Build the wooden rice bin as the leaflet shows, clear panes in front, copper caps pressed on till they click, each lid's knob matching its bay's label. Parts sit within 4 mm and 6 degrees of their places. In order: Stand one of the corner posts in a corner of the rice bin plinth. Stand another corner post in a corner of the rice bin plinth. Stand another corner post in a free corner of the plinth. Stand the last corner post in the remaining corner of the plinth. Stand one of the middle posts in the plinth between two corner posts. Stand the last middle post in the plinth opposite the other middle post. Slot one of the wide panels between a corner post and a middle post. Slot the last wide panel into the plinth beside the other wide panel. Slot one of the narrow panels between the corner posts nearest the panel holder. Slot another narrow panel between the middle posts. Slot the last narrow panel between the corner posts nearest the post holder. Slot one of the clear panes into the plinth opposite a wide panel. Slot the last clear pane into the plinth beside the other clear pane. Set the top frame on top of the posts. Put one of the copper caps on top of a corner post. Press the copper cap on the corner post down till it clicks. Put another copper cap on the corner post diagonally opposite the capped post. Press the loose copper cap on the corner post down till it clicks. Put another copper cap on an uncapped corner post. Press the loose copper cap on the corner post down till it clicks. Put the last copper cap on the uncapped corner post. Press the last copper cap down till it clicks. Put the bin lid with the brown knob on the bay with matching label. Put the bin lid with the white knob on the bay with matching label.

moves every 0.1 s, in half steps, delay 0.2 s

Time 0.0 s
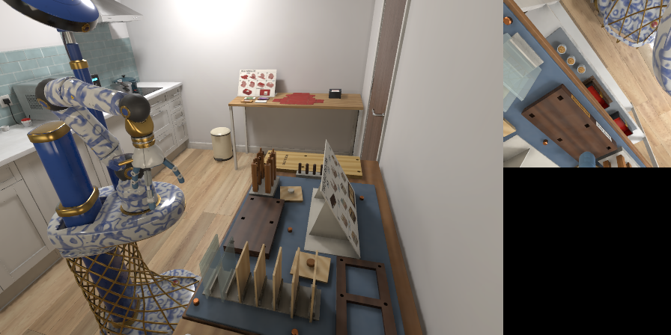C528 R421606426499600500485499599142t500418647i571541647m429541647e348539460

hold
B503500495
B510500484
B520500468
B530500453
B537499441
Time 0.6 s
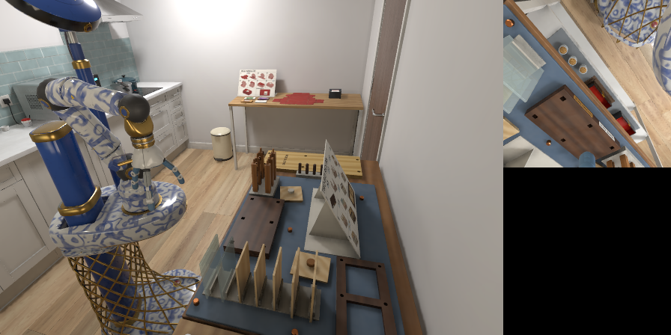C528 R423606423500600501491499600142t500418647i571541647m429541647e351539461

B542499433
B544498429
B544498430
B541499435
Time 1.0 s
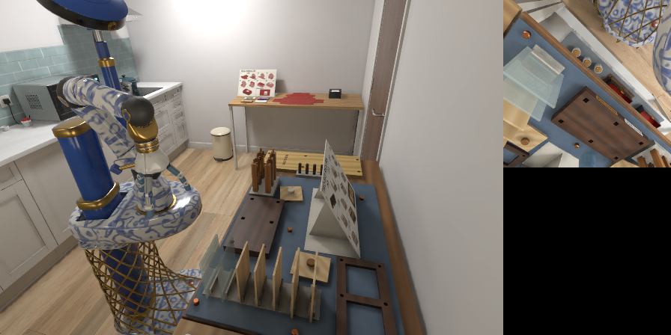C528 R428606415500600501509499600142t500418647i571541647m429541647e365539465

B535499444
B527499456
B518500471
B508501487
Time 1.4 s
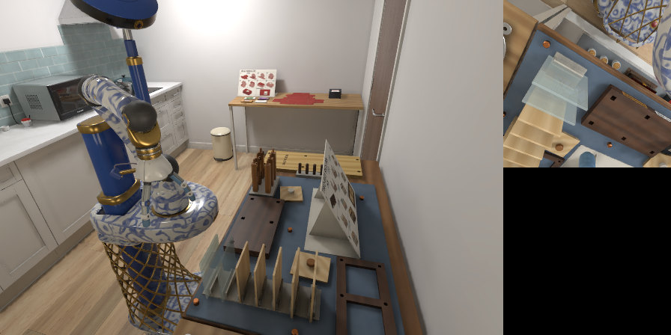C528 R431606406500600501525499597142t500418647i571541647m429541647e378539466

hold
hold
hold
hold
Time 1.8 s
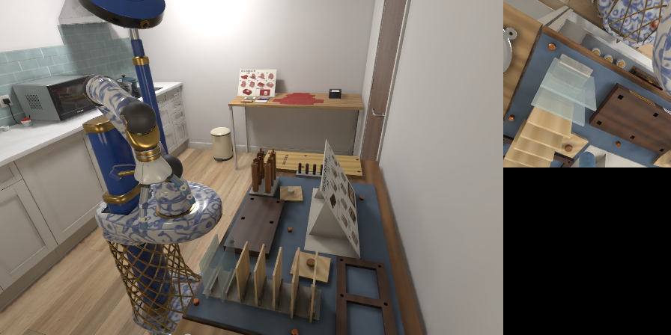C528 R431606405500600501528499596142t500418647i571541647m429541647e379539466

hold
hold
R510480502500498500500t500505500i496498500m504498500
R527460506499494499500t500510500i491495500m509495500
R556460511496488496500t500511500i490494500m510494500
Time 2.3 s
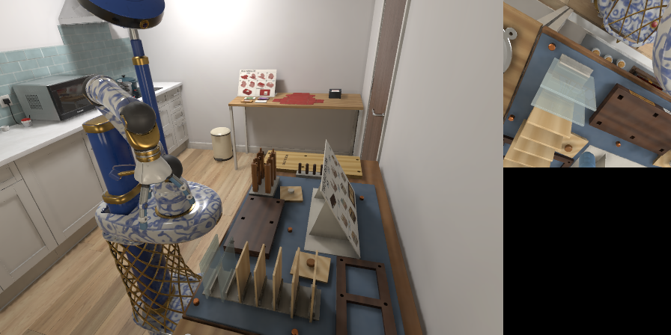C528 R432604405500600501527499596142t500419647i570540647m430540647e380538466

R584470516496482493500t500510500i491495500m509495500
R600476518496478493500t500507500i491495500m509495500
R604478520493476493500t500506500i491495500m509495500
R602478521492476491500t500505500i491495500m509495500
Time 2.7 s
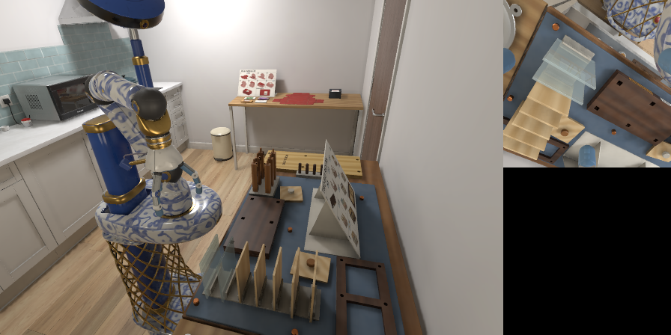C528 R445598407503600498518501598120t500432647i559534647m441534647e386536464

R601478519495476491500t500506500i497498500m503498500
R601478519495476491500t500507500i497498500m503498500
R604478520492476491500t500501500i499499500m501499500
R604476520490478492500t500506500i485491499m515491499
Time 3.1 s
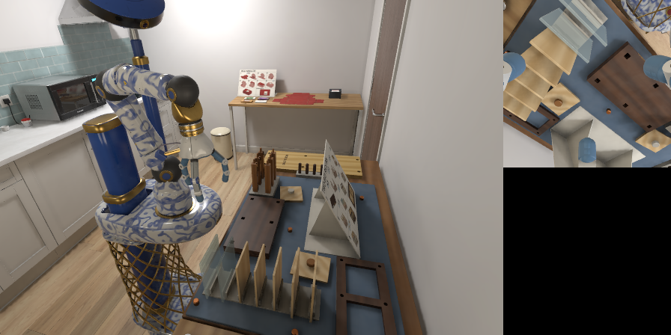C528 R467593412508600495500505600103t500439647i551529647m449529647e398533463

R604476520490478492500t500499500i499500500m501500500
R602478518490476492500t500502500i499499500m501499500
R600476518490476492500t500501500i505503500m495503500
R601476519490476492500
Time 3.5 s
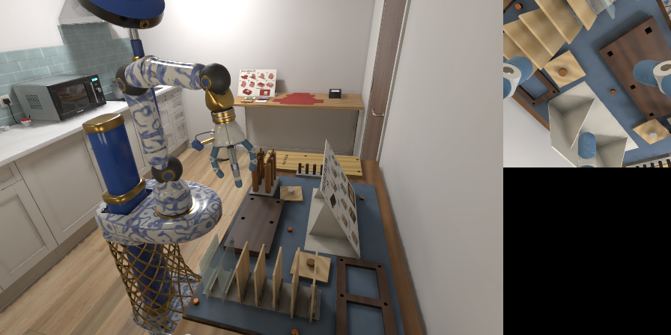C528 R492587416515598490481513597093t500442647i546526647m455526647e414531467

R602476518490476492500
R601476517489476494500
R601476517489476494500
R600474518489476494500
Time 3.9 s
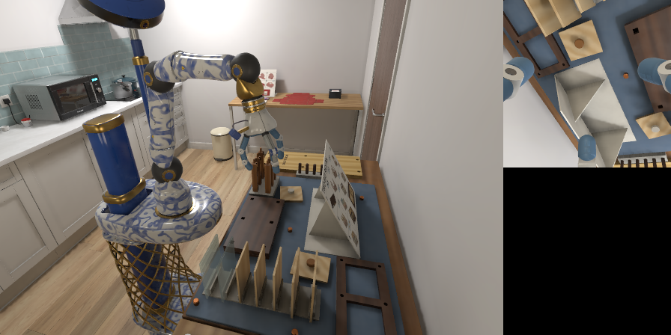C528 R511583420521597487467520592094t500444647i547527647m453527647e434533474

R601474517488476492500
R600474515486476494500
R598474516488476495500e581540497
R598476516488478495500e581546489
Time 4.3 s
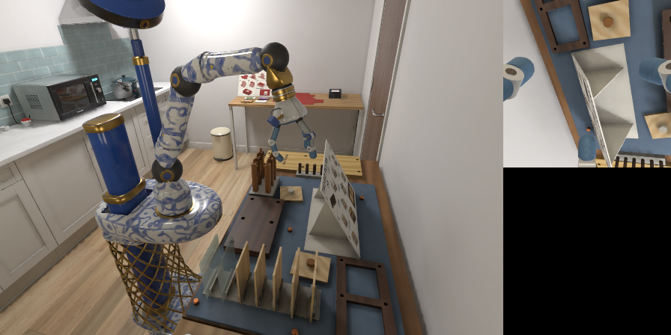C528 R533577424527595483452529583094t500444647i547527647m453527647e451539475

R591482515489480494500e572548481
R563504508492486494500e543532488
R532522503494492497500
R513518502
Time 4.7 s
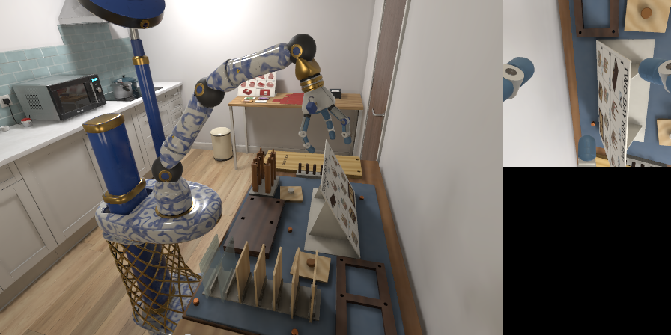C528 R553573427532592479441537572094t500444647i547527647m452527647e466549472

hold
hold
hold
hold
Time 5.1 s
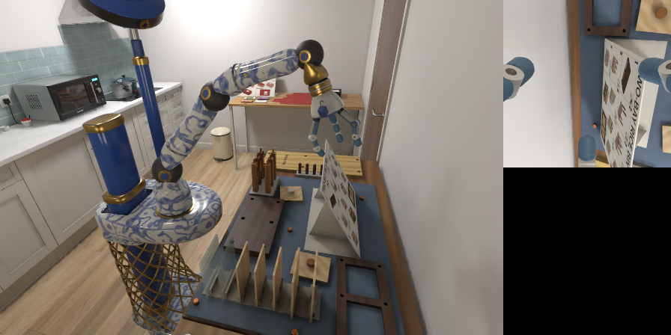C528 R556576428533592479439538570094t500444647i548527647m452527647e467549473

hold
R491508517504506499500t500506500i495497500m505497500
R481518536507516499500t500511500i491495500m509495500
R474528555511524501500t500511500i490494500m510494500
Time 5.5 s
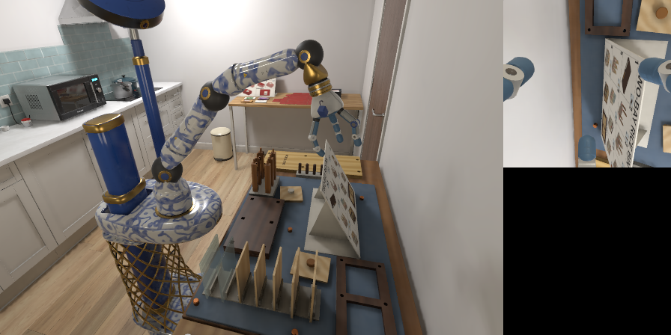C528 R555578430533592479442537572089t500447647i546526647m455526647e465548474

R471536566514528501500t500511500i490494500m510494500
R467538570515530502500t500512500i490494500m510494500
R464538573515532502500t500512500i489494500m511494500
R466540573515534502500t500513500i489494500m511494500
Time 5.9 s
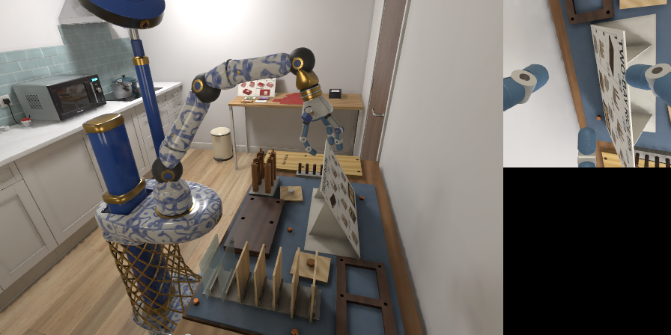C528 R548585444529594482459529586061t500462647i533519647m467519647e457543483

R465540575514534504500t500506498i493496498m507496498e467488535
R465540575514532504500t500519493i478487490m522487490e471492534
R466540576514532504500t500502499i498499499m502499499
R466540573514534504500t500512496i486492494m514492494
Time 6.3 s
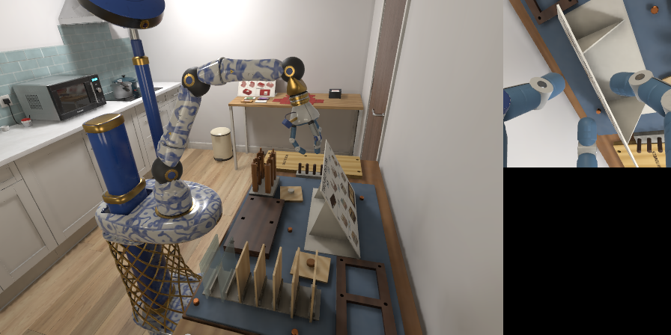C528 R541593458524596485478521595035t500474645i522513644m478513644e448539490

R466538573512534505500t500493504i508505505m492505505
R466540573512534505500
R465540575512534505500t500492503
R465540575512534505500
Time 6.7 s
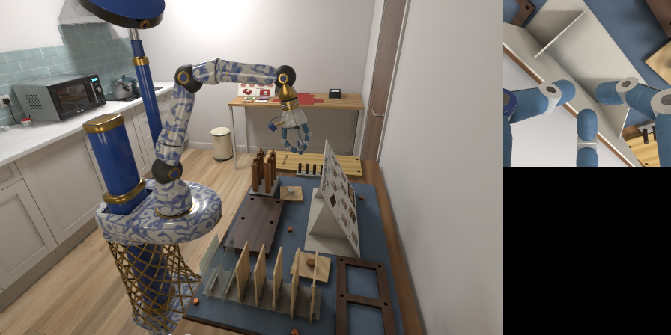C528 R534602474518598488503511599031t500475646i520511645m480511645e442538495

R465540575511534506500e483500526
R466540573511534506500e486504529
R468540575511534506500
R466540573511534506500
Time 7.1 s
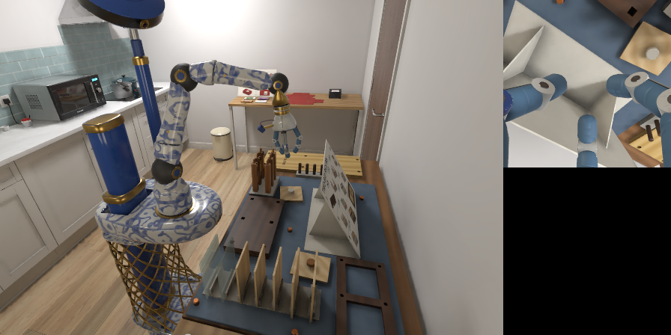C528 R526611490512599492528504596038t500472647i523514647m477514647e438538499

R465542575508534506500
R465540575508534506500
R466540573510534508500
R467538570510532508500e494514538
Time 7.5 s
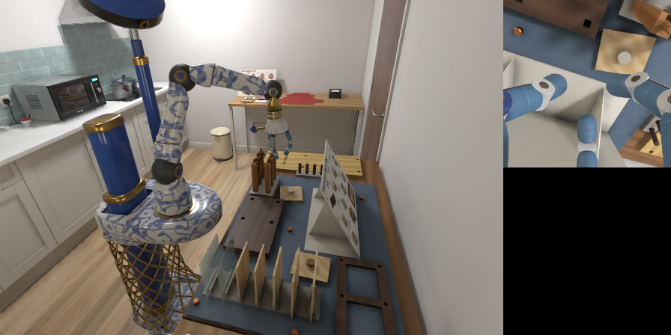C528 R518620506507600495551501586039t500472647i523514647m477514647e435539505

R470536565507530507500e492514539
R476530554504526504500
R482522537504518504500
R490510519503508503500
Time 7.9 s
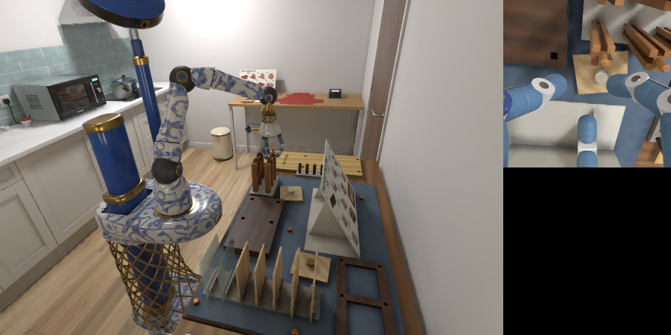C528 R512627520501600499569500572039t500472647i523514647m477514647e433542512

R497502506501502501500
hold
hold
R494518497
R493536495
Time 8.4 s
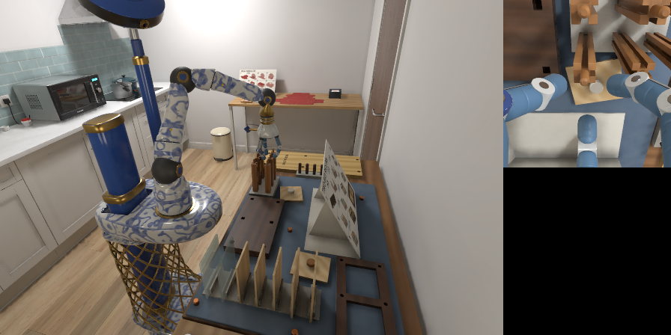C528 R510629523500600500572500569039t500472647i523514647m477514647e433542513

R494544497
R497546497
R499544499
R500538500
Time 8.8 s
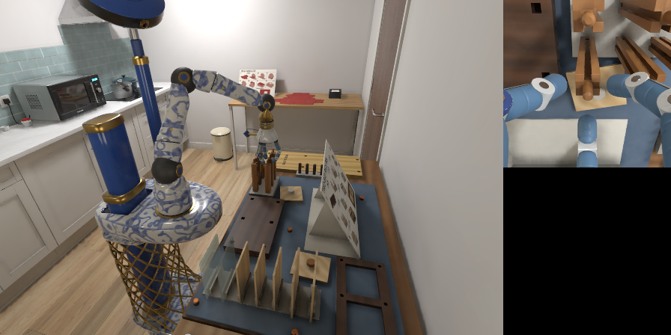C528 R509636522500600500572500569039t500472647i523514647m477514647e435544515

R500522500
hold
hold
hold
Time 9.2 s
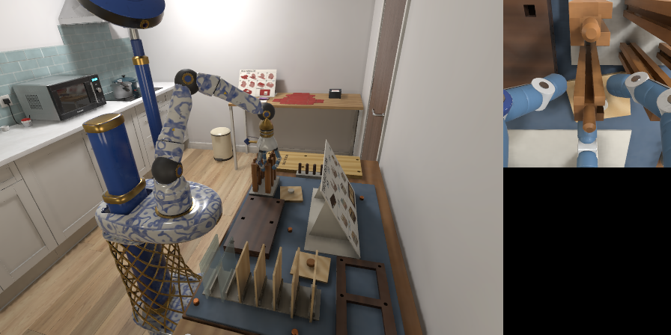C528 R509643522500600500572500569039t500472647i523514647m477514647e436545517

R500500500
Rt500506500i495497500m505497500
Rt500511500i491494500m509494500
Rt500503499i496497498m504497498
Rt500506498i491495496m509495496
Rt500508496i488493494m511494494
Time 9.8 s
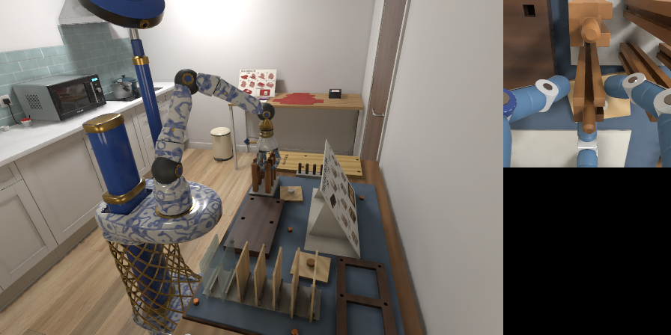C528 R509643522500600500572500569026t500479647i519511647m483510647e436545517

Rt500510496m511494495
R500486500t500506498i494495497m505497498
R500464500e486494494
R497448494e482488486
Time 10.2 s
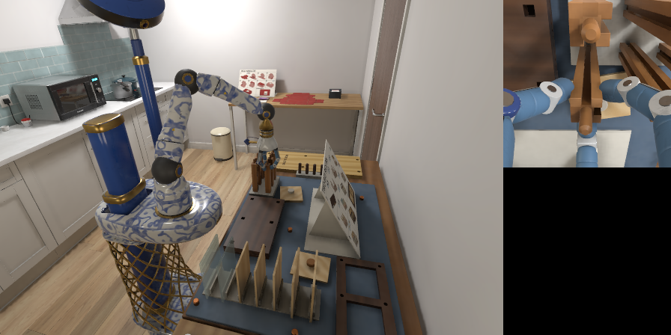C528 R509643522500600500572500569022t500479646i516511646m485508645e436545516

R498442486i494494497e483484478
R496450460t500507497i493493497m506496498
R493474423t500508497i492492496m507496497
R490492396t500509496i491492495m508495496
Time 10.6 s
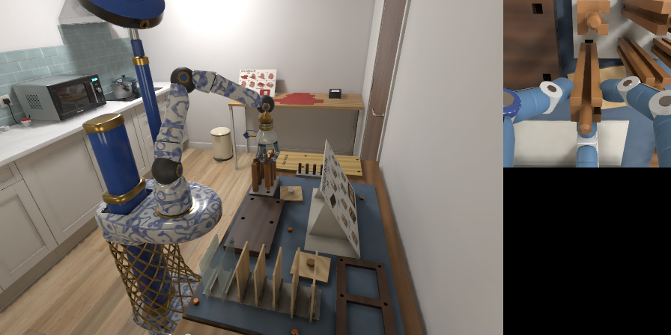C528 R509632520500600500572500569023t500479646i517510646m485508645e432541511

R487500387e496478450
R486500386e495482453
R486500386t500509496i491492495e497484455
R488500385e501488456
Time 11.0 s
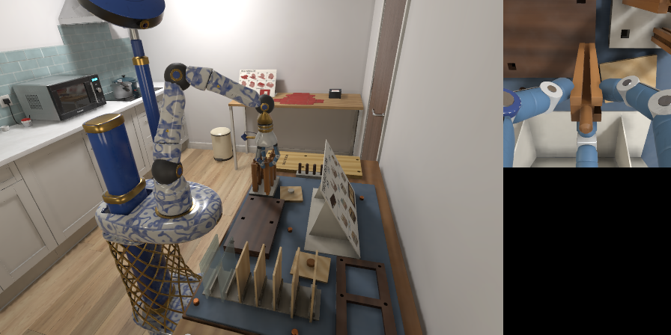C528 R507630498500600501572500569022t500479646i517510646m486508645e431536500

R488500385e503492462
R487498387e507494469
R489498386497502500500e514498474
R488500385e519500480
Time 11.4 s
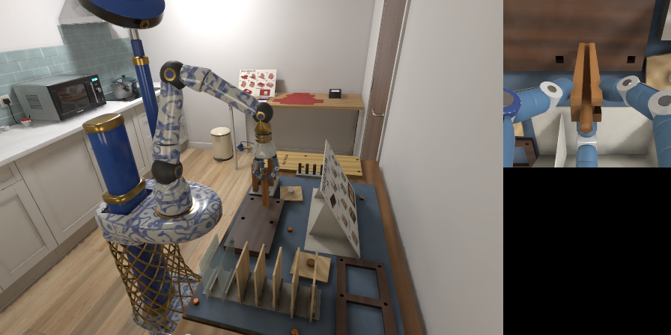C528 R504630474500600501572499570022t500479646i517510646m486508645e432534491

R486500386e528504483
R487502387i492491495m507494496e539508486
R489510392e547514487
R489518407e550516487
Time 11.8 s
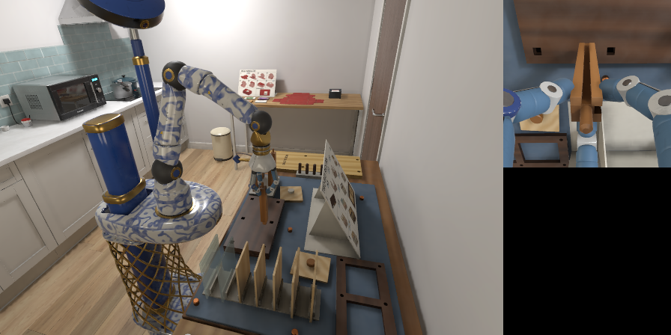C528 R501630447500600501572499569022t500479646i517510646m486508645e438535486

R492524432
R496520460
R499510484
Rt500508496i494492496m504496497
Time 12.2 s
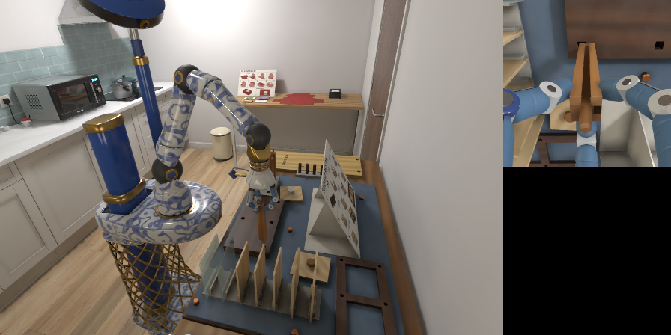C528 R499635432500600501572500569022t500479646i517509646m486507645e447538484

Rt500507497i496493497m502498498
hold
R500502500
R500506503
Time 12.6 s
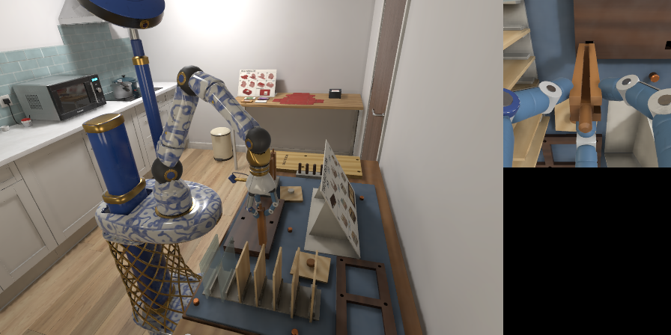C528 R499635431500600500572500569023t500478646i518509646m485508644e448538484

R500508506
R500508506
R501510504
R501510501
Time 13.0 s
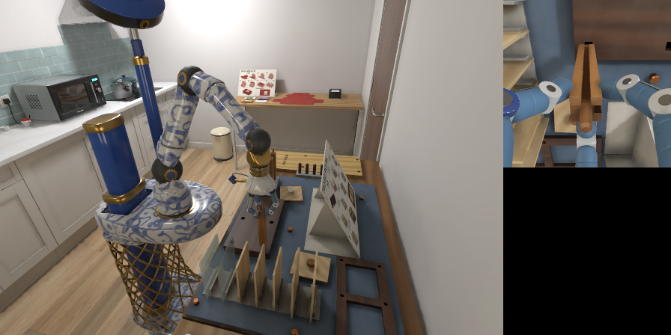C528 R499636432500600500573500569023t500478646i518509646m485508644e448538484

R501510501
R500510500
R501512499t500508497i495494497m502497499
R503512500
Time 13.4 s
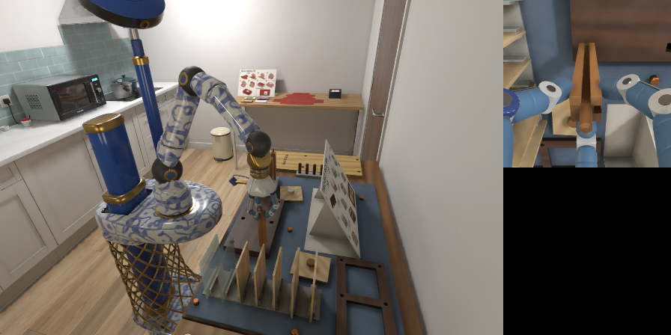C528 R500639432500600500573500569023t500478646i518509646m485508644e449539484

R503510500
R503506500
hold
R500500500
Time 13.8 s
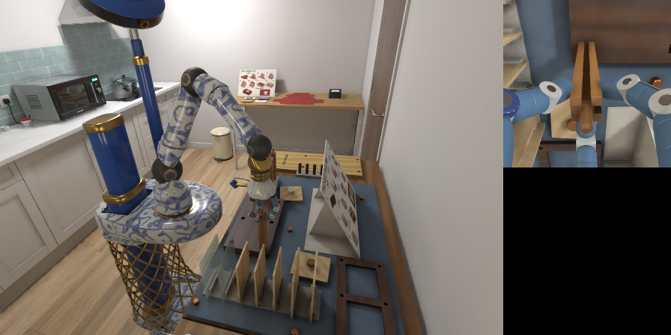C528 R500641432500600500573500569023t500479646i518509646m485507645e451540484

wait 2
Rt500504499i497497499m501499500
Rt500499500i501500500m499500500
Ri501500500
Rt500498500i502501500m498501500
Rt500498500i502501500
Rt500497500i503501500m497502500
Rt500497500i503501500m497502500
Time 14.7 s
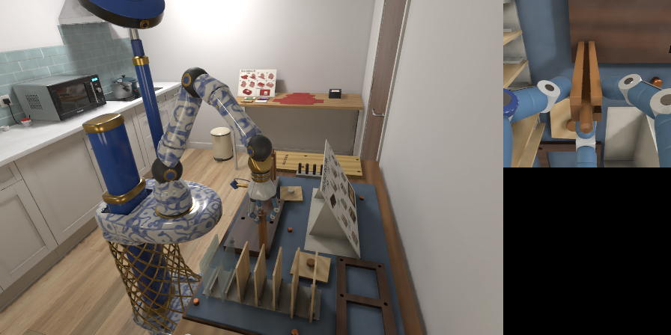C528 R500641432500600500573500569027t500476646i520511646m483508645e451540484

Ri503502500m496503501
Rm496504501
Rm496503501
Rt500499500i501501500m497502501
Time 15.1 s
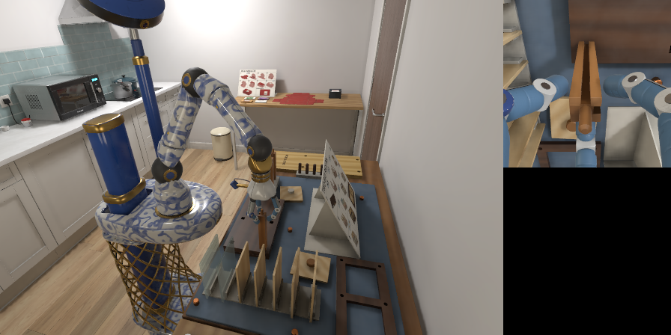C528 R500641432500600500573500569035t500473646i523512646m479511646e451540484

hold
hold
R500474500m499501500
R500448503
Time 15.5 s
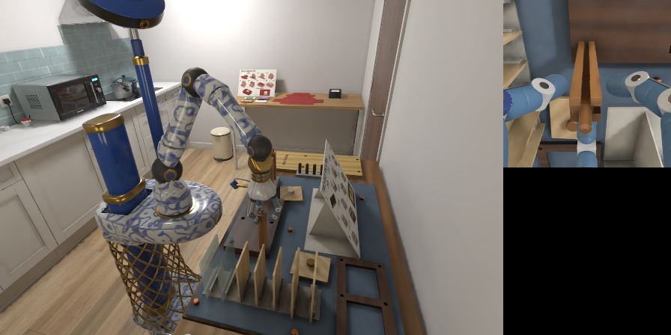C528 R500641432500600500573500569038t500472646i524513646m477513646e451540484

R497438524e454482506
R497446548
R496466579
R495488602
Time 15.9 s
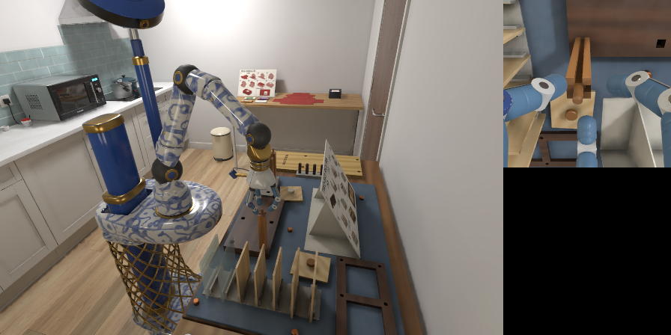C528 R500629439500600500573500569039t500472646i524513646m476514646e441536485

R494498610e438484491
R494500610e449488482
R493500611e456490469
R493500614
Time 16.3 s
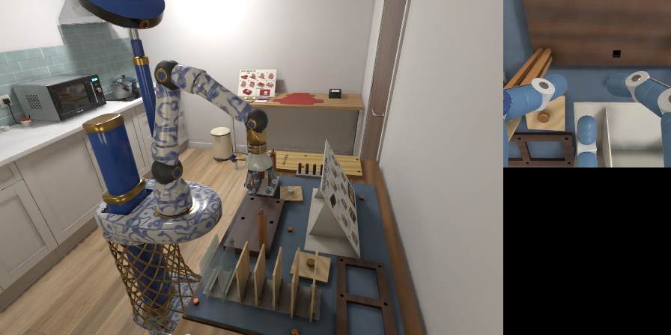C528 R499628460500600499572500569039t500472646i524513646m476514646e428532482

R494500613
R494498613
R493498611503500500500
R493500611
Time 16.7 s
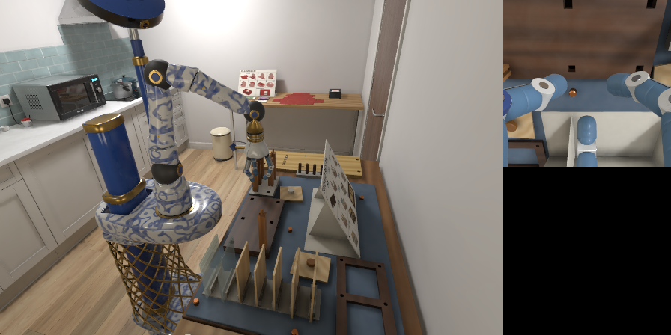C528 R497628487500600499572501569039t500472646i524513646m476514646e424531479

R494500613e500506562
R494500613e496510571
R493500609e496514568
R493500603e497516562
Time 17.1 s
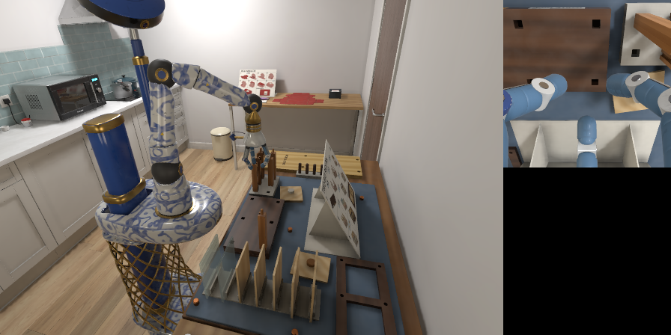C528 R495628507500600499572501569039t500472646i524513646m476514646e423533490

R497500583e499514550
R497500559e500510535
R500500530
hold
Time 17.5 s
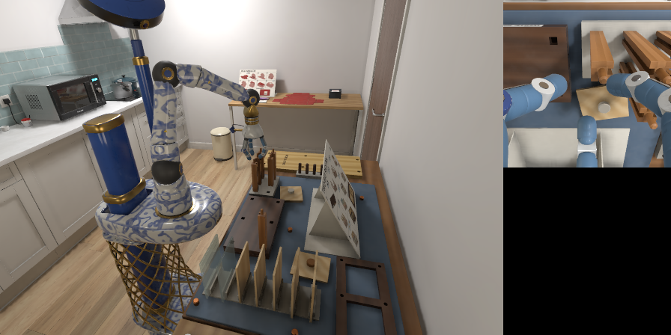C528 R494628526500600499573501569039t500472646i524513646m476514646e423536502

R500500500
hold
R500502500
R500518500
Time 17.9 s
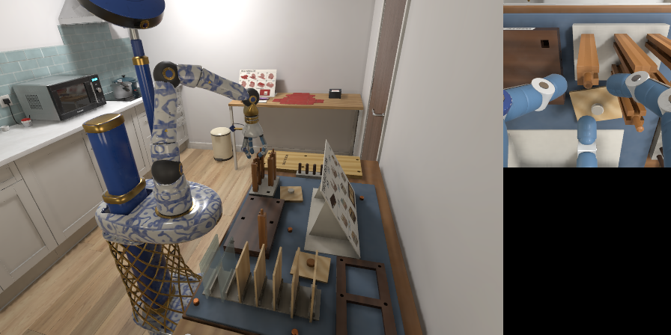C528 R494629527500600500573500569039t500472646i524513646m476514646e423536502

R499536499
R499546499
R500548500
R501546499
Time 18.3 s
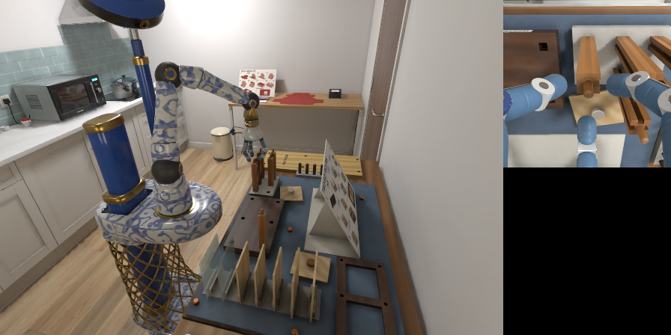C528 R494636526500600500573500569039t500472646i524513646m476514646e424537505

R500538500
R499522499
hold
R500500500
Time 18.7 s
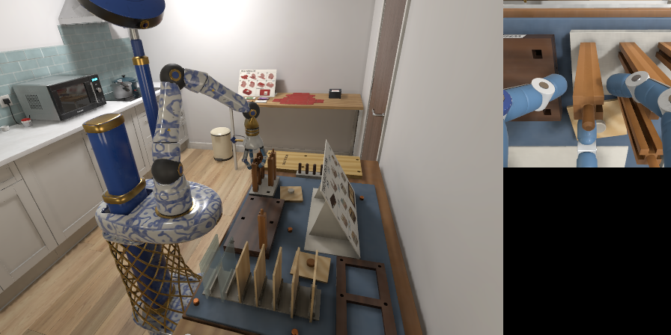C528 R494643526500600500573500569039t500472646i524513646m476514646e426539509

hold
Rt500502500i498499500m502499500
Rt500508500i493496500m507496500
Rt500511500i490495500m510495500
Rt500502499i496498499m503498499
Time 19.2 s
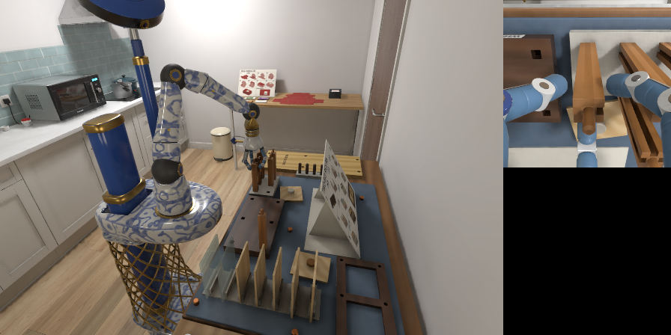C528 R494643526500600500573500569035t500475646i522512647m478513646e426539509

Rt500504498i493496497m507496497
Rt500508496i489492494m509495495
R500496500m510495495
R499478499t500505498i494495497m504498498
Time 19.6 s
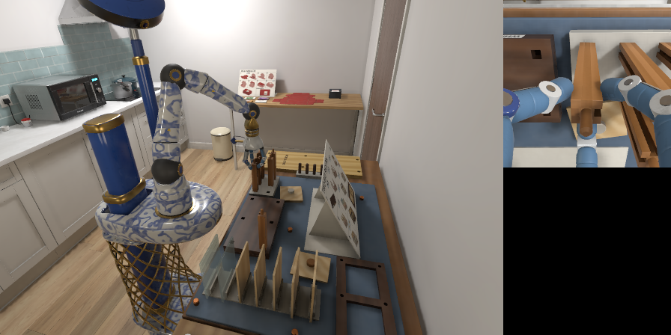C528 R494643526500600500573500569023t500479646i517511646m484509645e426539509

R500456497e485490481
R499442490e483486469
R494442481i494494496m504497498e484480455
R486460445t500507497i493493495m506497497e487474429
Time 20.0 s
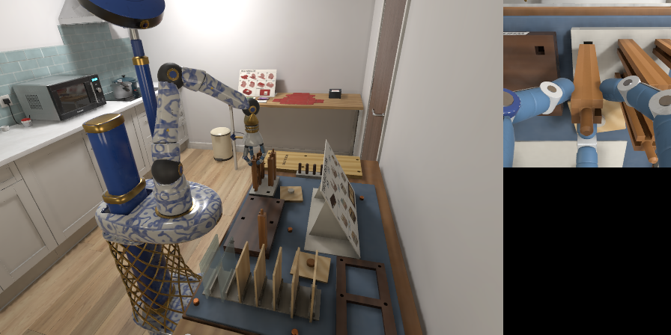C528 R494634525500600500572500569024t500479646i517511646m484509645e424537505

R476482411t500508497i491492495m507496497
R470496392
R469502391m507496497
R469502391
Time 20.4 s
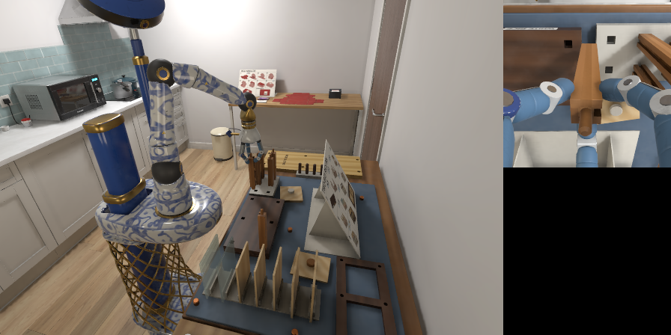C528 R489630507500600500572500569023t500479646i517510646m485509645e422531481

R470500389
R469498391
R469498391e450532403
R469500391e444536414
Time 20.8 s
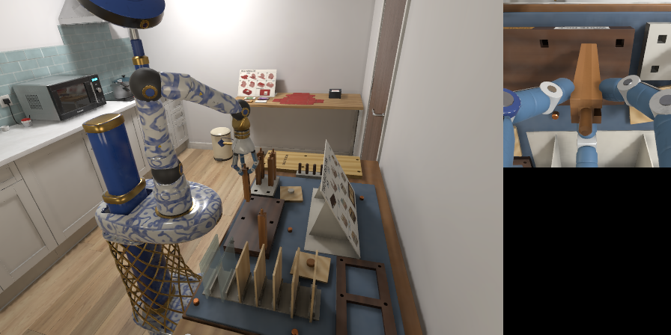C528 R483630484500600501572499569023t500479646i517510646m485509645e419535447

R468500389e437538430
R469498391e432536443
R469500391497502500500i491491495m506496497e433536453
R469506394e438536464
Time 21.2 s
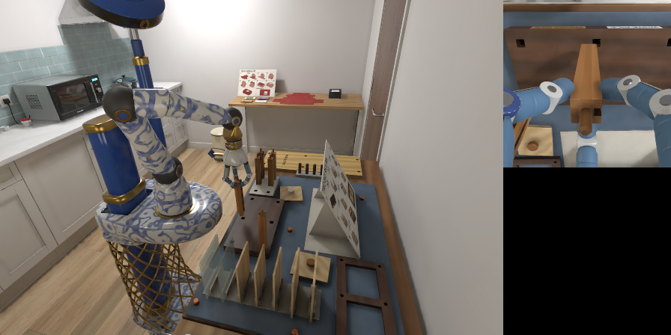C528 R477630463500600501572499569023t500479646i517510646m485509645e406544430

R470514401e446532473
R477520421e463524482
R484522447e481516490
R492516473
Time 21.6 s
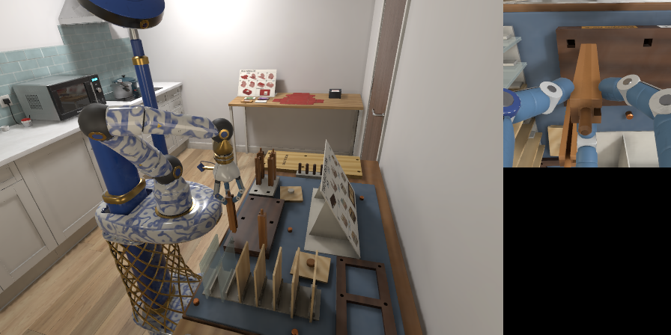C528 R471633443501600501572499569023t500479646i518509646m485508645e395551423

hold
Ri493493496m503497498
R500498500499500501500t500506497i495494497m501498499
hold
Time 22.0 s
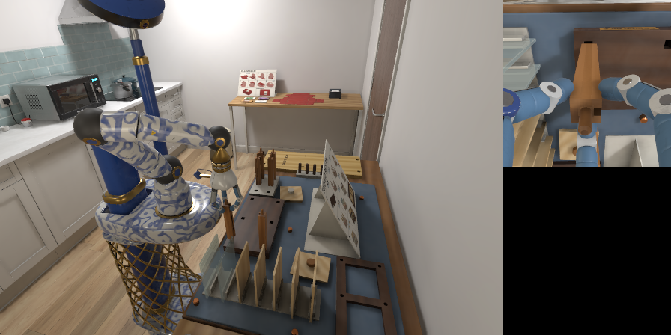C528 R470635440500600500572500569023t500479646i518509646m485508645e393552422

Rm502498499
R500504500
R500508500
R499510499
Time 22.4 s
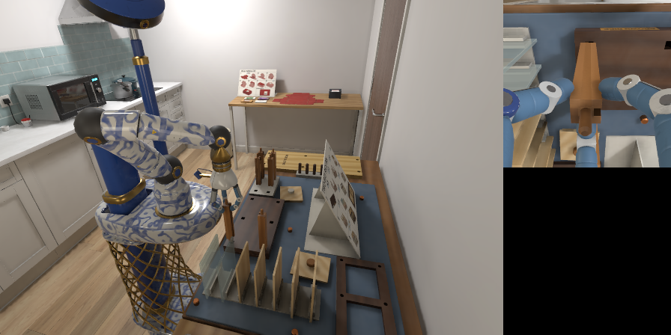C528 R470636440500600500572500569024t500479646i518510646m484508645e394552422

R497510500
R499510501
R501512501
R500498500t500507498i494492497m503498499
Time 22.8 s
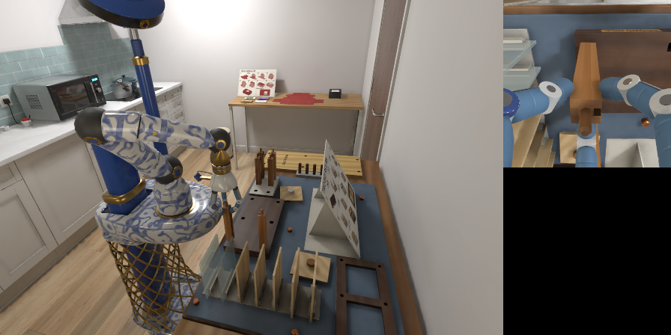C528 R470638440500600500572500569023t500479645i518510646m484508645e394552422

Rt500508497m504497498
Ri493492496
R500500500m503498499
hold
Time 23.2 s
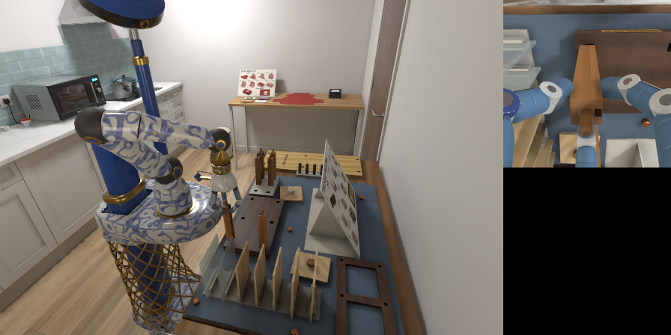C528 R470637440500600500572500569023t500479646i518509646m485508645e394552422

hold
R501496504t500506498i495493497m501499500
R501494507
R500496506
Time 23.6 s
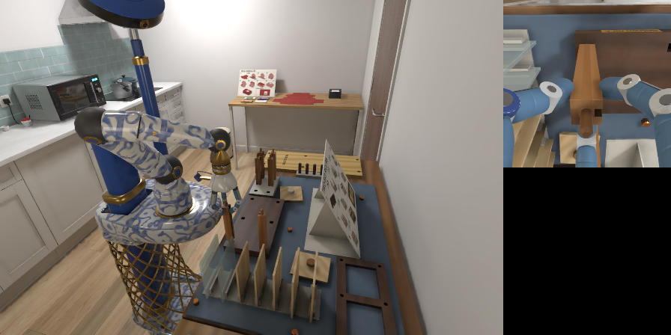C528 R470637440500600500572500569023t500479646i518509646m485508645e394552422

Rt500507497m501499499
hold
hold
R501500499
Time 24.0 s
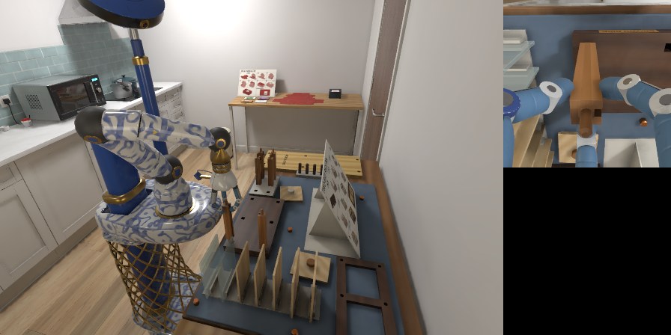C528 R470637441500600500572500569023t500479646i518509646m484508645e394551423

R506504497
R507508496
R506508497
R501510499
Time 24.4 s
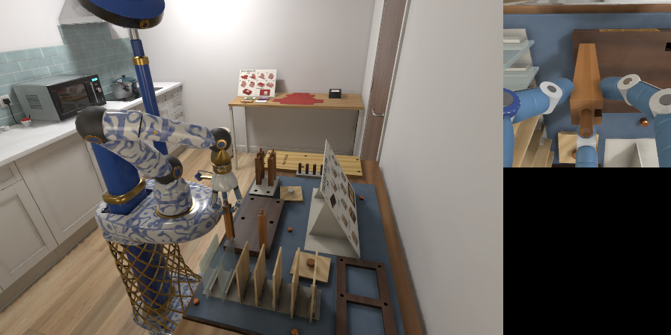C528 R471638440500600500572500569023t500479646i518510646m484508645e395551422

R500510500
R499510501
R500510503
R500512503
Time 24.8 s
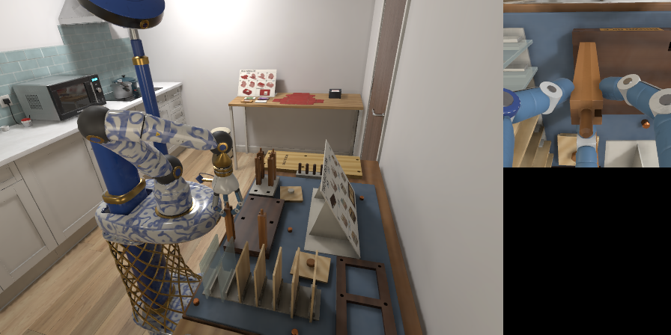C528 R471640440500600500572500569023t500479646i518510646m484508645e396551422

R501510501
R500504500
hold
R500500500
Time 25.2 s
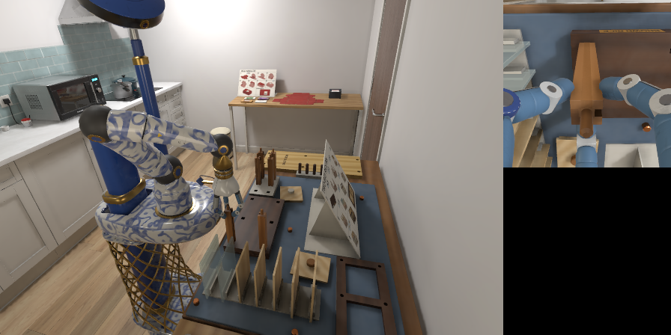C528 R471642441500600500572500569023t500479646i518510646m484508645e397551422

hold
Rt500505498i496495498
Rt500501500i499498500m501500500
Rt500499500i501500500m499500500
Rt500499500i501501500m498501500
Rt500498500i502501500
Rt500498500i502501500m497502500
Rt500496499i503501499m497502500
Rt500498500i503502500m496503501
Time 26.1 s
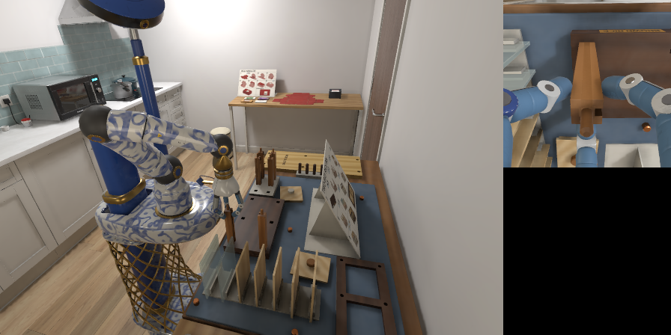C528 R471642441500600500572500569028t500476646i520511646m482509645e397551422

Rt500498500m496503501
Rt500499501m496503501
Rt500499501
hold
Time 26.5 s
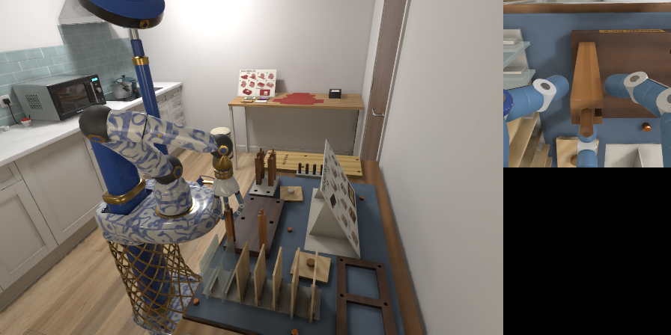C528 R471642441500600500572500569036t500474646i523513646m478512646e397551422

Rt500499500i501501500
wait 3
Re503476530
Re508452563
Re513448577
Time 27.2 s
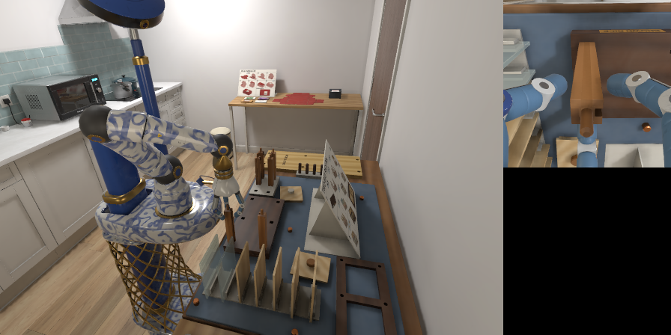C528 R471642440500600500572500569039t500472646i524514646m477513646e397549425

Re516454577
Re519460575
Re520464573
R500482500e504480550
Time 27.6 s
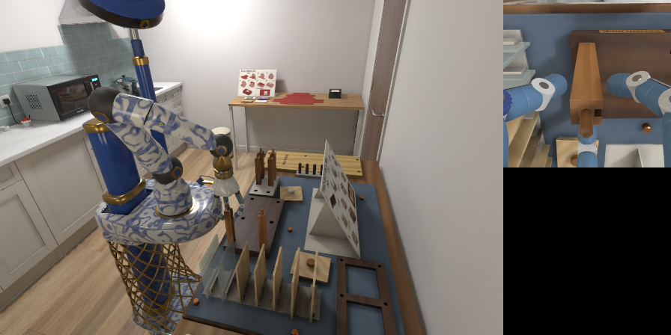C528 R471642441500600500573500569039t500472646i524514646m477513646e401539441

R500456500
R505440512
R514438533
R528456564
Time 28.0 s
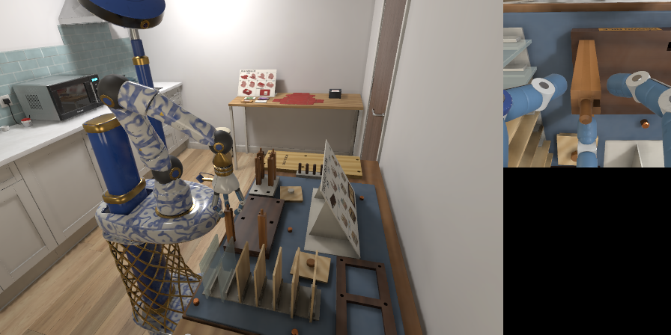C528 R471636441500600500573500569039t500472646i524514646m477513646e398537447

R536480588
R544496603
R545500607501498499500e556482538
R545500607e557486545
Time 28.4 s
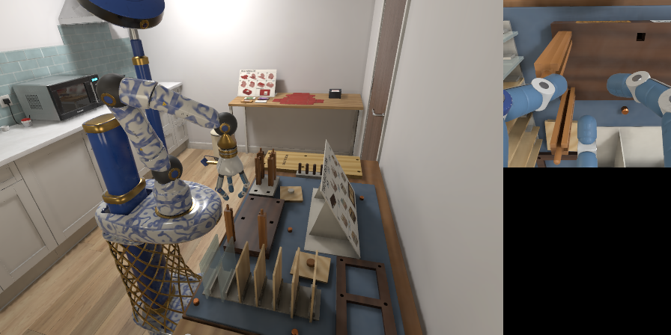C528 R479629458500600499573501569039t500472646i524514646m477513646e404534453

R544500606e557488557
R547500609e556490568
R545500607
R544500609
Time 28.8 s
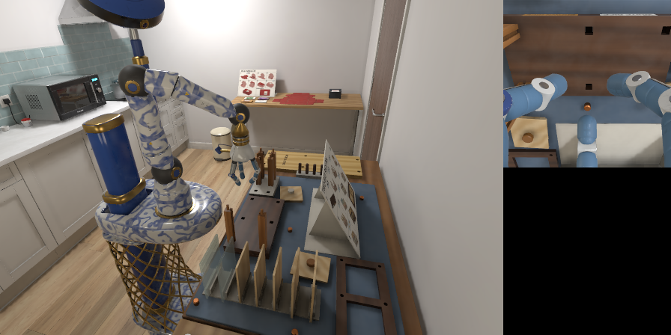C528 R487629478500600499572501569039t500472646i524514646m477513646e416531465

R545500607
R545500607
R544500606
R543500607
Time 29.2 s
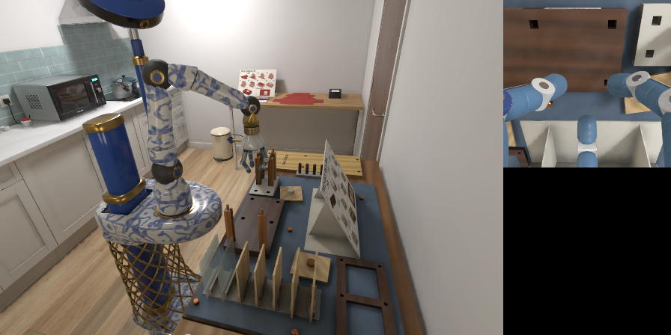C528 R497629500500600499572501569039t500472646i524514646m477513646e427532484

R544500606e537528583
R544498606503498500500e535532581
R544498609
R544500606
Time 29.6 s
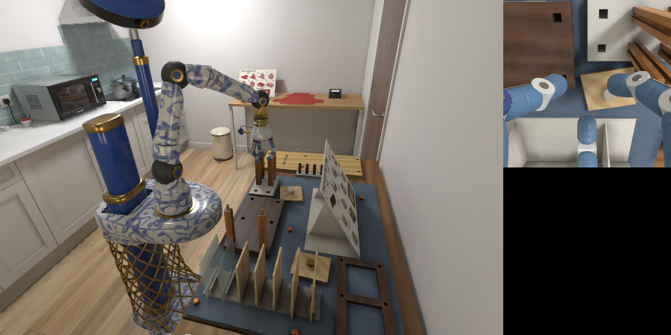C528 R506629523500600499572501569039t500472646i524514646m477513646e435538502

R543500601
R535500587
R528500567
R516498539
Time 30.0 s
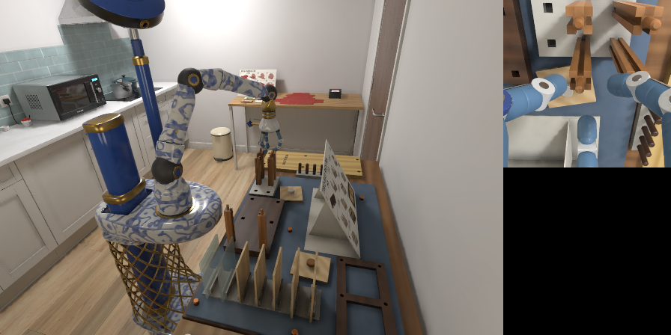C528 R516629547499600499572501570039t500472646i524514646m477513646e444547515

R506498516
hold
R500498500
hold
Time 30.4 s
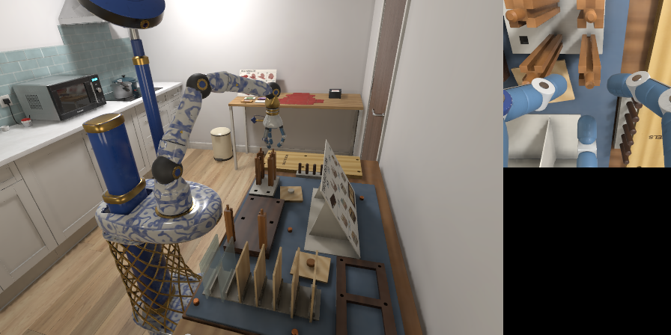C528 R518629552500600500572500569039t500472646i524514646m477513646e446550518

hold
R500518500
R500538500
R500548500e502512514
R500546500
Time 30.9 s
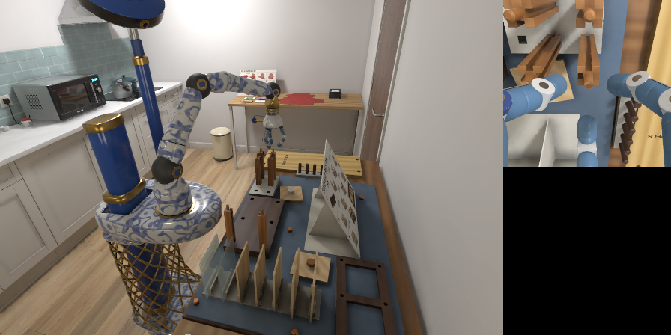C528 R518631552500600500572500570039t500472646i524514646m477513646e446550518

R500544500
R500538500
R499524499
hold
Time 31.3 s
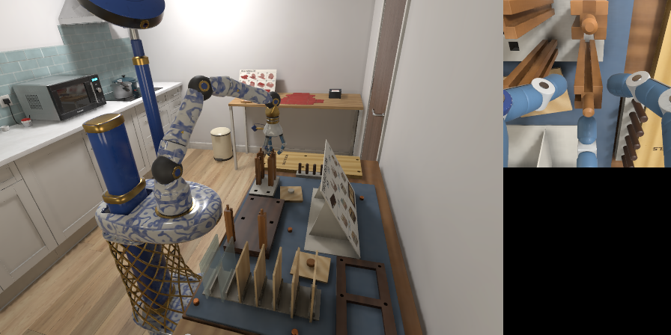C528 R518642552500600500572500569039t500472646i524514646m477513646e448553521

hold
hold
Rt500502500i498499500m501499500
Rt500508500i493496500m506496500
Rt500507500i494497500m505497500
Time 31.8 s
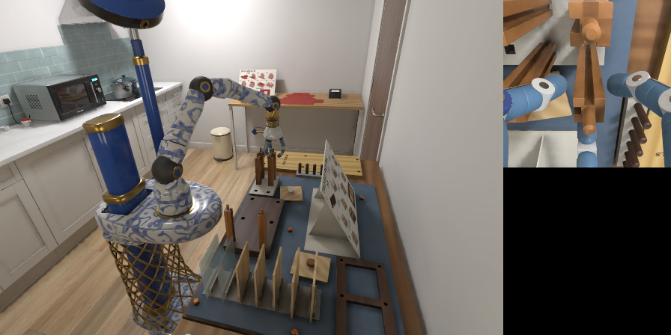C528 R518643552500600500572500570038t500473646i524514646m477513646e448553521

Rt500504499i495497499m505498499
Rt500506497i491495496m509495496
Rt500509496i488493494m512494495
R500496500m509495496
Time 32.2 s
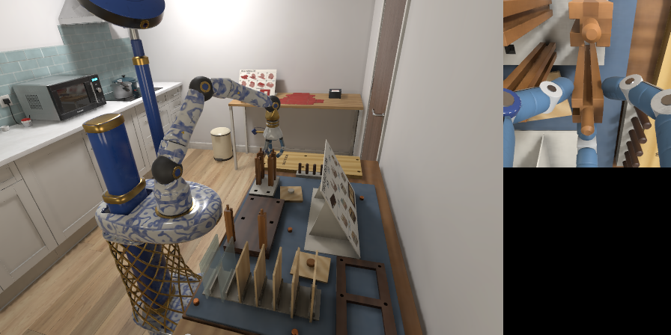C528 R518643552500600500572500570024t500479646i518511646m484509645e448553521

R500478500t500506498i494495497m504498498
R501460499t500505498
R503448497i495494497
R512446492t500506498i494494497m505497498
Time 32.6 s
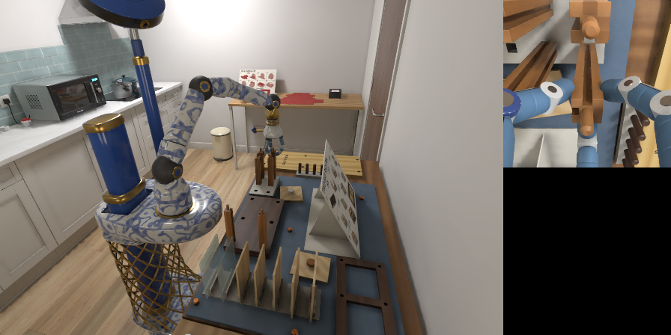C528 R518639552500600500572500570023t500479646i517511646m485509645e447552520

R537460472t500507497i493493496m506496497
R556480449t500508497i492492496m507495497
R542494424e519498480
R512498406e496478469
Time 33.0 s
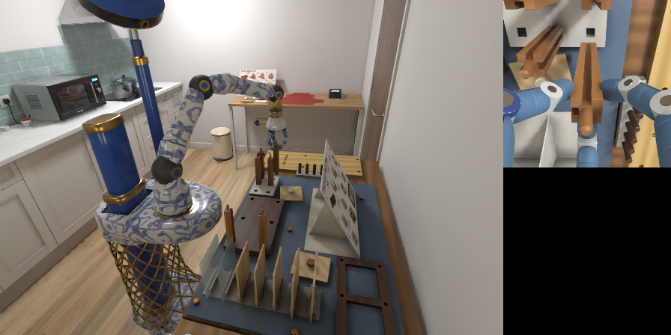C528 R525631546500600500572500569023t500479646i517510646m485509644e451552517

R487496399t500509496i491492495e481464458
R480498397e475462455
R478500398
R477500400
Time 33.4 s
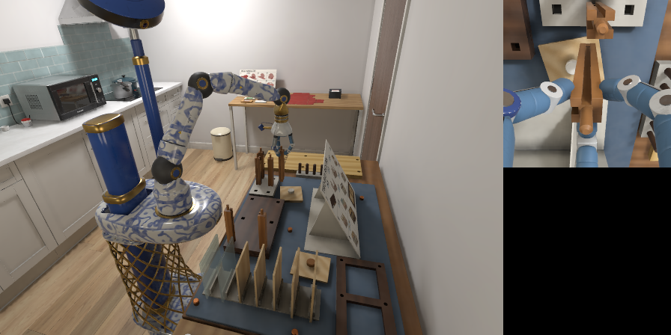C528 R525631525500600501572499570022t500479646i517510646m485508645e448546509

R478506401
R481514410
R484520431
R488520454
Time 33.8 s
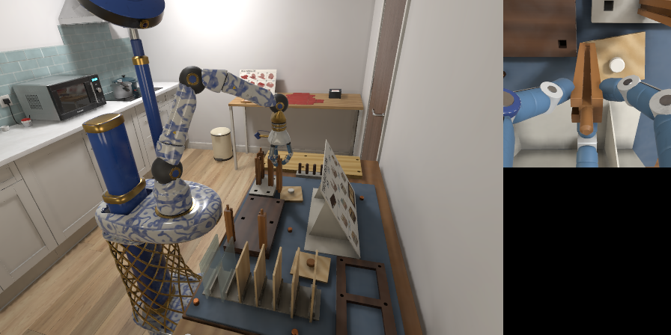C528 R520633503500600501572499570022t500480646i517510646m485508645e445540499

R496512477
R499504493t500507497i494492496m504496498
R500500500t500506498i495493497m502498499
hold
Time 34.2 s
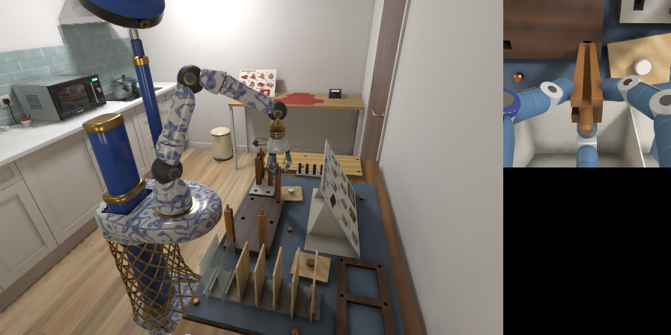C528 R519635498500600501572500570022t500479646i518510646m485508645e445539497

hold
R500504500i495494497
R500508500
R500510500
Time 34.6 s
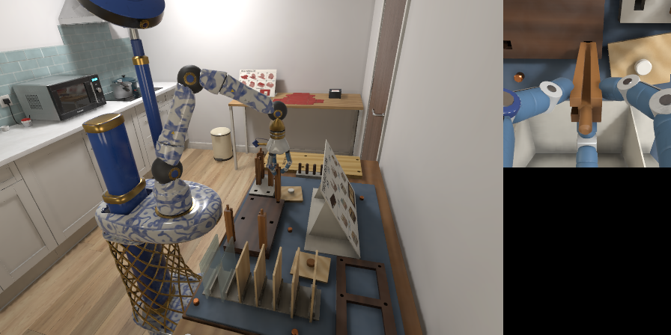C528 R519636498500600500572500570023t500479646i518510646m485508645e445539497

R500512500
R500512500
R500512500
R499510501
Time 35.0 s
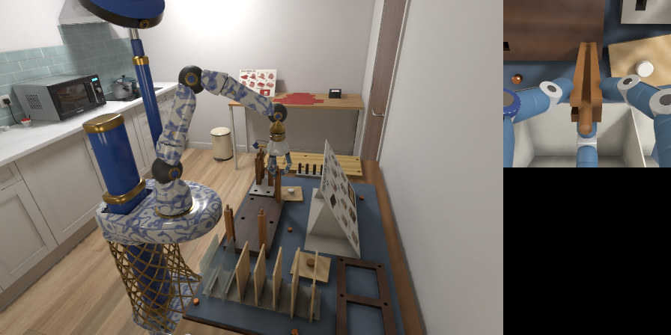C528 R519638498500600500572500570023t500479646i518510646m485509645e446540498

R499510501
R501510501
R501510501
hold
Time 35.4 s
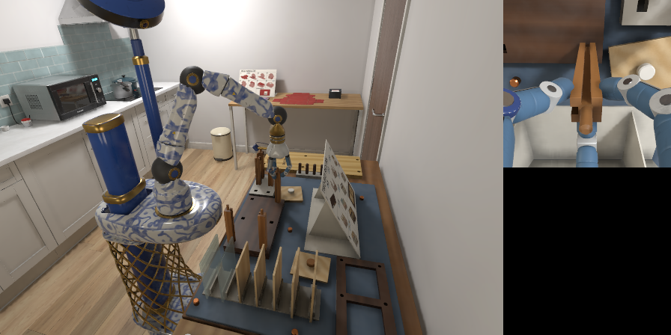C528 R519641499500600500572500570023t500479646i518510646m485509645e447541498

hold
Ri496494498m501497499
Rt500503499i498497499m501499500
Rt500499500i500500499m500501500
Ri501500500m499501500
Rt500498500i501501500m498501500
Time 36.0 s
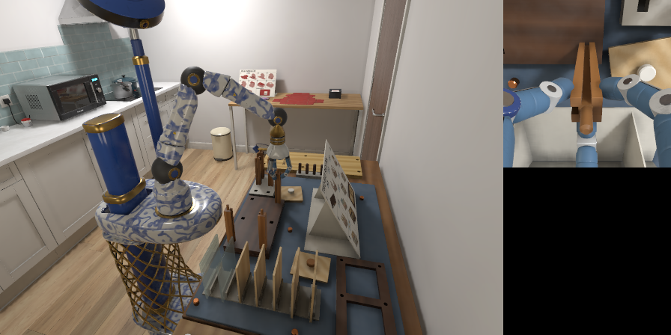C528 R519641499500600500572500570024t500479646i518510646m484509645e447541499

Rt500498500i502501500m498501500
Rt500497500i503502500m497502500
Rt500497500m497502500
Ri503502500m496503501
Rt500498500m496502501
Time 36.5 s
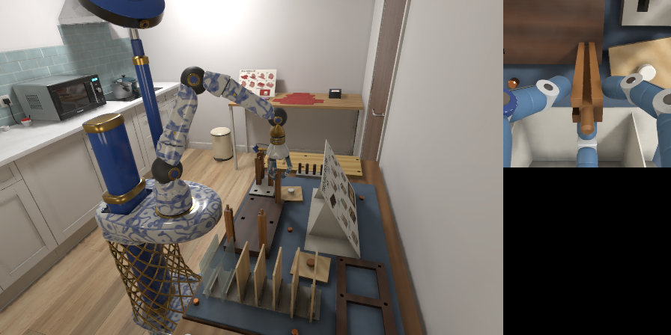C528 R519641499500600500572500570032t500474646i522512646m481511645e447541499

Rm496502501
hold
hold
hold
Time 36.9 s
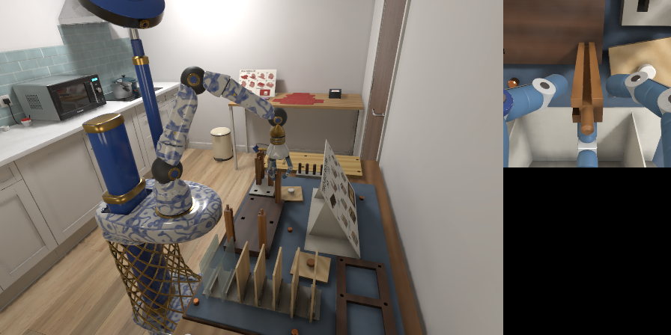C528 R519641499500600500572500570038t500473646i524513646m477513646e447541499

hold
R500496500
R500474500e487496501
R498450504
R492440524
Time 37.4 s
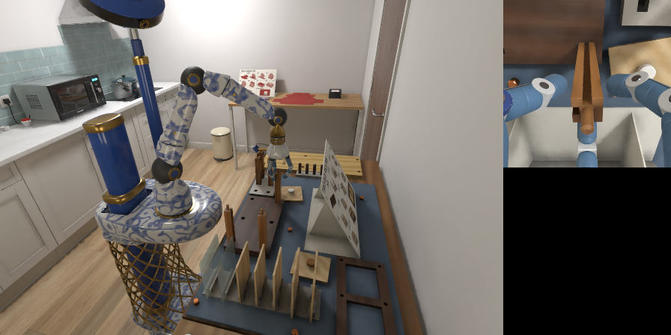C528 R519639499500600500572500570038t500473646i524513646m477513646e446540499

R488446546
R479466575
R472488598
R470500607
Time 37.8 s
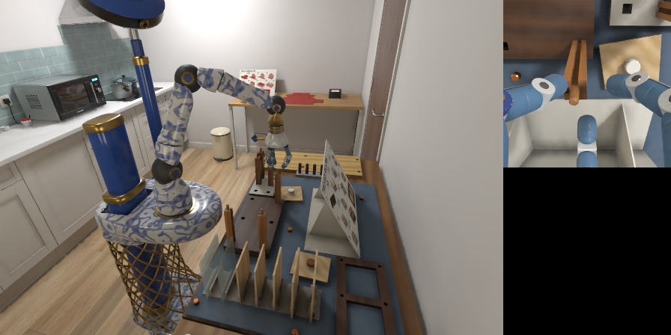C528 R517629506500600500572500570038t500473646i524513646m477513646e440538498

R470502610
R470500610e488510540
R470502607e488514543
R472502606
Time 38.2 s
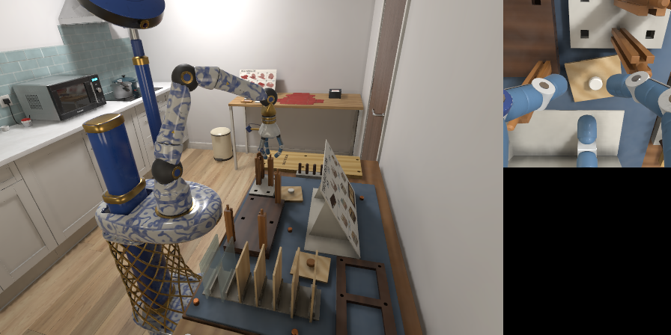C528 R510628529500600500572500570038t500473646i524513646m477513646e437540505

R474500599
R477500580
R483500556
R491500529
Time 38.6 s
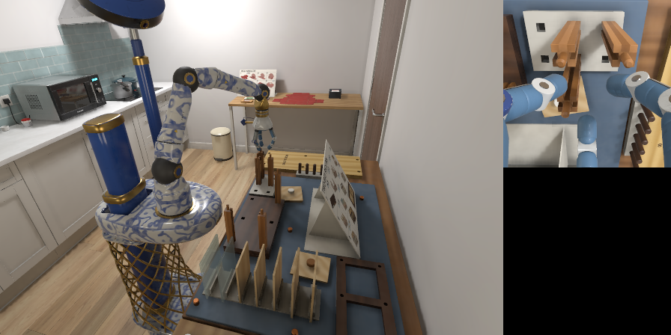C528 R504629552500600499572500569038t500473646i524513646m477513646e436543513

hold
hold
hold
hold
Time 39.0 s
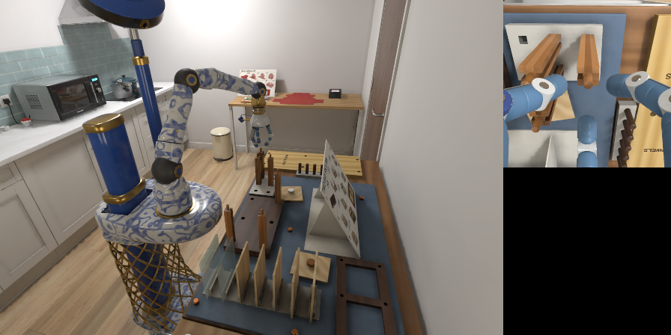C528 R503629556500600500572500570038t500473646i524513646m477513646e436544515

hold
R500518500
R500538500
R500548500
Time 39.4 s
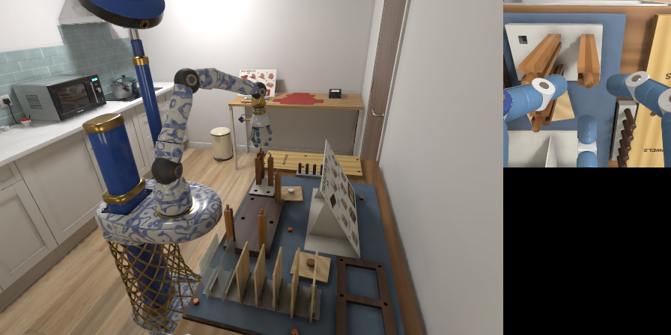C528 R503631556500600500572500570038t500473646i524513646m477513646e437544515

R500546500
R500544500
R500540500e502510514
R500522500e499506511
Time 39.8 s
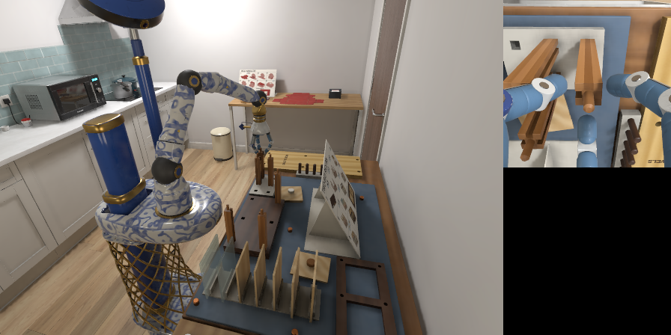C528 R503640556500600500572500569038t500473646i524513646m477513646e438547518

hold
hold
hold
Rt500502500i498499500m501499500
Rt500508500i494497500m506496500
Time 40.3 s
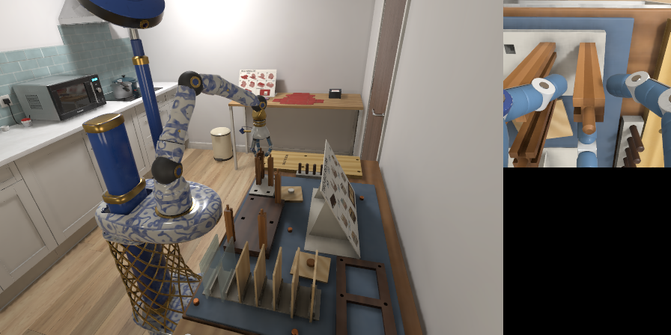C528 R503643556500600500572500570038t500473646i524513646m477513646e438547519

Rt500507500i495497500m505497500
Rt500504499i495498499m505498499
Rt500506497i491495496m509495496
Rt500509496i488493494m511494494
R500496500i490493495m509495496
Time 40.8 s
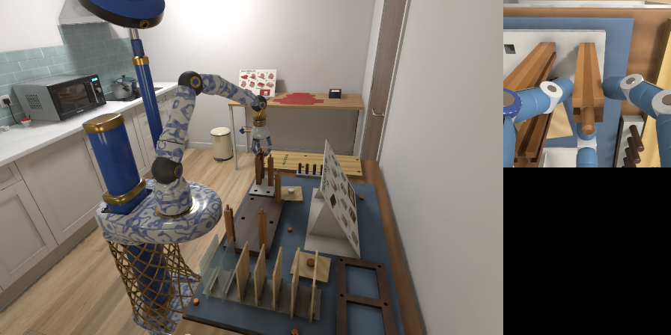C528 R503643556500600500572500570027t500479646i519511646m482510646e438547519

R500478500t500507498i492494497m506497498
R500458500t500505498i495494498m503498499
R503446497
R515444492i494494497m504497498
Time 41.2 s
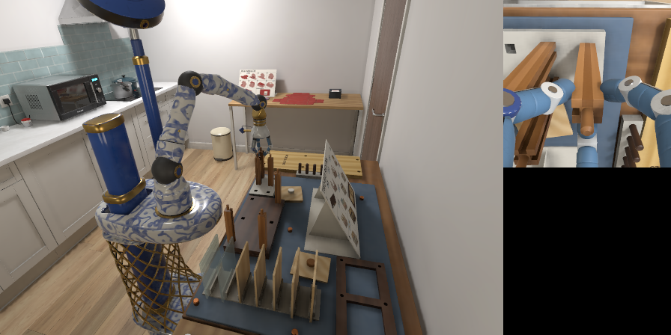C528 R503640556500600500572500570023t500480646i517511646m485509645e438546518

R546460480t500507497i492493495m506497497
R577480466t500508497i491492495m507496497
R596496457i490492495
R593500451e559534506
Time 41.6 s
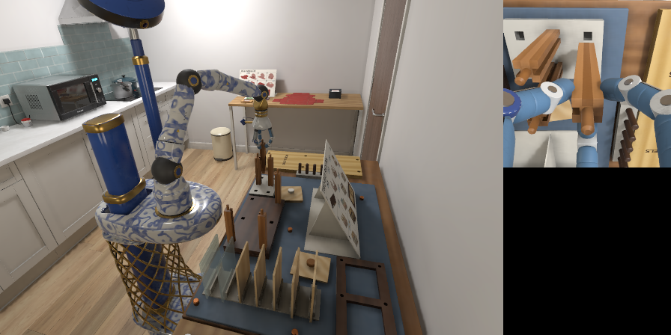C528 R512630552500600500572500570023t500480646i517510645m485509645e442547516

R563500432i491492495
R526498412
R494496398
R471498399
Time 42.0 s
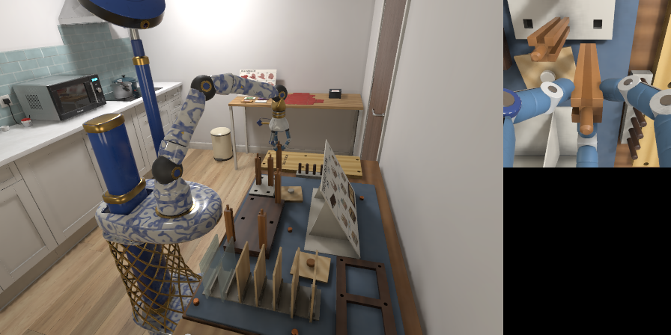C528 R526630538500600500572500570022t500480646i518510646m485508645e451550514

R446498414
R426498427
R411498440
R403500452
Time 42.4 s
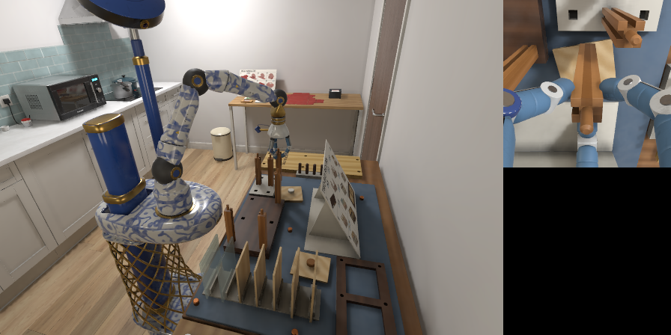C528 R518630521500600501572499570022t500480646i518510646m486508645e441540501

R404506460
R411512461499502501500
R432520470t500509496i491491495m506495497
R453522481499500501500
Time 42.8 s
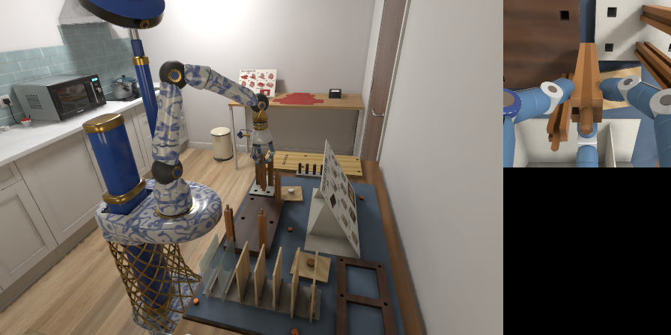C528 R496632509501600501572499569022t500480646i518510646m486508645e427532485

R476514492
R492504497t500507497i493492496m504497498
Ri494493497m502498499
Rt500506497i495494497
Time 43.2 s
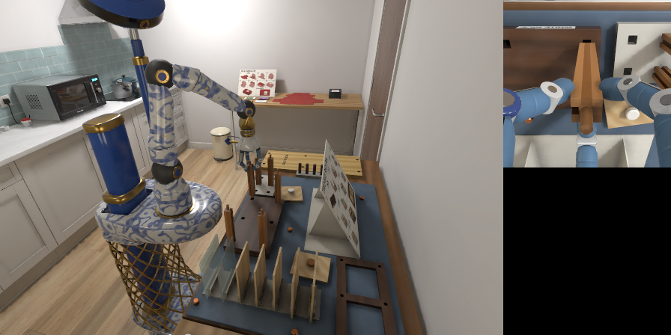C528 R490635507501600500572499569022t500479646i518510646m486508645e424531480

hold
R500504500m502498499
R500508500
R500510500
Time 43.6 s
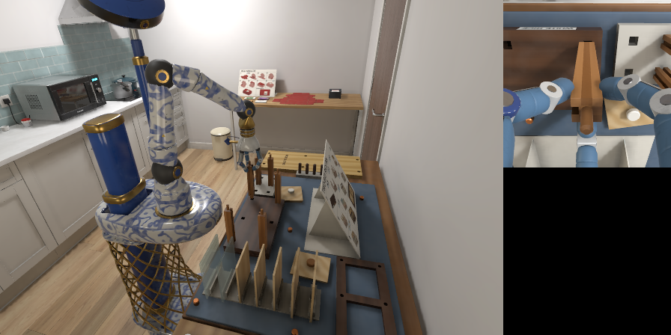C528 R490635507500600500572500569023t500479646i518510646m485508645e424531481

R499510499
R500512500
R501512501
R500498500t500507497i494492496m503497498
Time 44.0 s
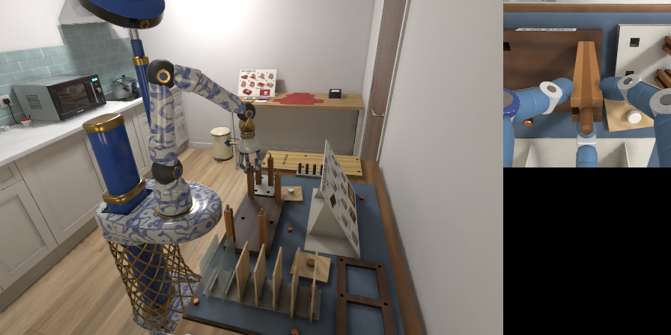C528 R489637507500600500572500569023t500479646i518510646m485508645e425532482

hold
hold
hold
R500498500
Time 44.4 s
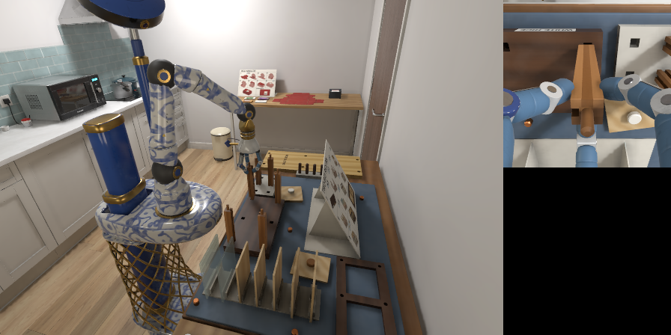C528 R489637507500600500572500569022t500480645i518510645m486508644e425532482

hold
R500500500t500506498i494493497m501499500
R500504503
R498508504
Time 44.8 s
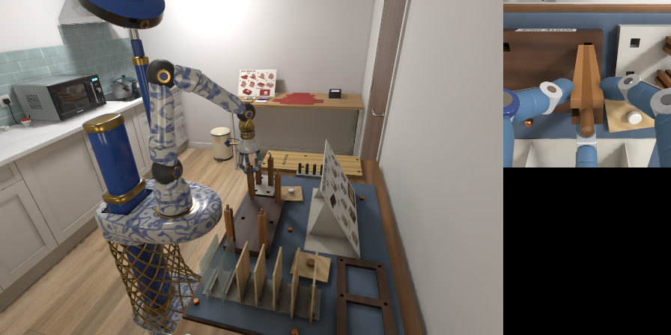C528 R489637507500600500572500569022t500479645i518510645m486508644e425532482

R500510503
R501510501
R501510499
R501510499
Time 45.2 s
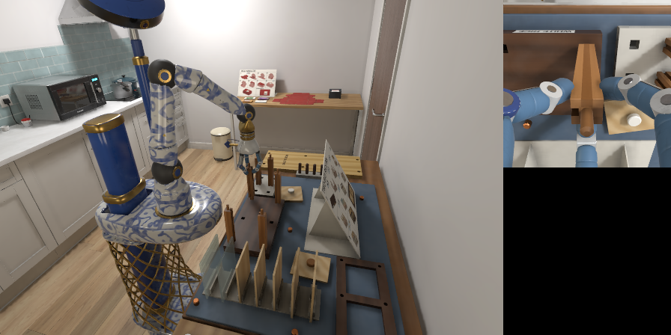C528 R489639507500600500572500569023t500479646i518510646m485508645e426532483

R503510497
R504510499
R504508499
hold
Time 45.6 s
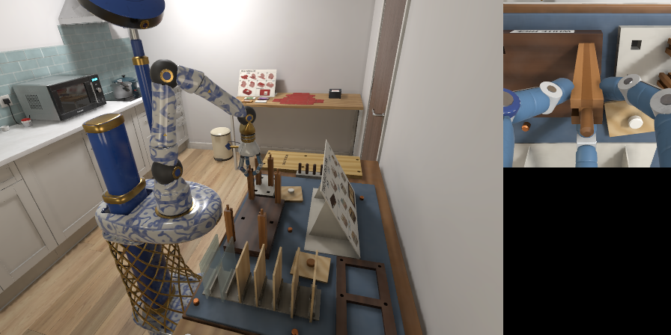C528 R490641507500600500572500569023t500479646i518510646m485508645e427532485

R499500499
hold
hold
Rt500503499i497497498m501499499
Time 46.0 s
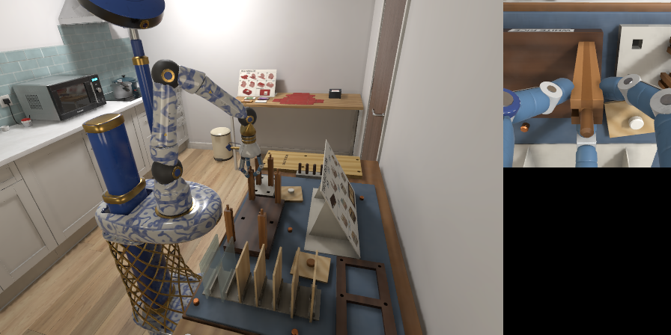C528 R490642507500600500572500569023t500479646i518510646m485508645e427532485

Rt500499500i501500500m499500500
Rm499501500
Rt500498500i502501500m498501500
Rt500498500i502501500m497501500
Rt500496500i503502500m496502500
Rt500497500
Rm495503501
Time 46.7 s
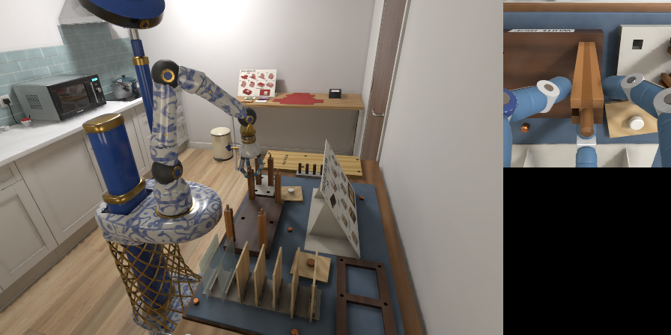C528 R490642507500600500572500569029t500476646i521511646m482509645e427532485

Rt500499500m496503501
Ri501501500m496503501
Rt500499501i501501501
hold
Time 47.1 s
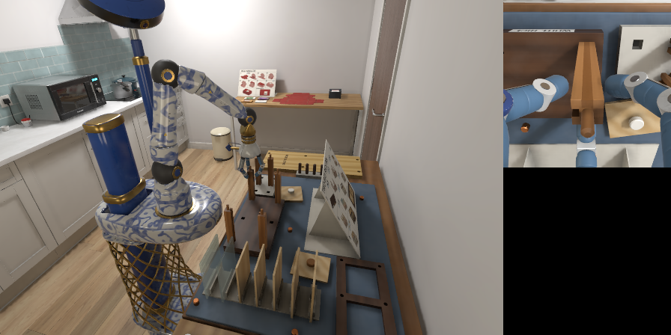C528 R490642507500600500572500569037t500473646i523513646m477513646e427532485

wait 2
R500478500
R501454501
R507436507
R515436519
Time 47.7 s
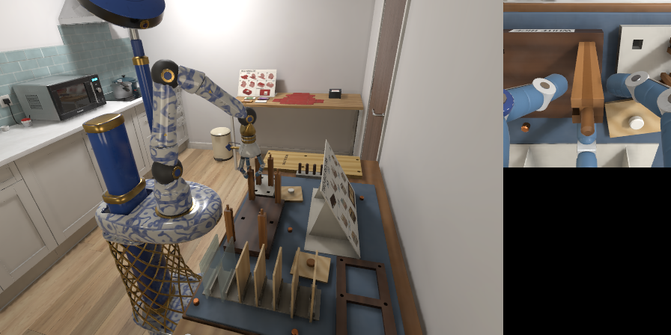C528 R490639507500600500572500569038t500473647i524513647m477513646e425532483

R535458544
R552484566
R562500578500502500500
R560502578
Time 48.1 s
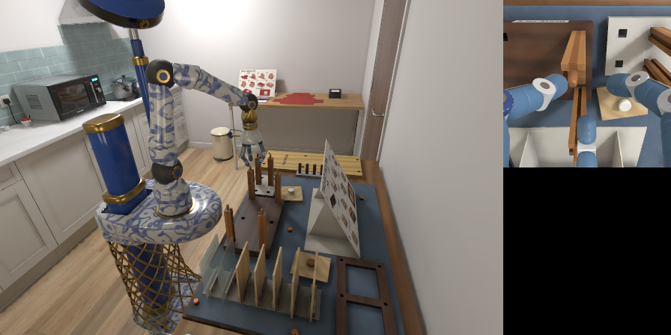C528 R495628513500600500572500569038t500473647i524513647m477513646e428533488

R558500574e544532573
R554500569
R542502556
R531500537
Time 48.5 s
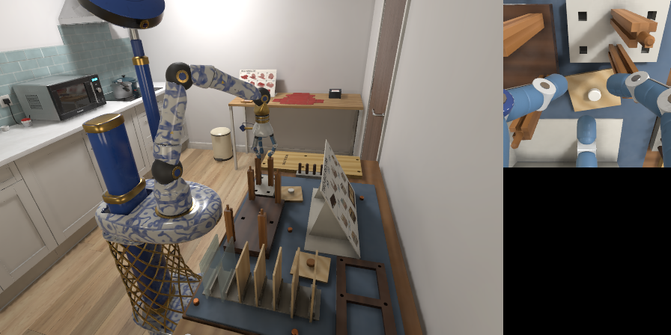C528 R508628530500600499573501569038t500473647i524513647m477513646e438539503

R515500519
hold
R500500500
hold
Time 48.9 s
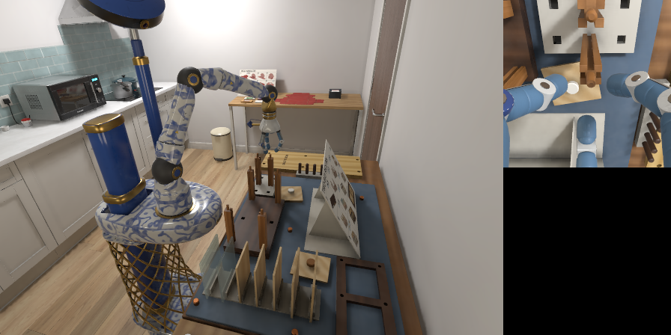C528 R513629537500600500573500569038t500473647i524513647m477513646e441542507

R500502500
R500518500
R499536501
R500546500
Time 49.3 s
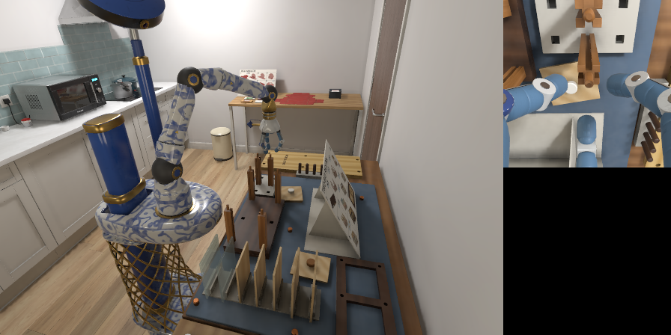C528 R513630537500600500573500569038t500473647i524513647m477513646e442542508

R500546500
R500544500
R500538500
R500524500
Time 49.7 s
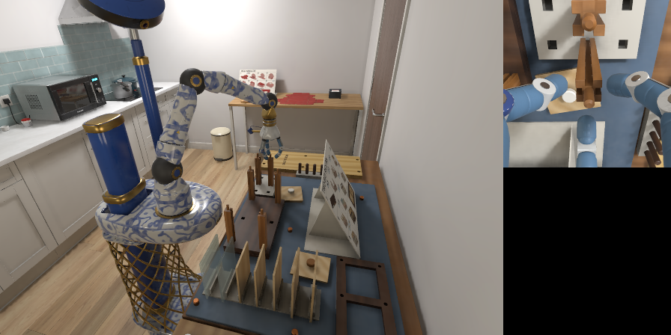C528 R513639537500600500573500569038t500473647i524513647m477513646e444545510

hold
hold
hold
hold
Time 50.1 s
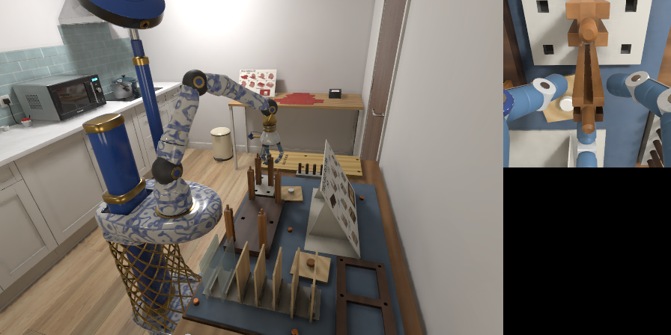C528 R513643537500600500573500569038t500473647i524513647m477513646e445545511

Rt500503500i497499500m501500501
Rt500509500i492496500m506497501
Rt500506499i495497499m505497500
Rt500505498i494496498m506497498
Rt500507497i490494496m509495496
Rt500510496i487492494m511494494
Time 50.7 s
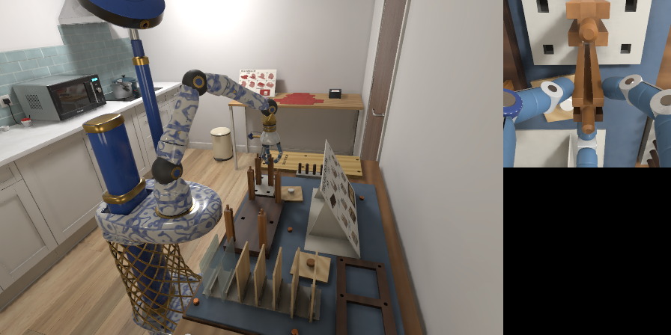C528 R513643537500600500573500569026t500479646i518511646m482510646e445545511

R499496499i489492494
R499478499t500508497i492493495m507496497
R500458500t500506498i494494497m504498499
R499446496
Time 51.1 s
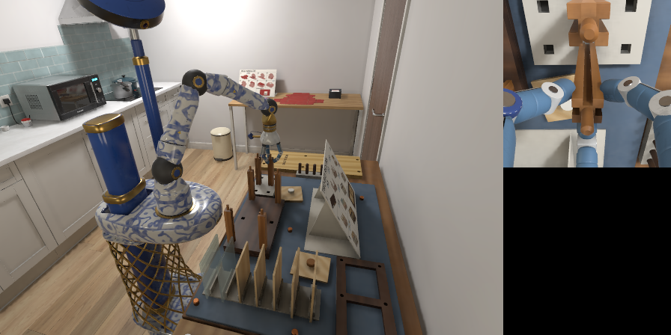C528 R513640537500600500573500569023t500480646i517511646m484509645e444545510

R498444486i493493497m505497498e484486485
R490460453t500508497i492492496m507496497e477478472
R482480420t500509496i490491494m508495496e475472455
R478494398
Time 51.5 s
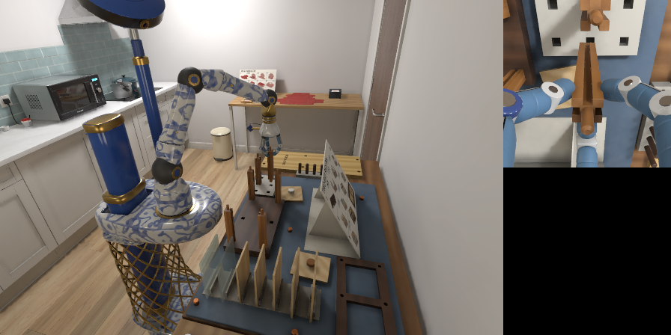C528 R512631533501600500573499569023t500480646i517511646m484509645e440541505

R477498394
R476498395
R476498393
R479498393
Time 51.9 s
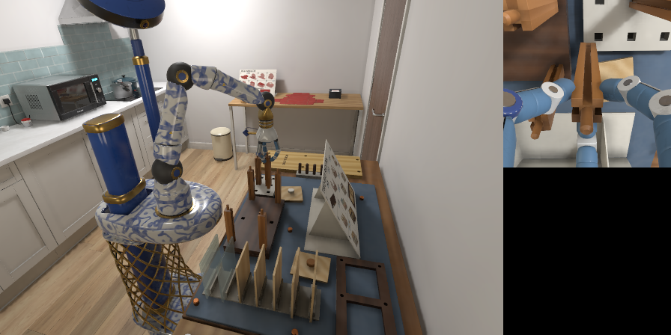C528 R508630511501600501573499569023t500480646i517511646m484509645e435535493

R483500394
R496500394
R510500394
R518506398i491490495
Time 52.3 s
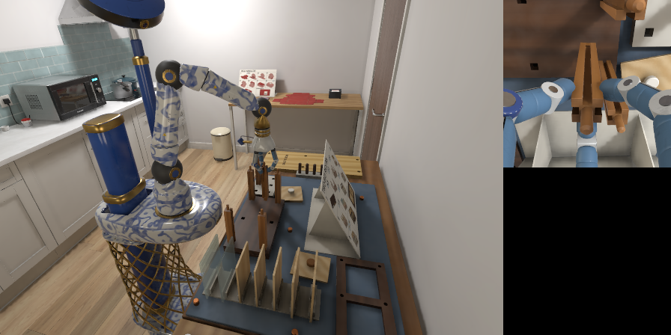C528 R505630485500600501573499569023t500480646i517511646m484509645e431533483

R520514406
R517520426e535510512
R511522450
R505514476497500500500
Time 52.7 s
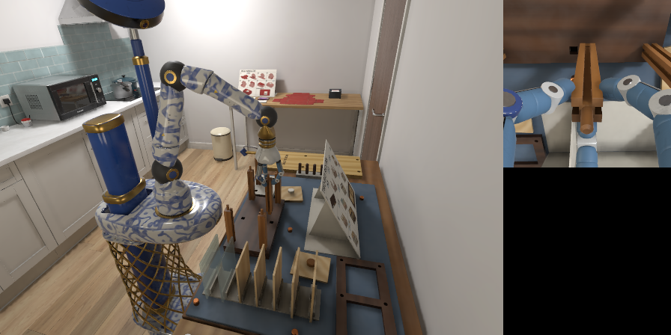C528 R509633467500600501573499569023t500480646i518510646m485509645e437534483

Rt500508497i492492496m505497498
Rt500506497i494493496m503498498
hold
R500500500t500507497
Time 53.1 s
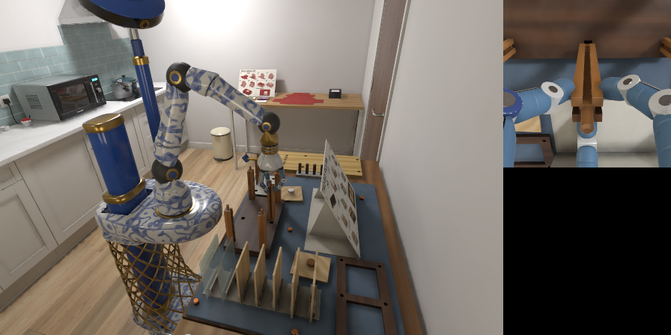C528 R509635465500600500573500569023t500480646i518510646m485509645e439535484

R499504501
R499510501
R499512501
R497510500
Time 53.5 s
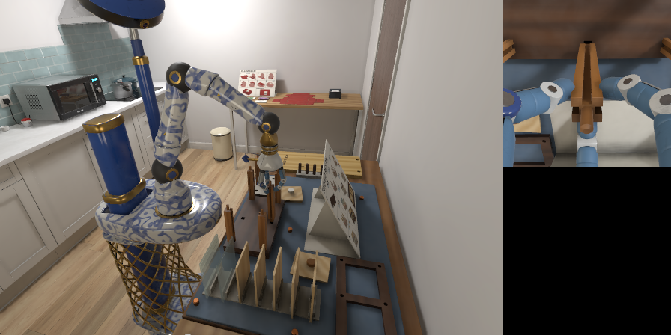C528 R509636465500600500573500569023t500479646i518510646m485509645e440535484

R499510501
R500510500
R501510499
R501510499
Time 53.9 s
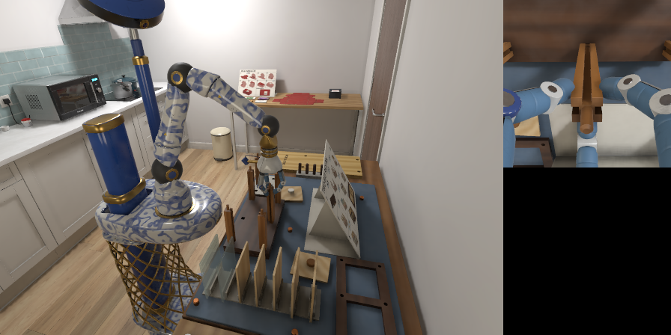C528 R509638465500600500573500569023t500479646i518510646m485509645e441535485

R501512501m502497499
R501512501
R501508499
hold
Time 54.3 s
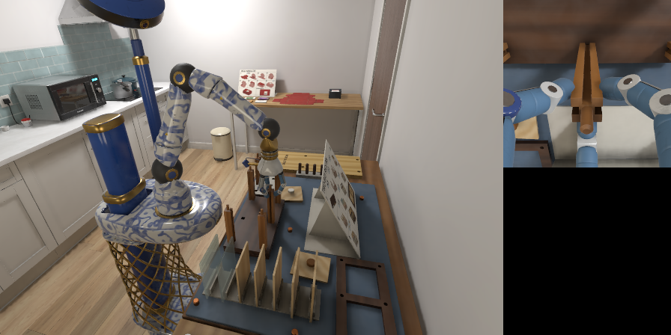C528 R509641466500600500573500569023t500479646i518510646m484508645e442536486

hold
Ri494493497
Rt500503499i497497499m501499500
Rt500499500i501500500m499500500
Ri501500500
Rt500498500i502501500m498501500
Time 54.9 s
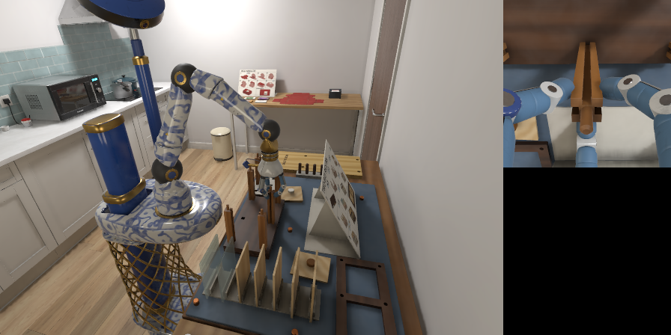C528 R509641465500600500573500569025t500479646i518510646m484509645e443536486

Rt500498500
Rt500497500i503501500m497502500
Rt500497500i503501500m497502500
Ri503502500m496503501
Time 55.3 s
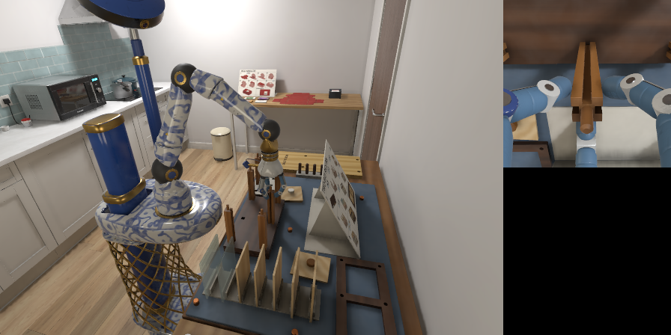C528 R509641465500600500573500569030t500476646i521511646m482510645e443536486

Rt500498500
Rm497502501
Rm498502501
hold
hold
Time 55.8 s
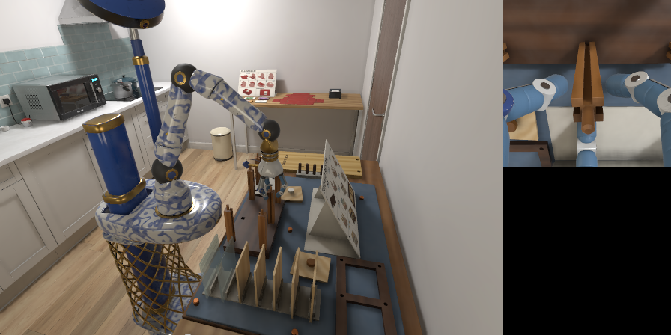C528 R509641465500600500573500569037t500473646i523513646m477513646e443536486

R500476500
R498452504
R495440518
R495442539
R492464569
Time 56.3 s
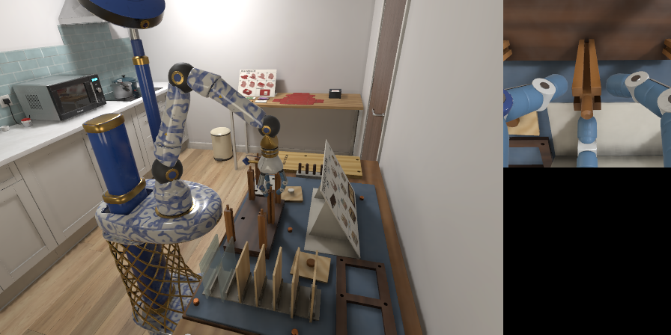C528 R509633467500600500573500569038t500473646i523513646m477514647e437534483

R488488594
R486500604
R486500604
R486500604
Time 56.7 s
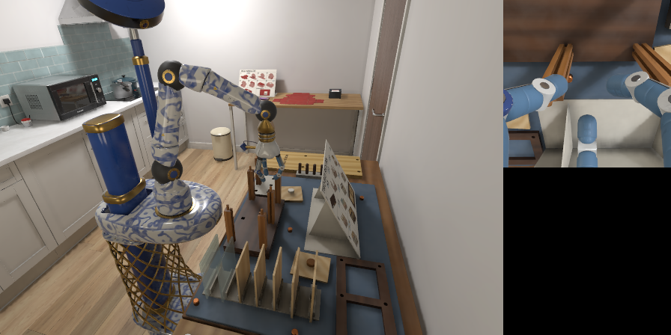C528 R507628482500600499573500569038t500473646i523513646m477514647e432533484

R486502604503500500500
R486502604e498506531
R486500604
R486500607
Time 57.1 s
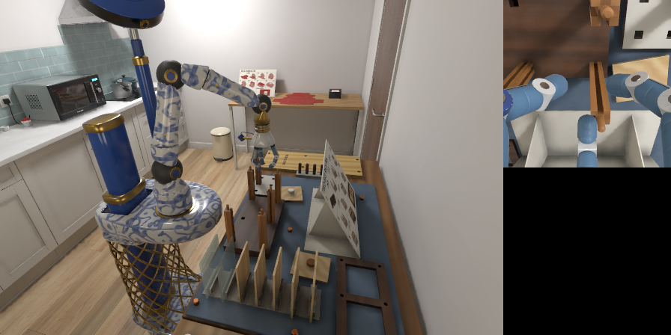C528 R504629504500600500573500569038t500473646i523513646m477514647e431533488

R488500603
R486500598
R487500593
R489500574
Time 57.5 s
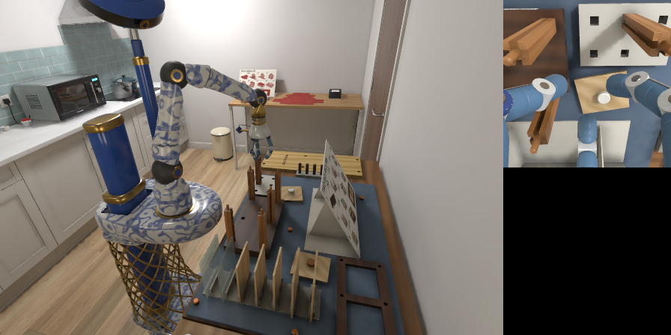C528 R500629529500600499573500568038t500473646i523513646m477514647e432536497

R493500552
R496500528
hold
hold
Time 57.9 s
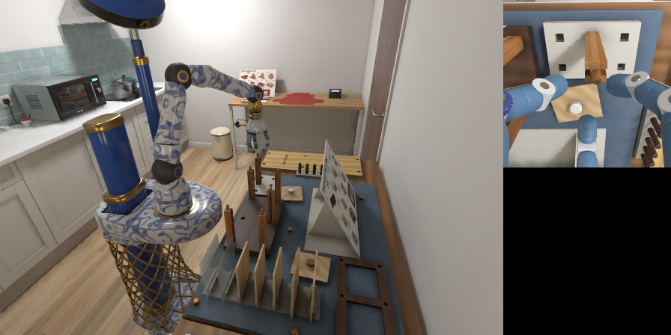C528 R499629541500600500573500569038t500473646i523513646m477514647e433538502

hold
hold
R499518499
R497536500
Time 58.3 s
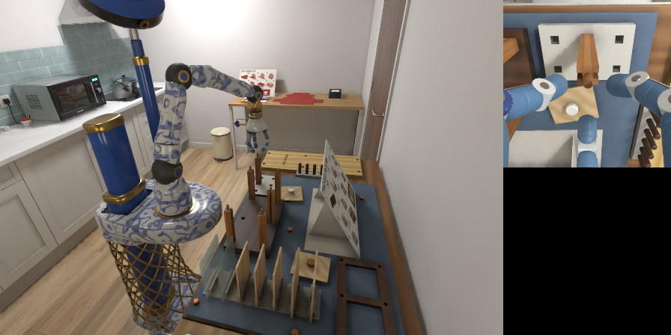C528 R499629541500600500573500569038t500473646i523513646m477514647e433538502

R499546501
R499546501e506510522
R500544500
R500538500
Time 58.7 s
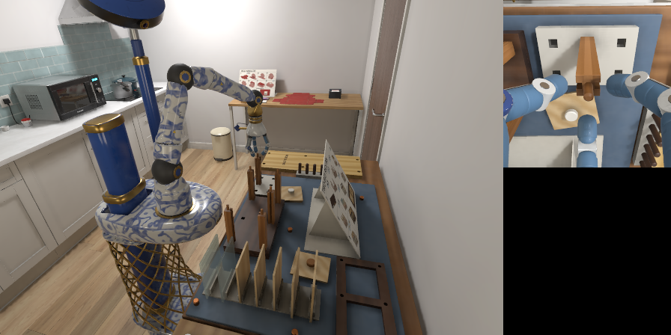C528 R498636541500600500573500569038t500473646i523513646m477514647e435539505

R500522500
R499508499
hold
hold
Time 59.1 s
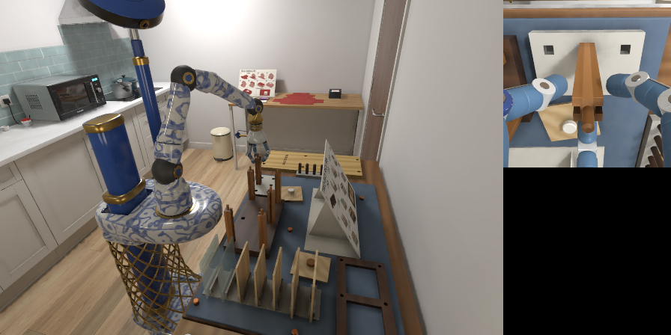C528 R498643541500600500573500569038t500473646i523513646m477514647e436540508

R501498499t500502500i498499500m502498500
Rt500508500i493496500m507496500
Rt500504500i497499500m503498500
Rt500504499i494497498m506497498
Rt500507497i490494495m510494495
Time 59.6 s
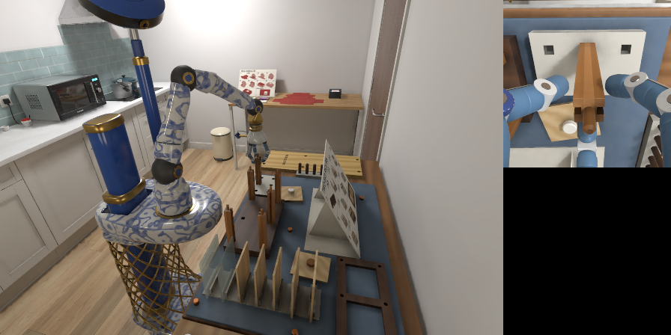C528 R498643541500600500573500569028t500478647i520511647m481511647e436540507

Rt500510496i487492494m513493494
R500496500i489493495m510494495
R500478500i490494496
R499456499i491493496m508496497
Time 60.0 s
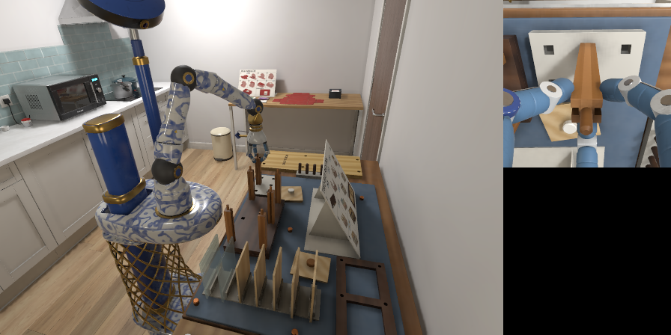C528 R498643541500600500573500569023t500479646i517510645m485509645e436540507

R499442493
R505442482
R514462447
R522484413
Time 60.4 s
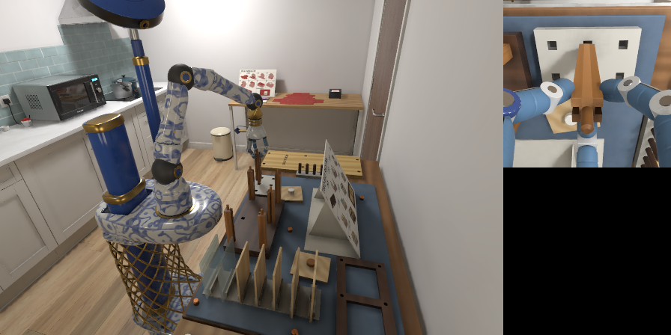C528 R498633540501600500573499569022t500480646i517511646m485509645e433538502

R524496395
R521498392
R506500393i491492495m507495496
R489500392
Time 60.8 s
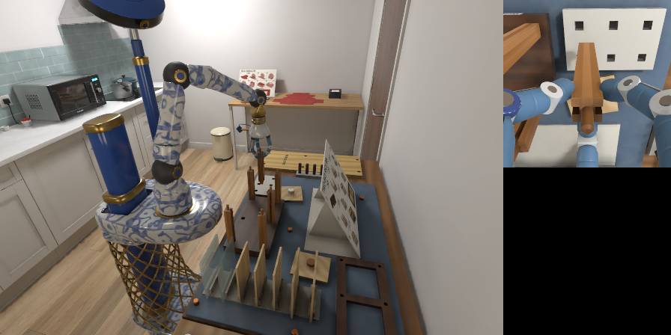C528 R503630519500600501573499569022t500480646i517511646m485509645e433535493

R475498391
R466498393
R451500401
R437502412
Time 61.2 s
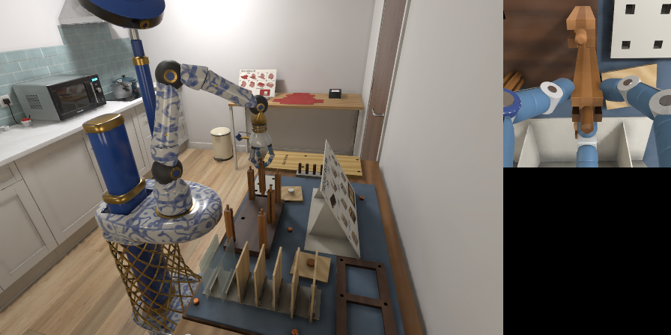C528 R499630496501600501573499569022t500479646i517510646m486508645e427532481

R431506420e438498422
R432512427e440502425
R445520448
R461524465
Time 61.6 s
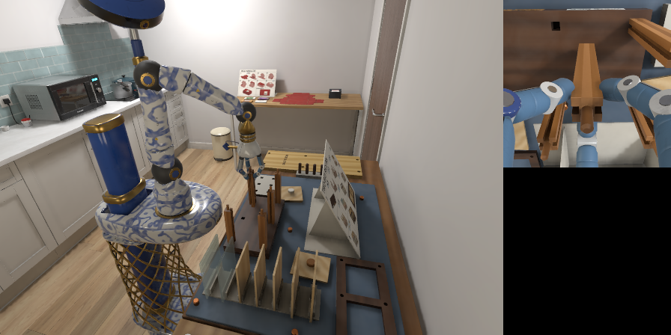C528 R485632478501600501572498569022t500479646i517510646m486508645e414531464

R481516482
Ri491491495m506495497
hold
hold
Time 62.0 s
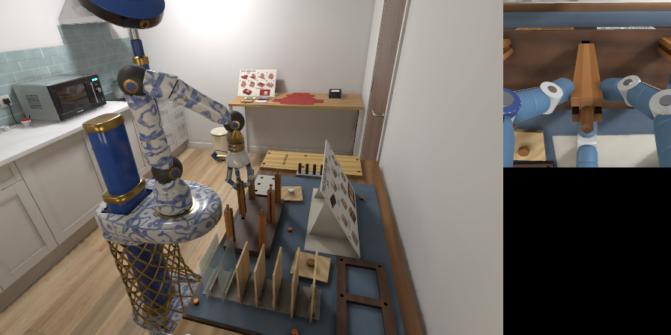C528 R480635473500600501573499569022t500479646i517510646m486508645e410532461

R500502500
R499506501
R499510501
R500510500
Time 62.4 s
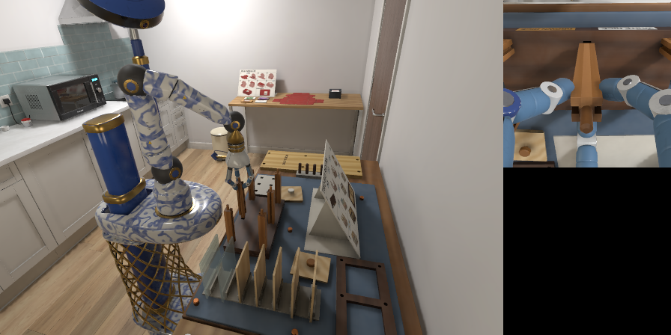C528 R480636474500600500573500569022t500479646i517510646m485508645e411532461

R500510500
R500512500
R500512500
R503510500
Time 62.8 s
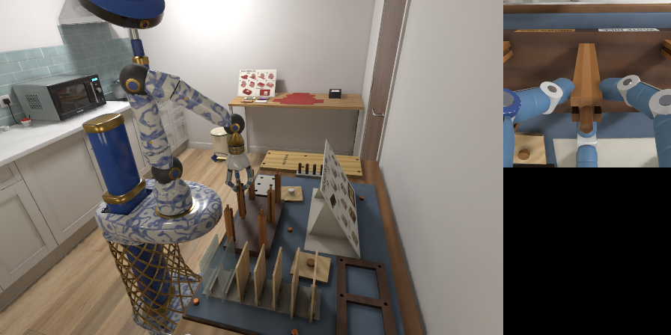C528 R480638474500600501573500569022t500479646i517510646m485508645e412531463

R503510500
R503510500
R501508499
R500504500
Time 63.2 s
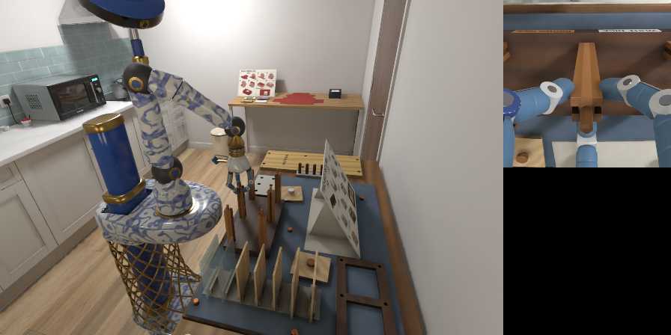C528 R480641474500600500573500569022t500479646i517510646m485508645e414531465

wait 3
Rt500505498i496495498m503498499
Rt500499500i499500500m501500500
Ri501500500m499500500
Rt500499500i501501500m498501500
Rt500498500i502501500m498501500
Rt500497500i502501500m497502500
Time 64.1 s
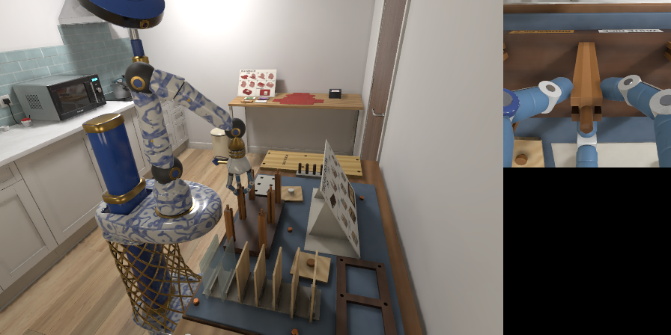C528 R480641474500600501573500569026t500477646i519511646m484509645e415531465

Rt500496500i504502500m497502500
Rt500498500m495503500
Rt500498500m495503501
hold
Ri501501500m497502501
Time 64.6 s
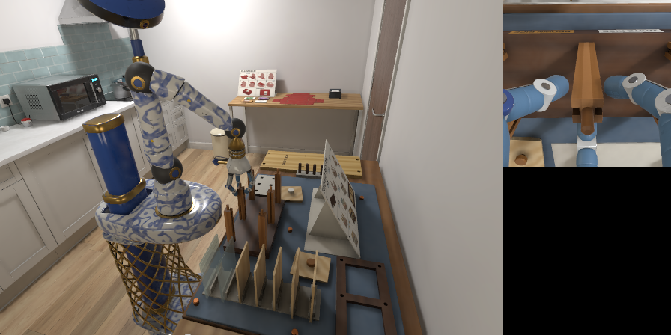C528 R480641474500600501573500569034t500474646i522513646m480511645e415531465

hold
hold
R500476500
R501450499
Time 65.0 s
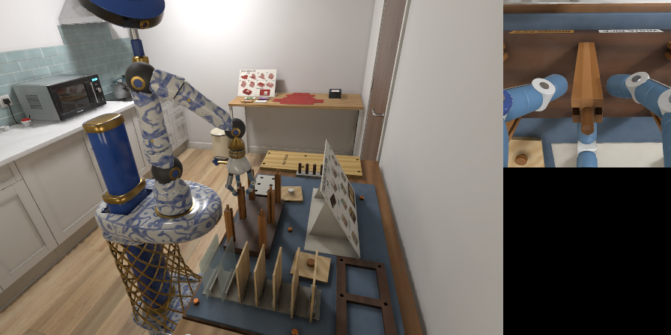C528 R480641474500600500573500569038t500473646i523514646m476513646e415531465

R507438483
R517440466
R533462441
R545488419499500501500
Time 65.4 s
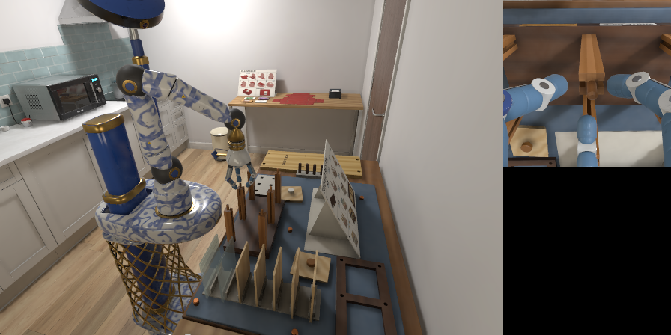C528 R483628469501600501572499569038t500473646i523514646m476513646e409532460

R552500408
R553502406
R552500408
R553502406
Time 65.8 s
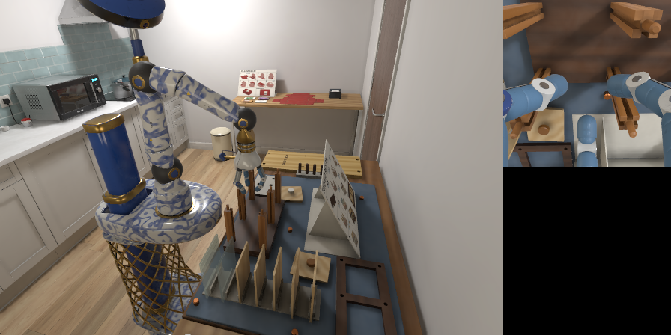C528 R494628450500600501573500569038t500473646i523514646m476513646e421531471

R552502405
R552502405e609538520
R552502405e602542497
R552502408e592544476
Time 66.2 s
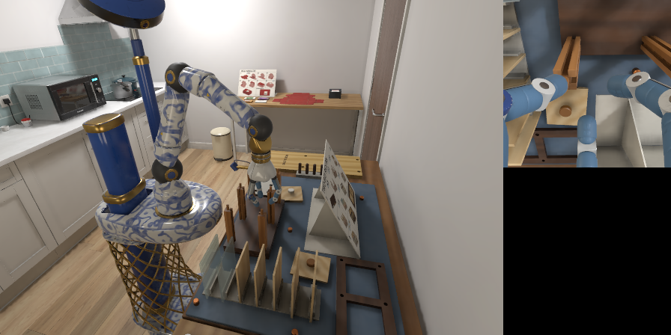C528 R504628433500600501573500569038t500473646i523514646m476513646e445537481

R552502408499498499500
R552502408
R552502405
R550502406
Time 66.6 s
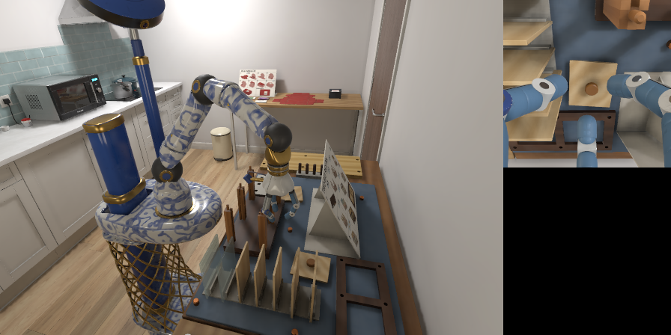C528 R516628411499600501572500569038t500473646i523514646m476513646e464547473

R552502408
R552506408
R547524415
R539540427
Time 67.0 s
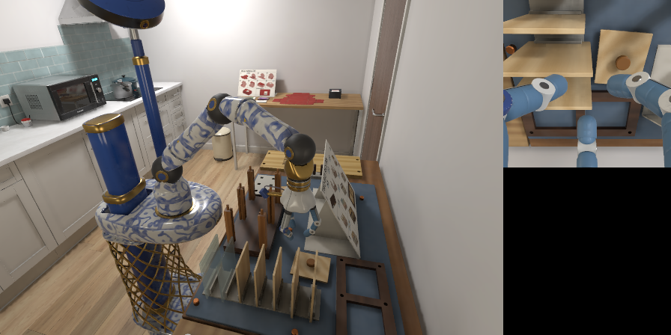C528 R527629391499600501572500569038t500473646i523514646m476513646e476560456

R530542446
R520538466
R509522483
R503508494
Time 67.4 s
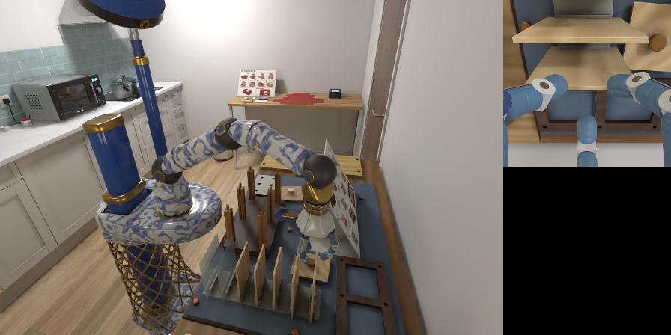C528 R533637381500600501572500569038t500473646i523514646m476513646e480573443

hold
hold
R500514500
R500532500e511510509
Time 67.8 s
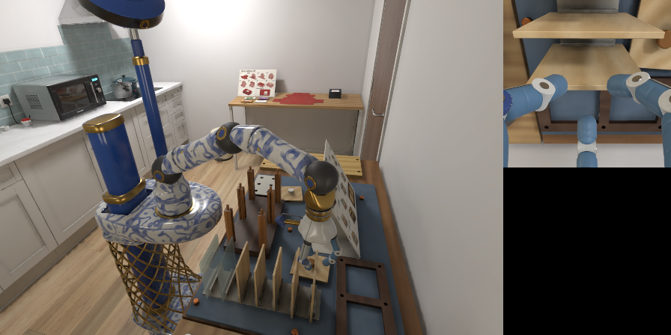C528 R533638381500600500572500569038t500473646i523514646m476513646e481574443

R500540500
R500540500
R500538500
R499532501
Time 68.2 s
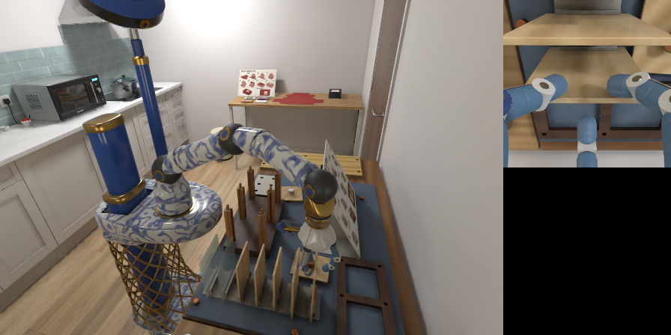C528 R533646381500600500572500569038t500473646i523514646m476513646e483576444

R500520500
hold
hold
hold
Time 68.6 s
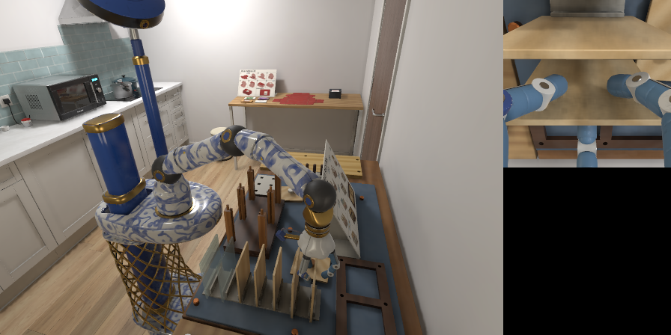C528 R533650381500600500572500569038t500473646i523514646m477513646e483577444

Rt500502500i498499500m502499500
Rt500504500i497498500m504498500
Ri497498500
Rt500504500i497498500m504498500
Rt500504500i497498500m504498500
Rt500504500i497498500m504498500
Rt500504500i496498500m504498500
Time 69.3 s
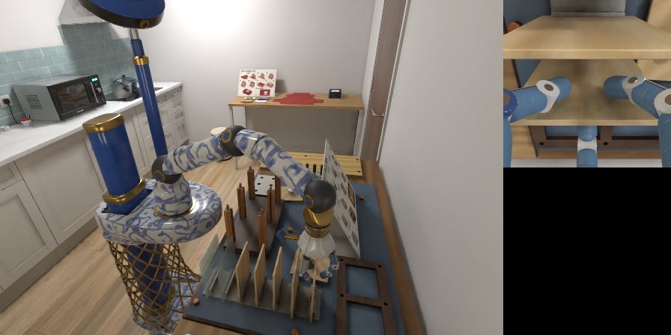C528 R533650381500600500572500569030t500478646i520512646m481511646e483577444

Rt500504500i496498500m504498500
Rt500504500i496498500m504497500
Rt500504500i496498500m504497500
Rt500504500i496498500m504497500
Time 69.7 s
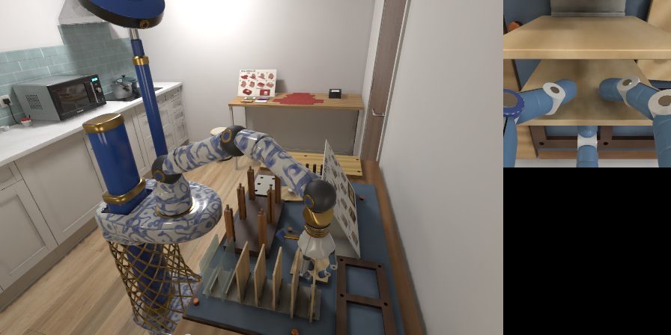C528 R533650381500600500572500569018t500483646i515509646m486509647e483577444

Rt500504500i496497500m504498500
Rt500504500i496497500m505498500
Rt500499500i496497500m500500499
Ri495498500m500500499
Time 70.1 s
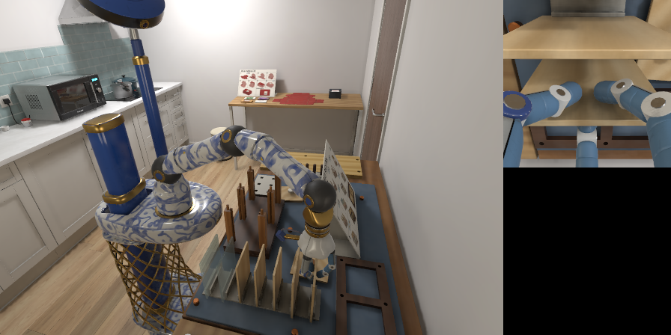C528 R533649381500600500572500569010t500487647i512506647m489507647e483577444

Ri495498500
Rt500501500i498500499m502499499
Rt500508497i490495494m511494495
Rt500515493i482490487m520489488
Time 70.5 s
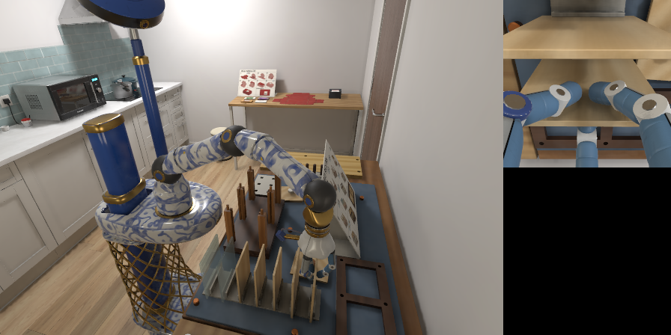C528 R533650381500600500572500569009t500486646i509504647m487507647e483577444

Rt500518489i477488482m525486482
R499496501t500515491i479491485
R499476501t500515491m524486483
R500452500
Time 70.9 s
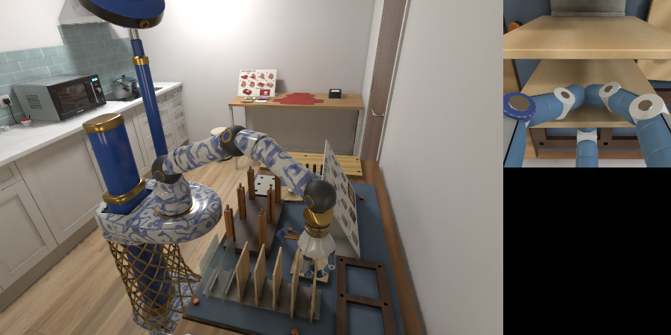C528 R533649381500600500572500569002t500491644i506501644m490506646e483577444

R501428504
R502412509
R505402514i480491485
R505398520
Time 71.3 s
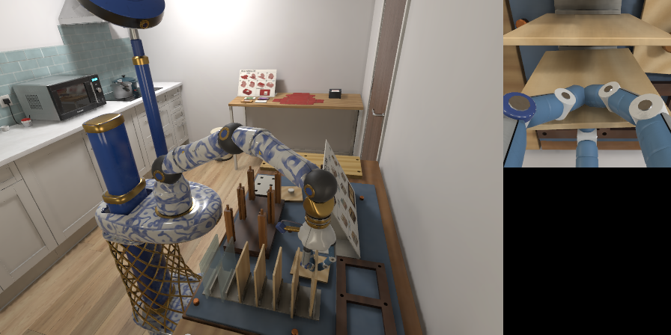C528 R533638381501600500572500569001t500491644i506501644m490506646e481573444

R504398526
R503398530
R492406545e489478515
R480418561e486452550
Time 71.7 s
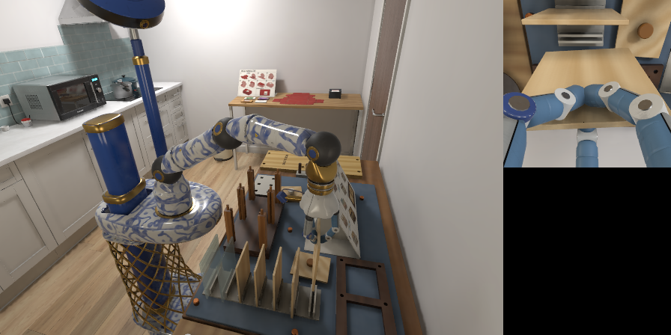C528 R534616386501600500572500569002t500491644i506500644m490506646e477569442

R470434578500500500500
R462452586
R456474591500502500500
R451490595499502499500
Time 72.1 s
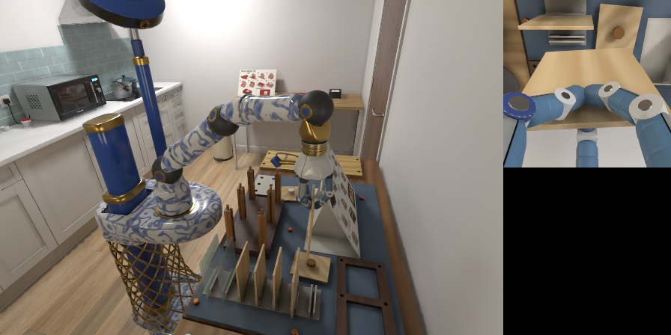C528 R528599402501600500572499569001t500491644i506500644m490506646e472555458

R450500597499502499500
R450502597
R450504597500502500500
R448504595500502497500e395456530
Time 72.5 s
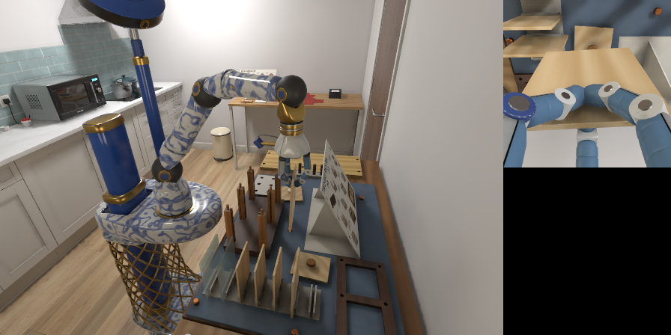C528 R518598423503600499573499568001t500491644i506500644m490506646e454541476

R451502592500502497500
R454502587
R464502568500502500500
R475502550
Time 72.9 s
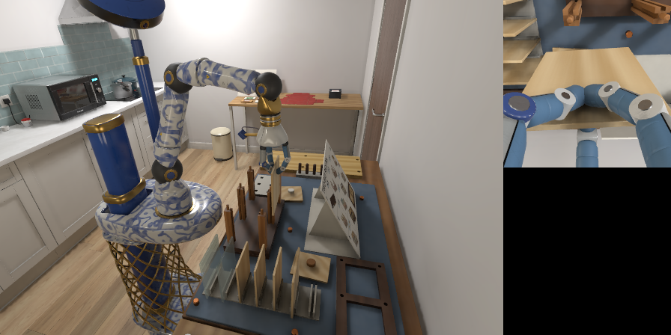C528 R507599442505600498574498567001t500491644i506500644m490506646e430532477

R487500528
hold
hold
hold
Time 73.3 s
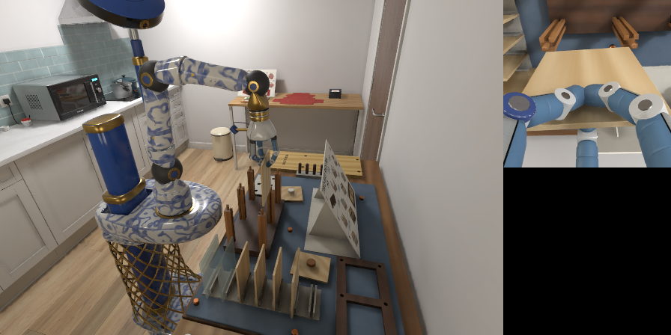C528 R504600449505600498574498567001t500491644i506500644m490506646e422531471

R500510500503504500500
R500522500504506502500
R501528499501504501500
R500528500
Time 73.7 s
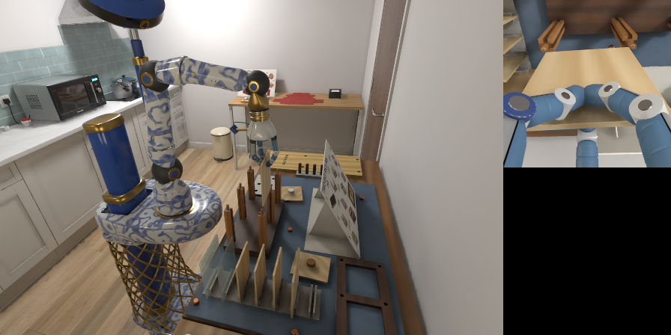C528 R504602449504600500576497565001t500491644i506500644m490506646e423531472

R500516500
R500506500
hold
hold
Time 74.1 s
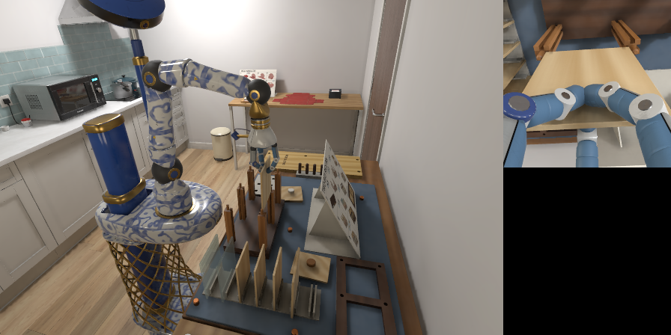C528 R504606449504600499576497565001t500491644i506500644m490506646e424531473

hold
R500502500
R500508500
R500510500
R500510500
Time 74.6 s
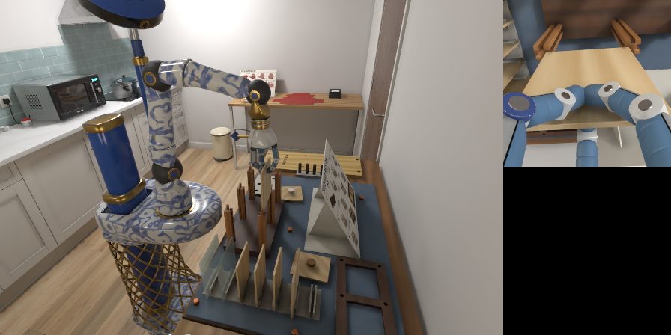C528 R504606449504600499576497565001t500491644i506500644m490506646e425531473

hold
hold
hold
R500520500
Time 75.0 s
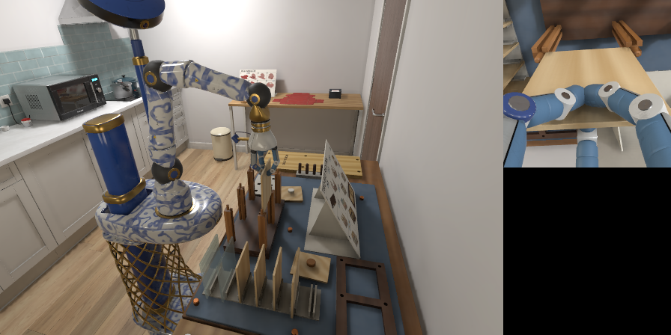C528 R504608449504600499576497565001t500491644i506500644m490506646e425531474

R500540500
R500554500
R500558500
R500562500
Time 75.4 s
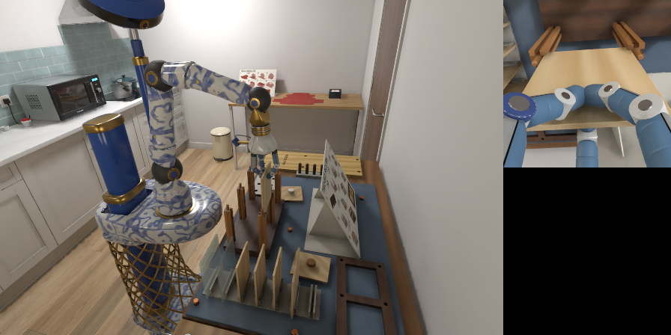C528 R504614449504600499576497565001t500491644i506500644m490506646e427532475

R500564500
R500564500
R500564500e540510526
R500564500
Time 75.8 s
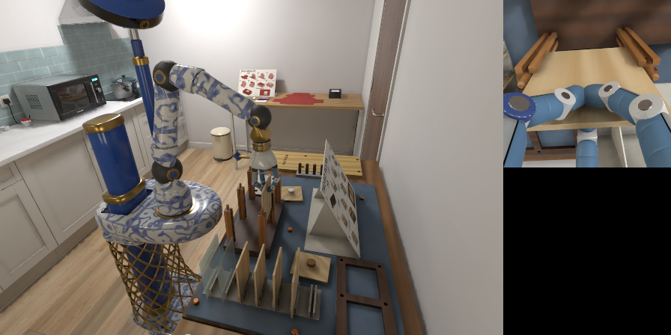C528 R504630449504600499576498564001t500491644i506500644m490506646e434533480

R500562500
R500548500
R500532500
R500514500
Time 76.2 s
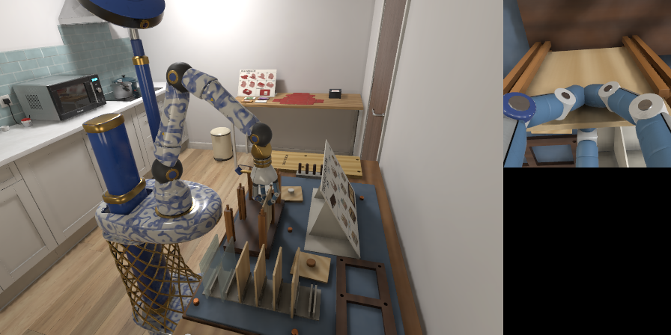C528 R504641449504600499577498564001t500491644i506500644m490506646e442536484

R499504499
hold
hold
Rt500511494i484493490m518489489
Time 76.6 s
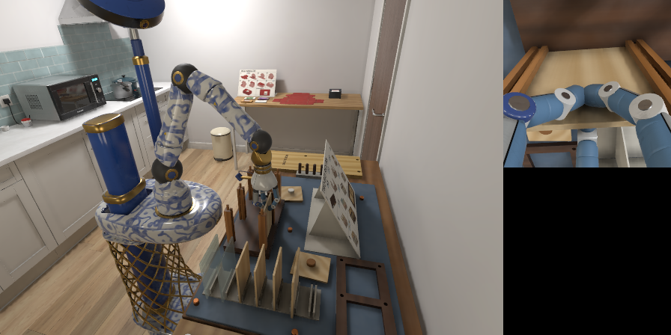C528 R504644449504600499576497564004t500490645i507501645m489507647e443536484

Rt500504498i494498497m506496497
Rt500499500i501500500m499500500
Rt500499500i501501500m499500500
Rt500498500i501501500m499501500
Rt500498499i502501499m499501499
Rt500494500i507505500m496502499
Rt500490501i513510501m491505499
Ri511509502m493504500
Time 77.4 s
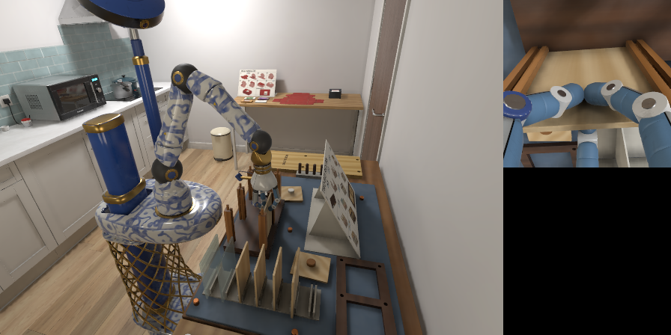C528 R504644449504600499576497564010t500487644i510502644m487508646e443536484

Ri507506502
Rt500497501
hold
hold
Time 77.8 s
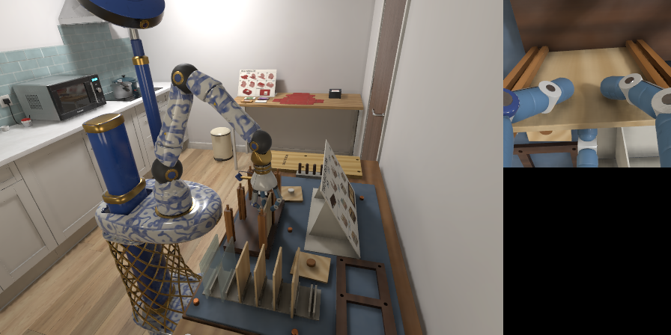C528 R504644449504600499576497564030t500477646i520511646m480512646e443536484

R500476500
R500450500
R499430499
R502426490
R511448458501498501500
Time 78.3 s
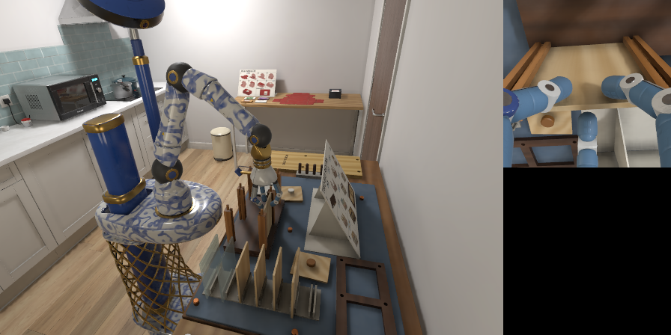C528 R504633449504600499576497565030t500477647i520511646m480512646e437534482

R520474423500498503500e554518506
R526492404500498503500e579528504
R525498399500496503500
R525502397
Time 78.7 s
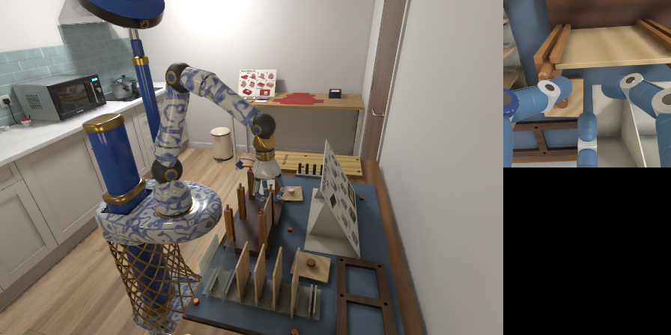C528 R507628435503600500576498565030t500477647i520511646m480512646e444537481

R527502398499498501500
R525500399499496501500
R524500401
R526502401500498500500e558548439
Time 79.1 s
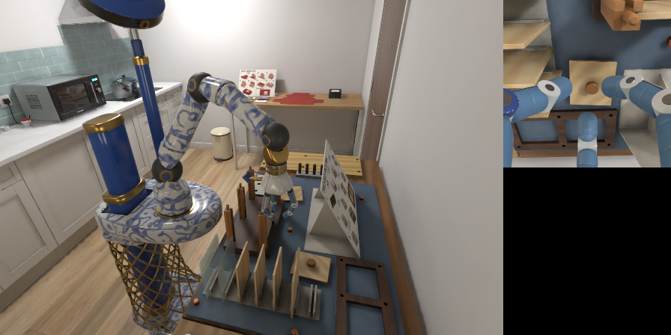C528 R513628414501600500574499567030t500477647i520511646m480512646e461545473

R525506402500498500500e554554435
R523522409
R518536422499498499500
R514542444
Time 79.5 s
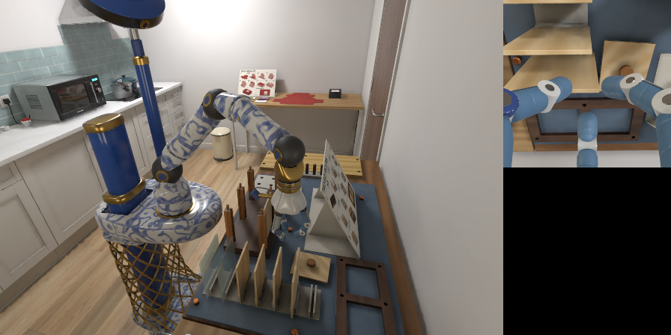C528 R519631391500600501573499568030t500477647i520511646m480512646e472556458

R510536467
R505520485
hold
hold
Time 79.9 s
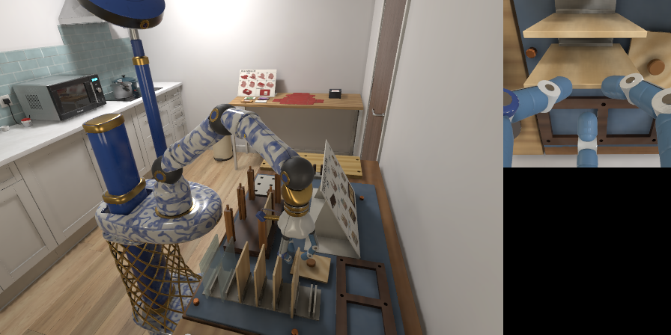C528 R521637384500600501572499569030t500477647i520511646m480512646e476563451

R500498500
R500502500
R500516500
R499530501
R499540501
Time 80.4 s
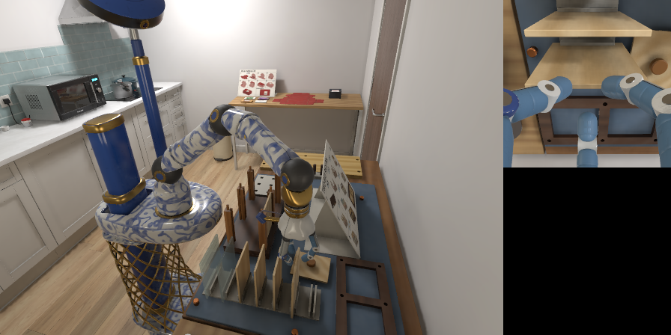C528 R521638384501600500572499569030t500477647i520511646m480512646e476563451

R499542501
R499538501
R500532500
R500518500
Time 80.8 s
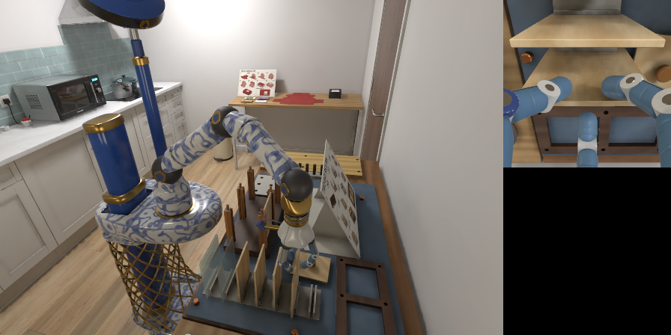C528 R520647385500600500572499569030t500477647i520511646m480512646e478565451

hold
R500500500
hold
Rt500503500i498499500m501499500
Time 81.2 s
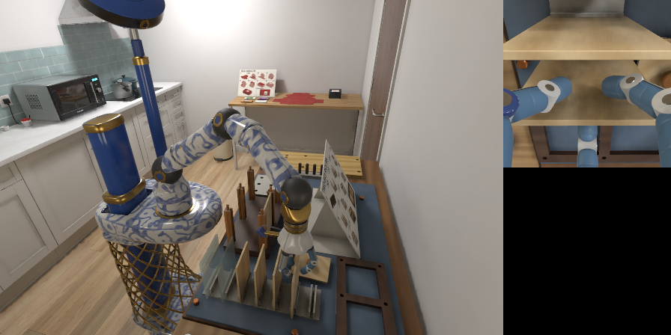C528 R521650385501600500572499569030t500477647i520511646m480512646e478565450

Rt500505500i496498500m503498500
Rt500505500i496498500m503498501
Rt500505500i496498500m503498500
Rt500505500i496498500m504498500
Rt500505500i496498500m504497500
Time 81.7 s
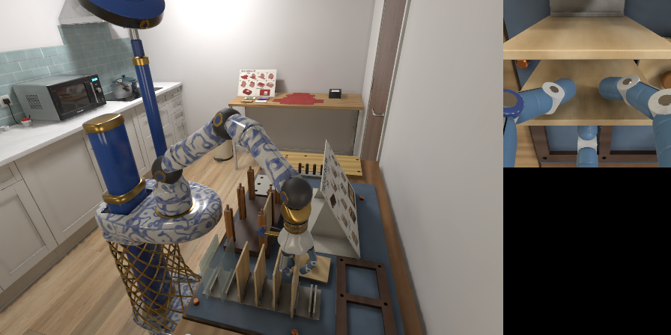C528 R521649385501600500572499569022t500482647i517509647m482510647e478565450

Rt500505500i495498500m504498500
Rt500505500i495498500m504498500
Rt500505500i495498500m504498500
Rt500505500i495497500m504497500
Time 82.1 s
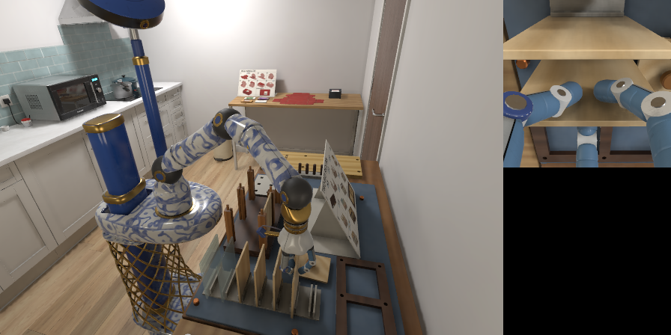C528 R520649385501600500572499569012t500488647i512507647m487508647e478565450

Rt500499500i495497500m500500499
Ri495497499m500500499
Rt500505498i495498497m507496497
Rt500513494i487493491m516490492
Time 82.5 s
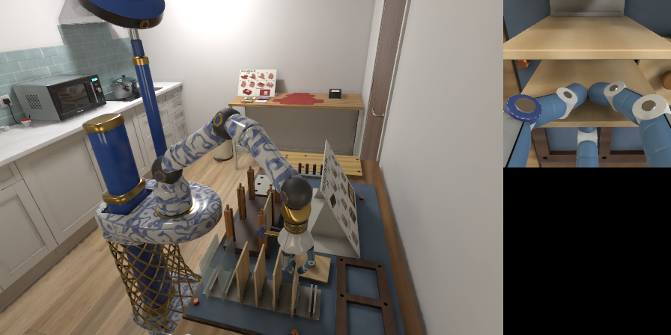C528 R521649385501600500572499569007t500490647i507504647m487508647e478565450

Rt500519490i480489484m524486485
Rt500519488i477488482m526485482
R500496500i478488483
R499476501t500518489e500496506
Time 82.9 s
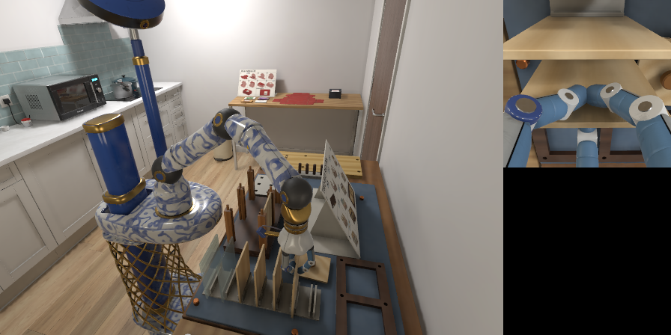C528 R521650385501600500572499569001t500493646i506503645m489507647e478565450

R499452501
R501430504
R502416509
R503406516m524485482
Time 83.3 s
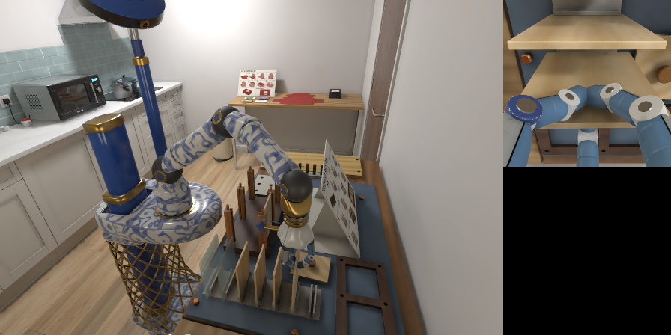C528 R521640385501600500572499569001t500494646i506503645m489507647e476563452

R505398520
R506396524e487482509
R504398529
R503410548
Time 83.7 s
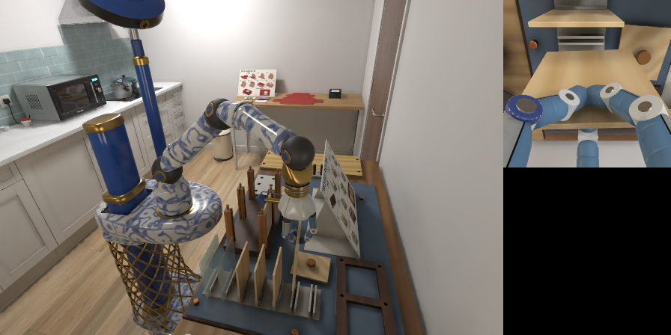C528 R522617390501600500572499569001t500494646i506502645m489507647e472557454

R501422567
R496438585
R494454595
R492468602
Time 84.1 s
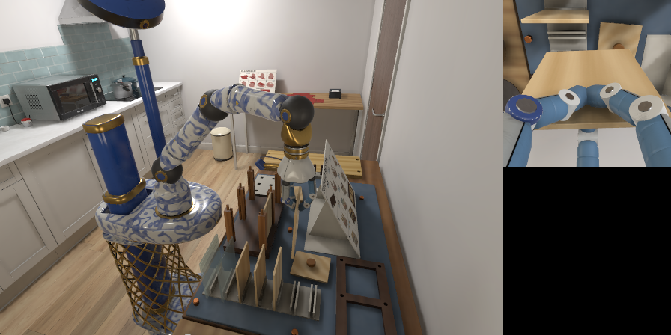C528 R522602402501600500572499569001t500494646i506502645m489507647e466550462

R492480604500502500500e453462567
R490492606e449466562
R487500606500502500500e441468551
R487502606501502499500e436470539
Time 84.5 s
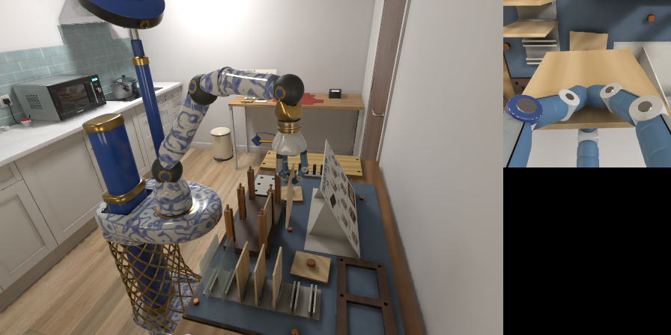C528 R520598424501600499573499568001t500494646i506502645m489507647e456541475

R489500607501502499500
R489502607501502499500
R489502607501502499500
R487502606501502499500
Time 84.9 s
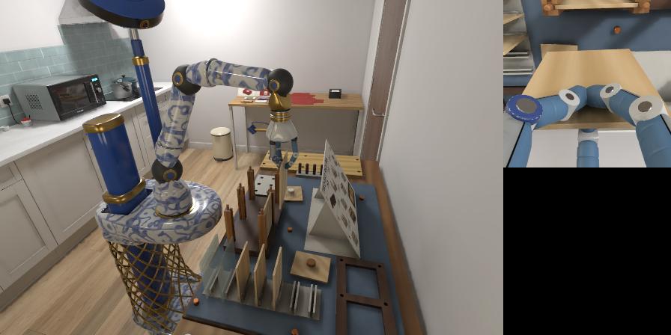C528 R517598447503600499574498567001t500494646i506502645m489507647e441535482

R490502606500502497500
R489502604
R489502596501502499500
R492502577
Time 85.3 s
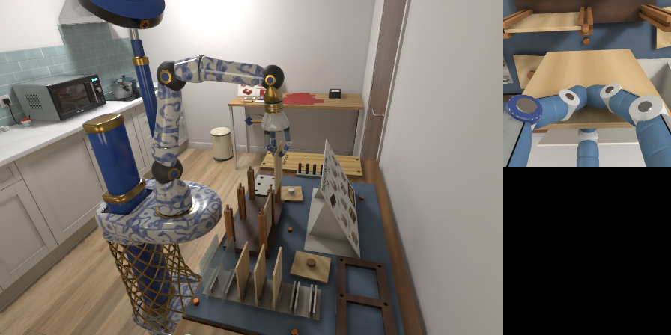C528 R514599470505600498575498566001t500494646i506502645m489507647e431533481

R494500556
R497500530
hold
hold
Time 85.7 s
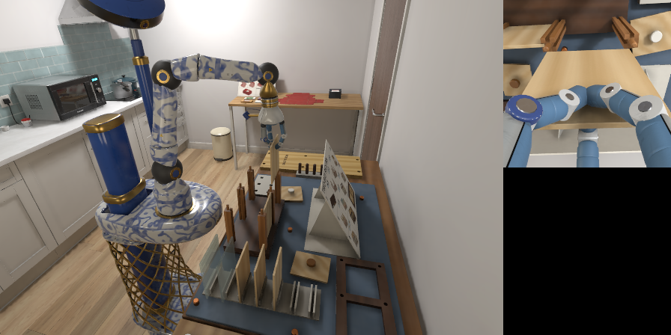C528 R513599482505600498575497566001t500494646i506502645m489507647e429532481

hold
R499510499
R499524499500500503500
R500528500
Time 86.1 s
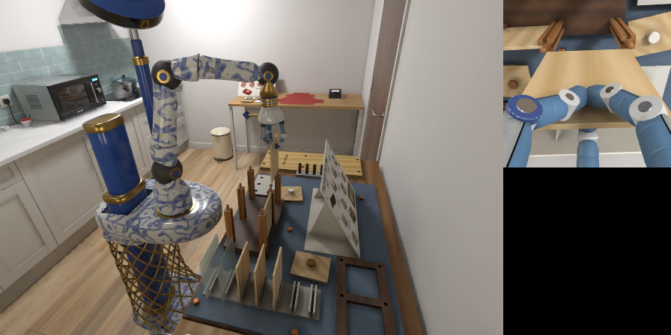C528 R513600482505600499575497566001t500494646i506502645m489507647e429532481

R500526500
R499516499
hold
hold
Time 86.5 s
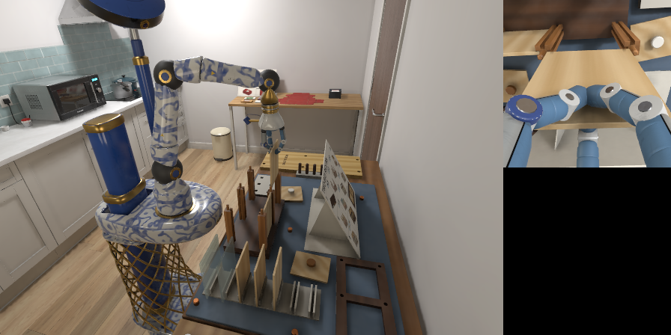C528 R513606482504600499575498566001t500494646i506502645m489507647e430532482

hold
R500502500
R500506500
R500508500
R500508500
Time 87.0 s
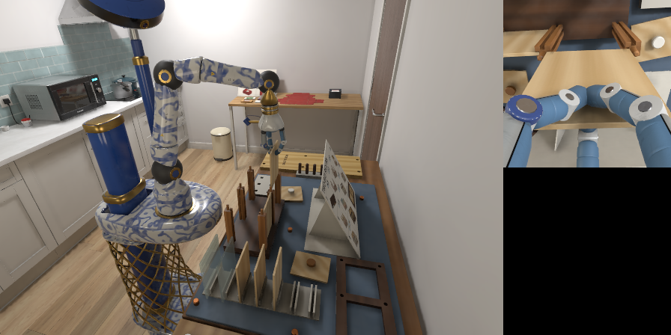C528 R513606482504600499575498566001t500494646i506502645m489507647e430532482

R500508500
hold
hold
hold
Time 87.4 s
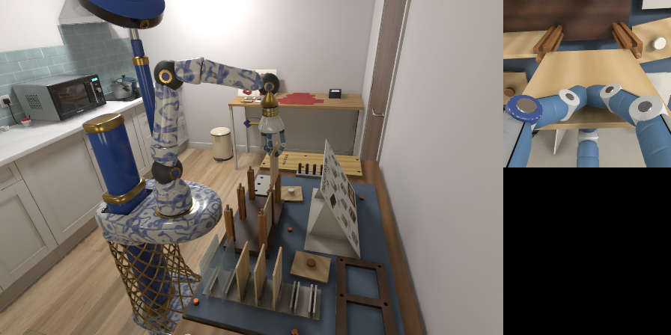C528 R513608482503600499575498566001t500494646i506502645m489507647e430533483

R500518500
R500540500e508502515
R500554500
R500558500
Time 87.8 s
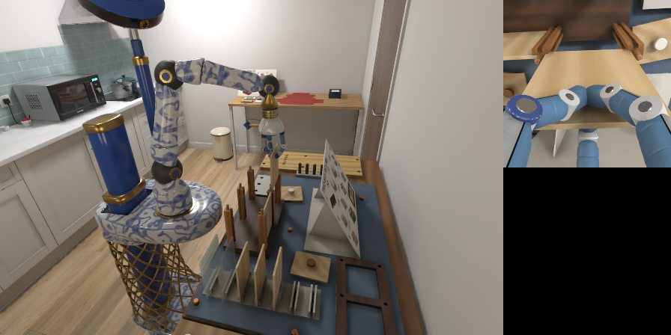C528 R513614482503600499575498566001t500494646i506502645m489507647e431533484

R499562499
R500564500
R500566500
R500566500
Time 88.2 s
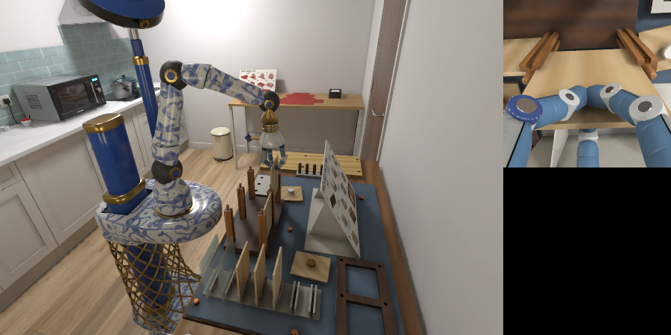C528 R513626482503600499575498566001t500494646i506502645m489507647e435534488

R500564500
R500560500
R500548500
R499532499e515510516
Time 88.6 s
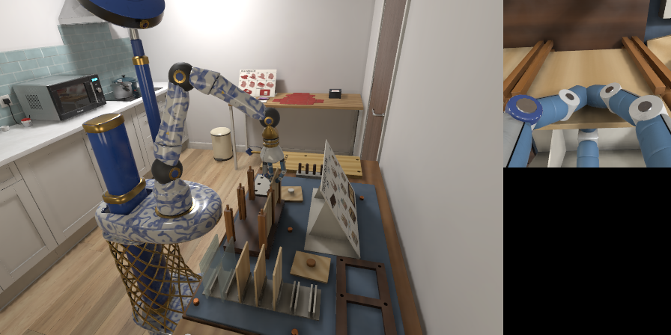C528 R513640482503600499575498566001t500494646i506502645m489507647e441537492

R499514499
hold
R500500500
hold
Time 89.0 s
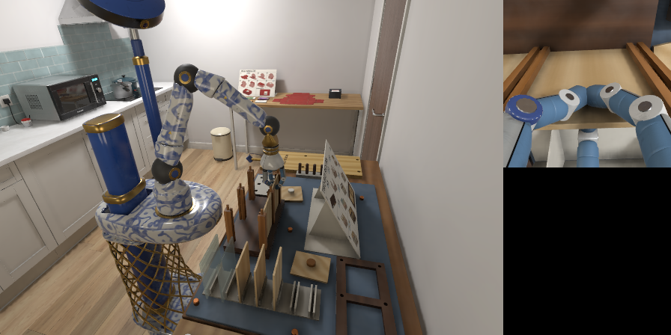C528 R513644482504600499575498566001t500494646i506502645m489507647e442538494

Rt500514492i483491488m519488488
Rt500505498i494497497m507496497
Rt500499500i501500500m499500500
Rt500499500i501501500m499501500
Rt500498499i501501499m499501499
Rt500498499i502501499m499501499
Rt500494500i505503500m496502499
Rt500488501i512508501m490505500
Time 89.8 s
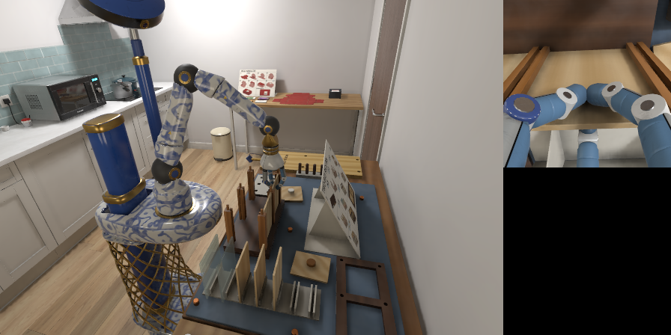C528 R513644482504600499575498566006t500491646i508503646m487509647e442538494

Rt500488501m492504500
Rm496502500
Rm500499500
hold
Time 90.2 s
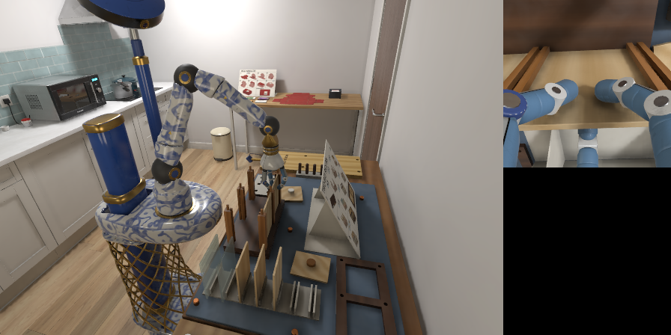C528 R513644482504600499575498566028t500479647i518510646m479513647e442538494

hold
hold
R500474500
R499448499
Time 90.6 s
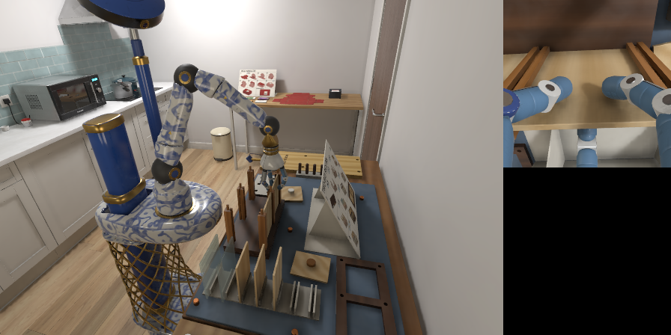C528 R513644482504600499575498566030t500477647i520511646m480511647e442538494

R496430493
R500426482
R498448448499498501500
R496480412
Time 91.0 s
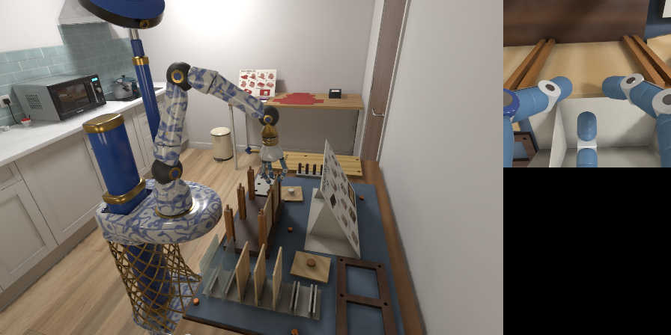C528 R512631481504600499575498566030t500477647i520511646m480511647e436535489

R496496394500498503500
R493500391
R494500392e526508490
R494500392499498501500e534510490
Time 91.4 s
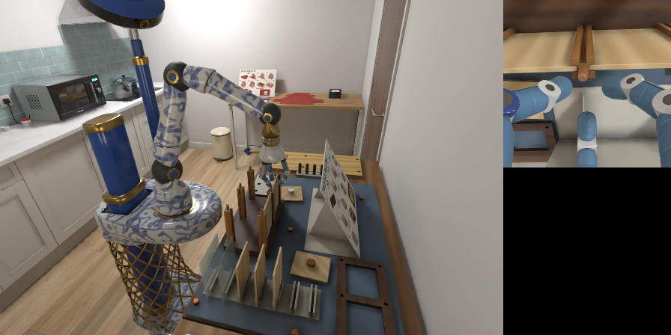C528 R512628460503600499574499567030t500477647i520511646m480511647e438535484

R494500392e539512486
R493500393
R493500393499498501500
R494500392500498503500
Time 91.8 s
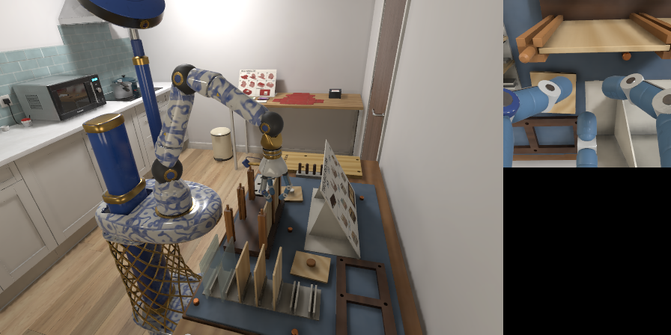C528 R510628434502600500574499568030t500477647i520511646m480511647e446537481

R496500394
R494500392
R493502393500498500500e549530453
R494506395e548536449
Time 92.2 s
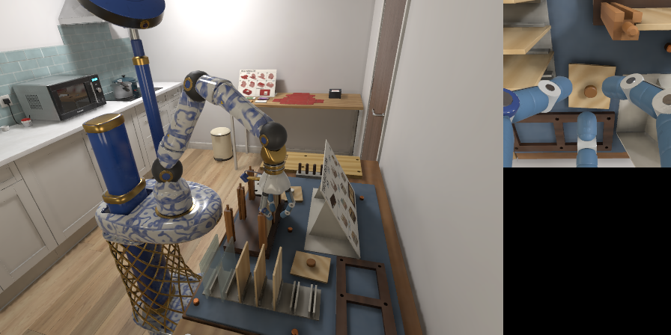C528 R509628411501600500573499568030t500477647i520511646m480511647e457542472

R495520402
R495534413497500500500
R495540437
R498538462
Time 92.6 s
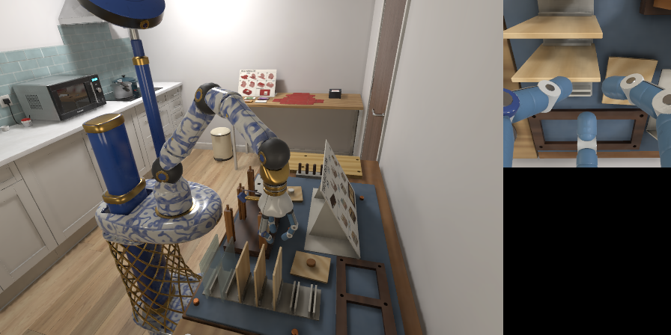C528 R508632393500600501572499569030t500477647i520511646m480511647e466550460

R498522483
R500506494
hold
hold
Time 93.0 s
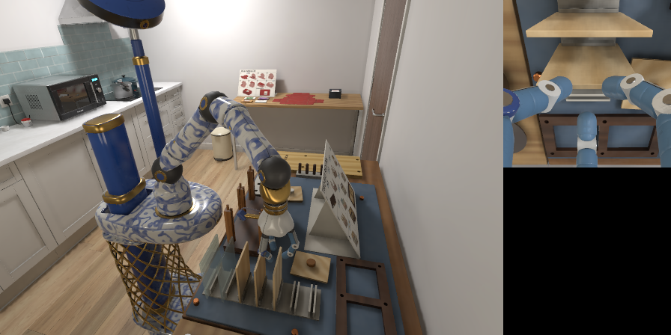C528 R508637388500600500573500569030t500477647i520511646m480511647e469553456

hold
R499516501
R497532503
R499542501
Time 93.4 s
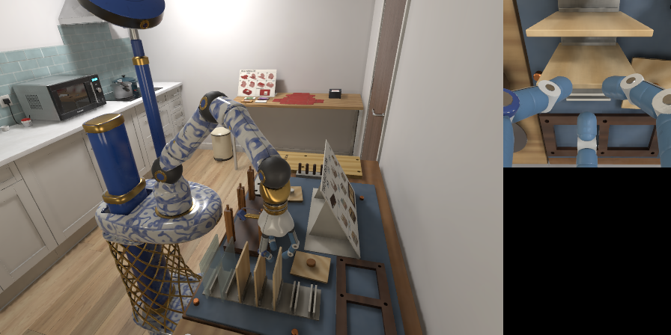C528 R508639388500600500573500569030t500477647i520511646m480511647e469554456

R500542500
R500538500
R500532500e514514498
R500520500
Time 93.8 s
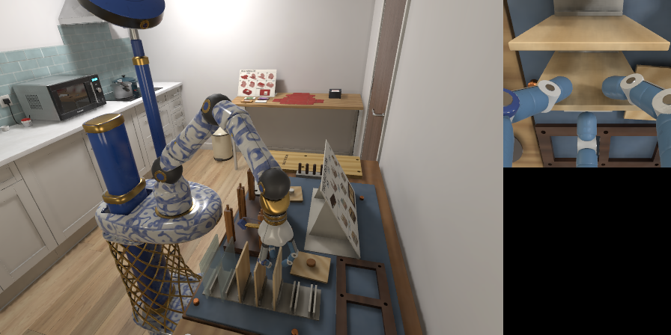C528 R508647388500600500572500569030t500477647i520511646m480511647e471556455

hold
hold
hold
Rt500503500i498499500m502499500
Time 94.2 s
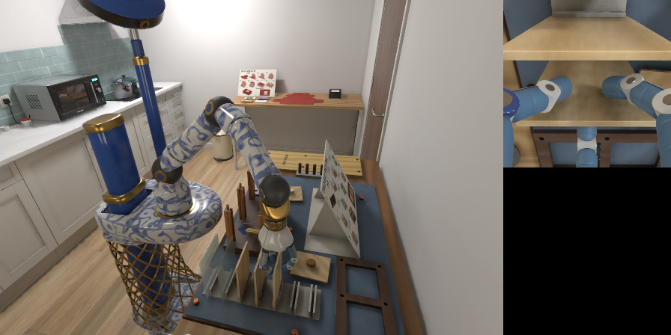C528 R508650388500600500573500569030t500477647i520511646m480511647e472557455

Rt500505500i496498500m504498500
Rt500505500m504498500
Rt500505500i496498500m504498500
Rt500505500i496498500m504498500
Rt500505500i496498500m504498500
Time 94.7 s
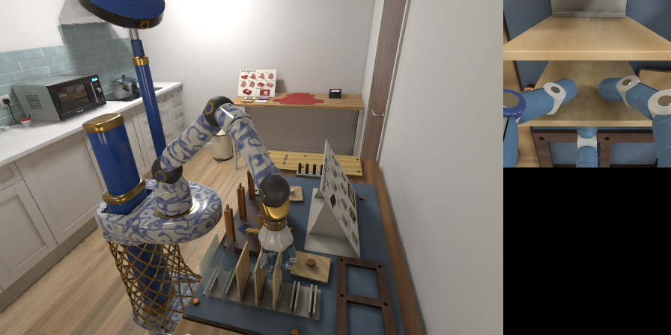C528 R508650388500600500573500569020t500483647i516509647m484509647e472557455

Rt500505500i496498500m504497500
Rt500505500i496497500m505497500
Rt500505500i496497500m505497500
Rt500500499i496497500m500500499
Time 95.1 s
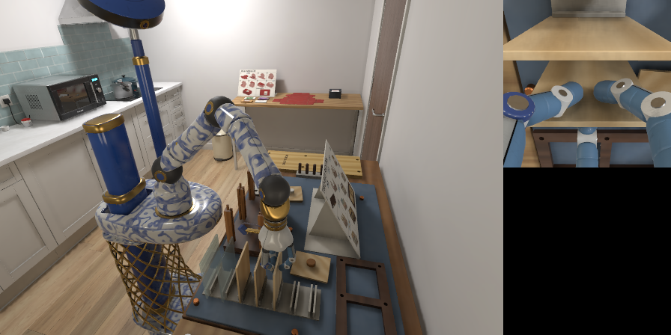C528 R508650388500600500573500569010t500488647i512507647m488507647e472557455

Ri495498500m500500499
Rt500499499i495498500
Ri494497499
Rt500504498i494497496m507496496
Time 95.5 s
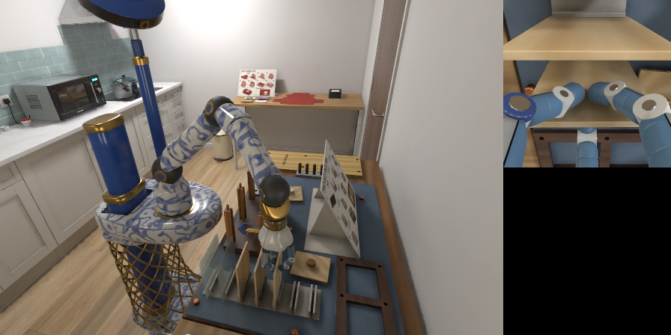C528 R508650388500600500573500569008t500488646i508504647m487507647e472557455

Rt500511495i486493490m516491491
Rt500517490i479489483m524487484
R500496500t500517490i478489483m524487483
R500476500
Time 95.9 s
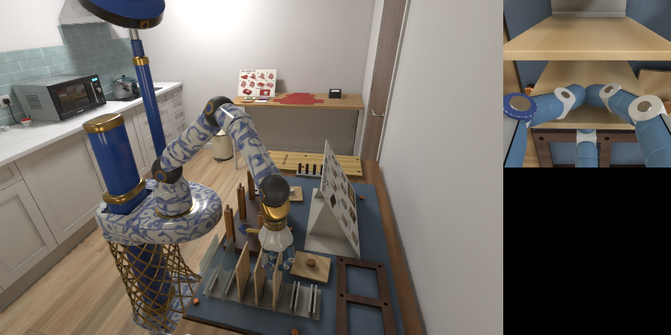C528 R508650388500600500573500569002t500492645i505502645m489506646e472557455

R499450501m523487484
R498428504
R502412509
R505402514
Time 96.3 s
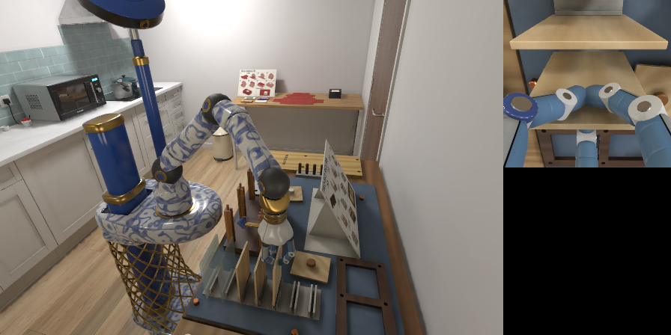C528 R508640388501600499573500569001t500492645i505502645m489506646e469554456

R505396520e479478519
R504394526501502501500
R504398529501506501500
R498412531501520501500
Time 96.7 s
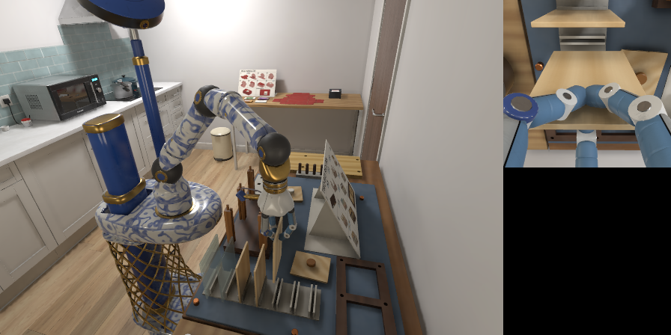C528 R509619393500600500573500568001t500492645i505502645m489506646e464548460

R491430535500532500500
R487450536500536500500
R485464535501536499500
R484474533503538500500
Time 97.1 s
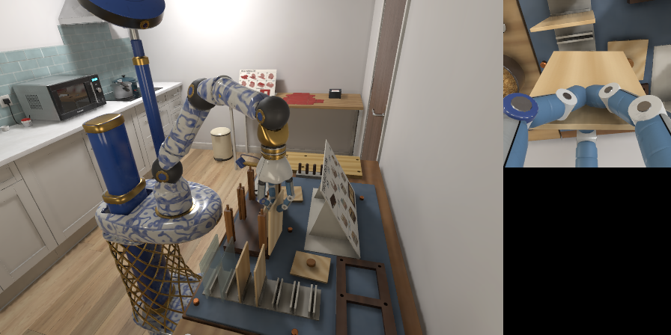C528 R507603400500600499585500553001t500492645i505502645m489506646e458544465

R484480533501538501500e483486529
R483488534500536500500e480486532
R481492536500536500500
R480496534500538500500
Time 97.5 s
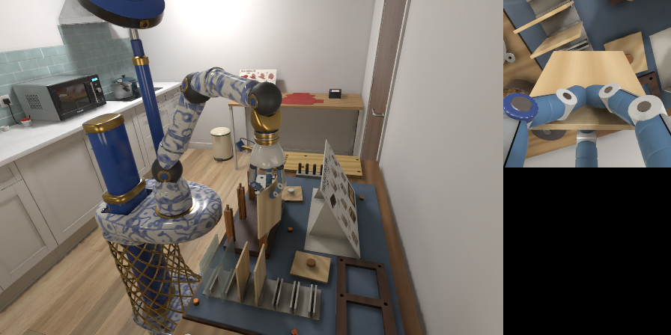C528 R504598407500600499596500527001t500492645i505502645m489506646e453540471

R478500533499538501500
R480502534499536501500
R481500536500536500500
R480500534500538500500
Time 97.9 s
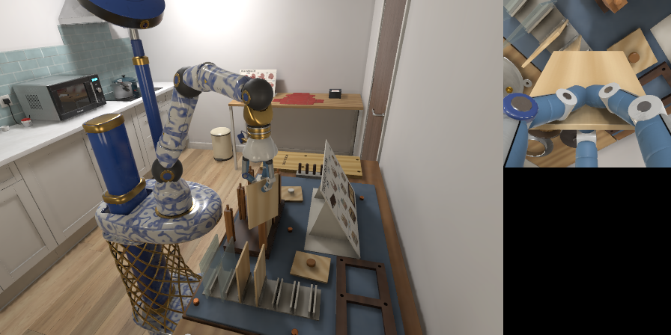C528 R499598414500600498600500500001t500492645i505502645m489506646e445537476

R478500536499538501500
R478500536500536500500e453486507
R480500534499536499500e449488500
R481500533500534500500
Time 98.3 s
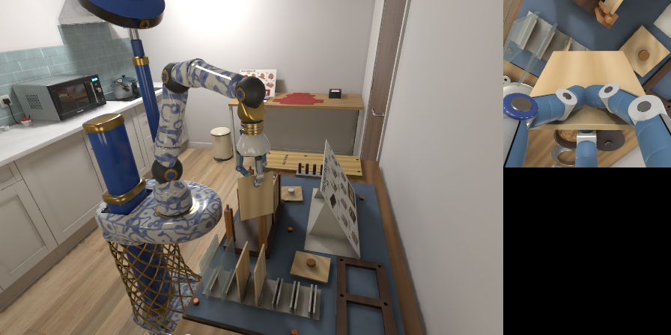C528 R495599422499600498596500472001t500492645i505502645m489506646e435533478

R483502532500532500500e454492491
R481504530499534501500e483498529
R480504534499536501500
R481500539499536499500
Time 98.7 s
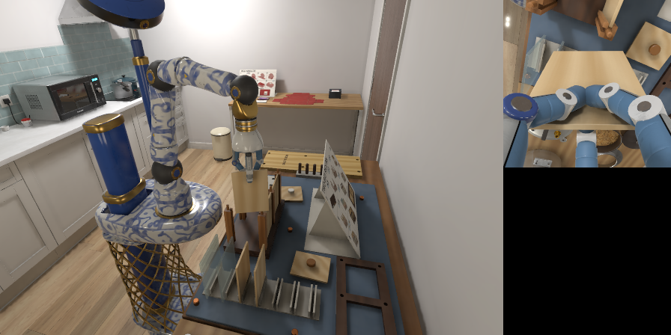C528 R491600428499600497586499449001t500492645i505502645m489506646e427532479

R480500534499534499500
R483500529500530500500
R488500522500522500500
R492500512500514500500
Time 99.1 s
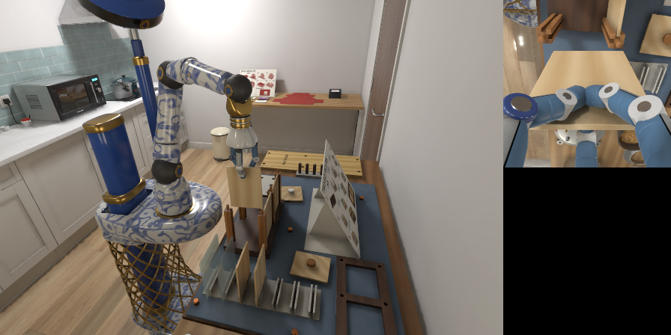C528 R486600436499600496569498428001t500492645i505502645m489506646e430535496

hold
R500500500
hold
hold
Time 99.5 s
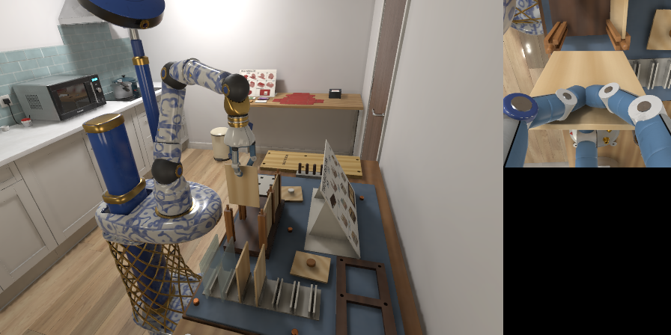C528 R486600437499600496566498425001t500492645i505502645m489506646e431536499

R500506500501496501500
R501516501503492503500
R501526501
R500532500
R499524501500498500500
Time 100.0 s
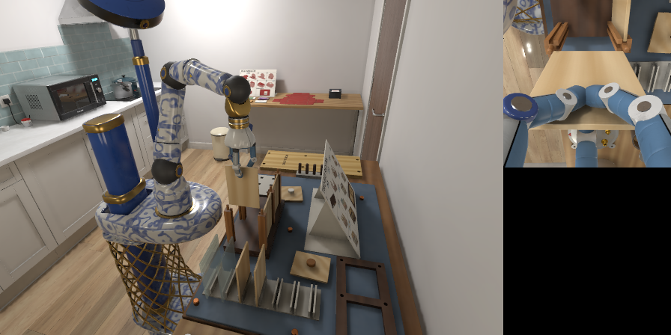C528 R486602437498600497568500427001t500492645i505502645m489506646e431536497

R499510499
hold
hold
hold
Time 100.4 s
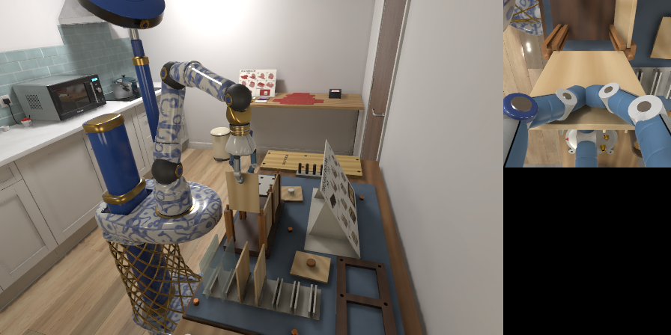C528 R485606437497600497569500428001t500492645i505502645m489506646e431535497

R500502500
R500506500
R500508500
R500508500
R500506500
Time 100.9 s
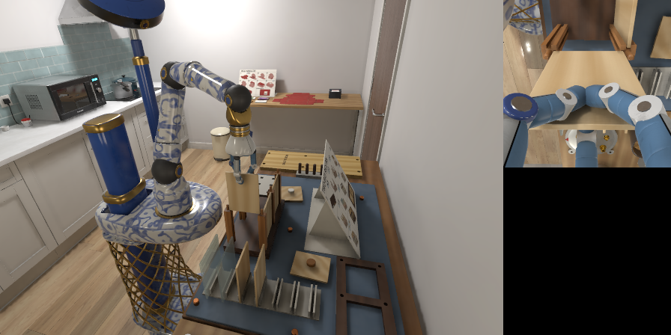C528 R486607437497600497569500428001t500492645i505502645m489506646e431536497

hold
hold
R500502500
R500520500e497498494
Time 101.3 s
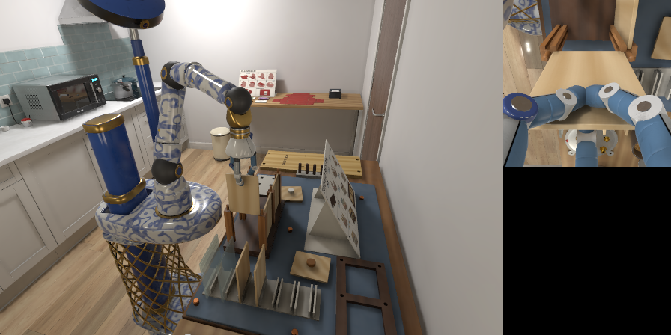C528 R486608437497600497569500428001t500492645i505502645m489506646e431536497

R500540500e499496490
R500552500e502498490
R500558500e505498488
R500562500e507498483
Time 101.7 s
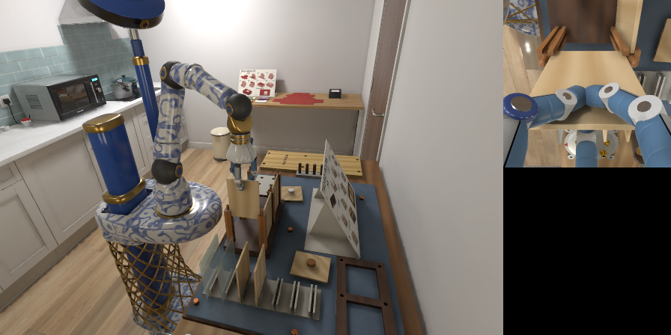C528 R486617438497600497569500428001t500492645i505502645m489506646e431535495

R501564499e508496479
R500564500
R500564500
R500564500
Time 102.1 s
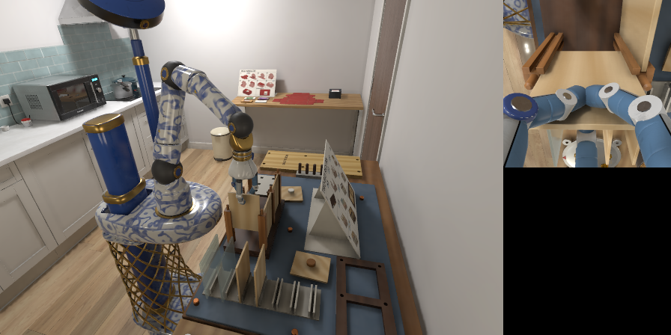C528 R486630437497600497569500428001t500492645i505502645m489506646e433535491

R501562499
R501548499
R500532500
R500514500
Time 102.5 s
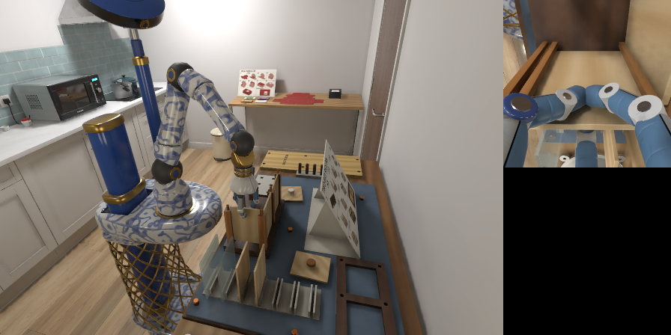C528 R486642437497600497569500428001t500492645i505502645m489506646e440536489

R500504500
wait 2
Rt500508496i489494493m512493493
Rt500501500i499500500m501500500
Rt500499500i501500500m499500500
Rt500498500i501501500m499501500
Rt500498499i502501499m499501499
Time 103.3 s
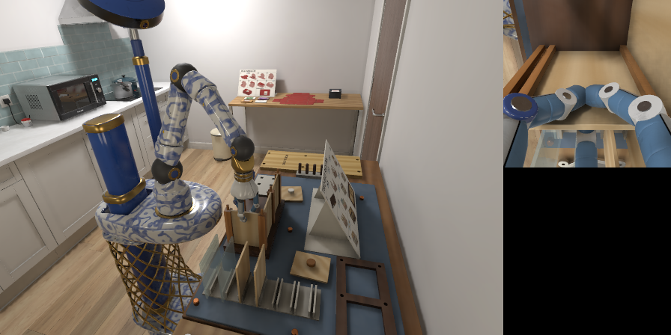C528 R486644437497600497569500428006t500490645i507502646m486507647e441536489

Rt500498499m499501499
Rt500491500i511507500m493504499
Rt500489501i513509501m492505500
Rt500491502i510507502m494504501
Rt500495501i505504501m498502501
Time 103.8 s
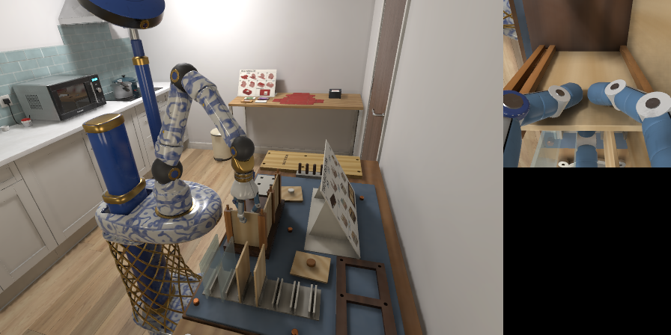C528 R486644437497600497569500428021t500482645i515507645m482510645e441536489

Rt500498501
hold
hold
R500474500
R500446500
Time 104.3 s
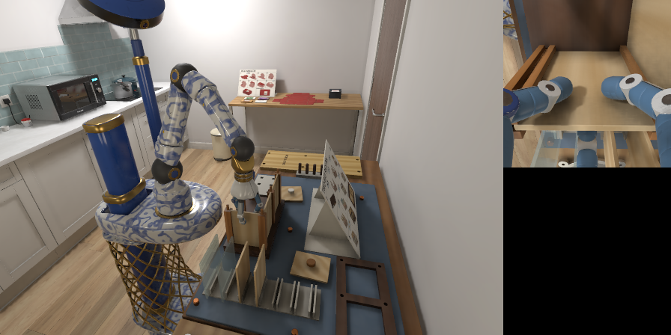C528 R486644437497600497569500428030t500477647i520511646m480512646e441536489

R499428496500496500500e455486498
R500426492500490500500e462490497
R504448480501478501500
R504476472501468501500
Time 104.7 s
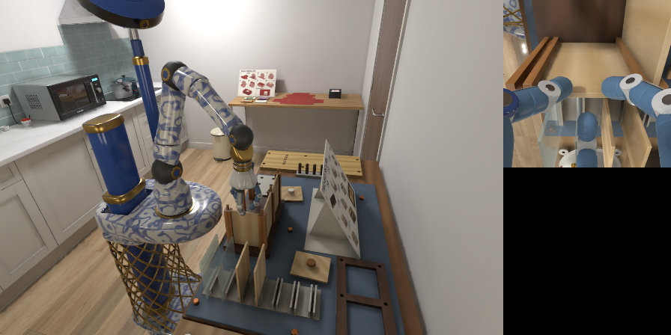C528 R486631437498600497571499430030t500477647i520511646m480512646e432534488

R506492465501464501500
R507498466500462500500
R509500468500462500500
R507500469501462501500
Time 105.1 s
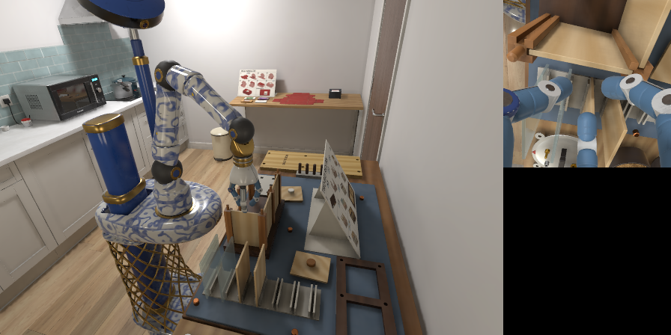C528 R487628430498600498587501450030t500477647i520511646m480512646e432533480

R506500468501462501500
R506500468501462499500
R507500466501462499500
R507500466500464500500
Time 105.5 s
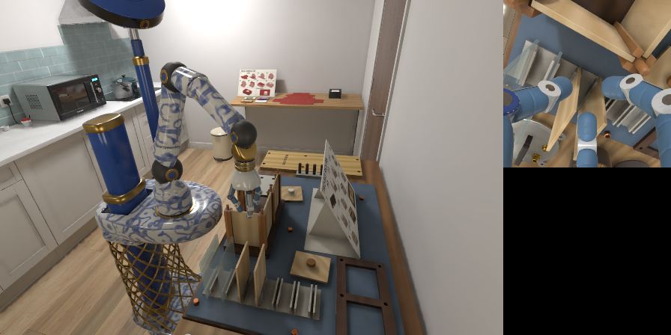C528 R489628423498600498597501477030t500477647i520511646m480512646e437534478

R506500468500464500500
R506500468500462500500
R506500468500462500500
R509500468500462500500
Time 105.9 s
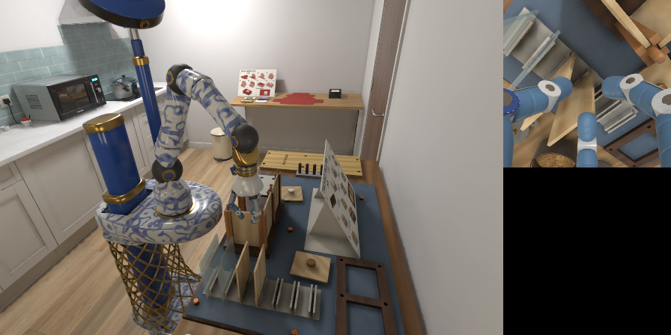C528 R490628415499600499600501508030t500477647i520511646m480512646e443536475

R507500469500462500500
R506500468501462499500
R506500468501462499500
R506500468500464500500e521510484
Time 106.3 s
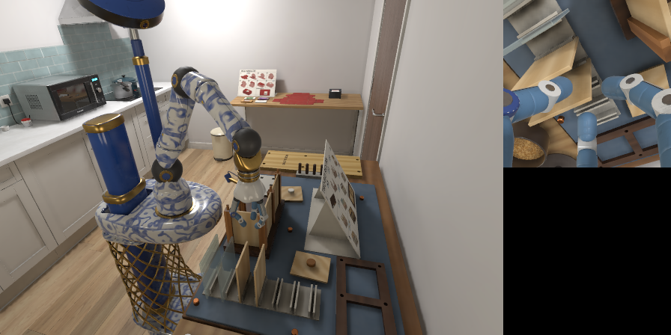C528 R492628410499600500595501532030t500477647i520511646m480512646e447537471

R506502465499464499500e523512484
R508508461500462500500
R509520454500464500500
R511532447499470499500
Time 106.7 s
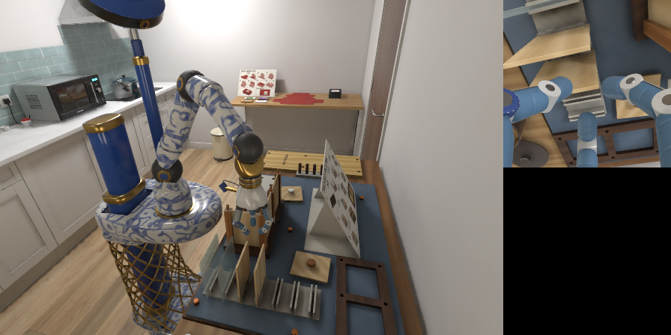C528 R493629402499600500582500557030t500477647i520511646m480512646e453540467

R508538452499482499500
R506536465
R502522482
R502506493500500500500
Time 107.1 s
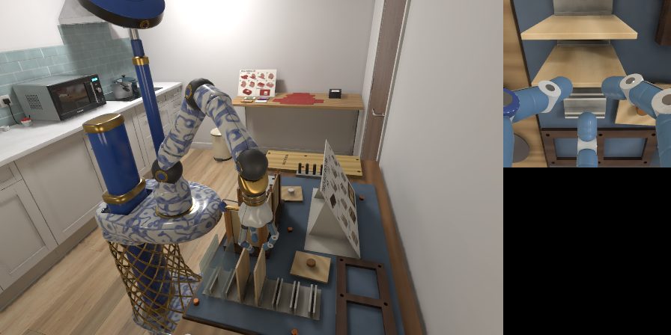C528 R495636392500600500573500569030t500477647i520511646m480512646e460545460

hold
hold
R499516501
R497532503
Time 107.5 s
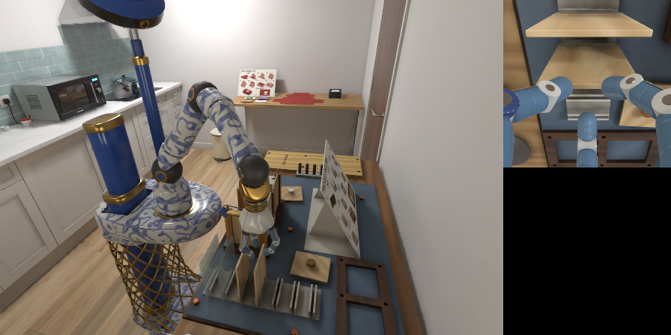C528 R496637391500600500573500569030t500477647i520511646m480512646e461546459

R499540501
R499540501
R500538500
R500532500
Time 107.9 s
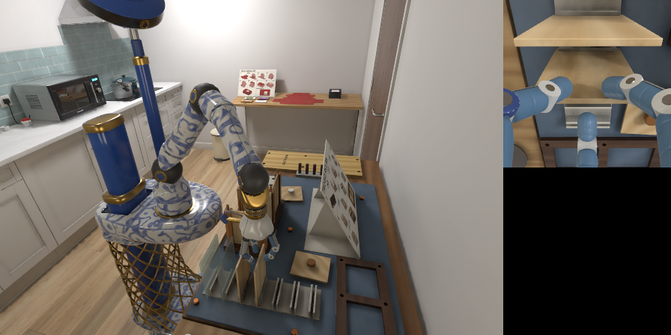C528 R495645392500600500573500569030t500477647i520511646m480512646e463548458

R500520500
hold
hold
hold
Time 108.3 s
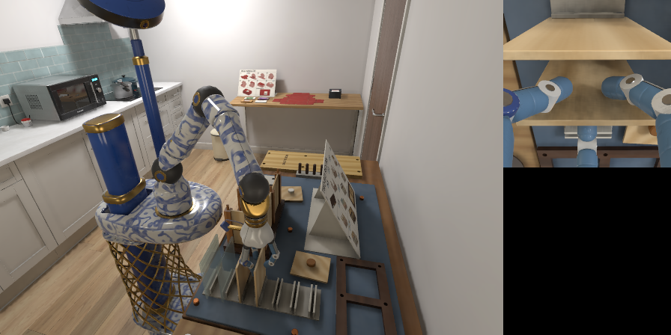C528 R495650392500600500573500569030t500477647i520511646m480512646e464549457

hold
Rt500503500i498499500m502499500
Rt500505500i496498500m504498500
Rt500505500m504498500
Rt500505500i496498500m504498500
Rt500505500i496498500m504497500
Rt500505500i496498500m504497500
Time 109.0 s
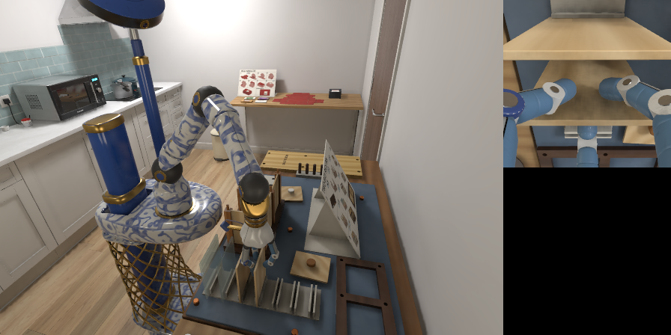C528 R495649392500600500573500569021t500483647i516509646m483510646e464549457

Rt500505500i496498500m504497500
Rt500505500i496497500m504498500
Rt500505500i496497500m505498500
Rt500500499i496497500m501500500
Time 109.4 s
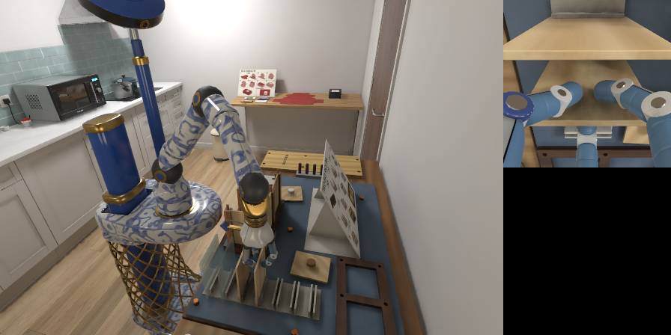C528 R495649392500600500573500569010t500489647i512507647m487507647e464549457

Ri495498500
Ri495498500m500500499
Ri494498499
Rt500507497i491495494m511494494
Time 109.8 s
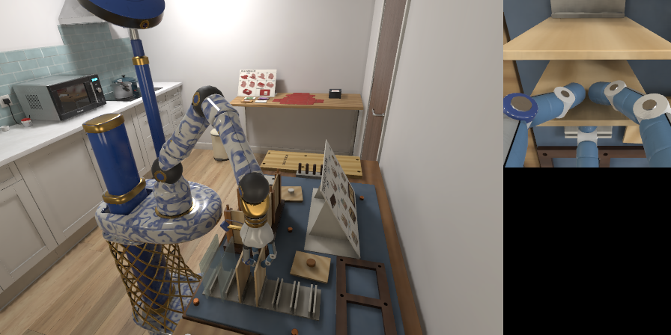C528 R495649392500600500573500569008t500489646i508504647m487507647e464549457

Rt500514493i483491487m520489488
Rt500518490i478488481m526485482
R500496500i478489483
R500476500m524487483
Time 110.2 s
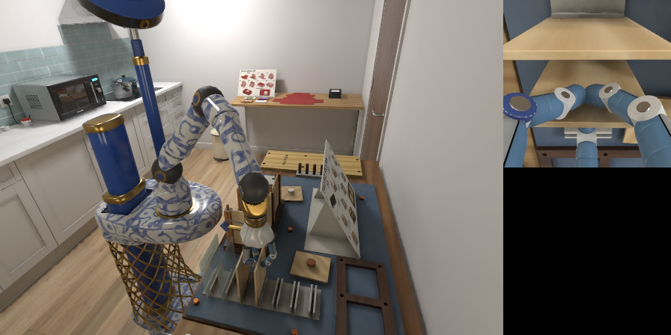C528 R495649392500600500573500569002t500492645i506502646m489506646e464549457

R499452501e486486515
R500428506i479489484e479480519
R502412509500500500500e471476521
R505402514e466474522
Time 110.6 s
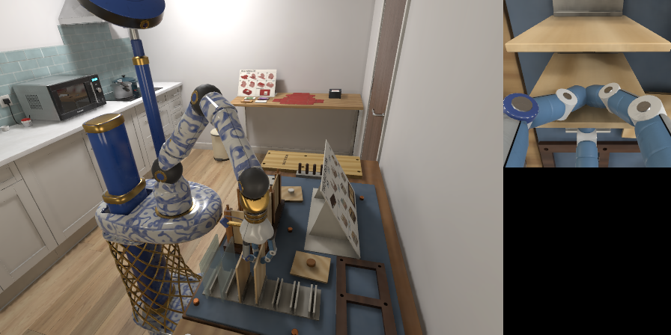C528 R495643392500600500573500569001t500492645i505502645m489506646e461546459

R506396522e465476521
R507394526500502500500e466478519
R506398530500506500500
R504414540501518501500
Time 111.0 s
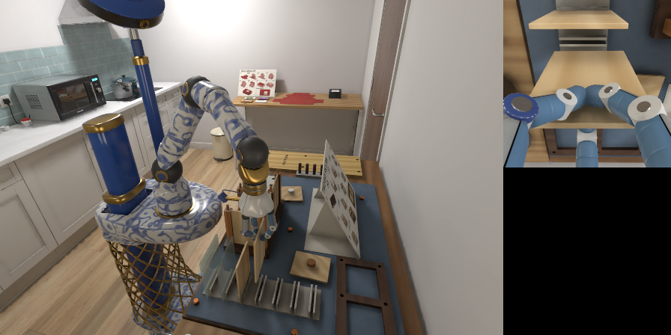C528 R496621396500600500573500569001t500492645i505502645m489506646e453541464

R503432551503530500500
R503450554501536499500
R500464554500536500500
R499474555501538501500
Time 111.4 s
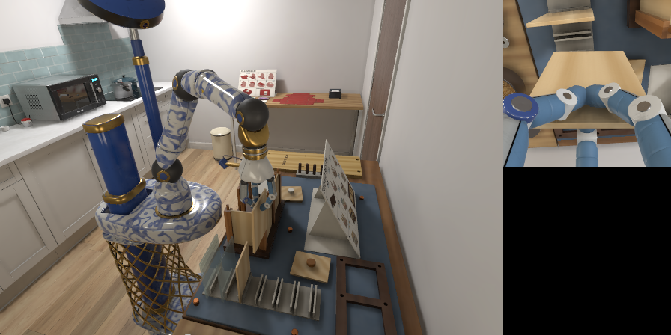C528 R497604405501600500583500556001t500492645i505502645m489506646e445537469

R500480557501538501500
R500486557500536500500
R498492558501536499500
R500496559501538499500
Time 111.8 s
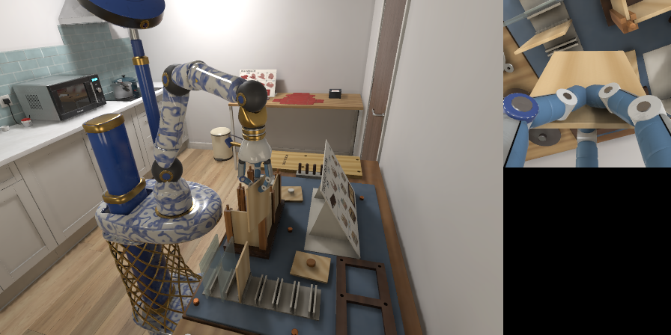C528 R497599417500600499595500531001t500492645i505502645m489506646e436534473

R498500561500538500500
R498502561500538500500
R498500561500538500500
R498500561501538501500
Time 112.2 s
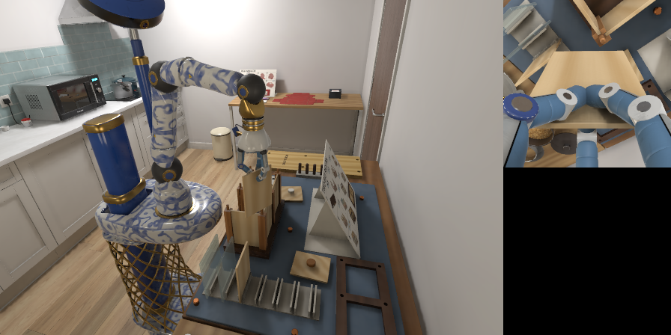C528 R497598431500600498600500501001t500492645i505502645m489506646e426531472

R498502561503536500500
R498502561501538499500
R498502561500538500500
R498502561500536500500
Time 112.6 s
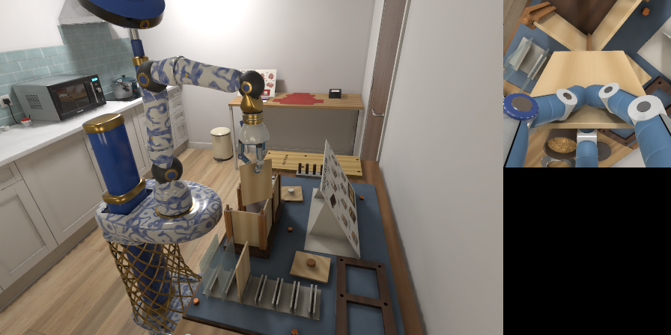C528 R496599443500600498597500477001t500492645i505502645m489506646e419531469

R498502561500538500500
R498502561500538500500
R498502561500536500500
R497502559501536499500
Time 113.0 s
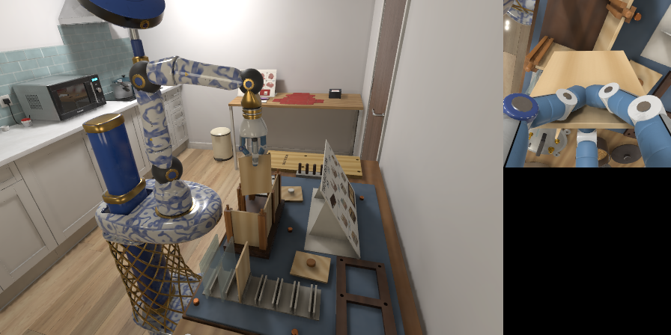C528 R496599456499600497587499451001t500492645i505502645m489506646e416531468

R496500555501534499500
R499500544500528500500
R500502533500520500500
R499500517500510500500
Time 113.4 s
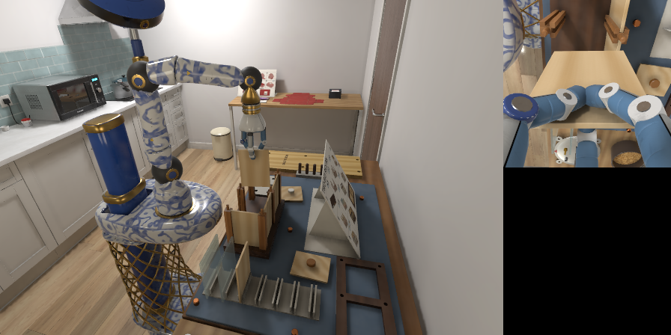C528 R495600468499600497572499431001t500492645i505502645m489506646e415531469

hold
hold
hold
R503512500501498501500
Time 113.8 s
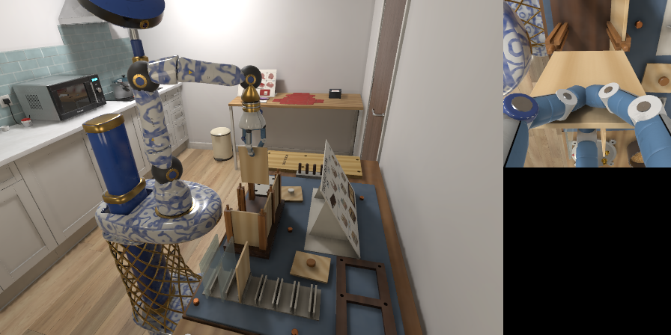C528 R495600471498600496567498426001t500492645i505502645m489506646e415531469

R503522500503496503500
R503528500
R500526500
R499516499
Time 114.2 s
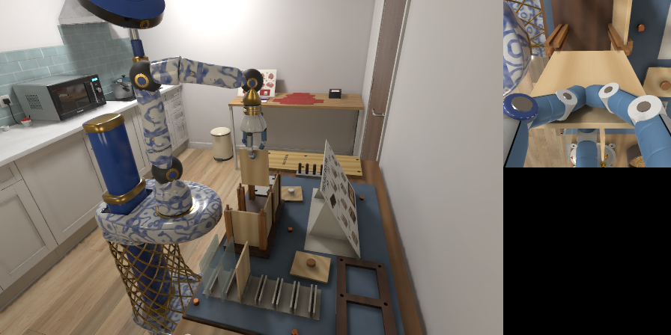C528 R495604471497600498568500427001t500492645i505502645m489506646e416531470

hold
hold
hold
R500500500
R501506499
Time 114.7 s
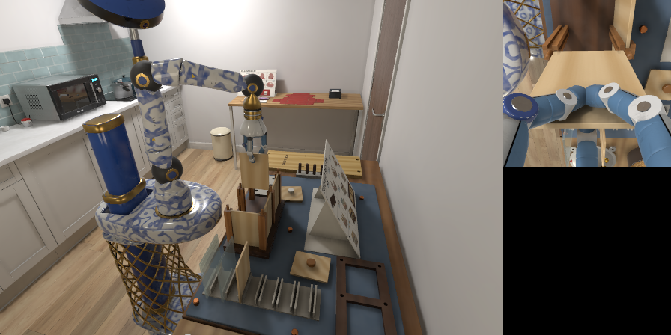C528 R495606471497600498568500427001t500492645i505502645m489506646e417531470

R501510499
R500510500
R499506499
R499502499
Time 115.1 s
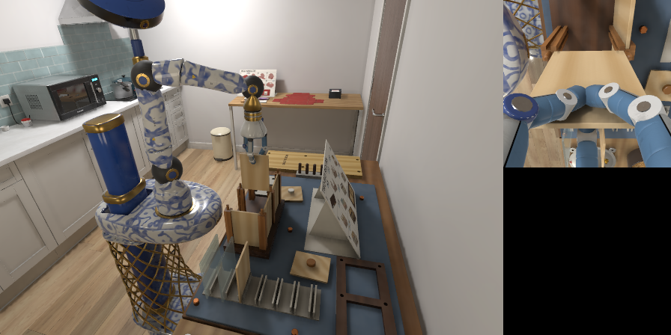C528 R495608471497600498568500427001t500492645i505502645m489506646e417531470

R500500500
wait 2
R500520500
R500542500
R501554501
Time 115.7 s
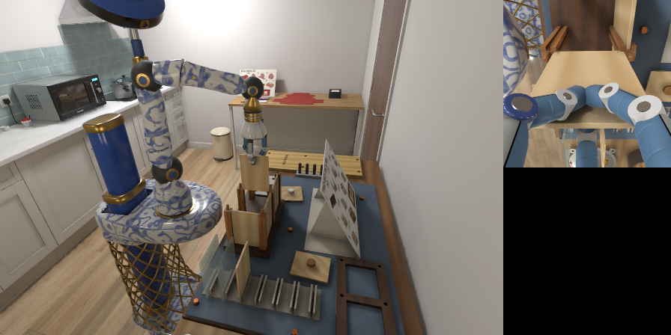C528 R495608471497600498568500427001t500492645i505502645m489506646e417531470

R501558501
R500562500
R500564500
R500564500
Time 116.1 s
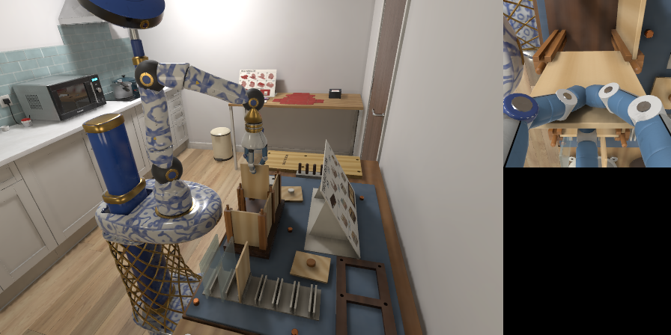C528 R495620471497600498568500427001t500492645i505502645m489506646e421531473

R500566500
R500564500
R500562500e533506527
R500548500499500499500
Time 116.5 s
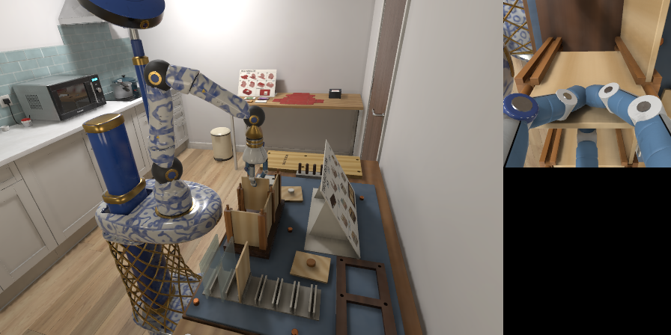C528 R495635471497600498568500427001t500492645i505502645m489506646e428532477

R500532500
R499516499
hold
hold
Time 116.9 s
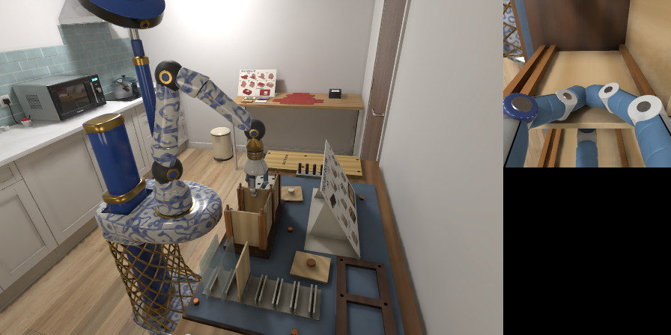C528 R495644471497600497568500427001t500492645i505501645m489506646e432533481

Rt500508496i489494493m513493493
Rt500499500i499500500m501500500
Ri501500500m499500500
Rt500498500i501501500m499501500
Ri502501499m499501499
Rt500498499i502501499m499501499
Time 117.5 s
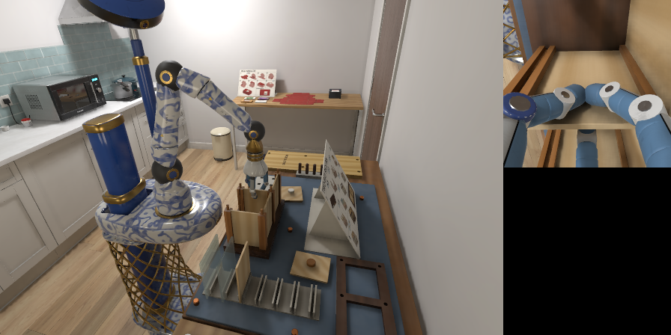C528 R495644471497600497568500427007t500490645i508502646m487508647e432533481

Rt500491500i511507500m493504499
Rt500488501i513509501m491505500
Ri510507502m493504501
Rt500495501i505504501m498501501
hold
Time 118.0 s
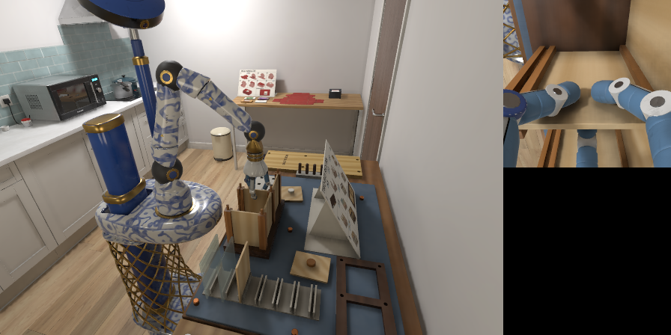C528 R495644471497600497568500427028t500479646i519510646m479512646e432533481

hold
R500472500
R500444500
R499428493500496500500
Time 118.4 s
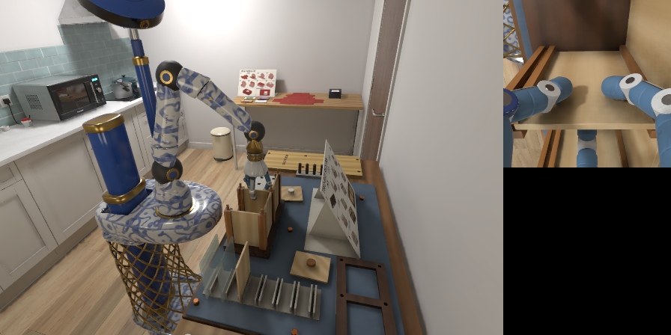C528 R495642471497600497568500427030t500477646i520511647m480512647e431532480

R497426484501490501500
R495452467501478501500
R491480449501468501500
R492496443501462501500
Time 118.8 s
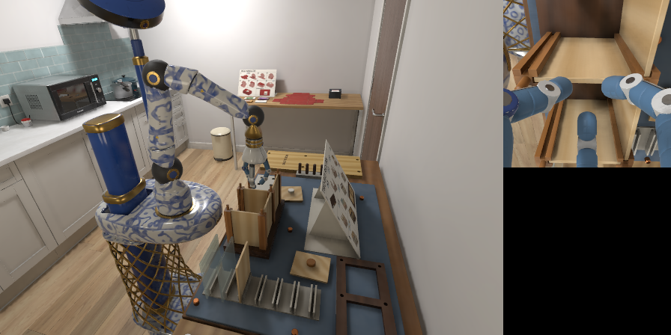C528 R495628467498600498574500433030t500477646i520511647m480511647e423531473

R490500441500462500500
R490500441500462500500
R490500441500462500500
R490500441499462501500
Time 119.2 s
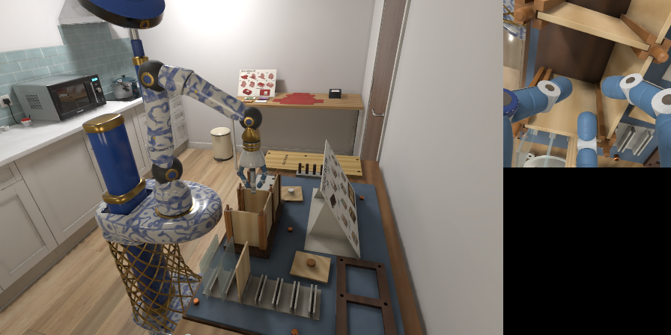C528 R492628453498600499591501459030t500477646i520511647m480512647e422531472

R489500443499462501500
R490500444500462500500
R492500443500462500500
R490500441500462500500
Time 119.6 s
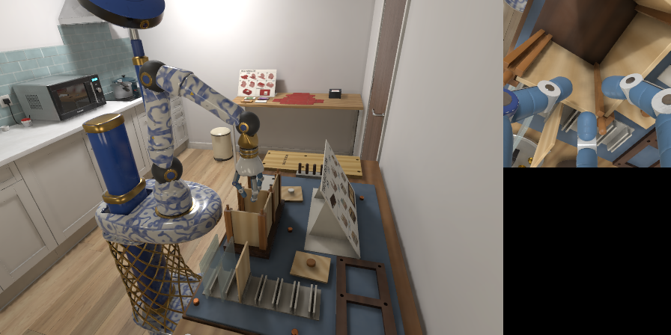C528 R491628443499600499599501483030t500477646i520511647m480512647e423531471

R490500441500460500500
R490500441500460500500
R492500443500462500500
R490500441500462500500
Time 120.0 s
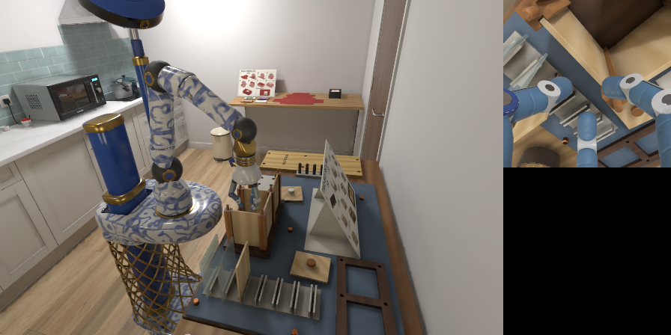C528 R489628429499600499599501516030t500477646i520511647m480511647e428532472

R489500443500462500500
R490500444500462500500
R492500443500462500500e536510495
R490500441500462500500e537510491
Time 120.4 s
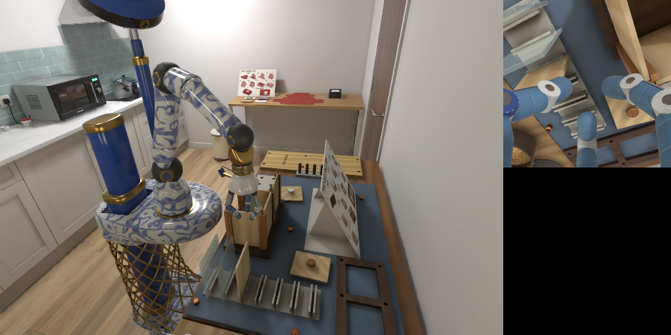C528 R487628416500600500591500543030t500477646i520511647m480512647e435533471

R489504440499462499500e536512483
R488518433499464499500
R487534429499470501500
R489540440499482501500
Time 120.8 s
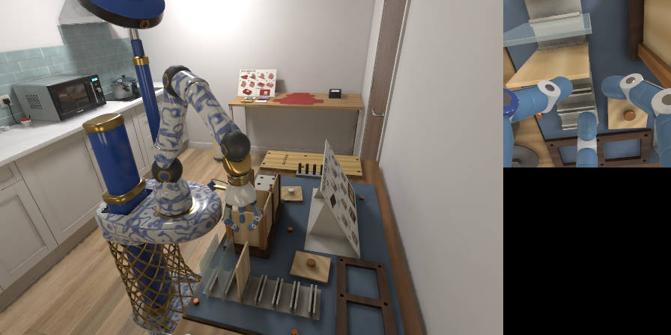C528 R484631403500600501576499565030t500477646i520511647m480512647e444536467

R492538459
R495524480
R500508494499500499500
hold
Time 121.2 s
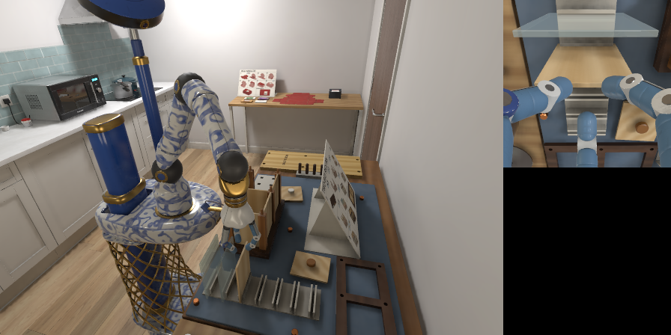C528 R483637395500600501572500569030t500477646i520511647m480511647e451540461

R499498501
hold
hold
R499516501
R500532503
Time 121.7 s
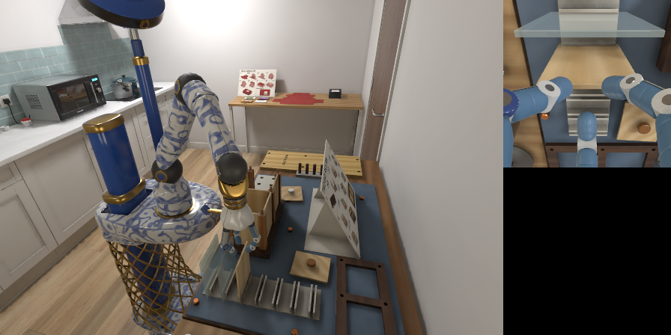C528 R483637395500600500572500569030t500477646i520511647m480511647e451540461

R500542500
R500542500
R500540500
R500534500
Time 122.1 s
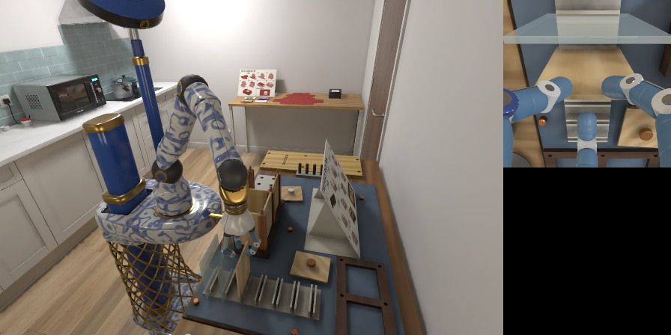C528 R483645395500600500572500569030t500477646i520511647m480511647e454542460

R500520500
hold
hold
Rt500502500i497499500m503499500
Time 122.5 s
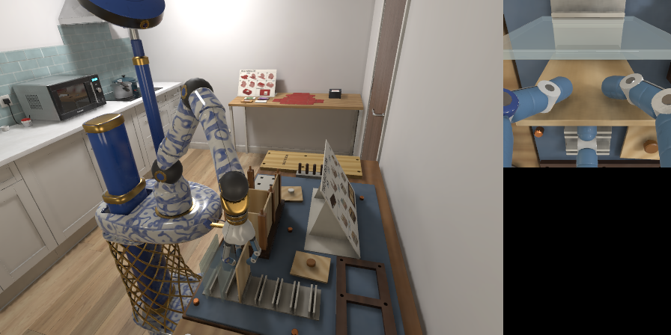C528 R483650395500600500572500569030t500477646i520511647m480511647e456544458

Rt500504500i495498500m504498500
Rt500504500m505497500
Rt500504500i496497500m505497500
Rt500504500i496497500m505497500
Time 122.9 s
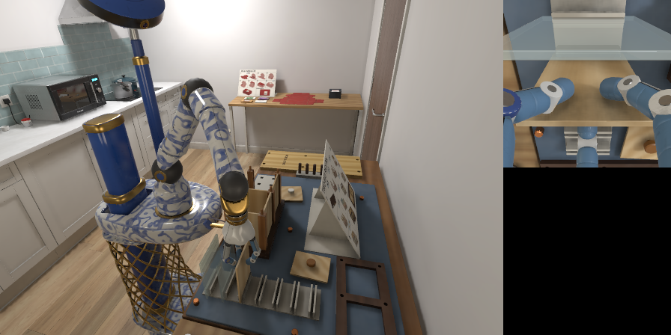C528 R483650395500600500572500569023t500481646i516510647m483510647e456543458

Rt500504500i496497500m505497500
Rt500504500i495497500m505497500
Rt500504501i495497500m505497500
Rt500504500i495497499m501499499
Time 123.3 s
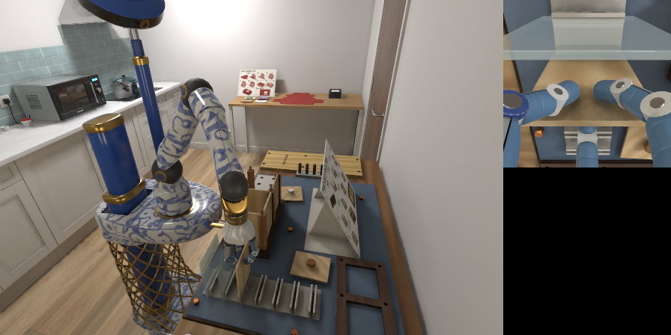C528 R483650395500600500572500569012t500485646i512507647m488507647e456543458

Rt500505500i499500499
Rt500506499
Rt500501499i498500499m503498498
Rt500506496i489494494m513492493
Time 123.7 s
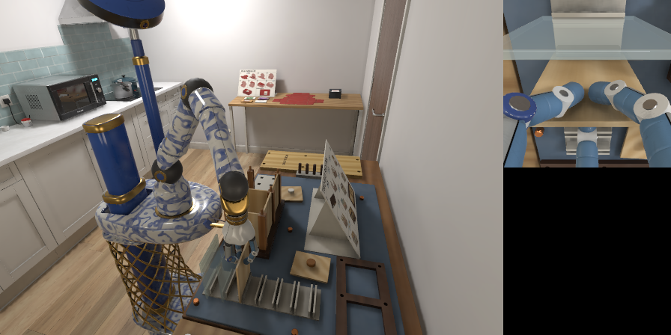C528 R483650395500600500572500569008t500490647i510505646m488507647e456543458

Rt500513492i480489488m522487487
R499496501t500518489i477488484m526485482
R499476501i480492486
R500452500i480493487e485488516
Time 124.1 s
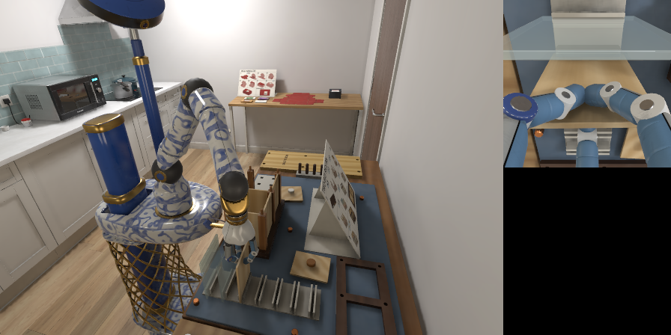C528 R483650395500600500572500569002t500491646i506501644m490506646e456543459

R501428504m524485482
R504412510
R505400514i479491485m523485483
R507396520
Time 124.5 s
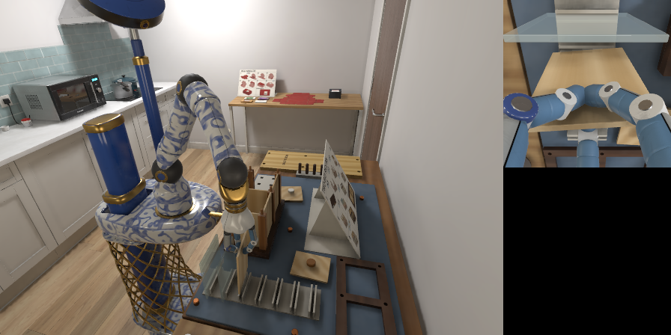C528 R483633397500600500572500569001t500492645i506501644m490507646e450539463

R507394526500502500500
R508398533500506500500
R512414549501518501500
R515434565501528501500
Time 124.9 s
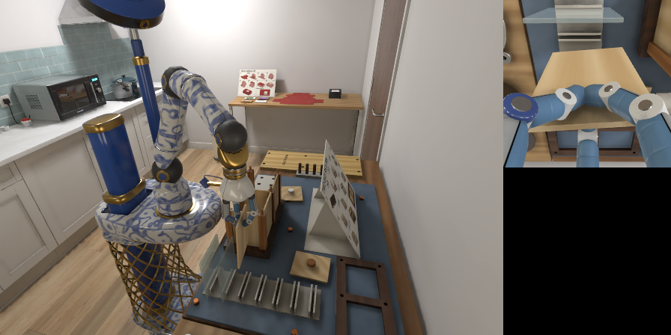C528 R485611403501600499575500566001t500492645i506500644m490506646e438534467

R516452572503534500500
R516462574501536499500
R517472576501538499500
R516478577501538501500
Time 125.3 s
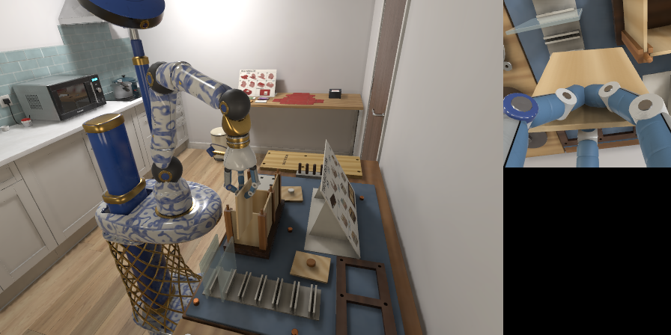C528 R488601418501600499589500545001t500492645i506500644m490506646e426532469

R516486580501538501500
R518492583501538499500
R517496584501538499500
R515500586501538501500
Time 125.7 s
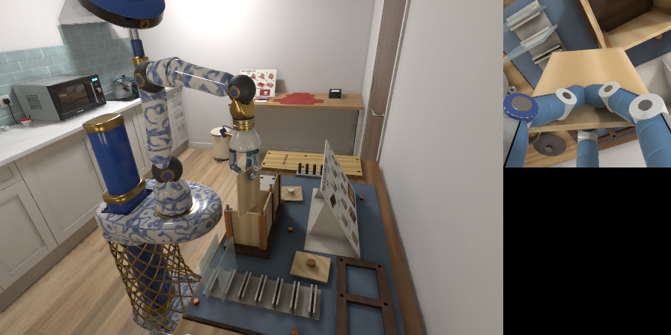C528 R491598433500600499597500522001t500492645i506500644m490506646e418531469

R518502589501538501500
R517502587501536499500
R517502587501536499500
R518502586500538500500
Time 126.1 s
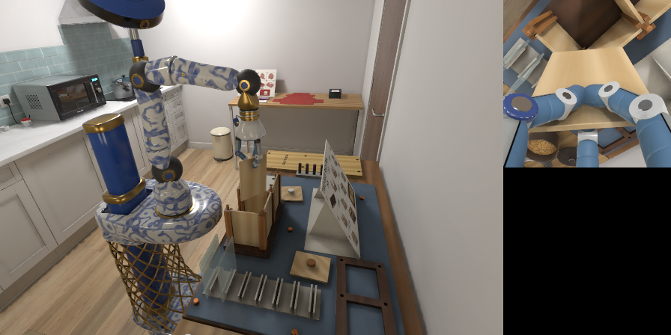C528 R495599454500600498600500491001t500492645i506500644m490506646e415531470

R518502586500538500500
R517502587501538499500
R515502586501538499500
R518502586500538500500
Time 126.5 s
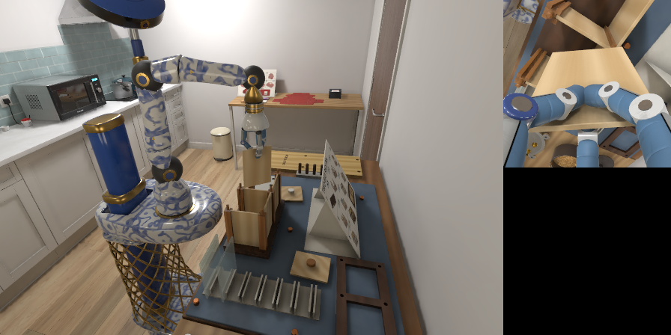C528 R498599473499600497593500464001t500492645i506500644m490506646e418531472

R517502587500536500500
R515502586501536499500
R515500583500536497500
R517500579499534499500
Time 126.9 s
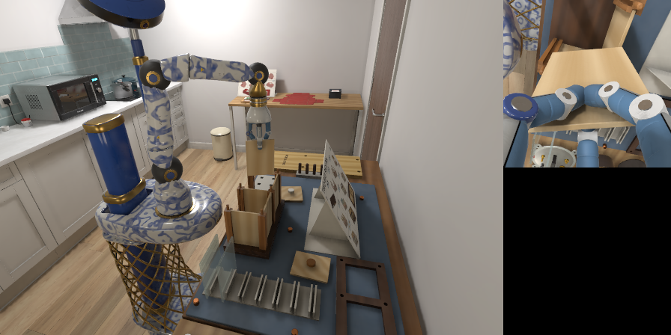C528 R501600489498600497582499443001t500492645i506500644m490506646e423531476

R512502564500528500500
R509502546501520499500
R504500523501510499500
hold
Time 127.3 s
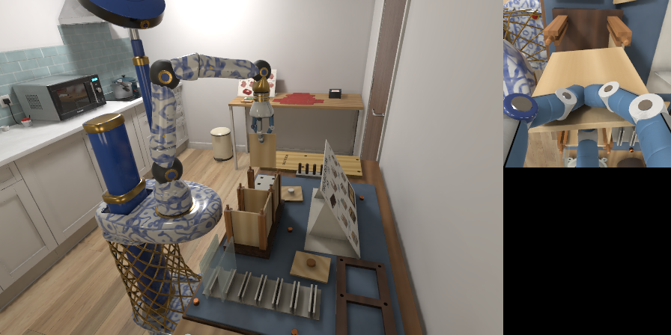C528 R504600504498600496568498426001t500492645i506500644m490506646e428532481

hold
hold
hold
R500504500499504499500
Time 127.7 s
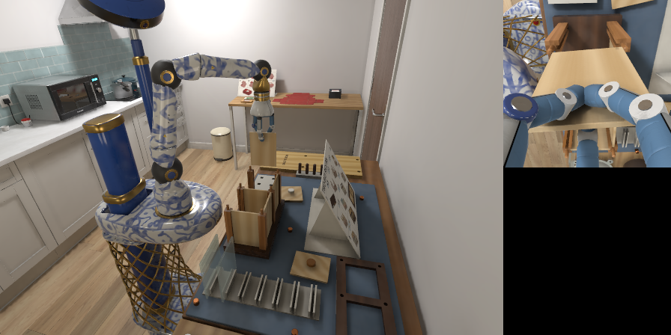C528 R504600504498600496568498426001t500492645i506500644m490506646e428532481

R500508500499510499500
R500514500497508500500
R500520500497504500500
R500524500500502500500
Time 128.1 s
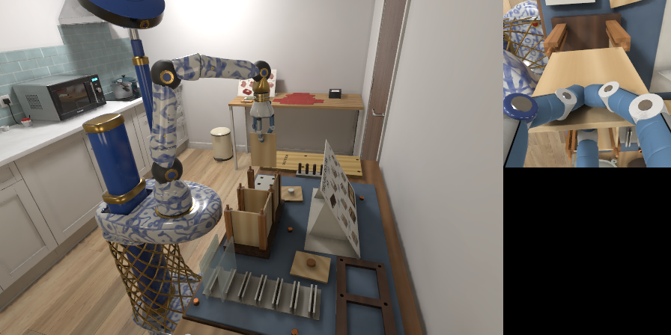C528 R504602504499600495564497423001t500492645i506500644m490506646e429532481

R500522500
R499512499
hold
hold
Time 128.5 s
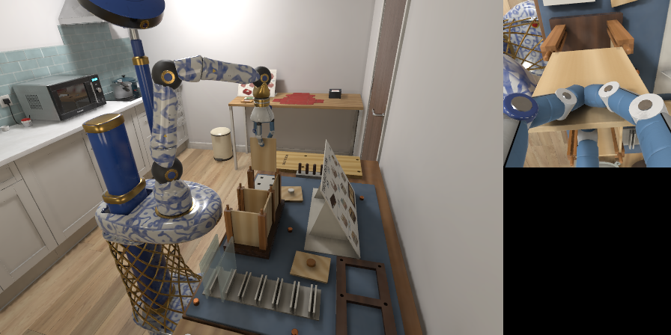C528 R504606504499600495563497423001t500492645i506500644m490506646e429532481

R500500500
hold
R500504500
R500508500
R500510500
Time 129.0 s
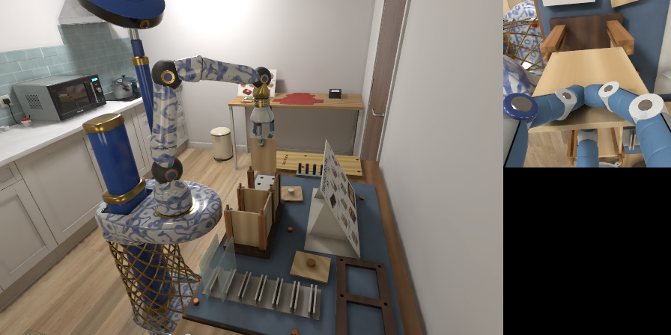C528 R504606504499600495563497423001t500492645i506500644m490506646e429532481

R501508499
hold
hold
hold
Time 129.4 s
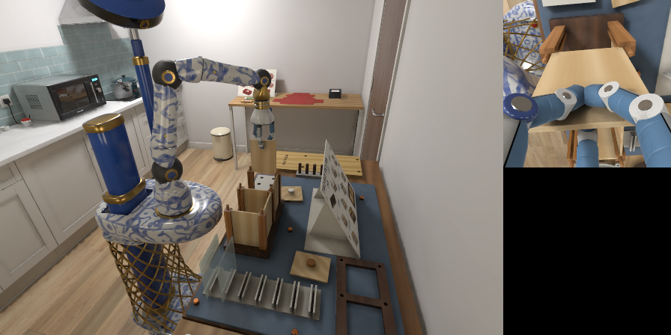C528 R505608504499600495563497423001t500492645i506500644m490506646e429532481

R500520500
R500542500
R500554500
R500558500e509504516
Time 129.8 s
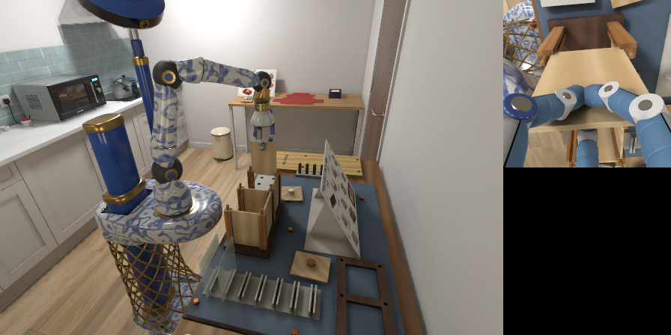C528 R505613504499600495563497423001t500492645i506500644m490506646e430532482

R500562500
R500564503
R500566500
R500566500
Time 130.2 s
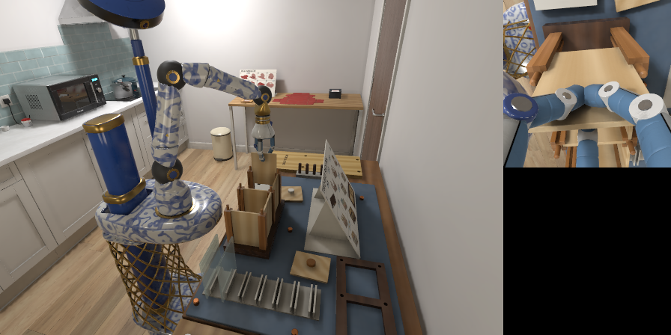C528 R505626504498600495563497423001t500492645i506500644m490506646e433534485

R500564500
R500560500
R500548500
R499532499
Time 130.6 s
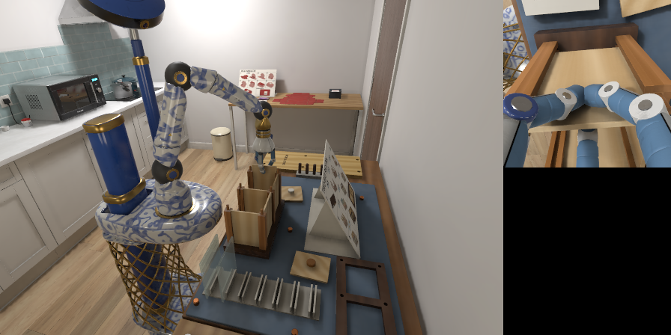C528 R505641504498600495563497423001t500492645i506500644m490506646e438536489

R499516499
hold
hold
R500500500
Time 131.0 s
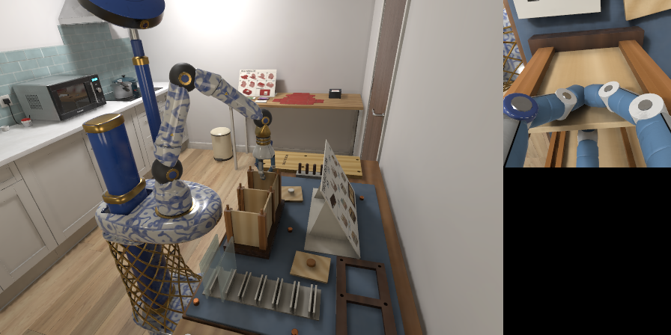C528 R504644504499600495563497423001t500492645i506500644m490506646e440536490

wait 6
Rt500515490i480492485
Rt500510493i486495490m517489489
Rt500502498i496500497m505497497
Rt500498500i502502500m499500500
Rt500497500i502503501m499501500
Rt500497500i503503501m499501500
Rt500497500m499501500
Rt500494501i507506501m495502500
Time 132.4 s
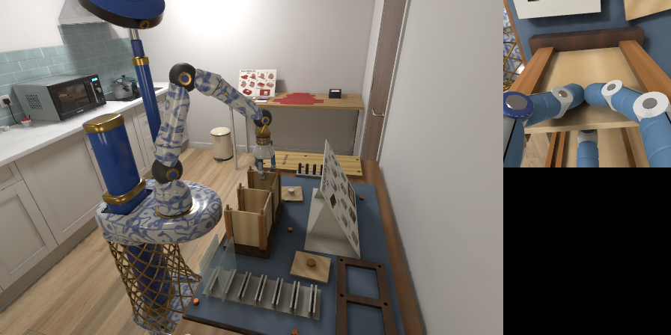C528 R504644504499600495563497423007t500488645i509502644m488508647e440536490

Rt500490501i512510501m491504499
Rt500491501i510508502m493503500
hold
Ri502502501
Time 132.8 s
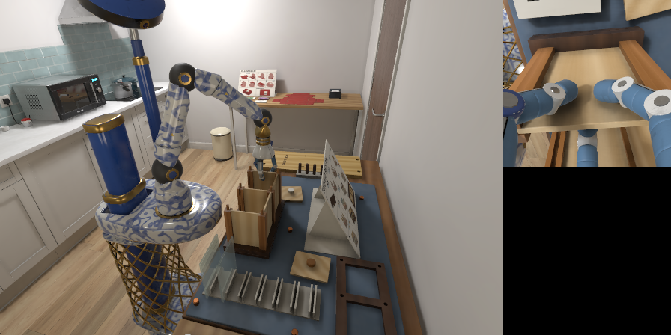C528 R504644504499600495563497423026t500479646i518510646m482511646e440536490

hold
Ri499500500
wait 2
R500474500
R500448500
R497428494500498500500
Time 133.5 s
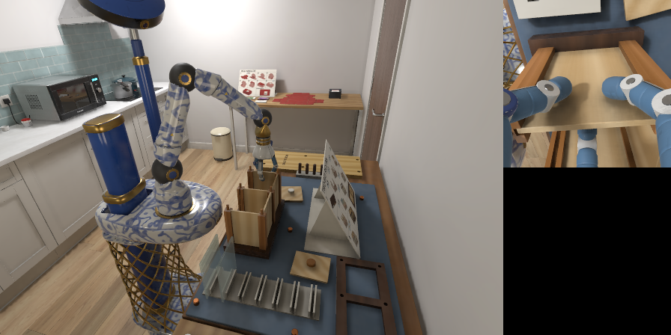C528 R504644504499600495563497423030t500477646i519512647m480511647e439536489

R495424483500492500500i501500500
R487448458499480501500
R479478435500470503500
R474496424501464501500
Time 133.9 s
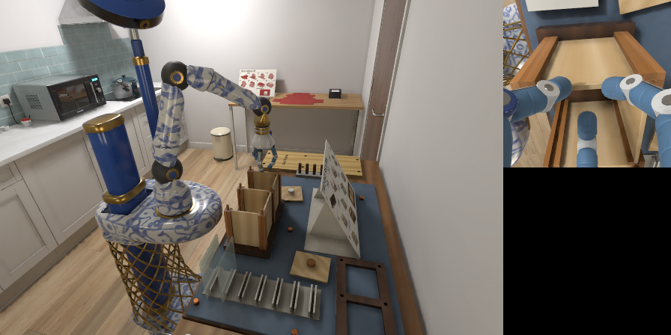C528 R504629501500600495567497426030t500477646i520512647m480511647e432533483

R474500421501462501500
R474500421500462503500
R476500422500464503500
R474500424500464503500
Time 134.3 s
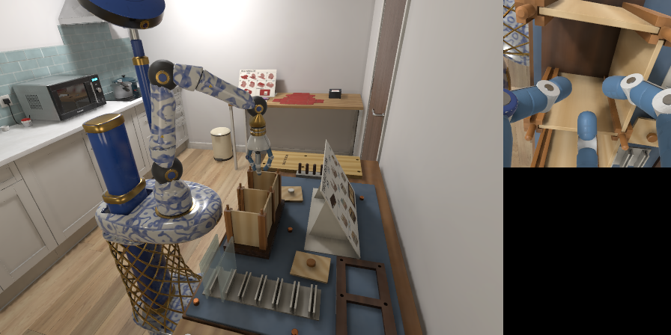C528 R498628485500600497584498446030t500477646i520512647m480511647e425531477

R473498422499462501500
R474500421499462501500
R476500422500462500500
R476500425501464501500
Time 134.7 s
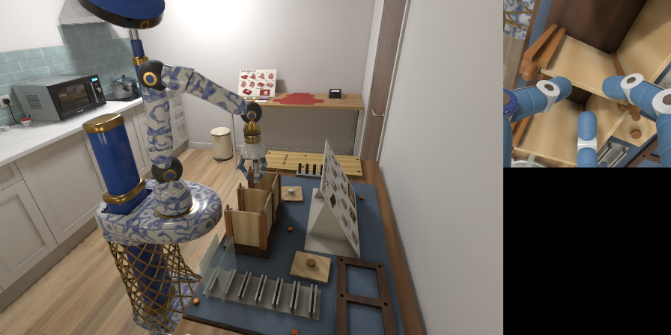C528 R492628467500600497597500475030t500477646i520512647m480511647e419531472

R474498424500464503500
R474500421499462501500
R474500421499462501500
R474500424499462501500
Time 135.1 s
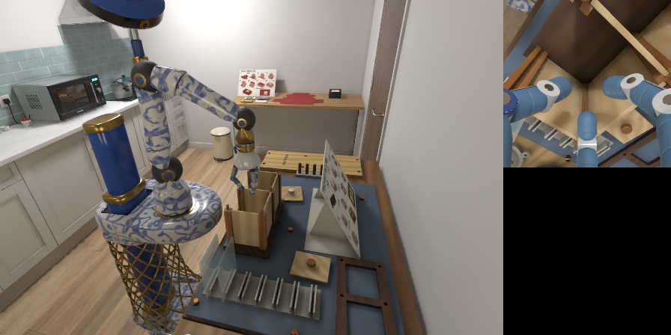C528 R488628452500600498600500498030t500477646i520512647m480511647e416531470

R476500422499462501500
R476500422500462500500
R474500424500464500500
R474498424499464501500
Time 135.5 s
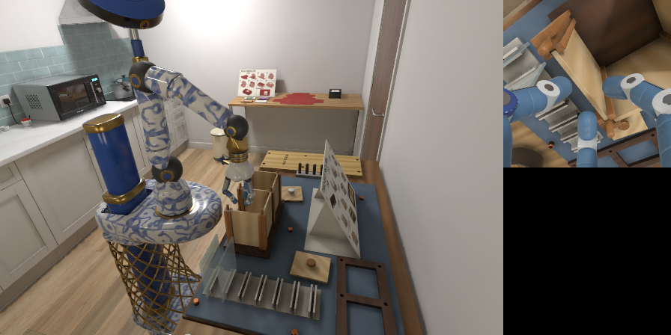C528 R482628436500600499597500526030t500477646i520512647m480511647e417531469

R474498421499462501500
R474500421499462501500
R474506421499462501500
R474520421500468500500e571512495
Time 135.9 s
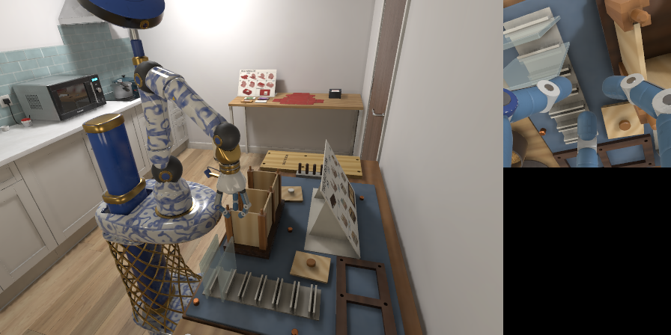C528 R477628419500600500586500551030t500477646i520512647m480511647e423531468

R476534422500476500500
R479540438499486501500
R485538460497494500500
R492524483
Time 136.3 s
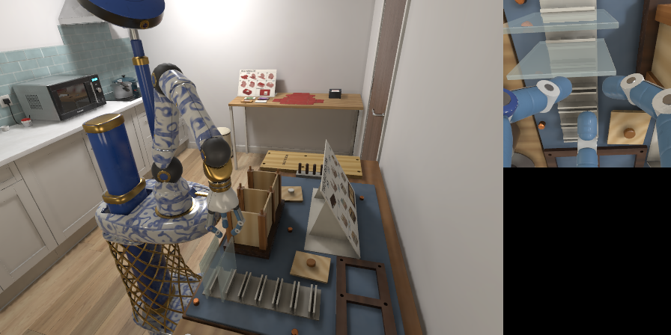C528 R472633402500600501573499568030t500477646i520512647m480511647e439535466

hold
R500500500
hold
R500502500
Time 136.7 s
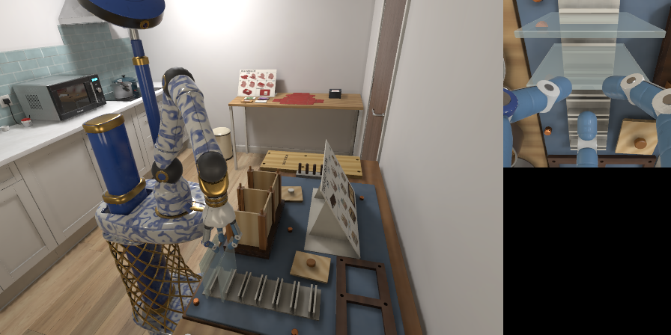C528 R470637399500600500572500569030t500477646i520512647m480511647e441536464

R501516501
R500530503
R500540500
R499542501
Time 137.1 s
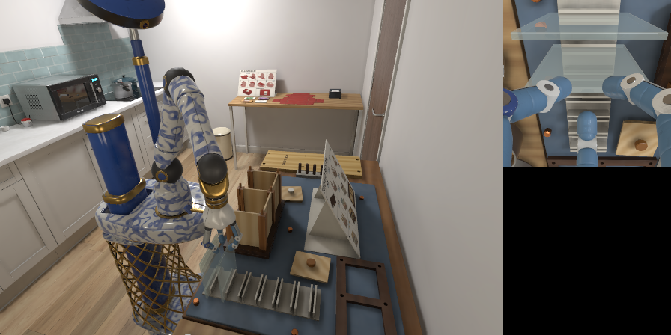C528 R471641399500600500572500569030t500477646i520512647m480511647e443537464

R500538500
R500532500
R500520500500500500500
hold
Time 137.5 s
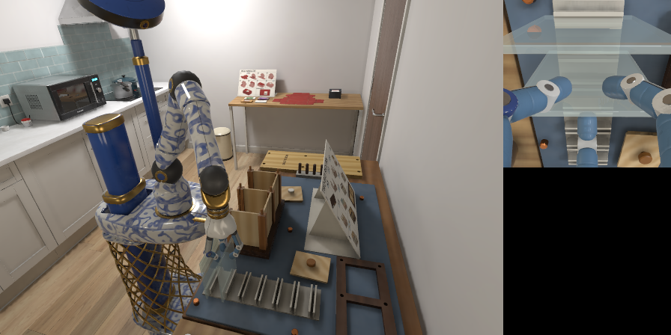C528 R470649399500600500572500569030t500477646i520512647m480511647e448539461

hold
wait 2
Rt500502500i498499500m503498500
Rt500504500i496498500m505497500
Ri496498500
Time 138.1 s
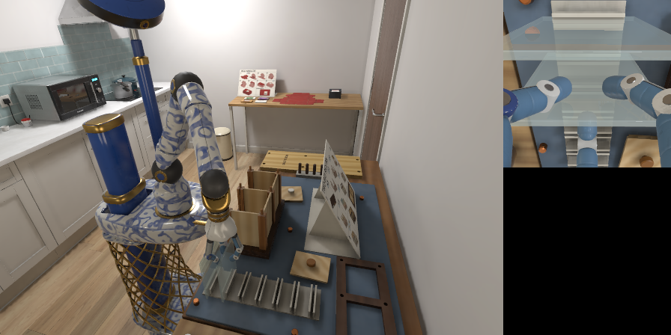C528 R470650399500600500572500569028t500478646i520511647m481511647e448539461

Rt500504501i496498500m505497500
Rt500504501i496497500m505497500
Rt500505500i496497500m505497500
Rt500506500i495497500m505497500
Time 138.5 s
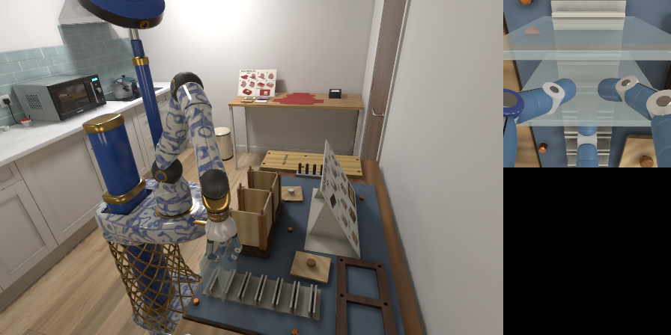C528 R470650399500600500572500569018t500482647i516509647m486508647e448539461

Rt500506500i495498500m505497500
Rt500501500i495498500m501499500
Ri494497499
Rt500499499i494497499m501499498
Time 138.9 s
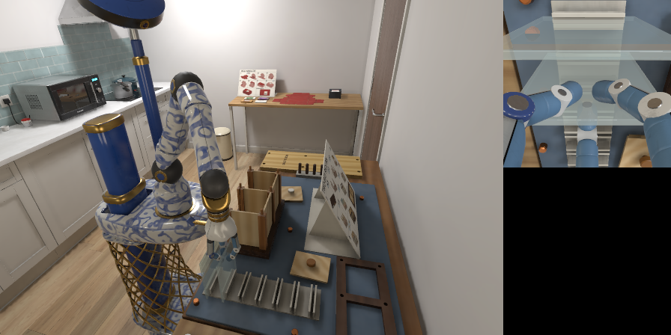C528 R470650399500600500572500569010t500487648i512506647m489506648e448539461

Ri494497499
Rt500504498i494498497m507497497
Rt500512495i486493491m516491491
Rt500518491i479489484m524487484
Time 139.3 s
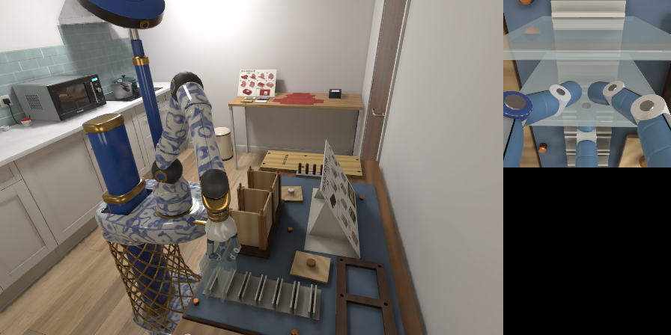C528 R470650399500600500572500569008t500486646i508504648m488506647e448539461

Rt500518490i477488482m527486481
R500494500i478490484m526485481
R500474500t500515491
R499450501i479491485e478488517
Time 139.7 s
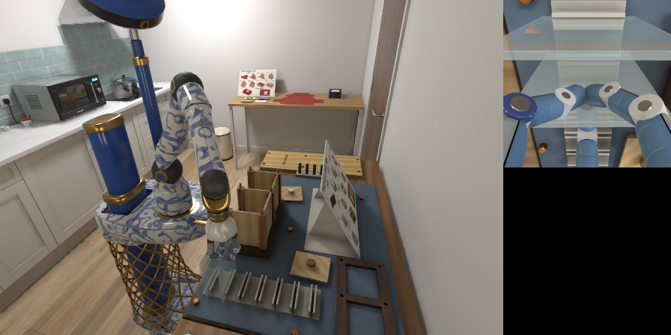C528 R470650399500600500572500569002t500491645i506501645m490506647e448539461

R500426506
R504408510
R503398516
R506394522
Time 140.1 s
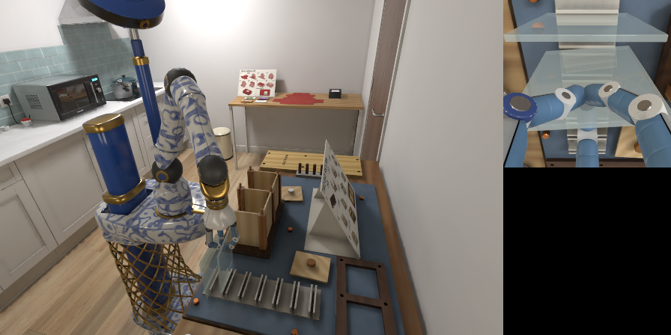C528 R471635400500600500572500569002t500491645i506500645m490506647e439535466

R506392527
R507394534i478493485m525484481
R511408554
R514424576
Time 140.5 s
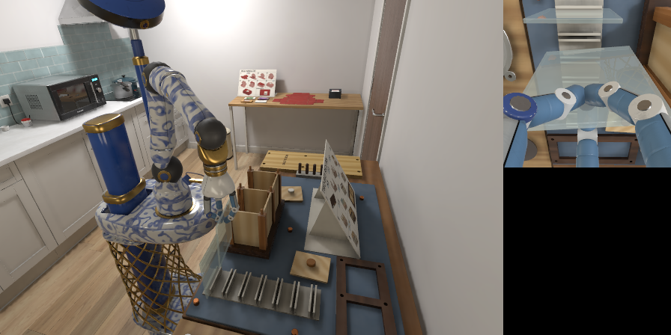C528 R472612406500600499572500569002t500491645i506501645m490506647e422531468

R516442593
R516458601503502500500
R517474609501502499500
R517488611501502499500
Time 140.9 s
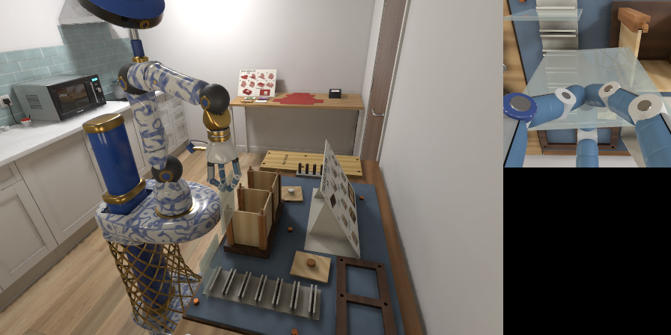C528 R475599427500600499573500568002t500491645i506501645m490506647e406532466

R517498614i478494486m525483481
R517502614501502499500
R517504614
R517504614501502499500
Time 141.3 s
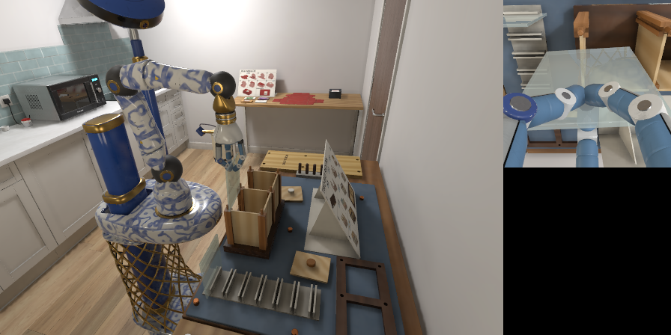C528 R478598447501600498574500568002t500491645i506501645m490506647e398533466

R517504614
R515502613501502499500
R514504611503502497500
R514504606
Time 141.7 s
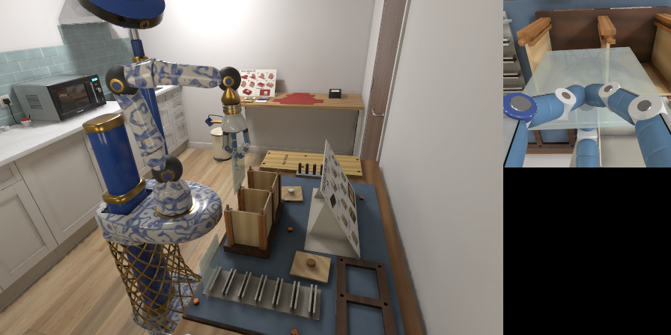C528 R481599471502600497575500566002t500491645i506501645m490506647e399532467

R513504586501500499500i478495486m524482481
R510502561
R504500534
R501500513
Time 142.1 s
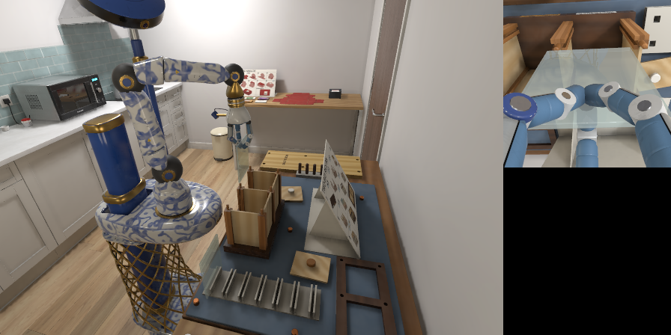C528 R484600490503600497575500566002t500491645i506501645m490505647e404532469

hold
hold
R503512500501500499500
R503524500500500497500
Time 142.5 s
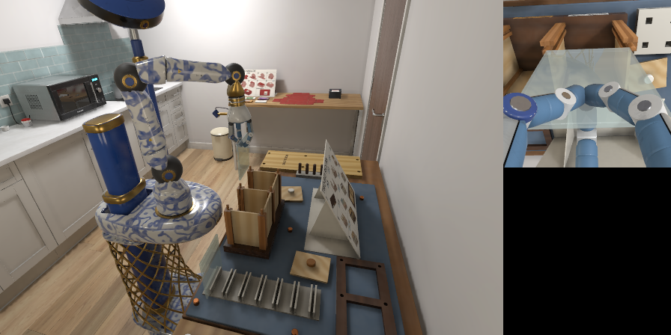C528 R484600491503600498575499566002t500491645i506501645m490505647e404531470

R500528500i478496486m525482480
R500524500
R500514500
hold
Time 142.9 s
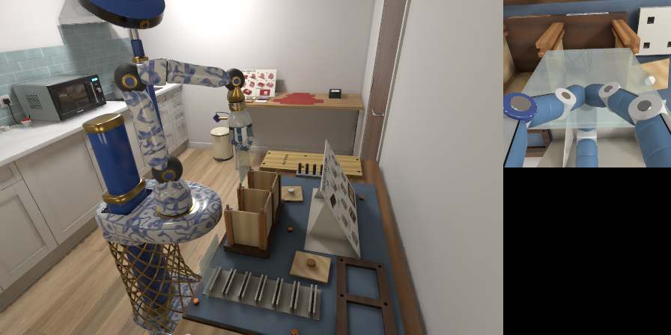C528 R484606491504600498575498566001t500491645i506501645m490505647e404531470

hold
hold
R500502500
R501506499i477497486
R501508499
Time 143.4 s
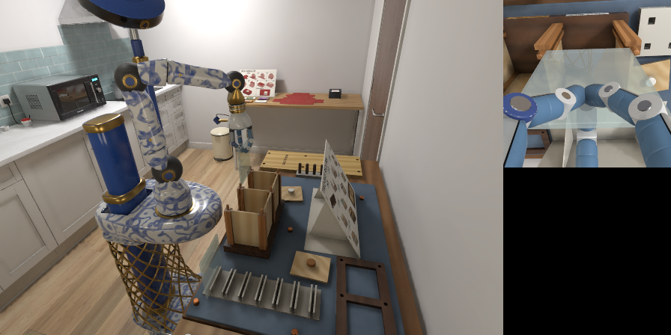C528 R484606491504600498575498566001t500491645i506501645m490505647e404531470

R500508500
hold
R500502500
hold
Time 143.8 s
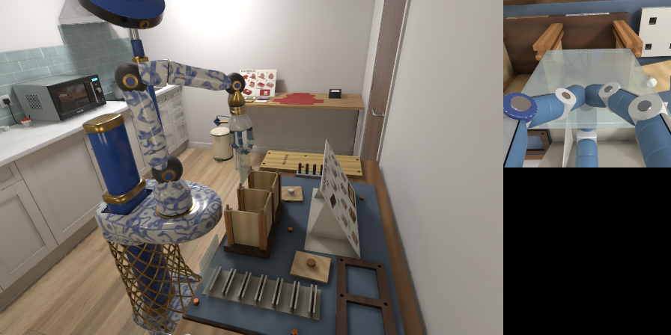C528 R484608491504600498575498566001t500491645i506501645m490505647e405531470

hold
R499498499
Ri478498487m525481480
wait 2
R499498499
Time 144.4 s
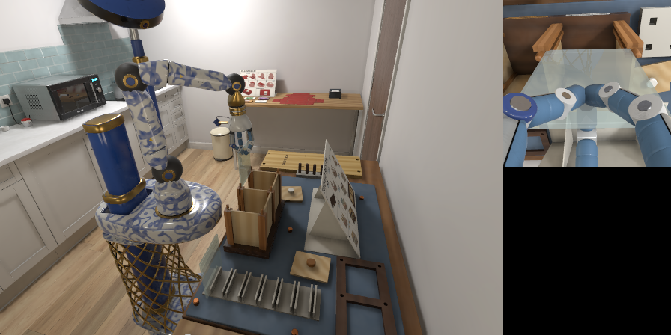C528 R484608490504600498575498566002t500491645i506501645m490505647e405531470

hold
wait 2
R500520500
R500540500
R500552500
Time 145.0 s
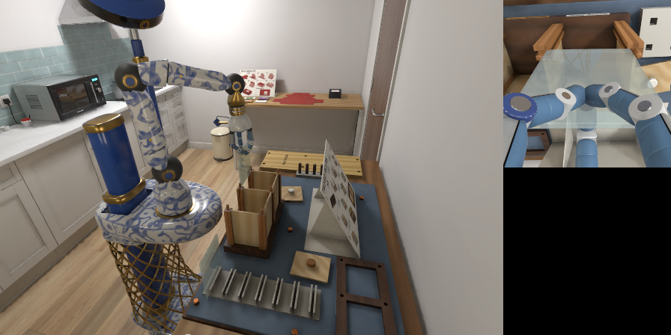C528 R484610490504600498575498566002t500491645i506501645m490505647e405531470

R500558500
R500562500i478499488m526481479
R500564500
R500564500
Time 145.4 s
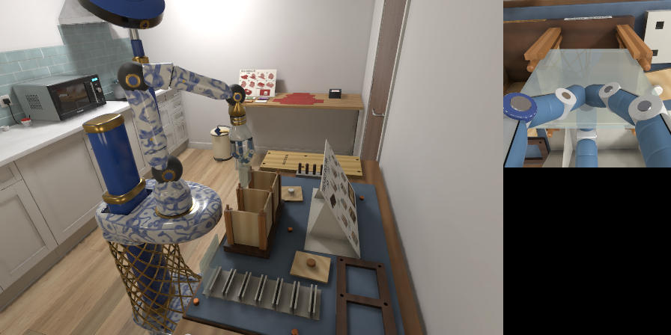C528 R484620490504600498575498566001t500491645i506501645m490505647e408531471

R500564500
R500564500
R500560500
R500546500
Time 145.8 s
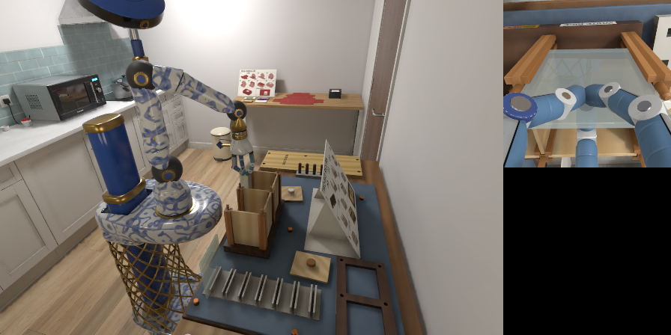C528 R484635490504600498575499566001t500491645i506501645m490505647e415531474

R500532500
hold
R500504500499500499500
hold
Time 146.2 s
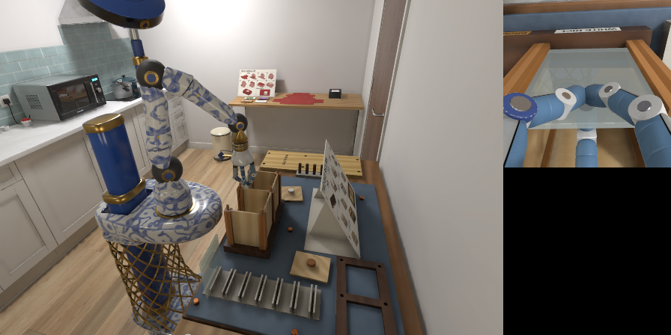C528 R484644490504600498575498566001t500491645i506501645m490505647e420531476

hold
hold
Ri478500488m526481478
hold
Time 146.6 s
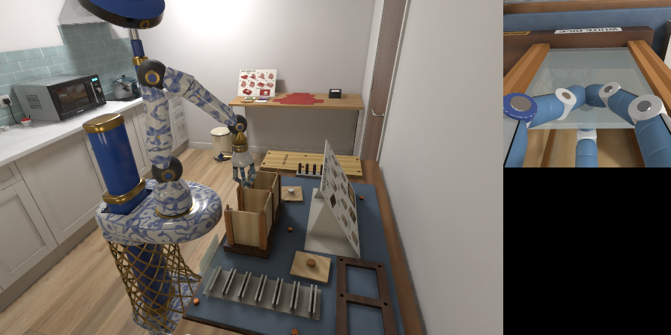C528 R484644490505600497575498566001t500491645i506501645m490505647e420531476

R501500501
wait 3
Rt500507496i490498495m514489491
Rt500499500i499500500m501500500
Ri501501500m499500500
Rt500499500i501501500m499501500
R500502500t500499499i502502499m499501499
Rt500498500i502502500m498501499
Rt500491501i511508501m493504499
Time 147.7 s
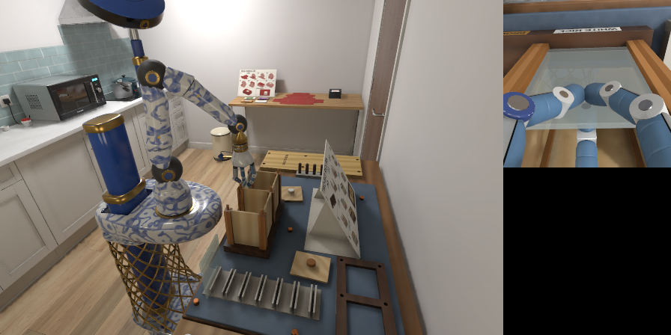C528 R484644490505600497575498566006t500489645i508502645m487507648e420531476

Rt500487501i513510501m492505499
Rt500491501i510508501m494504500
hold
hold
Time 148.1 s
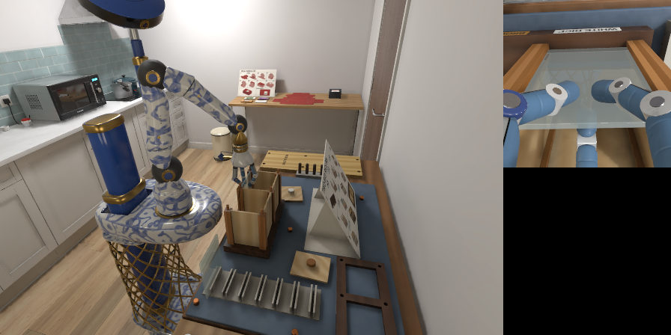C528 R484644490505600497575498566025t500479646i517509646m481510646e420531476

hold
hold
hold
R500476500
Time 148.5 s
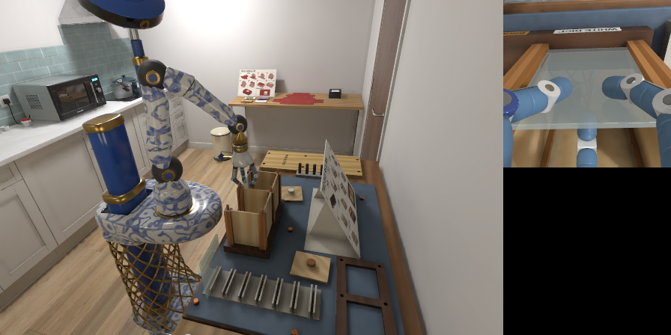C528 R484644490505600497575498566030t500477646i520511646m480512647e420531476

R499450499
R499428496
R495424486
R487448453e455502474
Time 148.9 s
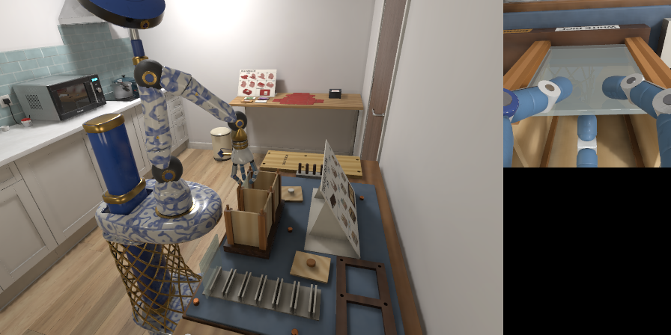C528 R484635490505600497575498566030t500477646i520512646m480512647e414531474

R477478418500498503500
R470496401
R470500398500498503500
R469500396
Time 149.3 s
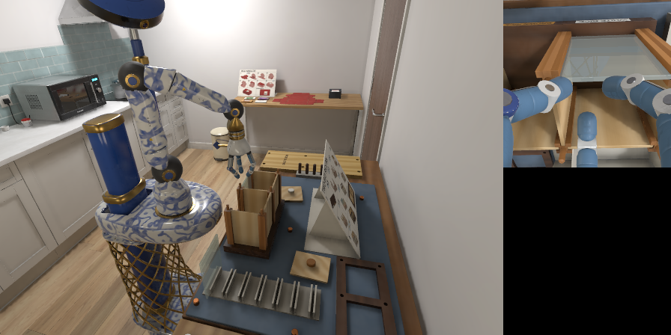C528 R480628476504600498574498567030t500477646i520512646m480512647e404531468

R469500396
R469502396500500503500
R469502396
R470502395497498503500
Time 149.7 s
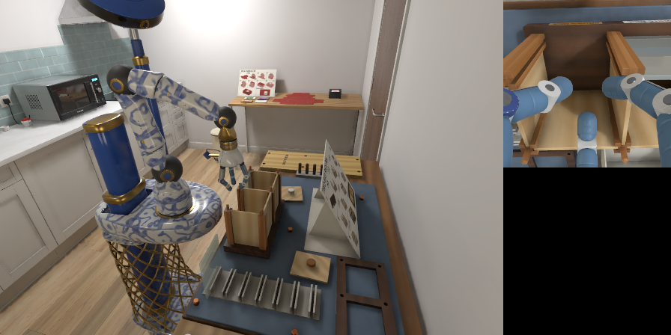C528 R474628457503600499574498567030t500477646i520512646m480512647e398533467

R467502395497498503500
R469500396
R469500396498500504500
R469502396
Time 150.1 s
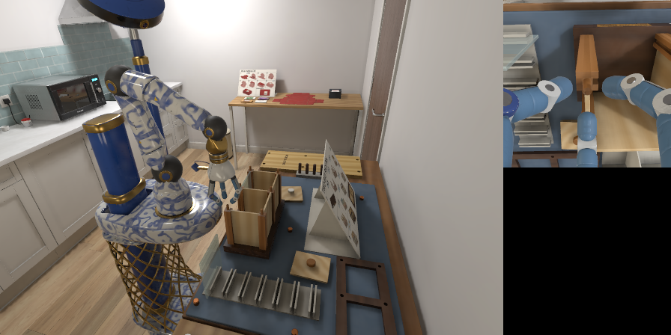C528 R468628435502600500573498568030t500477646i520512646m480512647e400532466

R470506398497498503500
R472522407499498501500
R476538417
R483542437497500503500
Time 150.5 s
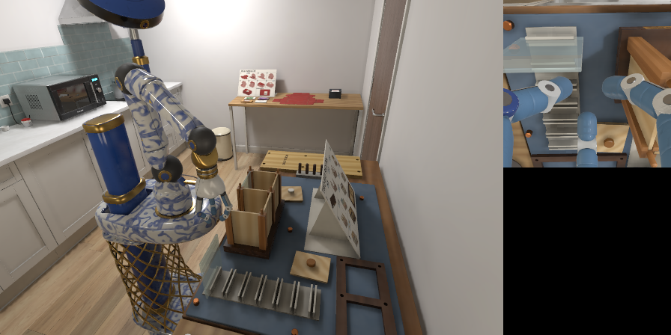C528 R461630412501600501572498569030t500477646i520512646m480512647e414531467

R487538458
R491522478
hold
hold
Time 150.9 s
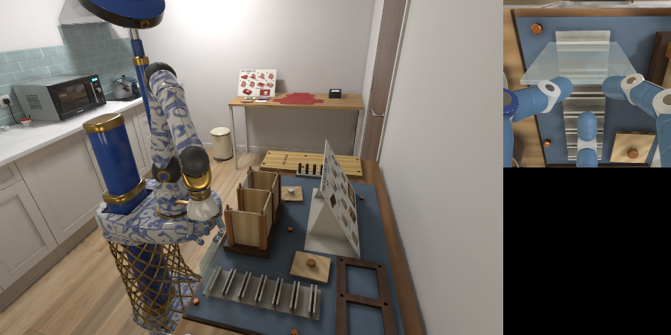C528 R458637403500600501573499569030t500477646i520512646m480512647e430533466

hold
R500518500e520504501
R499534501e534508499
R500542500e539510495
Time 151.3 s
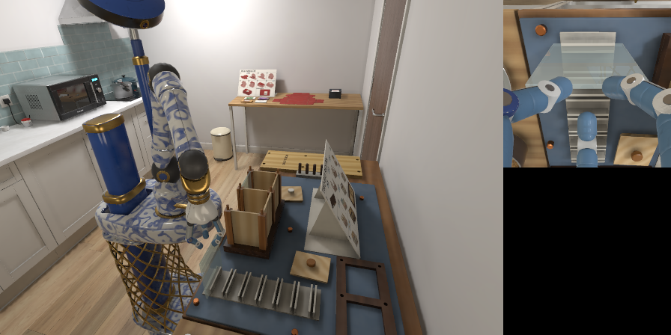C528 R458639403500600500573500569030t500477646i520512646m480512647e432533466

R500542500e536512492
R500540500
R500534500
R500520500
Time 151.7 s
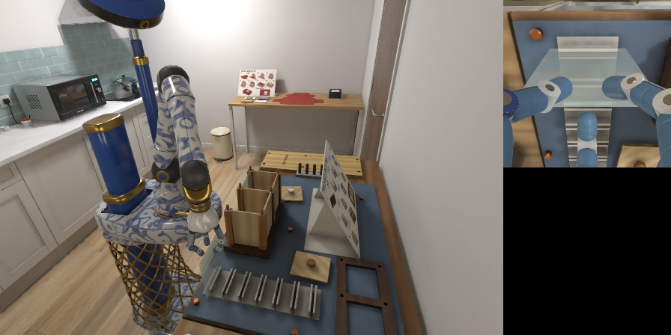C528 R458648403500600500573500569030t500477646i520512646m480512647e440536465

hold
hold
hold
hold
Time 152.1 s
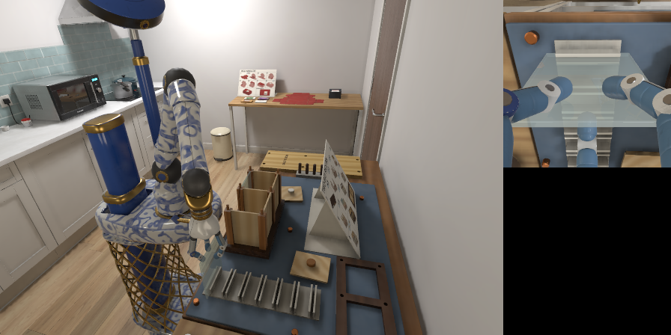C528 R458650403500600500573500569030t500477646i520512646m480512647e442536464

Rt500502500i498499500m503498500
Rt500504500i496498500m505497500
Rt500504500
Rt500504500i496498500m505497500
Rt500504500i496498500m505497500
Rt500504500i496498500m505497500
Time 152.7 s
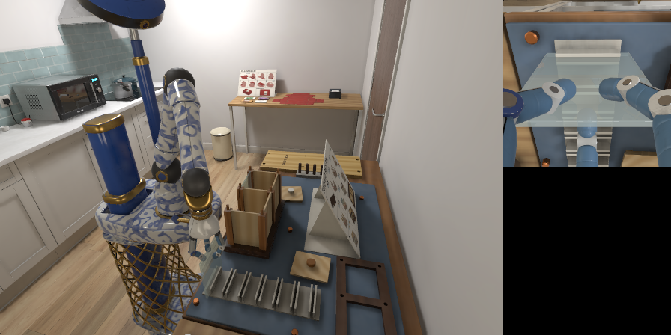C528 R458650403500600500573500569021t500482646i517510646m484509647e442536464

Rt500504500i496498500m505497500
Rt500504500i496497500m505497500
Rt500505500i496497500m501499499
Rt500499500i495497500
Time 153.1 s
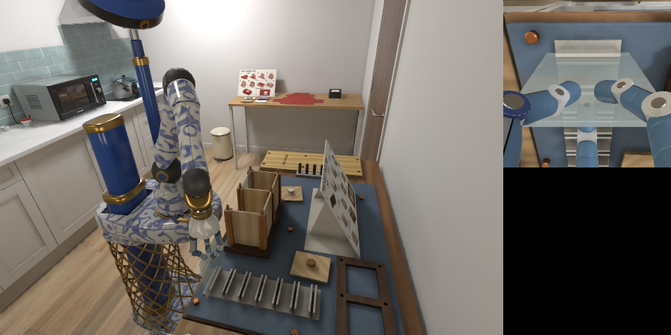C528 R458650403500600500573500569012t500486647i513507647m489506648e442536464

Ri494497500
Ri494497499
Ri494497499
Rt500507497i490495494m510495495
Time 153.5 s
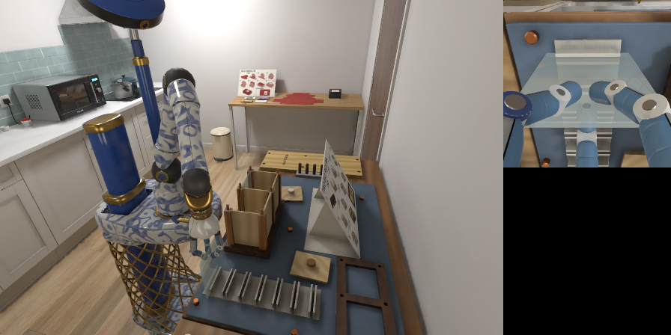C528 R458650403500600500573500569010t500485647i509504648m488506647e442536464

Rt500515493i482491488m519490489
Rt500519489i476488480m525487482
R500494500t500516491i478489482
R500474500i478490483m525487483
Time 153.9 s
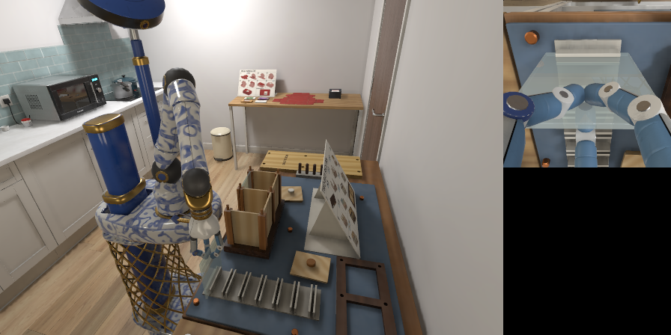C528 R458650403500600500573500569002t500491644i506501645m489505646e442536464

R501450501
R503422506
R502406511
R503396519
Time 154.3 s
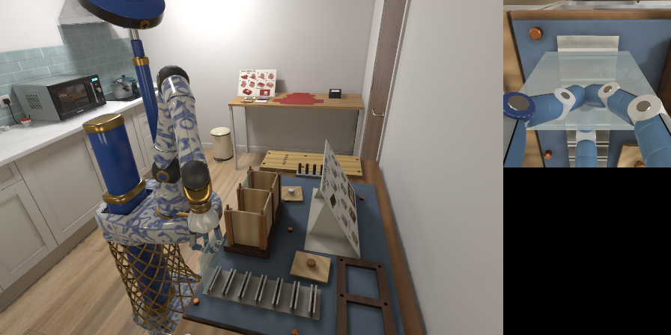C528 R459638403500600500573500569002t500491644i506501645m489505646e433533466

R506392524
R507390526
R508392533
R516400550
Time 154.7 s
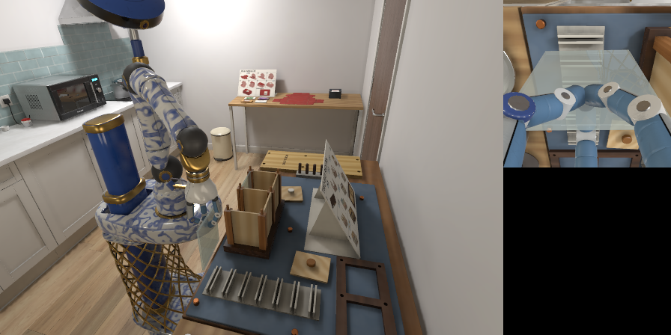C528 R460615408500600499572500569002t500491644i506501645m489505646e407532465

R522416569501500499500
R528442588501502499500
R532468601501502499500
R535488608500502497500
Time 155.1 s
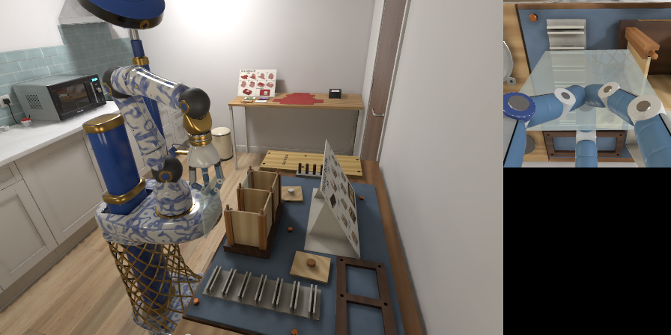C528 R464600421501600499573500568002t500491644i506501645m489505646e395534465

R535500611500502497500
R534506609502504496500
R533506602
R527504584503502497500i478491485
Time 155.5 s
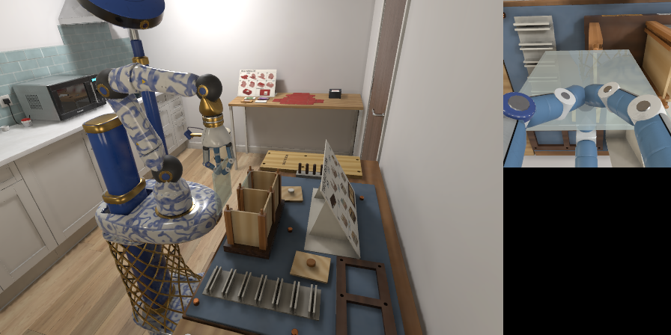C528 R471599444503600497575500567002t500491644i506501645m489505646e391535466

R519504560501502499500
R510502534
R504500513501500499500i478491484
hold
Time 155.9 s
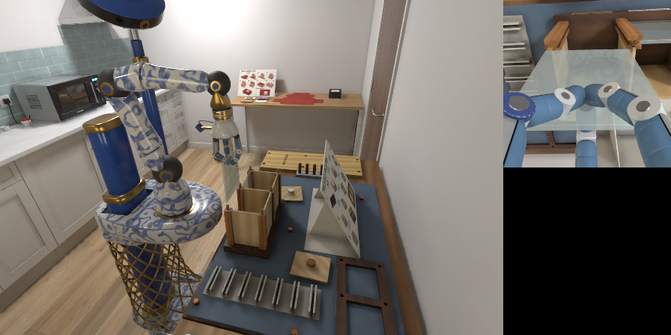C528 R475600457503600497576499565002t500491644i506501645m489505646e392534467

hold
R499512501501496499500
R500524503501494499500
R500528503
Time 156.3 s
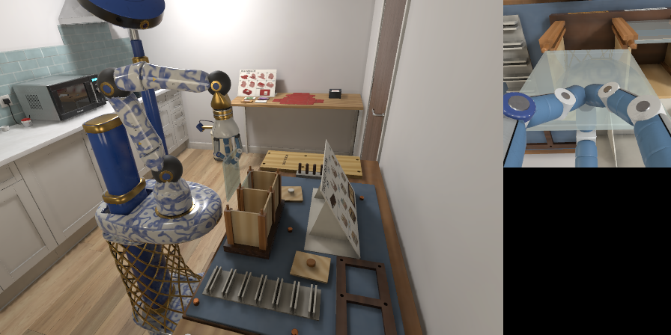C528 R475601457504600498575498566002t500491644i506501645m489505646e391534467

R500528500
R500516500
Ri478492484m524486482
R500498500
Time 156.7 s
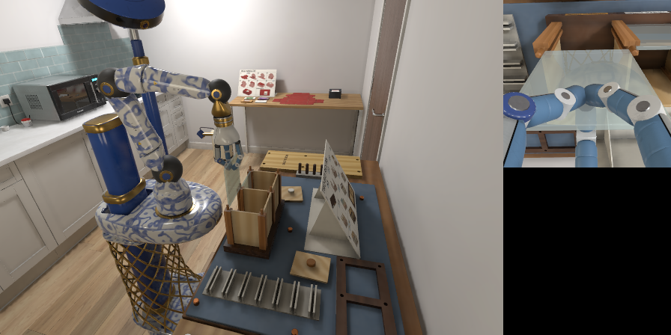C528 R475607458505600498574498567002t500491644i506501645m489505646e392534467

hold
hold
hold
R500500500500498500500
R500500500500496500500
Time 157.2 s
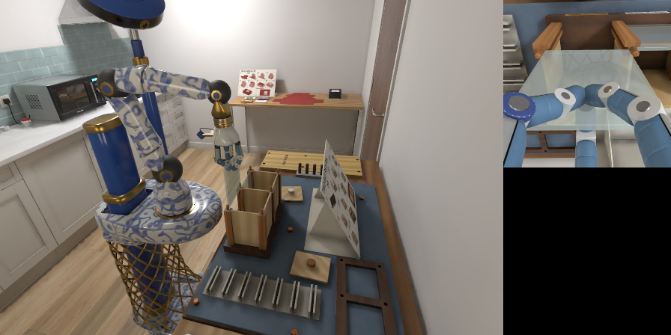C528 R475606458505600498574498567002t500491644i506501645m489505646e392534467

hold
hold
hold
R499502499
R499506499
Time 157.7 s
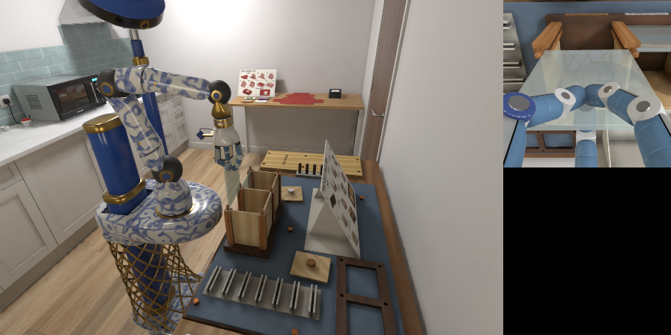C528 R475607458505600499573498569002t500491644i506501645m489505646e392534467

R500508500
R499508501
R499506501
hold
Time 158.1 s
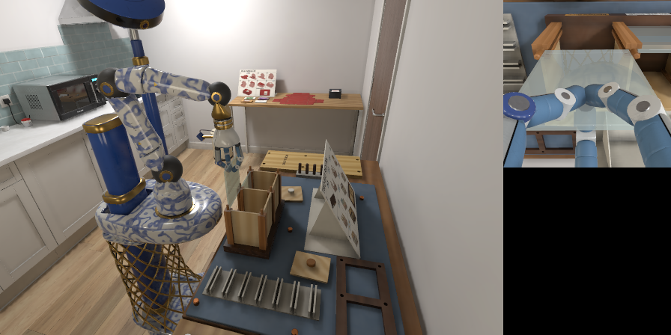C528 R475608458505600499573498569002t500491644i506501645m489505646e392534467

hold
hold
R501518499
R501540499
R500554500
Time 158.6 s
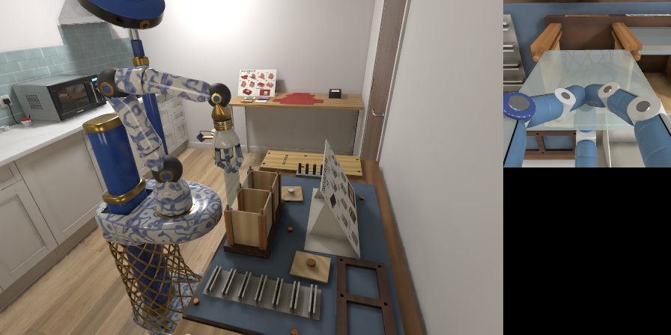C528 R475609458505600499573498569002t500491644i506501645m489505646e392534467

R500558500t500515491i479493485m524485482
R500562500
R501562501
R500562500
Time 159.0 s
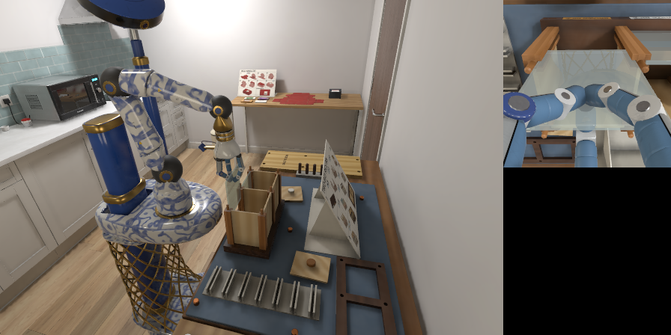C528 R475623457504600499573498569001t500491644i506501645m489505646e396533468

R500564500
R500564500
R500560500t500514492i478490483m524488483
R500546500
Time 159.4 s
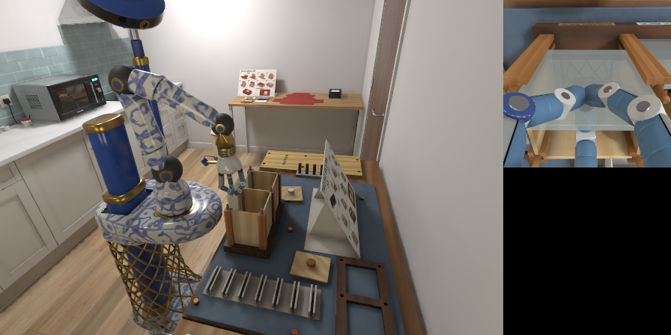C528 R475637458504600499573498569001t500491644i506501645m489505646e404532469

R500530500
R499514499m524487483
hold
R500500500
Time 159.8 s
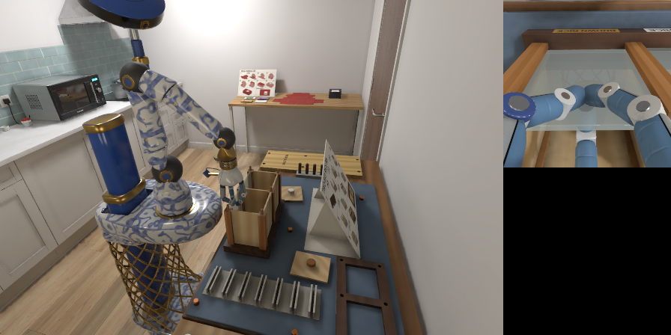C528 R475645458504600499573498569001t500491644i506501645m489505646e409531470

R500500500499500501500
hold
hold
Rt500511494i483492488m519490488
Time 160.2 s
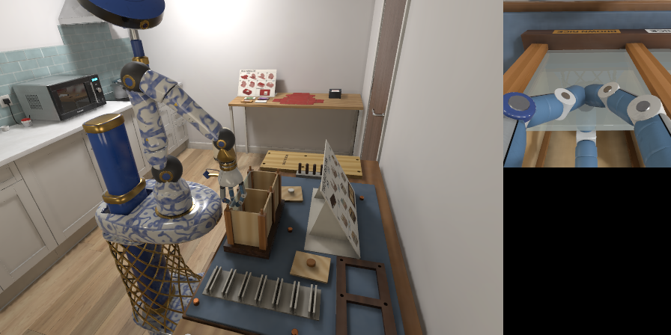C528 R475645458504600498573498569001t500491644i506501645m489505646e409531470

Rt500504498i494497497m507496497
Rt500499500i501500500m499500500
Rt500499500i501501500m499501500
Rt500498500i501501500m499501500
Rt500498499i502501499m499501499
Rt500494500i506504500m496502499
Rt500488501i514510500m492505499
Rt500489502i512509501m493505500
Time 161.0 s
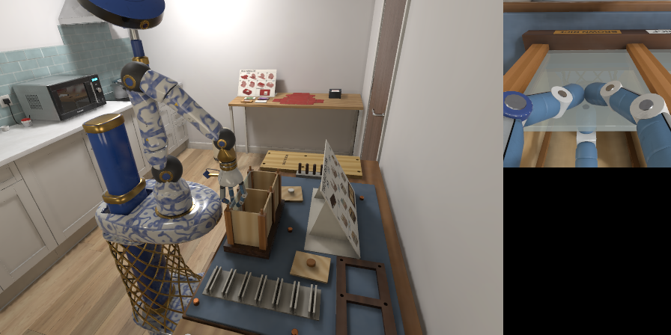C528 R474645458504600498573498569009t500487644i509502645m486507646e409531470

Rt500494502i507506501m496503501
hold
hold
hold
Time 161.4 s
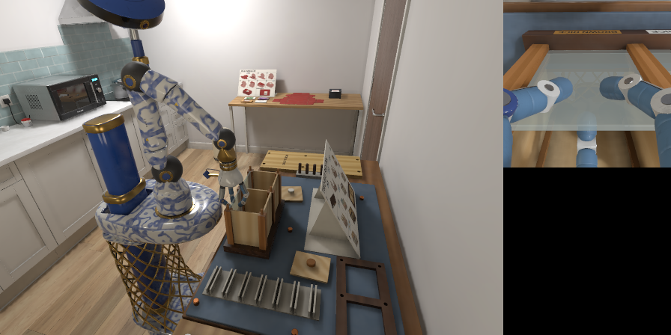C528 R474645458504600498573498569030t500477647i520511646m480511647e409531470

R500476500
R500448500
R500428500e448506485
R500420500
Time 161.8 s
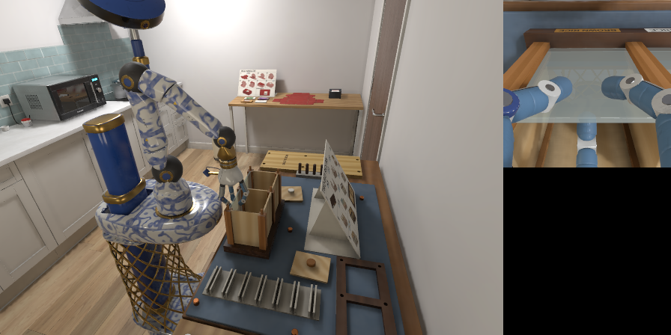C528 R475639458504600498573498569030t500477647i520511646m480511647e405531469

R500430500
R500446500
R500470500
hold
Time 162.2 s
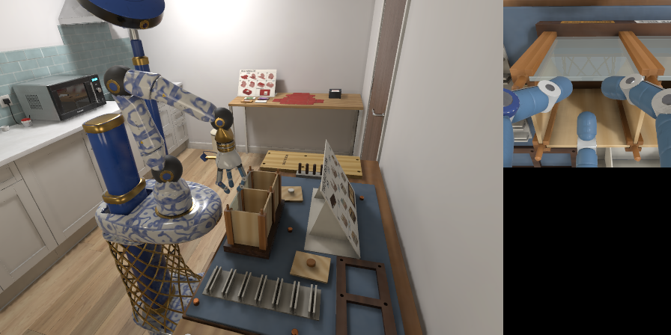C528 R475624458504600498573498569030t500477647i520511646m480511647e396533467

hold
hold
B501497500
B503487500
B506473500
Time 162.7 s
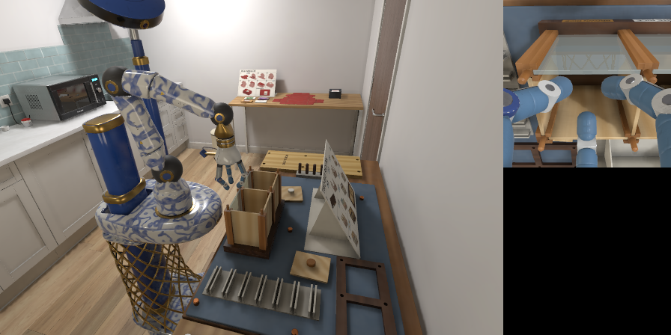C528 R475624457504600498573499569030t500477647i520511646m480511647e396533466

B510460501
B512450501
B514445501
B514444501
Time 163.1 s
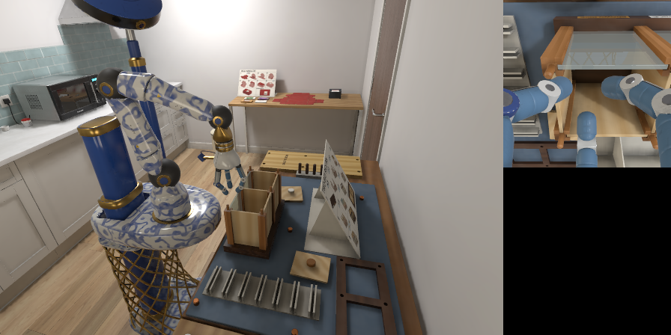C528 R474624441504600498572499569030t500477647i520511646m480511647e395533450

B513447501
B511453501
B509463500
B506476500
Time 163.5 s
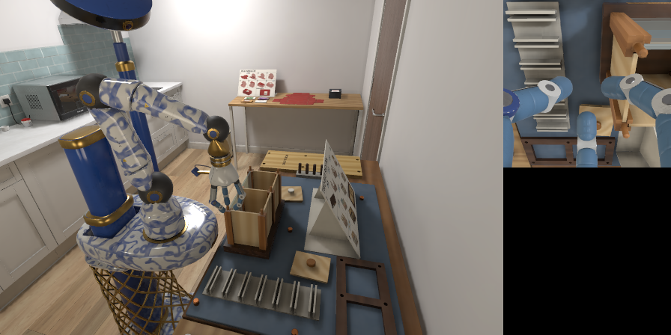C528 R473624418504600498572498569030t500477647i520511646m480511647e395533427

B502490500
hold
hold
hold
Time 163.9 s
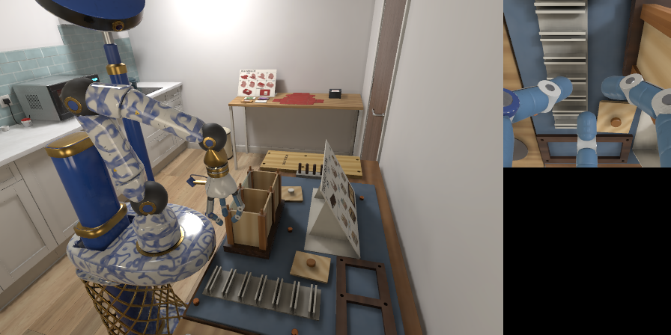C528 R473624412504600498572498569030t500477647i520511646m480511647e394533420

hold
hold
R513488496497500494500t500497500i502502500m498501500
R532482490496500490500t500492500i507504500m493504500
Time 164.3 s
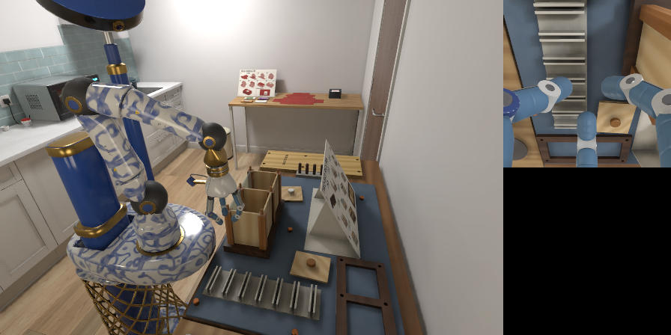C528 R473624412504600498572498569030t500477647i520511646m480511647e394533421

R556506482499500490500t500487500i512507500m489507500
R578534476499500493500t500487500i512507500m488507500
R589548474497500494500
R591552472498500491500
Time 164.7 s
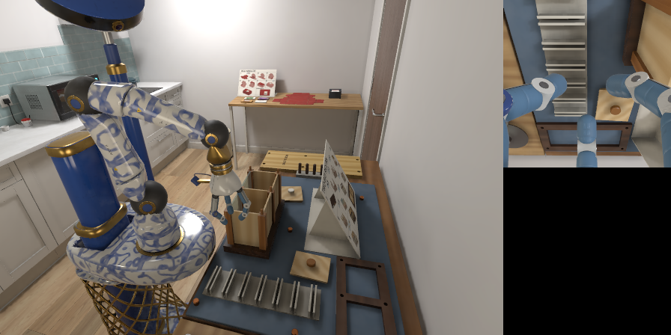C528 R482624409510599497572495569048t500467647i527516646m472516647e404531422

R591550469
R592548468499500493500
R595546468498500491500
R594546467
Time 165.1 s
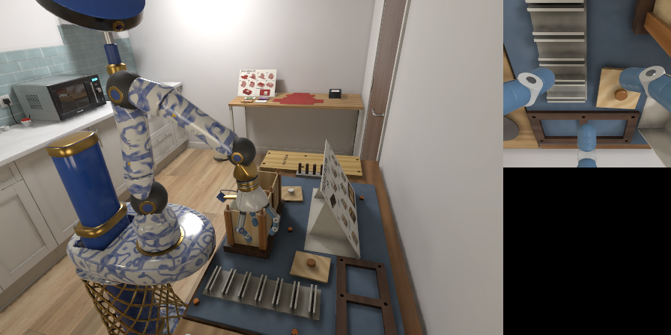C528 R501634403513599496572493569062t500461647i533519646m466519647e429532427

R594544467497500494500
R594544467499500493500
R594544467499500493500
R594544467499500493500
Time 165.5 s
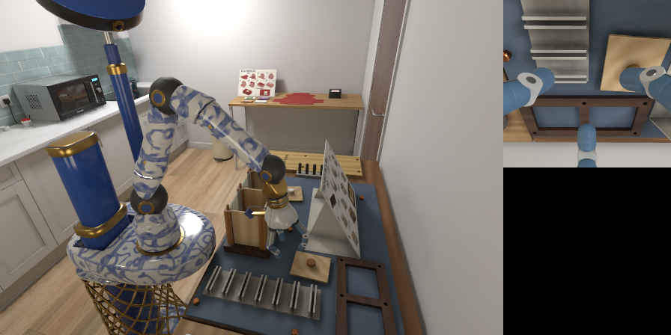C528 R524645396517598495572491569062t500461647i534519646m466519647e451540428

R595544468499500493500
R595542468499500493500
R594542467499498493500e573568483
R594544467498500491500e567572482
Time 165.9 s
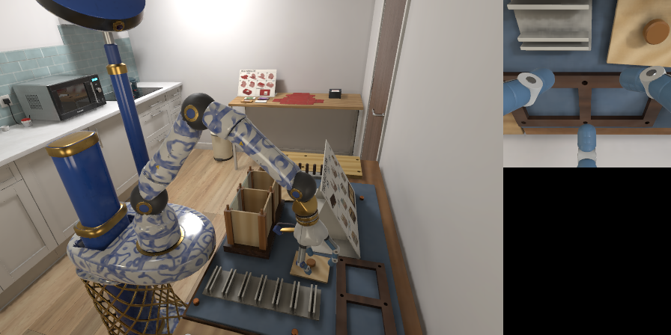C528 R544654389520598494571490569062t500461647i534519646m466519647e469552424

R589544471
R582546472497500494500
R555546480
R529542490
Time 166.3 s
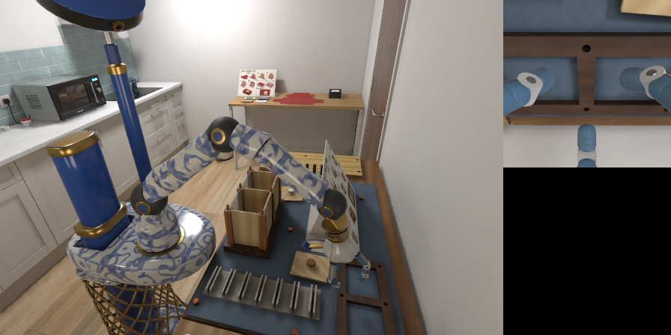C528 R563664383523597493571488570062t500461647i534519646m466519647e483569419

R510524496
R503510497500500497500
hold
R499498501
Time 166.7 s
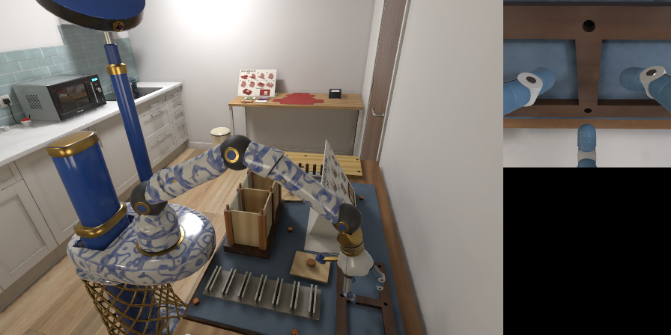C528 R567670381524597493570488570062t500461647i534519646m466519647e486574418

R500500500
R500518500
R500534500
R499540501
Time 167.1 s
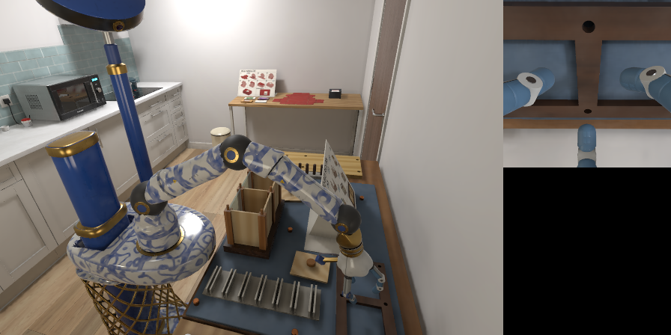C528 R567670381525597493570487570062t500461647i534519646m466519647e486575417

R496536501
R487522504
R480508507
R477500507
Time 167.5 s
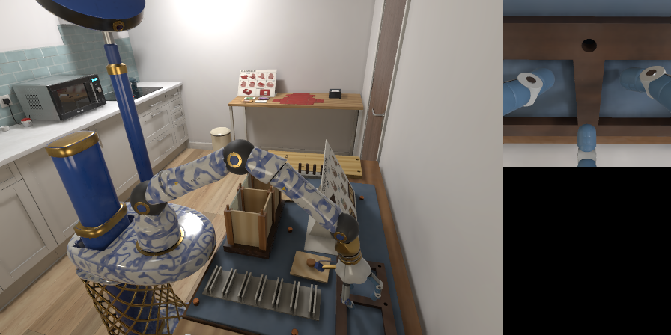C528 R566678381524597493570487570062t500461647i534519646m466519647e487577417

R477500507
R484500503i502499501
Rt500499500i503499501
hold
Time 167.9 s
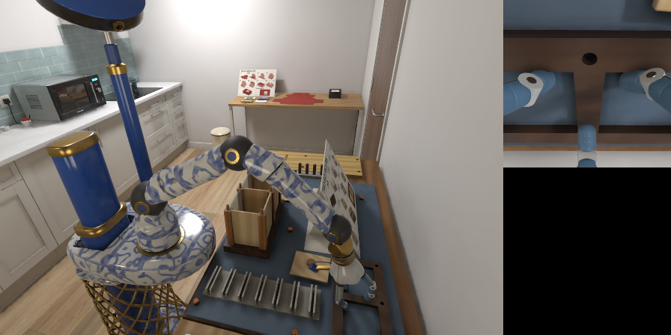C528 R562679383525597493570487570061t500462647i532520646m466519647e485574418

Ri503498500
R500496500t500499500i503498500
R500478500
R500458500499496501500i503498500
R500454500498486507500i500501500
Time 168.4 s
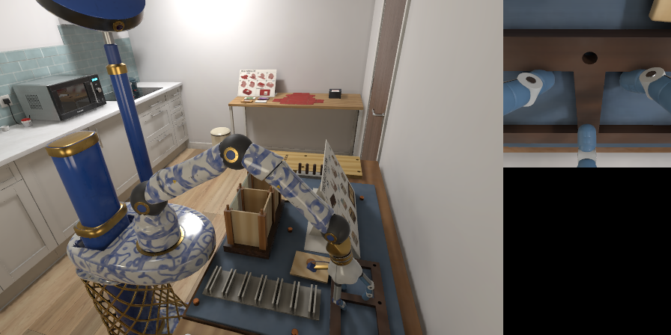C528 R562678383524597493570487570062t500461647i534519647m466519647e485573418

R503464500498476513500i499501500
R508476500499470517500
R515486502499470517500
R521494503499470517500
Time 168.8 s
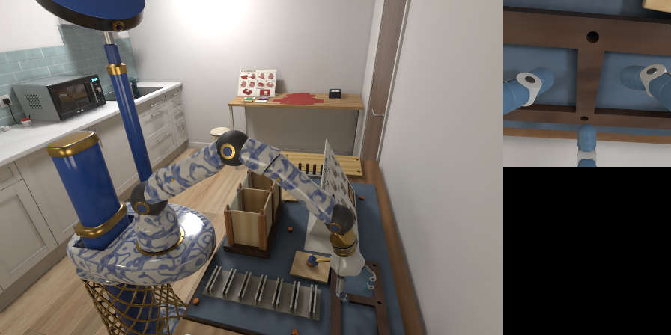C528 R562669383519598495562492578063t500461647i535519647m466519647e484572417

R524498503501468516500
R524500505503470516500
R519504507502472514500
R511512503502478511500
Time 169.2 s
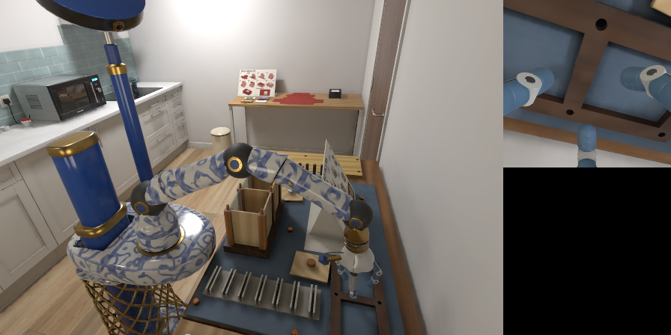C528 R566668384508600498542499591063t500461647i534519647m466519647e489584413

R504516502503484506500
R500512500503492503500
hold
R500500500500500500500
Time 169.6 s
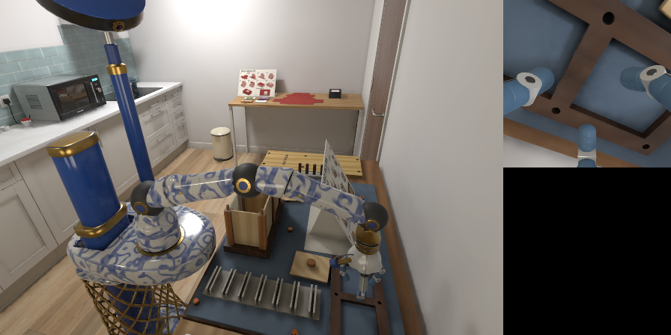C528 R568671385500600500528500596063t500461647i534519647m466519647e492594410

hold
R500502500
R500520500
R500538503
R500542503
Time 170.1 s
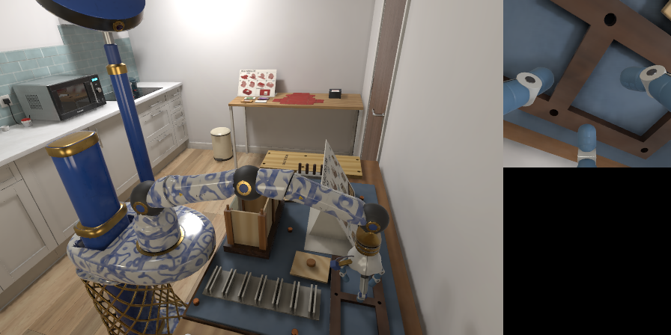C528 R568671385500600500528500596063t500461647i534519647m466519647e492595410

R500536500
R500522500
hold
hold
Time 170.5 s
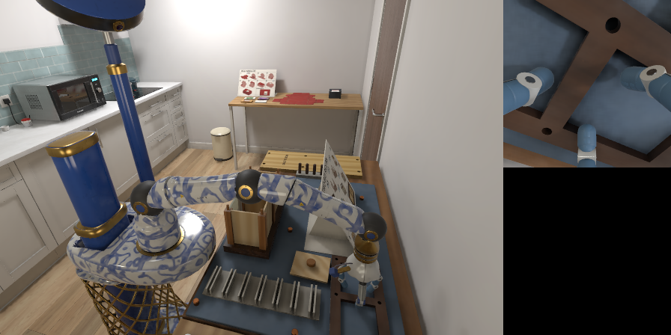C528 R568680385500600500528500596063t500461647i534519647m466519647e493598410

hold
Rt500505500i495498500m505497500
hold
Rt500505500i495498500m505497500
Rt500505500i496497500m505497500
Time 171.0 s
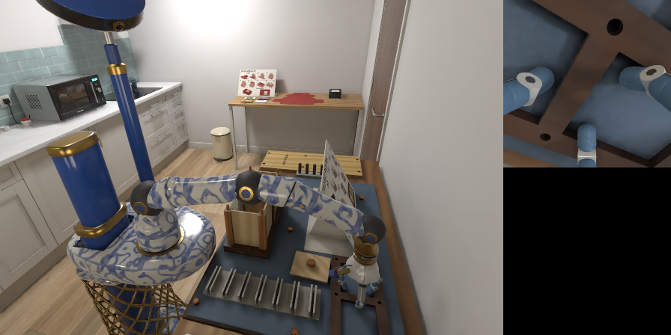C528 R568680385500600500528500596058t500463647i532518647m468518647e493598410

Rt500505500i496497500m505497500
Rt500505500i496497500m505497500
Rt500499500i495498500m505497500
R500500500t500498500i495498500m505497500
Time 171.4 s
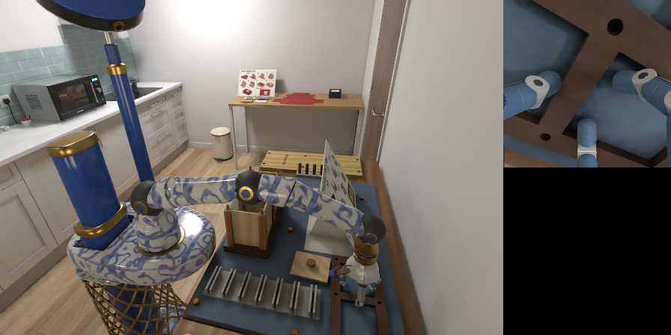C528 R568680385500600500528500596046t500468647i527515647m474515647e493598410

Ri495498500m505497500
Ri496497500m505497500
Ri496497500m505497500
Ri496497500m505497500
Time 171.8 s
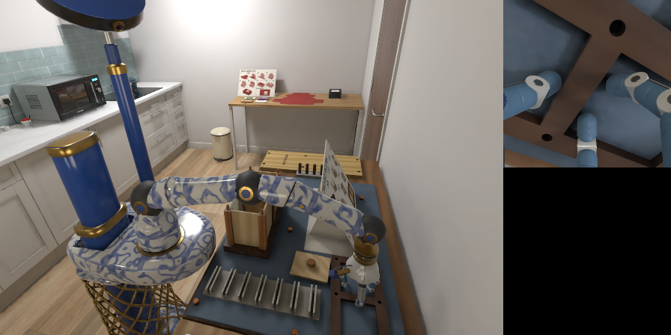C528 R568680385500600500528500596038t500467647i521512647m480511647e493598410

Ri495497500m506497500
Ri495497500m506497500
Ri495497500m506497499
Ri495497500m506497499
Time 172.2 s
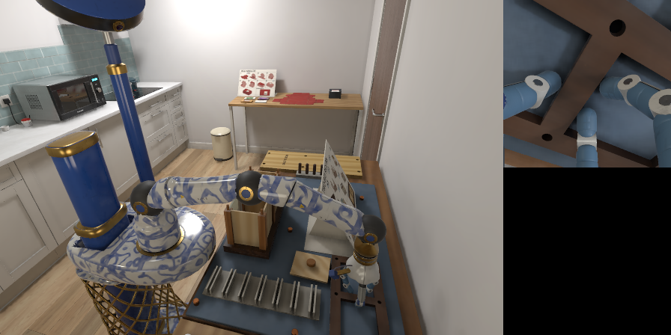C528 R568680385500600500528500596029t500467647i516509647m485508647e493598410

Ri495497500m506497499
Ri495497500m505497500
Ri494497500m505496500
Ri494497499m505496499
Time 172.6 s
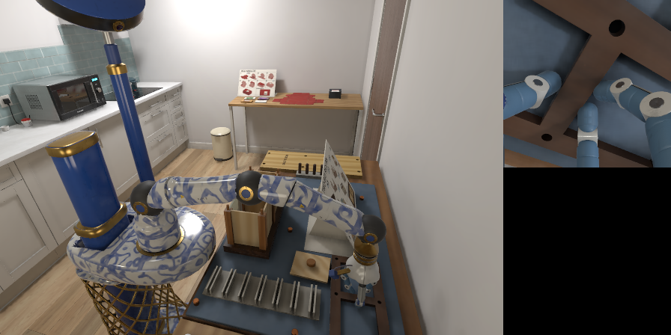C528 R568680385500600500528500596022t500467647i512507647m491506647e493598410

Rt500502499i497498498m503497498
Rt500507498i493496495m507495495
Rt500511497i489493493m511492492
Rt500513497i487492492m513491491
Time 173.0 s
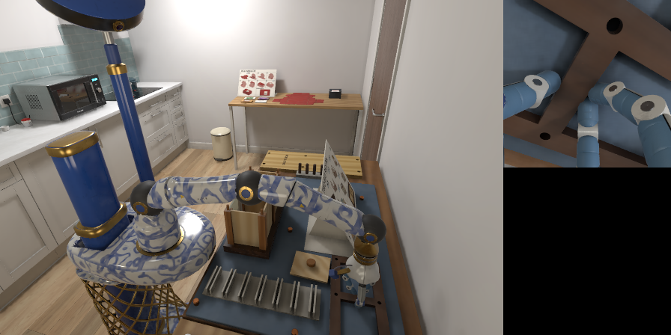C528 R568680385500600500528500596017t500468646i508505646m494504647e493598410

Ri487492492
hold
Rt500511496
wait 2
R500478500
R497456500
R486442499
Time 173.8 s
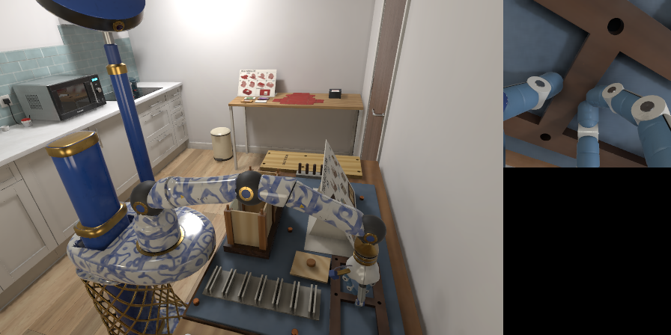C528 R568679385500600500528500596014t500469646i506504646m495504646e493597410

R472436499e484430518
R458428498
R445424499
R431422498
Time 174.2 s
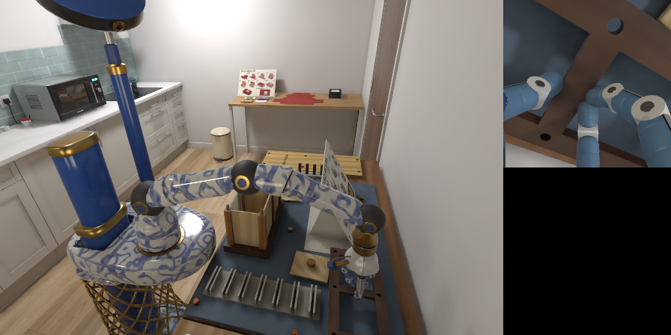C528 R563665385501600500528500596014t500469646i506504646m495504646e489583413

R419422500
R415424504
R415426507
R414426513
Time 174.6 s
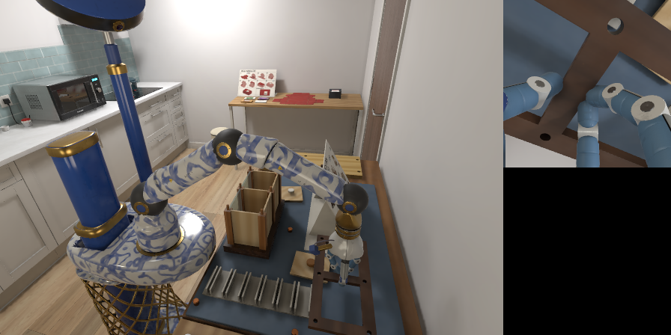C528 R549651384501600500528499596014t500469646i506504646m495504646e476561417

R414428521m512492492
R416430530
R420432540t500512496m513491491
R422434548
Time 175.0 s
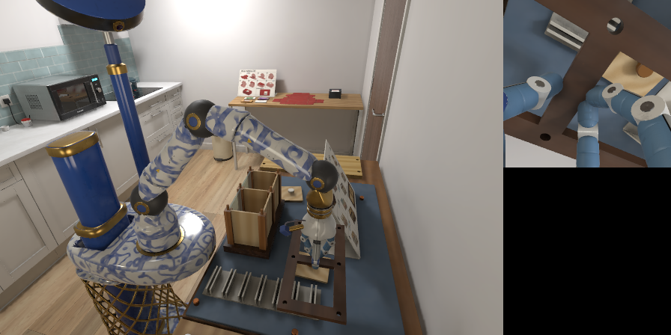C528 R528634389501600500528499596014t500469646i506504646m495504646e458545421

R426438558
R431446570
R438456580
R447468594
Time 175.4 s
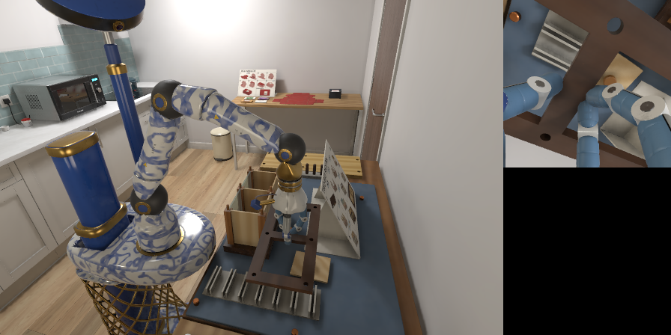C528 R512622401501600500528499596014t500469646i506504646m495504646e438535426

R461482603
R473498602
R482508600
R486512598
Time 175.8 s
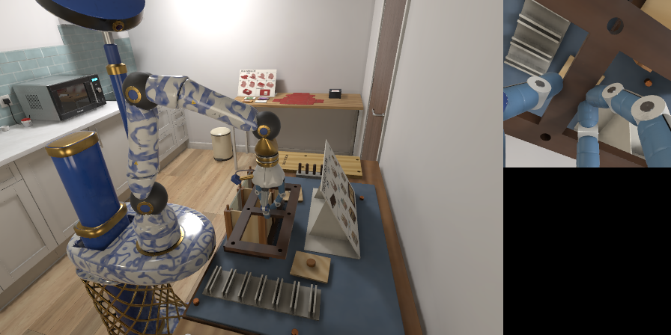C528 R503618421501600500528500596014t500469646i506504646m495504646e425532428

R488512594
R488512591
R490510590
R490512590
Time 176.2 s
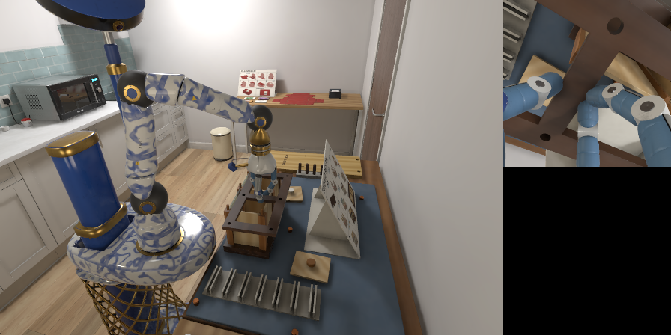C528 R500621439500600500528500596014t500469646i506504646m495504646e424532430

R488512591
R487512590
R488512586
R491510573
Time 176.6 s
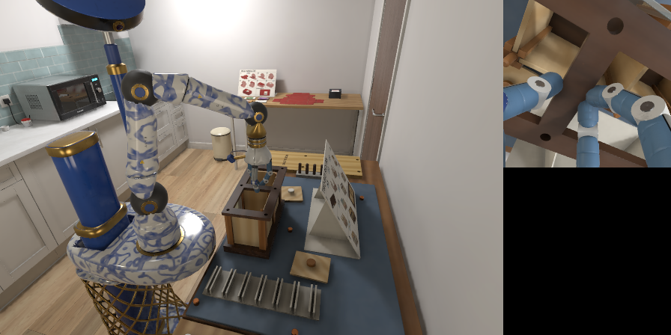C528 R497624460500600499528501596014t500469646i506504646m495504646e426532434

R493508555
R496502528
R500500508
hold
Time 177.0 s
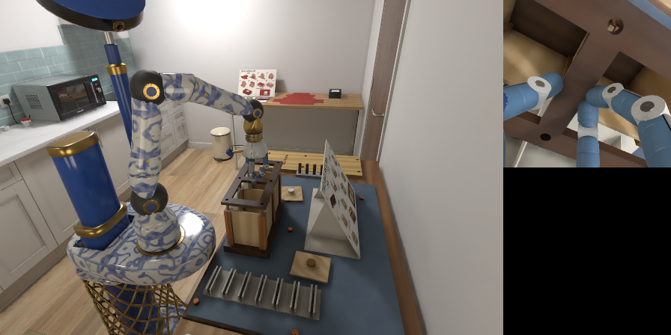C528 R496626472500600499528501596014t500469646i506504646m495504646e429533437

hold
hold
hold
hold
R499496499
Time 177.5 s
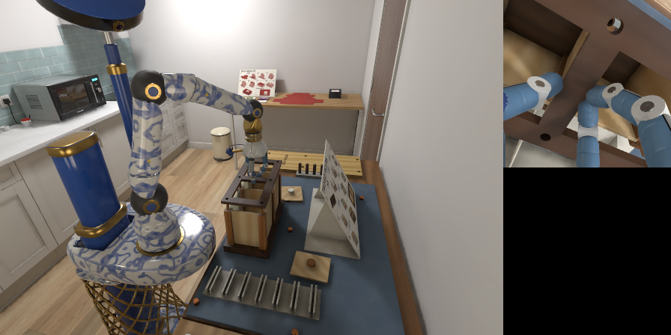C528 R496626472500600500528500596014t500469646i506504646m495504646e429533437

hold
hold
hold
R501512501499500501500
R501522501496500501500
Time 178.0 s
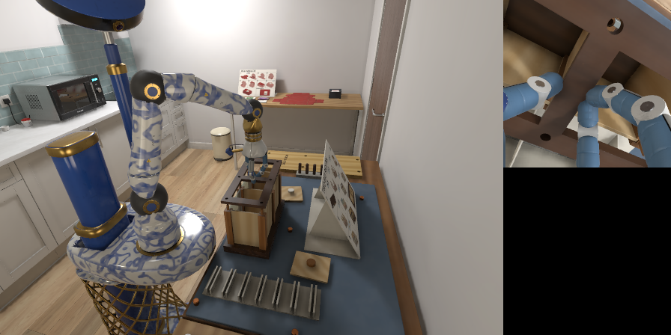C528 R496626472500600500528500596014t500469646i506504646m495504646e429533437

R501518501
hold
hold
hold
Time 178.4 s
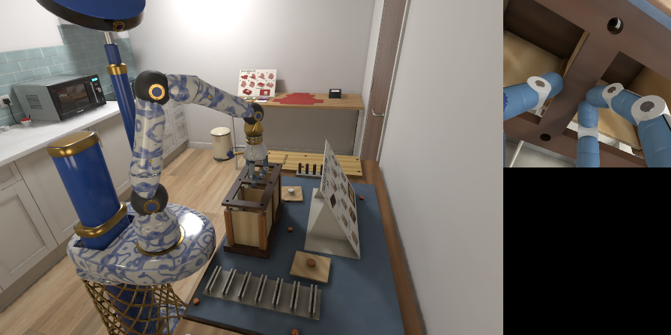C528 R496629473500600498528502596014t500469646i506504646m495504646e431533438

hold
R500502500
R500508500
R500510500
R500510500
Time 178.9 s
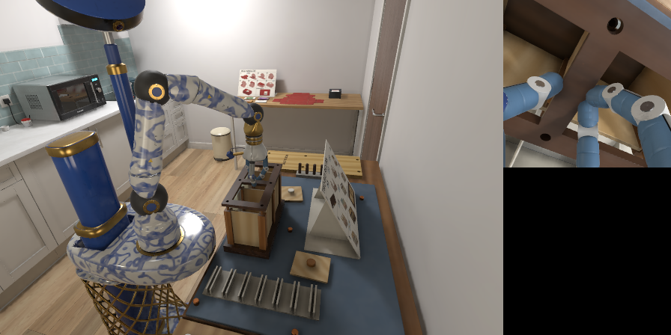C528 R496630473500600498528502596014t500469646i506504646m495504646e431534438

R500510500
R500510500
R500510500
R500510500
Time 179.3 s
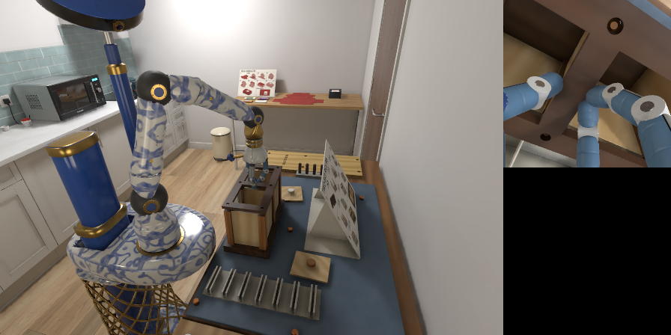C528 R496632473500600498528502596014t500469646i506504646m495504646e432534438

R499510499
R499510499
R500506500
R500502500
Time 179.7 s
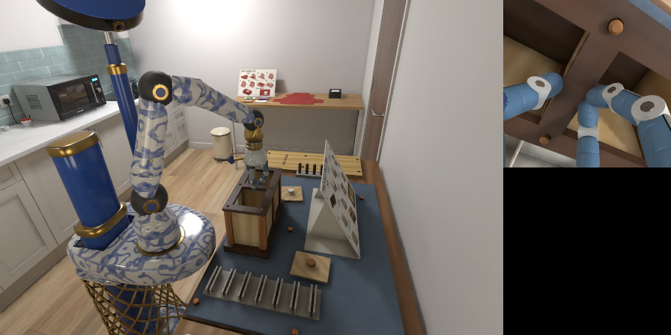C528 R496635472500600498528502596014t500469646i506504646m495504646e433534439

Rt500511496m514491490
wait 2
R500500500t500506498i494496496m507495495
Rt500500501i499500500m500500501
Rt500499500i501501500m499501500
Rt500499500i501501500m499501500
Rt500498499i502501499m498501499
Rt500498500i502501500m498501500
Rt500492500i511506500m488506500
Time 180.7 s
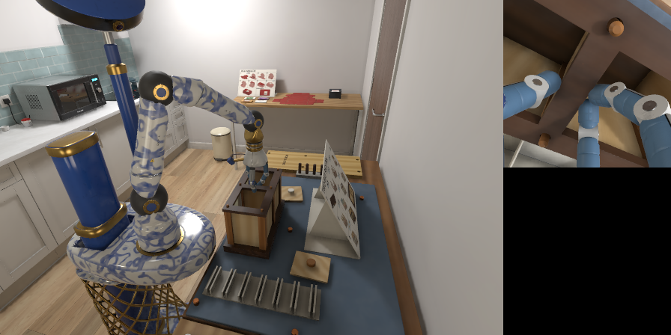C528 R496635473500600498528502596020t500466646i508506646m493506646e434534439

Rt500489500i520511501m480510500
Rt500492500m480510500
Rt500498500
Rt500502500i506503500
Rt500504500
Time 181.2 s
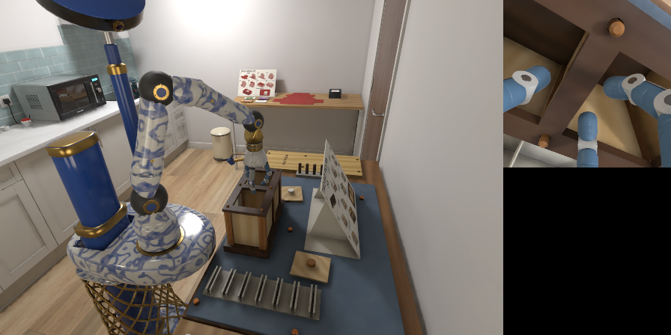C528 R496635473500600498528502596055t500456647i527516647m473516646e434534439

Rt500505500
Rt500505500
Rt500505500
Rt500504500
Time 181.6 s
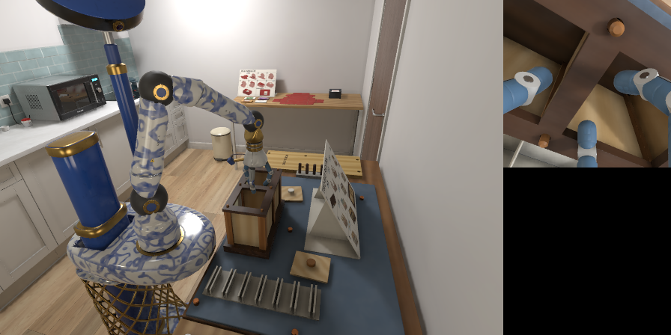C528 R496635473500600498528502596055t500461647i529517647m471517647e434534439

Rt500503500
hold
hold
hold
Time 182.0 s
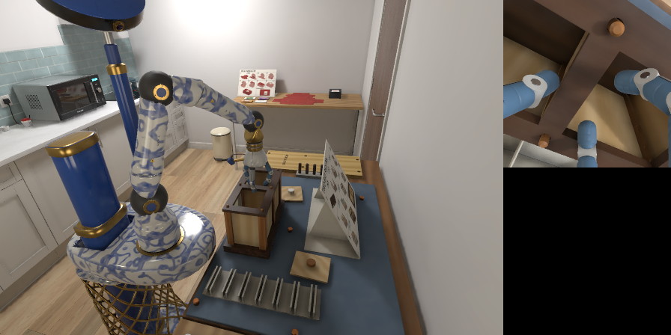C528 R496635473500600498528502596052t500466647i529517647m471517647e434534439

R500474500t500505500i495497500m505497500
R502450493500504500500t500511500i490494500m510495500
R505448461500514500500t500505498i494496498m506496498
R512460424500526500500t500517493i479488490m521488490
R516474402500532500500t500503500i498498500m502499500
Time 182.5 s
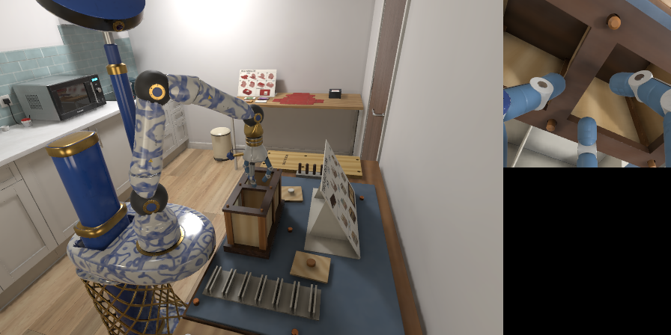C528 R497627467500600498535502594035t500474646i522513646m478513645e430533437

R517484393500534500500t500506499i492495498m508496498
R519488389500534500500t500516493i481489488m519489489
R519492389500532500500t500498501i501501501m498501501
R520500391499532499500t500493504i509506505m491505505
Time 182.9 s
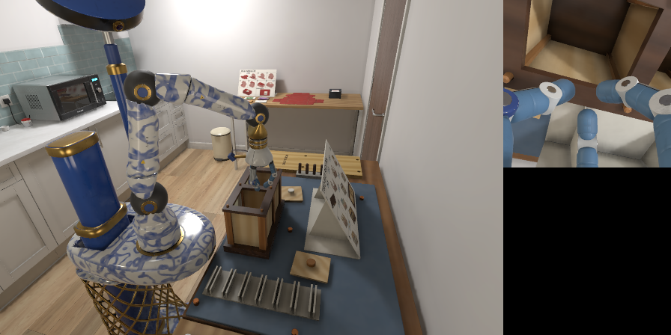C528 R501623444499600499557501582001t500489641i506503639m494503639e426532432

R520510391499532499500
R520520393499528499500
R520530396497526500500
R519542399499526501500e547510495
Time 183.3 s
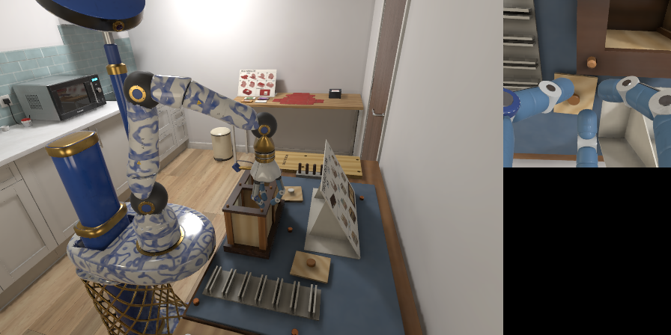C528 R505625424500600500572500569027t500478646i518511646m482511646e429533429

R518550400500524500500e554514494
R518554406499522499500
R516558407499520499500
R518560409499520499500
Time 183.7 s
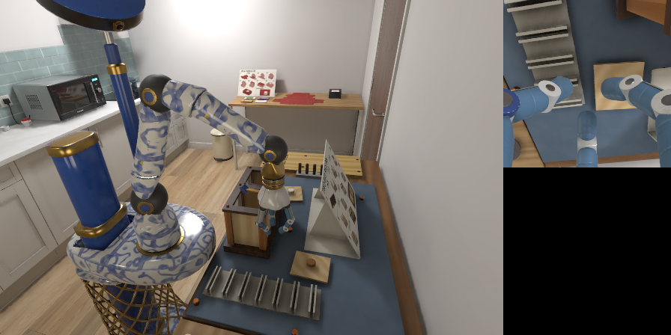C528 R509637400499600500585500553028t500478647i519511646m481511646e441536427

R519560408499520499500
R519560408499520499500
R518560409499520499500
R519560410499520499500
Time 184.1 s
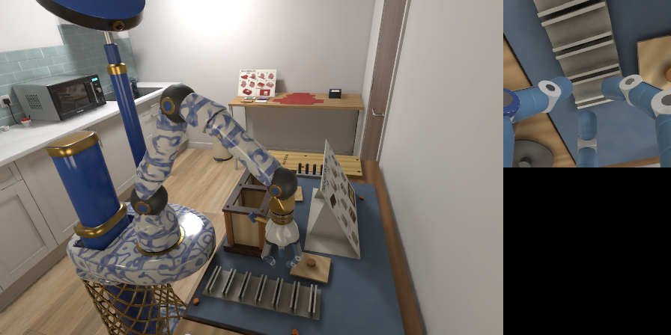C528 R513650380499600500592500540028t500478647i519511646m481511646e455543420

R517560412499520499500
R517568420499518499500
R513572434499514499500
R511566461499508499500
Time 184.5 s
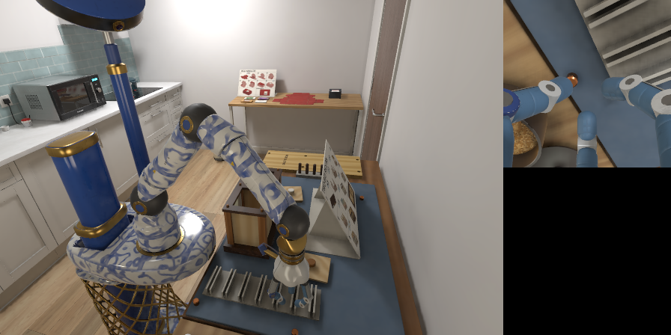C528 R516661364499600500596501528028t500478647i519511646m481511646e467553410

R505554485500504497500
R503530497
hold
hold
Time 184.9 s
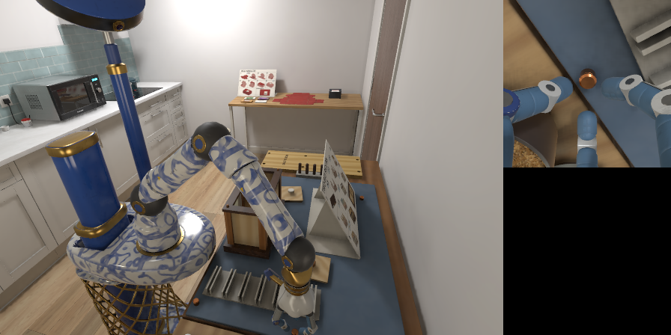C528 R518673358500600500597500524028t500478647i519511646m481511646e472560404

hold
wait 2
R500500503
hold
hold
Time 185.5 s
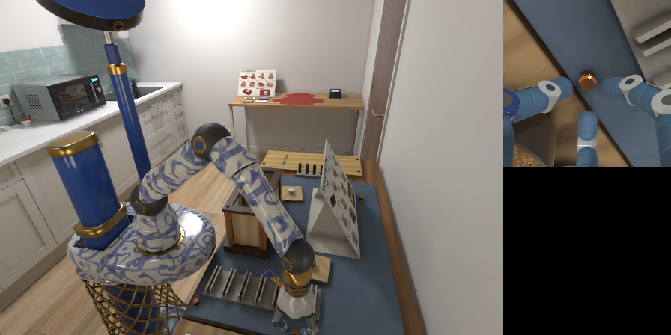C528 R518673359500600500597500524028t500478647i519511646m481511646e472560404

hold
R499514499
R499526499
R499532499
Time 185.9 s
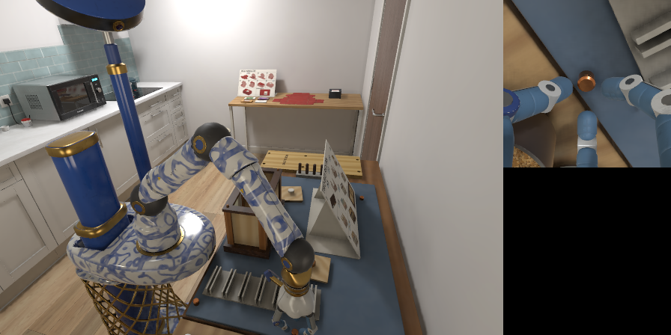C528 R518675359500600500597500524028t500478647i519511646m481511646e472561404

R499528501e514516501
R499516501e511510503
Re504504502
hold
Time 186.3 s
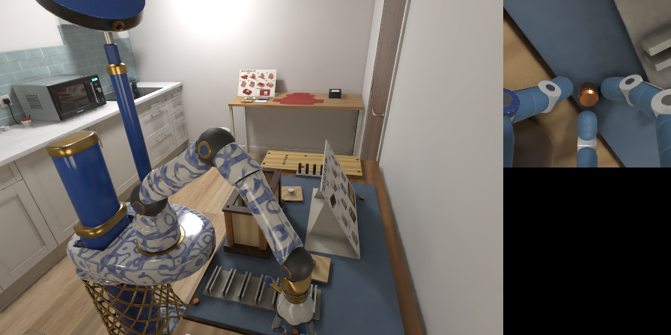C528 R517679359500600500597500524028t500478647i519511646m481511646e475564404

hold
Rt500503500i498499500m502499500
Rt500505500i497498500m504498500
Rt500505500
Rt500505500i496498500m504498500
Rt500505500i496498500m504498500
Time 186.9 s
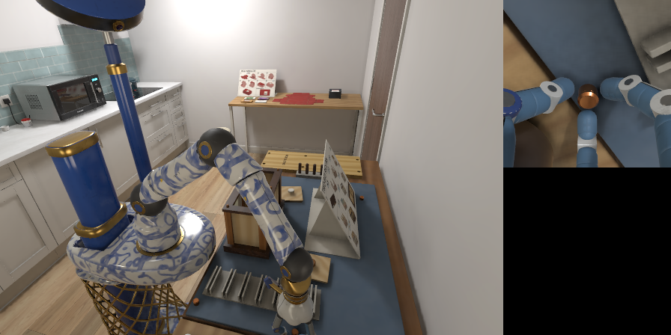C528 R517679359500600500597500524023t500481647i517510646m483510646e475564404

Rt500505500i496498500m504498500
Rt500505500i496497500m504497500
Rt500502498i497498498m503498498
Rt500505497i493495496m507495496
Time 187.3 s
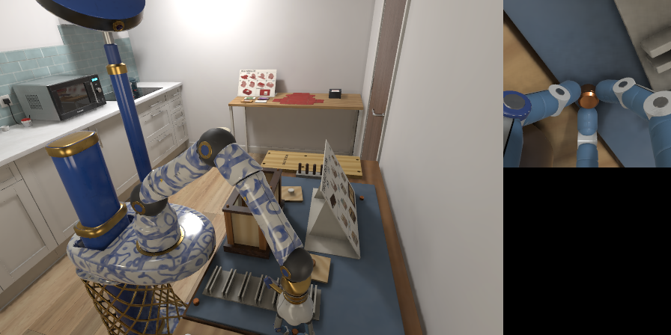C528 R517679359500600500597500524015t500486647i514509647m486508647e475564404

Rt500507496i491494494m509495494
R500496500i492495495
R499476501m508496496
R498454507i492496496
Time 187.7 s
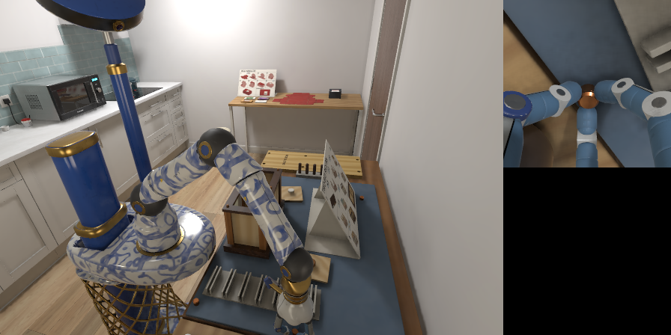C528 R517679359500600500597500524013t500486646i513508646m487507646e475564404

R495440534
R491436562
R489434577
R489436583
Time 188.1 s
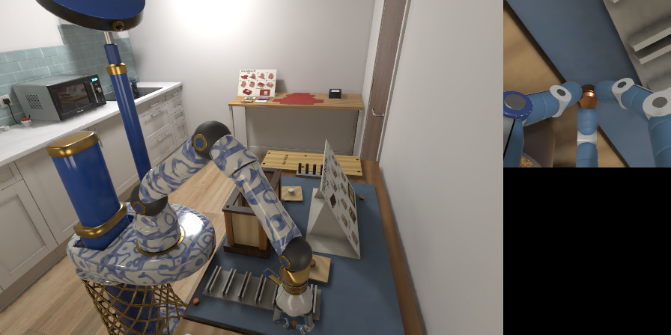C528 R516668366501600500597499524013t500486646i513508646m487507646e469555410

R489438583
R487438584
R487438584
R487438584
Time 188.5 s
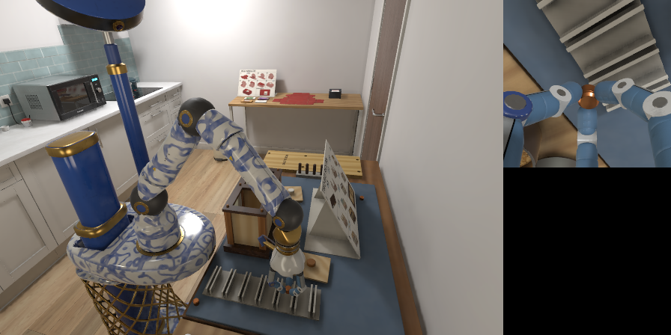C528 R514654383501600500597499524013t500486646i513508646m487507646e458545421

R484438584
R483440585
R480440585
R477442585
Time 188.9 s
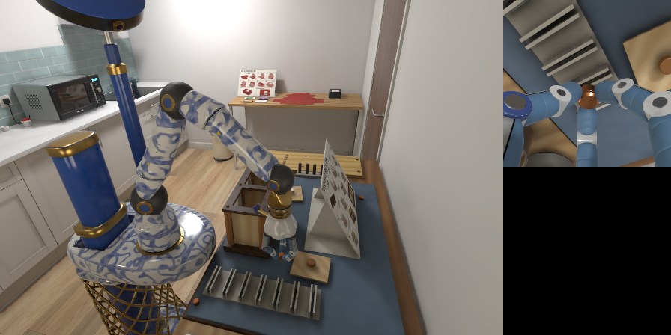C528 R511643399501600500597499524013t500486646i513508646m487507646e445537428

R471444585
R471444585
R470448583
R472456576
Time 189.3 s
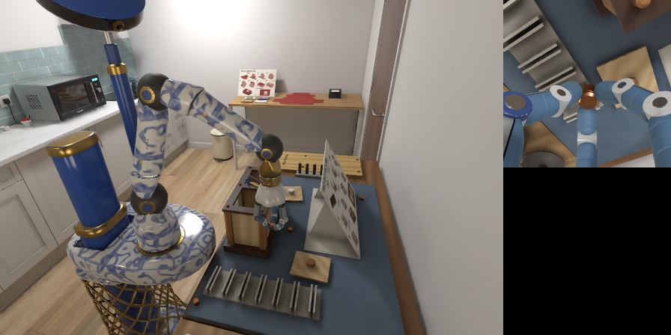C528 R504629419501600499597499524013t500486646i513508646m487507646e430533430

R480484556
R488512532
R496516514
hold
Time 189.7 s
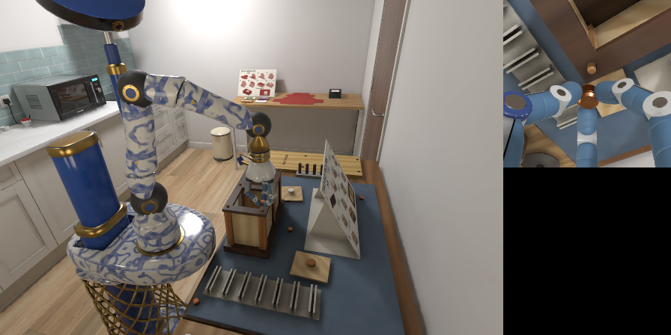C528 R500624431501600499597500524013t500486646i513508646m487507646e424532430

R500500500
hold
R500502500
R499512499
R499522499
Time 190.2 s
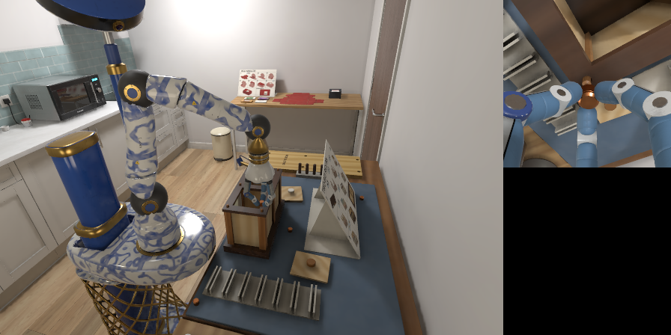C528 R500626432500600500597500524013t500486646i513508646m487507646e424532430

R499524499
R499520499
R500512500i493495496m508497496
hold
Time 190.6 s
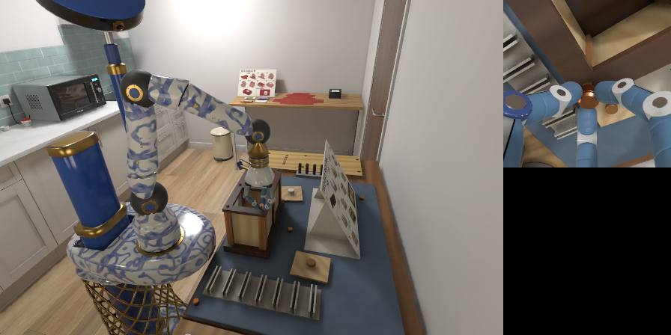C528 R499630432500600500597500524013t500486646i513508646m487507646e426532430

hold
hold
Rt500503498i496497498m504498498
Rt500499500i499500500m500499500
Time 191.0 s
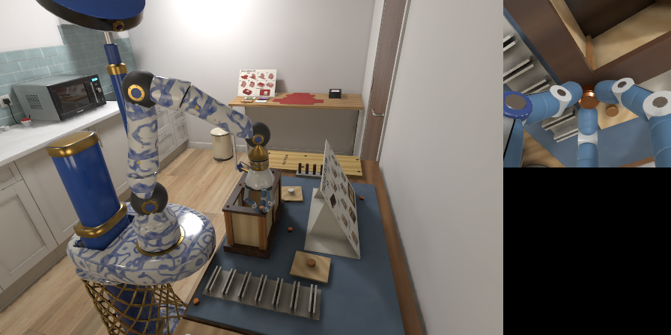C528 R499631432500600500597500524013t500487646i514508646m488508646e426532431

Ri501500500m499500500
Rt500499500i501501500m499501500
Rt500498500i502501500m498501500
Rm499501500
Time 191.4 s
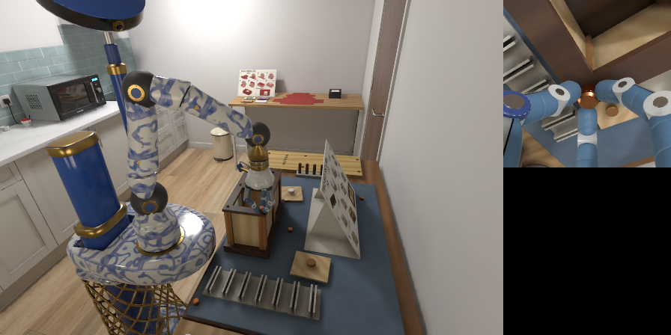C528 R499631432500600500597500524016t500485647i515509646m486508646e426532430

hold
Rt500498500
R500490500t500498500m499500500
R500476500
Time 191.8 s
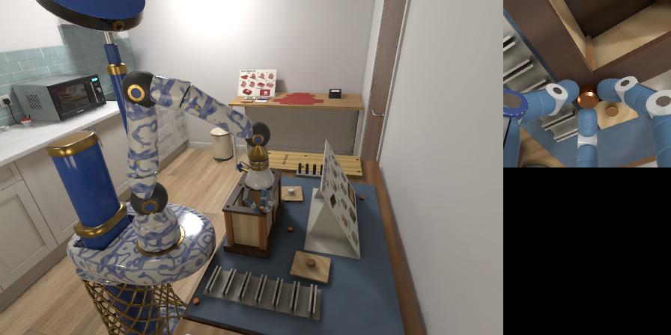C528 R499631432500600500597500524019t500483647i516509646m485509646e426532430

R500474500
hold
hold
hold
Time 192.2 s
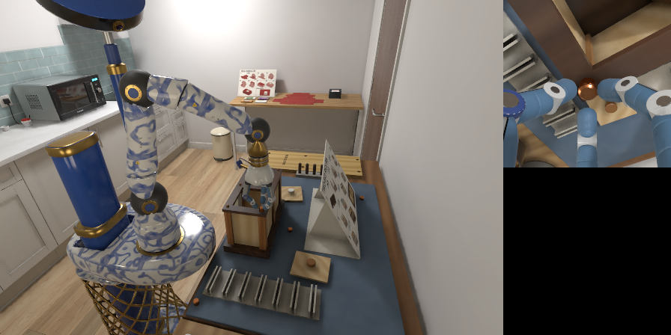C528 R499627432500600500597500524021t500481647i516509646m484509646e425532430

hold
Rt500503500i498499500m502499500
R500502500t500505500i496498500m504498500
R501504499t500505500
R500506497t500505500i496498500m504498500
R499510499t500505500i496497500m504497500
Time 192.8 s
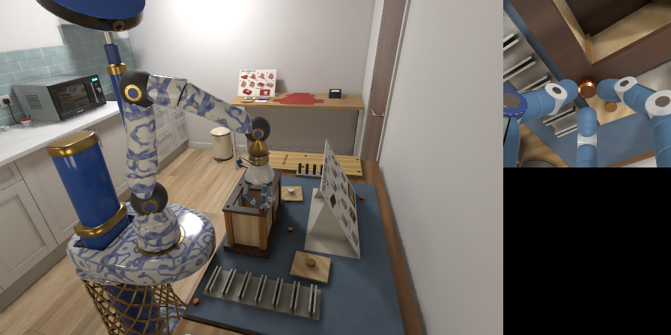C528 R499628432500600500597500524016t500485647i514508646m486508647e425532430

R500516500t500505500i496497500m504497500
R500518500t500505500i496497500m504497500
R500518500t500503498i496498498m504498498
R500518500t500505497i493496496m508496496
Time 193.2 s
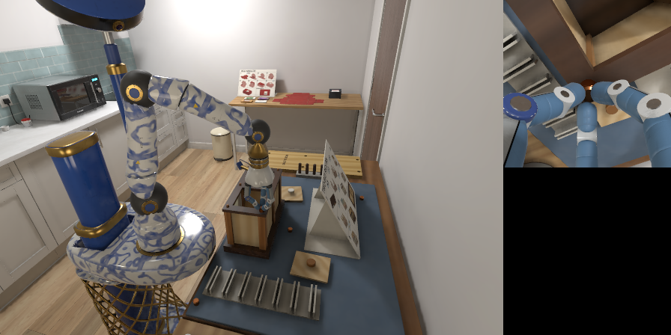C528 R499630432500600500597500524006t500490647i510506647m490506647e426532430

hold
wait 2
R500512500t500502499i497498498m503498498
R500508500t500499500i499500500m501500500
R500504500i501500500m499501500
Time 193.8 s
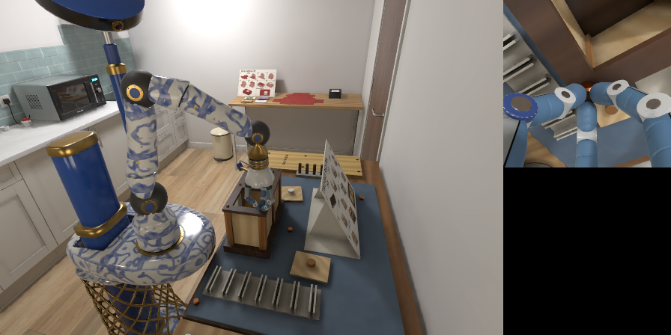C528 R499630432501600500597499524007t500490646i510506646m490506646e426532430

R500500500t500498500i502501500m499501500
R500500500t500498500m498501500
Rt500498500i502501500
hold
Rt500499500m499501500
R500498500500502500500t500497500i503502500m497502500
R500484500500506500500t500491500i507504500m492505500
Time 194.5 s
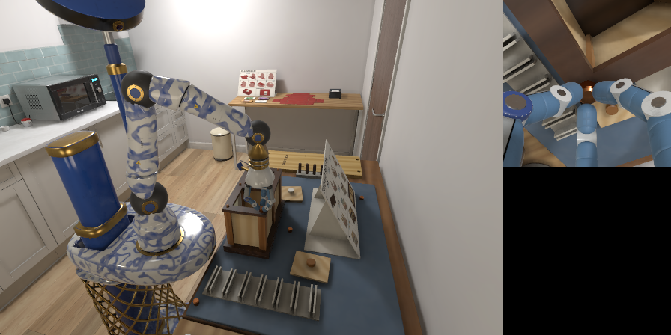C528 R499630432500600500597500524012t500487646i513507646m488507646e426532430

R503468500500514500500i506504501
R510470499501524501500m495503501
R518482500501532501500
R530496503501536501500
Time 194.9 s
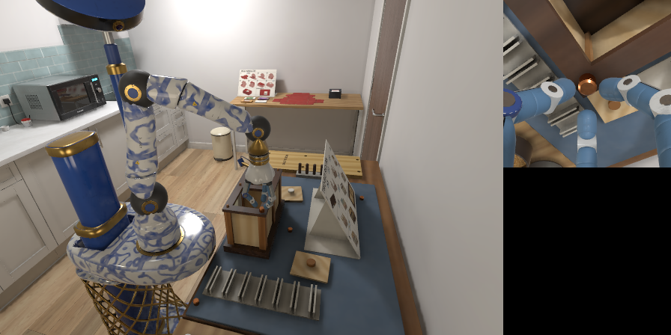C528 R501625432500600500599500511028t500478646i519511646m480511647e425532430

R536506508500536500500t500499501
R543516521500536500500
R545518535500536500500
R546520542500536500500
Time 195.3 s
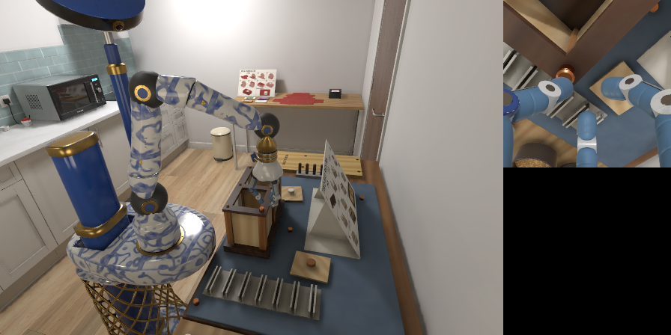C528 R509627435499600500599501484029t500477647i519511647m480511647e433533433

R546520545500536500500e548518535
R547520546500538500500
R547520549500538500500
R546522548501536499500
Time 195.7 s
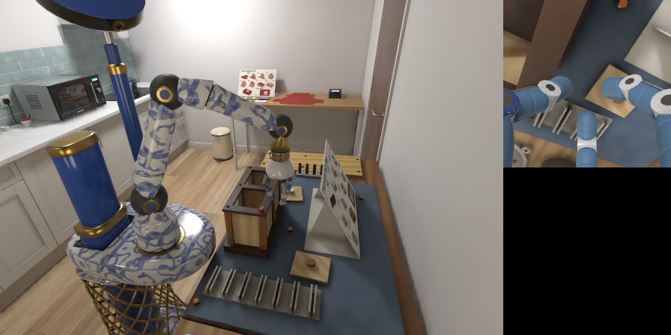C528 R519631445498600500590502457029t500477647i519511647m480511647e443537440

R544524546501536499500
R543530545500536500500
R539540543500536500500
R535556541501536499500
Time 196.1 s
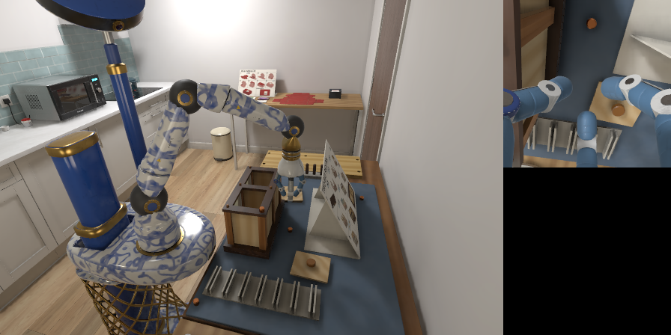C528 R527636454498600500577502437029t500477647i519511647m480511647e453544447

R525572537501534499500
R509588525500528500500
R494598511500520500500
R480596499501510499500
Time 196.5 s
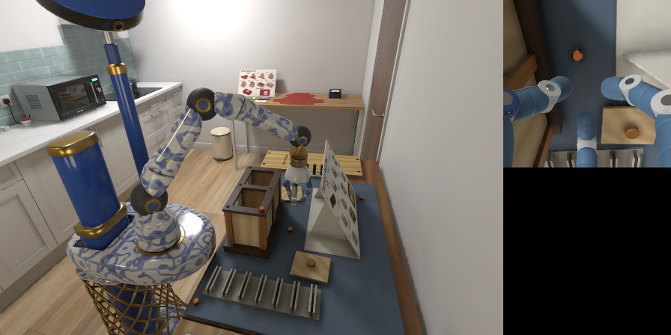C528 R533651461497600500559502420029t500477647i519511647m480511647e462552454

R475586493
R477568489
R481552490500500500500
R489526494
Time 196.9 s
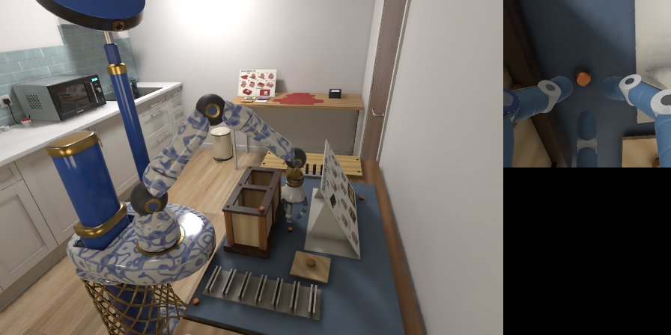C528 R528671460497600501556502417029t500477647i519511647m480511647e466556456

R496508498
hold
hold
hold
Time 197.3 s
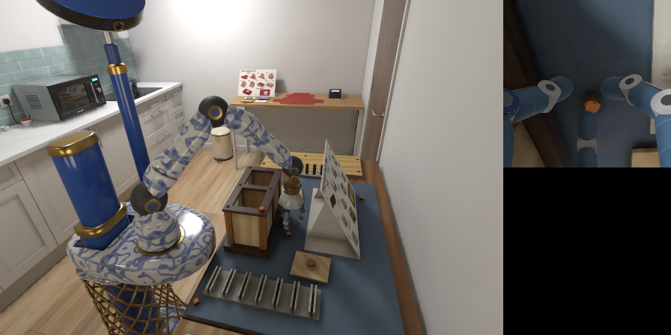C528 R527673460497600501556502417029t500477647i519511647m480511647e467557456

hold
R496498477501500501500
R491498454501500504500
R485498441
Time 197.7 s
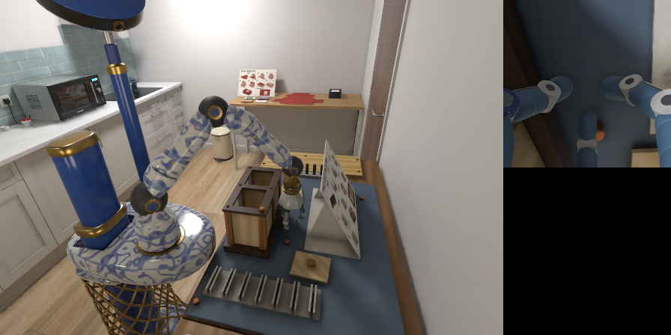C528 R526673458497600501556502417029t500477647i519511647m480511647e467556455

R479500438500500503500
R479500444
R481500455
R487500474
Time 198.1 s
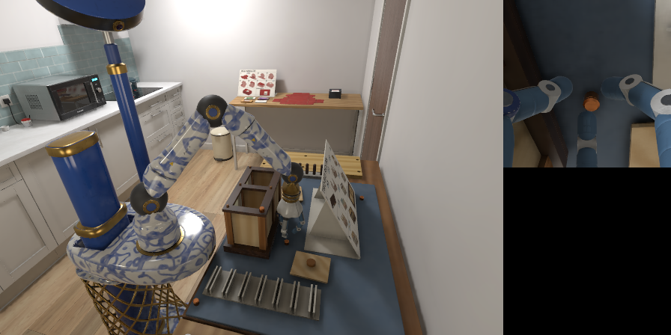C528 R523673445495600502555504417029t500477647i519511647m480511647e467554448

hold
hold
hold
R500514503
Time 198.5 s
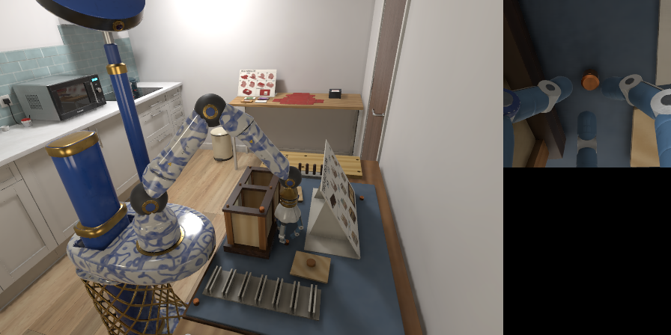C528 R521673442495600501555504417029t500477647i519511647m480511647e467553447

R501526504
R503530503
R500526500
R499516499
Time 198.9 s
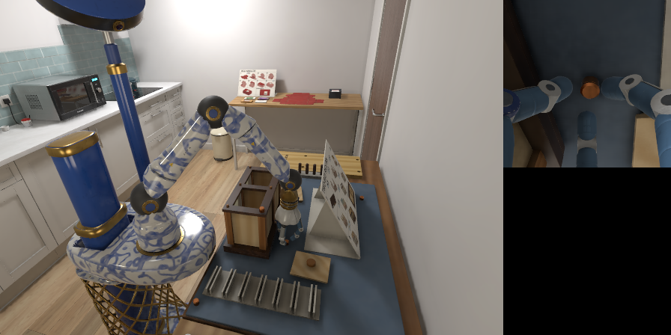C528 R521677443495600501556504417029t500477647i519511647m480511647e469555448

hold
hold
Rt500504500i498498500m503498500
Rt500506500i496497500m505497500
Rt500506500i496497500m505497500
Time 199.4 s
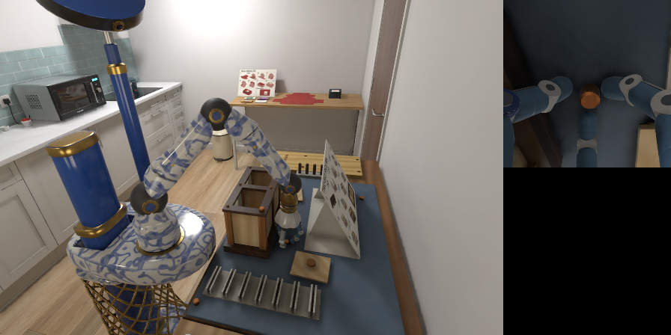C528 R521679443495600501556504417028t500478647i519511647m481511647e470556448

Rt500506500i495498500m506497500
Rt500506500i495498500m506497500
Rt500506500i495498500m506497500
Rt500502499i497498499m504498498
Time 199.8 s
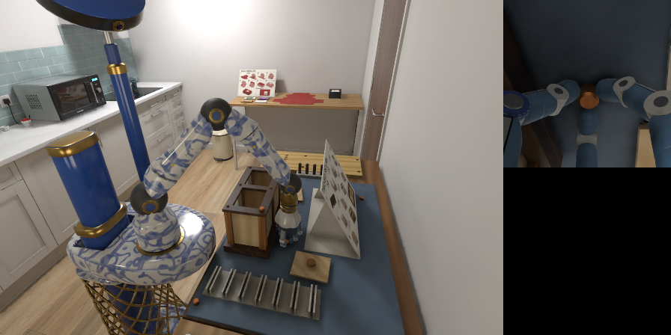C528 R521679443495600501555504417015t500486647i514508647m486508648e470556448

Rt500505497i493496496m508495495
R500496500t500507495i489494493m511494492
R504474502i490495494m510494494
R508446503m510495495
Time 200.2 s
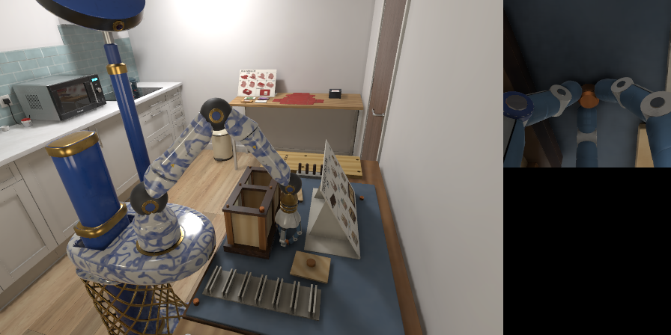C528 R521679443495600501555504417013t500486647i514508647m487507647e470556448

R514420504e466472501
R517402504e462468499
R518392505e461468495
R518390511e463472495
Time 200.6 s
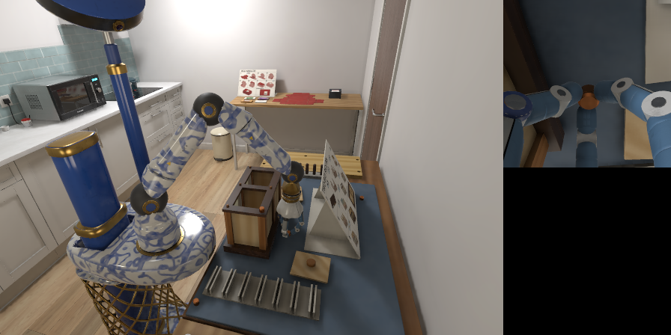C528 R524663443495600501556504417013t500487646i513508646m487507647e463550447

R509394525
R498398540
R483410556
R472424571
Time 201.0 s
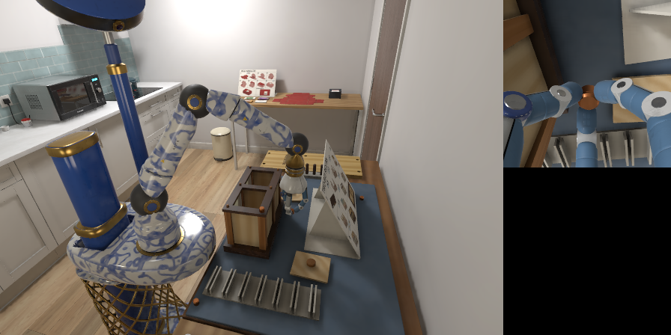C528 R525638450495600501555504417013t500487646i513508646m487507647e455544446

R460440584
R454452590
R450460591501500501500
R448464592
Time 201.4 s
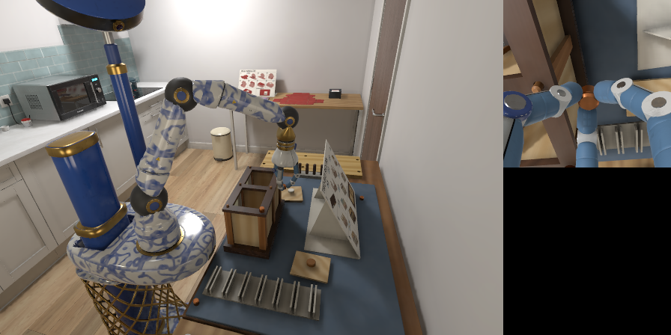C528 R518627465495600501556503417013t500487646i513508646m487507647e445540448

R446470592
R444476593
R440486592
R436496590
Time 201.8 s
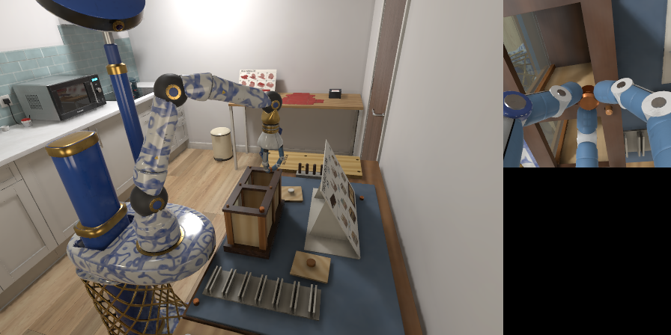C528 R505620487495600501556504417013t500487646i513508646m487507647e438538450

R436506587
R441514580
R459526556503500500500
R477534529
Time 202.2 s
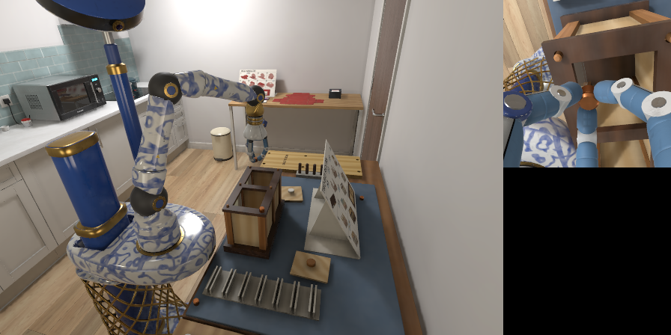C528 R493621503495600501556503417013t500487646i513508646m487507647e434538454

R492524510
hold
hold
hold
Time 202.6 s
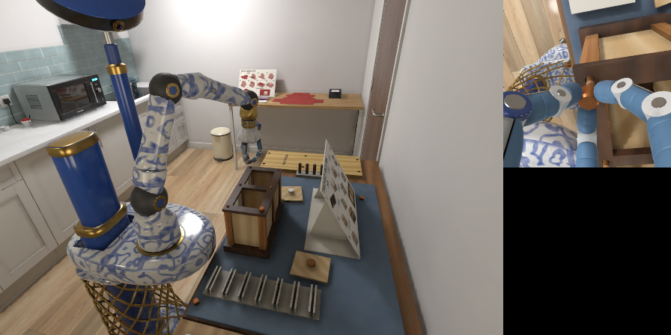C528 R490626507495600502556504417013t500487646i513508646m487507647e434538456

hold
R500508500
R500518500
R501520499
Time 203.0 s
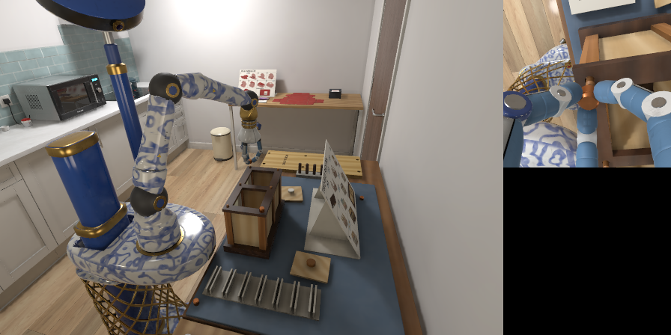C528 R490627507495600502556504417013t500487646i513508646m487507647e434538456

R501518499
R500516500
R500514500
hold
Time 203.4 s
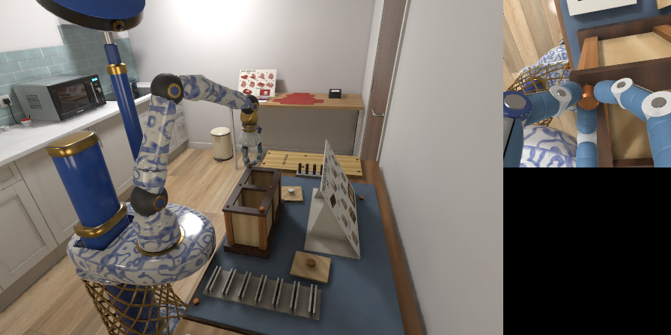C528 R490631507495600502556504417013t500487646i513508646m487507647e435539457

R500502500t500506498m511494494
hold
hold
Rt500505498i493497497m508496496
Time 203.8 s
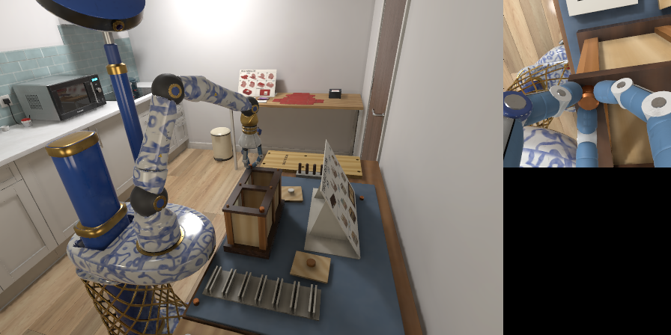C528 R490632507495600502556504417013t500486647i513508646m487507647e435539457

Rt500502499i498499499m503499499
Rt500499500i501500500m499500500
Ri501500500m499501500
Rt500498500i501501500m498501500
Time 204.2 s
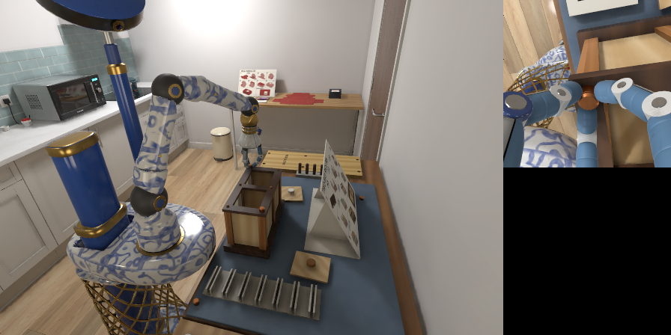C528 R490632507495600502556504417015t500486647i514508646m486508647e435539457

Rt500497500i502501500
Ri502501500m498501500
Rt500497500
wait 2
R499496499m500500499
R500482500
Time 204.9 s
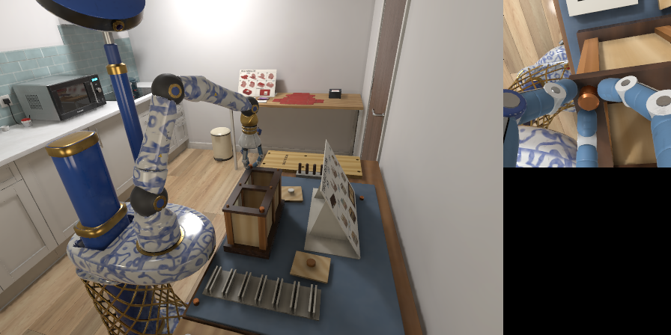C528 R490632507495600502556504417022t500481647i517510647m483510647e435539457

R500470500
R500478500
hold
hold
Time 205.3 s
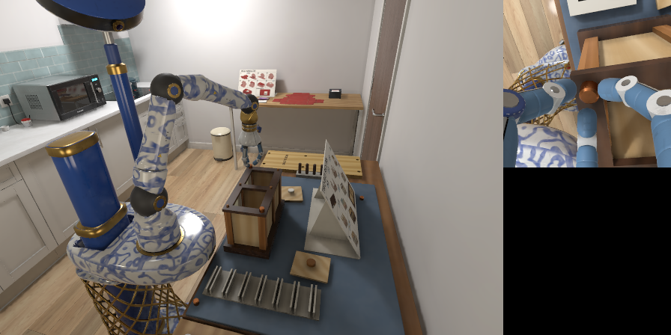C528 R490628507495600502556504417022t500481647i517510647m484509646e434538456

hold
Rt500503500i498499500m502499500
R499502499t500505500i496498500m504498500
R499504499t500505500
R499506499t500506500i496497500m504498500
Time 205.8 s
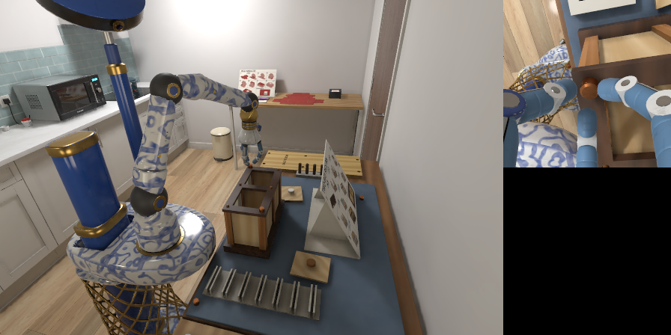C528 R490628507495600502556504417018t500484647i515509647m485509646e434538456

R499510499t500505500i496497500m504498500
R501514499t500505500i496497500m504498500
R501518499t500506500i495498500m504497500
R499520499t500502499i498500499m501499499
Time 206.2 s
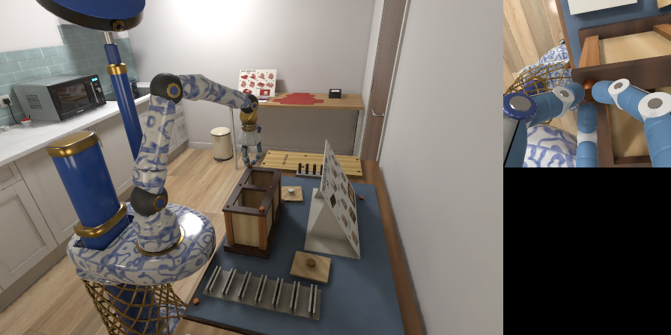C528 R490630507495600502556504417007t500490647i511506647m489506647e434539457

Rt500506496i493496496m507496496
hold
R500518500
hold
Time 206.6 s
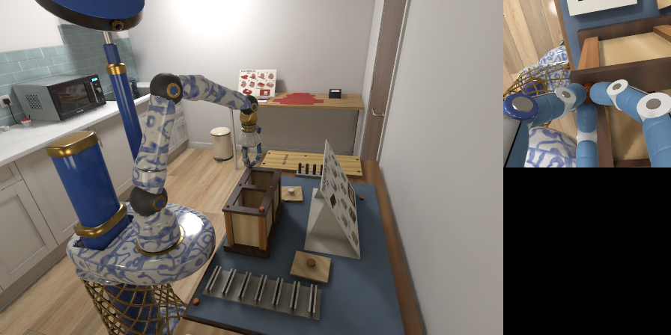C528 R490630507496600503556505417006t500490646i510505646m490506646e434539457

hold
R500520500
R500524500
hold
hold
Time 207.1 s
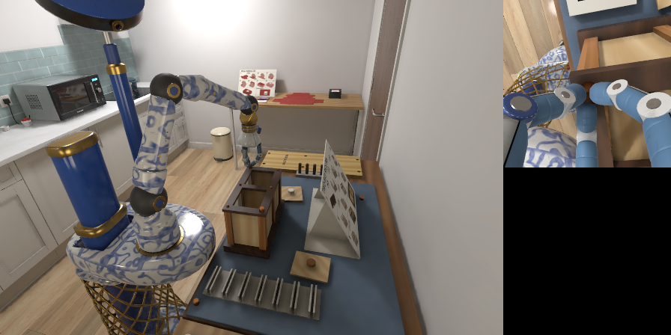C528 R490630507496600503556505417006t500490646i510505645m489506646e435539457

R500516500t500504498i495497498m505497498
R500512500t500501499i498499499m502499499
R500506500t500499500i501500500m499500500
R499500499t500499500i501501500m499501500
Rt500498500i502501500m498501500
Rt500499500i501501500m499501500
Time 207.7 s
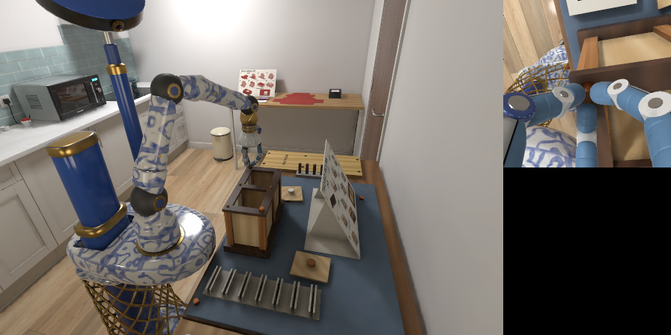C528 R490630507495600502556504417009t500489646i511506645m489506646e434539457

hold
hold
R500484500
R500468500
R500464500t500498500i500500501
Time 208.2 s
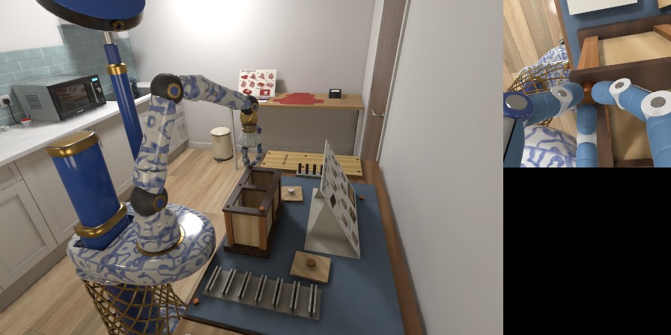C528 R490629507495600502556504417011t500488646i512506645m488507646e434539456

R500470500
R500482500i500501501m500500501
Rt500499501
Rm499500501
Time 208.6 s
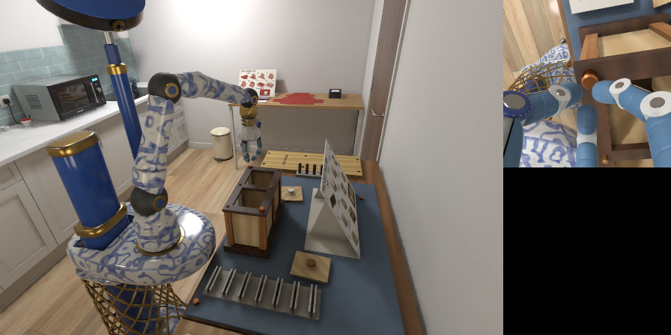C528 R490623507495600502556504417012t500486646i512507646m488507646e433538455

Ri501500500
hold
B500502500
B500505500
B500508500
B500511500
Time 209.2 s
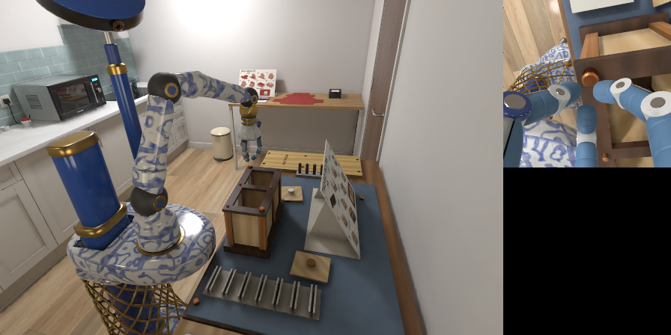C528 R490623507495600502556504417014t500485647i513507646m487507647e434538456

B500514500
B500518500
B500521500
B500524500
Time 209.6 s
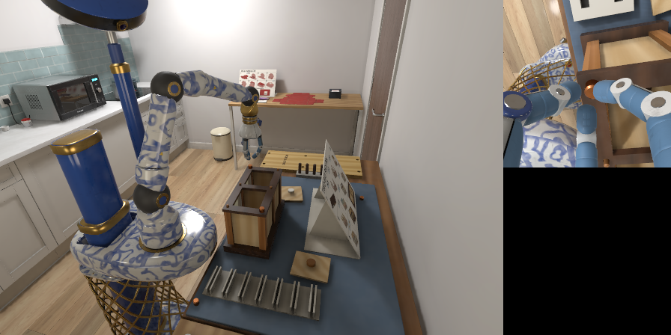C528 R491623512495600502556504417014t500485647i513507646m487507647e435538461

B500526500
B500529500
B499532499
B499535499
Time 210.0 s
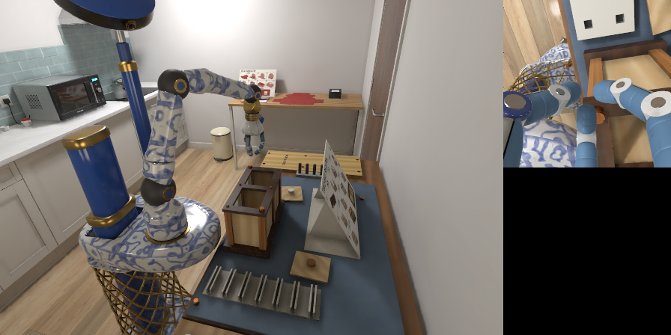C528 R495623524495600502556504417014t500485647i513507646m487507647e438538472

B500537500
B500539500
B500541500
B500543500
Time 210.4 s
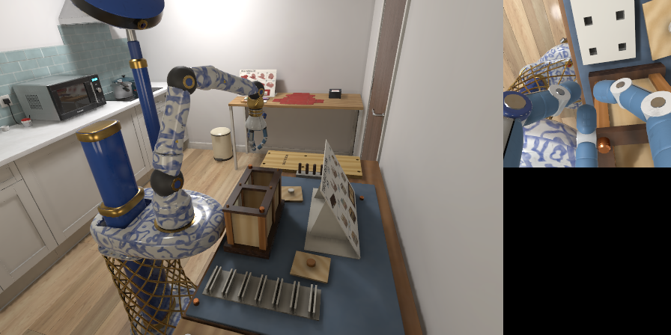C528 R498623537495600502555504417014t500485647i513507646m487507647e442538487

B500544500
B499546500
B499548500
B500549499
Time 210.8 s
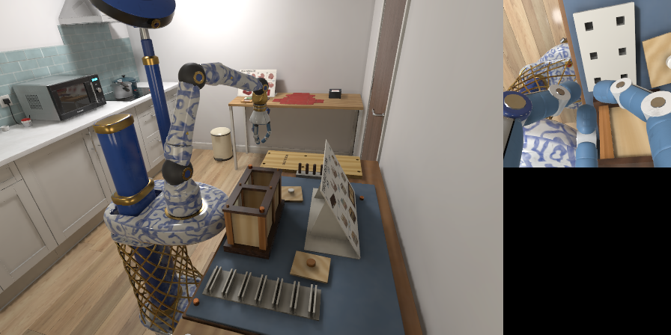C528 R503623555495600502555504417014t500485647i513507646m487507647e447538506

B500550499
B500551500
B500551500
B500551500
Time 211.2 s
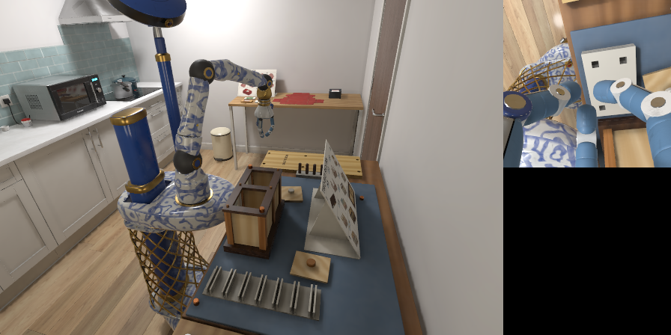C528 R509623575495600502555504417014t500485647i513507646m487507647e453538526

B499551500
B499551500
B500551499
B500551499
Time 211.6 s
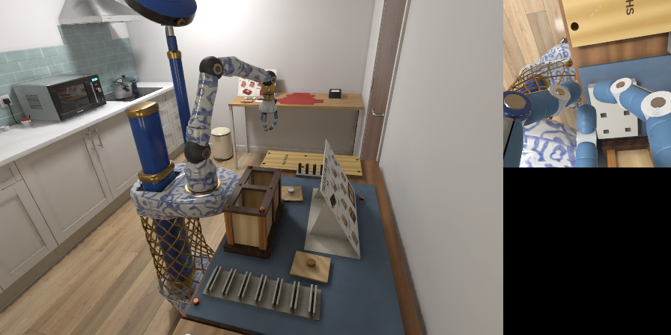C528 R515623599495600502555504417014t500485647i513507646m487507647e459538548

B500550500
B500548500
B500547500
B500546500
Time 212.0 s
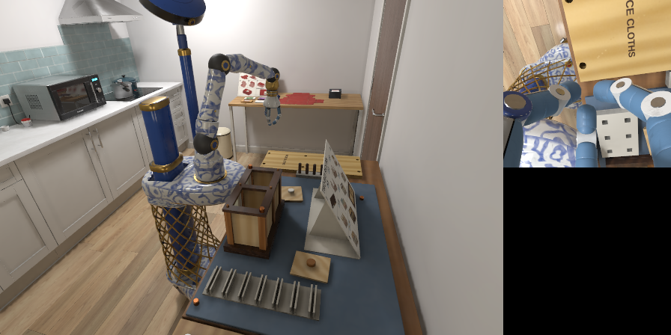C528 R521623618495600502555504417014t500485647i513507646m487507647e465538568

B499545500
B499543499
B500541499
B500538500
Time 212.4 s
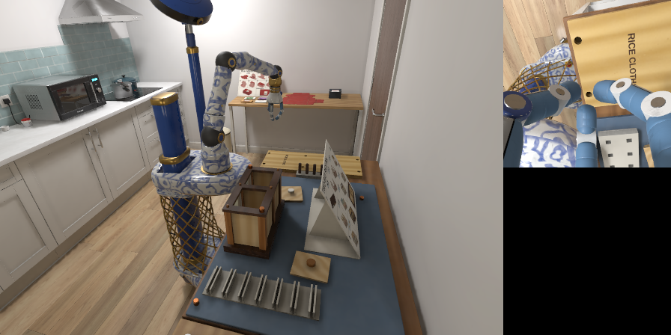C528 R526623639495600502555504417014t500485647i513507646m487507647e470538587

B500536500
B500534500
B500532500
B500529500
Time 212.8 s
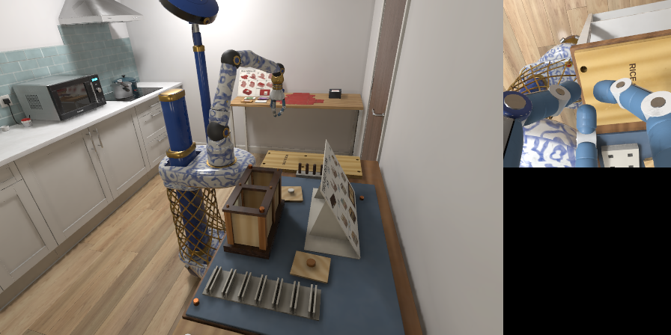C528 R531623654495600502555504417014t500485647i513507646m487507647e474538602

B500526500
B500523500
B500520500
B500517500
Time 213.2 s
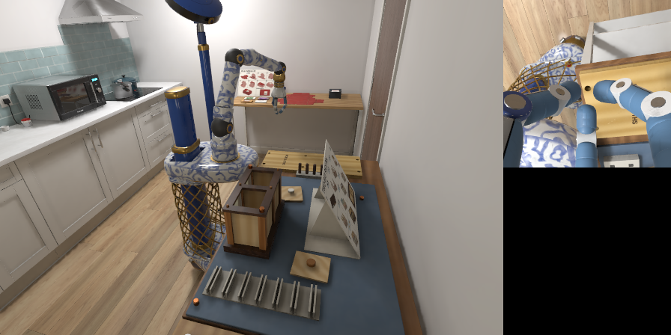C528 R534623665495600502555504417014t500485647i513507646m487507647e477538613

B499514500
B499511500
B500507500
B501504500
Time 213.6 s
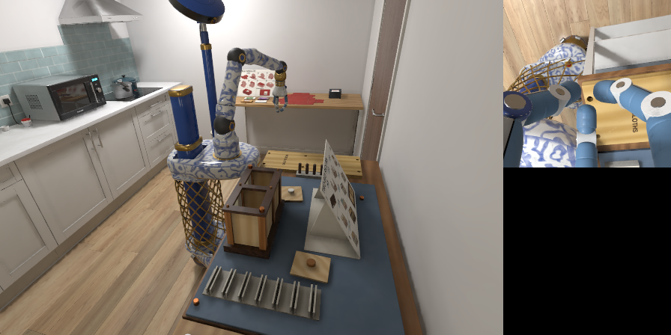C528 R536623670495600502555504417014t500485647i513507646m487507647e479538619

hold
hold
hold
hold
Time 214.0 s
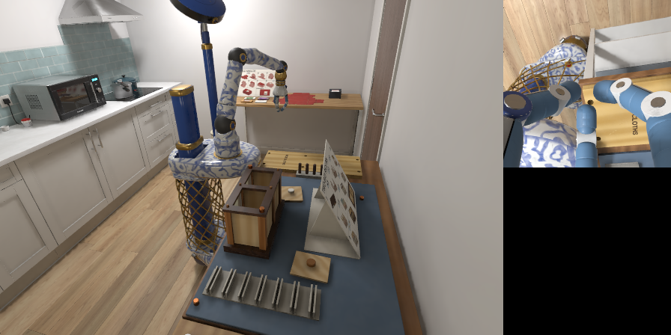C528 R536623672495600502555504417014t500485647i513507646m487507647e479538620

hold
R511504477497494500500t500495500i504503500m496503500
R524508452493488498500t500489500i509505500m491506500
R536514430489484497500t500485500i513508500m487508500
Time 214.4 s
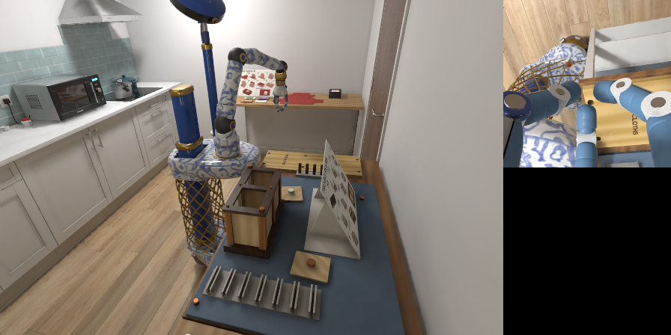C528 R538624668495600501557503418018t500483647i515508646m485508647e480538620

R544516415486480496500t500484500i514509500m485509500
R547518406486478496500
R549518402485478498500
R549518402485478498500i503501500
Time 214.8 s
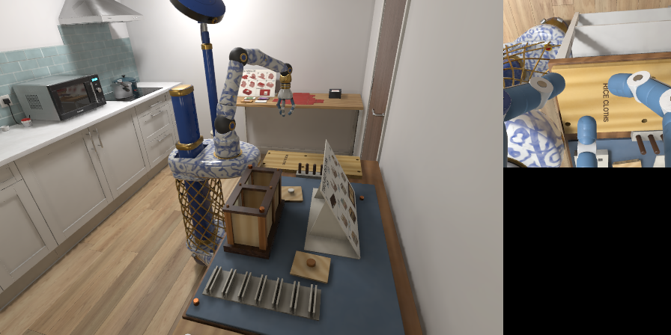C528 R547627650498600491569495428052t500466647i529517646m471517647e482537617

R549518405483478499500
R549518405483476499500
R549518405483478499500
R549518405484478501500
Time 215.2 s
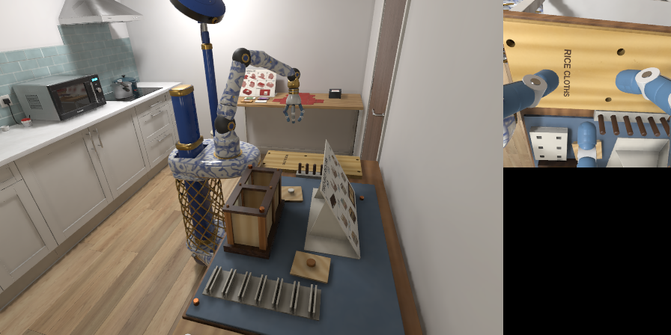C528 R558631629501598480580487442055t500465647i531518646m469518647e486539615

R549518405484480501500
R549520405486482499500
R549520405487484501500
R548522403487486501500
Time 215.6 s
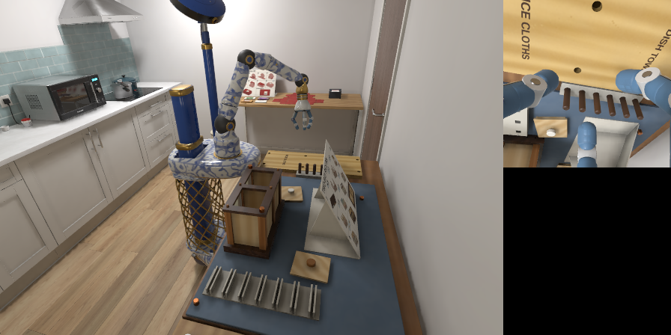C528 R567635611503596471587483454055t500465647i531518646m469518647e493541614

R549522405490486501500
R549522405492488500500
R549524405493492501500
R549526405494494500500
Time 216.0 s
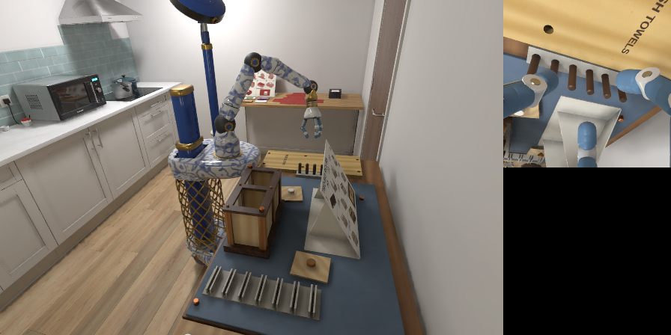C528 R578640590505593465592482464055t500465647i531518646m469518647e502545611

R549528405494494500500
R549526405
R550528406499498499500
R550528406
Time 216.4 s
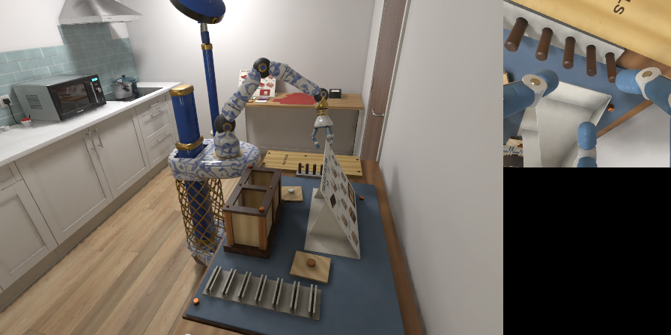C528 R589645570505592462593482469055t500465647i531518646m469518647e513552605

R549528408
R549532408
R546536408
R541546412
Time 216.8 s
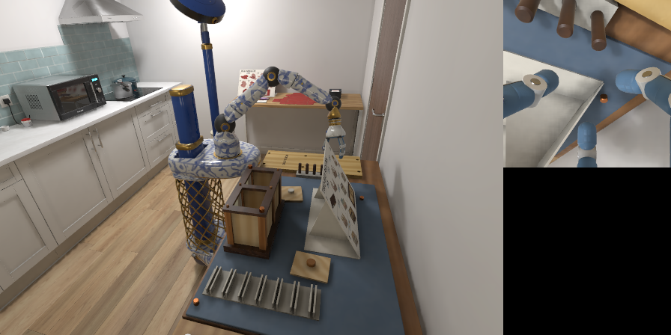C528 R599652550505592462593482469055t500465647i531518646m469518647e524562595

R534558418
R523566430
R516568446
R508558464
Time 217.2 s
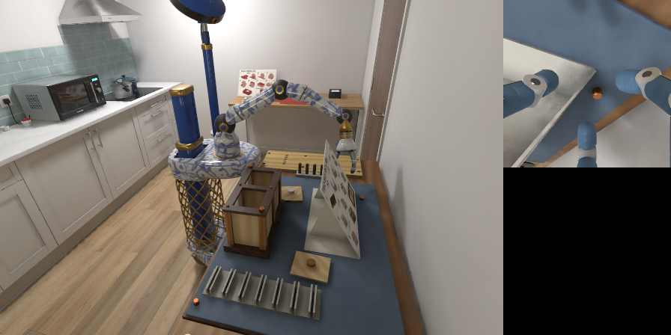C528 R607665530505592462593482469055t500465647i531518646m469518647e533576583

R503544476
R502522487
R502508496499500499500
hold
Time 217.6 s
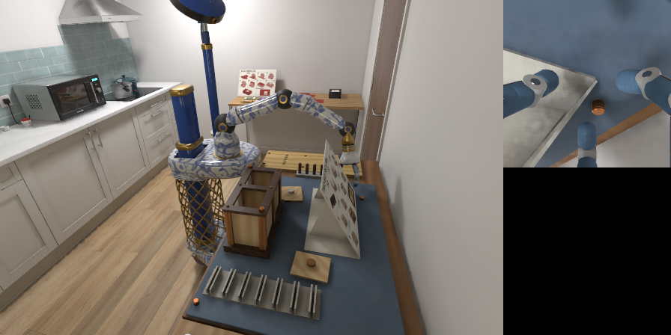C528 R608673526506592462593481469055t500465647i531518646m469518647e535583579

hold
R490498504
R478500506
R474498510
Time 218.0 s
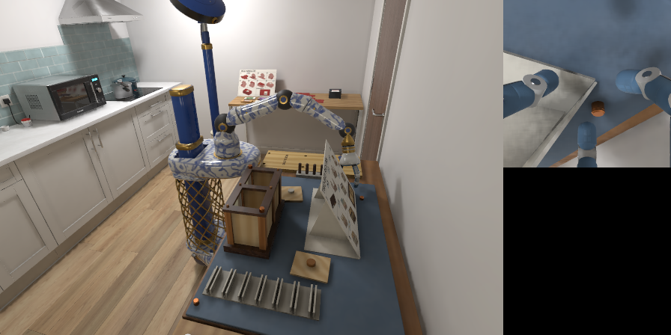C528 R607673526507592461593480469055t500465647i531518646m469518647e535582580

R474500510
R477500510
R477500510
R477500510m501497500
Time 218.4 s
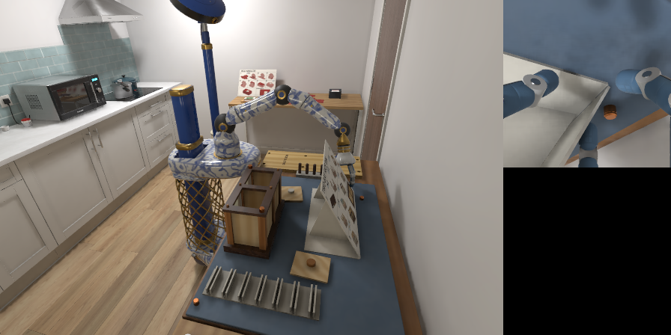C528 R602673528507592461593480469056t500465647i531518646m469520647e533577582

R477500510m501496499
R477498510
R480500510m501495499
R487500506
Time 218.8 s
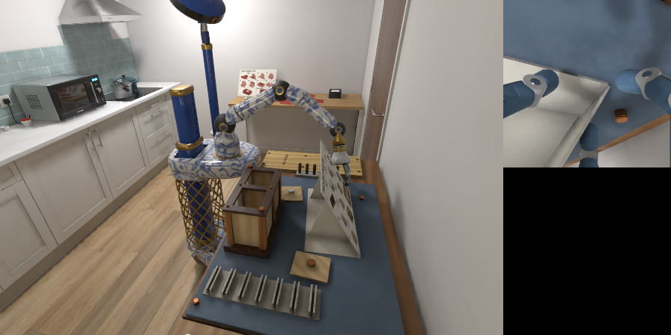C528 R597673530507592461593480469056t500465647i531518646m469520647e531573585

Rm501496500
hold
Rm502496500
R503500500t500504500i498499500
R518496502500500500500t500506500i493496500m507495500
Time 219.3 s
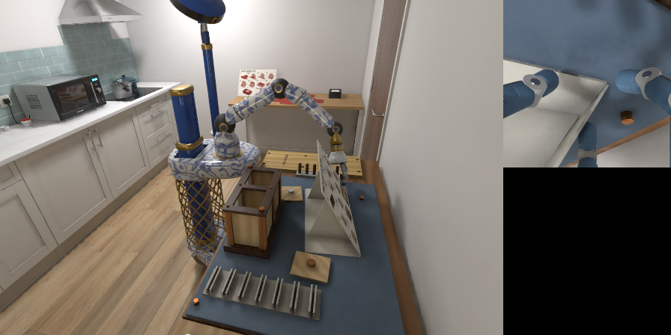C528 R595673531507592461593480469055t500465647i531518646m469519647e530571585

R538490503497498500500t500506500i491495500m510494500
R551488503496498498500t500506500i496498500m505498500
R554486497496498498500t500505500i496498500m505498500
R552490480493496498500t500506498i494497498m506497498
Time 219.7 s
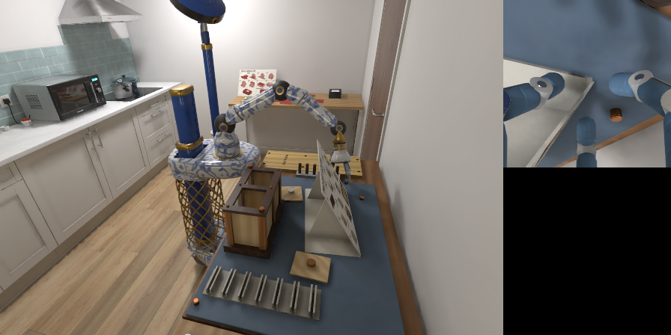C528 R602672531507591460593480470039t500472647i524514646m476513647e532576585

R547494460492494497500t500515494i481489491m520489491
R536498444492494497500t500502499i498499499m502499499
R525500435493496498500t500497502i504502502m496502502
R516504431493496498500i509505505
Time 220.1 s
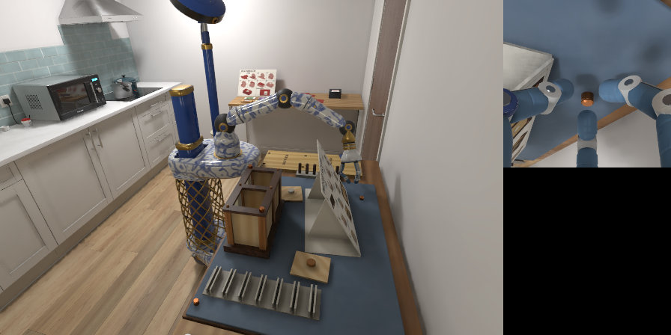C528 R612670524509589456594478474014t500483643i512507642m488507642e536585581

R512506433494496497500
R506506441494496497500
R501506453496498498500t500499500
R499504474
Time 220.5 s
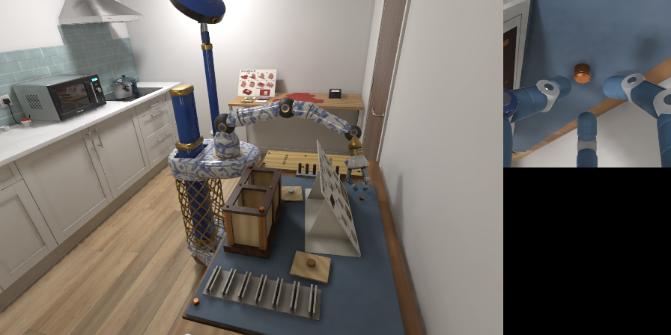C528 R615672509511587452594476478032t500476647i521512647m480512646e537594572

R499500490
hold
hold
R499514501
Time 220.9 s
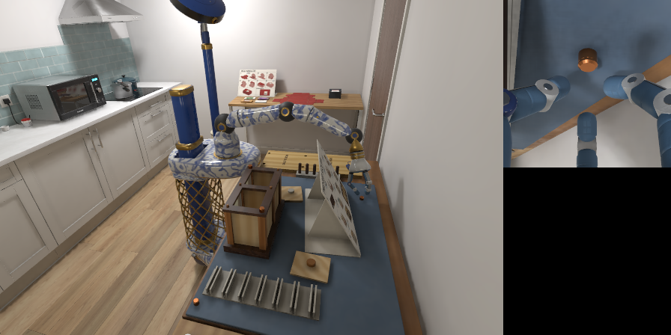C528 R615672506512587452594475478032t500475647i521512647m479512646e537596570

R499528501
R499532501
R500526500
R500514500
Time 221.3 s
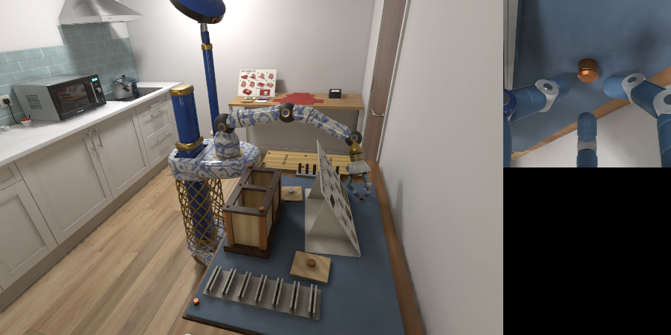C528 R615677507512587452594475478032t500475647i521512647m479512646e538598570

hold
hold
hold
Rt500505500i496497500m504498500
hold
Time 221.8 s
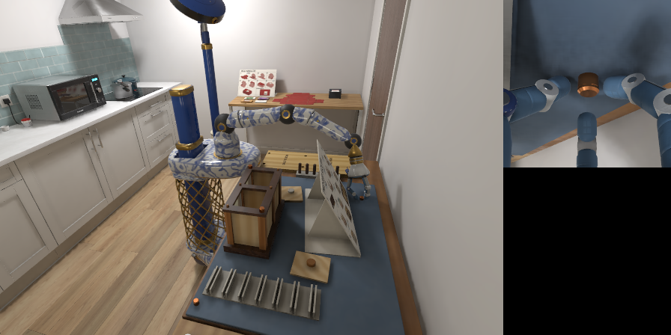C528 R615678507512587452594475478032t500475647i521512647m479512646e538599570

Rt500505500i495497500m504498500
Rt500505500i495498500m504498500
Rt500505500i495498500m504498500
Rt500503500i497499500m504498500
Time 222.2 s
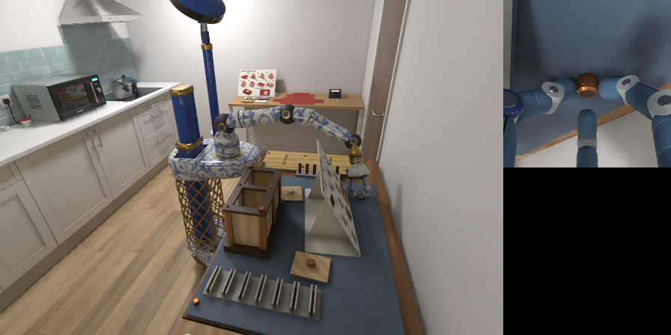C528 R615678507512587452594475478022t500481647i516509647m484510646e538599570

Rt500499499i500499499m504498500
Rt500499499m504497500
Rm504497500
Rm504497500
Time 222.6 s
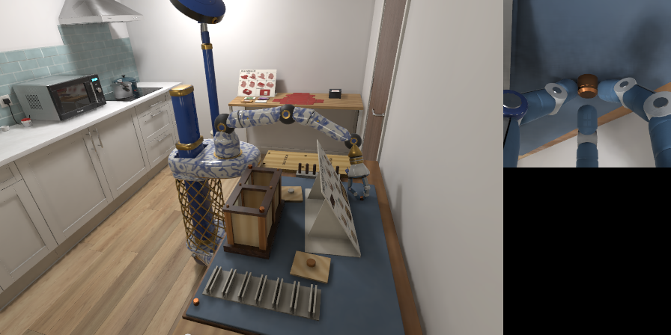C528 R615678507512587452594475478018t500481647i516510647m488507647e538599570

Rm505498500
Rm505498500
Rm505497500
Rt500503499i496498498m503498498
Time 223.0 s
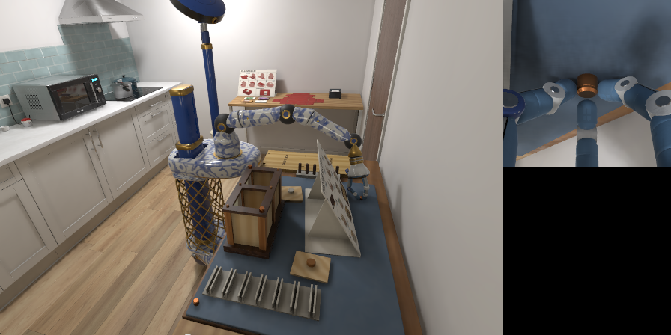C528 R615678507512587452594475478014t500481646i516509647m494504647e538599570

Rt500506497i492495496m506496495
Rt500505498i493496497m504498496
Rt500505498
hold
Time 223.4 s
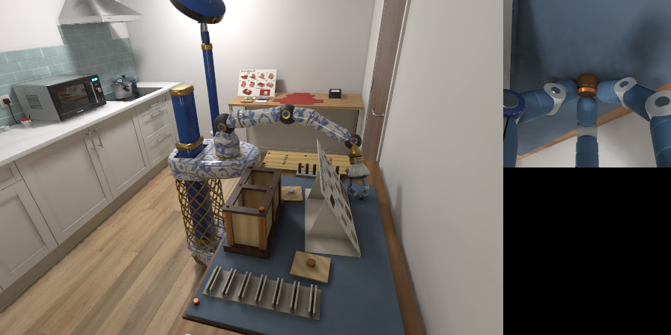C528 R615678507512587452594475478010t500483646i514509646m496502645e538599570

Ri495495497
hold
Rm504498498
R500488506t500505498i494495497
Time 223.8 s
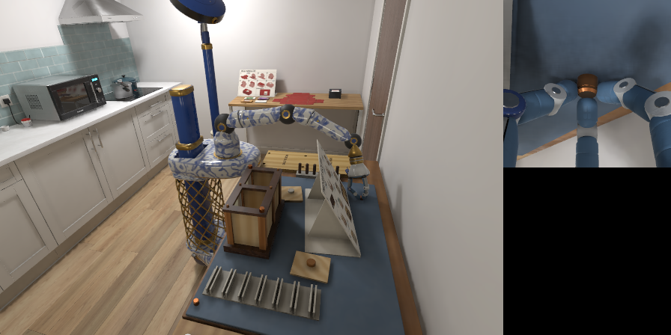C528 R615678507512587452594475478010t500483646i514509646m495503645e538599570

R499468517
R498450534
R496440549
R488436565t500506498i494494497
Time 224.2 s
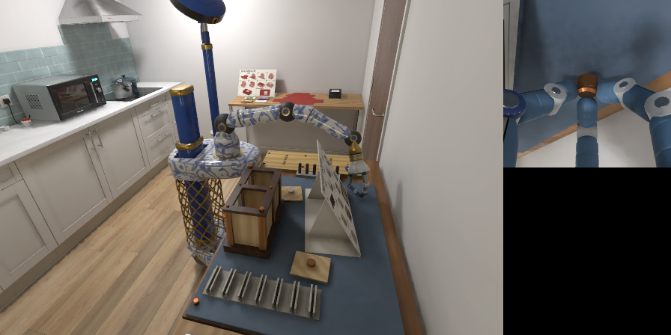C528 R615673510512587452594475478010t500483646i514509646m496503645e537593573

R476434572m505498498
R461438576t500507497i493493496m505497497
R444448575
R433456572i492493496e453418567
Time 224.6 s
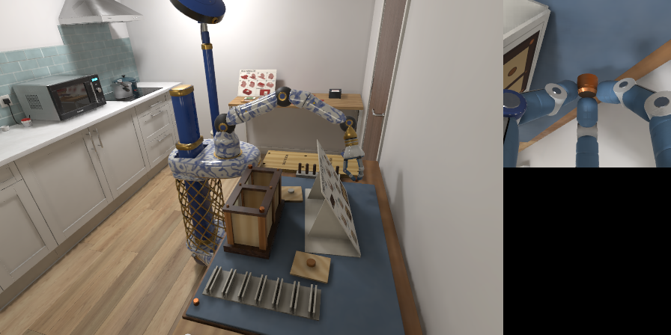C528 R608658527513587452594474479010t500483646i514509646m496503645e532575585

R424460568m505498497e446424562
R420460564e438426551
R415460555
R410458543
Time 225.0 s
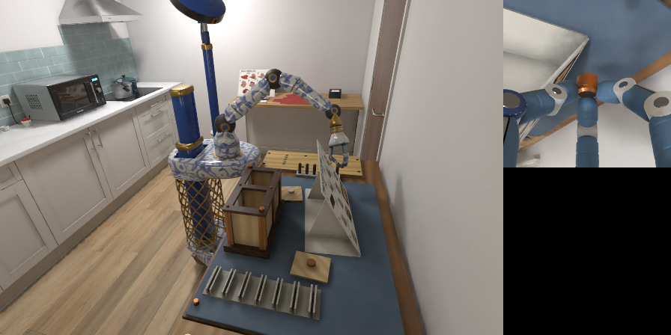C528 R592649541513587452594474479009t500483646i514509646m496503645e520558598

R406458531
R401456516
R399456505
R398458492i492492495m504498498
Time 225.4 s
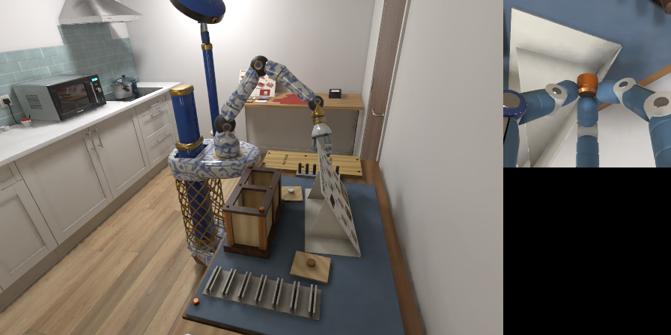C528 R571640547513587452594474479009t500483646i514509646m496503645e502544602

R401460479
R404464465
R408466454
R412470442
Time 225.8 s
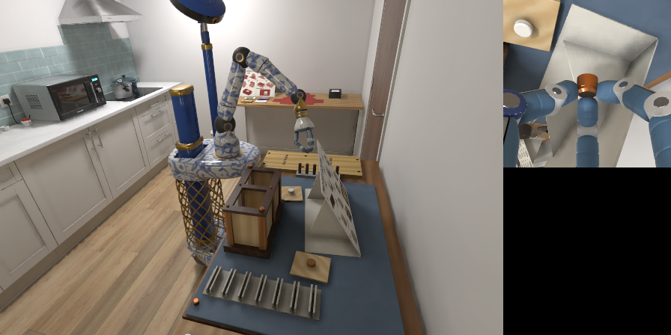C528 R551632542513587452594475479009t500483646i514509646m496503645e481534597

R419474428
R431480420499502501500
R442486418
R449490417t500505498i493493496m503499499
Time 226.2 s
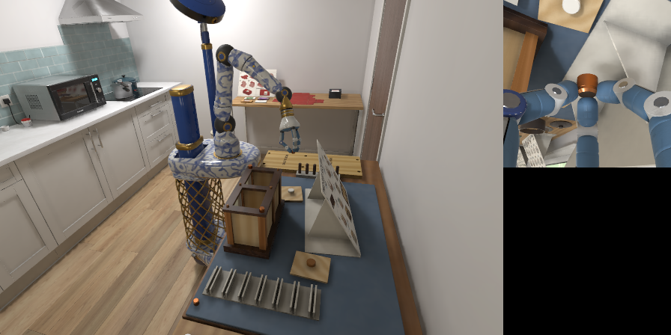C528 R536628528513587452594475479009t500483646i514509646m496503645e466531590

R453492418i494493497m502499499
R456492421
R457492423
R463492429i494494496
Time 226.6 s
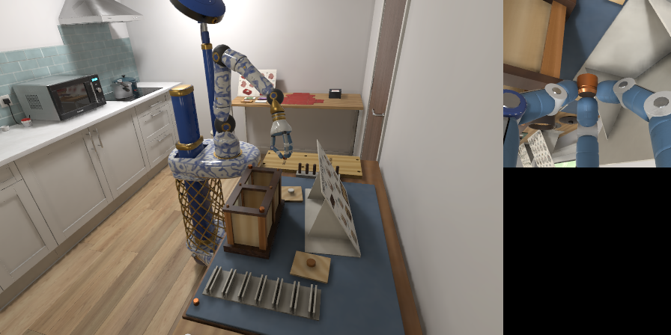C528 R526626511512587453594475478010t500483646i514509646m496503646e465531588

R470494443499500501500
R482496462
Rt500505498
R499500496
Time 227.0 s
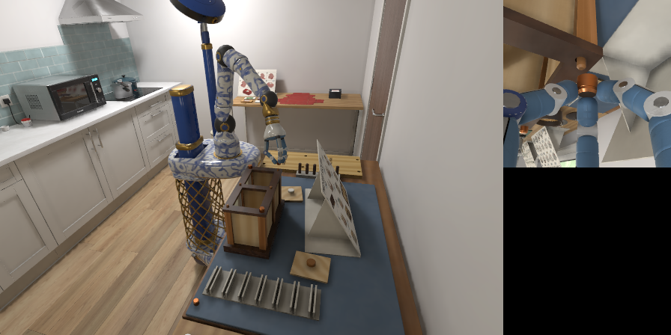C528 R520625499512587452594475478010t500483646i514509646m496503646e470532587

R500500500
hold
R500504500496502501500
R500512503490500501500
R501518504487500501500
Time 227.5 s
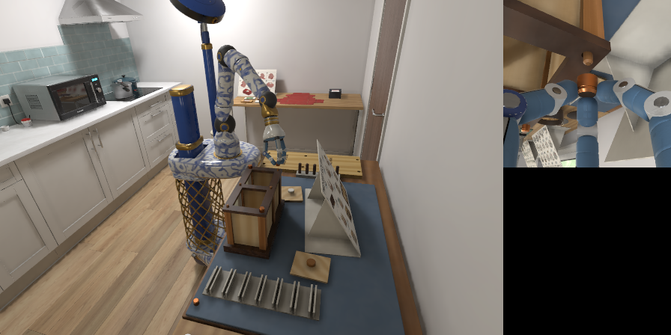C528 R519625498512587452594475478010t500483646i514509646m496503646e470532587

R501520504492500500500
R503520503496500501500
R500516500
R499512501
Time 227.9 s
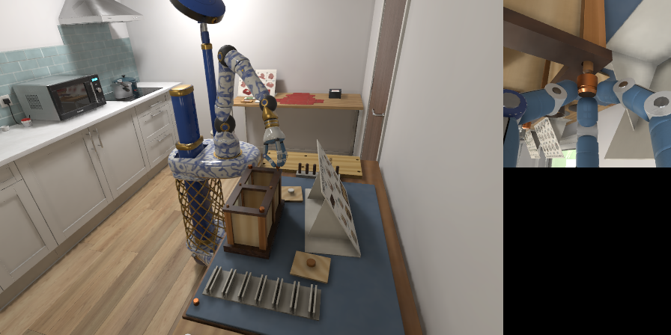C528 R519629499511583446594474480010t500483646i514509646m496503646e472532588

hold
hold
hold
Rt500503499i497497498m501500499
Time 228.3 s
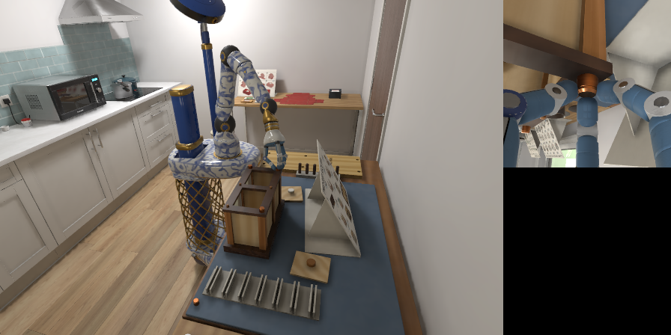C528 R519631499511583445595474480010t500483646i514509646m496503646e473532588

Rt500501500i499500500m501500500
Rt500499500i501500500m499500500
Rt500498500i502500500m498501500
Rt500497500i502501500m498501500
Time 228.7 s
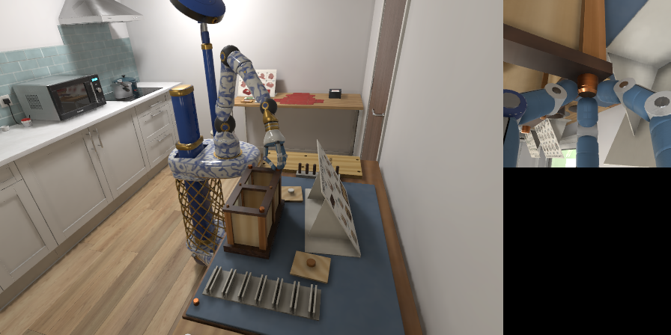C528 R519631499511583445595474480012t500482647i515510647m495503646e473532588

Rt500497500i503501500m497502500
Rt500496500i504502500m492505500
Rt500498500i503501500m489506501
Rt500501500i501500500
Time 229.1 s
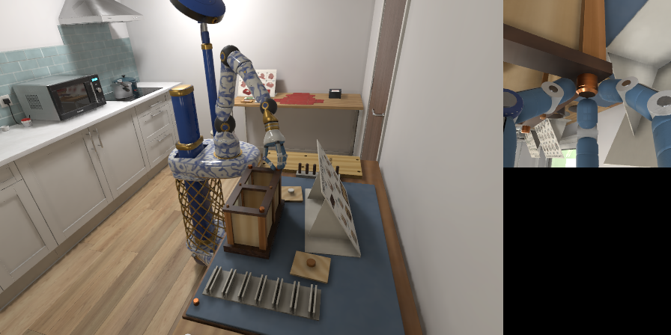C528 R519631499511583445595474480017t500479647i517511646m493505646e473532588

Rt500501500m494503501
R500492500m497502500
R500478500
R500476500
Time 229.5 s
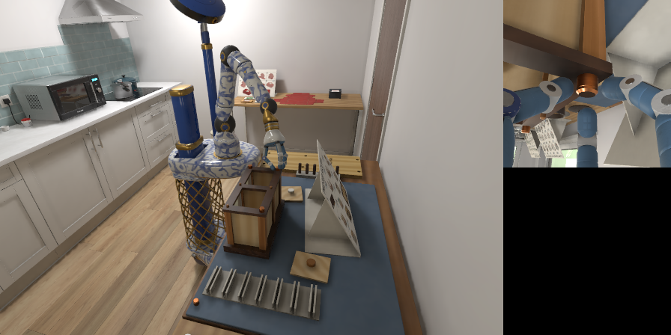C528 R519631499511583445595474480026t500479647i519511646m483510647e473532588

hold
R500498500
hold
hold
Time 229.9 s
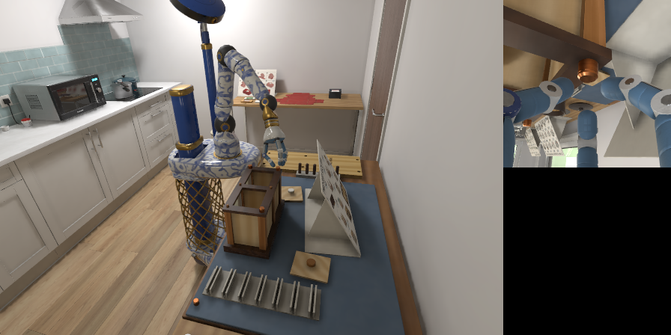C528 R519627499511583445595474480027t500479647i519511646m482511647e470532587

R499498499507500502500t500505500i496498500m504497500
R499498499515500502500
R500498497522500504500t500505500i496497500m504497500
R500498497527500506500t500501500i499499500m501499500
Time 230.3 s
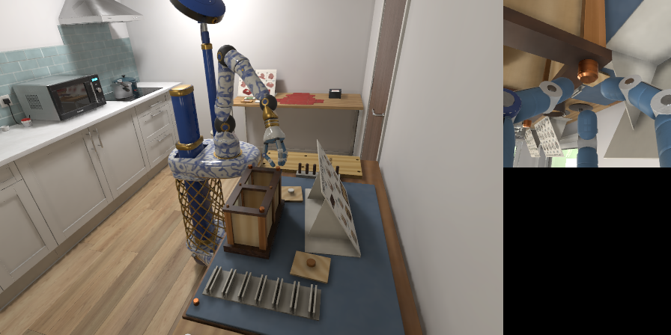C528 R519627499510585448595476479023t500481647i517510647m483510647e471532587

R500500497531500504500t500504498i495497497m506497497
R501500499532498506500t500501500i498499500m501499500
R501500499532498506500t500503499i497498499m504498499
R501500499532500506500t500505498i494496497m507496497e553522469
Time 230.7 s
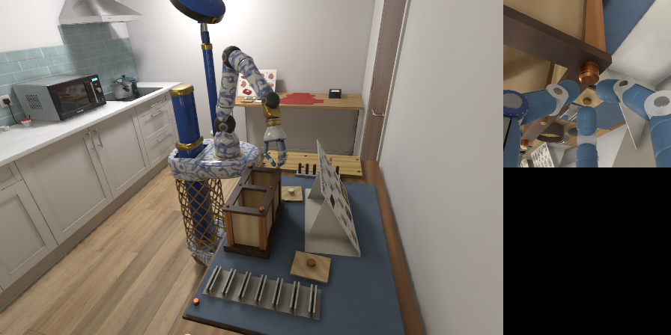C528 R519627499507594467595484475014t500485646i513508645m488507645e479534583

R499500499532500506500t500499501i500500501m499501501
R500500497529500506500
R499500499524500503500
R499500499517500501500
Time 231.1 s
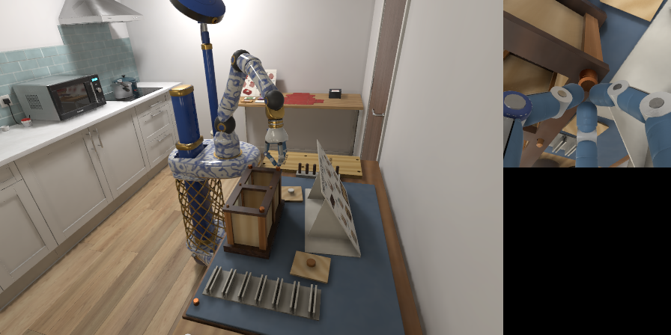C528 R519627500501600492596496472010t500486646i511506646m489506646e489539576

R499500499508500500500
R500500500
hold
hold
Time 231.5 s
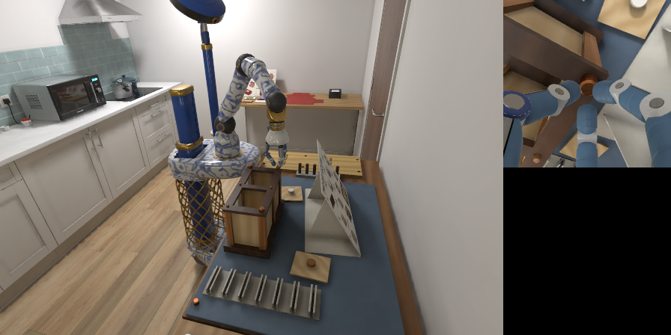C528 R519627500501600500596499472014t500485647i512507647m487507647e492541573

hold
hold
R499500499
hold
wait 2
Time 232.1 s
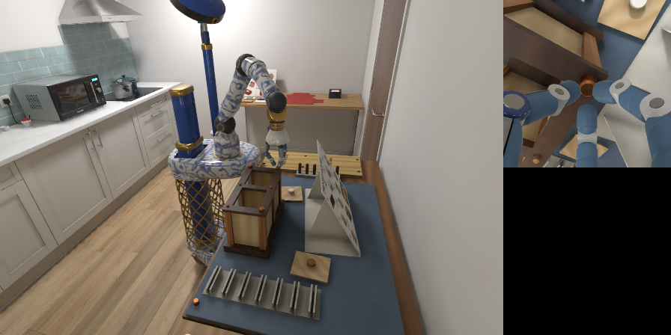C528 R519627500501600500596499472014t500485647i512507647m487507647e492541573

R500502500t500505500i496498500m504497500
R500506500
R500508500t500506500i495497500m505497500
R500508500t500506500i495497500m505497500
R500512500t500506500i495497500m505498500
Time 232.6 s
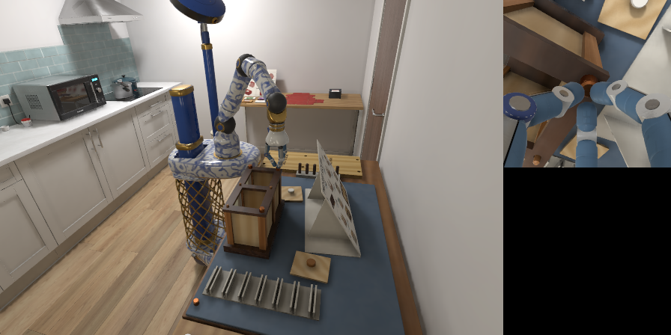C528 R519628499501600500596499472003t500490647i508505647m491505647e492541572

R500516500500500503500t500502499i499500499m502499499
R500522500t500507496i493496496m509495495
R500528500
hold
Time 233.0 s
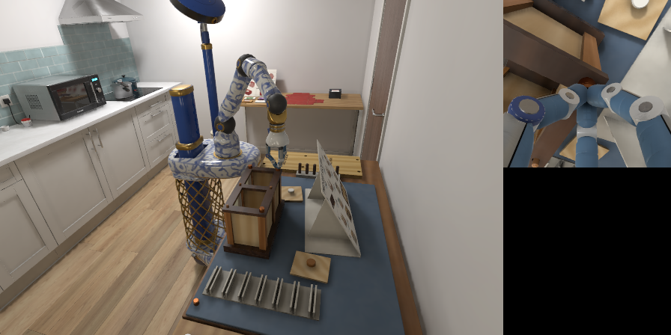C528 R519629500500600499596500472000t500492647i507504646m492504647e493541572

hold
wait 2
R499520499t500505498i495497498m507496496
R499514499t500500499i500500499m502499498
R500506500t500494500i505503501m497502499
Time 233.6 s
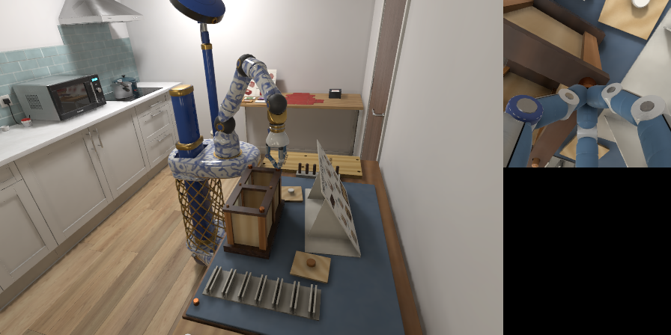C528 R519629499500600499596500472000t500493647i506504645m492505647e493541572

R500500500t500492500i507504502m495503500
Ri508504502m494503500
Ri507504502m496502500
Ri506503502m498501500
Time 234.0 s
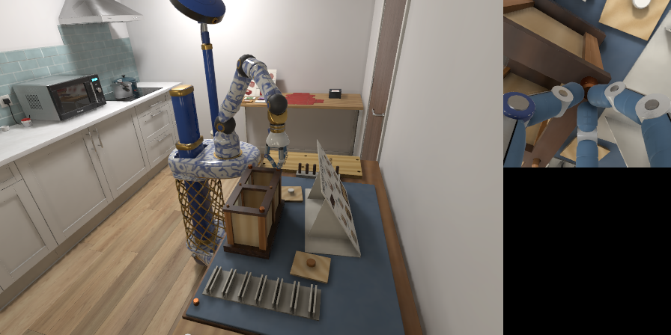C528 R519629499500600500596500472011t500485647i511506645m488507646e493541572

Ri506503502
Ri505503502
Ri499500500
hold
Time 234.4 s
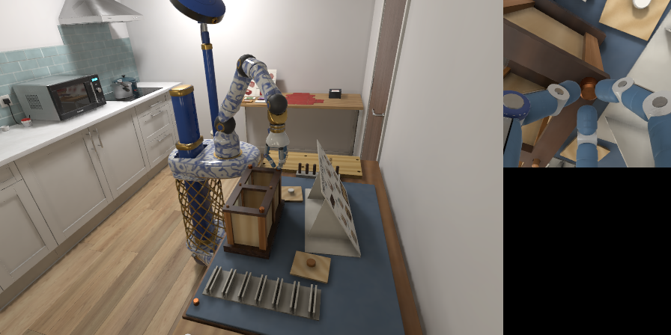C528 R519629499500600500596500472016t500485647i516509647m487508646e493541572

R500494500i497498499
R500482500
R499472499
R499472499
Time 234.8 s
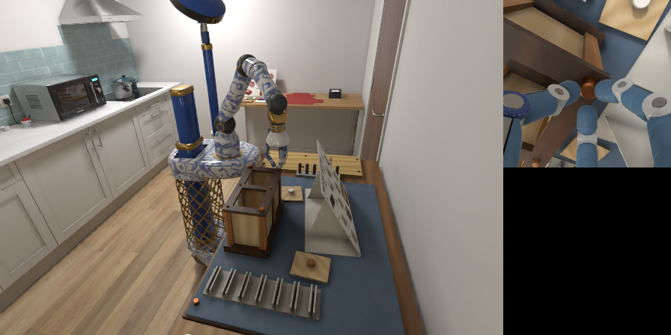C528 R519627499500600500596500472015t500485647i514508647m487508646e492541573

R497480500
R500490500
R500496500
R500500500
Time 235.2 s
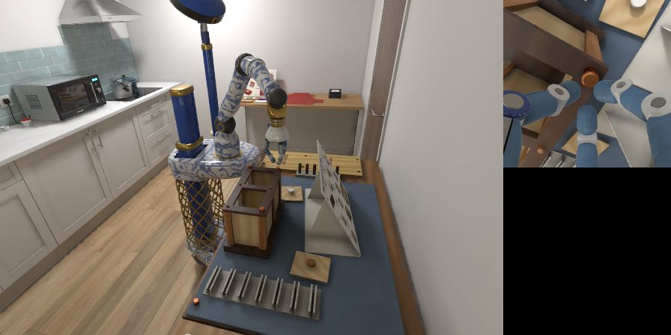C528 R519623499500600500596500472014t500485647i513508646m487508646e491540573

hold
B500499500
B500494500
B499487500
B498479500
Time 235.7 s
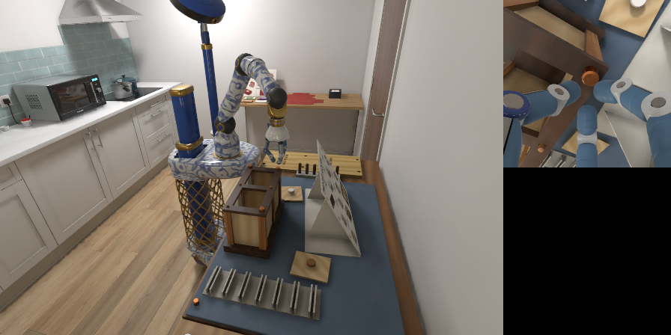C528 R518623498500600500596500472014t500485647i513508646m487508646e491540572

B497472500
B497466500
B497461500
B497456499
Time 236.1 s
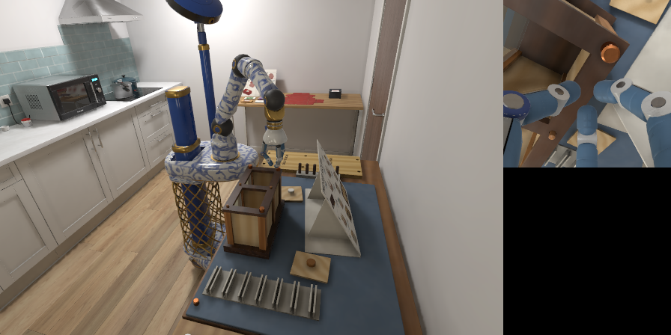C528 R514623488500600500596500472014t500485647i513508646m487508646e486540562

B496452499
B496448500
B496446500
B496446500
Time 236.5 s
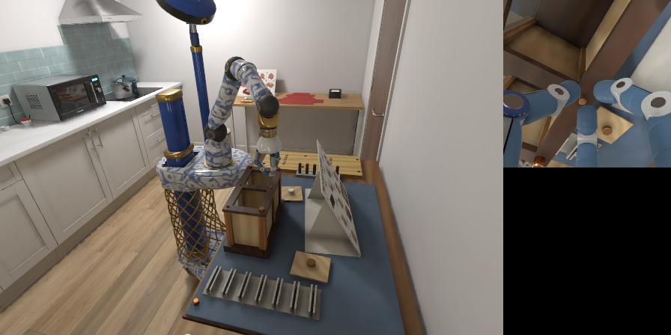C528 R506623466500600500596500472014t500485647i513508646m487508646e479540542

B495446500
B495447500
B496449499
B497452499
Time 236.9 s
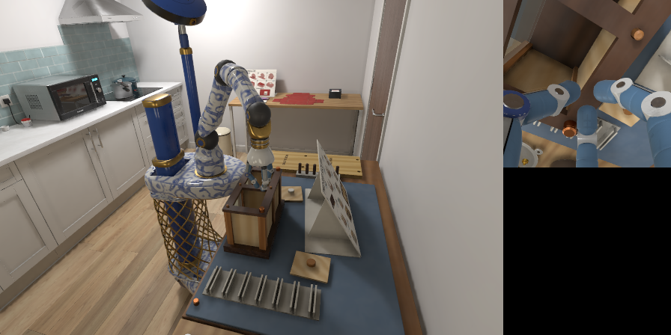C528 R499623447500600500596500472014t500485647i513508646m487508646e471540521

B497456500
B497462500
B497468500
B498474500
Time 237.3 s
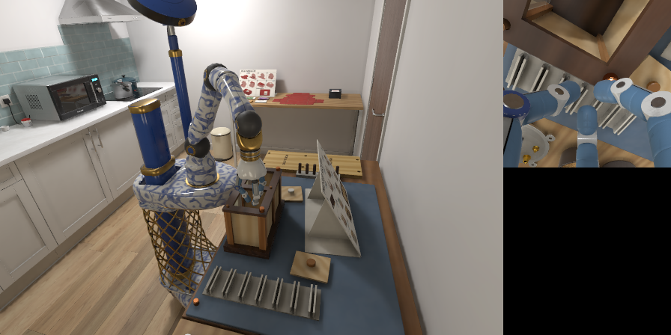C528 R492623428500600500596500472014t500485647i513507646m487508646e464540503

B498480500
B499487500
hold
hold
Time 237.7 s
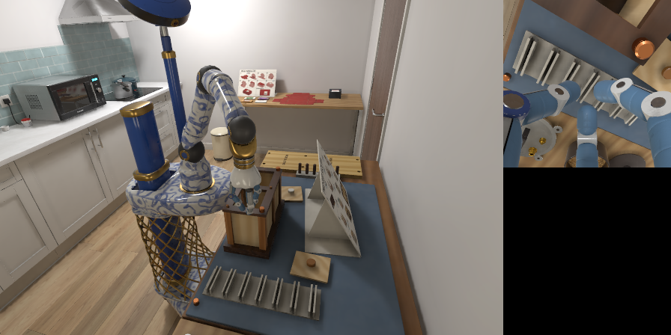C528 R488623420500600500596500472014t500485647i513507646m487508646e461540494

hold
hold
hold
hold
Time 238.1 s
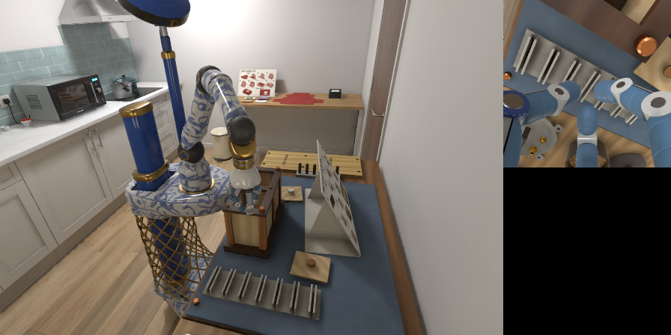C528 R489623420500600500596500472014t500485647i513507646m487508646e461540494

R494488497500492500500t500497500i503502500m497502500
R485482489500484500500t500493500i506504500m494504500
R468508480500476500500
R455540471500470500500
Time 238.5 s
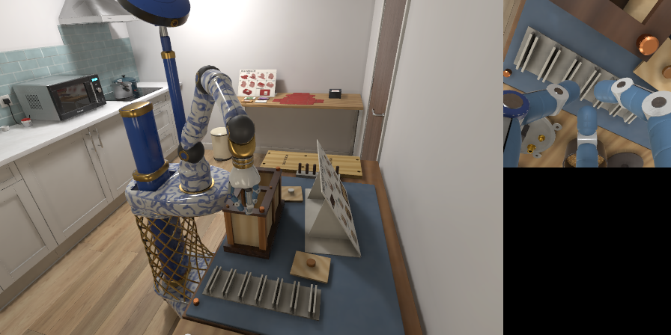C528 R487621419500600500598500480023t500480647i517510646m484510646e460540494

R449558465500466500500
R448562463500464500500
R444562462499464501500
R444564459499464501500
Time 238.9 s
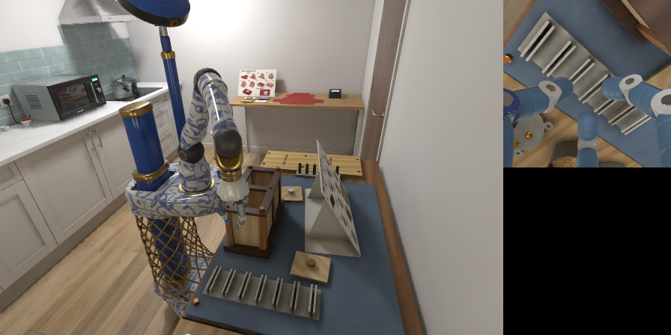C528 R477632412500600500600500502028t500478647i519511646m481511646e460542487

R446564458500464500500
R446564455500464500500
R445564450497464500500
R443564449497464500500
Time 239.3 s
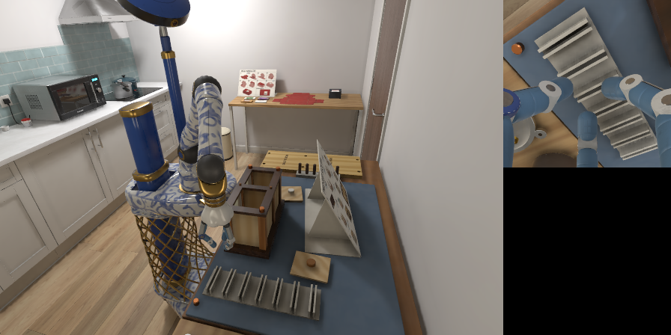C528 R465646403500600501596500528028t500478647i519511646m481511646e459547475

R443564446499464501500
R446566443500466500500
R450566448499466499500e482548438
R457564455497468500500
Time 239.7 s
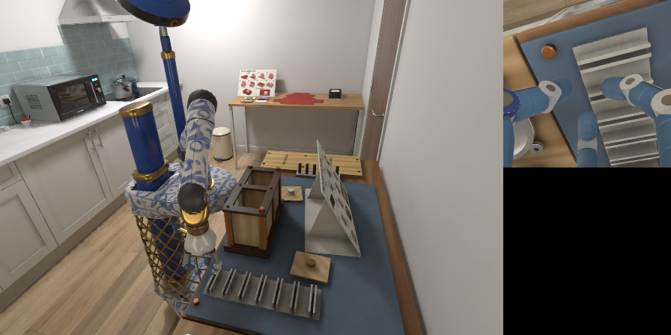C528 R454660391500600501585500553028t500478647i519511646m481512646e456556461

R473556473499474501500
R489546488499482501500
R496524496
R500506500499498499500
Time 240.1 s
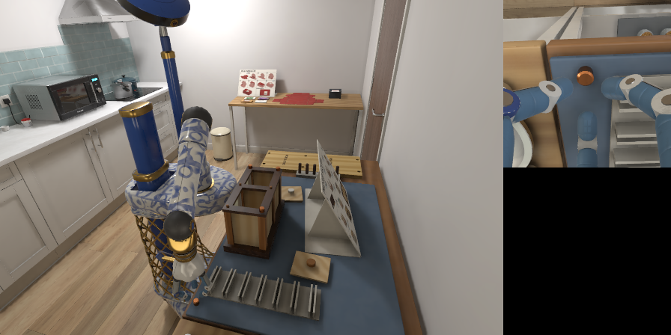C528 R447673385500600501573500569029t500478647i519511646m481512646e453564452

hold
R500500500
R501502499
R500512500
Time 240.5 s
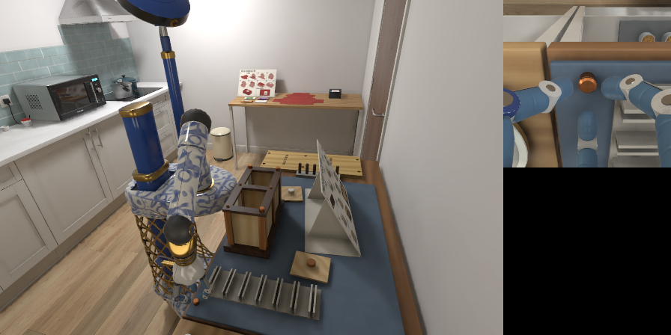C528 R447673385500600500572500569029t500478647i519511646m481512646e453565452

R500524500
R500528500
R500524500
R501514501
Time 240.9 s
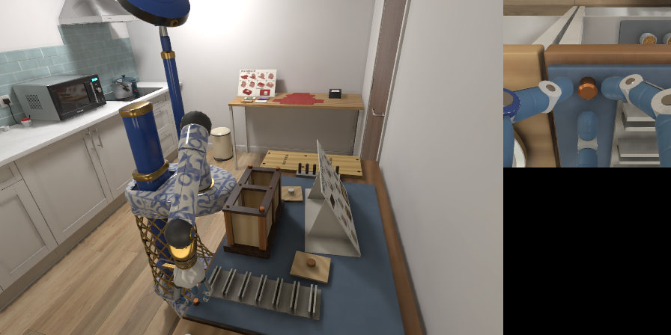C528 R447677385500600500573500569029t500478647i519511646m481512646e453567450

hold
R500500500
hold
Rt500503500i498499500m501499500
Rt500505500i496497500m503498500
Rt500505500
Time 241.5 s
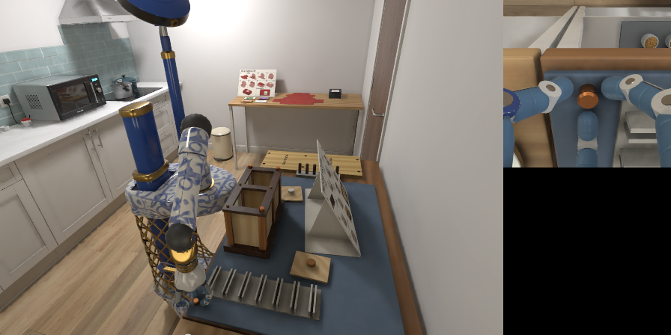C528 R447679385500600500573500569028t500478647i519511646m481511646e453568449

Rt500505500i496497500m503498500
Rt500505500i496498500m503498500
Rt500505500i496498500m503498500
Rt500501500i498499500m503498500
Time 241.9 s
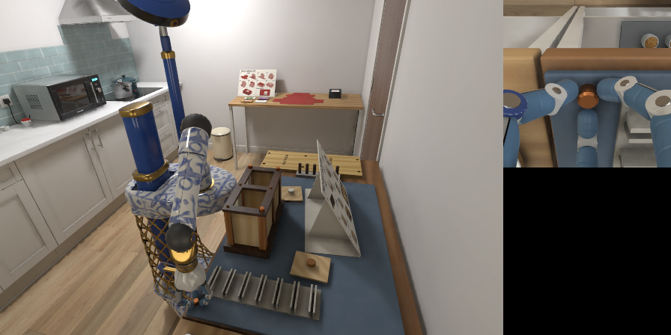C528 R447679385500600500573500569018t500485647i515508647m484509646e453568449

Rt500501499m499500500
Rt500504498i495496497m504498498
Rt500508497i491494495m508496496
R500496500t500508497i490494495m509495496
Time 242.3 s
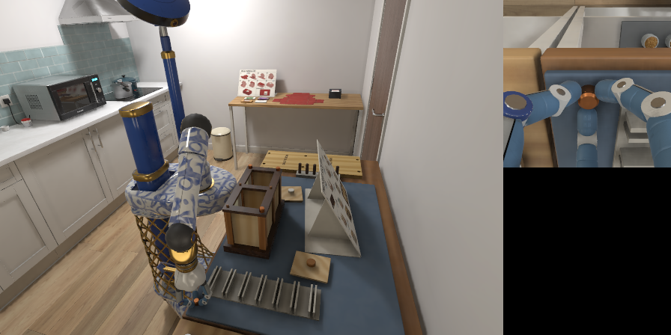C528 R447679385500600500573500569015t500486647i514508647m485509646e453568449

R501476501
R503452506m508495496
R511434527t500504498i494497497m506497497
R522426548
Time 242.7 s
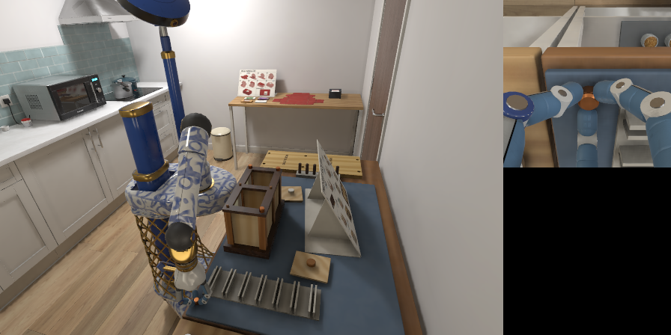C528 R447676385500600500573500569013t500487647i513507646m486508646e453565451

R526424562t500505498
R528424567t500506497i493496496m507496496e510440574
R529424568i492495496m508495496e504444577
R531426567t500507497i491495496
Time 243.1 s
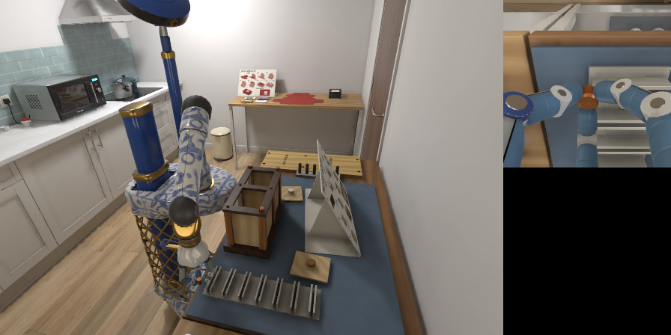C528 R453658397500600499573500569014t500487647i513508647m486508646e454551466

R529426568
R530426572
R532430574i491495495
R533434575
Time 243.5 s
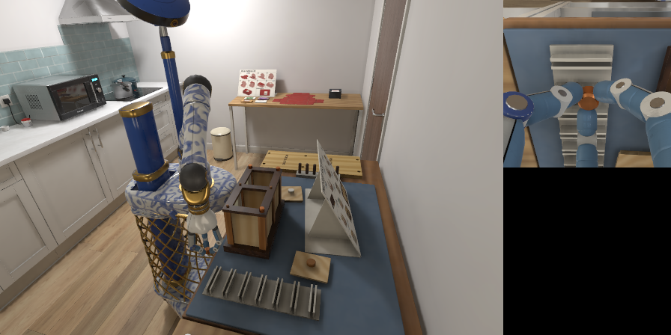C528 R458645410501600499573500569013t500487647i513508647m486508646e450540483

R534438577
R536442578
R537446580
R533454575
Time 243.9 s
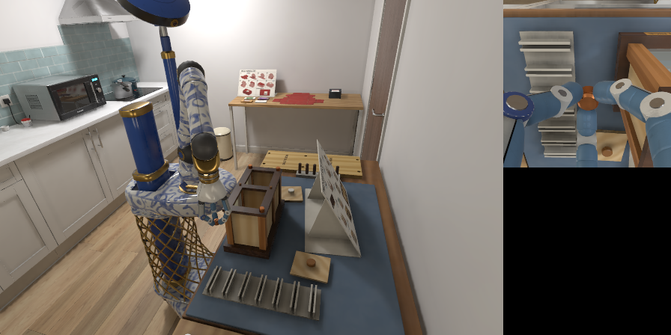C528 R466629428500600499572500569013t500487647i512507646m486508646e441533499

R524482554
R514510530
R506516513t500506497i493496497m507497497
Rt500505497i495497497m506498497
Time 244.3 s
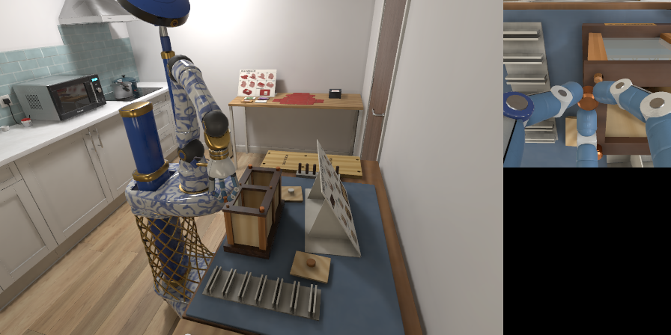C528 R471625440500600500572500569013t500487647i512507646m486508646e435532506

R501500501
Rt500504498m506497497
R500500500i494496497
hold
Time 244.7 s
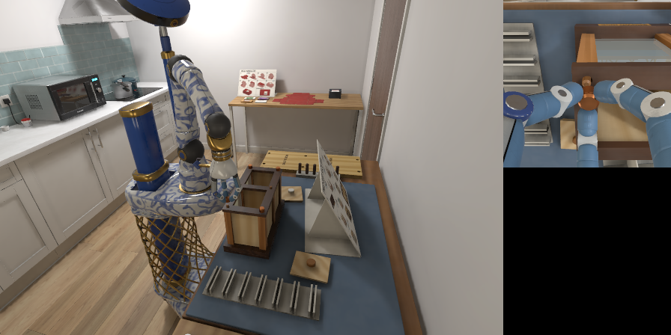C528 R471626441500600500572500569014t500487646i513508646m486509646e435532506

R499504499
R497514497
R496518498
R496516498
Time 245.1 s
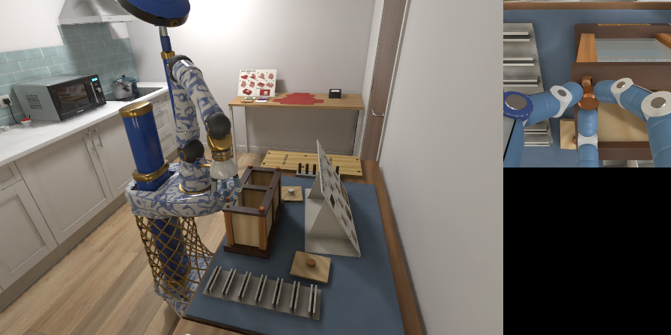C528 R471627440500600500572500569014t500487646i513508646m486509646e435532505

R499516499
R500516500
R500512500
Ri493497497
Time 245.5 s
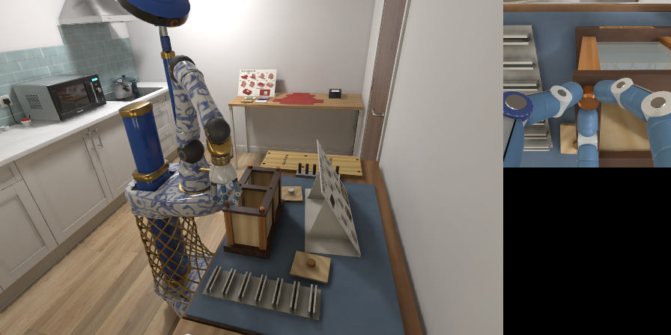C528 R471631440500600500572500569014t500487646i513508646m486509646e437532504

hold
hold
Rt500502499i497498499m503498499
Rt500501500i500499500m501500500
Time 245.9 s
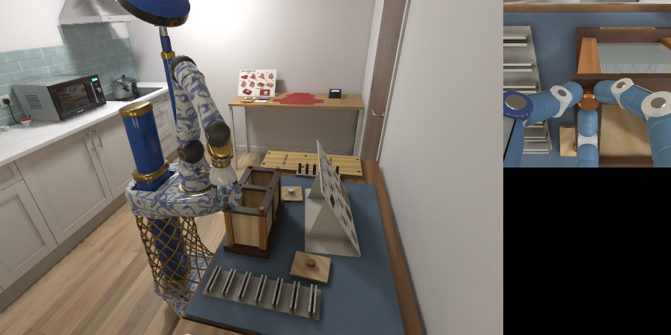C528 R471632440500600500572500569014t500487646i513508646m486509646e437532504

Rt500499500i501500500m499501500
Rt500498500i502501500m499501500
Rt500497500m498501500
Ri502501500
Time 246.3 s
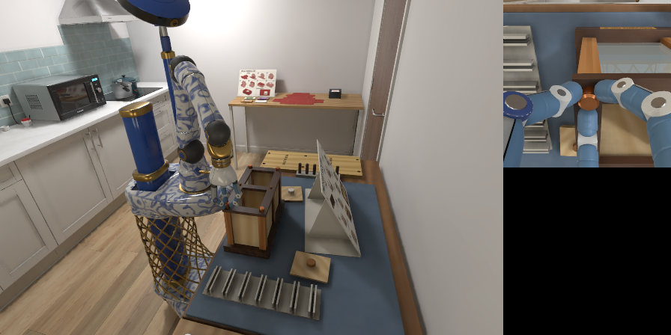C528 R471632440500600500572500569017t500486647i514508647m485510646e437532504

Rt500498500
Rt500498500
R500490500t500498500m501499500
R500474500m500499500
R499472501t500499500
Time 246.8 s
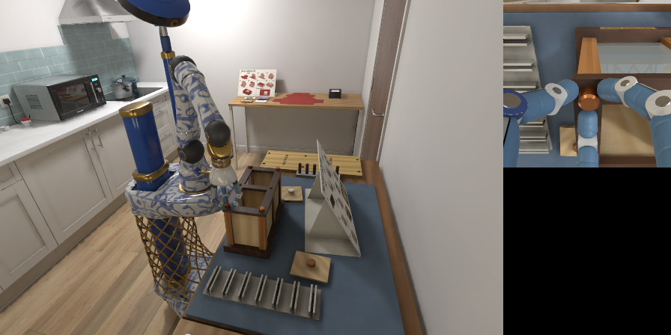C528 R471630440500600500572500569021t500482647i516509647m484510646e437532504

R499486501
hold
hold
R501502499t500505500i495497500m504498500
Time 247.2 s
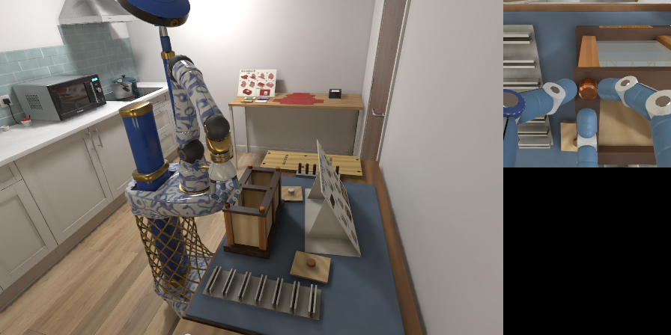C528 R470627440500600500572500569022t500481647i516509647m484509646e435532506

hold
R503504500t500505500i495497500
R503506500t500505500i495497500m504498500
R501510499t500505500i495497500m504498500
R501514499t500505500i495497499m504498500
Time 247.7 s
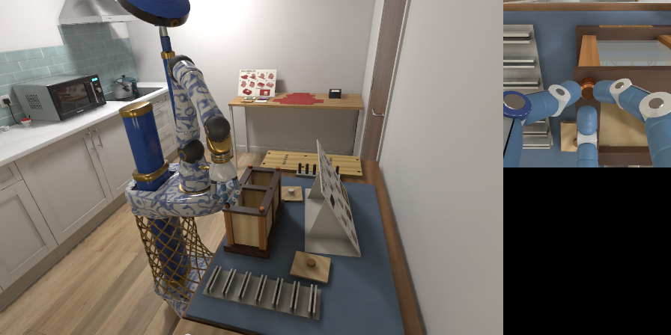C528 R471628440500600500572500569012t500486647i512507647m487507646e436532505

R500518500t500505500i495497499m504498500
R500522500t500503498i495497497m504498498
R501522499t500505497i492495496m507496496
hold
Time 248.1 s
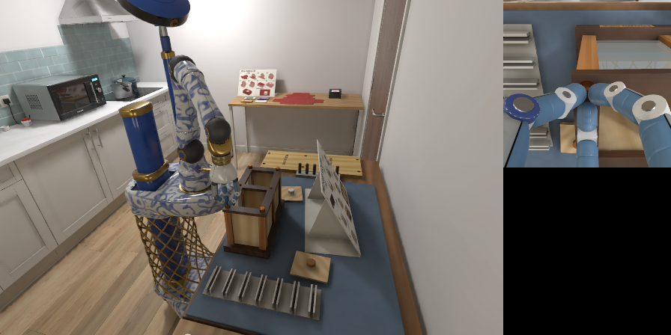C528 R471630440500600500572500569004t500491647i508505647m490506647e436532504

hold
hold
R501514499t500504498i493496497m506497497
R501510499t500500499i498499498m502499498
R501504499t500495500i503501500m499501500
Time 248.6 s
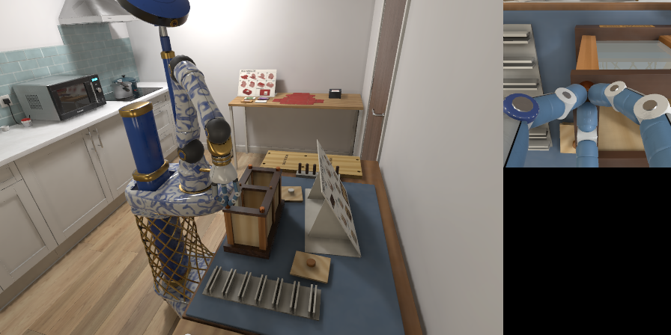C528 R471630440500600500572500569004t500491646i508505646m490506646e437532504

R500500500t500494501i504502501m497502501
Rt500494501i505503501
Rt500497501m497501501
Rt500499500i503502501m499500500
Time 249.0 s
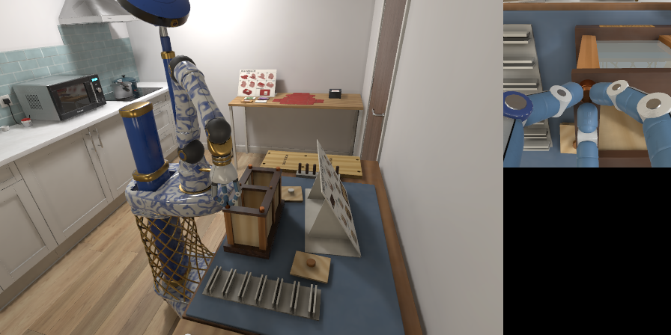C528 R471630440500600500572500569012t500485646i511506646m488507647e436532505

Ri501500500
R500496500t500498500i502501500m498501500
R501476499500500497500t500492500i506504500m493504500
R507456496t500487500i511507500m488507500
R535448485500500494500t500489500i510506500
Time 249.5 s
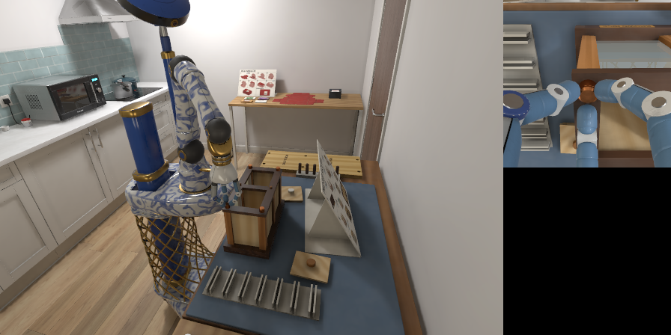C528 R471629440500600500572500569017t500483647i515508647m486508647e436532505

R567456472500500494500t500493500
R585474463500500494500
R593494462
R594510461500500497500
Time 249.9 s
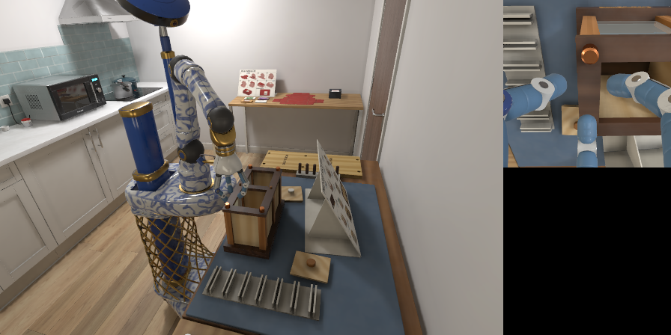C528 R481619436504600500572497569041t500471647i525514647m476514647e441533502

R597522461
R595526462
R593528462
R593532462499500496500
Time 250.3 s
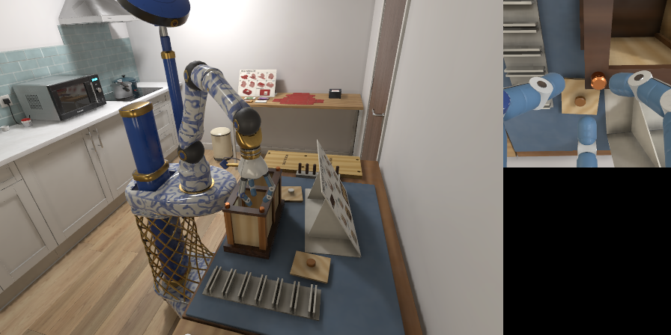C528 R501621428505600501572496569043t500470647i525515647m475514647e457539492

R593536462
R587546465e567558461
R578556467
R571570471
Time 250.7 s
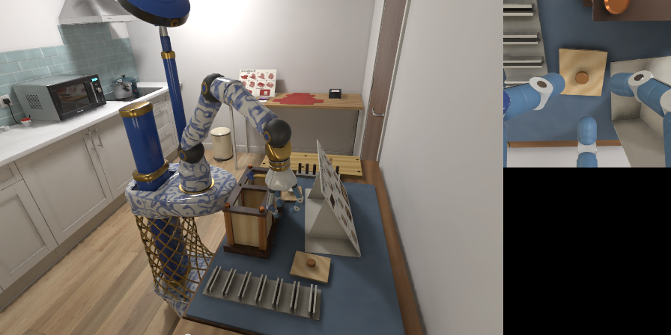C528 R523630419506600501572495569043t500470647i525515647m475514647e472551483

R559580473
R546590480
R533596486
R519598491
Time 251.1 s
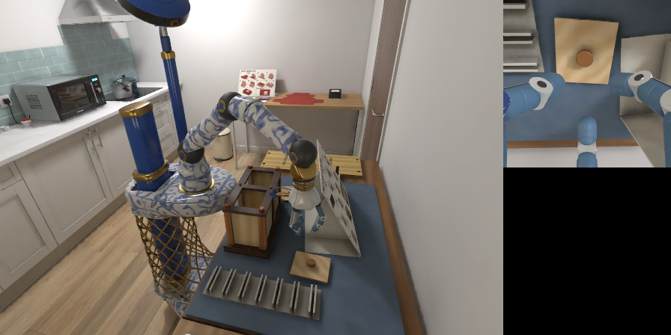C528 R535644414506600501572495569043t500470647i525515647m475514647e483564475

R509594495
R503576497
R500554500
R499528501
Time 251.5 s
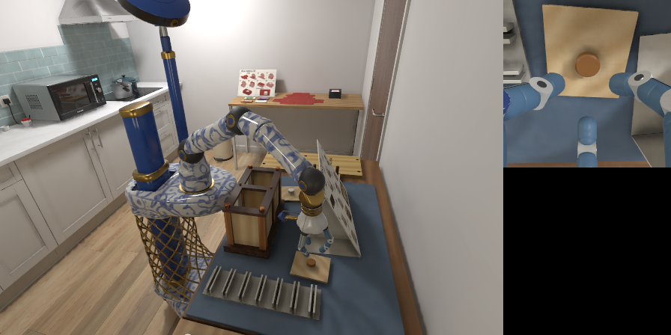C528 R539665413506600501572495569043t500470647i525515647m475514647e487573471

hold
hold
hold
R499514501
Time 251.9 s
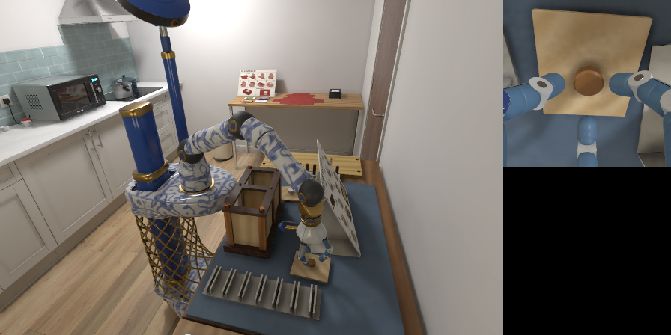C528 R539669413506600500572495569043t500470647i525515647m475514647e488574471

R497528503
R499534501
R500528500
R500516500e507508502
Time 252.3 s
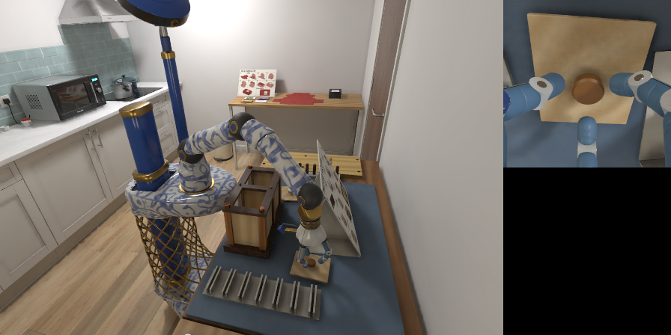C528 R539675413506600500572495569043t500470647i525515647m475514647e488576470

Re506502503
hold
hold
Rt500503500i498498500m503498500
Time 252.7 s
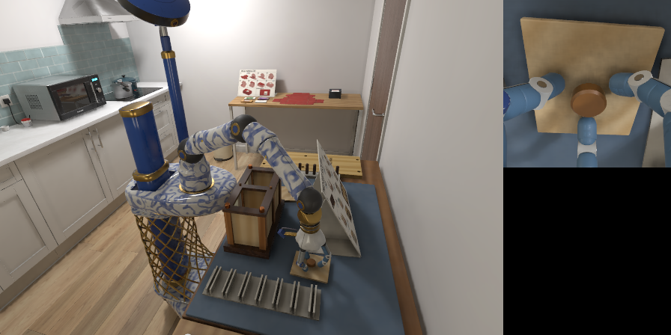C528 R539676413506600500572495569043t500470647i525515647m475514647e489577470

Rt500505500i496497500m505497500
Rt500505500i496497500
Rt500505500i495498500m505497500
Rt500505500i495498500m505497500
Rt500505500i495498500m505497500
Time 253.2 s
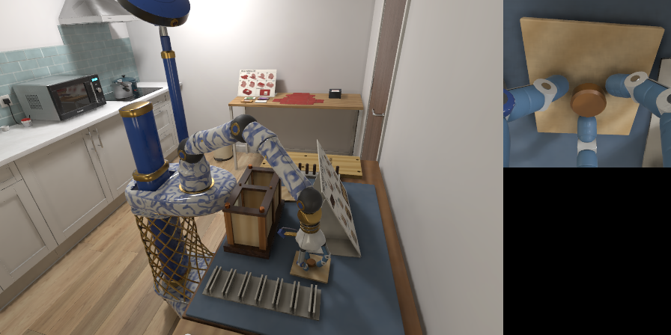C528 R539676413506600500572495569033t500475647i522512647m479512647e489577470

Rt500505500i495497500m503499500
Rt500502499i497498498m504498498
Rt500505497i492495496m509495495
Rt500509495i488493493m513492493
R500496500i487493493m513492493
R500474500500504500500
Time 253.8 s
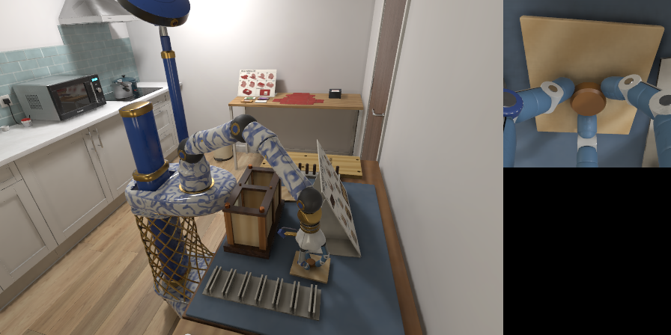C528 R539676413506600500572495569025t500479646i518510646m483510646e489577470

R500446500500512500500t500509496i488494494m513493494
R500418500500522500500
R499398499501530501500
R497390500501534501500
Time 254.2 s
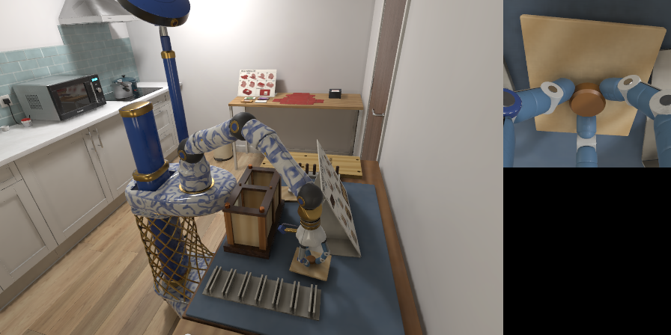C528 R539666413507600499578495562024t500480646i518510646m483509646e488572472

R499390501501536501500
R494394505501538501500
R487402509501538501500e489470526
R476412519501536501500
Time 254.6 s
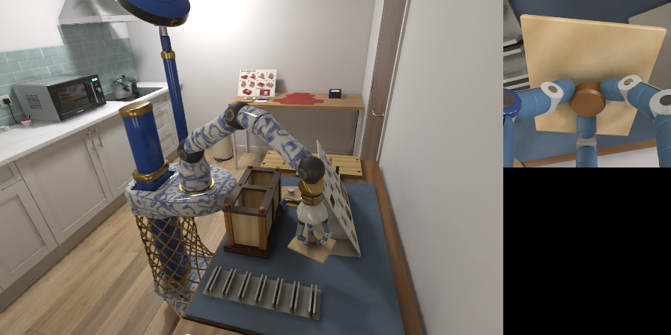C528 R538642414505600498592496539024t500480646i518510646m483509646e484564477

R467424527501536501500
R456436532501538501500
R446446538501538501500
R438456545501536501500
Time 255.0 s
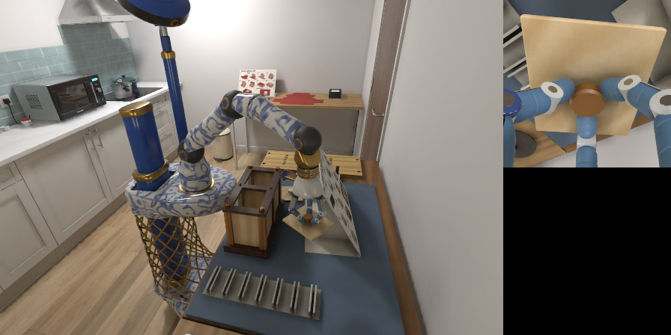C528 R531626419504600497599496512024t500480646i518510646m483509646e479555485

R432464550500538503500
R426470553499538501500
R423474555500538500500
R425482557501536501500
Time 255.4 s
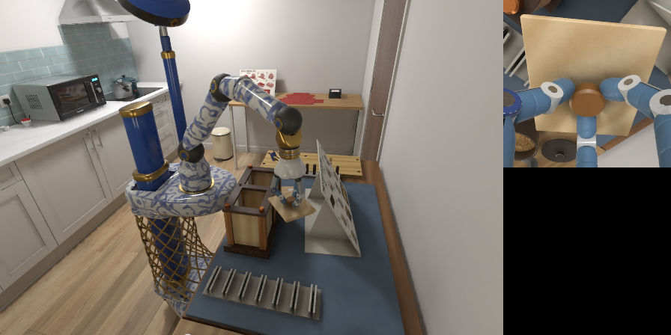C528 R517618429503600496599496484024t500480646i518510646m483509646e467542496

R430490560501536501500
R431502564500538503500
R433512566500538503500
R439522563500536500500
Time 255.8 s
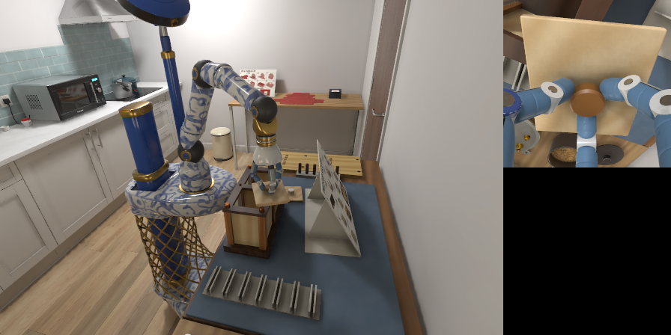C528 R503615440503600495592495461024t500480646i518510646m483509646e449534506

R449528554500534500500
R468532537501528501500i489493495
R486532518501520501500
R497520506
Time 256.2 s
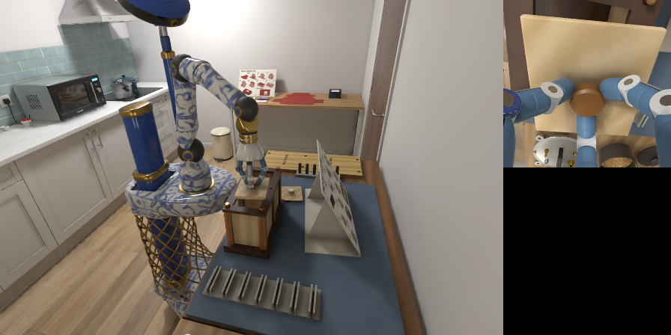C528 R490621453501600494577495437024t500480646i518510646m483509646e434531509

R499506501
R500500500500500500500
hold
hold
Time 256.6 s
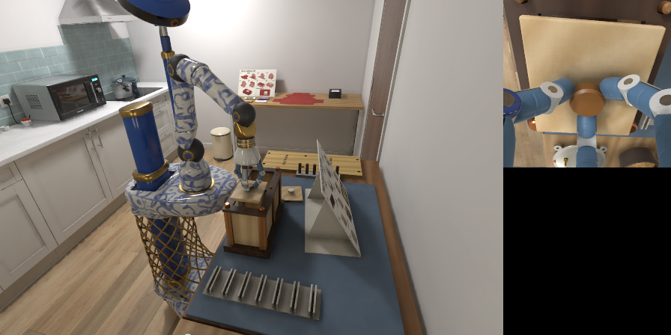C528 R490624453500600494574496433024t500480646i518510646m483510646e434531509

R500504500
R501508499
R501510499
R499510499
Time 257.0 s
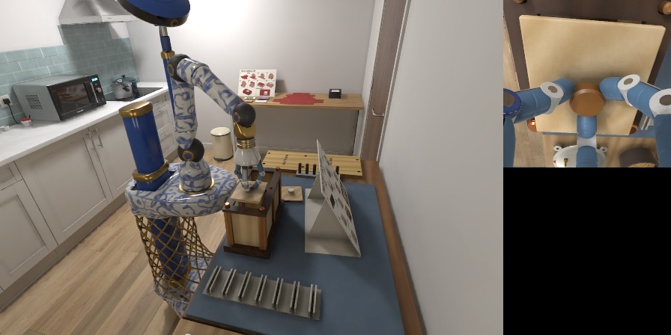C528 R490625453500600494574496433024t500480646i518510646m483510646e435531509

R499510499
R500510500
R501512499
R500512500
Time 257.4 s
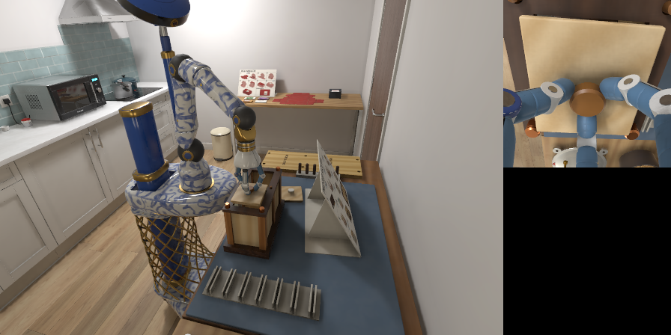C528 R490627453500600494574496433024t500480646i518510646m483510646e436531509

R500510500
R500510500
R500510500
hold
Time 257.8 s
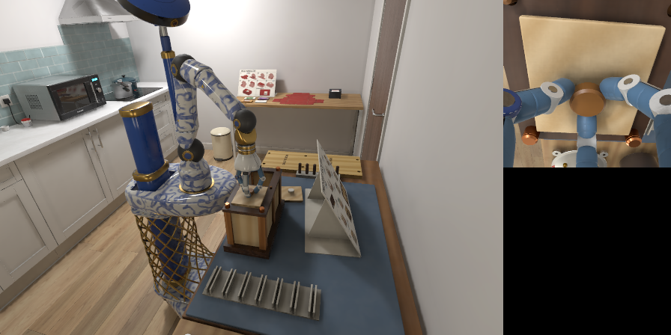C528 R490630453500600494574496433024t500480646i518510646m483510646e438531508

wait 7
Rt500505498i493497497m507496497
Rt500501500i499500500m501500500
Rt500499500i501500500m499500500
Rt500498500i501501500m499501500
Rt500498500i502501500m498501500
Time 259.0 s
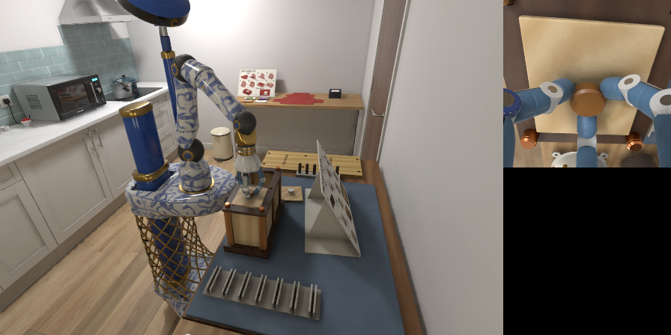C528 R490630453500600494574496433028t500478646i520511647m481511647e438531508

Rt500497500i502501500
Rt500495500i505503500m494503500
Ri504502500
Rt500497500
Rt500498500i501501500
hold
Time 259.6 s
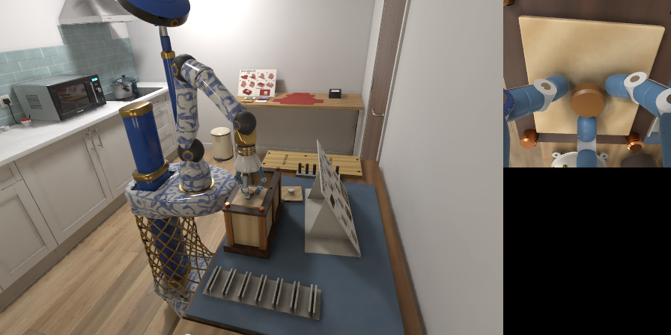C528 R490630453500600494574496433039t500473646i524514647m476513647e438532508

hold
hold
R500474500t500499500i501501500m499501500
R503448503503496500500
R520438528506492500500
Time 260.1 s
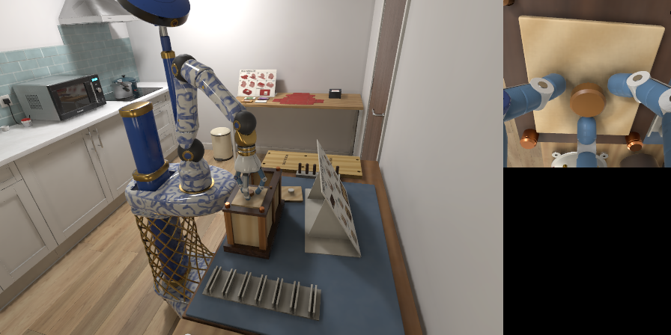C528 R490628453500600494574496433041t500471646i525514647m475514647e437531508

R538446554507490502500
R551460575507492502500
R558476585504494502500
R562492590503496500500
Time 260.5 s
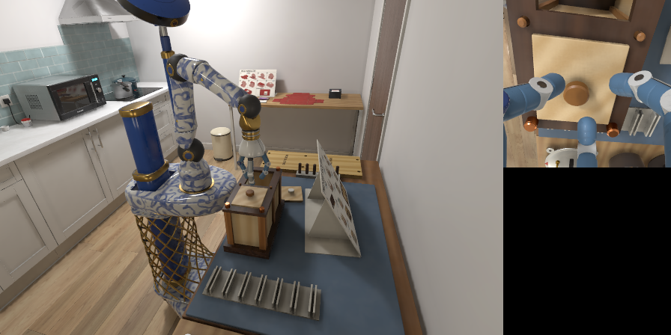C528 R497617463500600498578499438043t500471646i525515647m474515647e433531510

R562506590
R562512590
R562514592
R560516591501498499500
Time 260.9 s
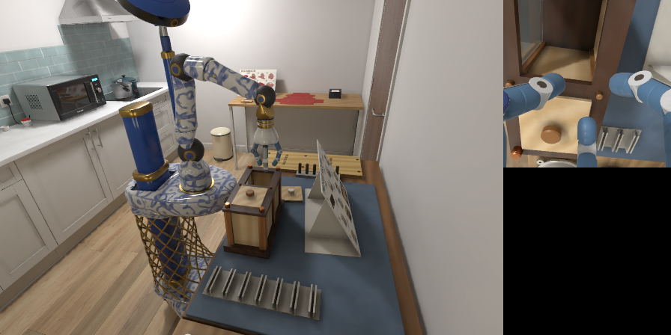C528 R512617485499600498579499439043t500471646i525515647m474515647e438531512

R562518590
R561526588
R557538584504500499500
R553552576
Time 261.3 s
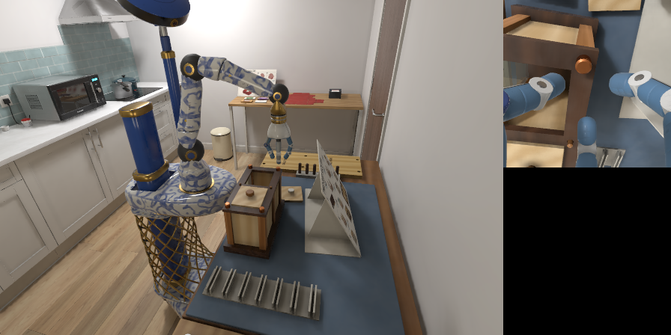C528 R524622504499600498580500440043t500471646i525515647m474515647e447533516

R547566568
R540582556501498499500
R530594543
R520602528e557528527
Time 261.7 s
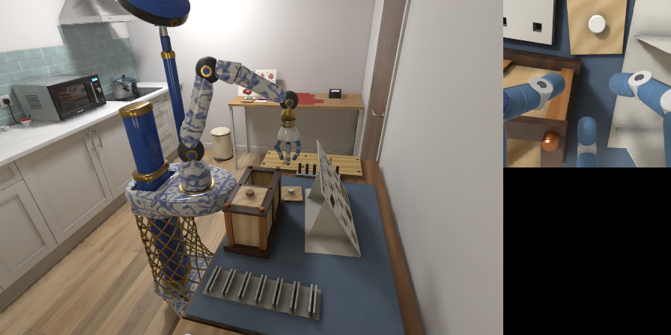C528 R533635517499600499580501440043t500471646i525515647m474515647e460537521

R512606516
R505600506
R501592499
R500576497
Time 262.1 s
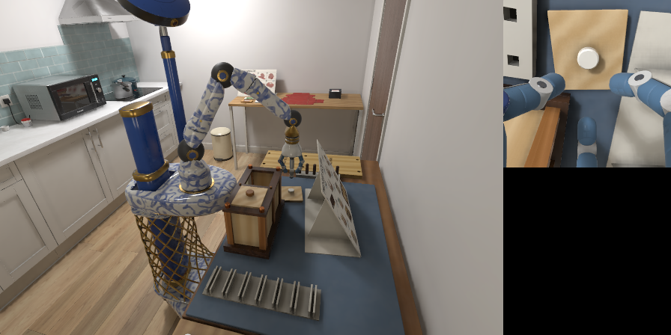C528 R536657522499600500580501440043t500471646i525515647m474515647e473544526

R500554497
R499530499
hold
hold
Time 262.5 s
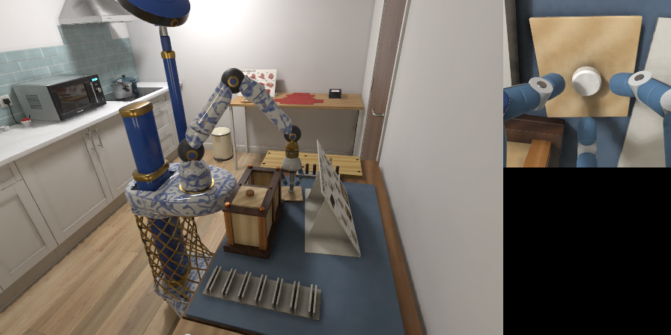C528 R536669521499600500580500441043t500471646i525515647m474515647e479548527

hold
hold
R499514499
R497528500
R497532500
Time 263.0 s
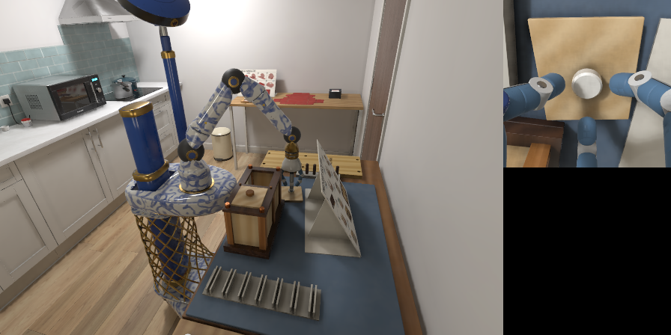C528 R536669521500600500580500441043t500471646i525515647m474515647e480549527

R499528499
R500518500
hold
hold
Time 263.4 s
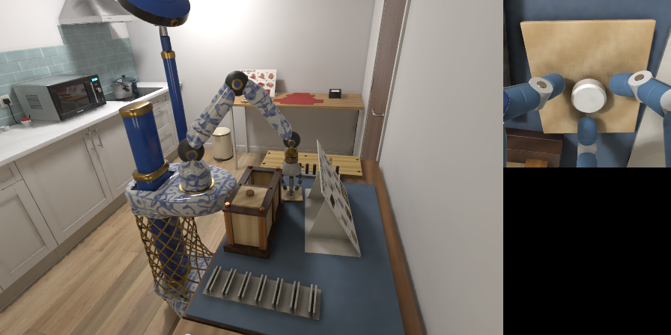C528 R535676521500600500580500440043t500471646i525515647m474515647e483552527

hold
Rt500504500i496497500m505497500
hold
Rt500504500i496497500m505497500
Rt500504501i495497500m505497500
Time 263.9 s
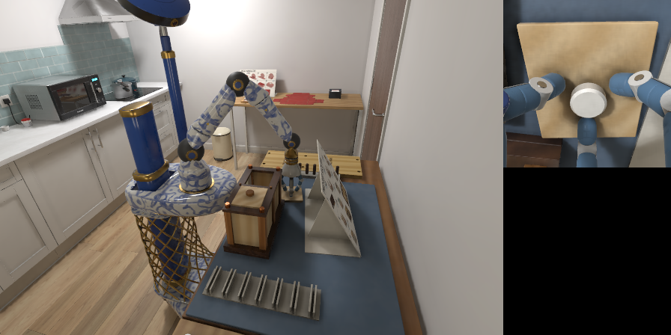C528 R535676521500600500580500441037t500473646i523513647m477513647e483552527

Rt500504501i495497500m505497500
Rt500505500i495497500m505497500
Rt500506500i499500500m501499500
Rt500502499i498499499m503499499
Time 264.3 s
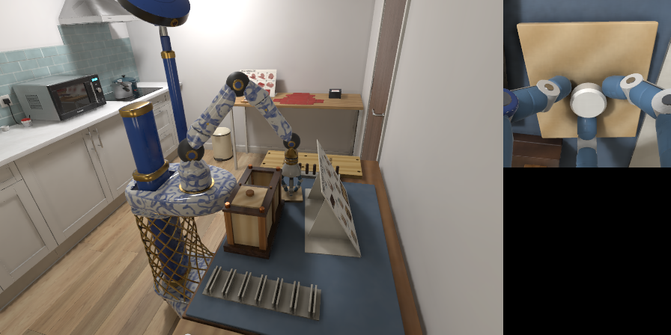C528 R535676521500600500580500441028t500478647i519511647m481511647e483552527

Rt500505498i493496497m508496497
Rt500508496i487493494m513493494
Rt500510495i485492492m515492492
Ri486492493
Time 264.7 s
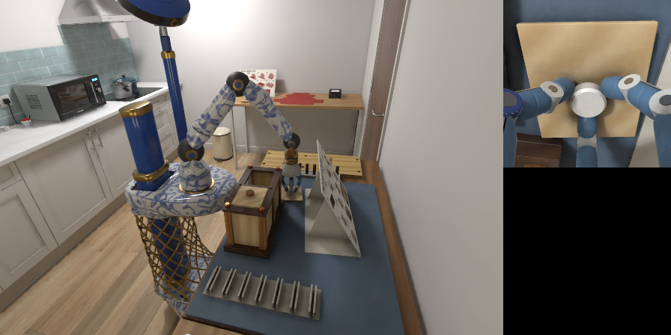C528 R535676521500600500580500441025t500480647i518510647m482510647e483552527

R497486500
R496460501i486493494
R493432504500502500500
R487410506500504500500
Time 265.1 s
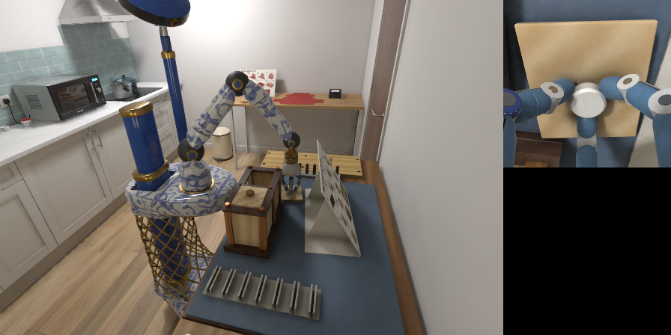C528 R535671522500600500580500440024t500480646i518510647m483510647e481550527

R484398509500506500500
R481392509500506500500
R481390509501506501500
R482392510501506501500
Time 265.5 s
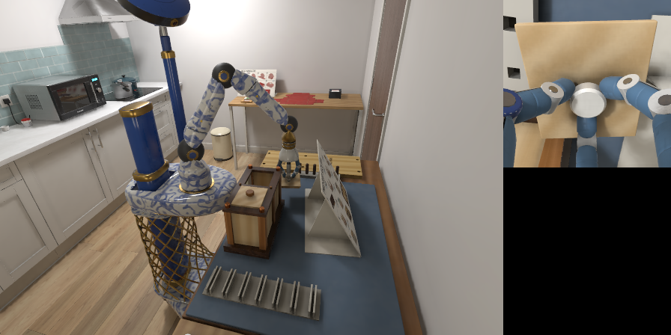C528 R532652523501600500578500438024t500480646i518510647m483510647e466540525

R480394505499506501500
R473394494499506501500
R464406475500508500500
R454424449501508501500
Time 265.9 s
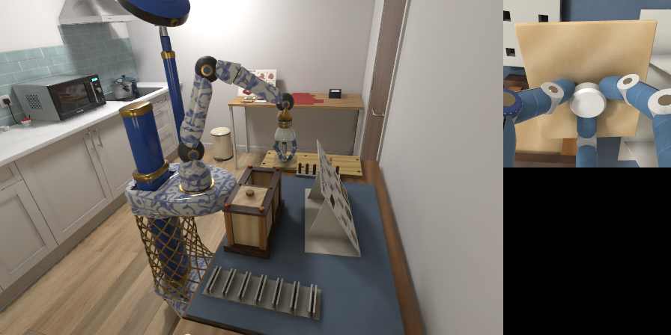C528 R526626523501600500575500434024t500480646i518510647m483510647e452534521

R446446428500508503500
R442468415499508501500
R440484409499506501500
R438492408499506501500i485494493m514493493
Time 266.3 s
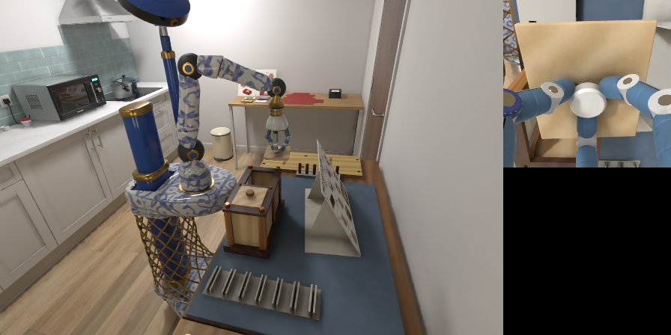C528 R515616508501600500571500429024t500480646i518510647m483510647e438531514

R439504412
R439518418499504501500
R450530435
R468540462500502503500
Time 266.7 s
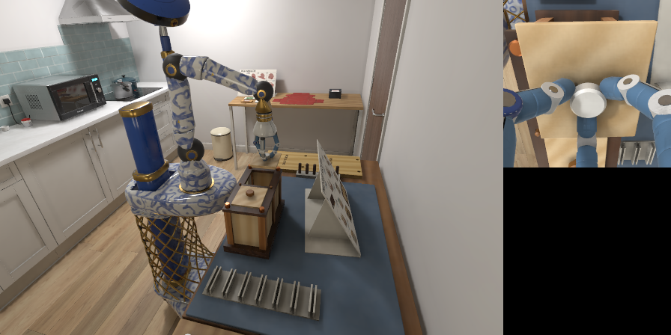C528 R502618490501600501569500427024t500480646i518510647m483510647e428531510

R488534484
R499516496
hold
hold
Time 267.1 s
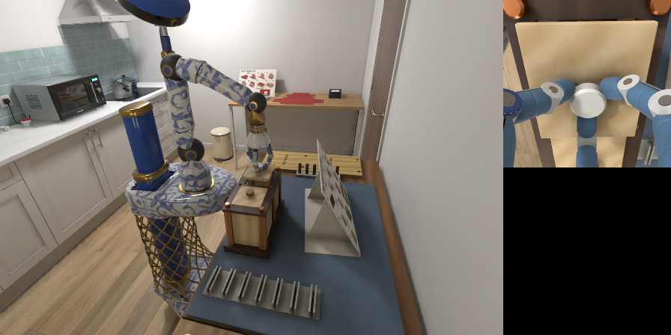C528 R499624487500600501568501427024t500480646i518510647m483510647e428531510

R500502500
R500506500
R500510500
R501512499
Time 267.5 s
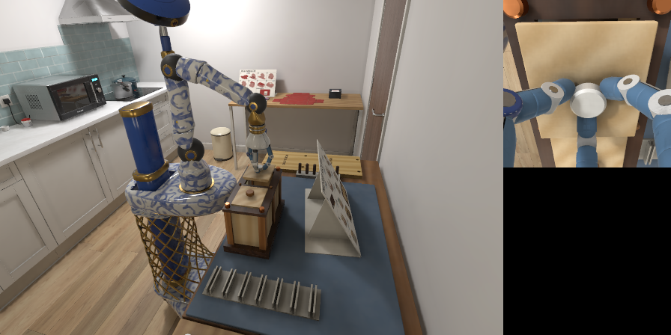C528 R499625487500600501568501427024t500480646i518510647m483510647e428531510

R500510500
R500510500
R500510500
R500510500
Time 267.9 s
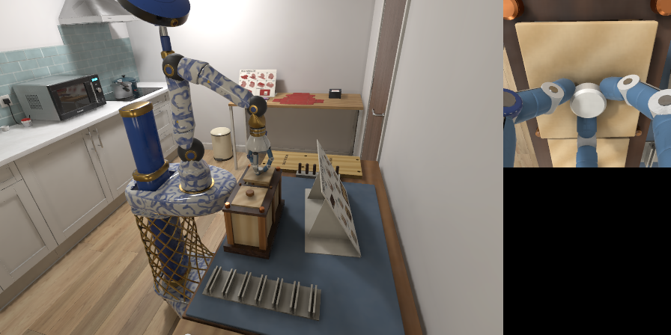C528 R499627487500600501568501427024t500480646i518510647m483510647e430531510

R500510500
R500512500
R500512500
R499508499
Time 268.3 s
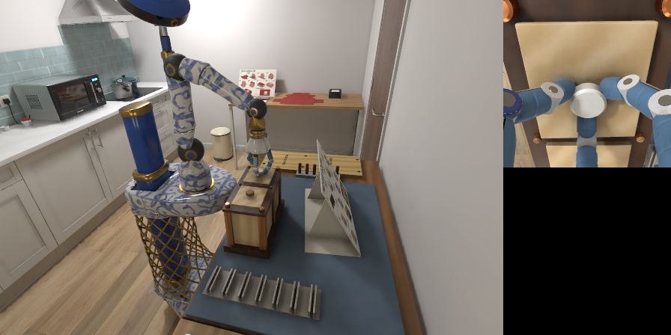C528 R499630487500600501568501427024t500480646i518510647m483510647e431531511

hold
Rt500508497m515494493
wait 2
Rt500504499i492497497m508497497
Rt500501500i499500500m500499500
Rt500499500i501500500m499500500
R500502500t500498500i501501500m499501500
Rt500498499i502501499m499501499
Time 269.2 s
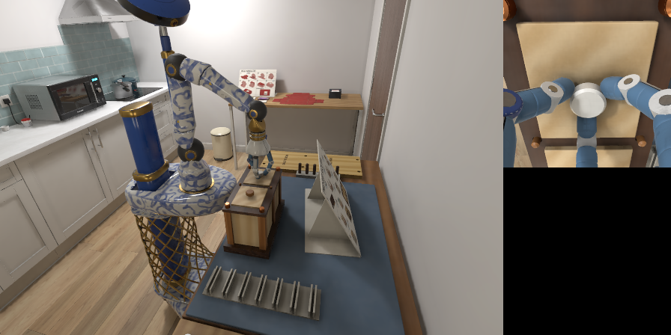C528 R499631486500600501568501427028t500478647i520511647m481510647e431531511

Rt500497500m498502500
Rt500494500i505503500m493505500
Rm492505500
Rm492505500
hold
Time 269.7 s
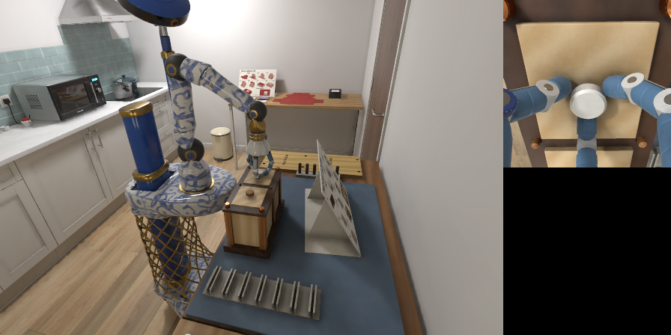C528 R499631486500600501568501427035t500474647i523513647m478513647e432531511

Rm499500500
Rm502499500
Ri501501500
Rm502499500
hold
R500486500i500501500
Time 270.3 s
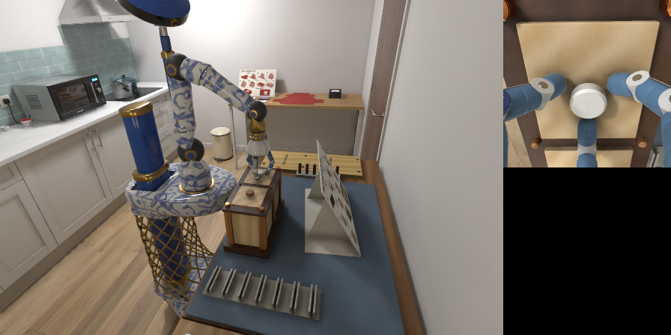C528 R499631486500600501568501427041t500472647i525514647m475515646e432531511

R500464500
R500442500
R500426500
R500418500i500499500e467502490
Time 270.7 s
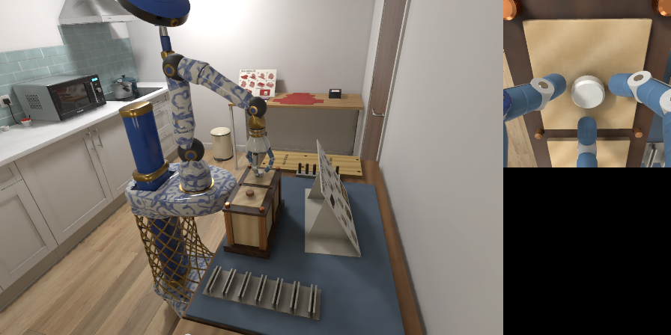C528 R499622486500600500568500427041t500472647i525515647m475514646e428531510

R497416500
R497424500500500500500
R500440500
R503462500
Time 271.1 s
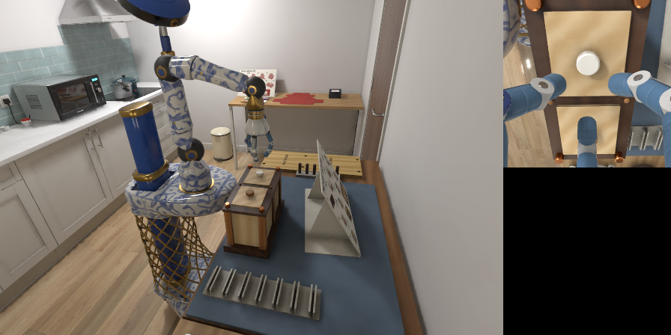C528 R499605486501600500568500427041t500472647i525514647m475514646e422531508

R503484500
R500496500
hold
hold
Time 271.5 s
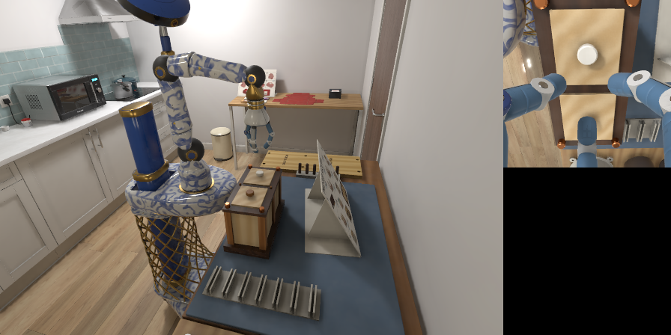C528 R499601486500600500568500427041t500472647i525514647m475514646e421531508

hold
hold
hold
hold
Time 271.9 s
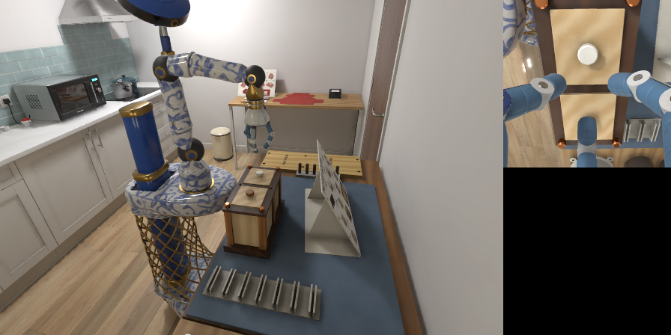C528 R499602486500600500568500427041t500472647i525514647m475514646e421531508

hold
hold
hold
hold
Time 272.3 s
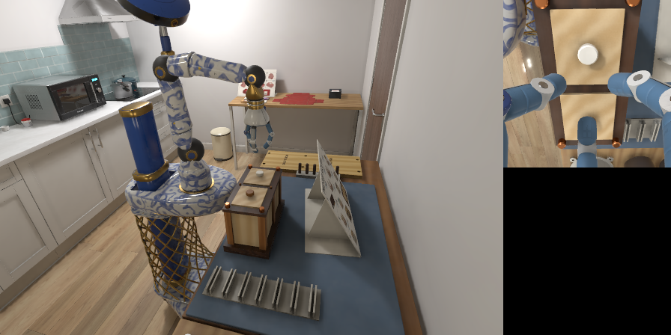C528 R499602486500600500568500427041t500472647i525514647m475514646e421531508

done
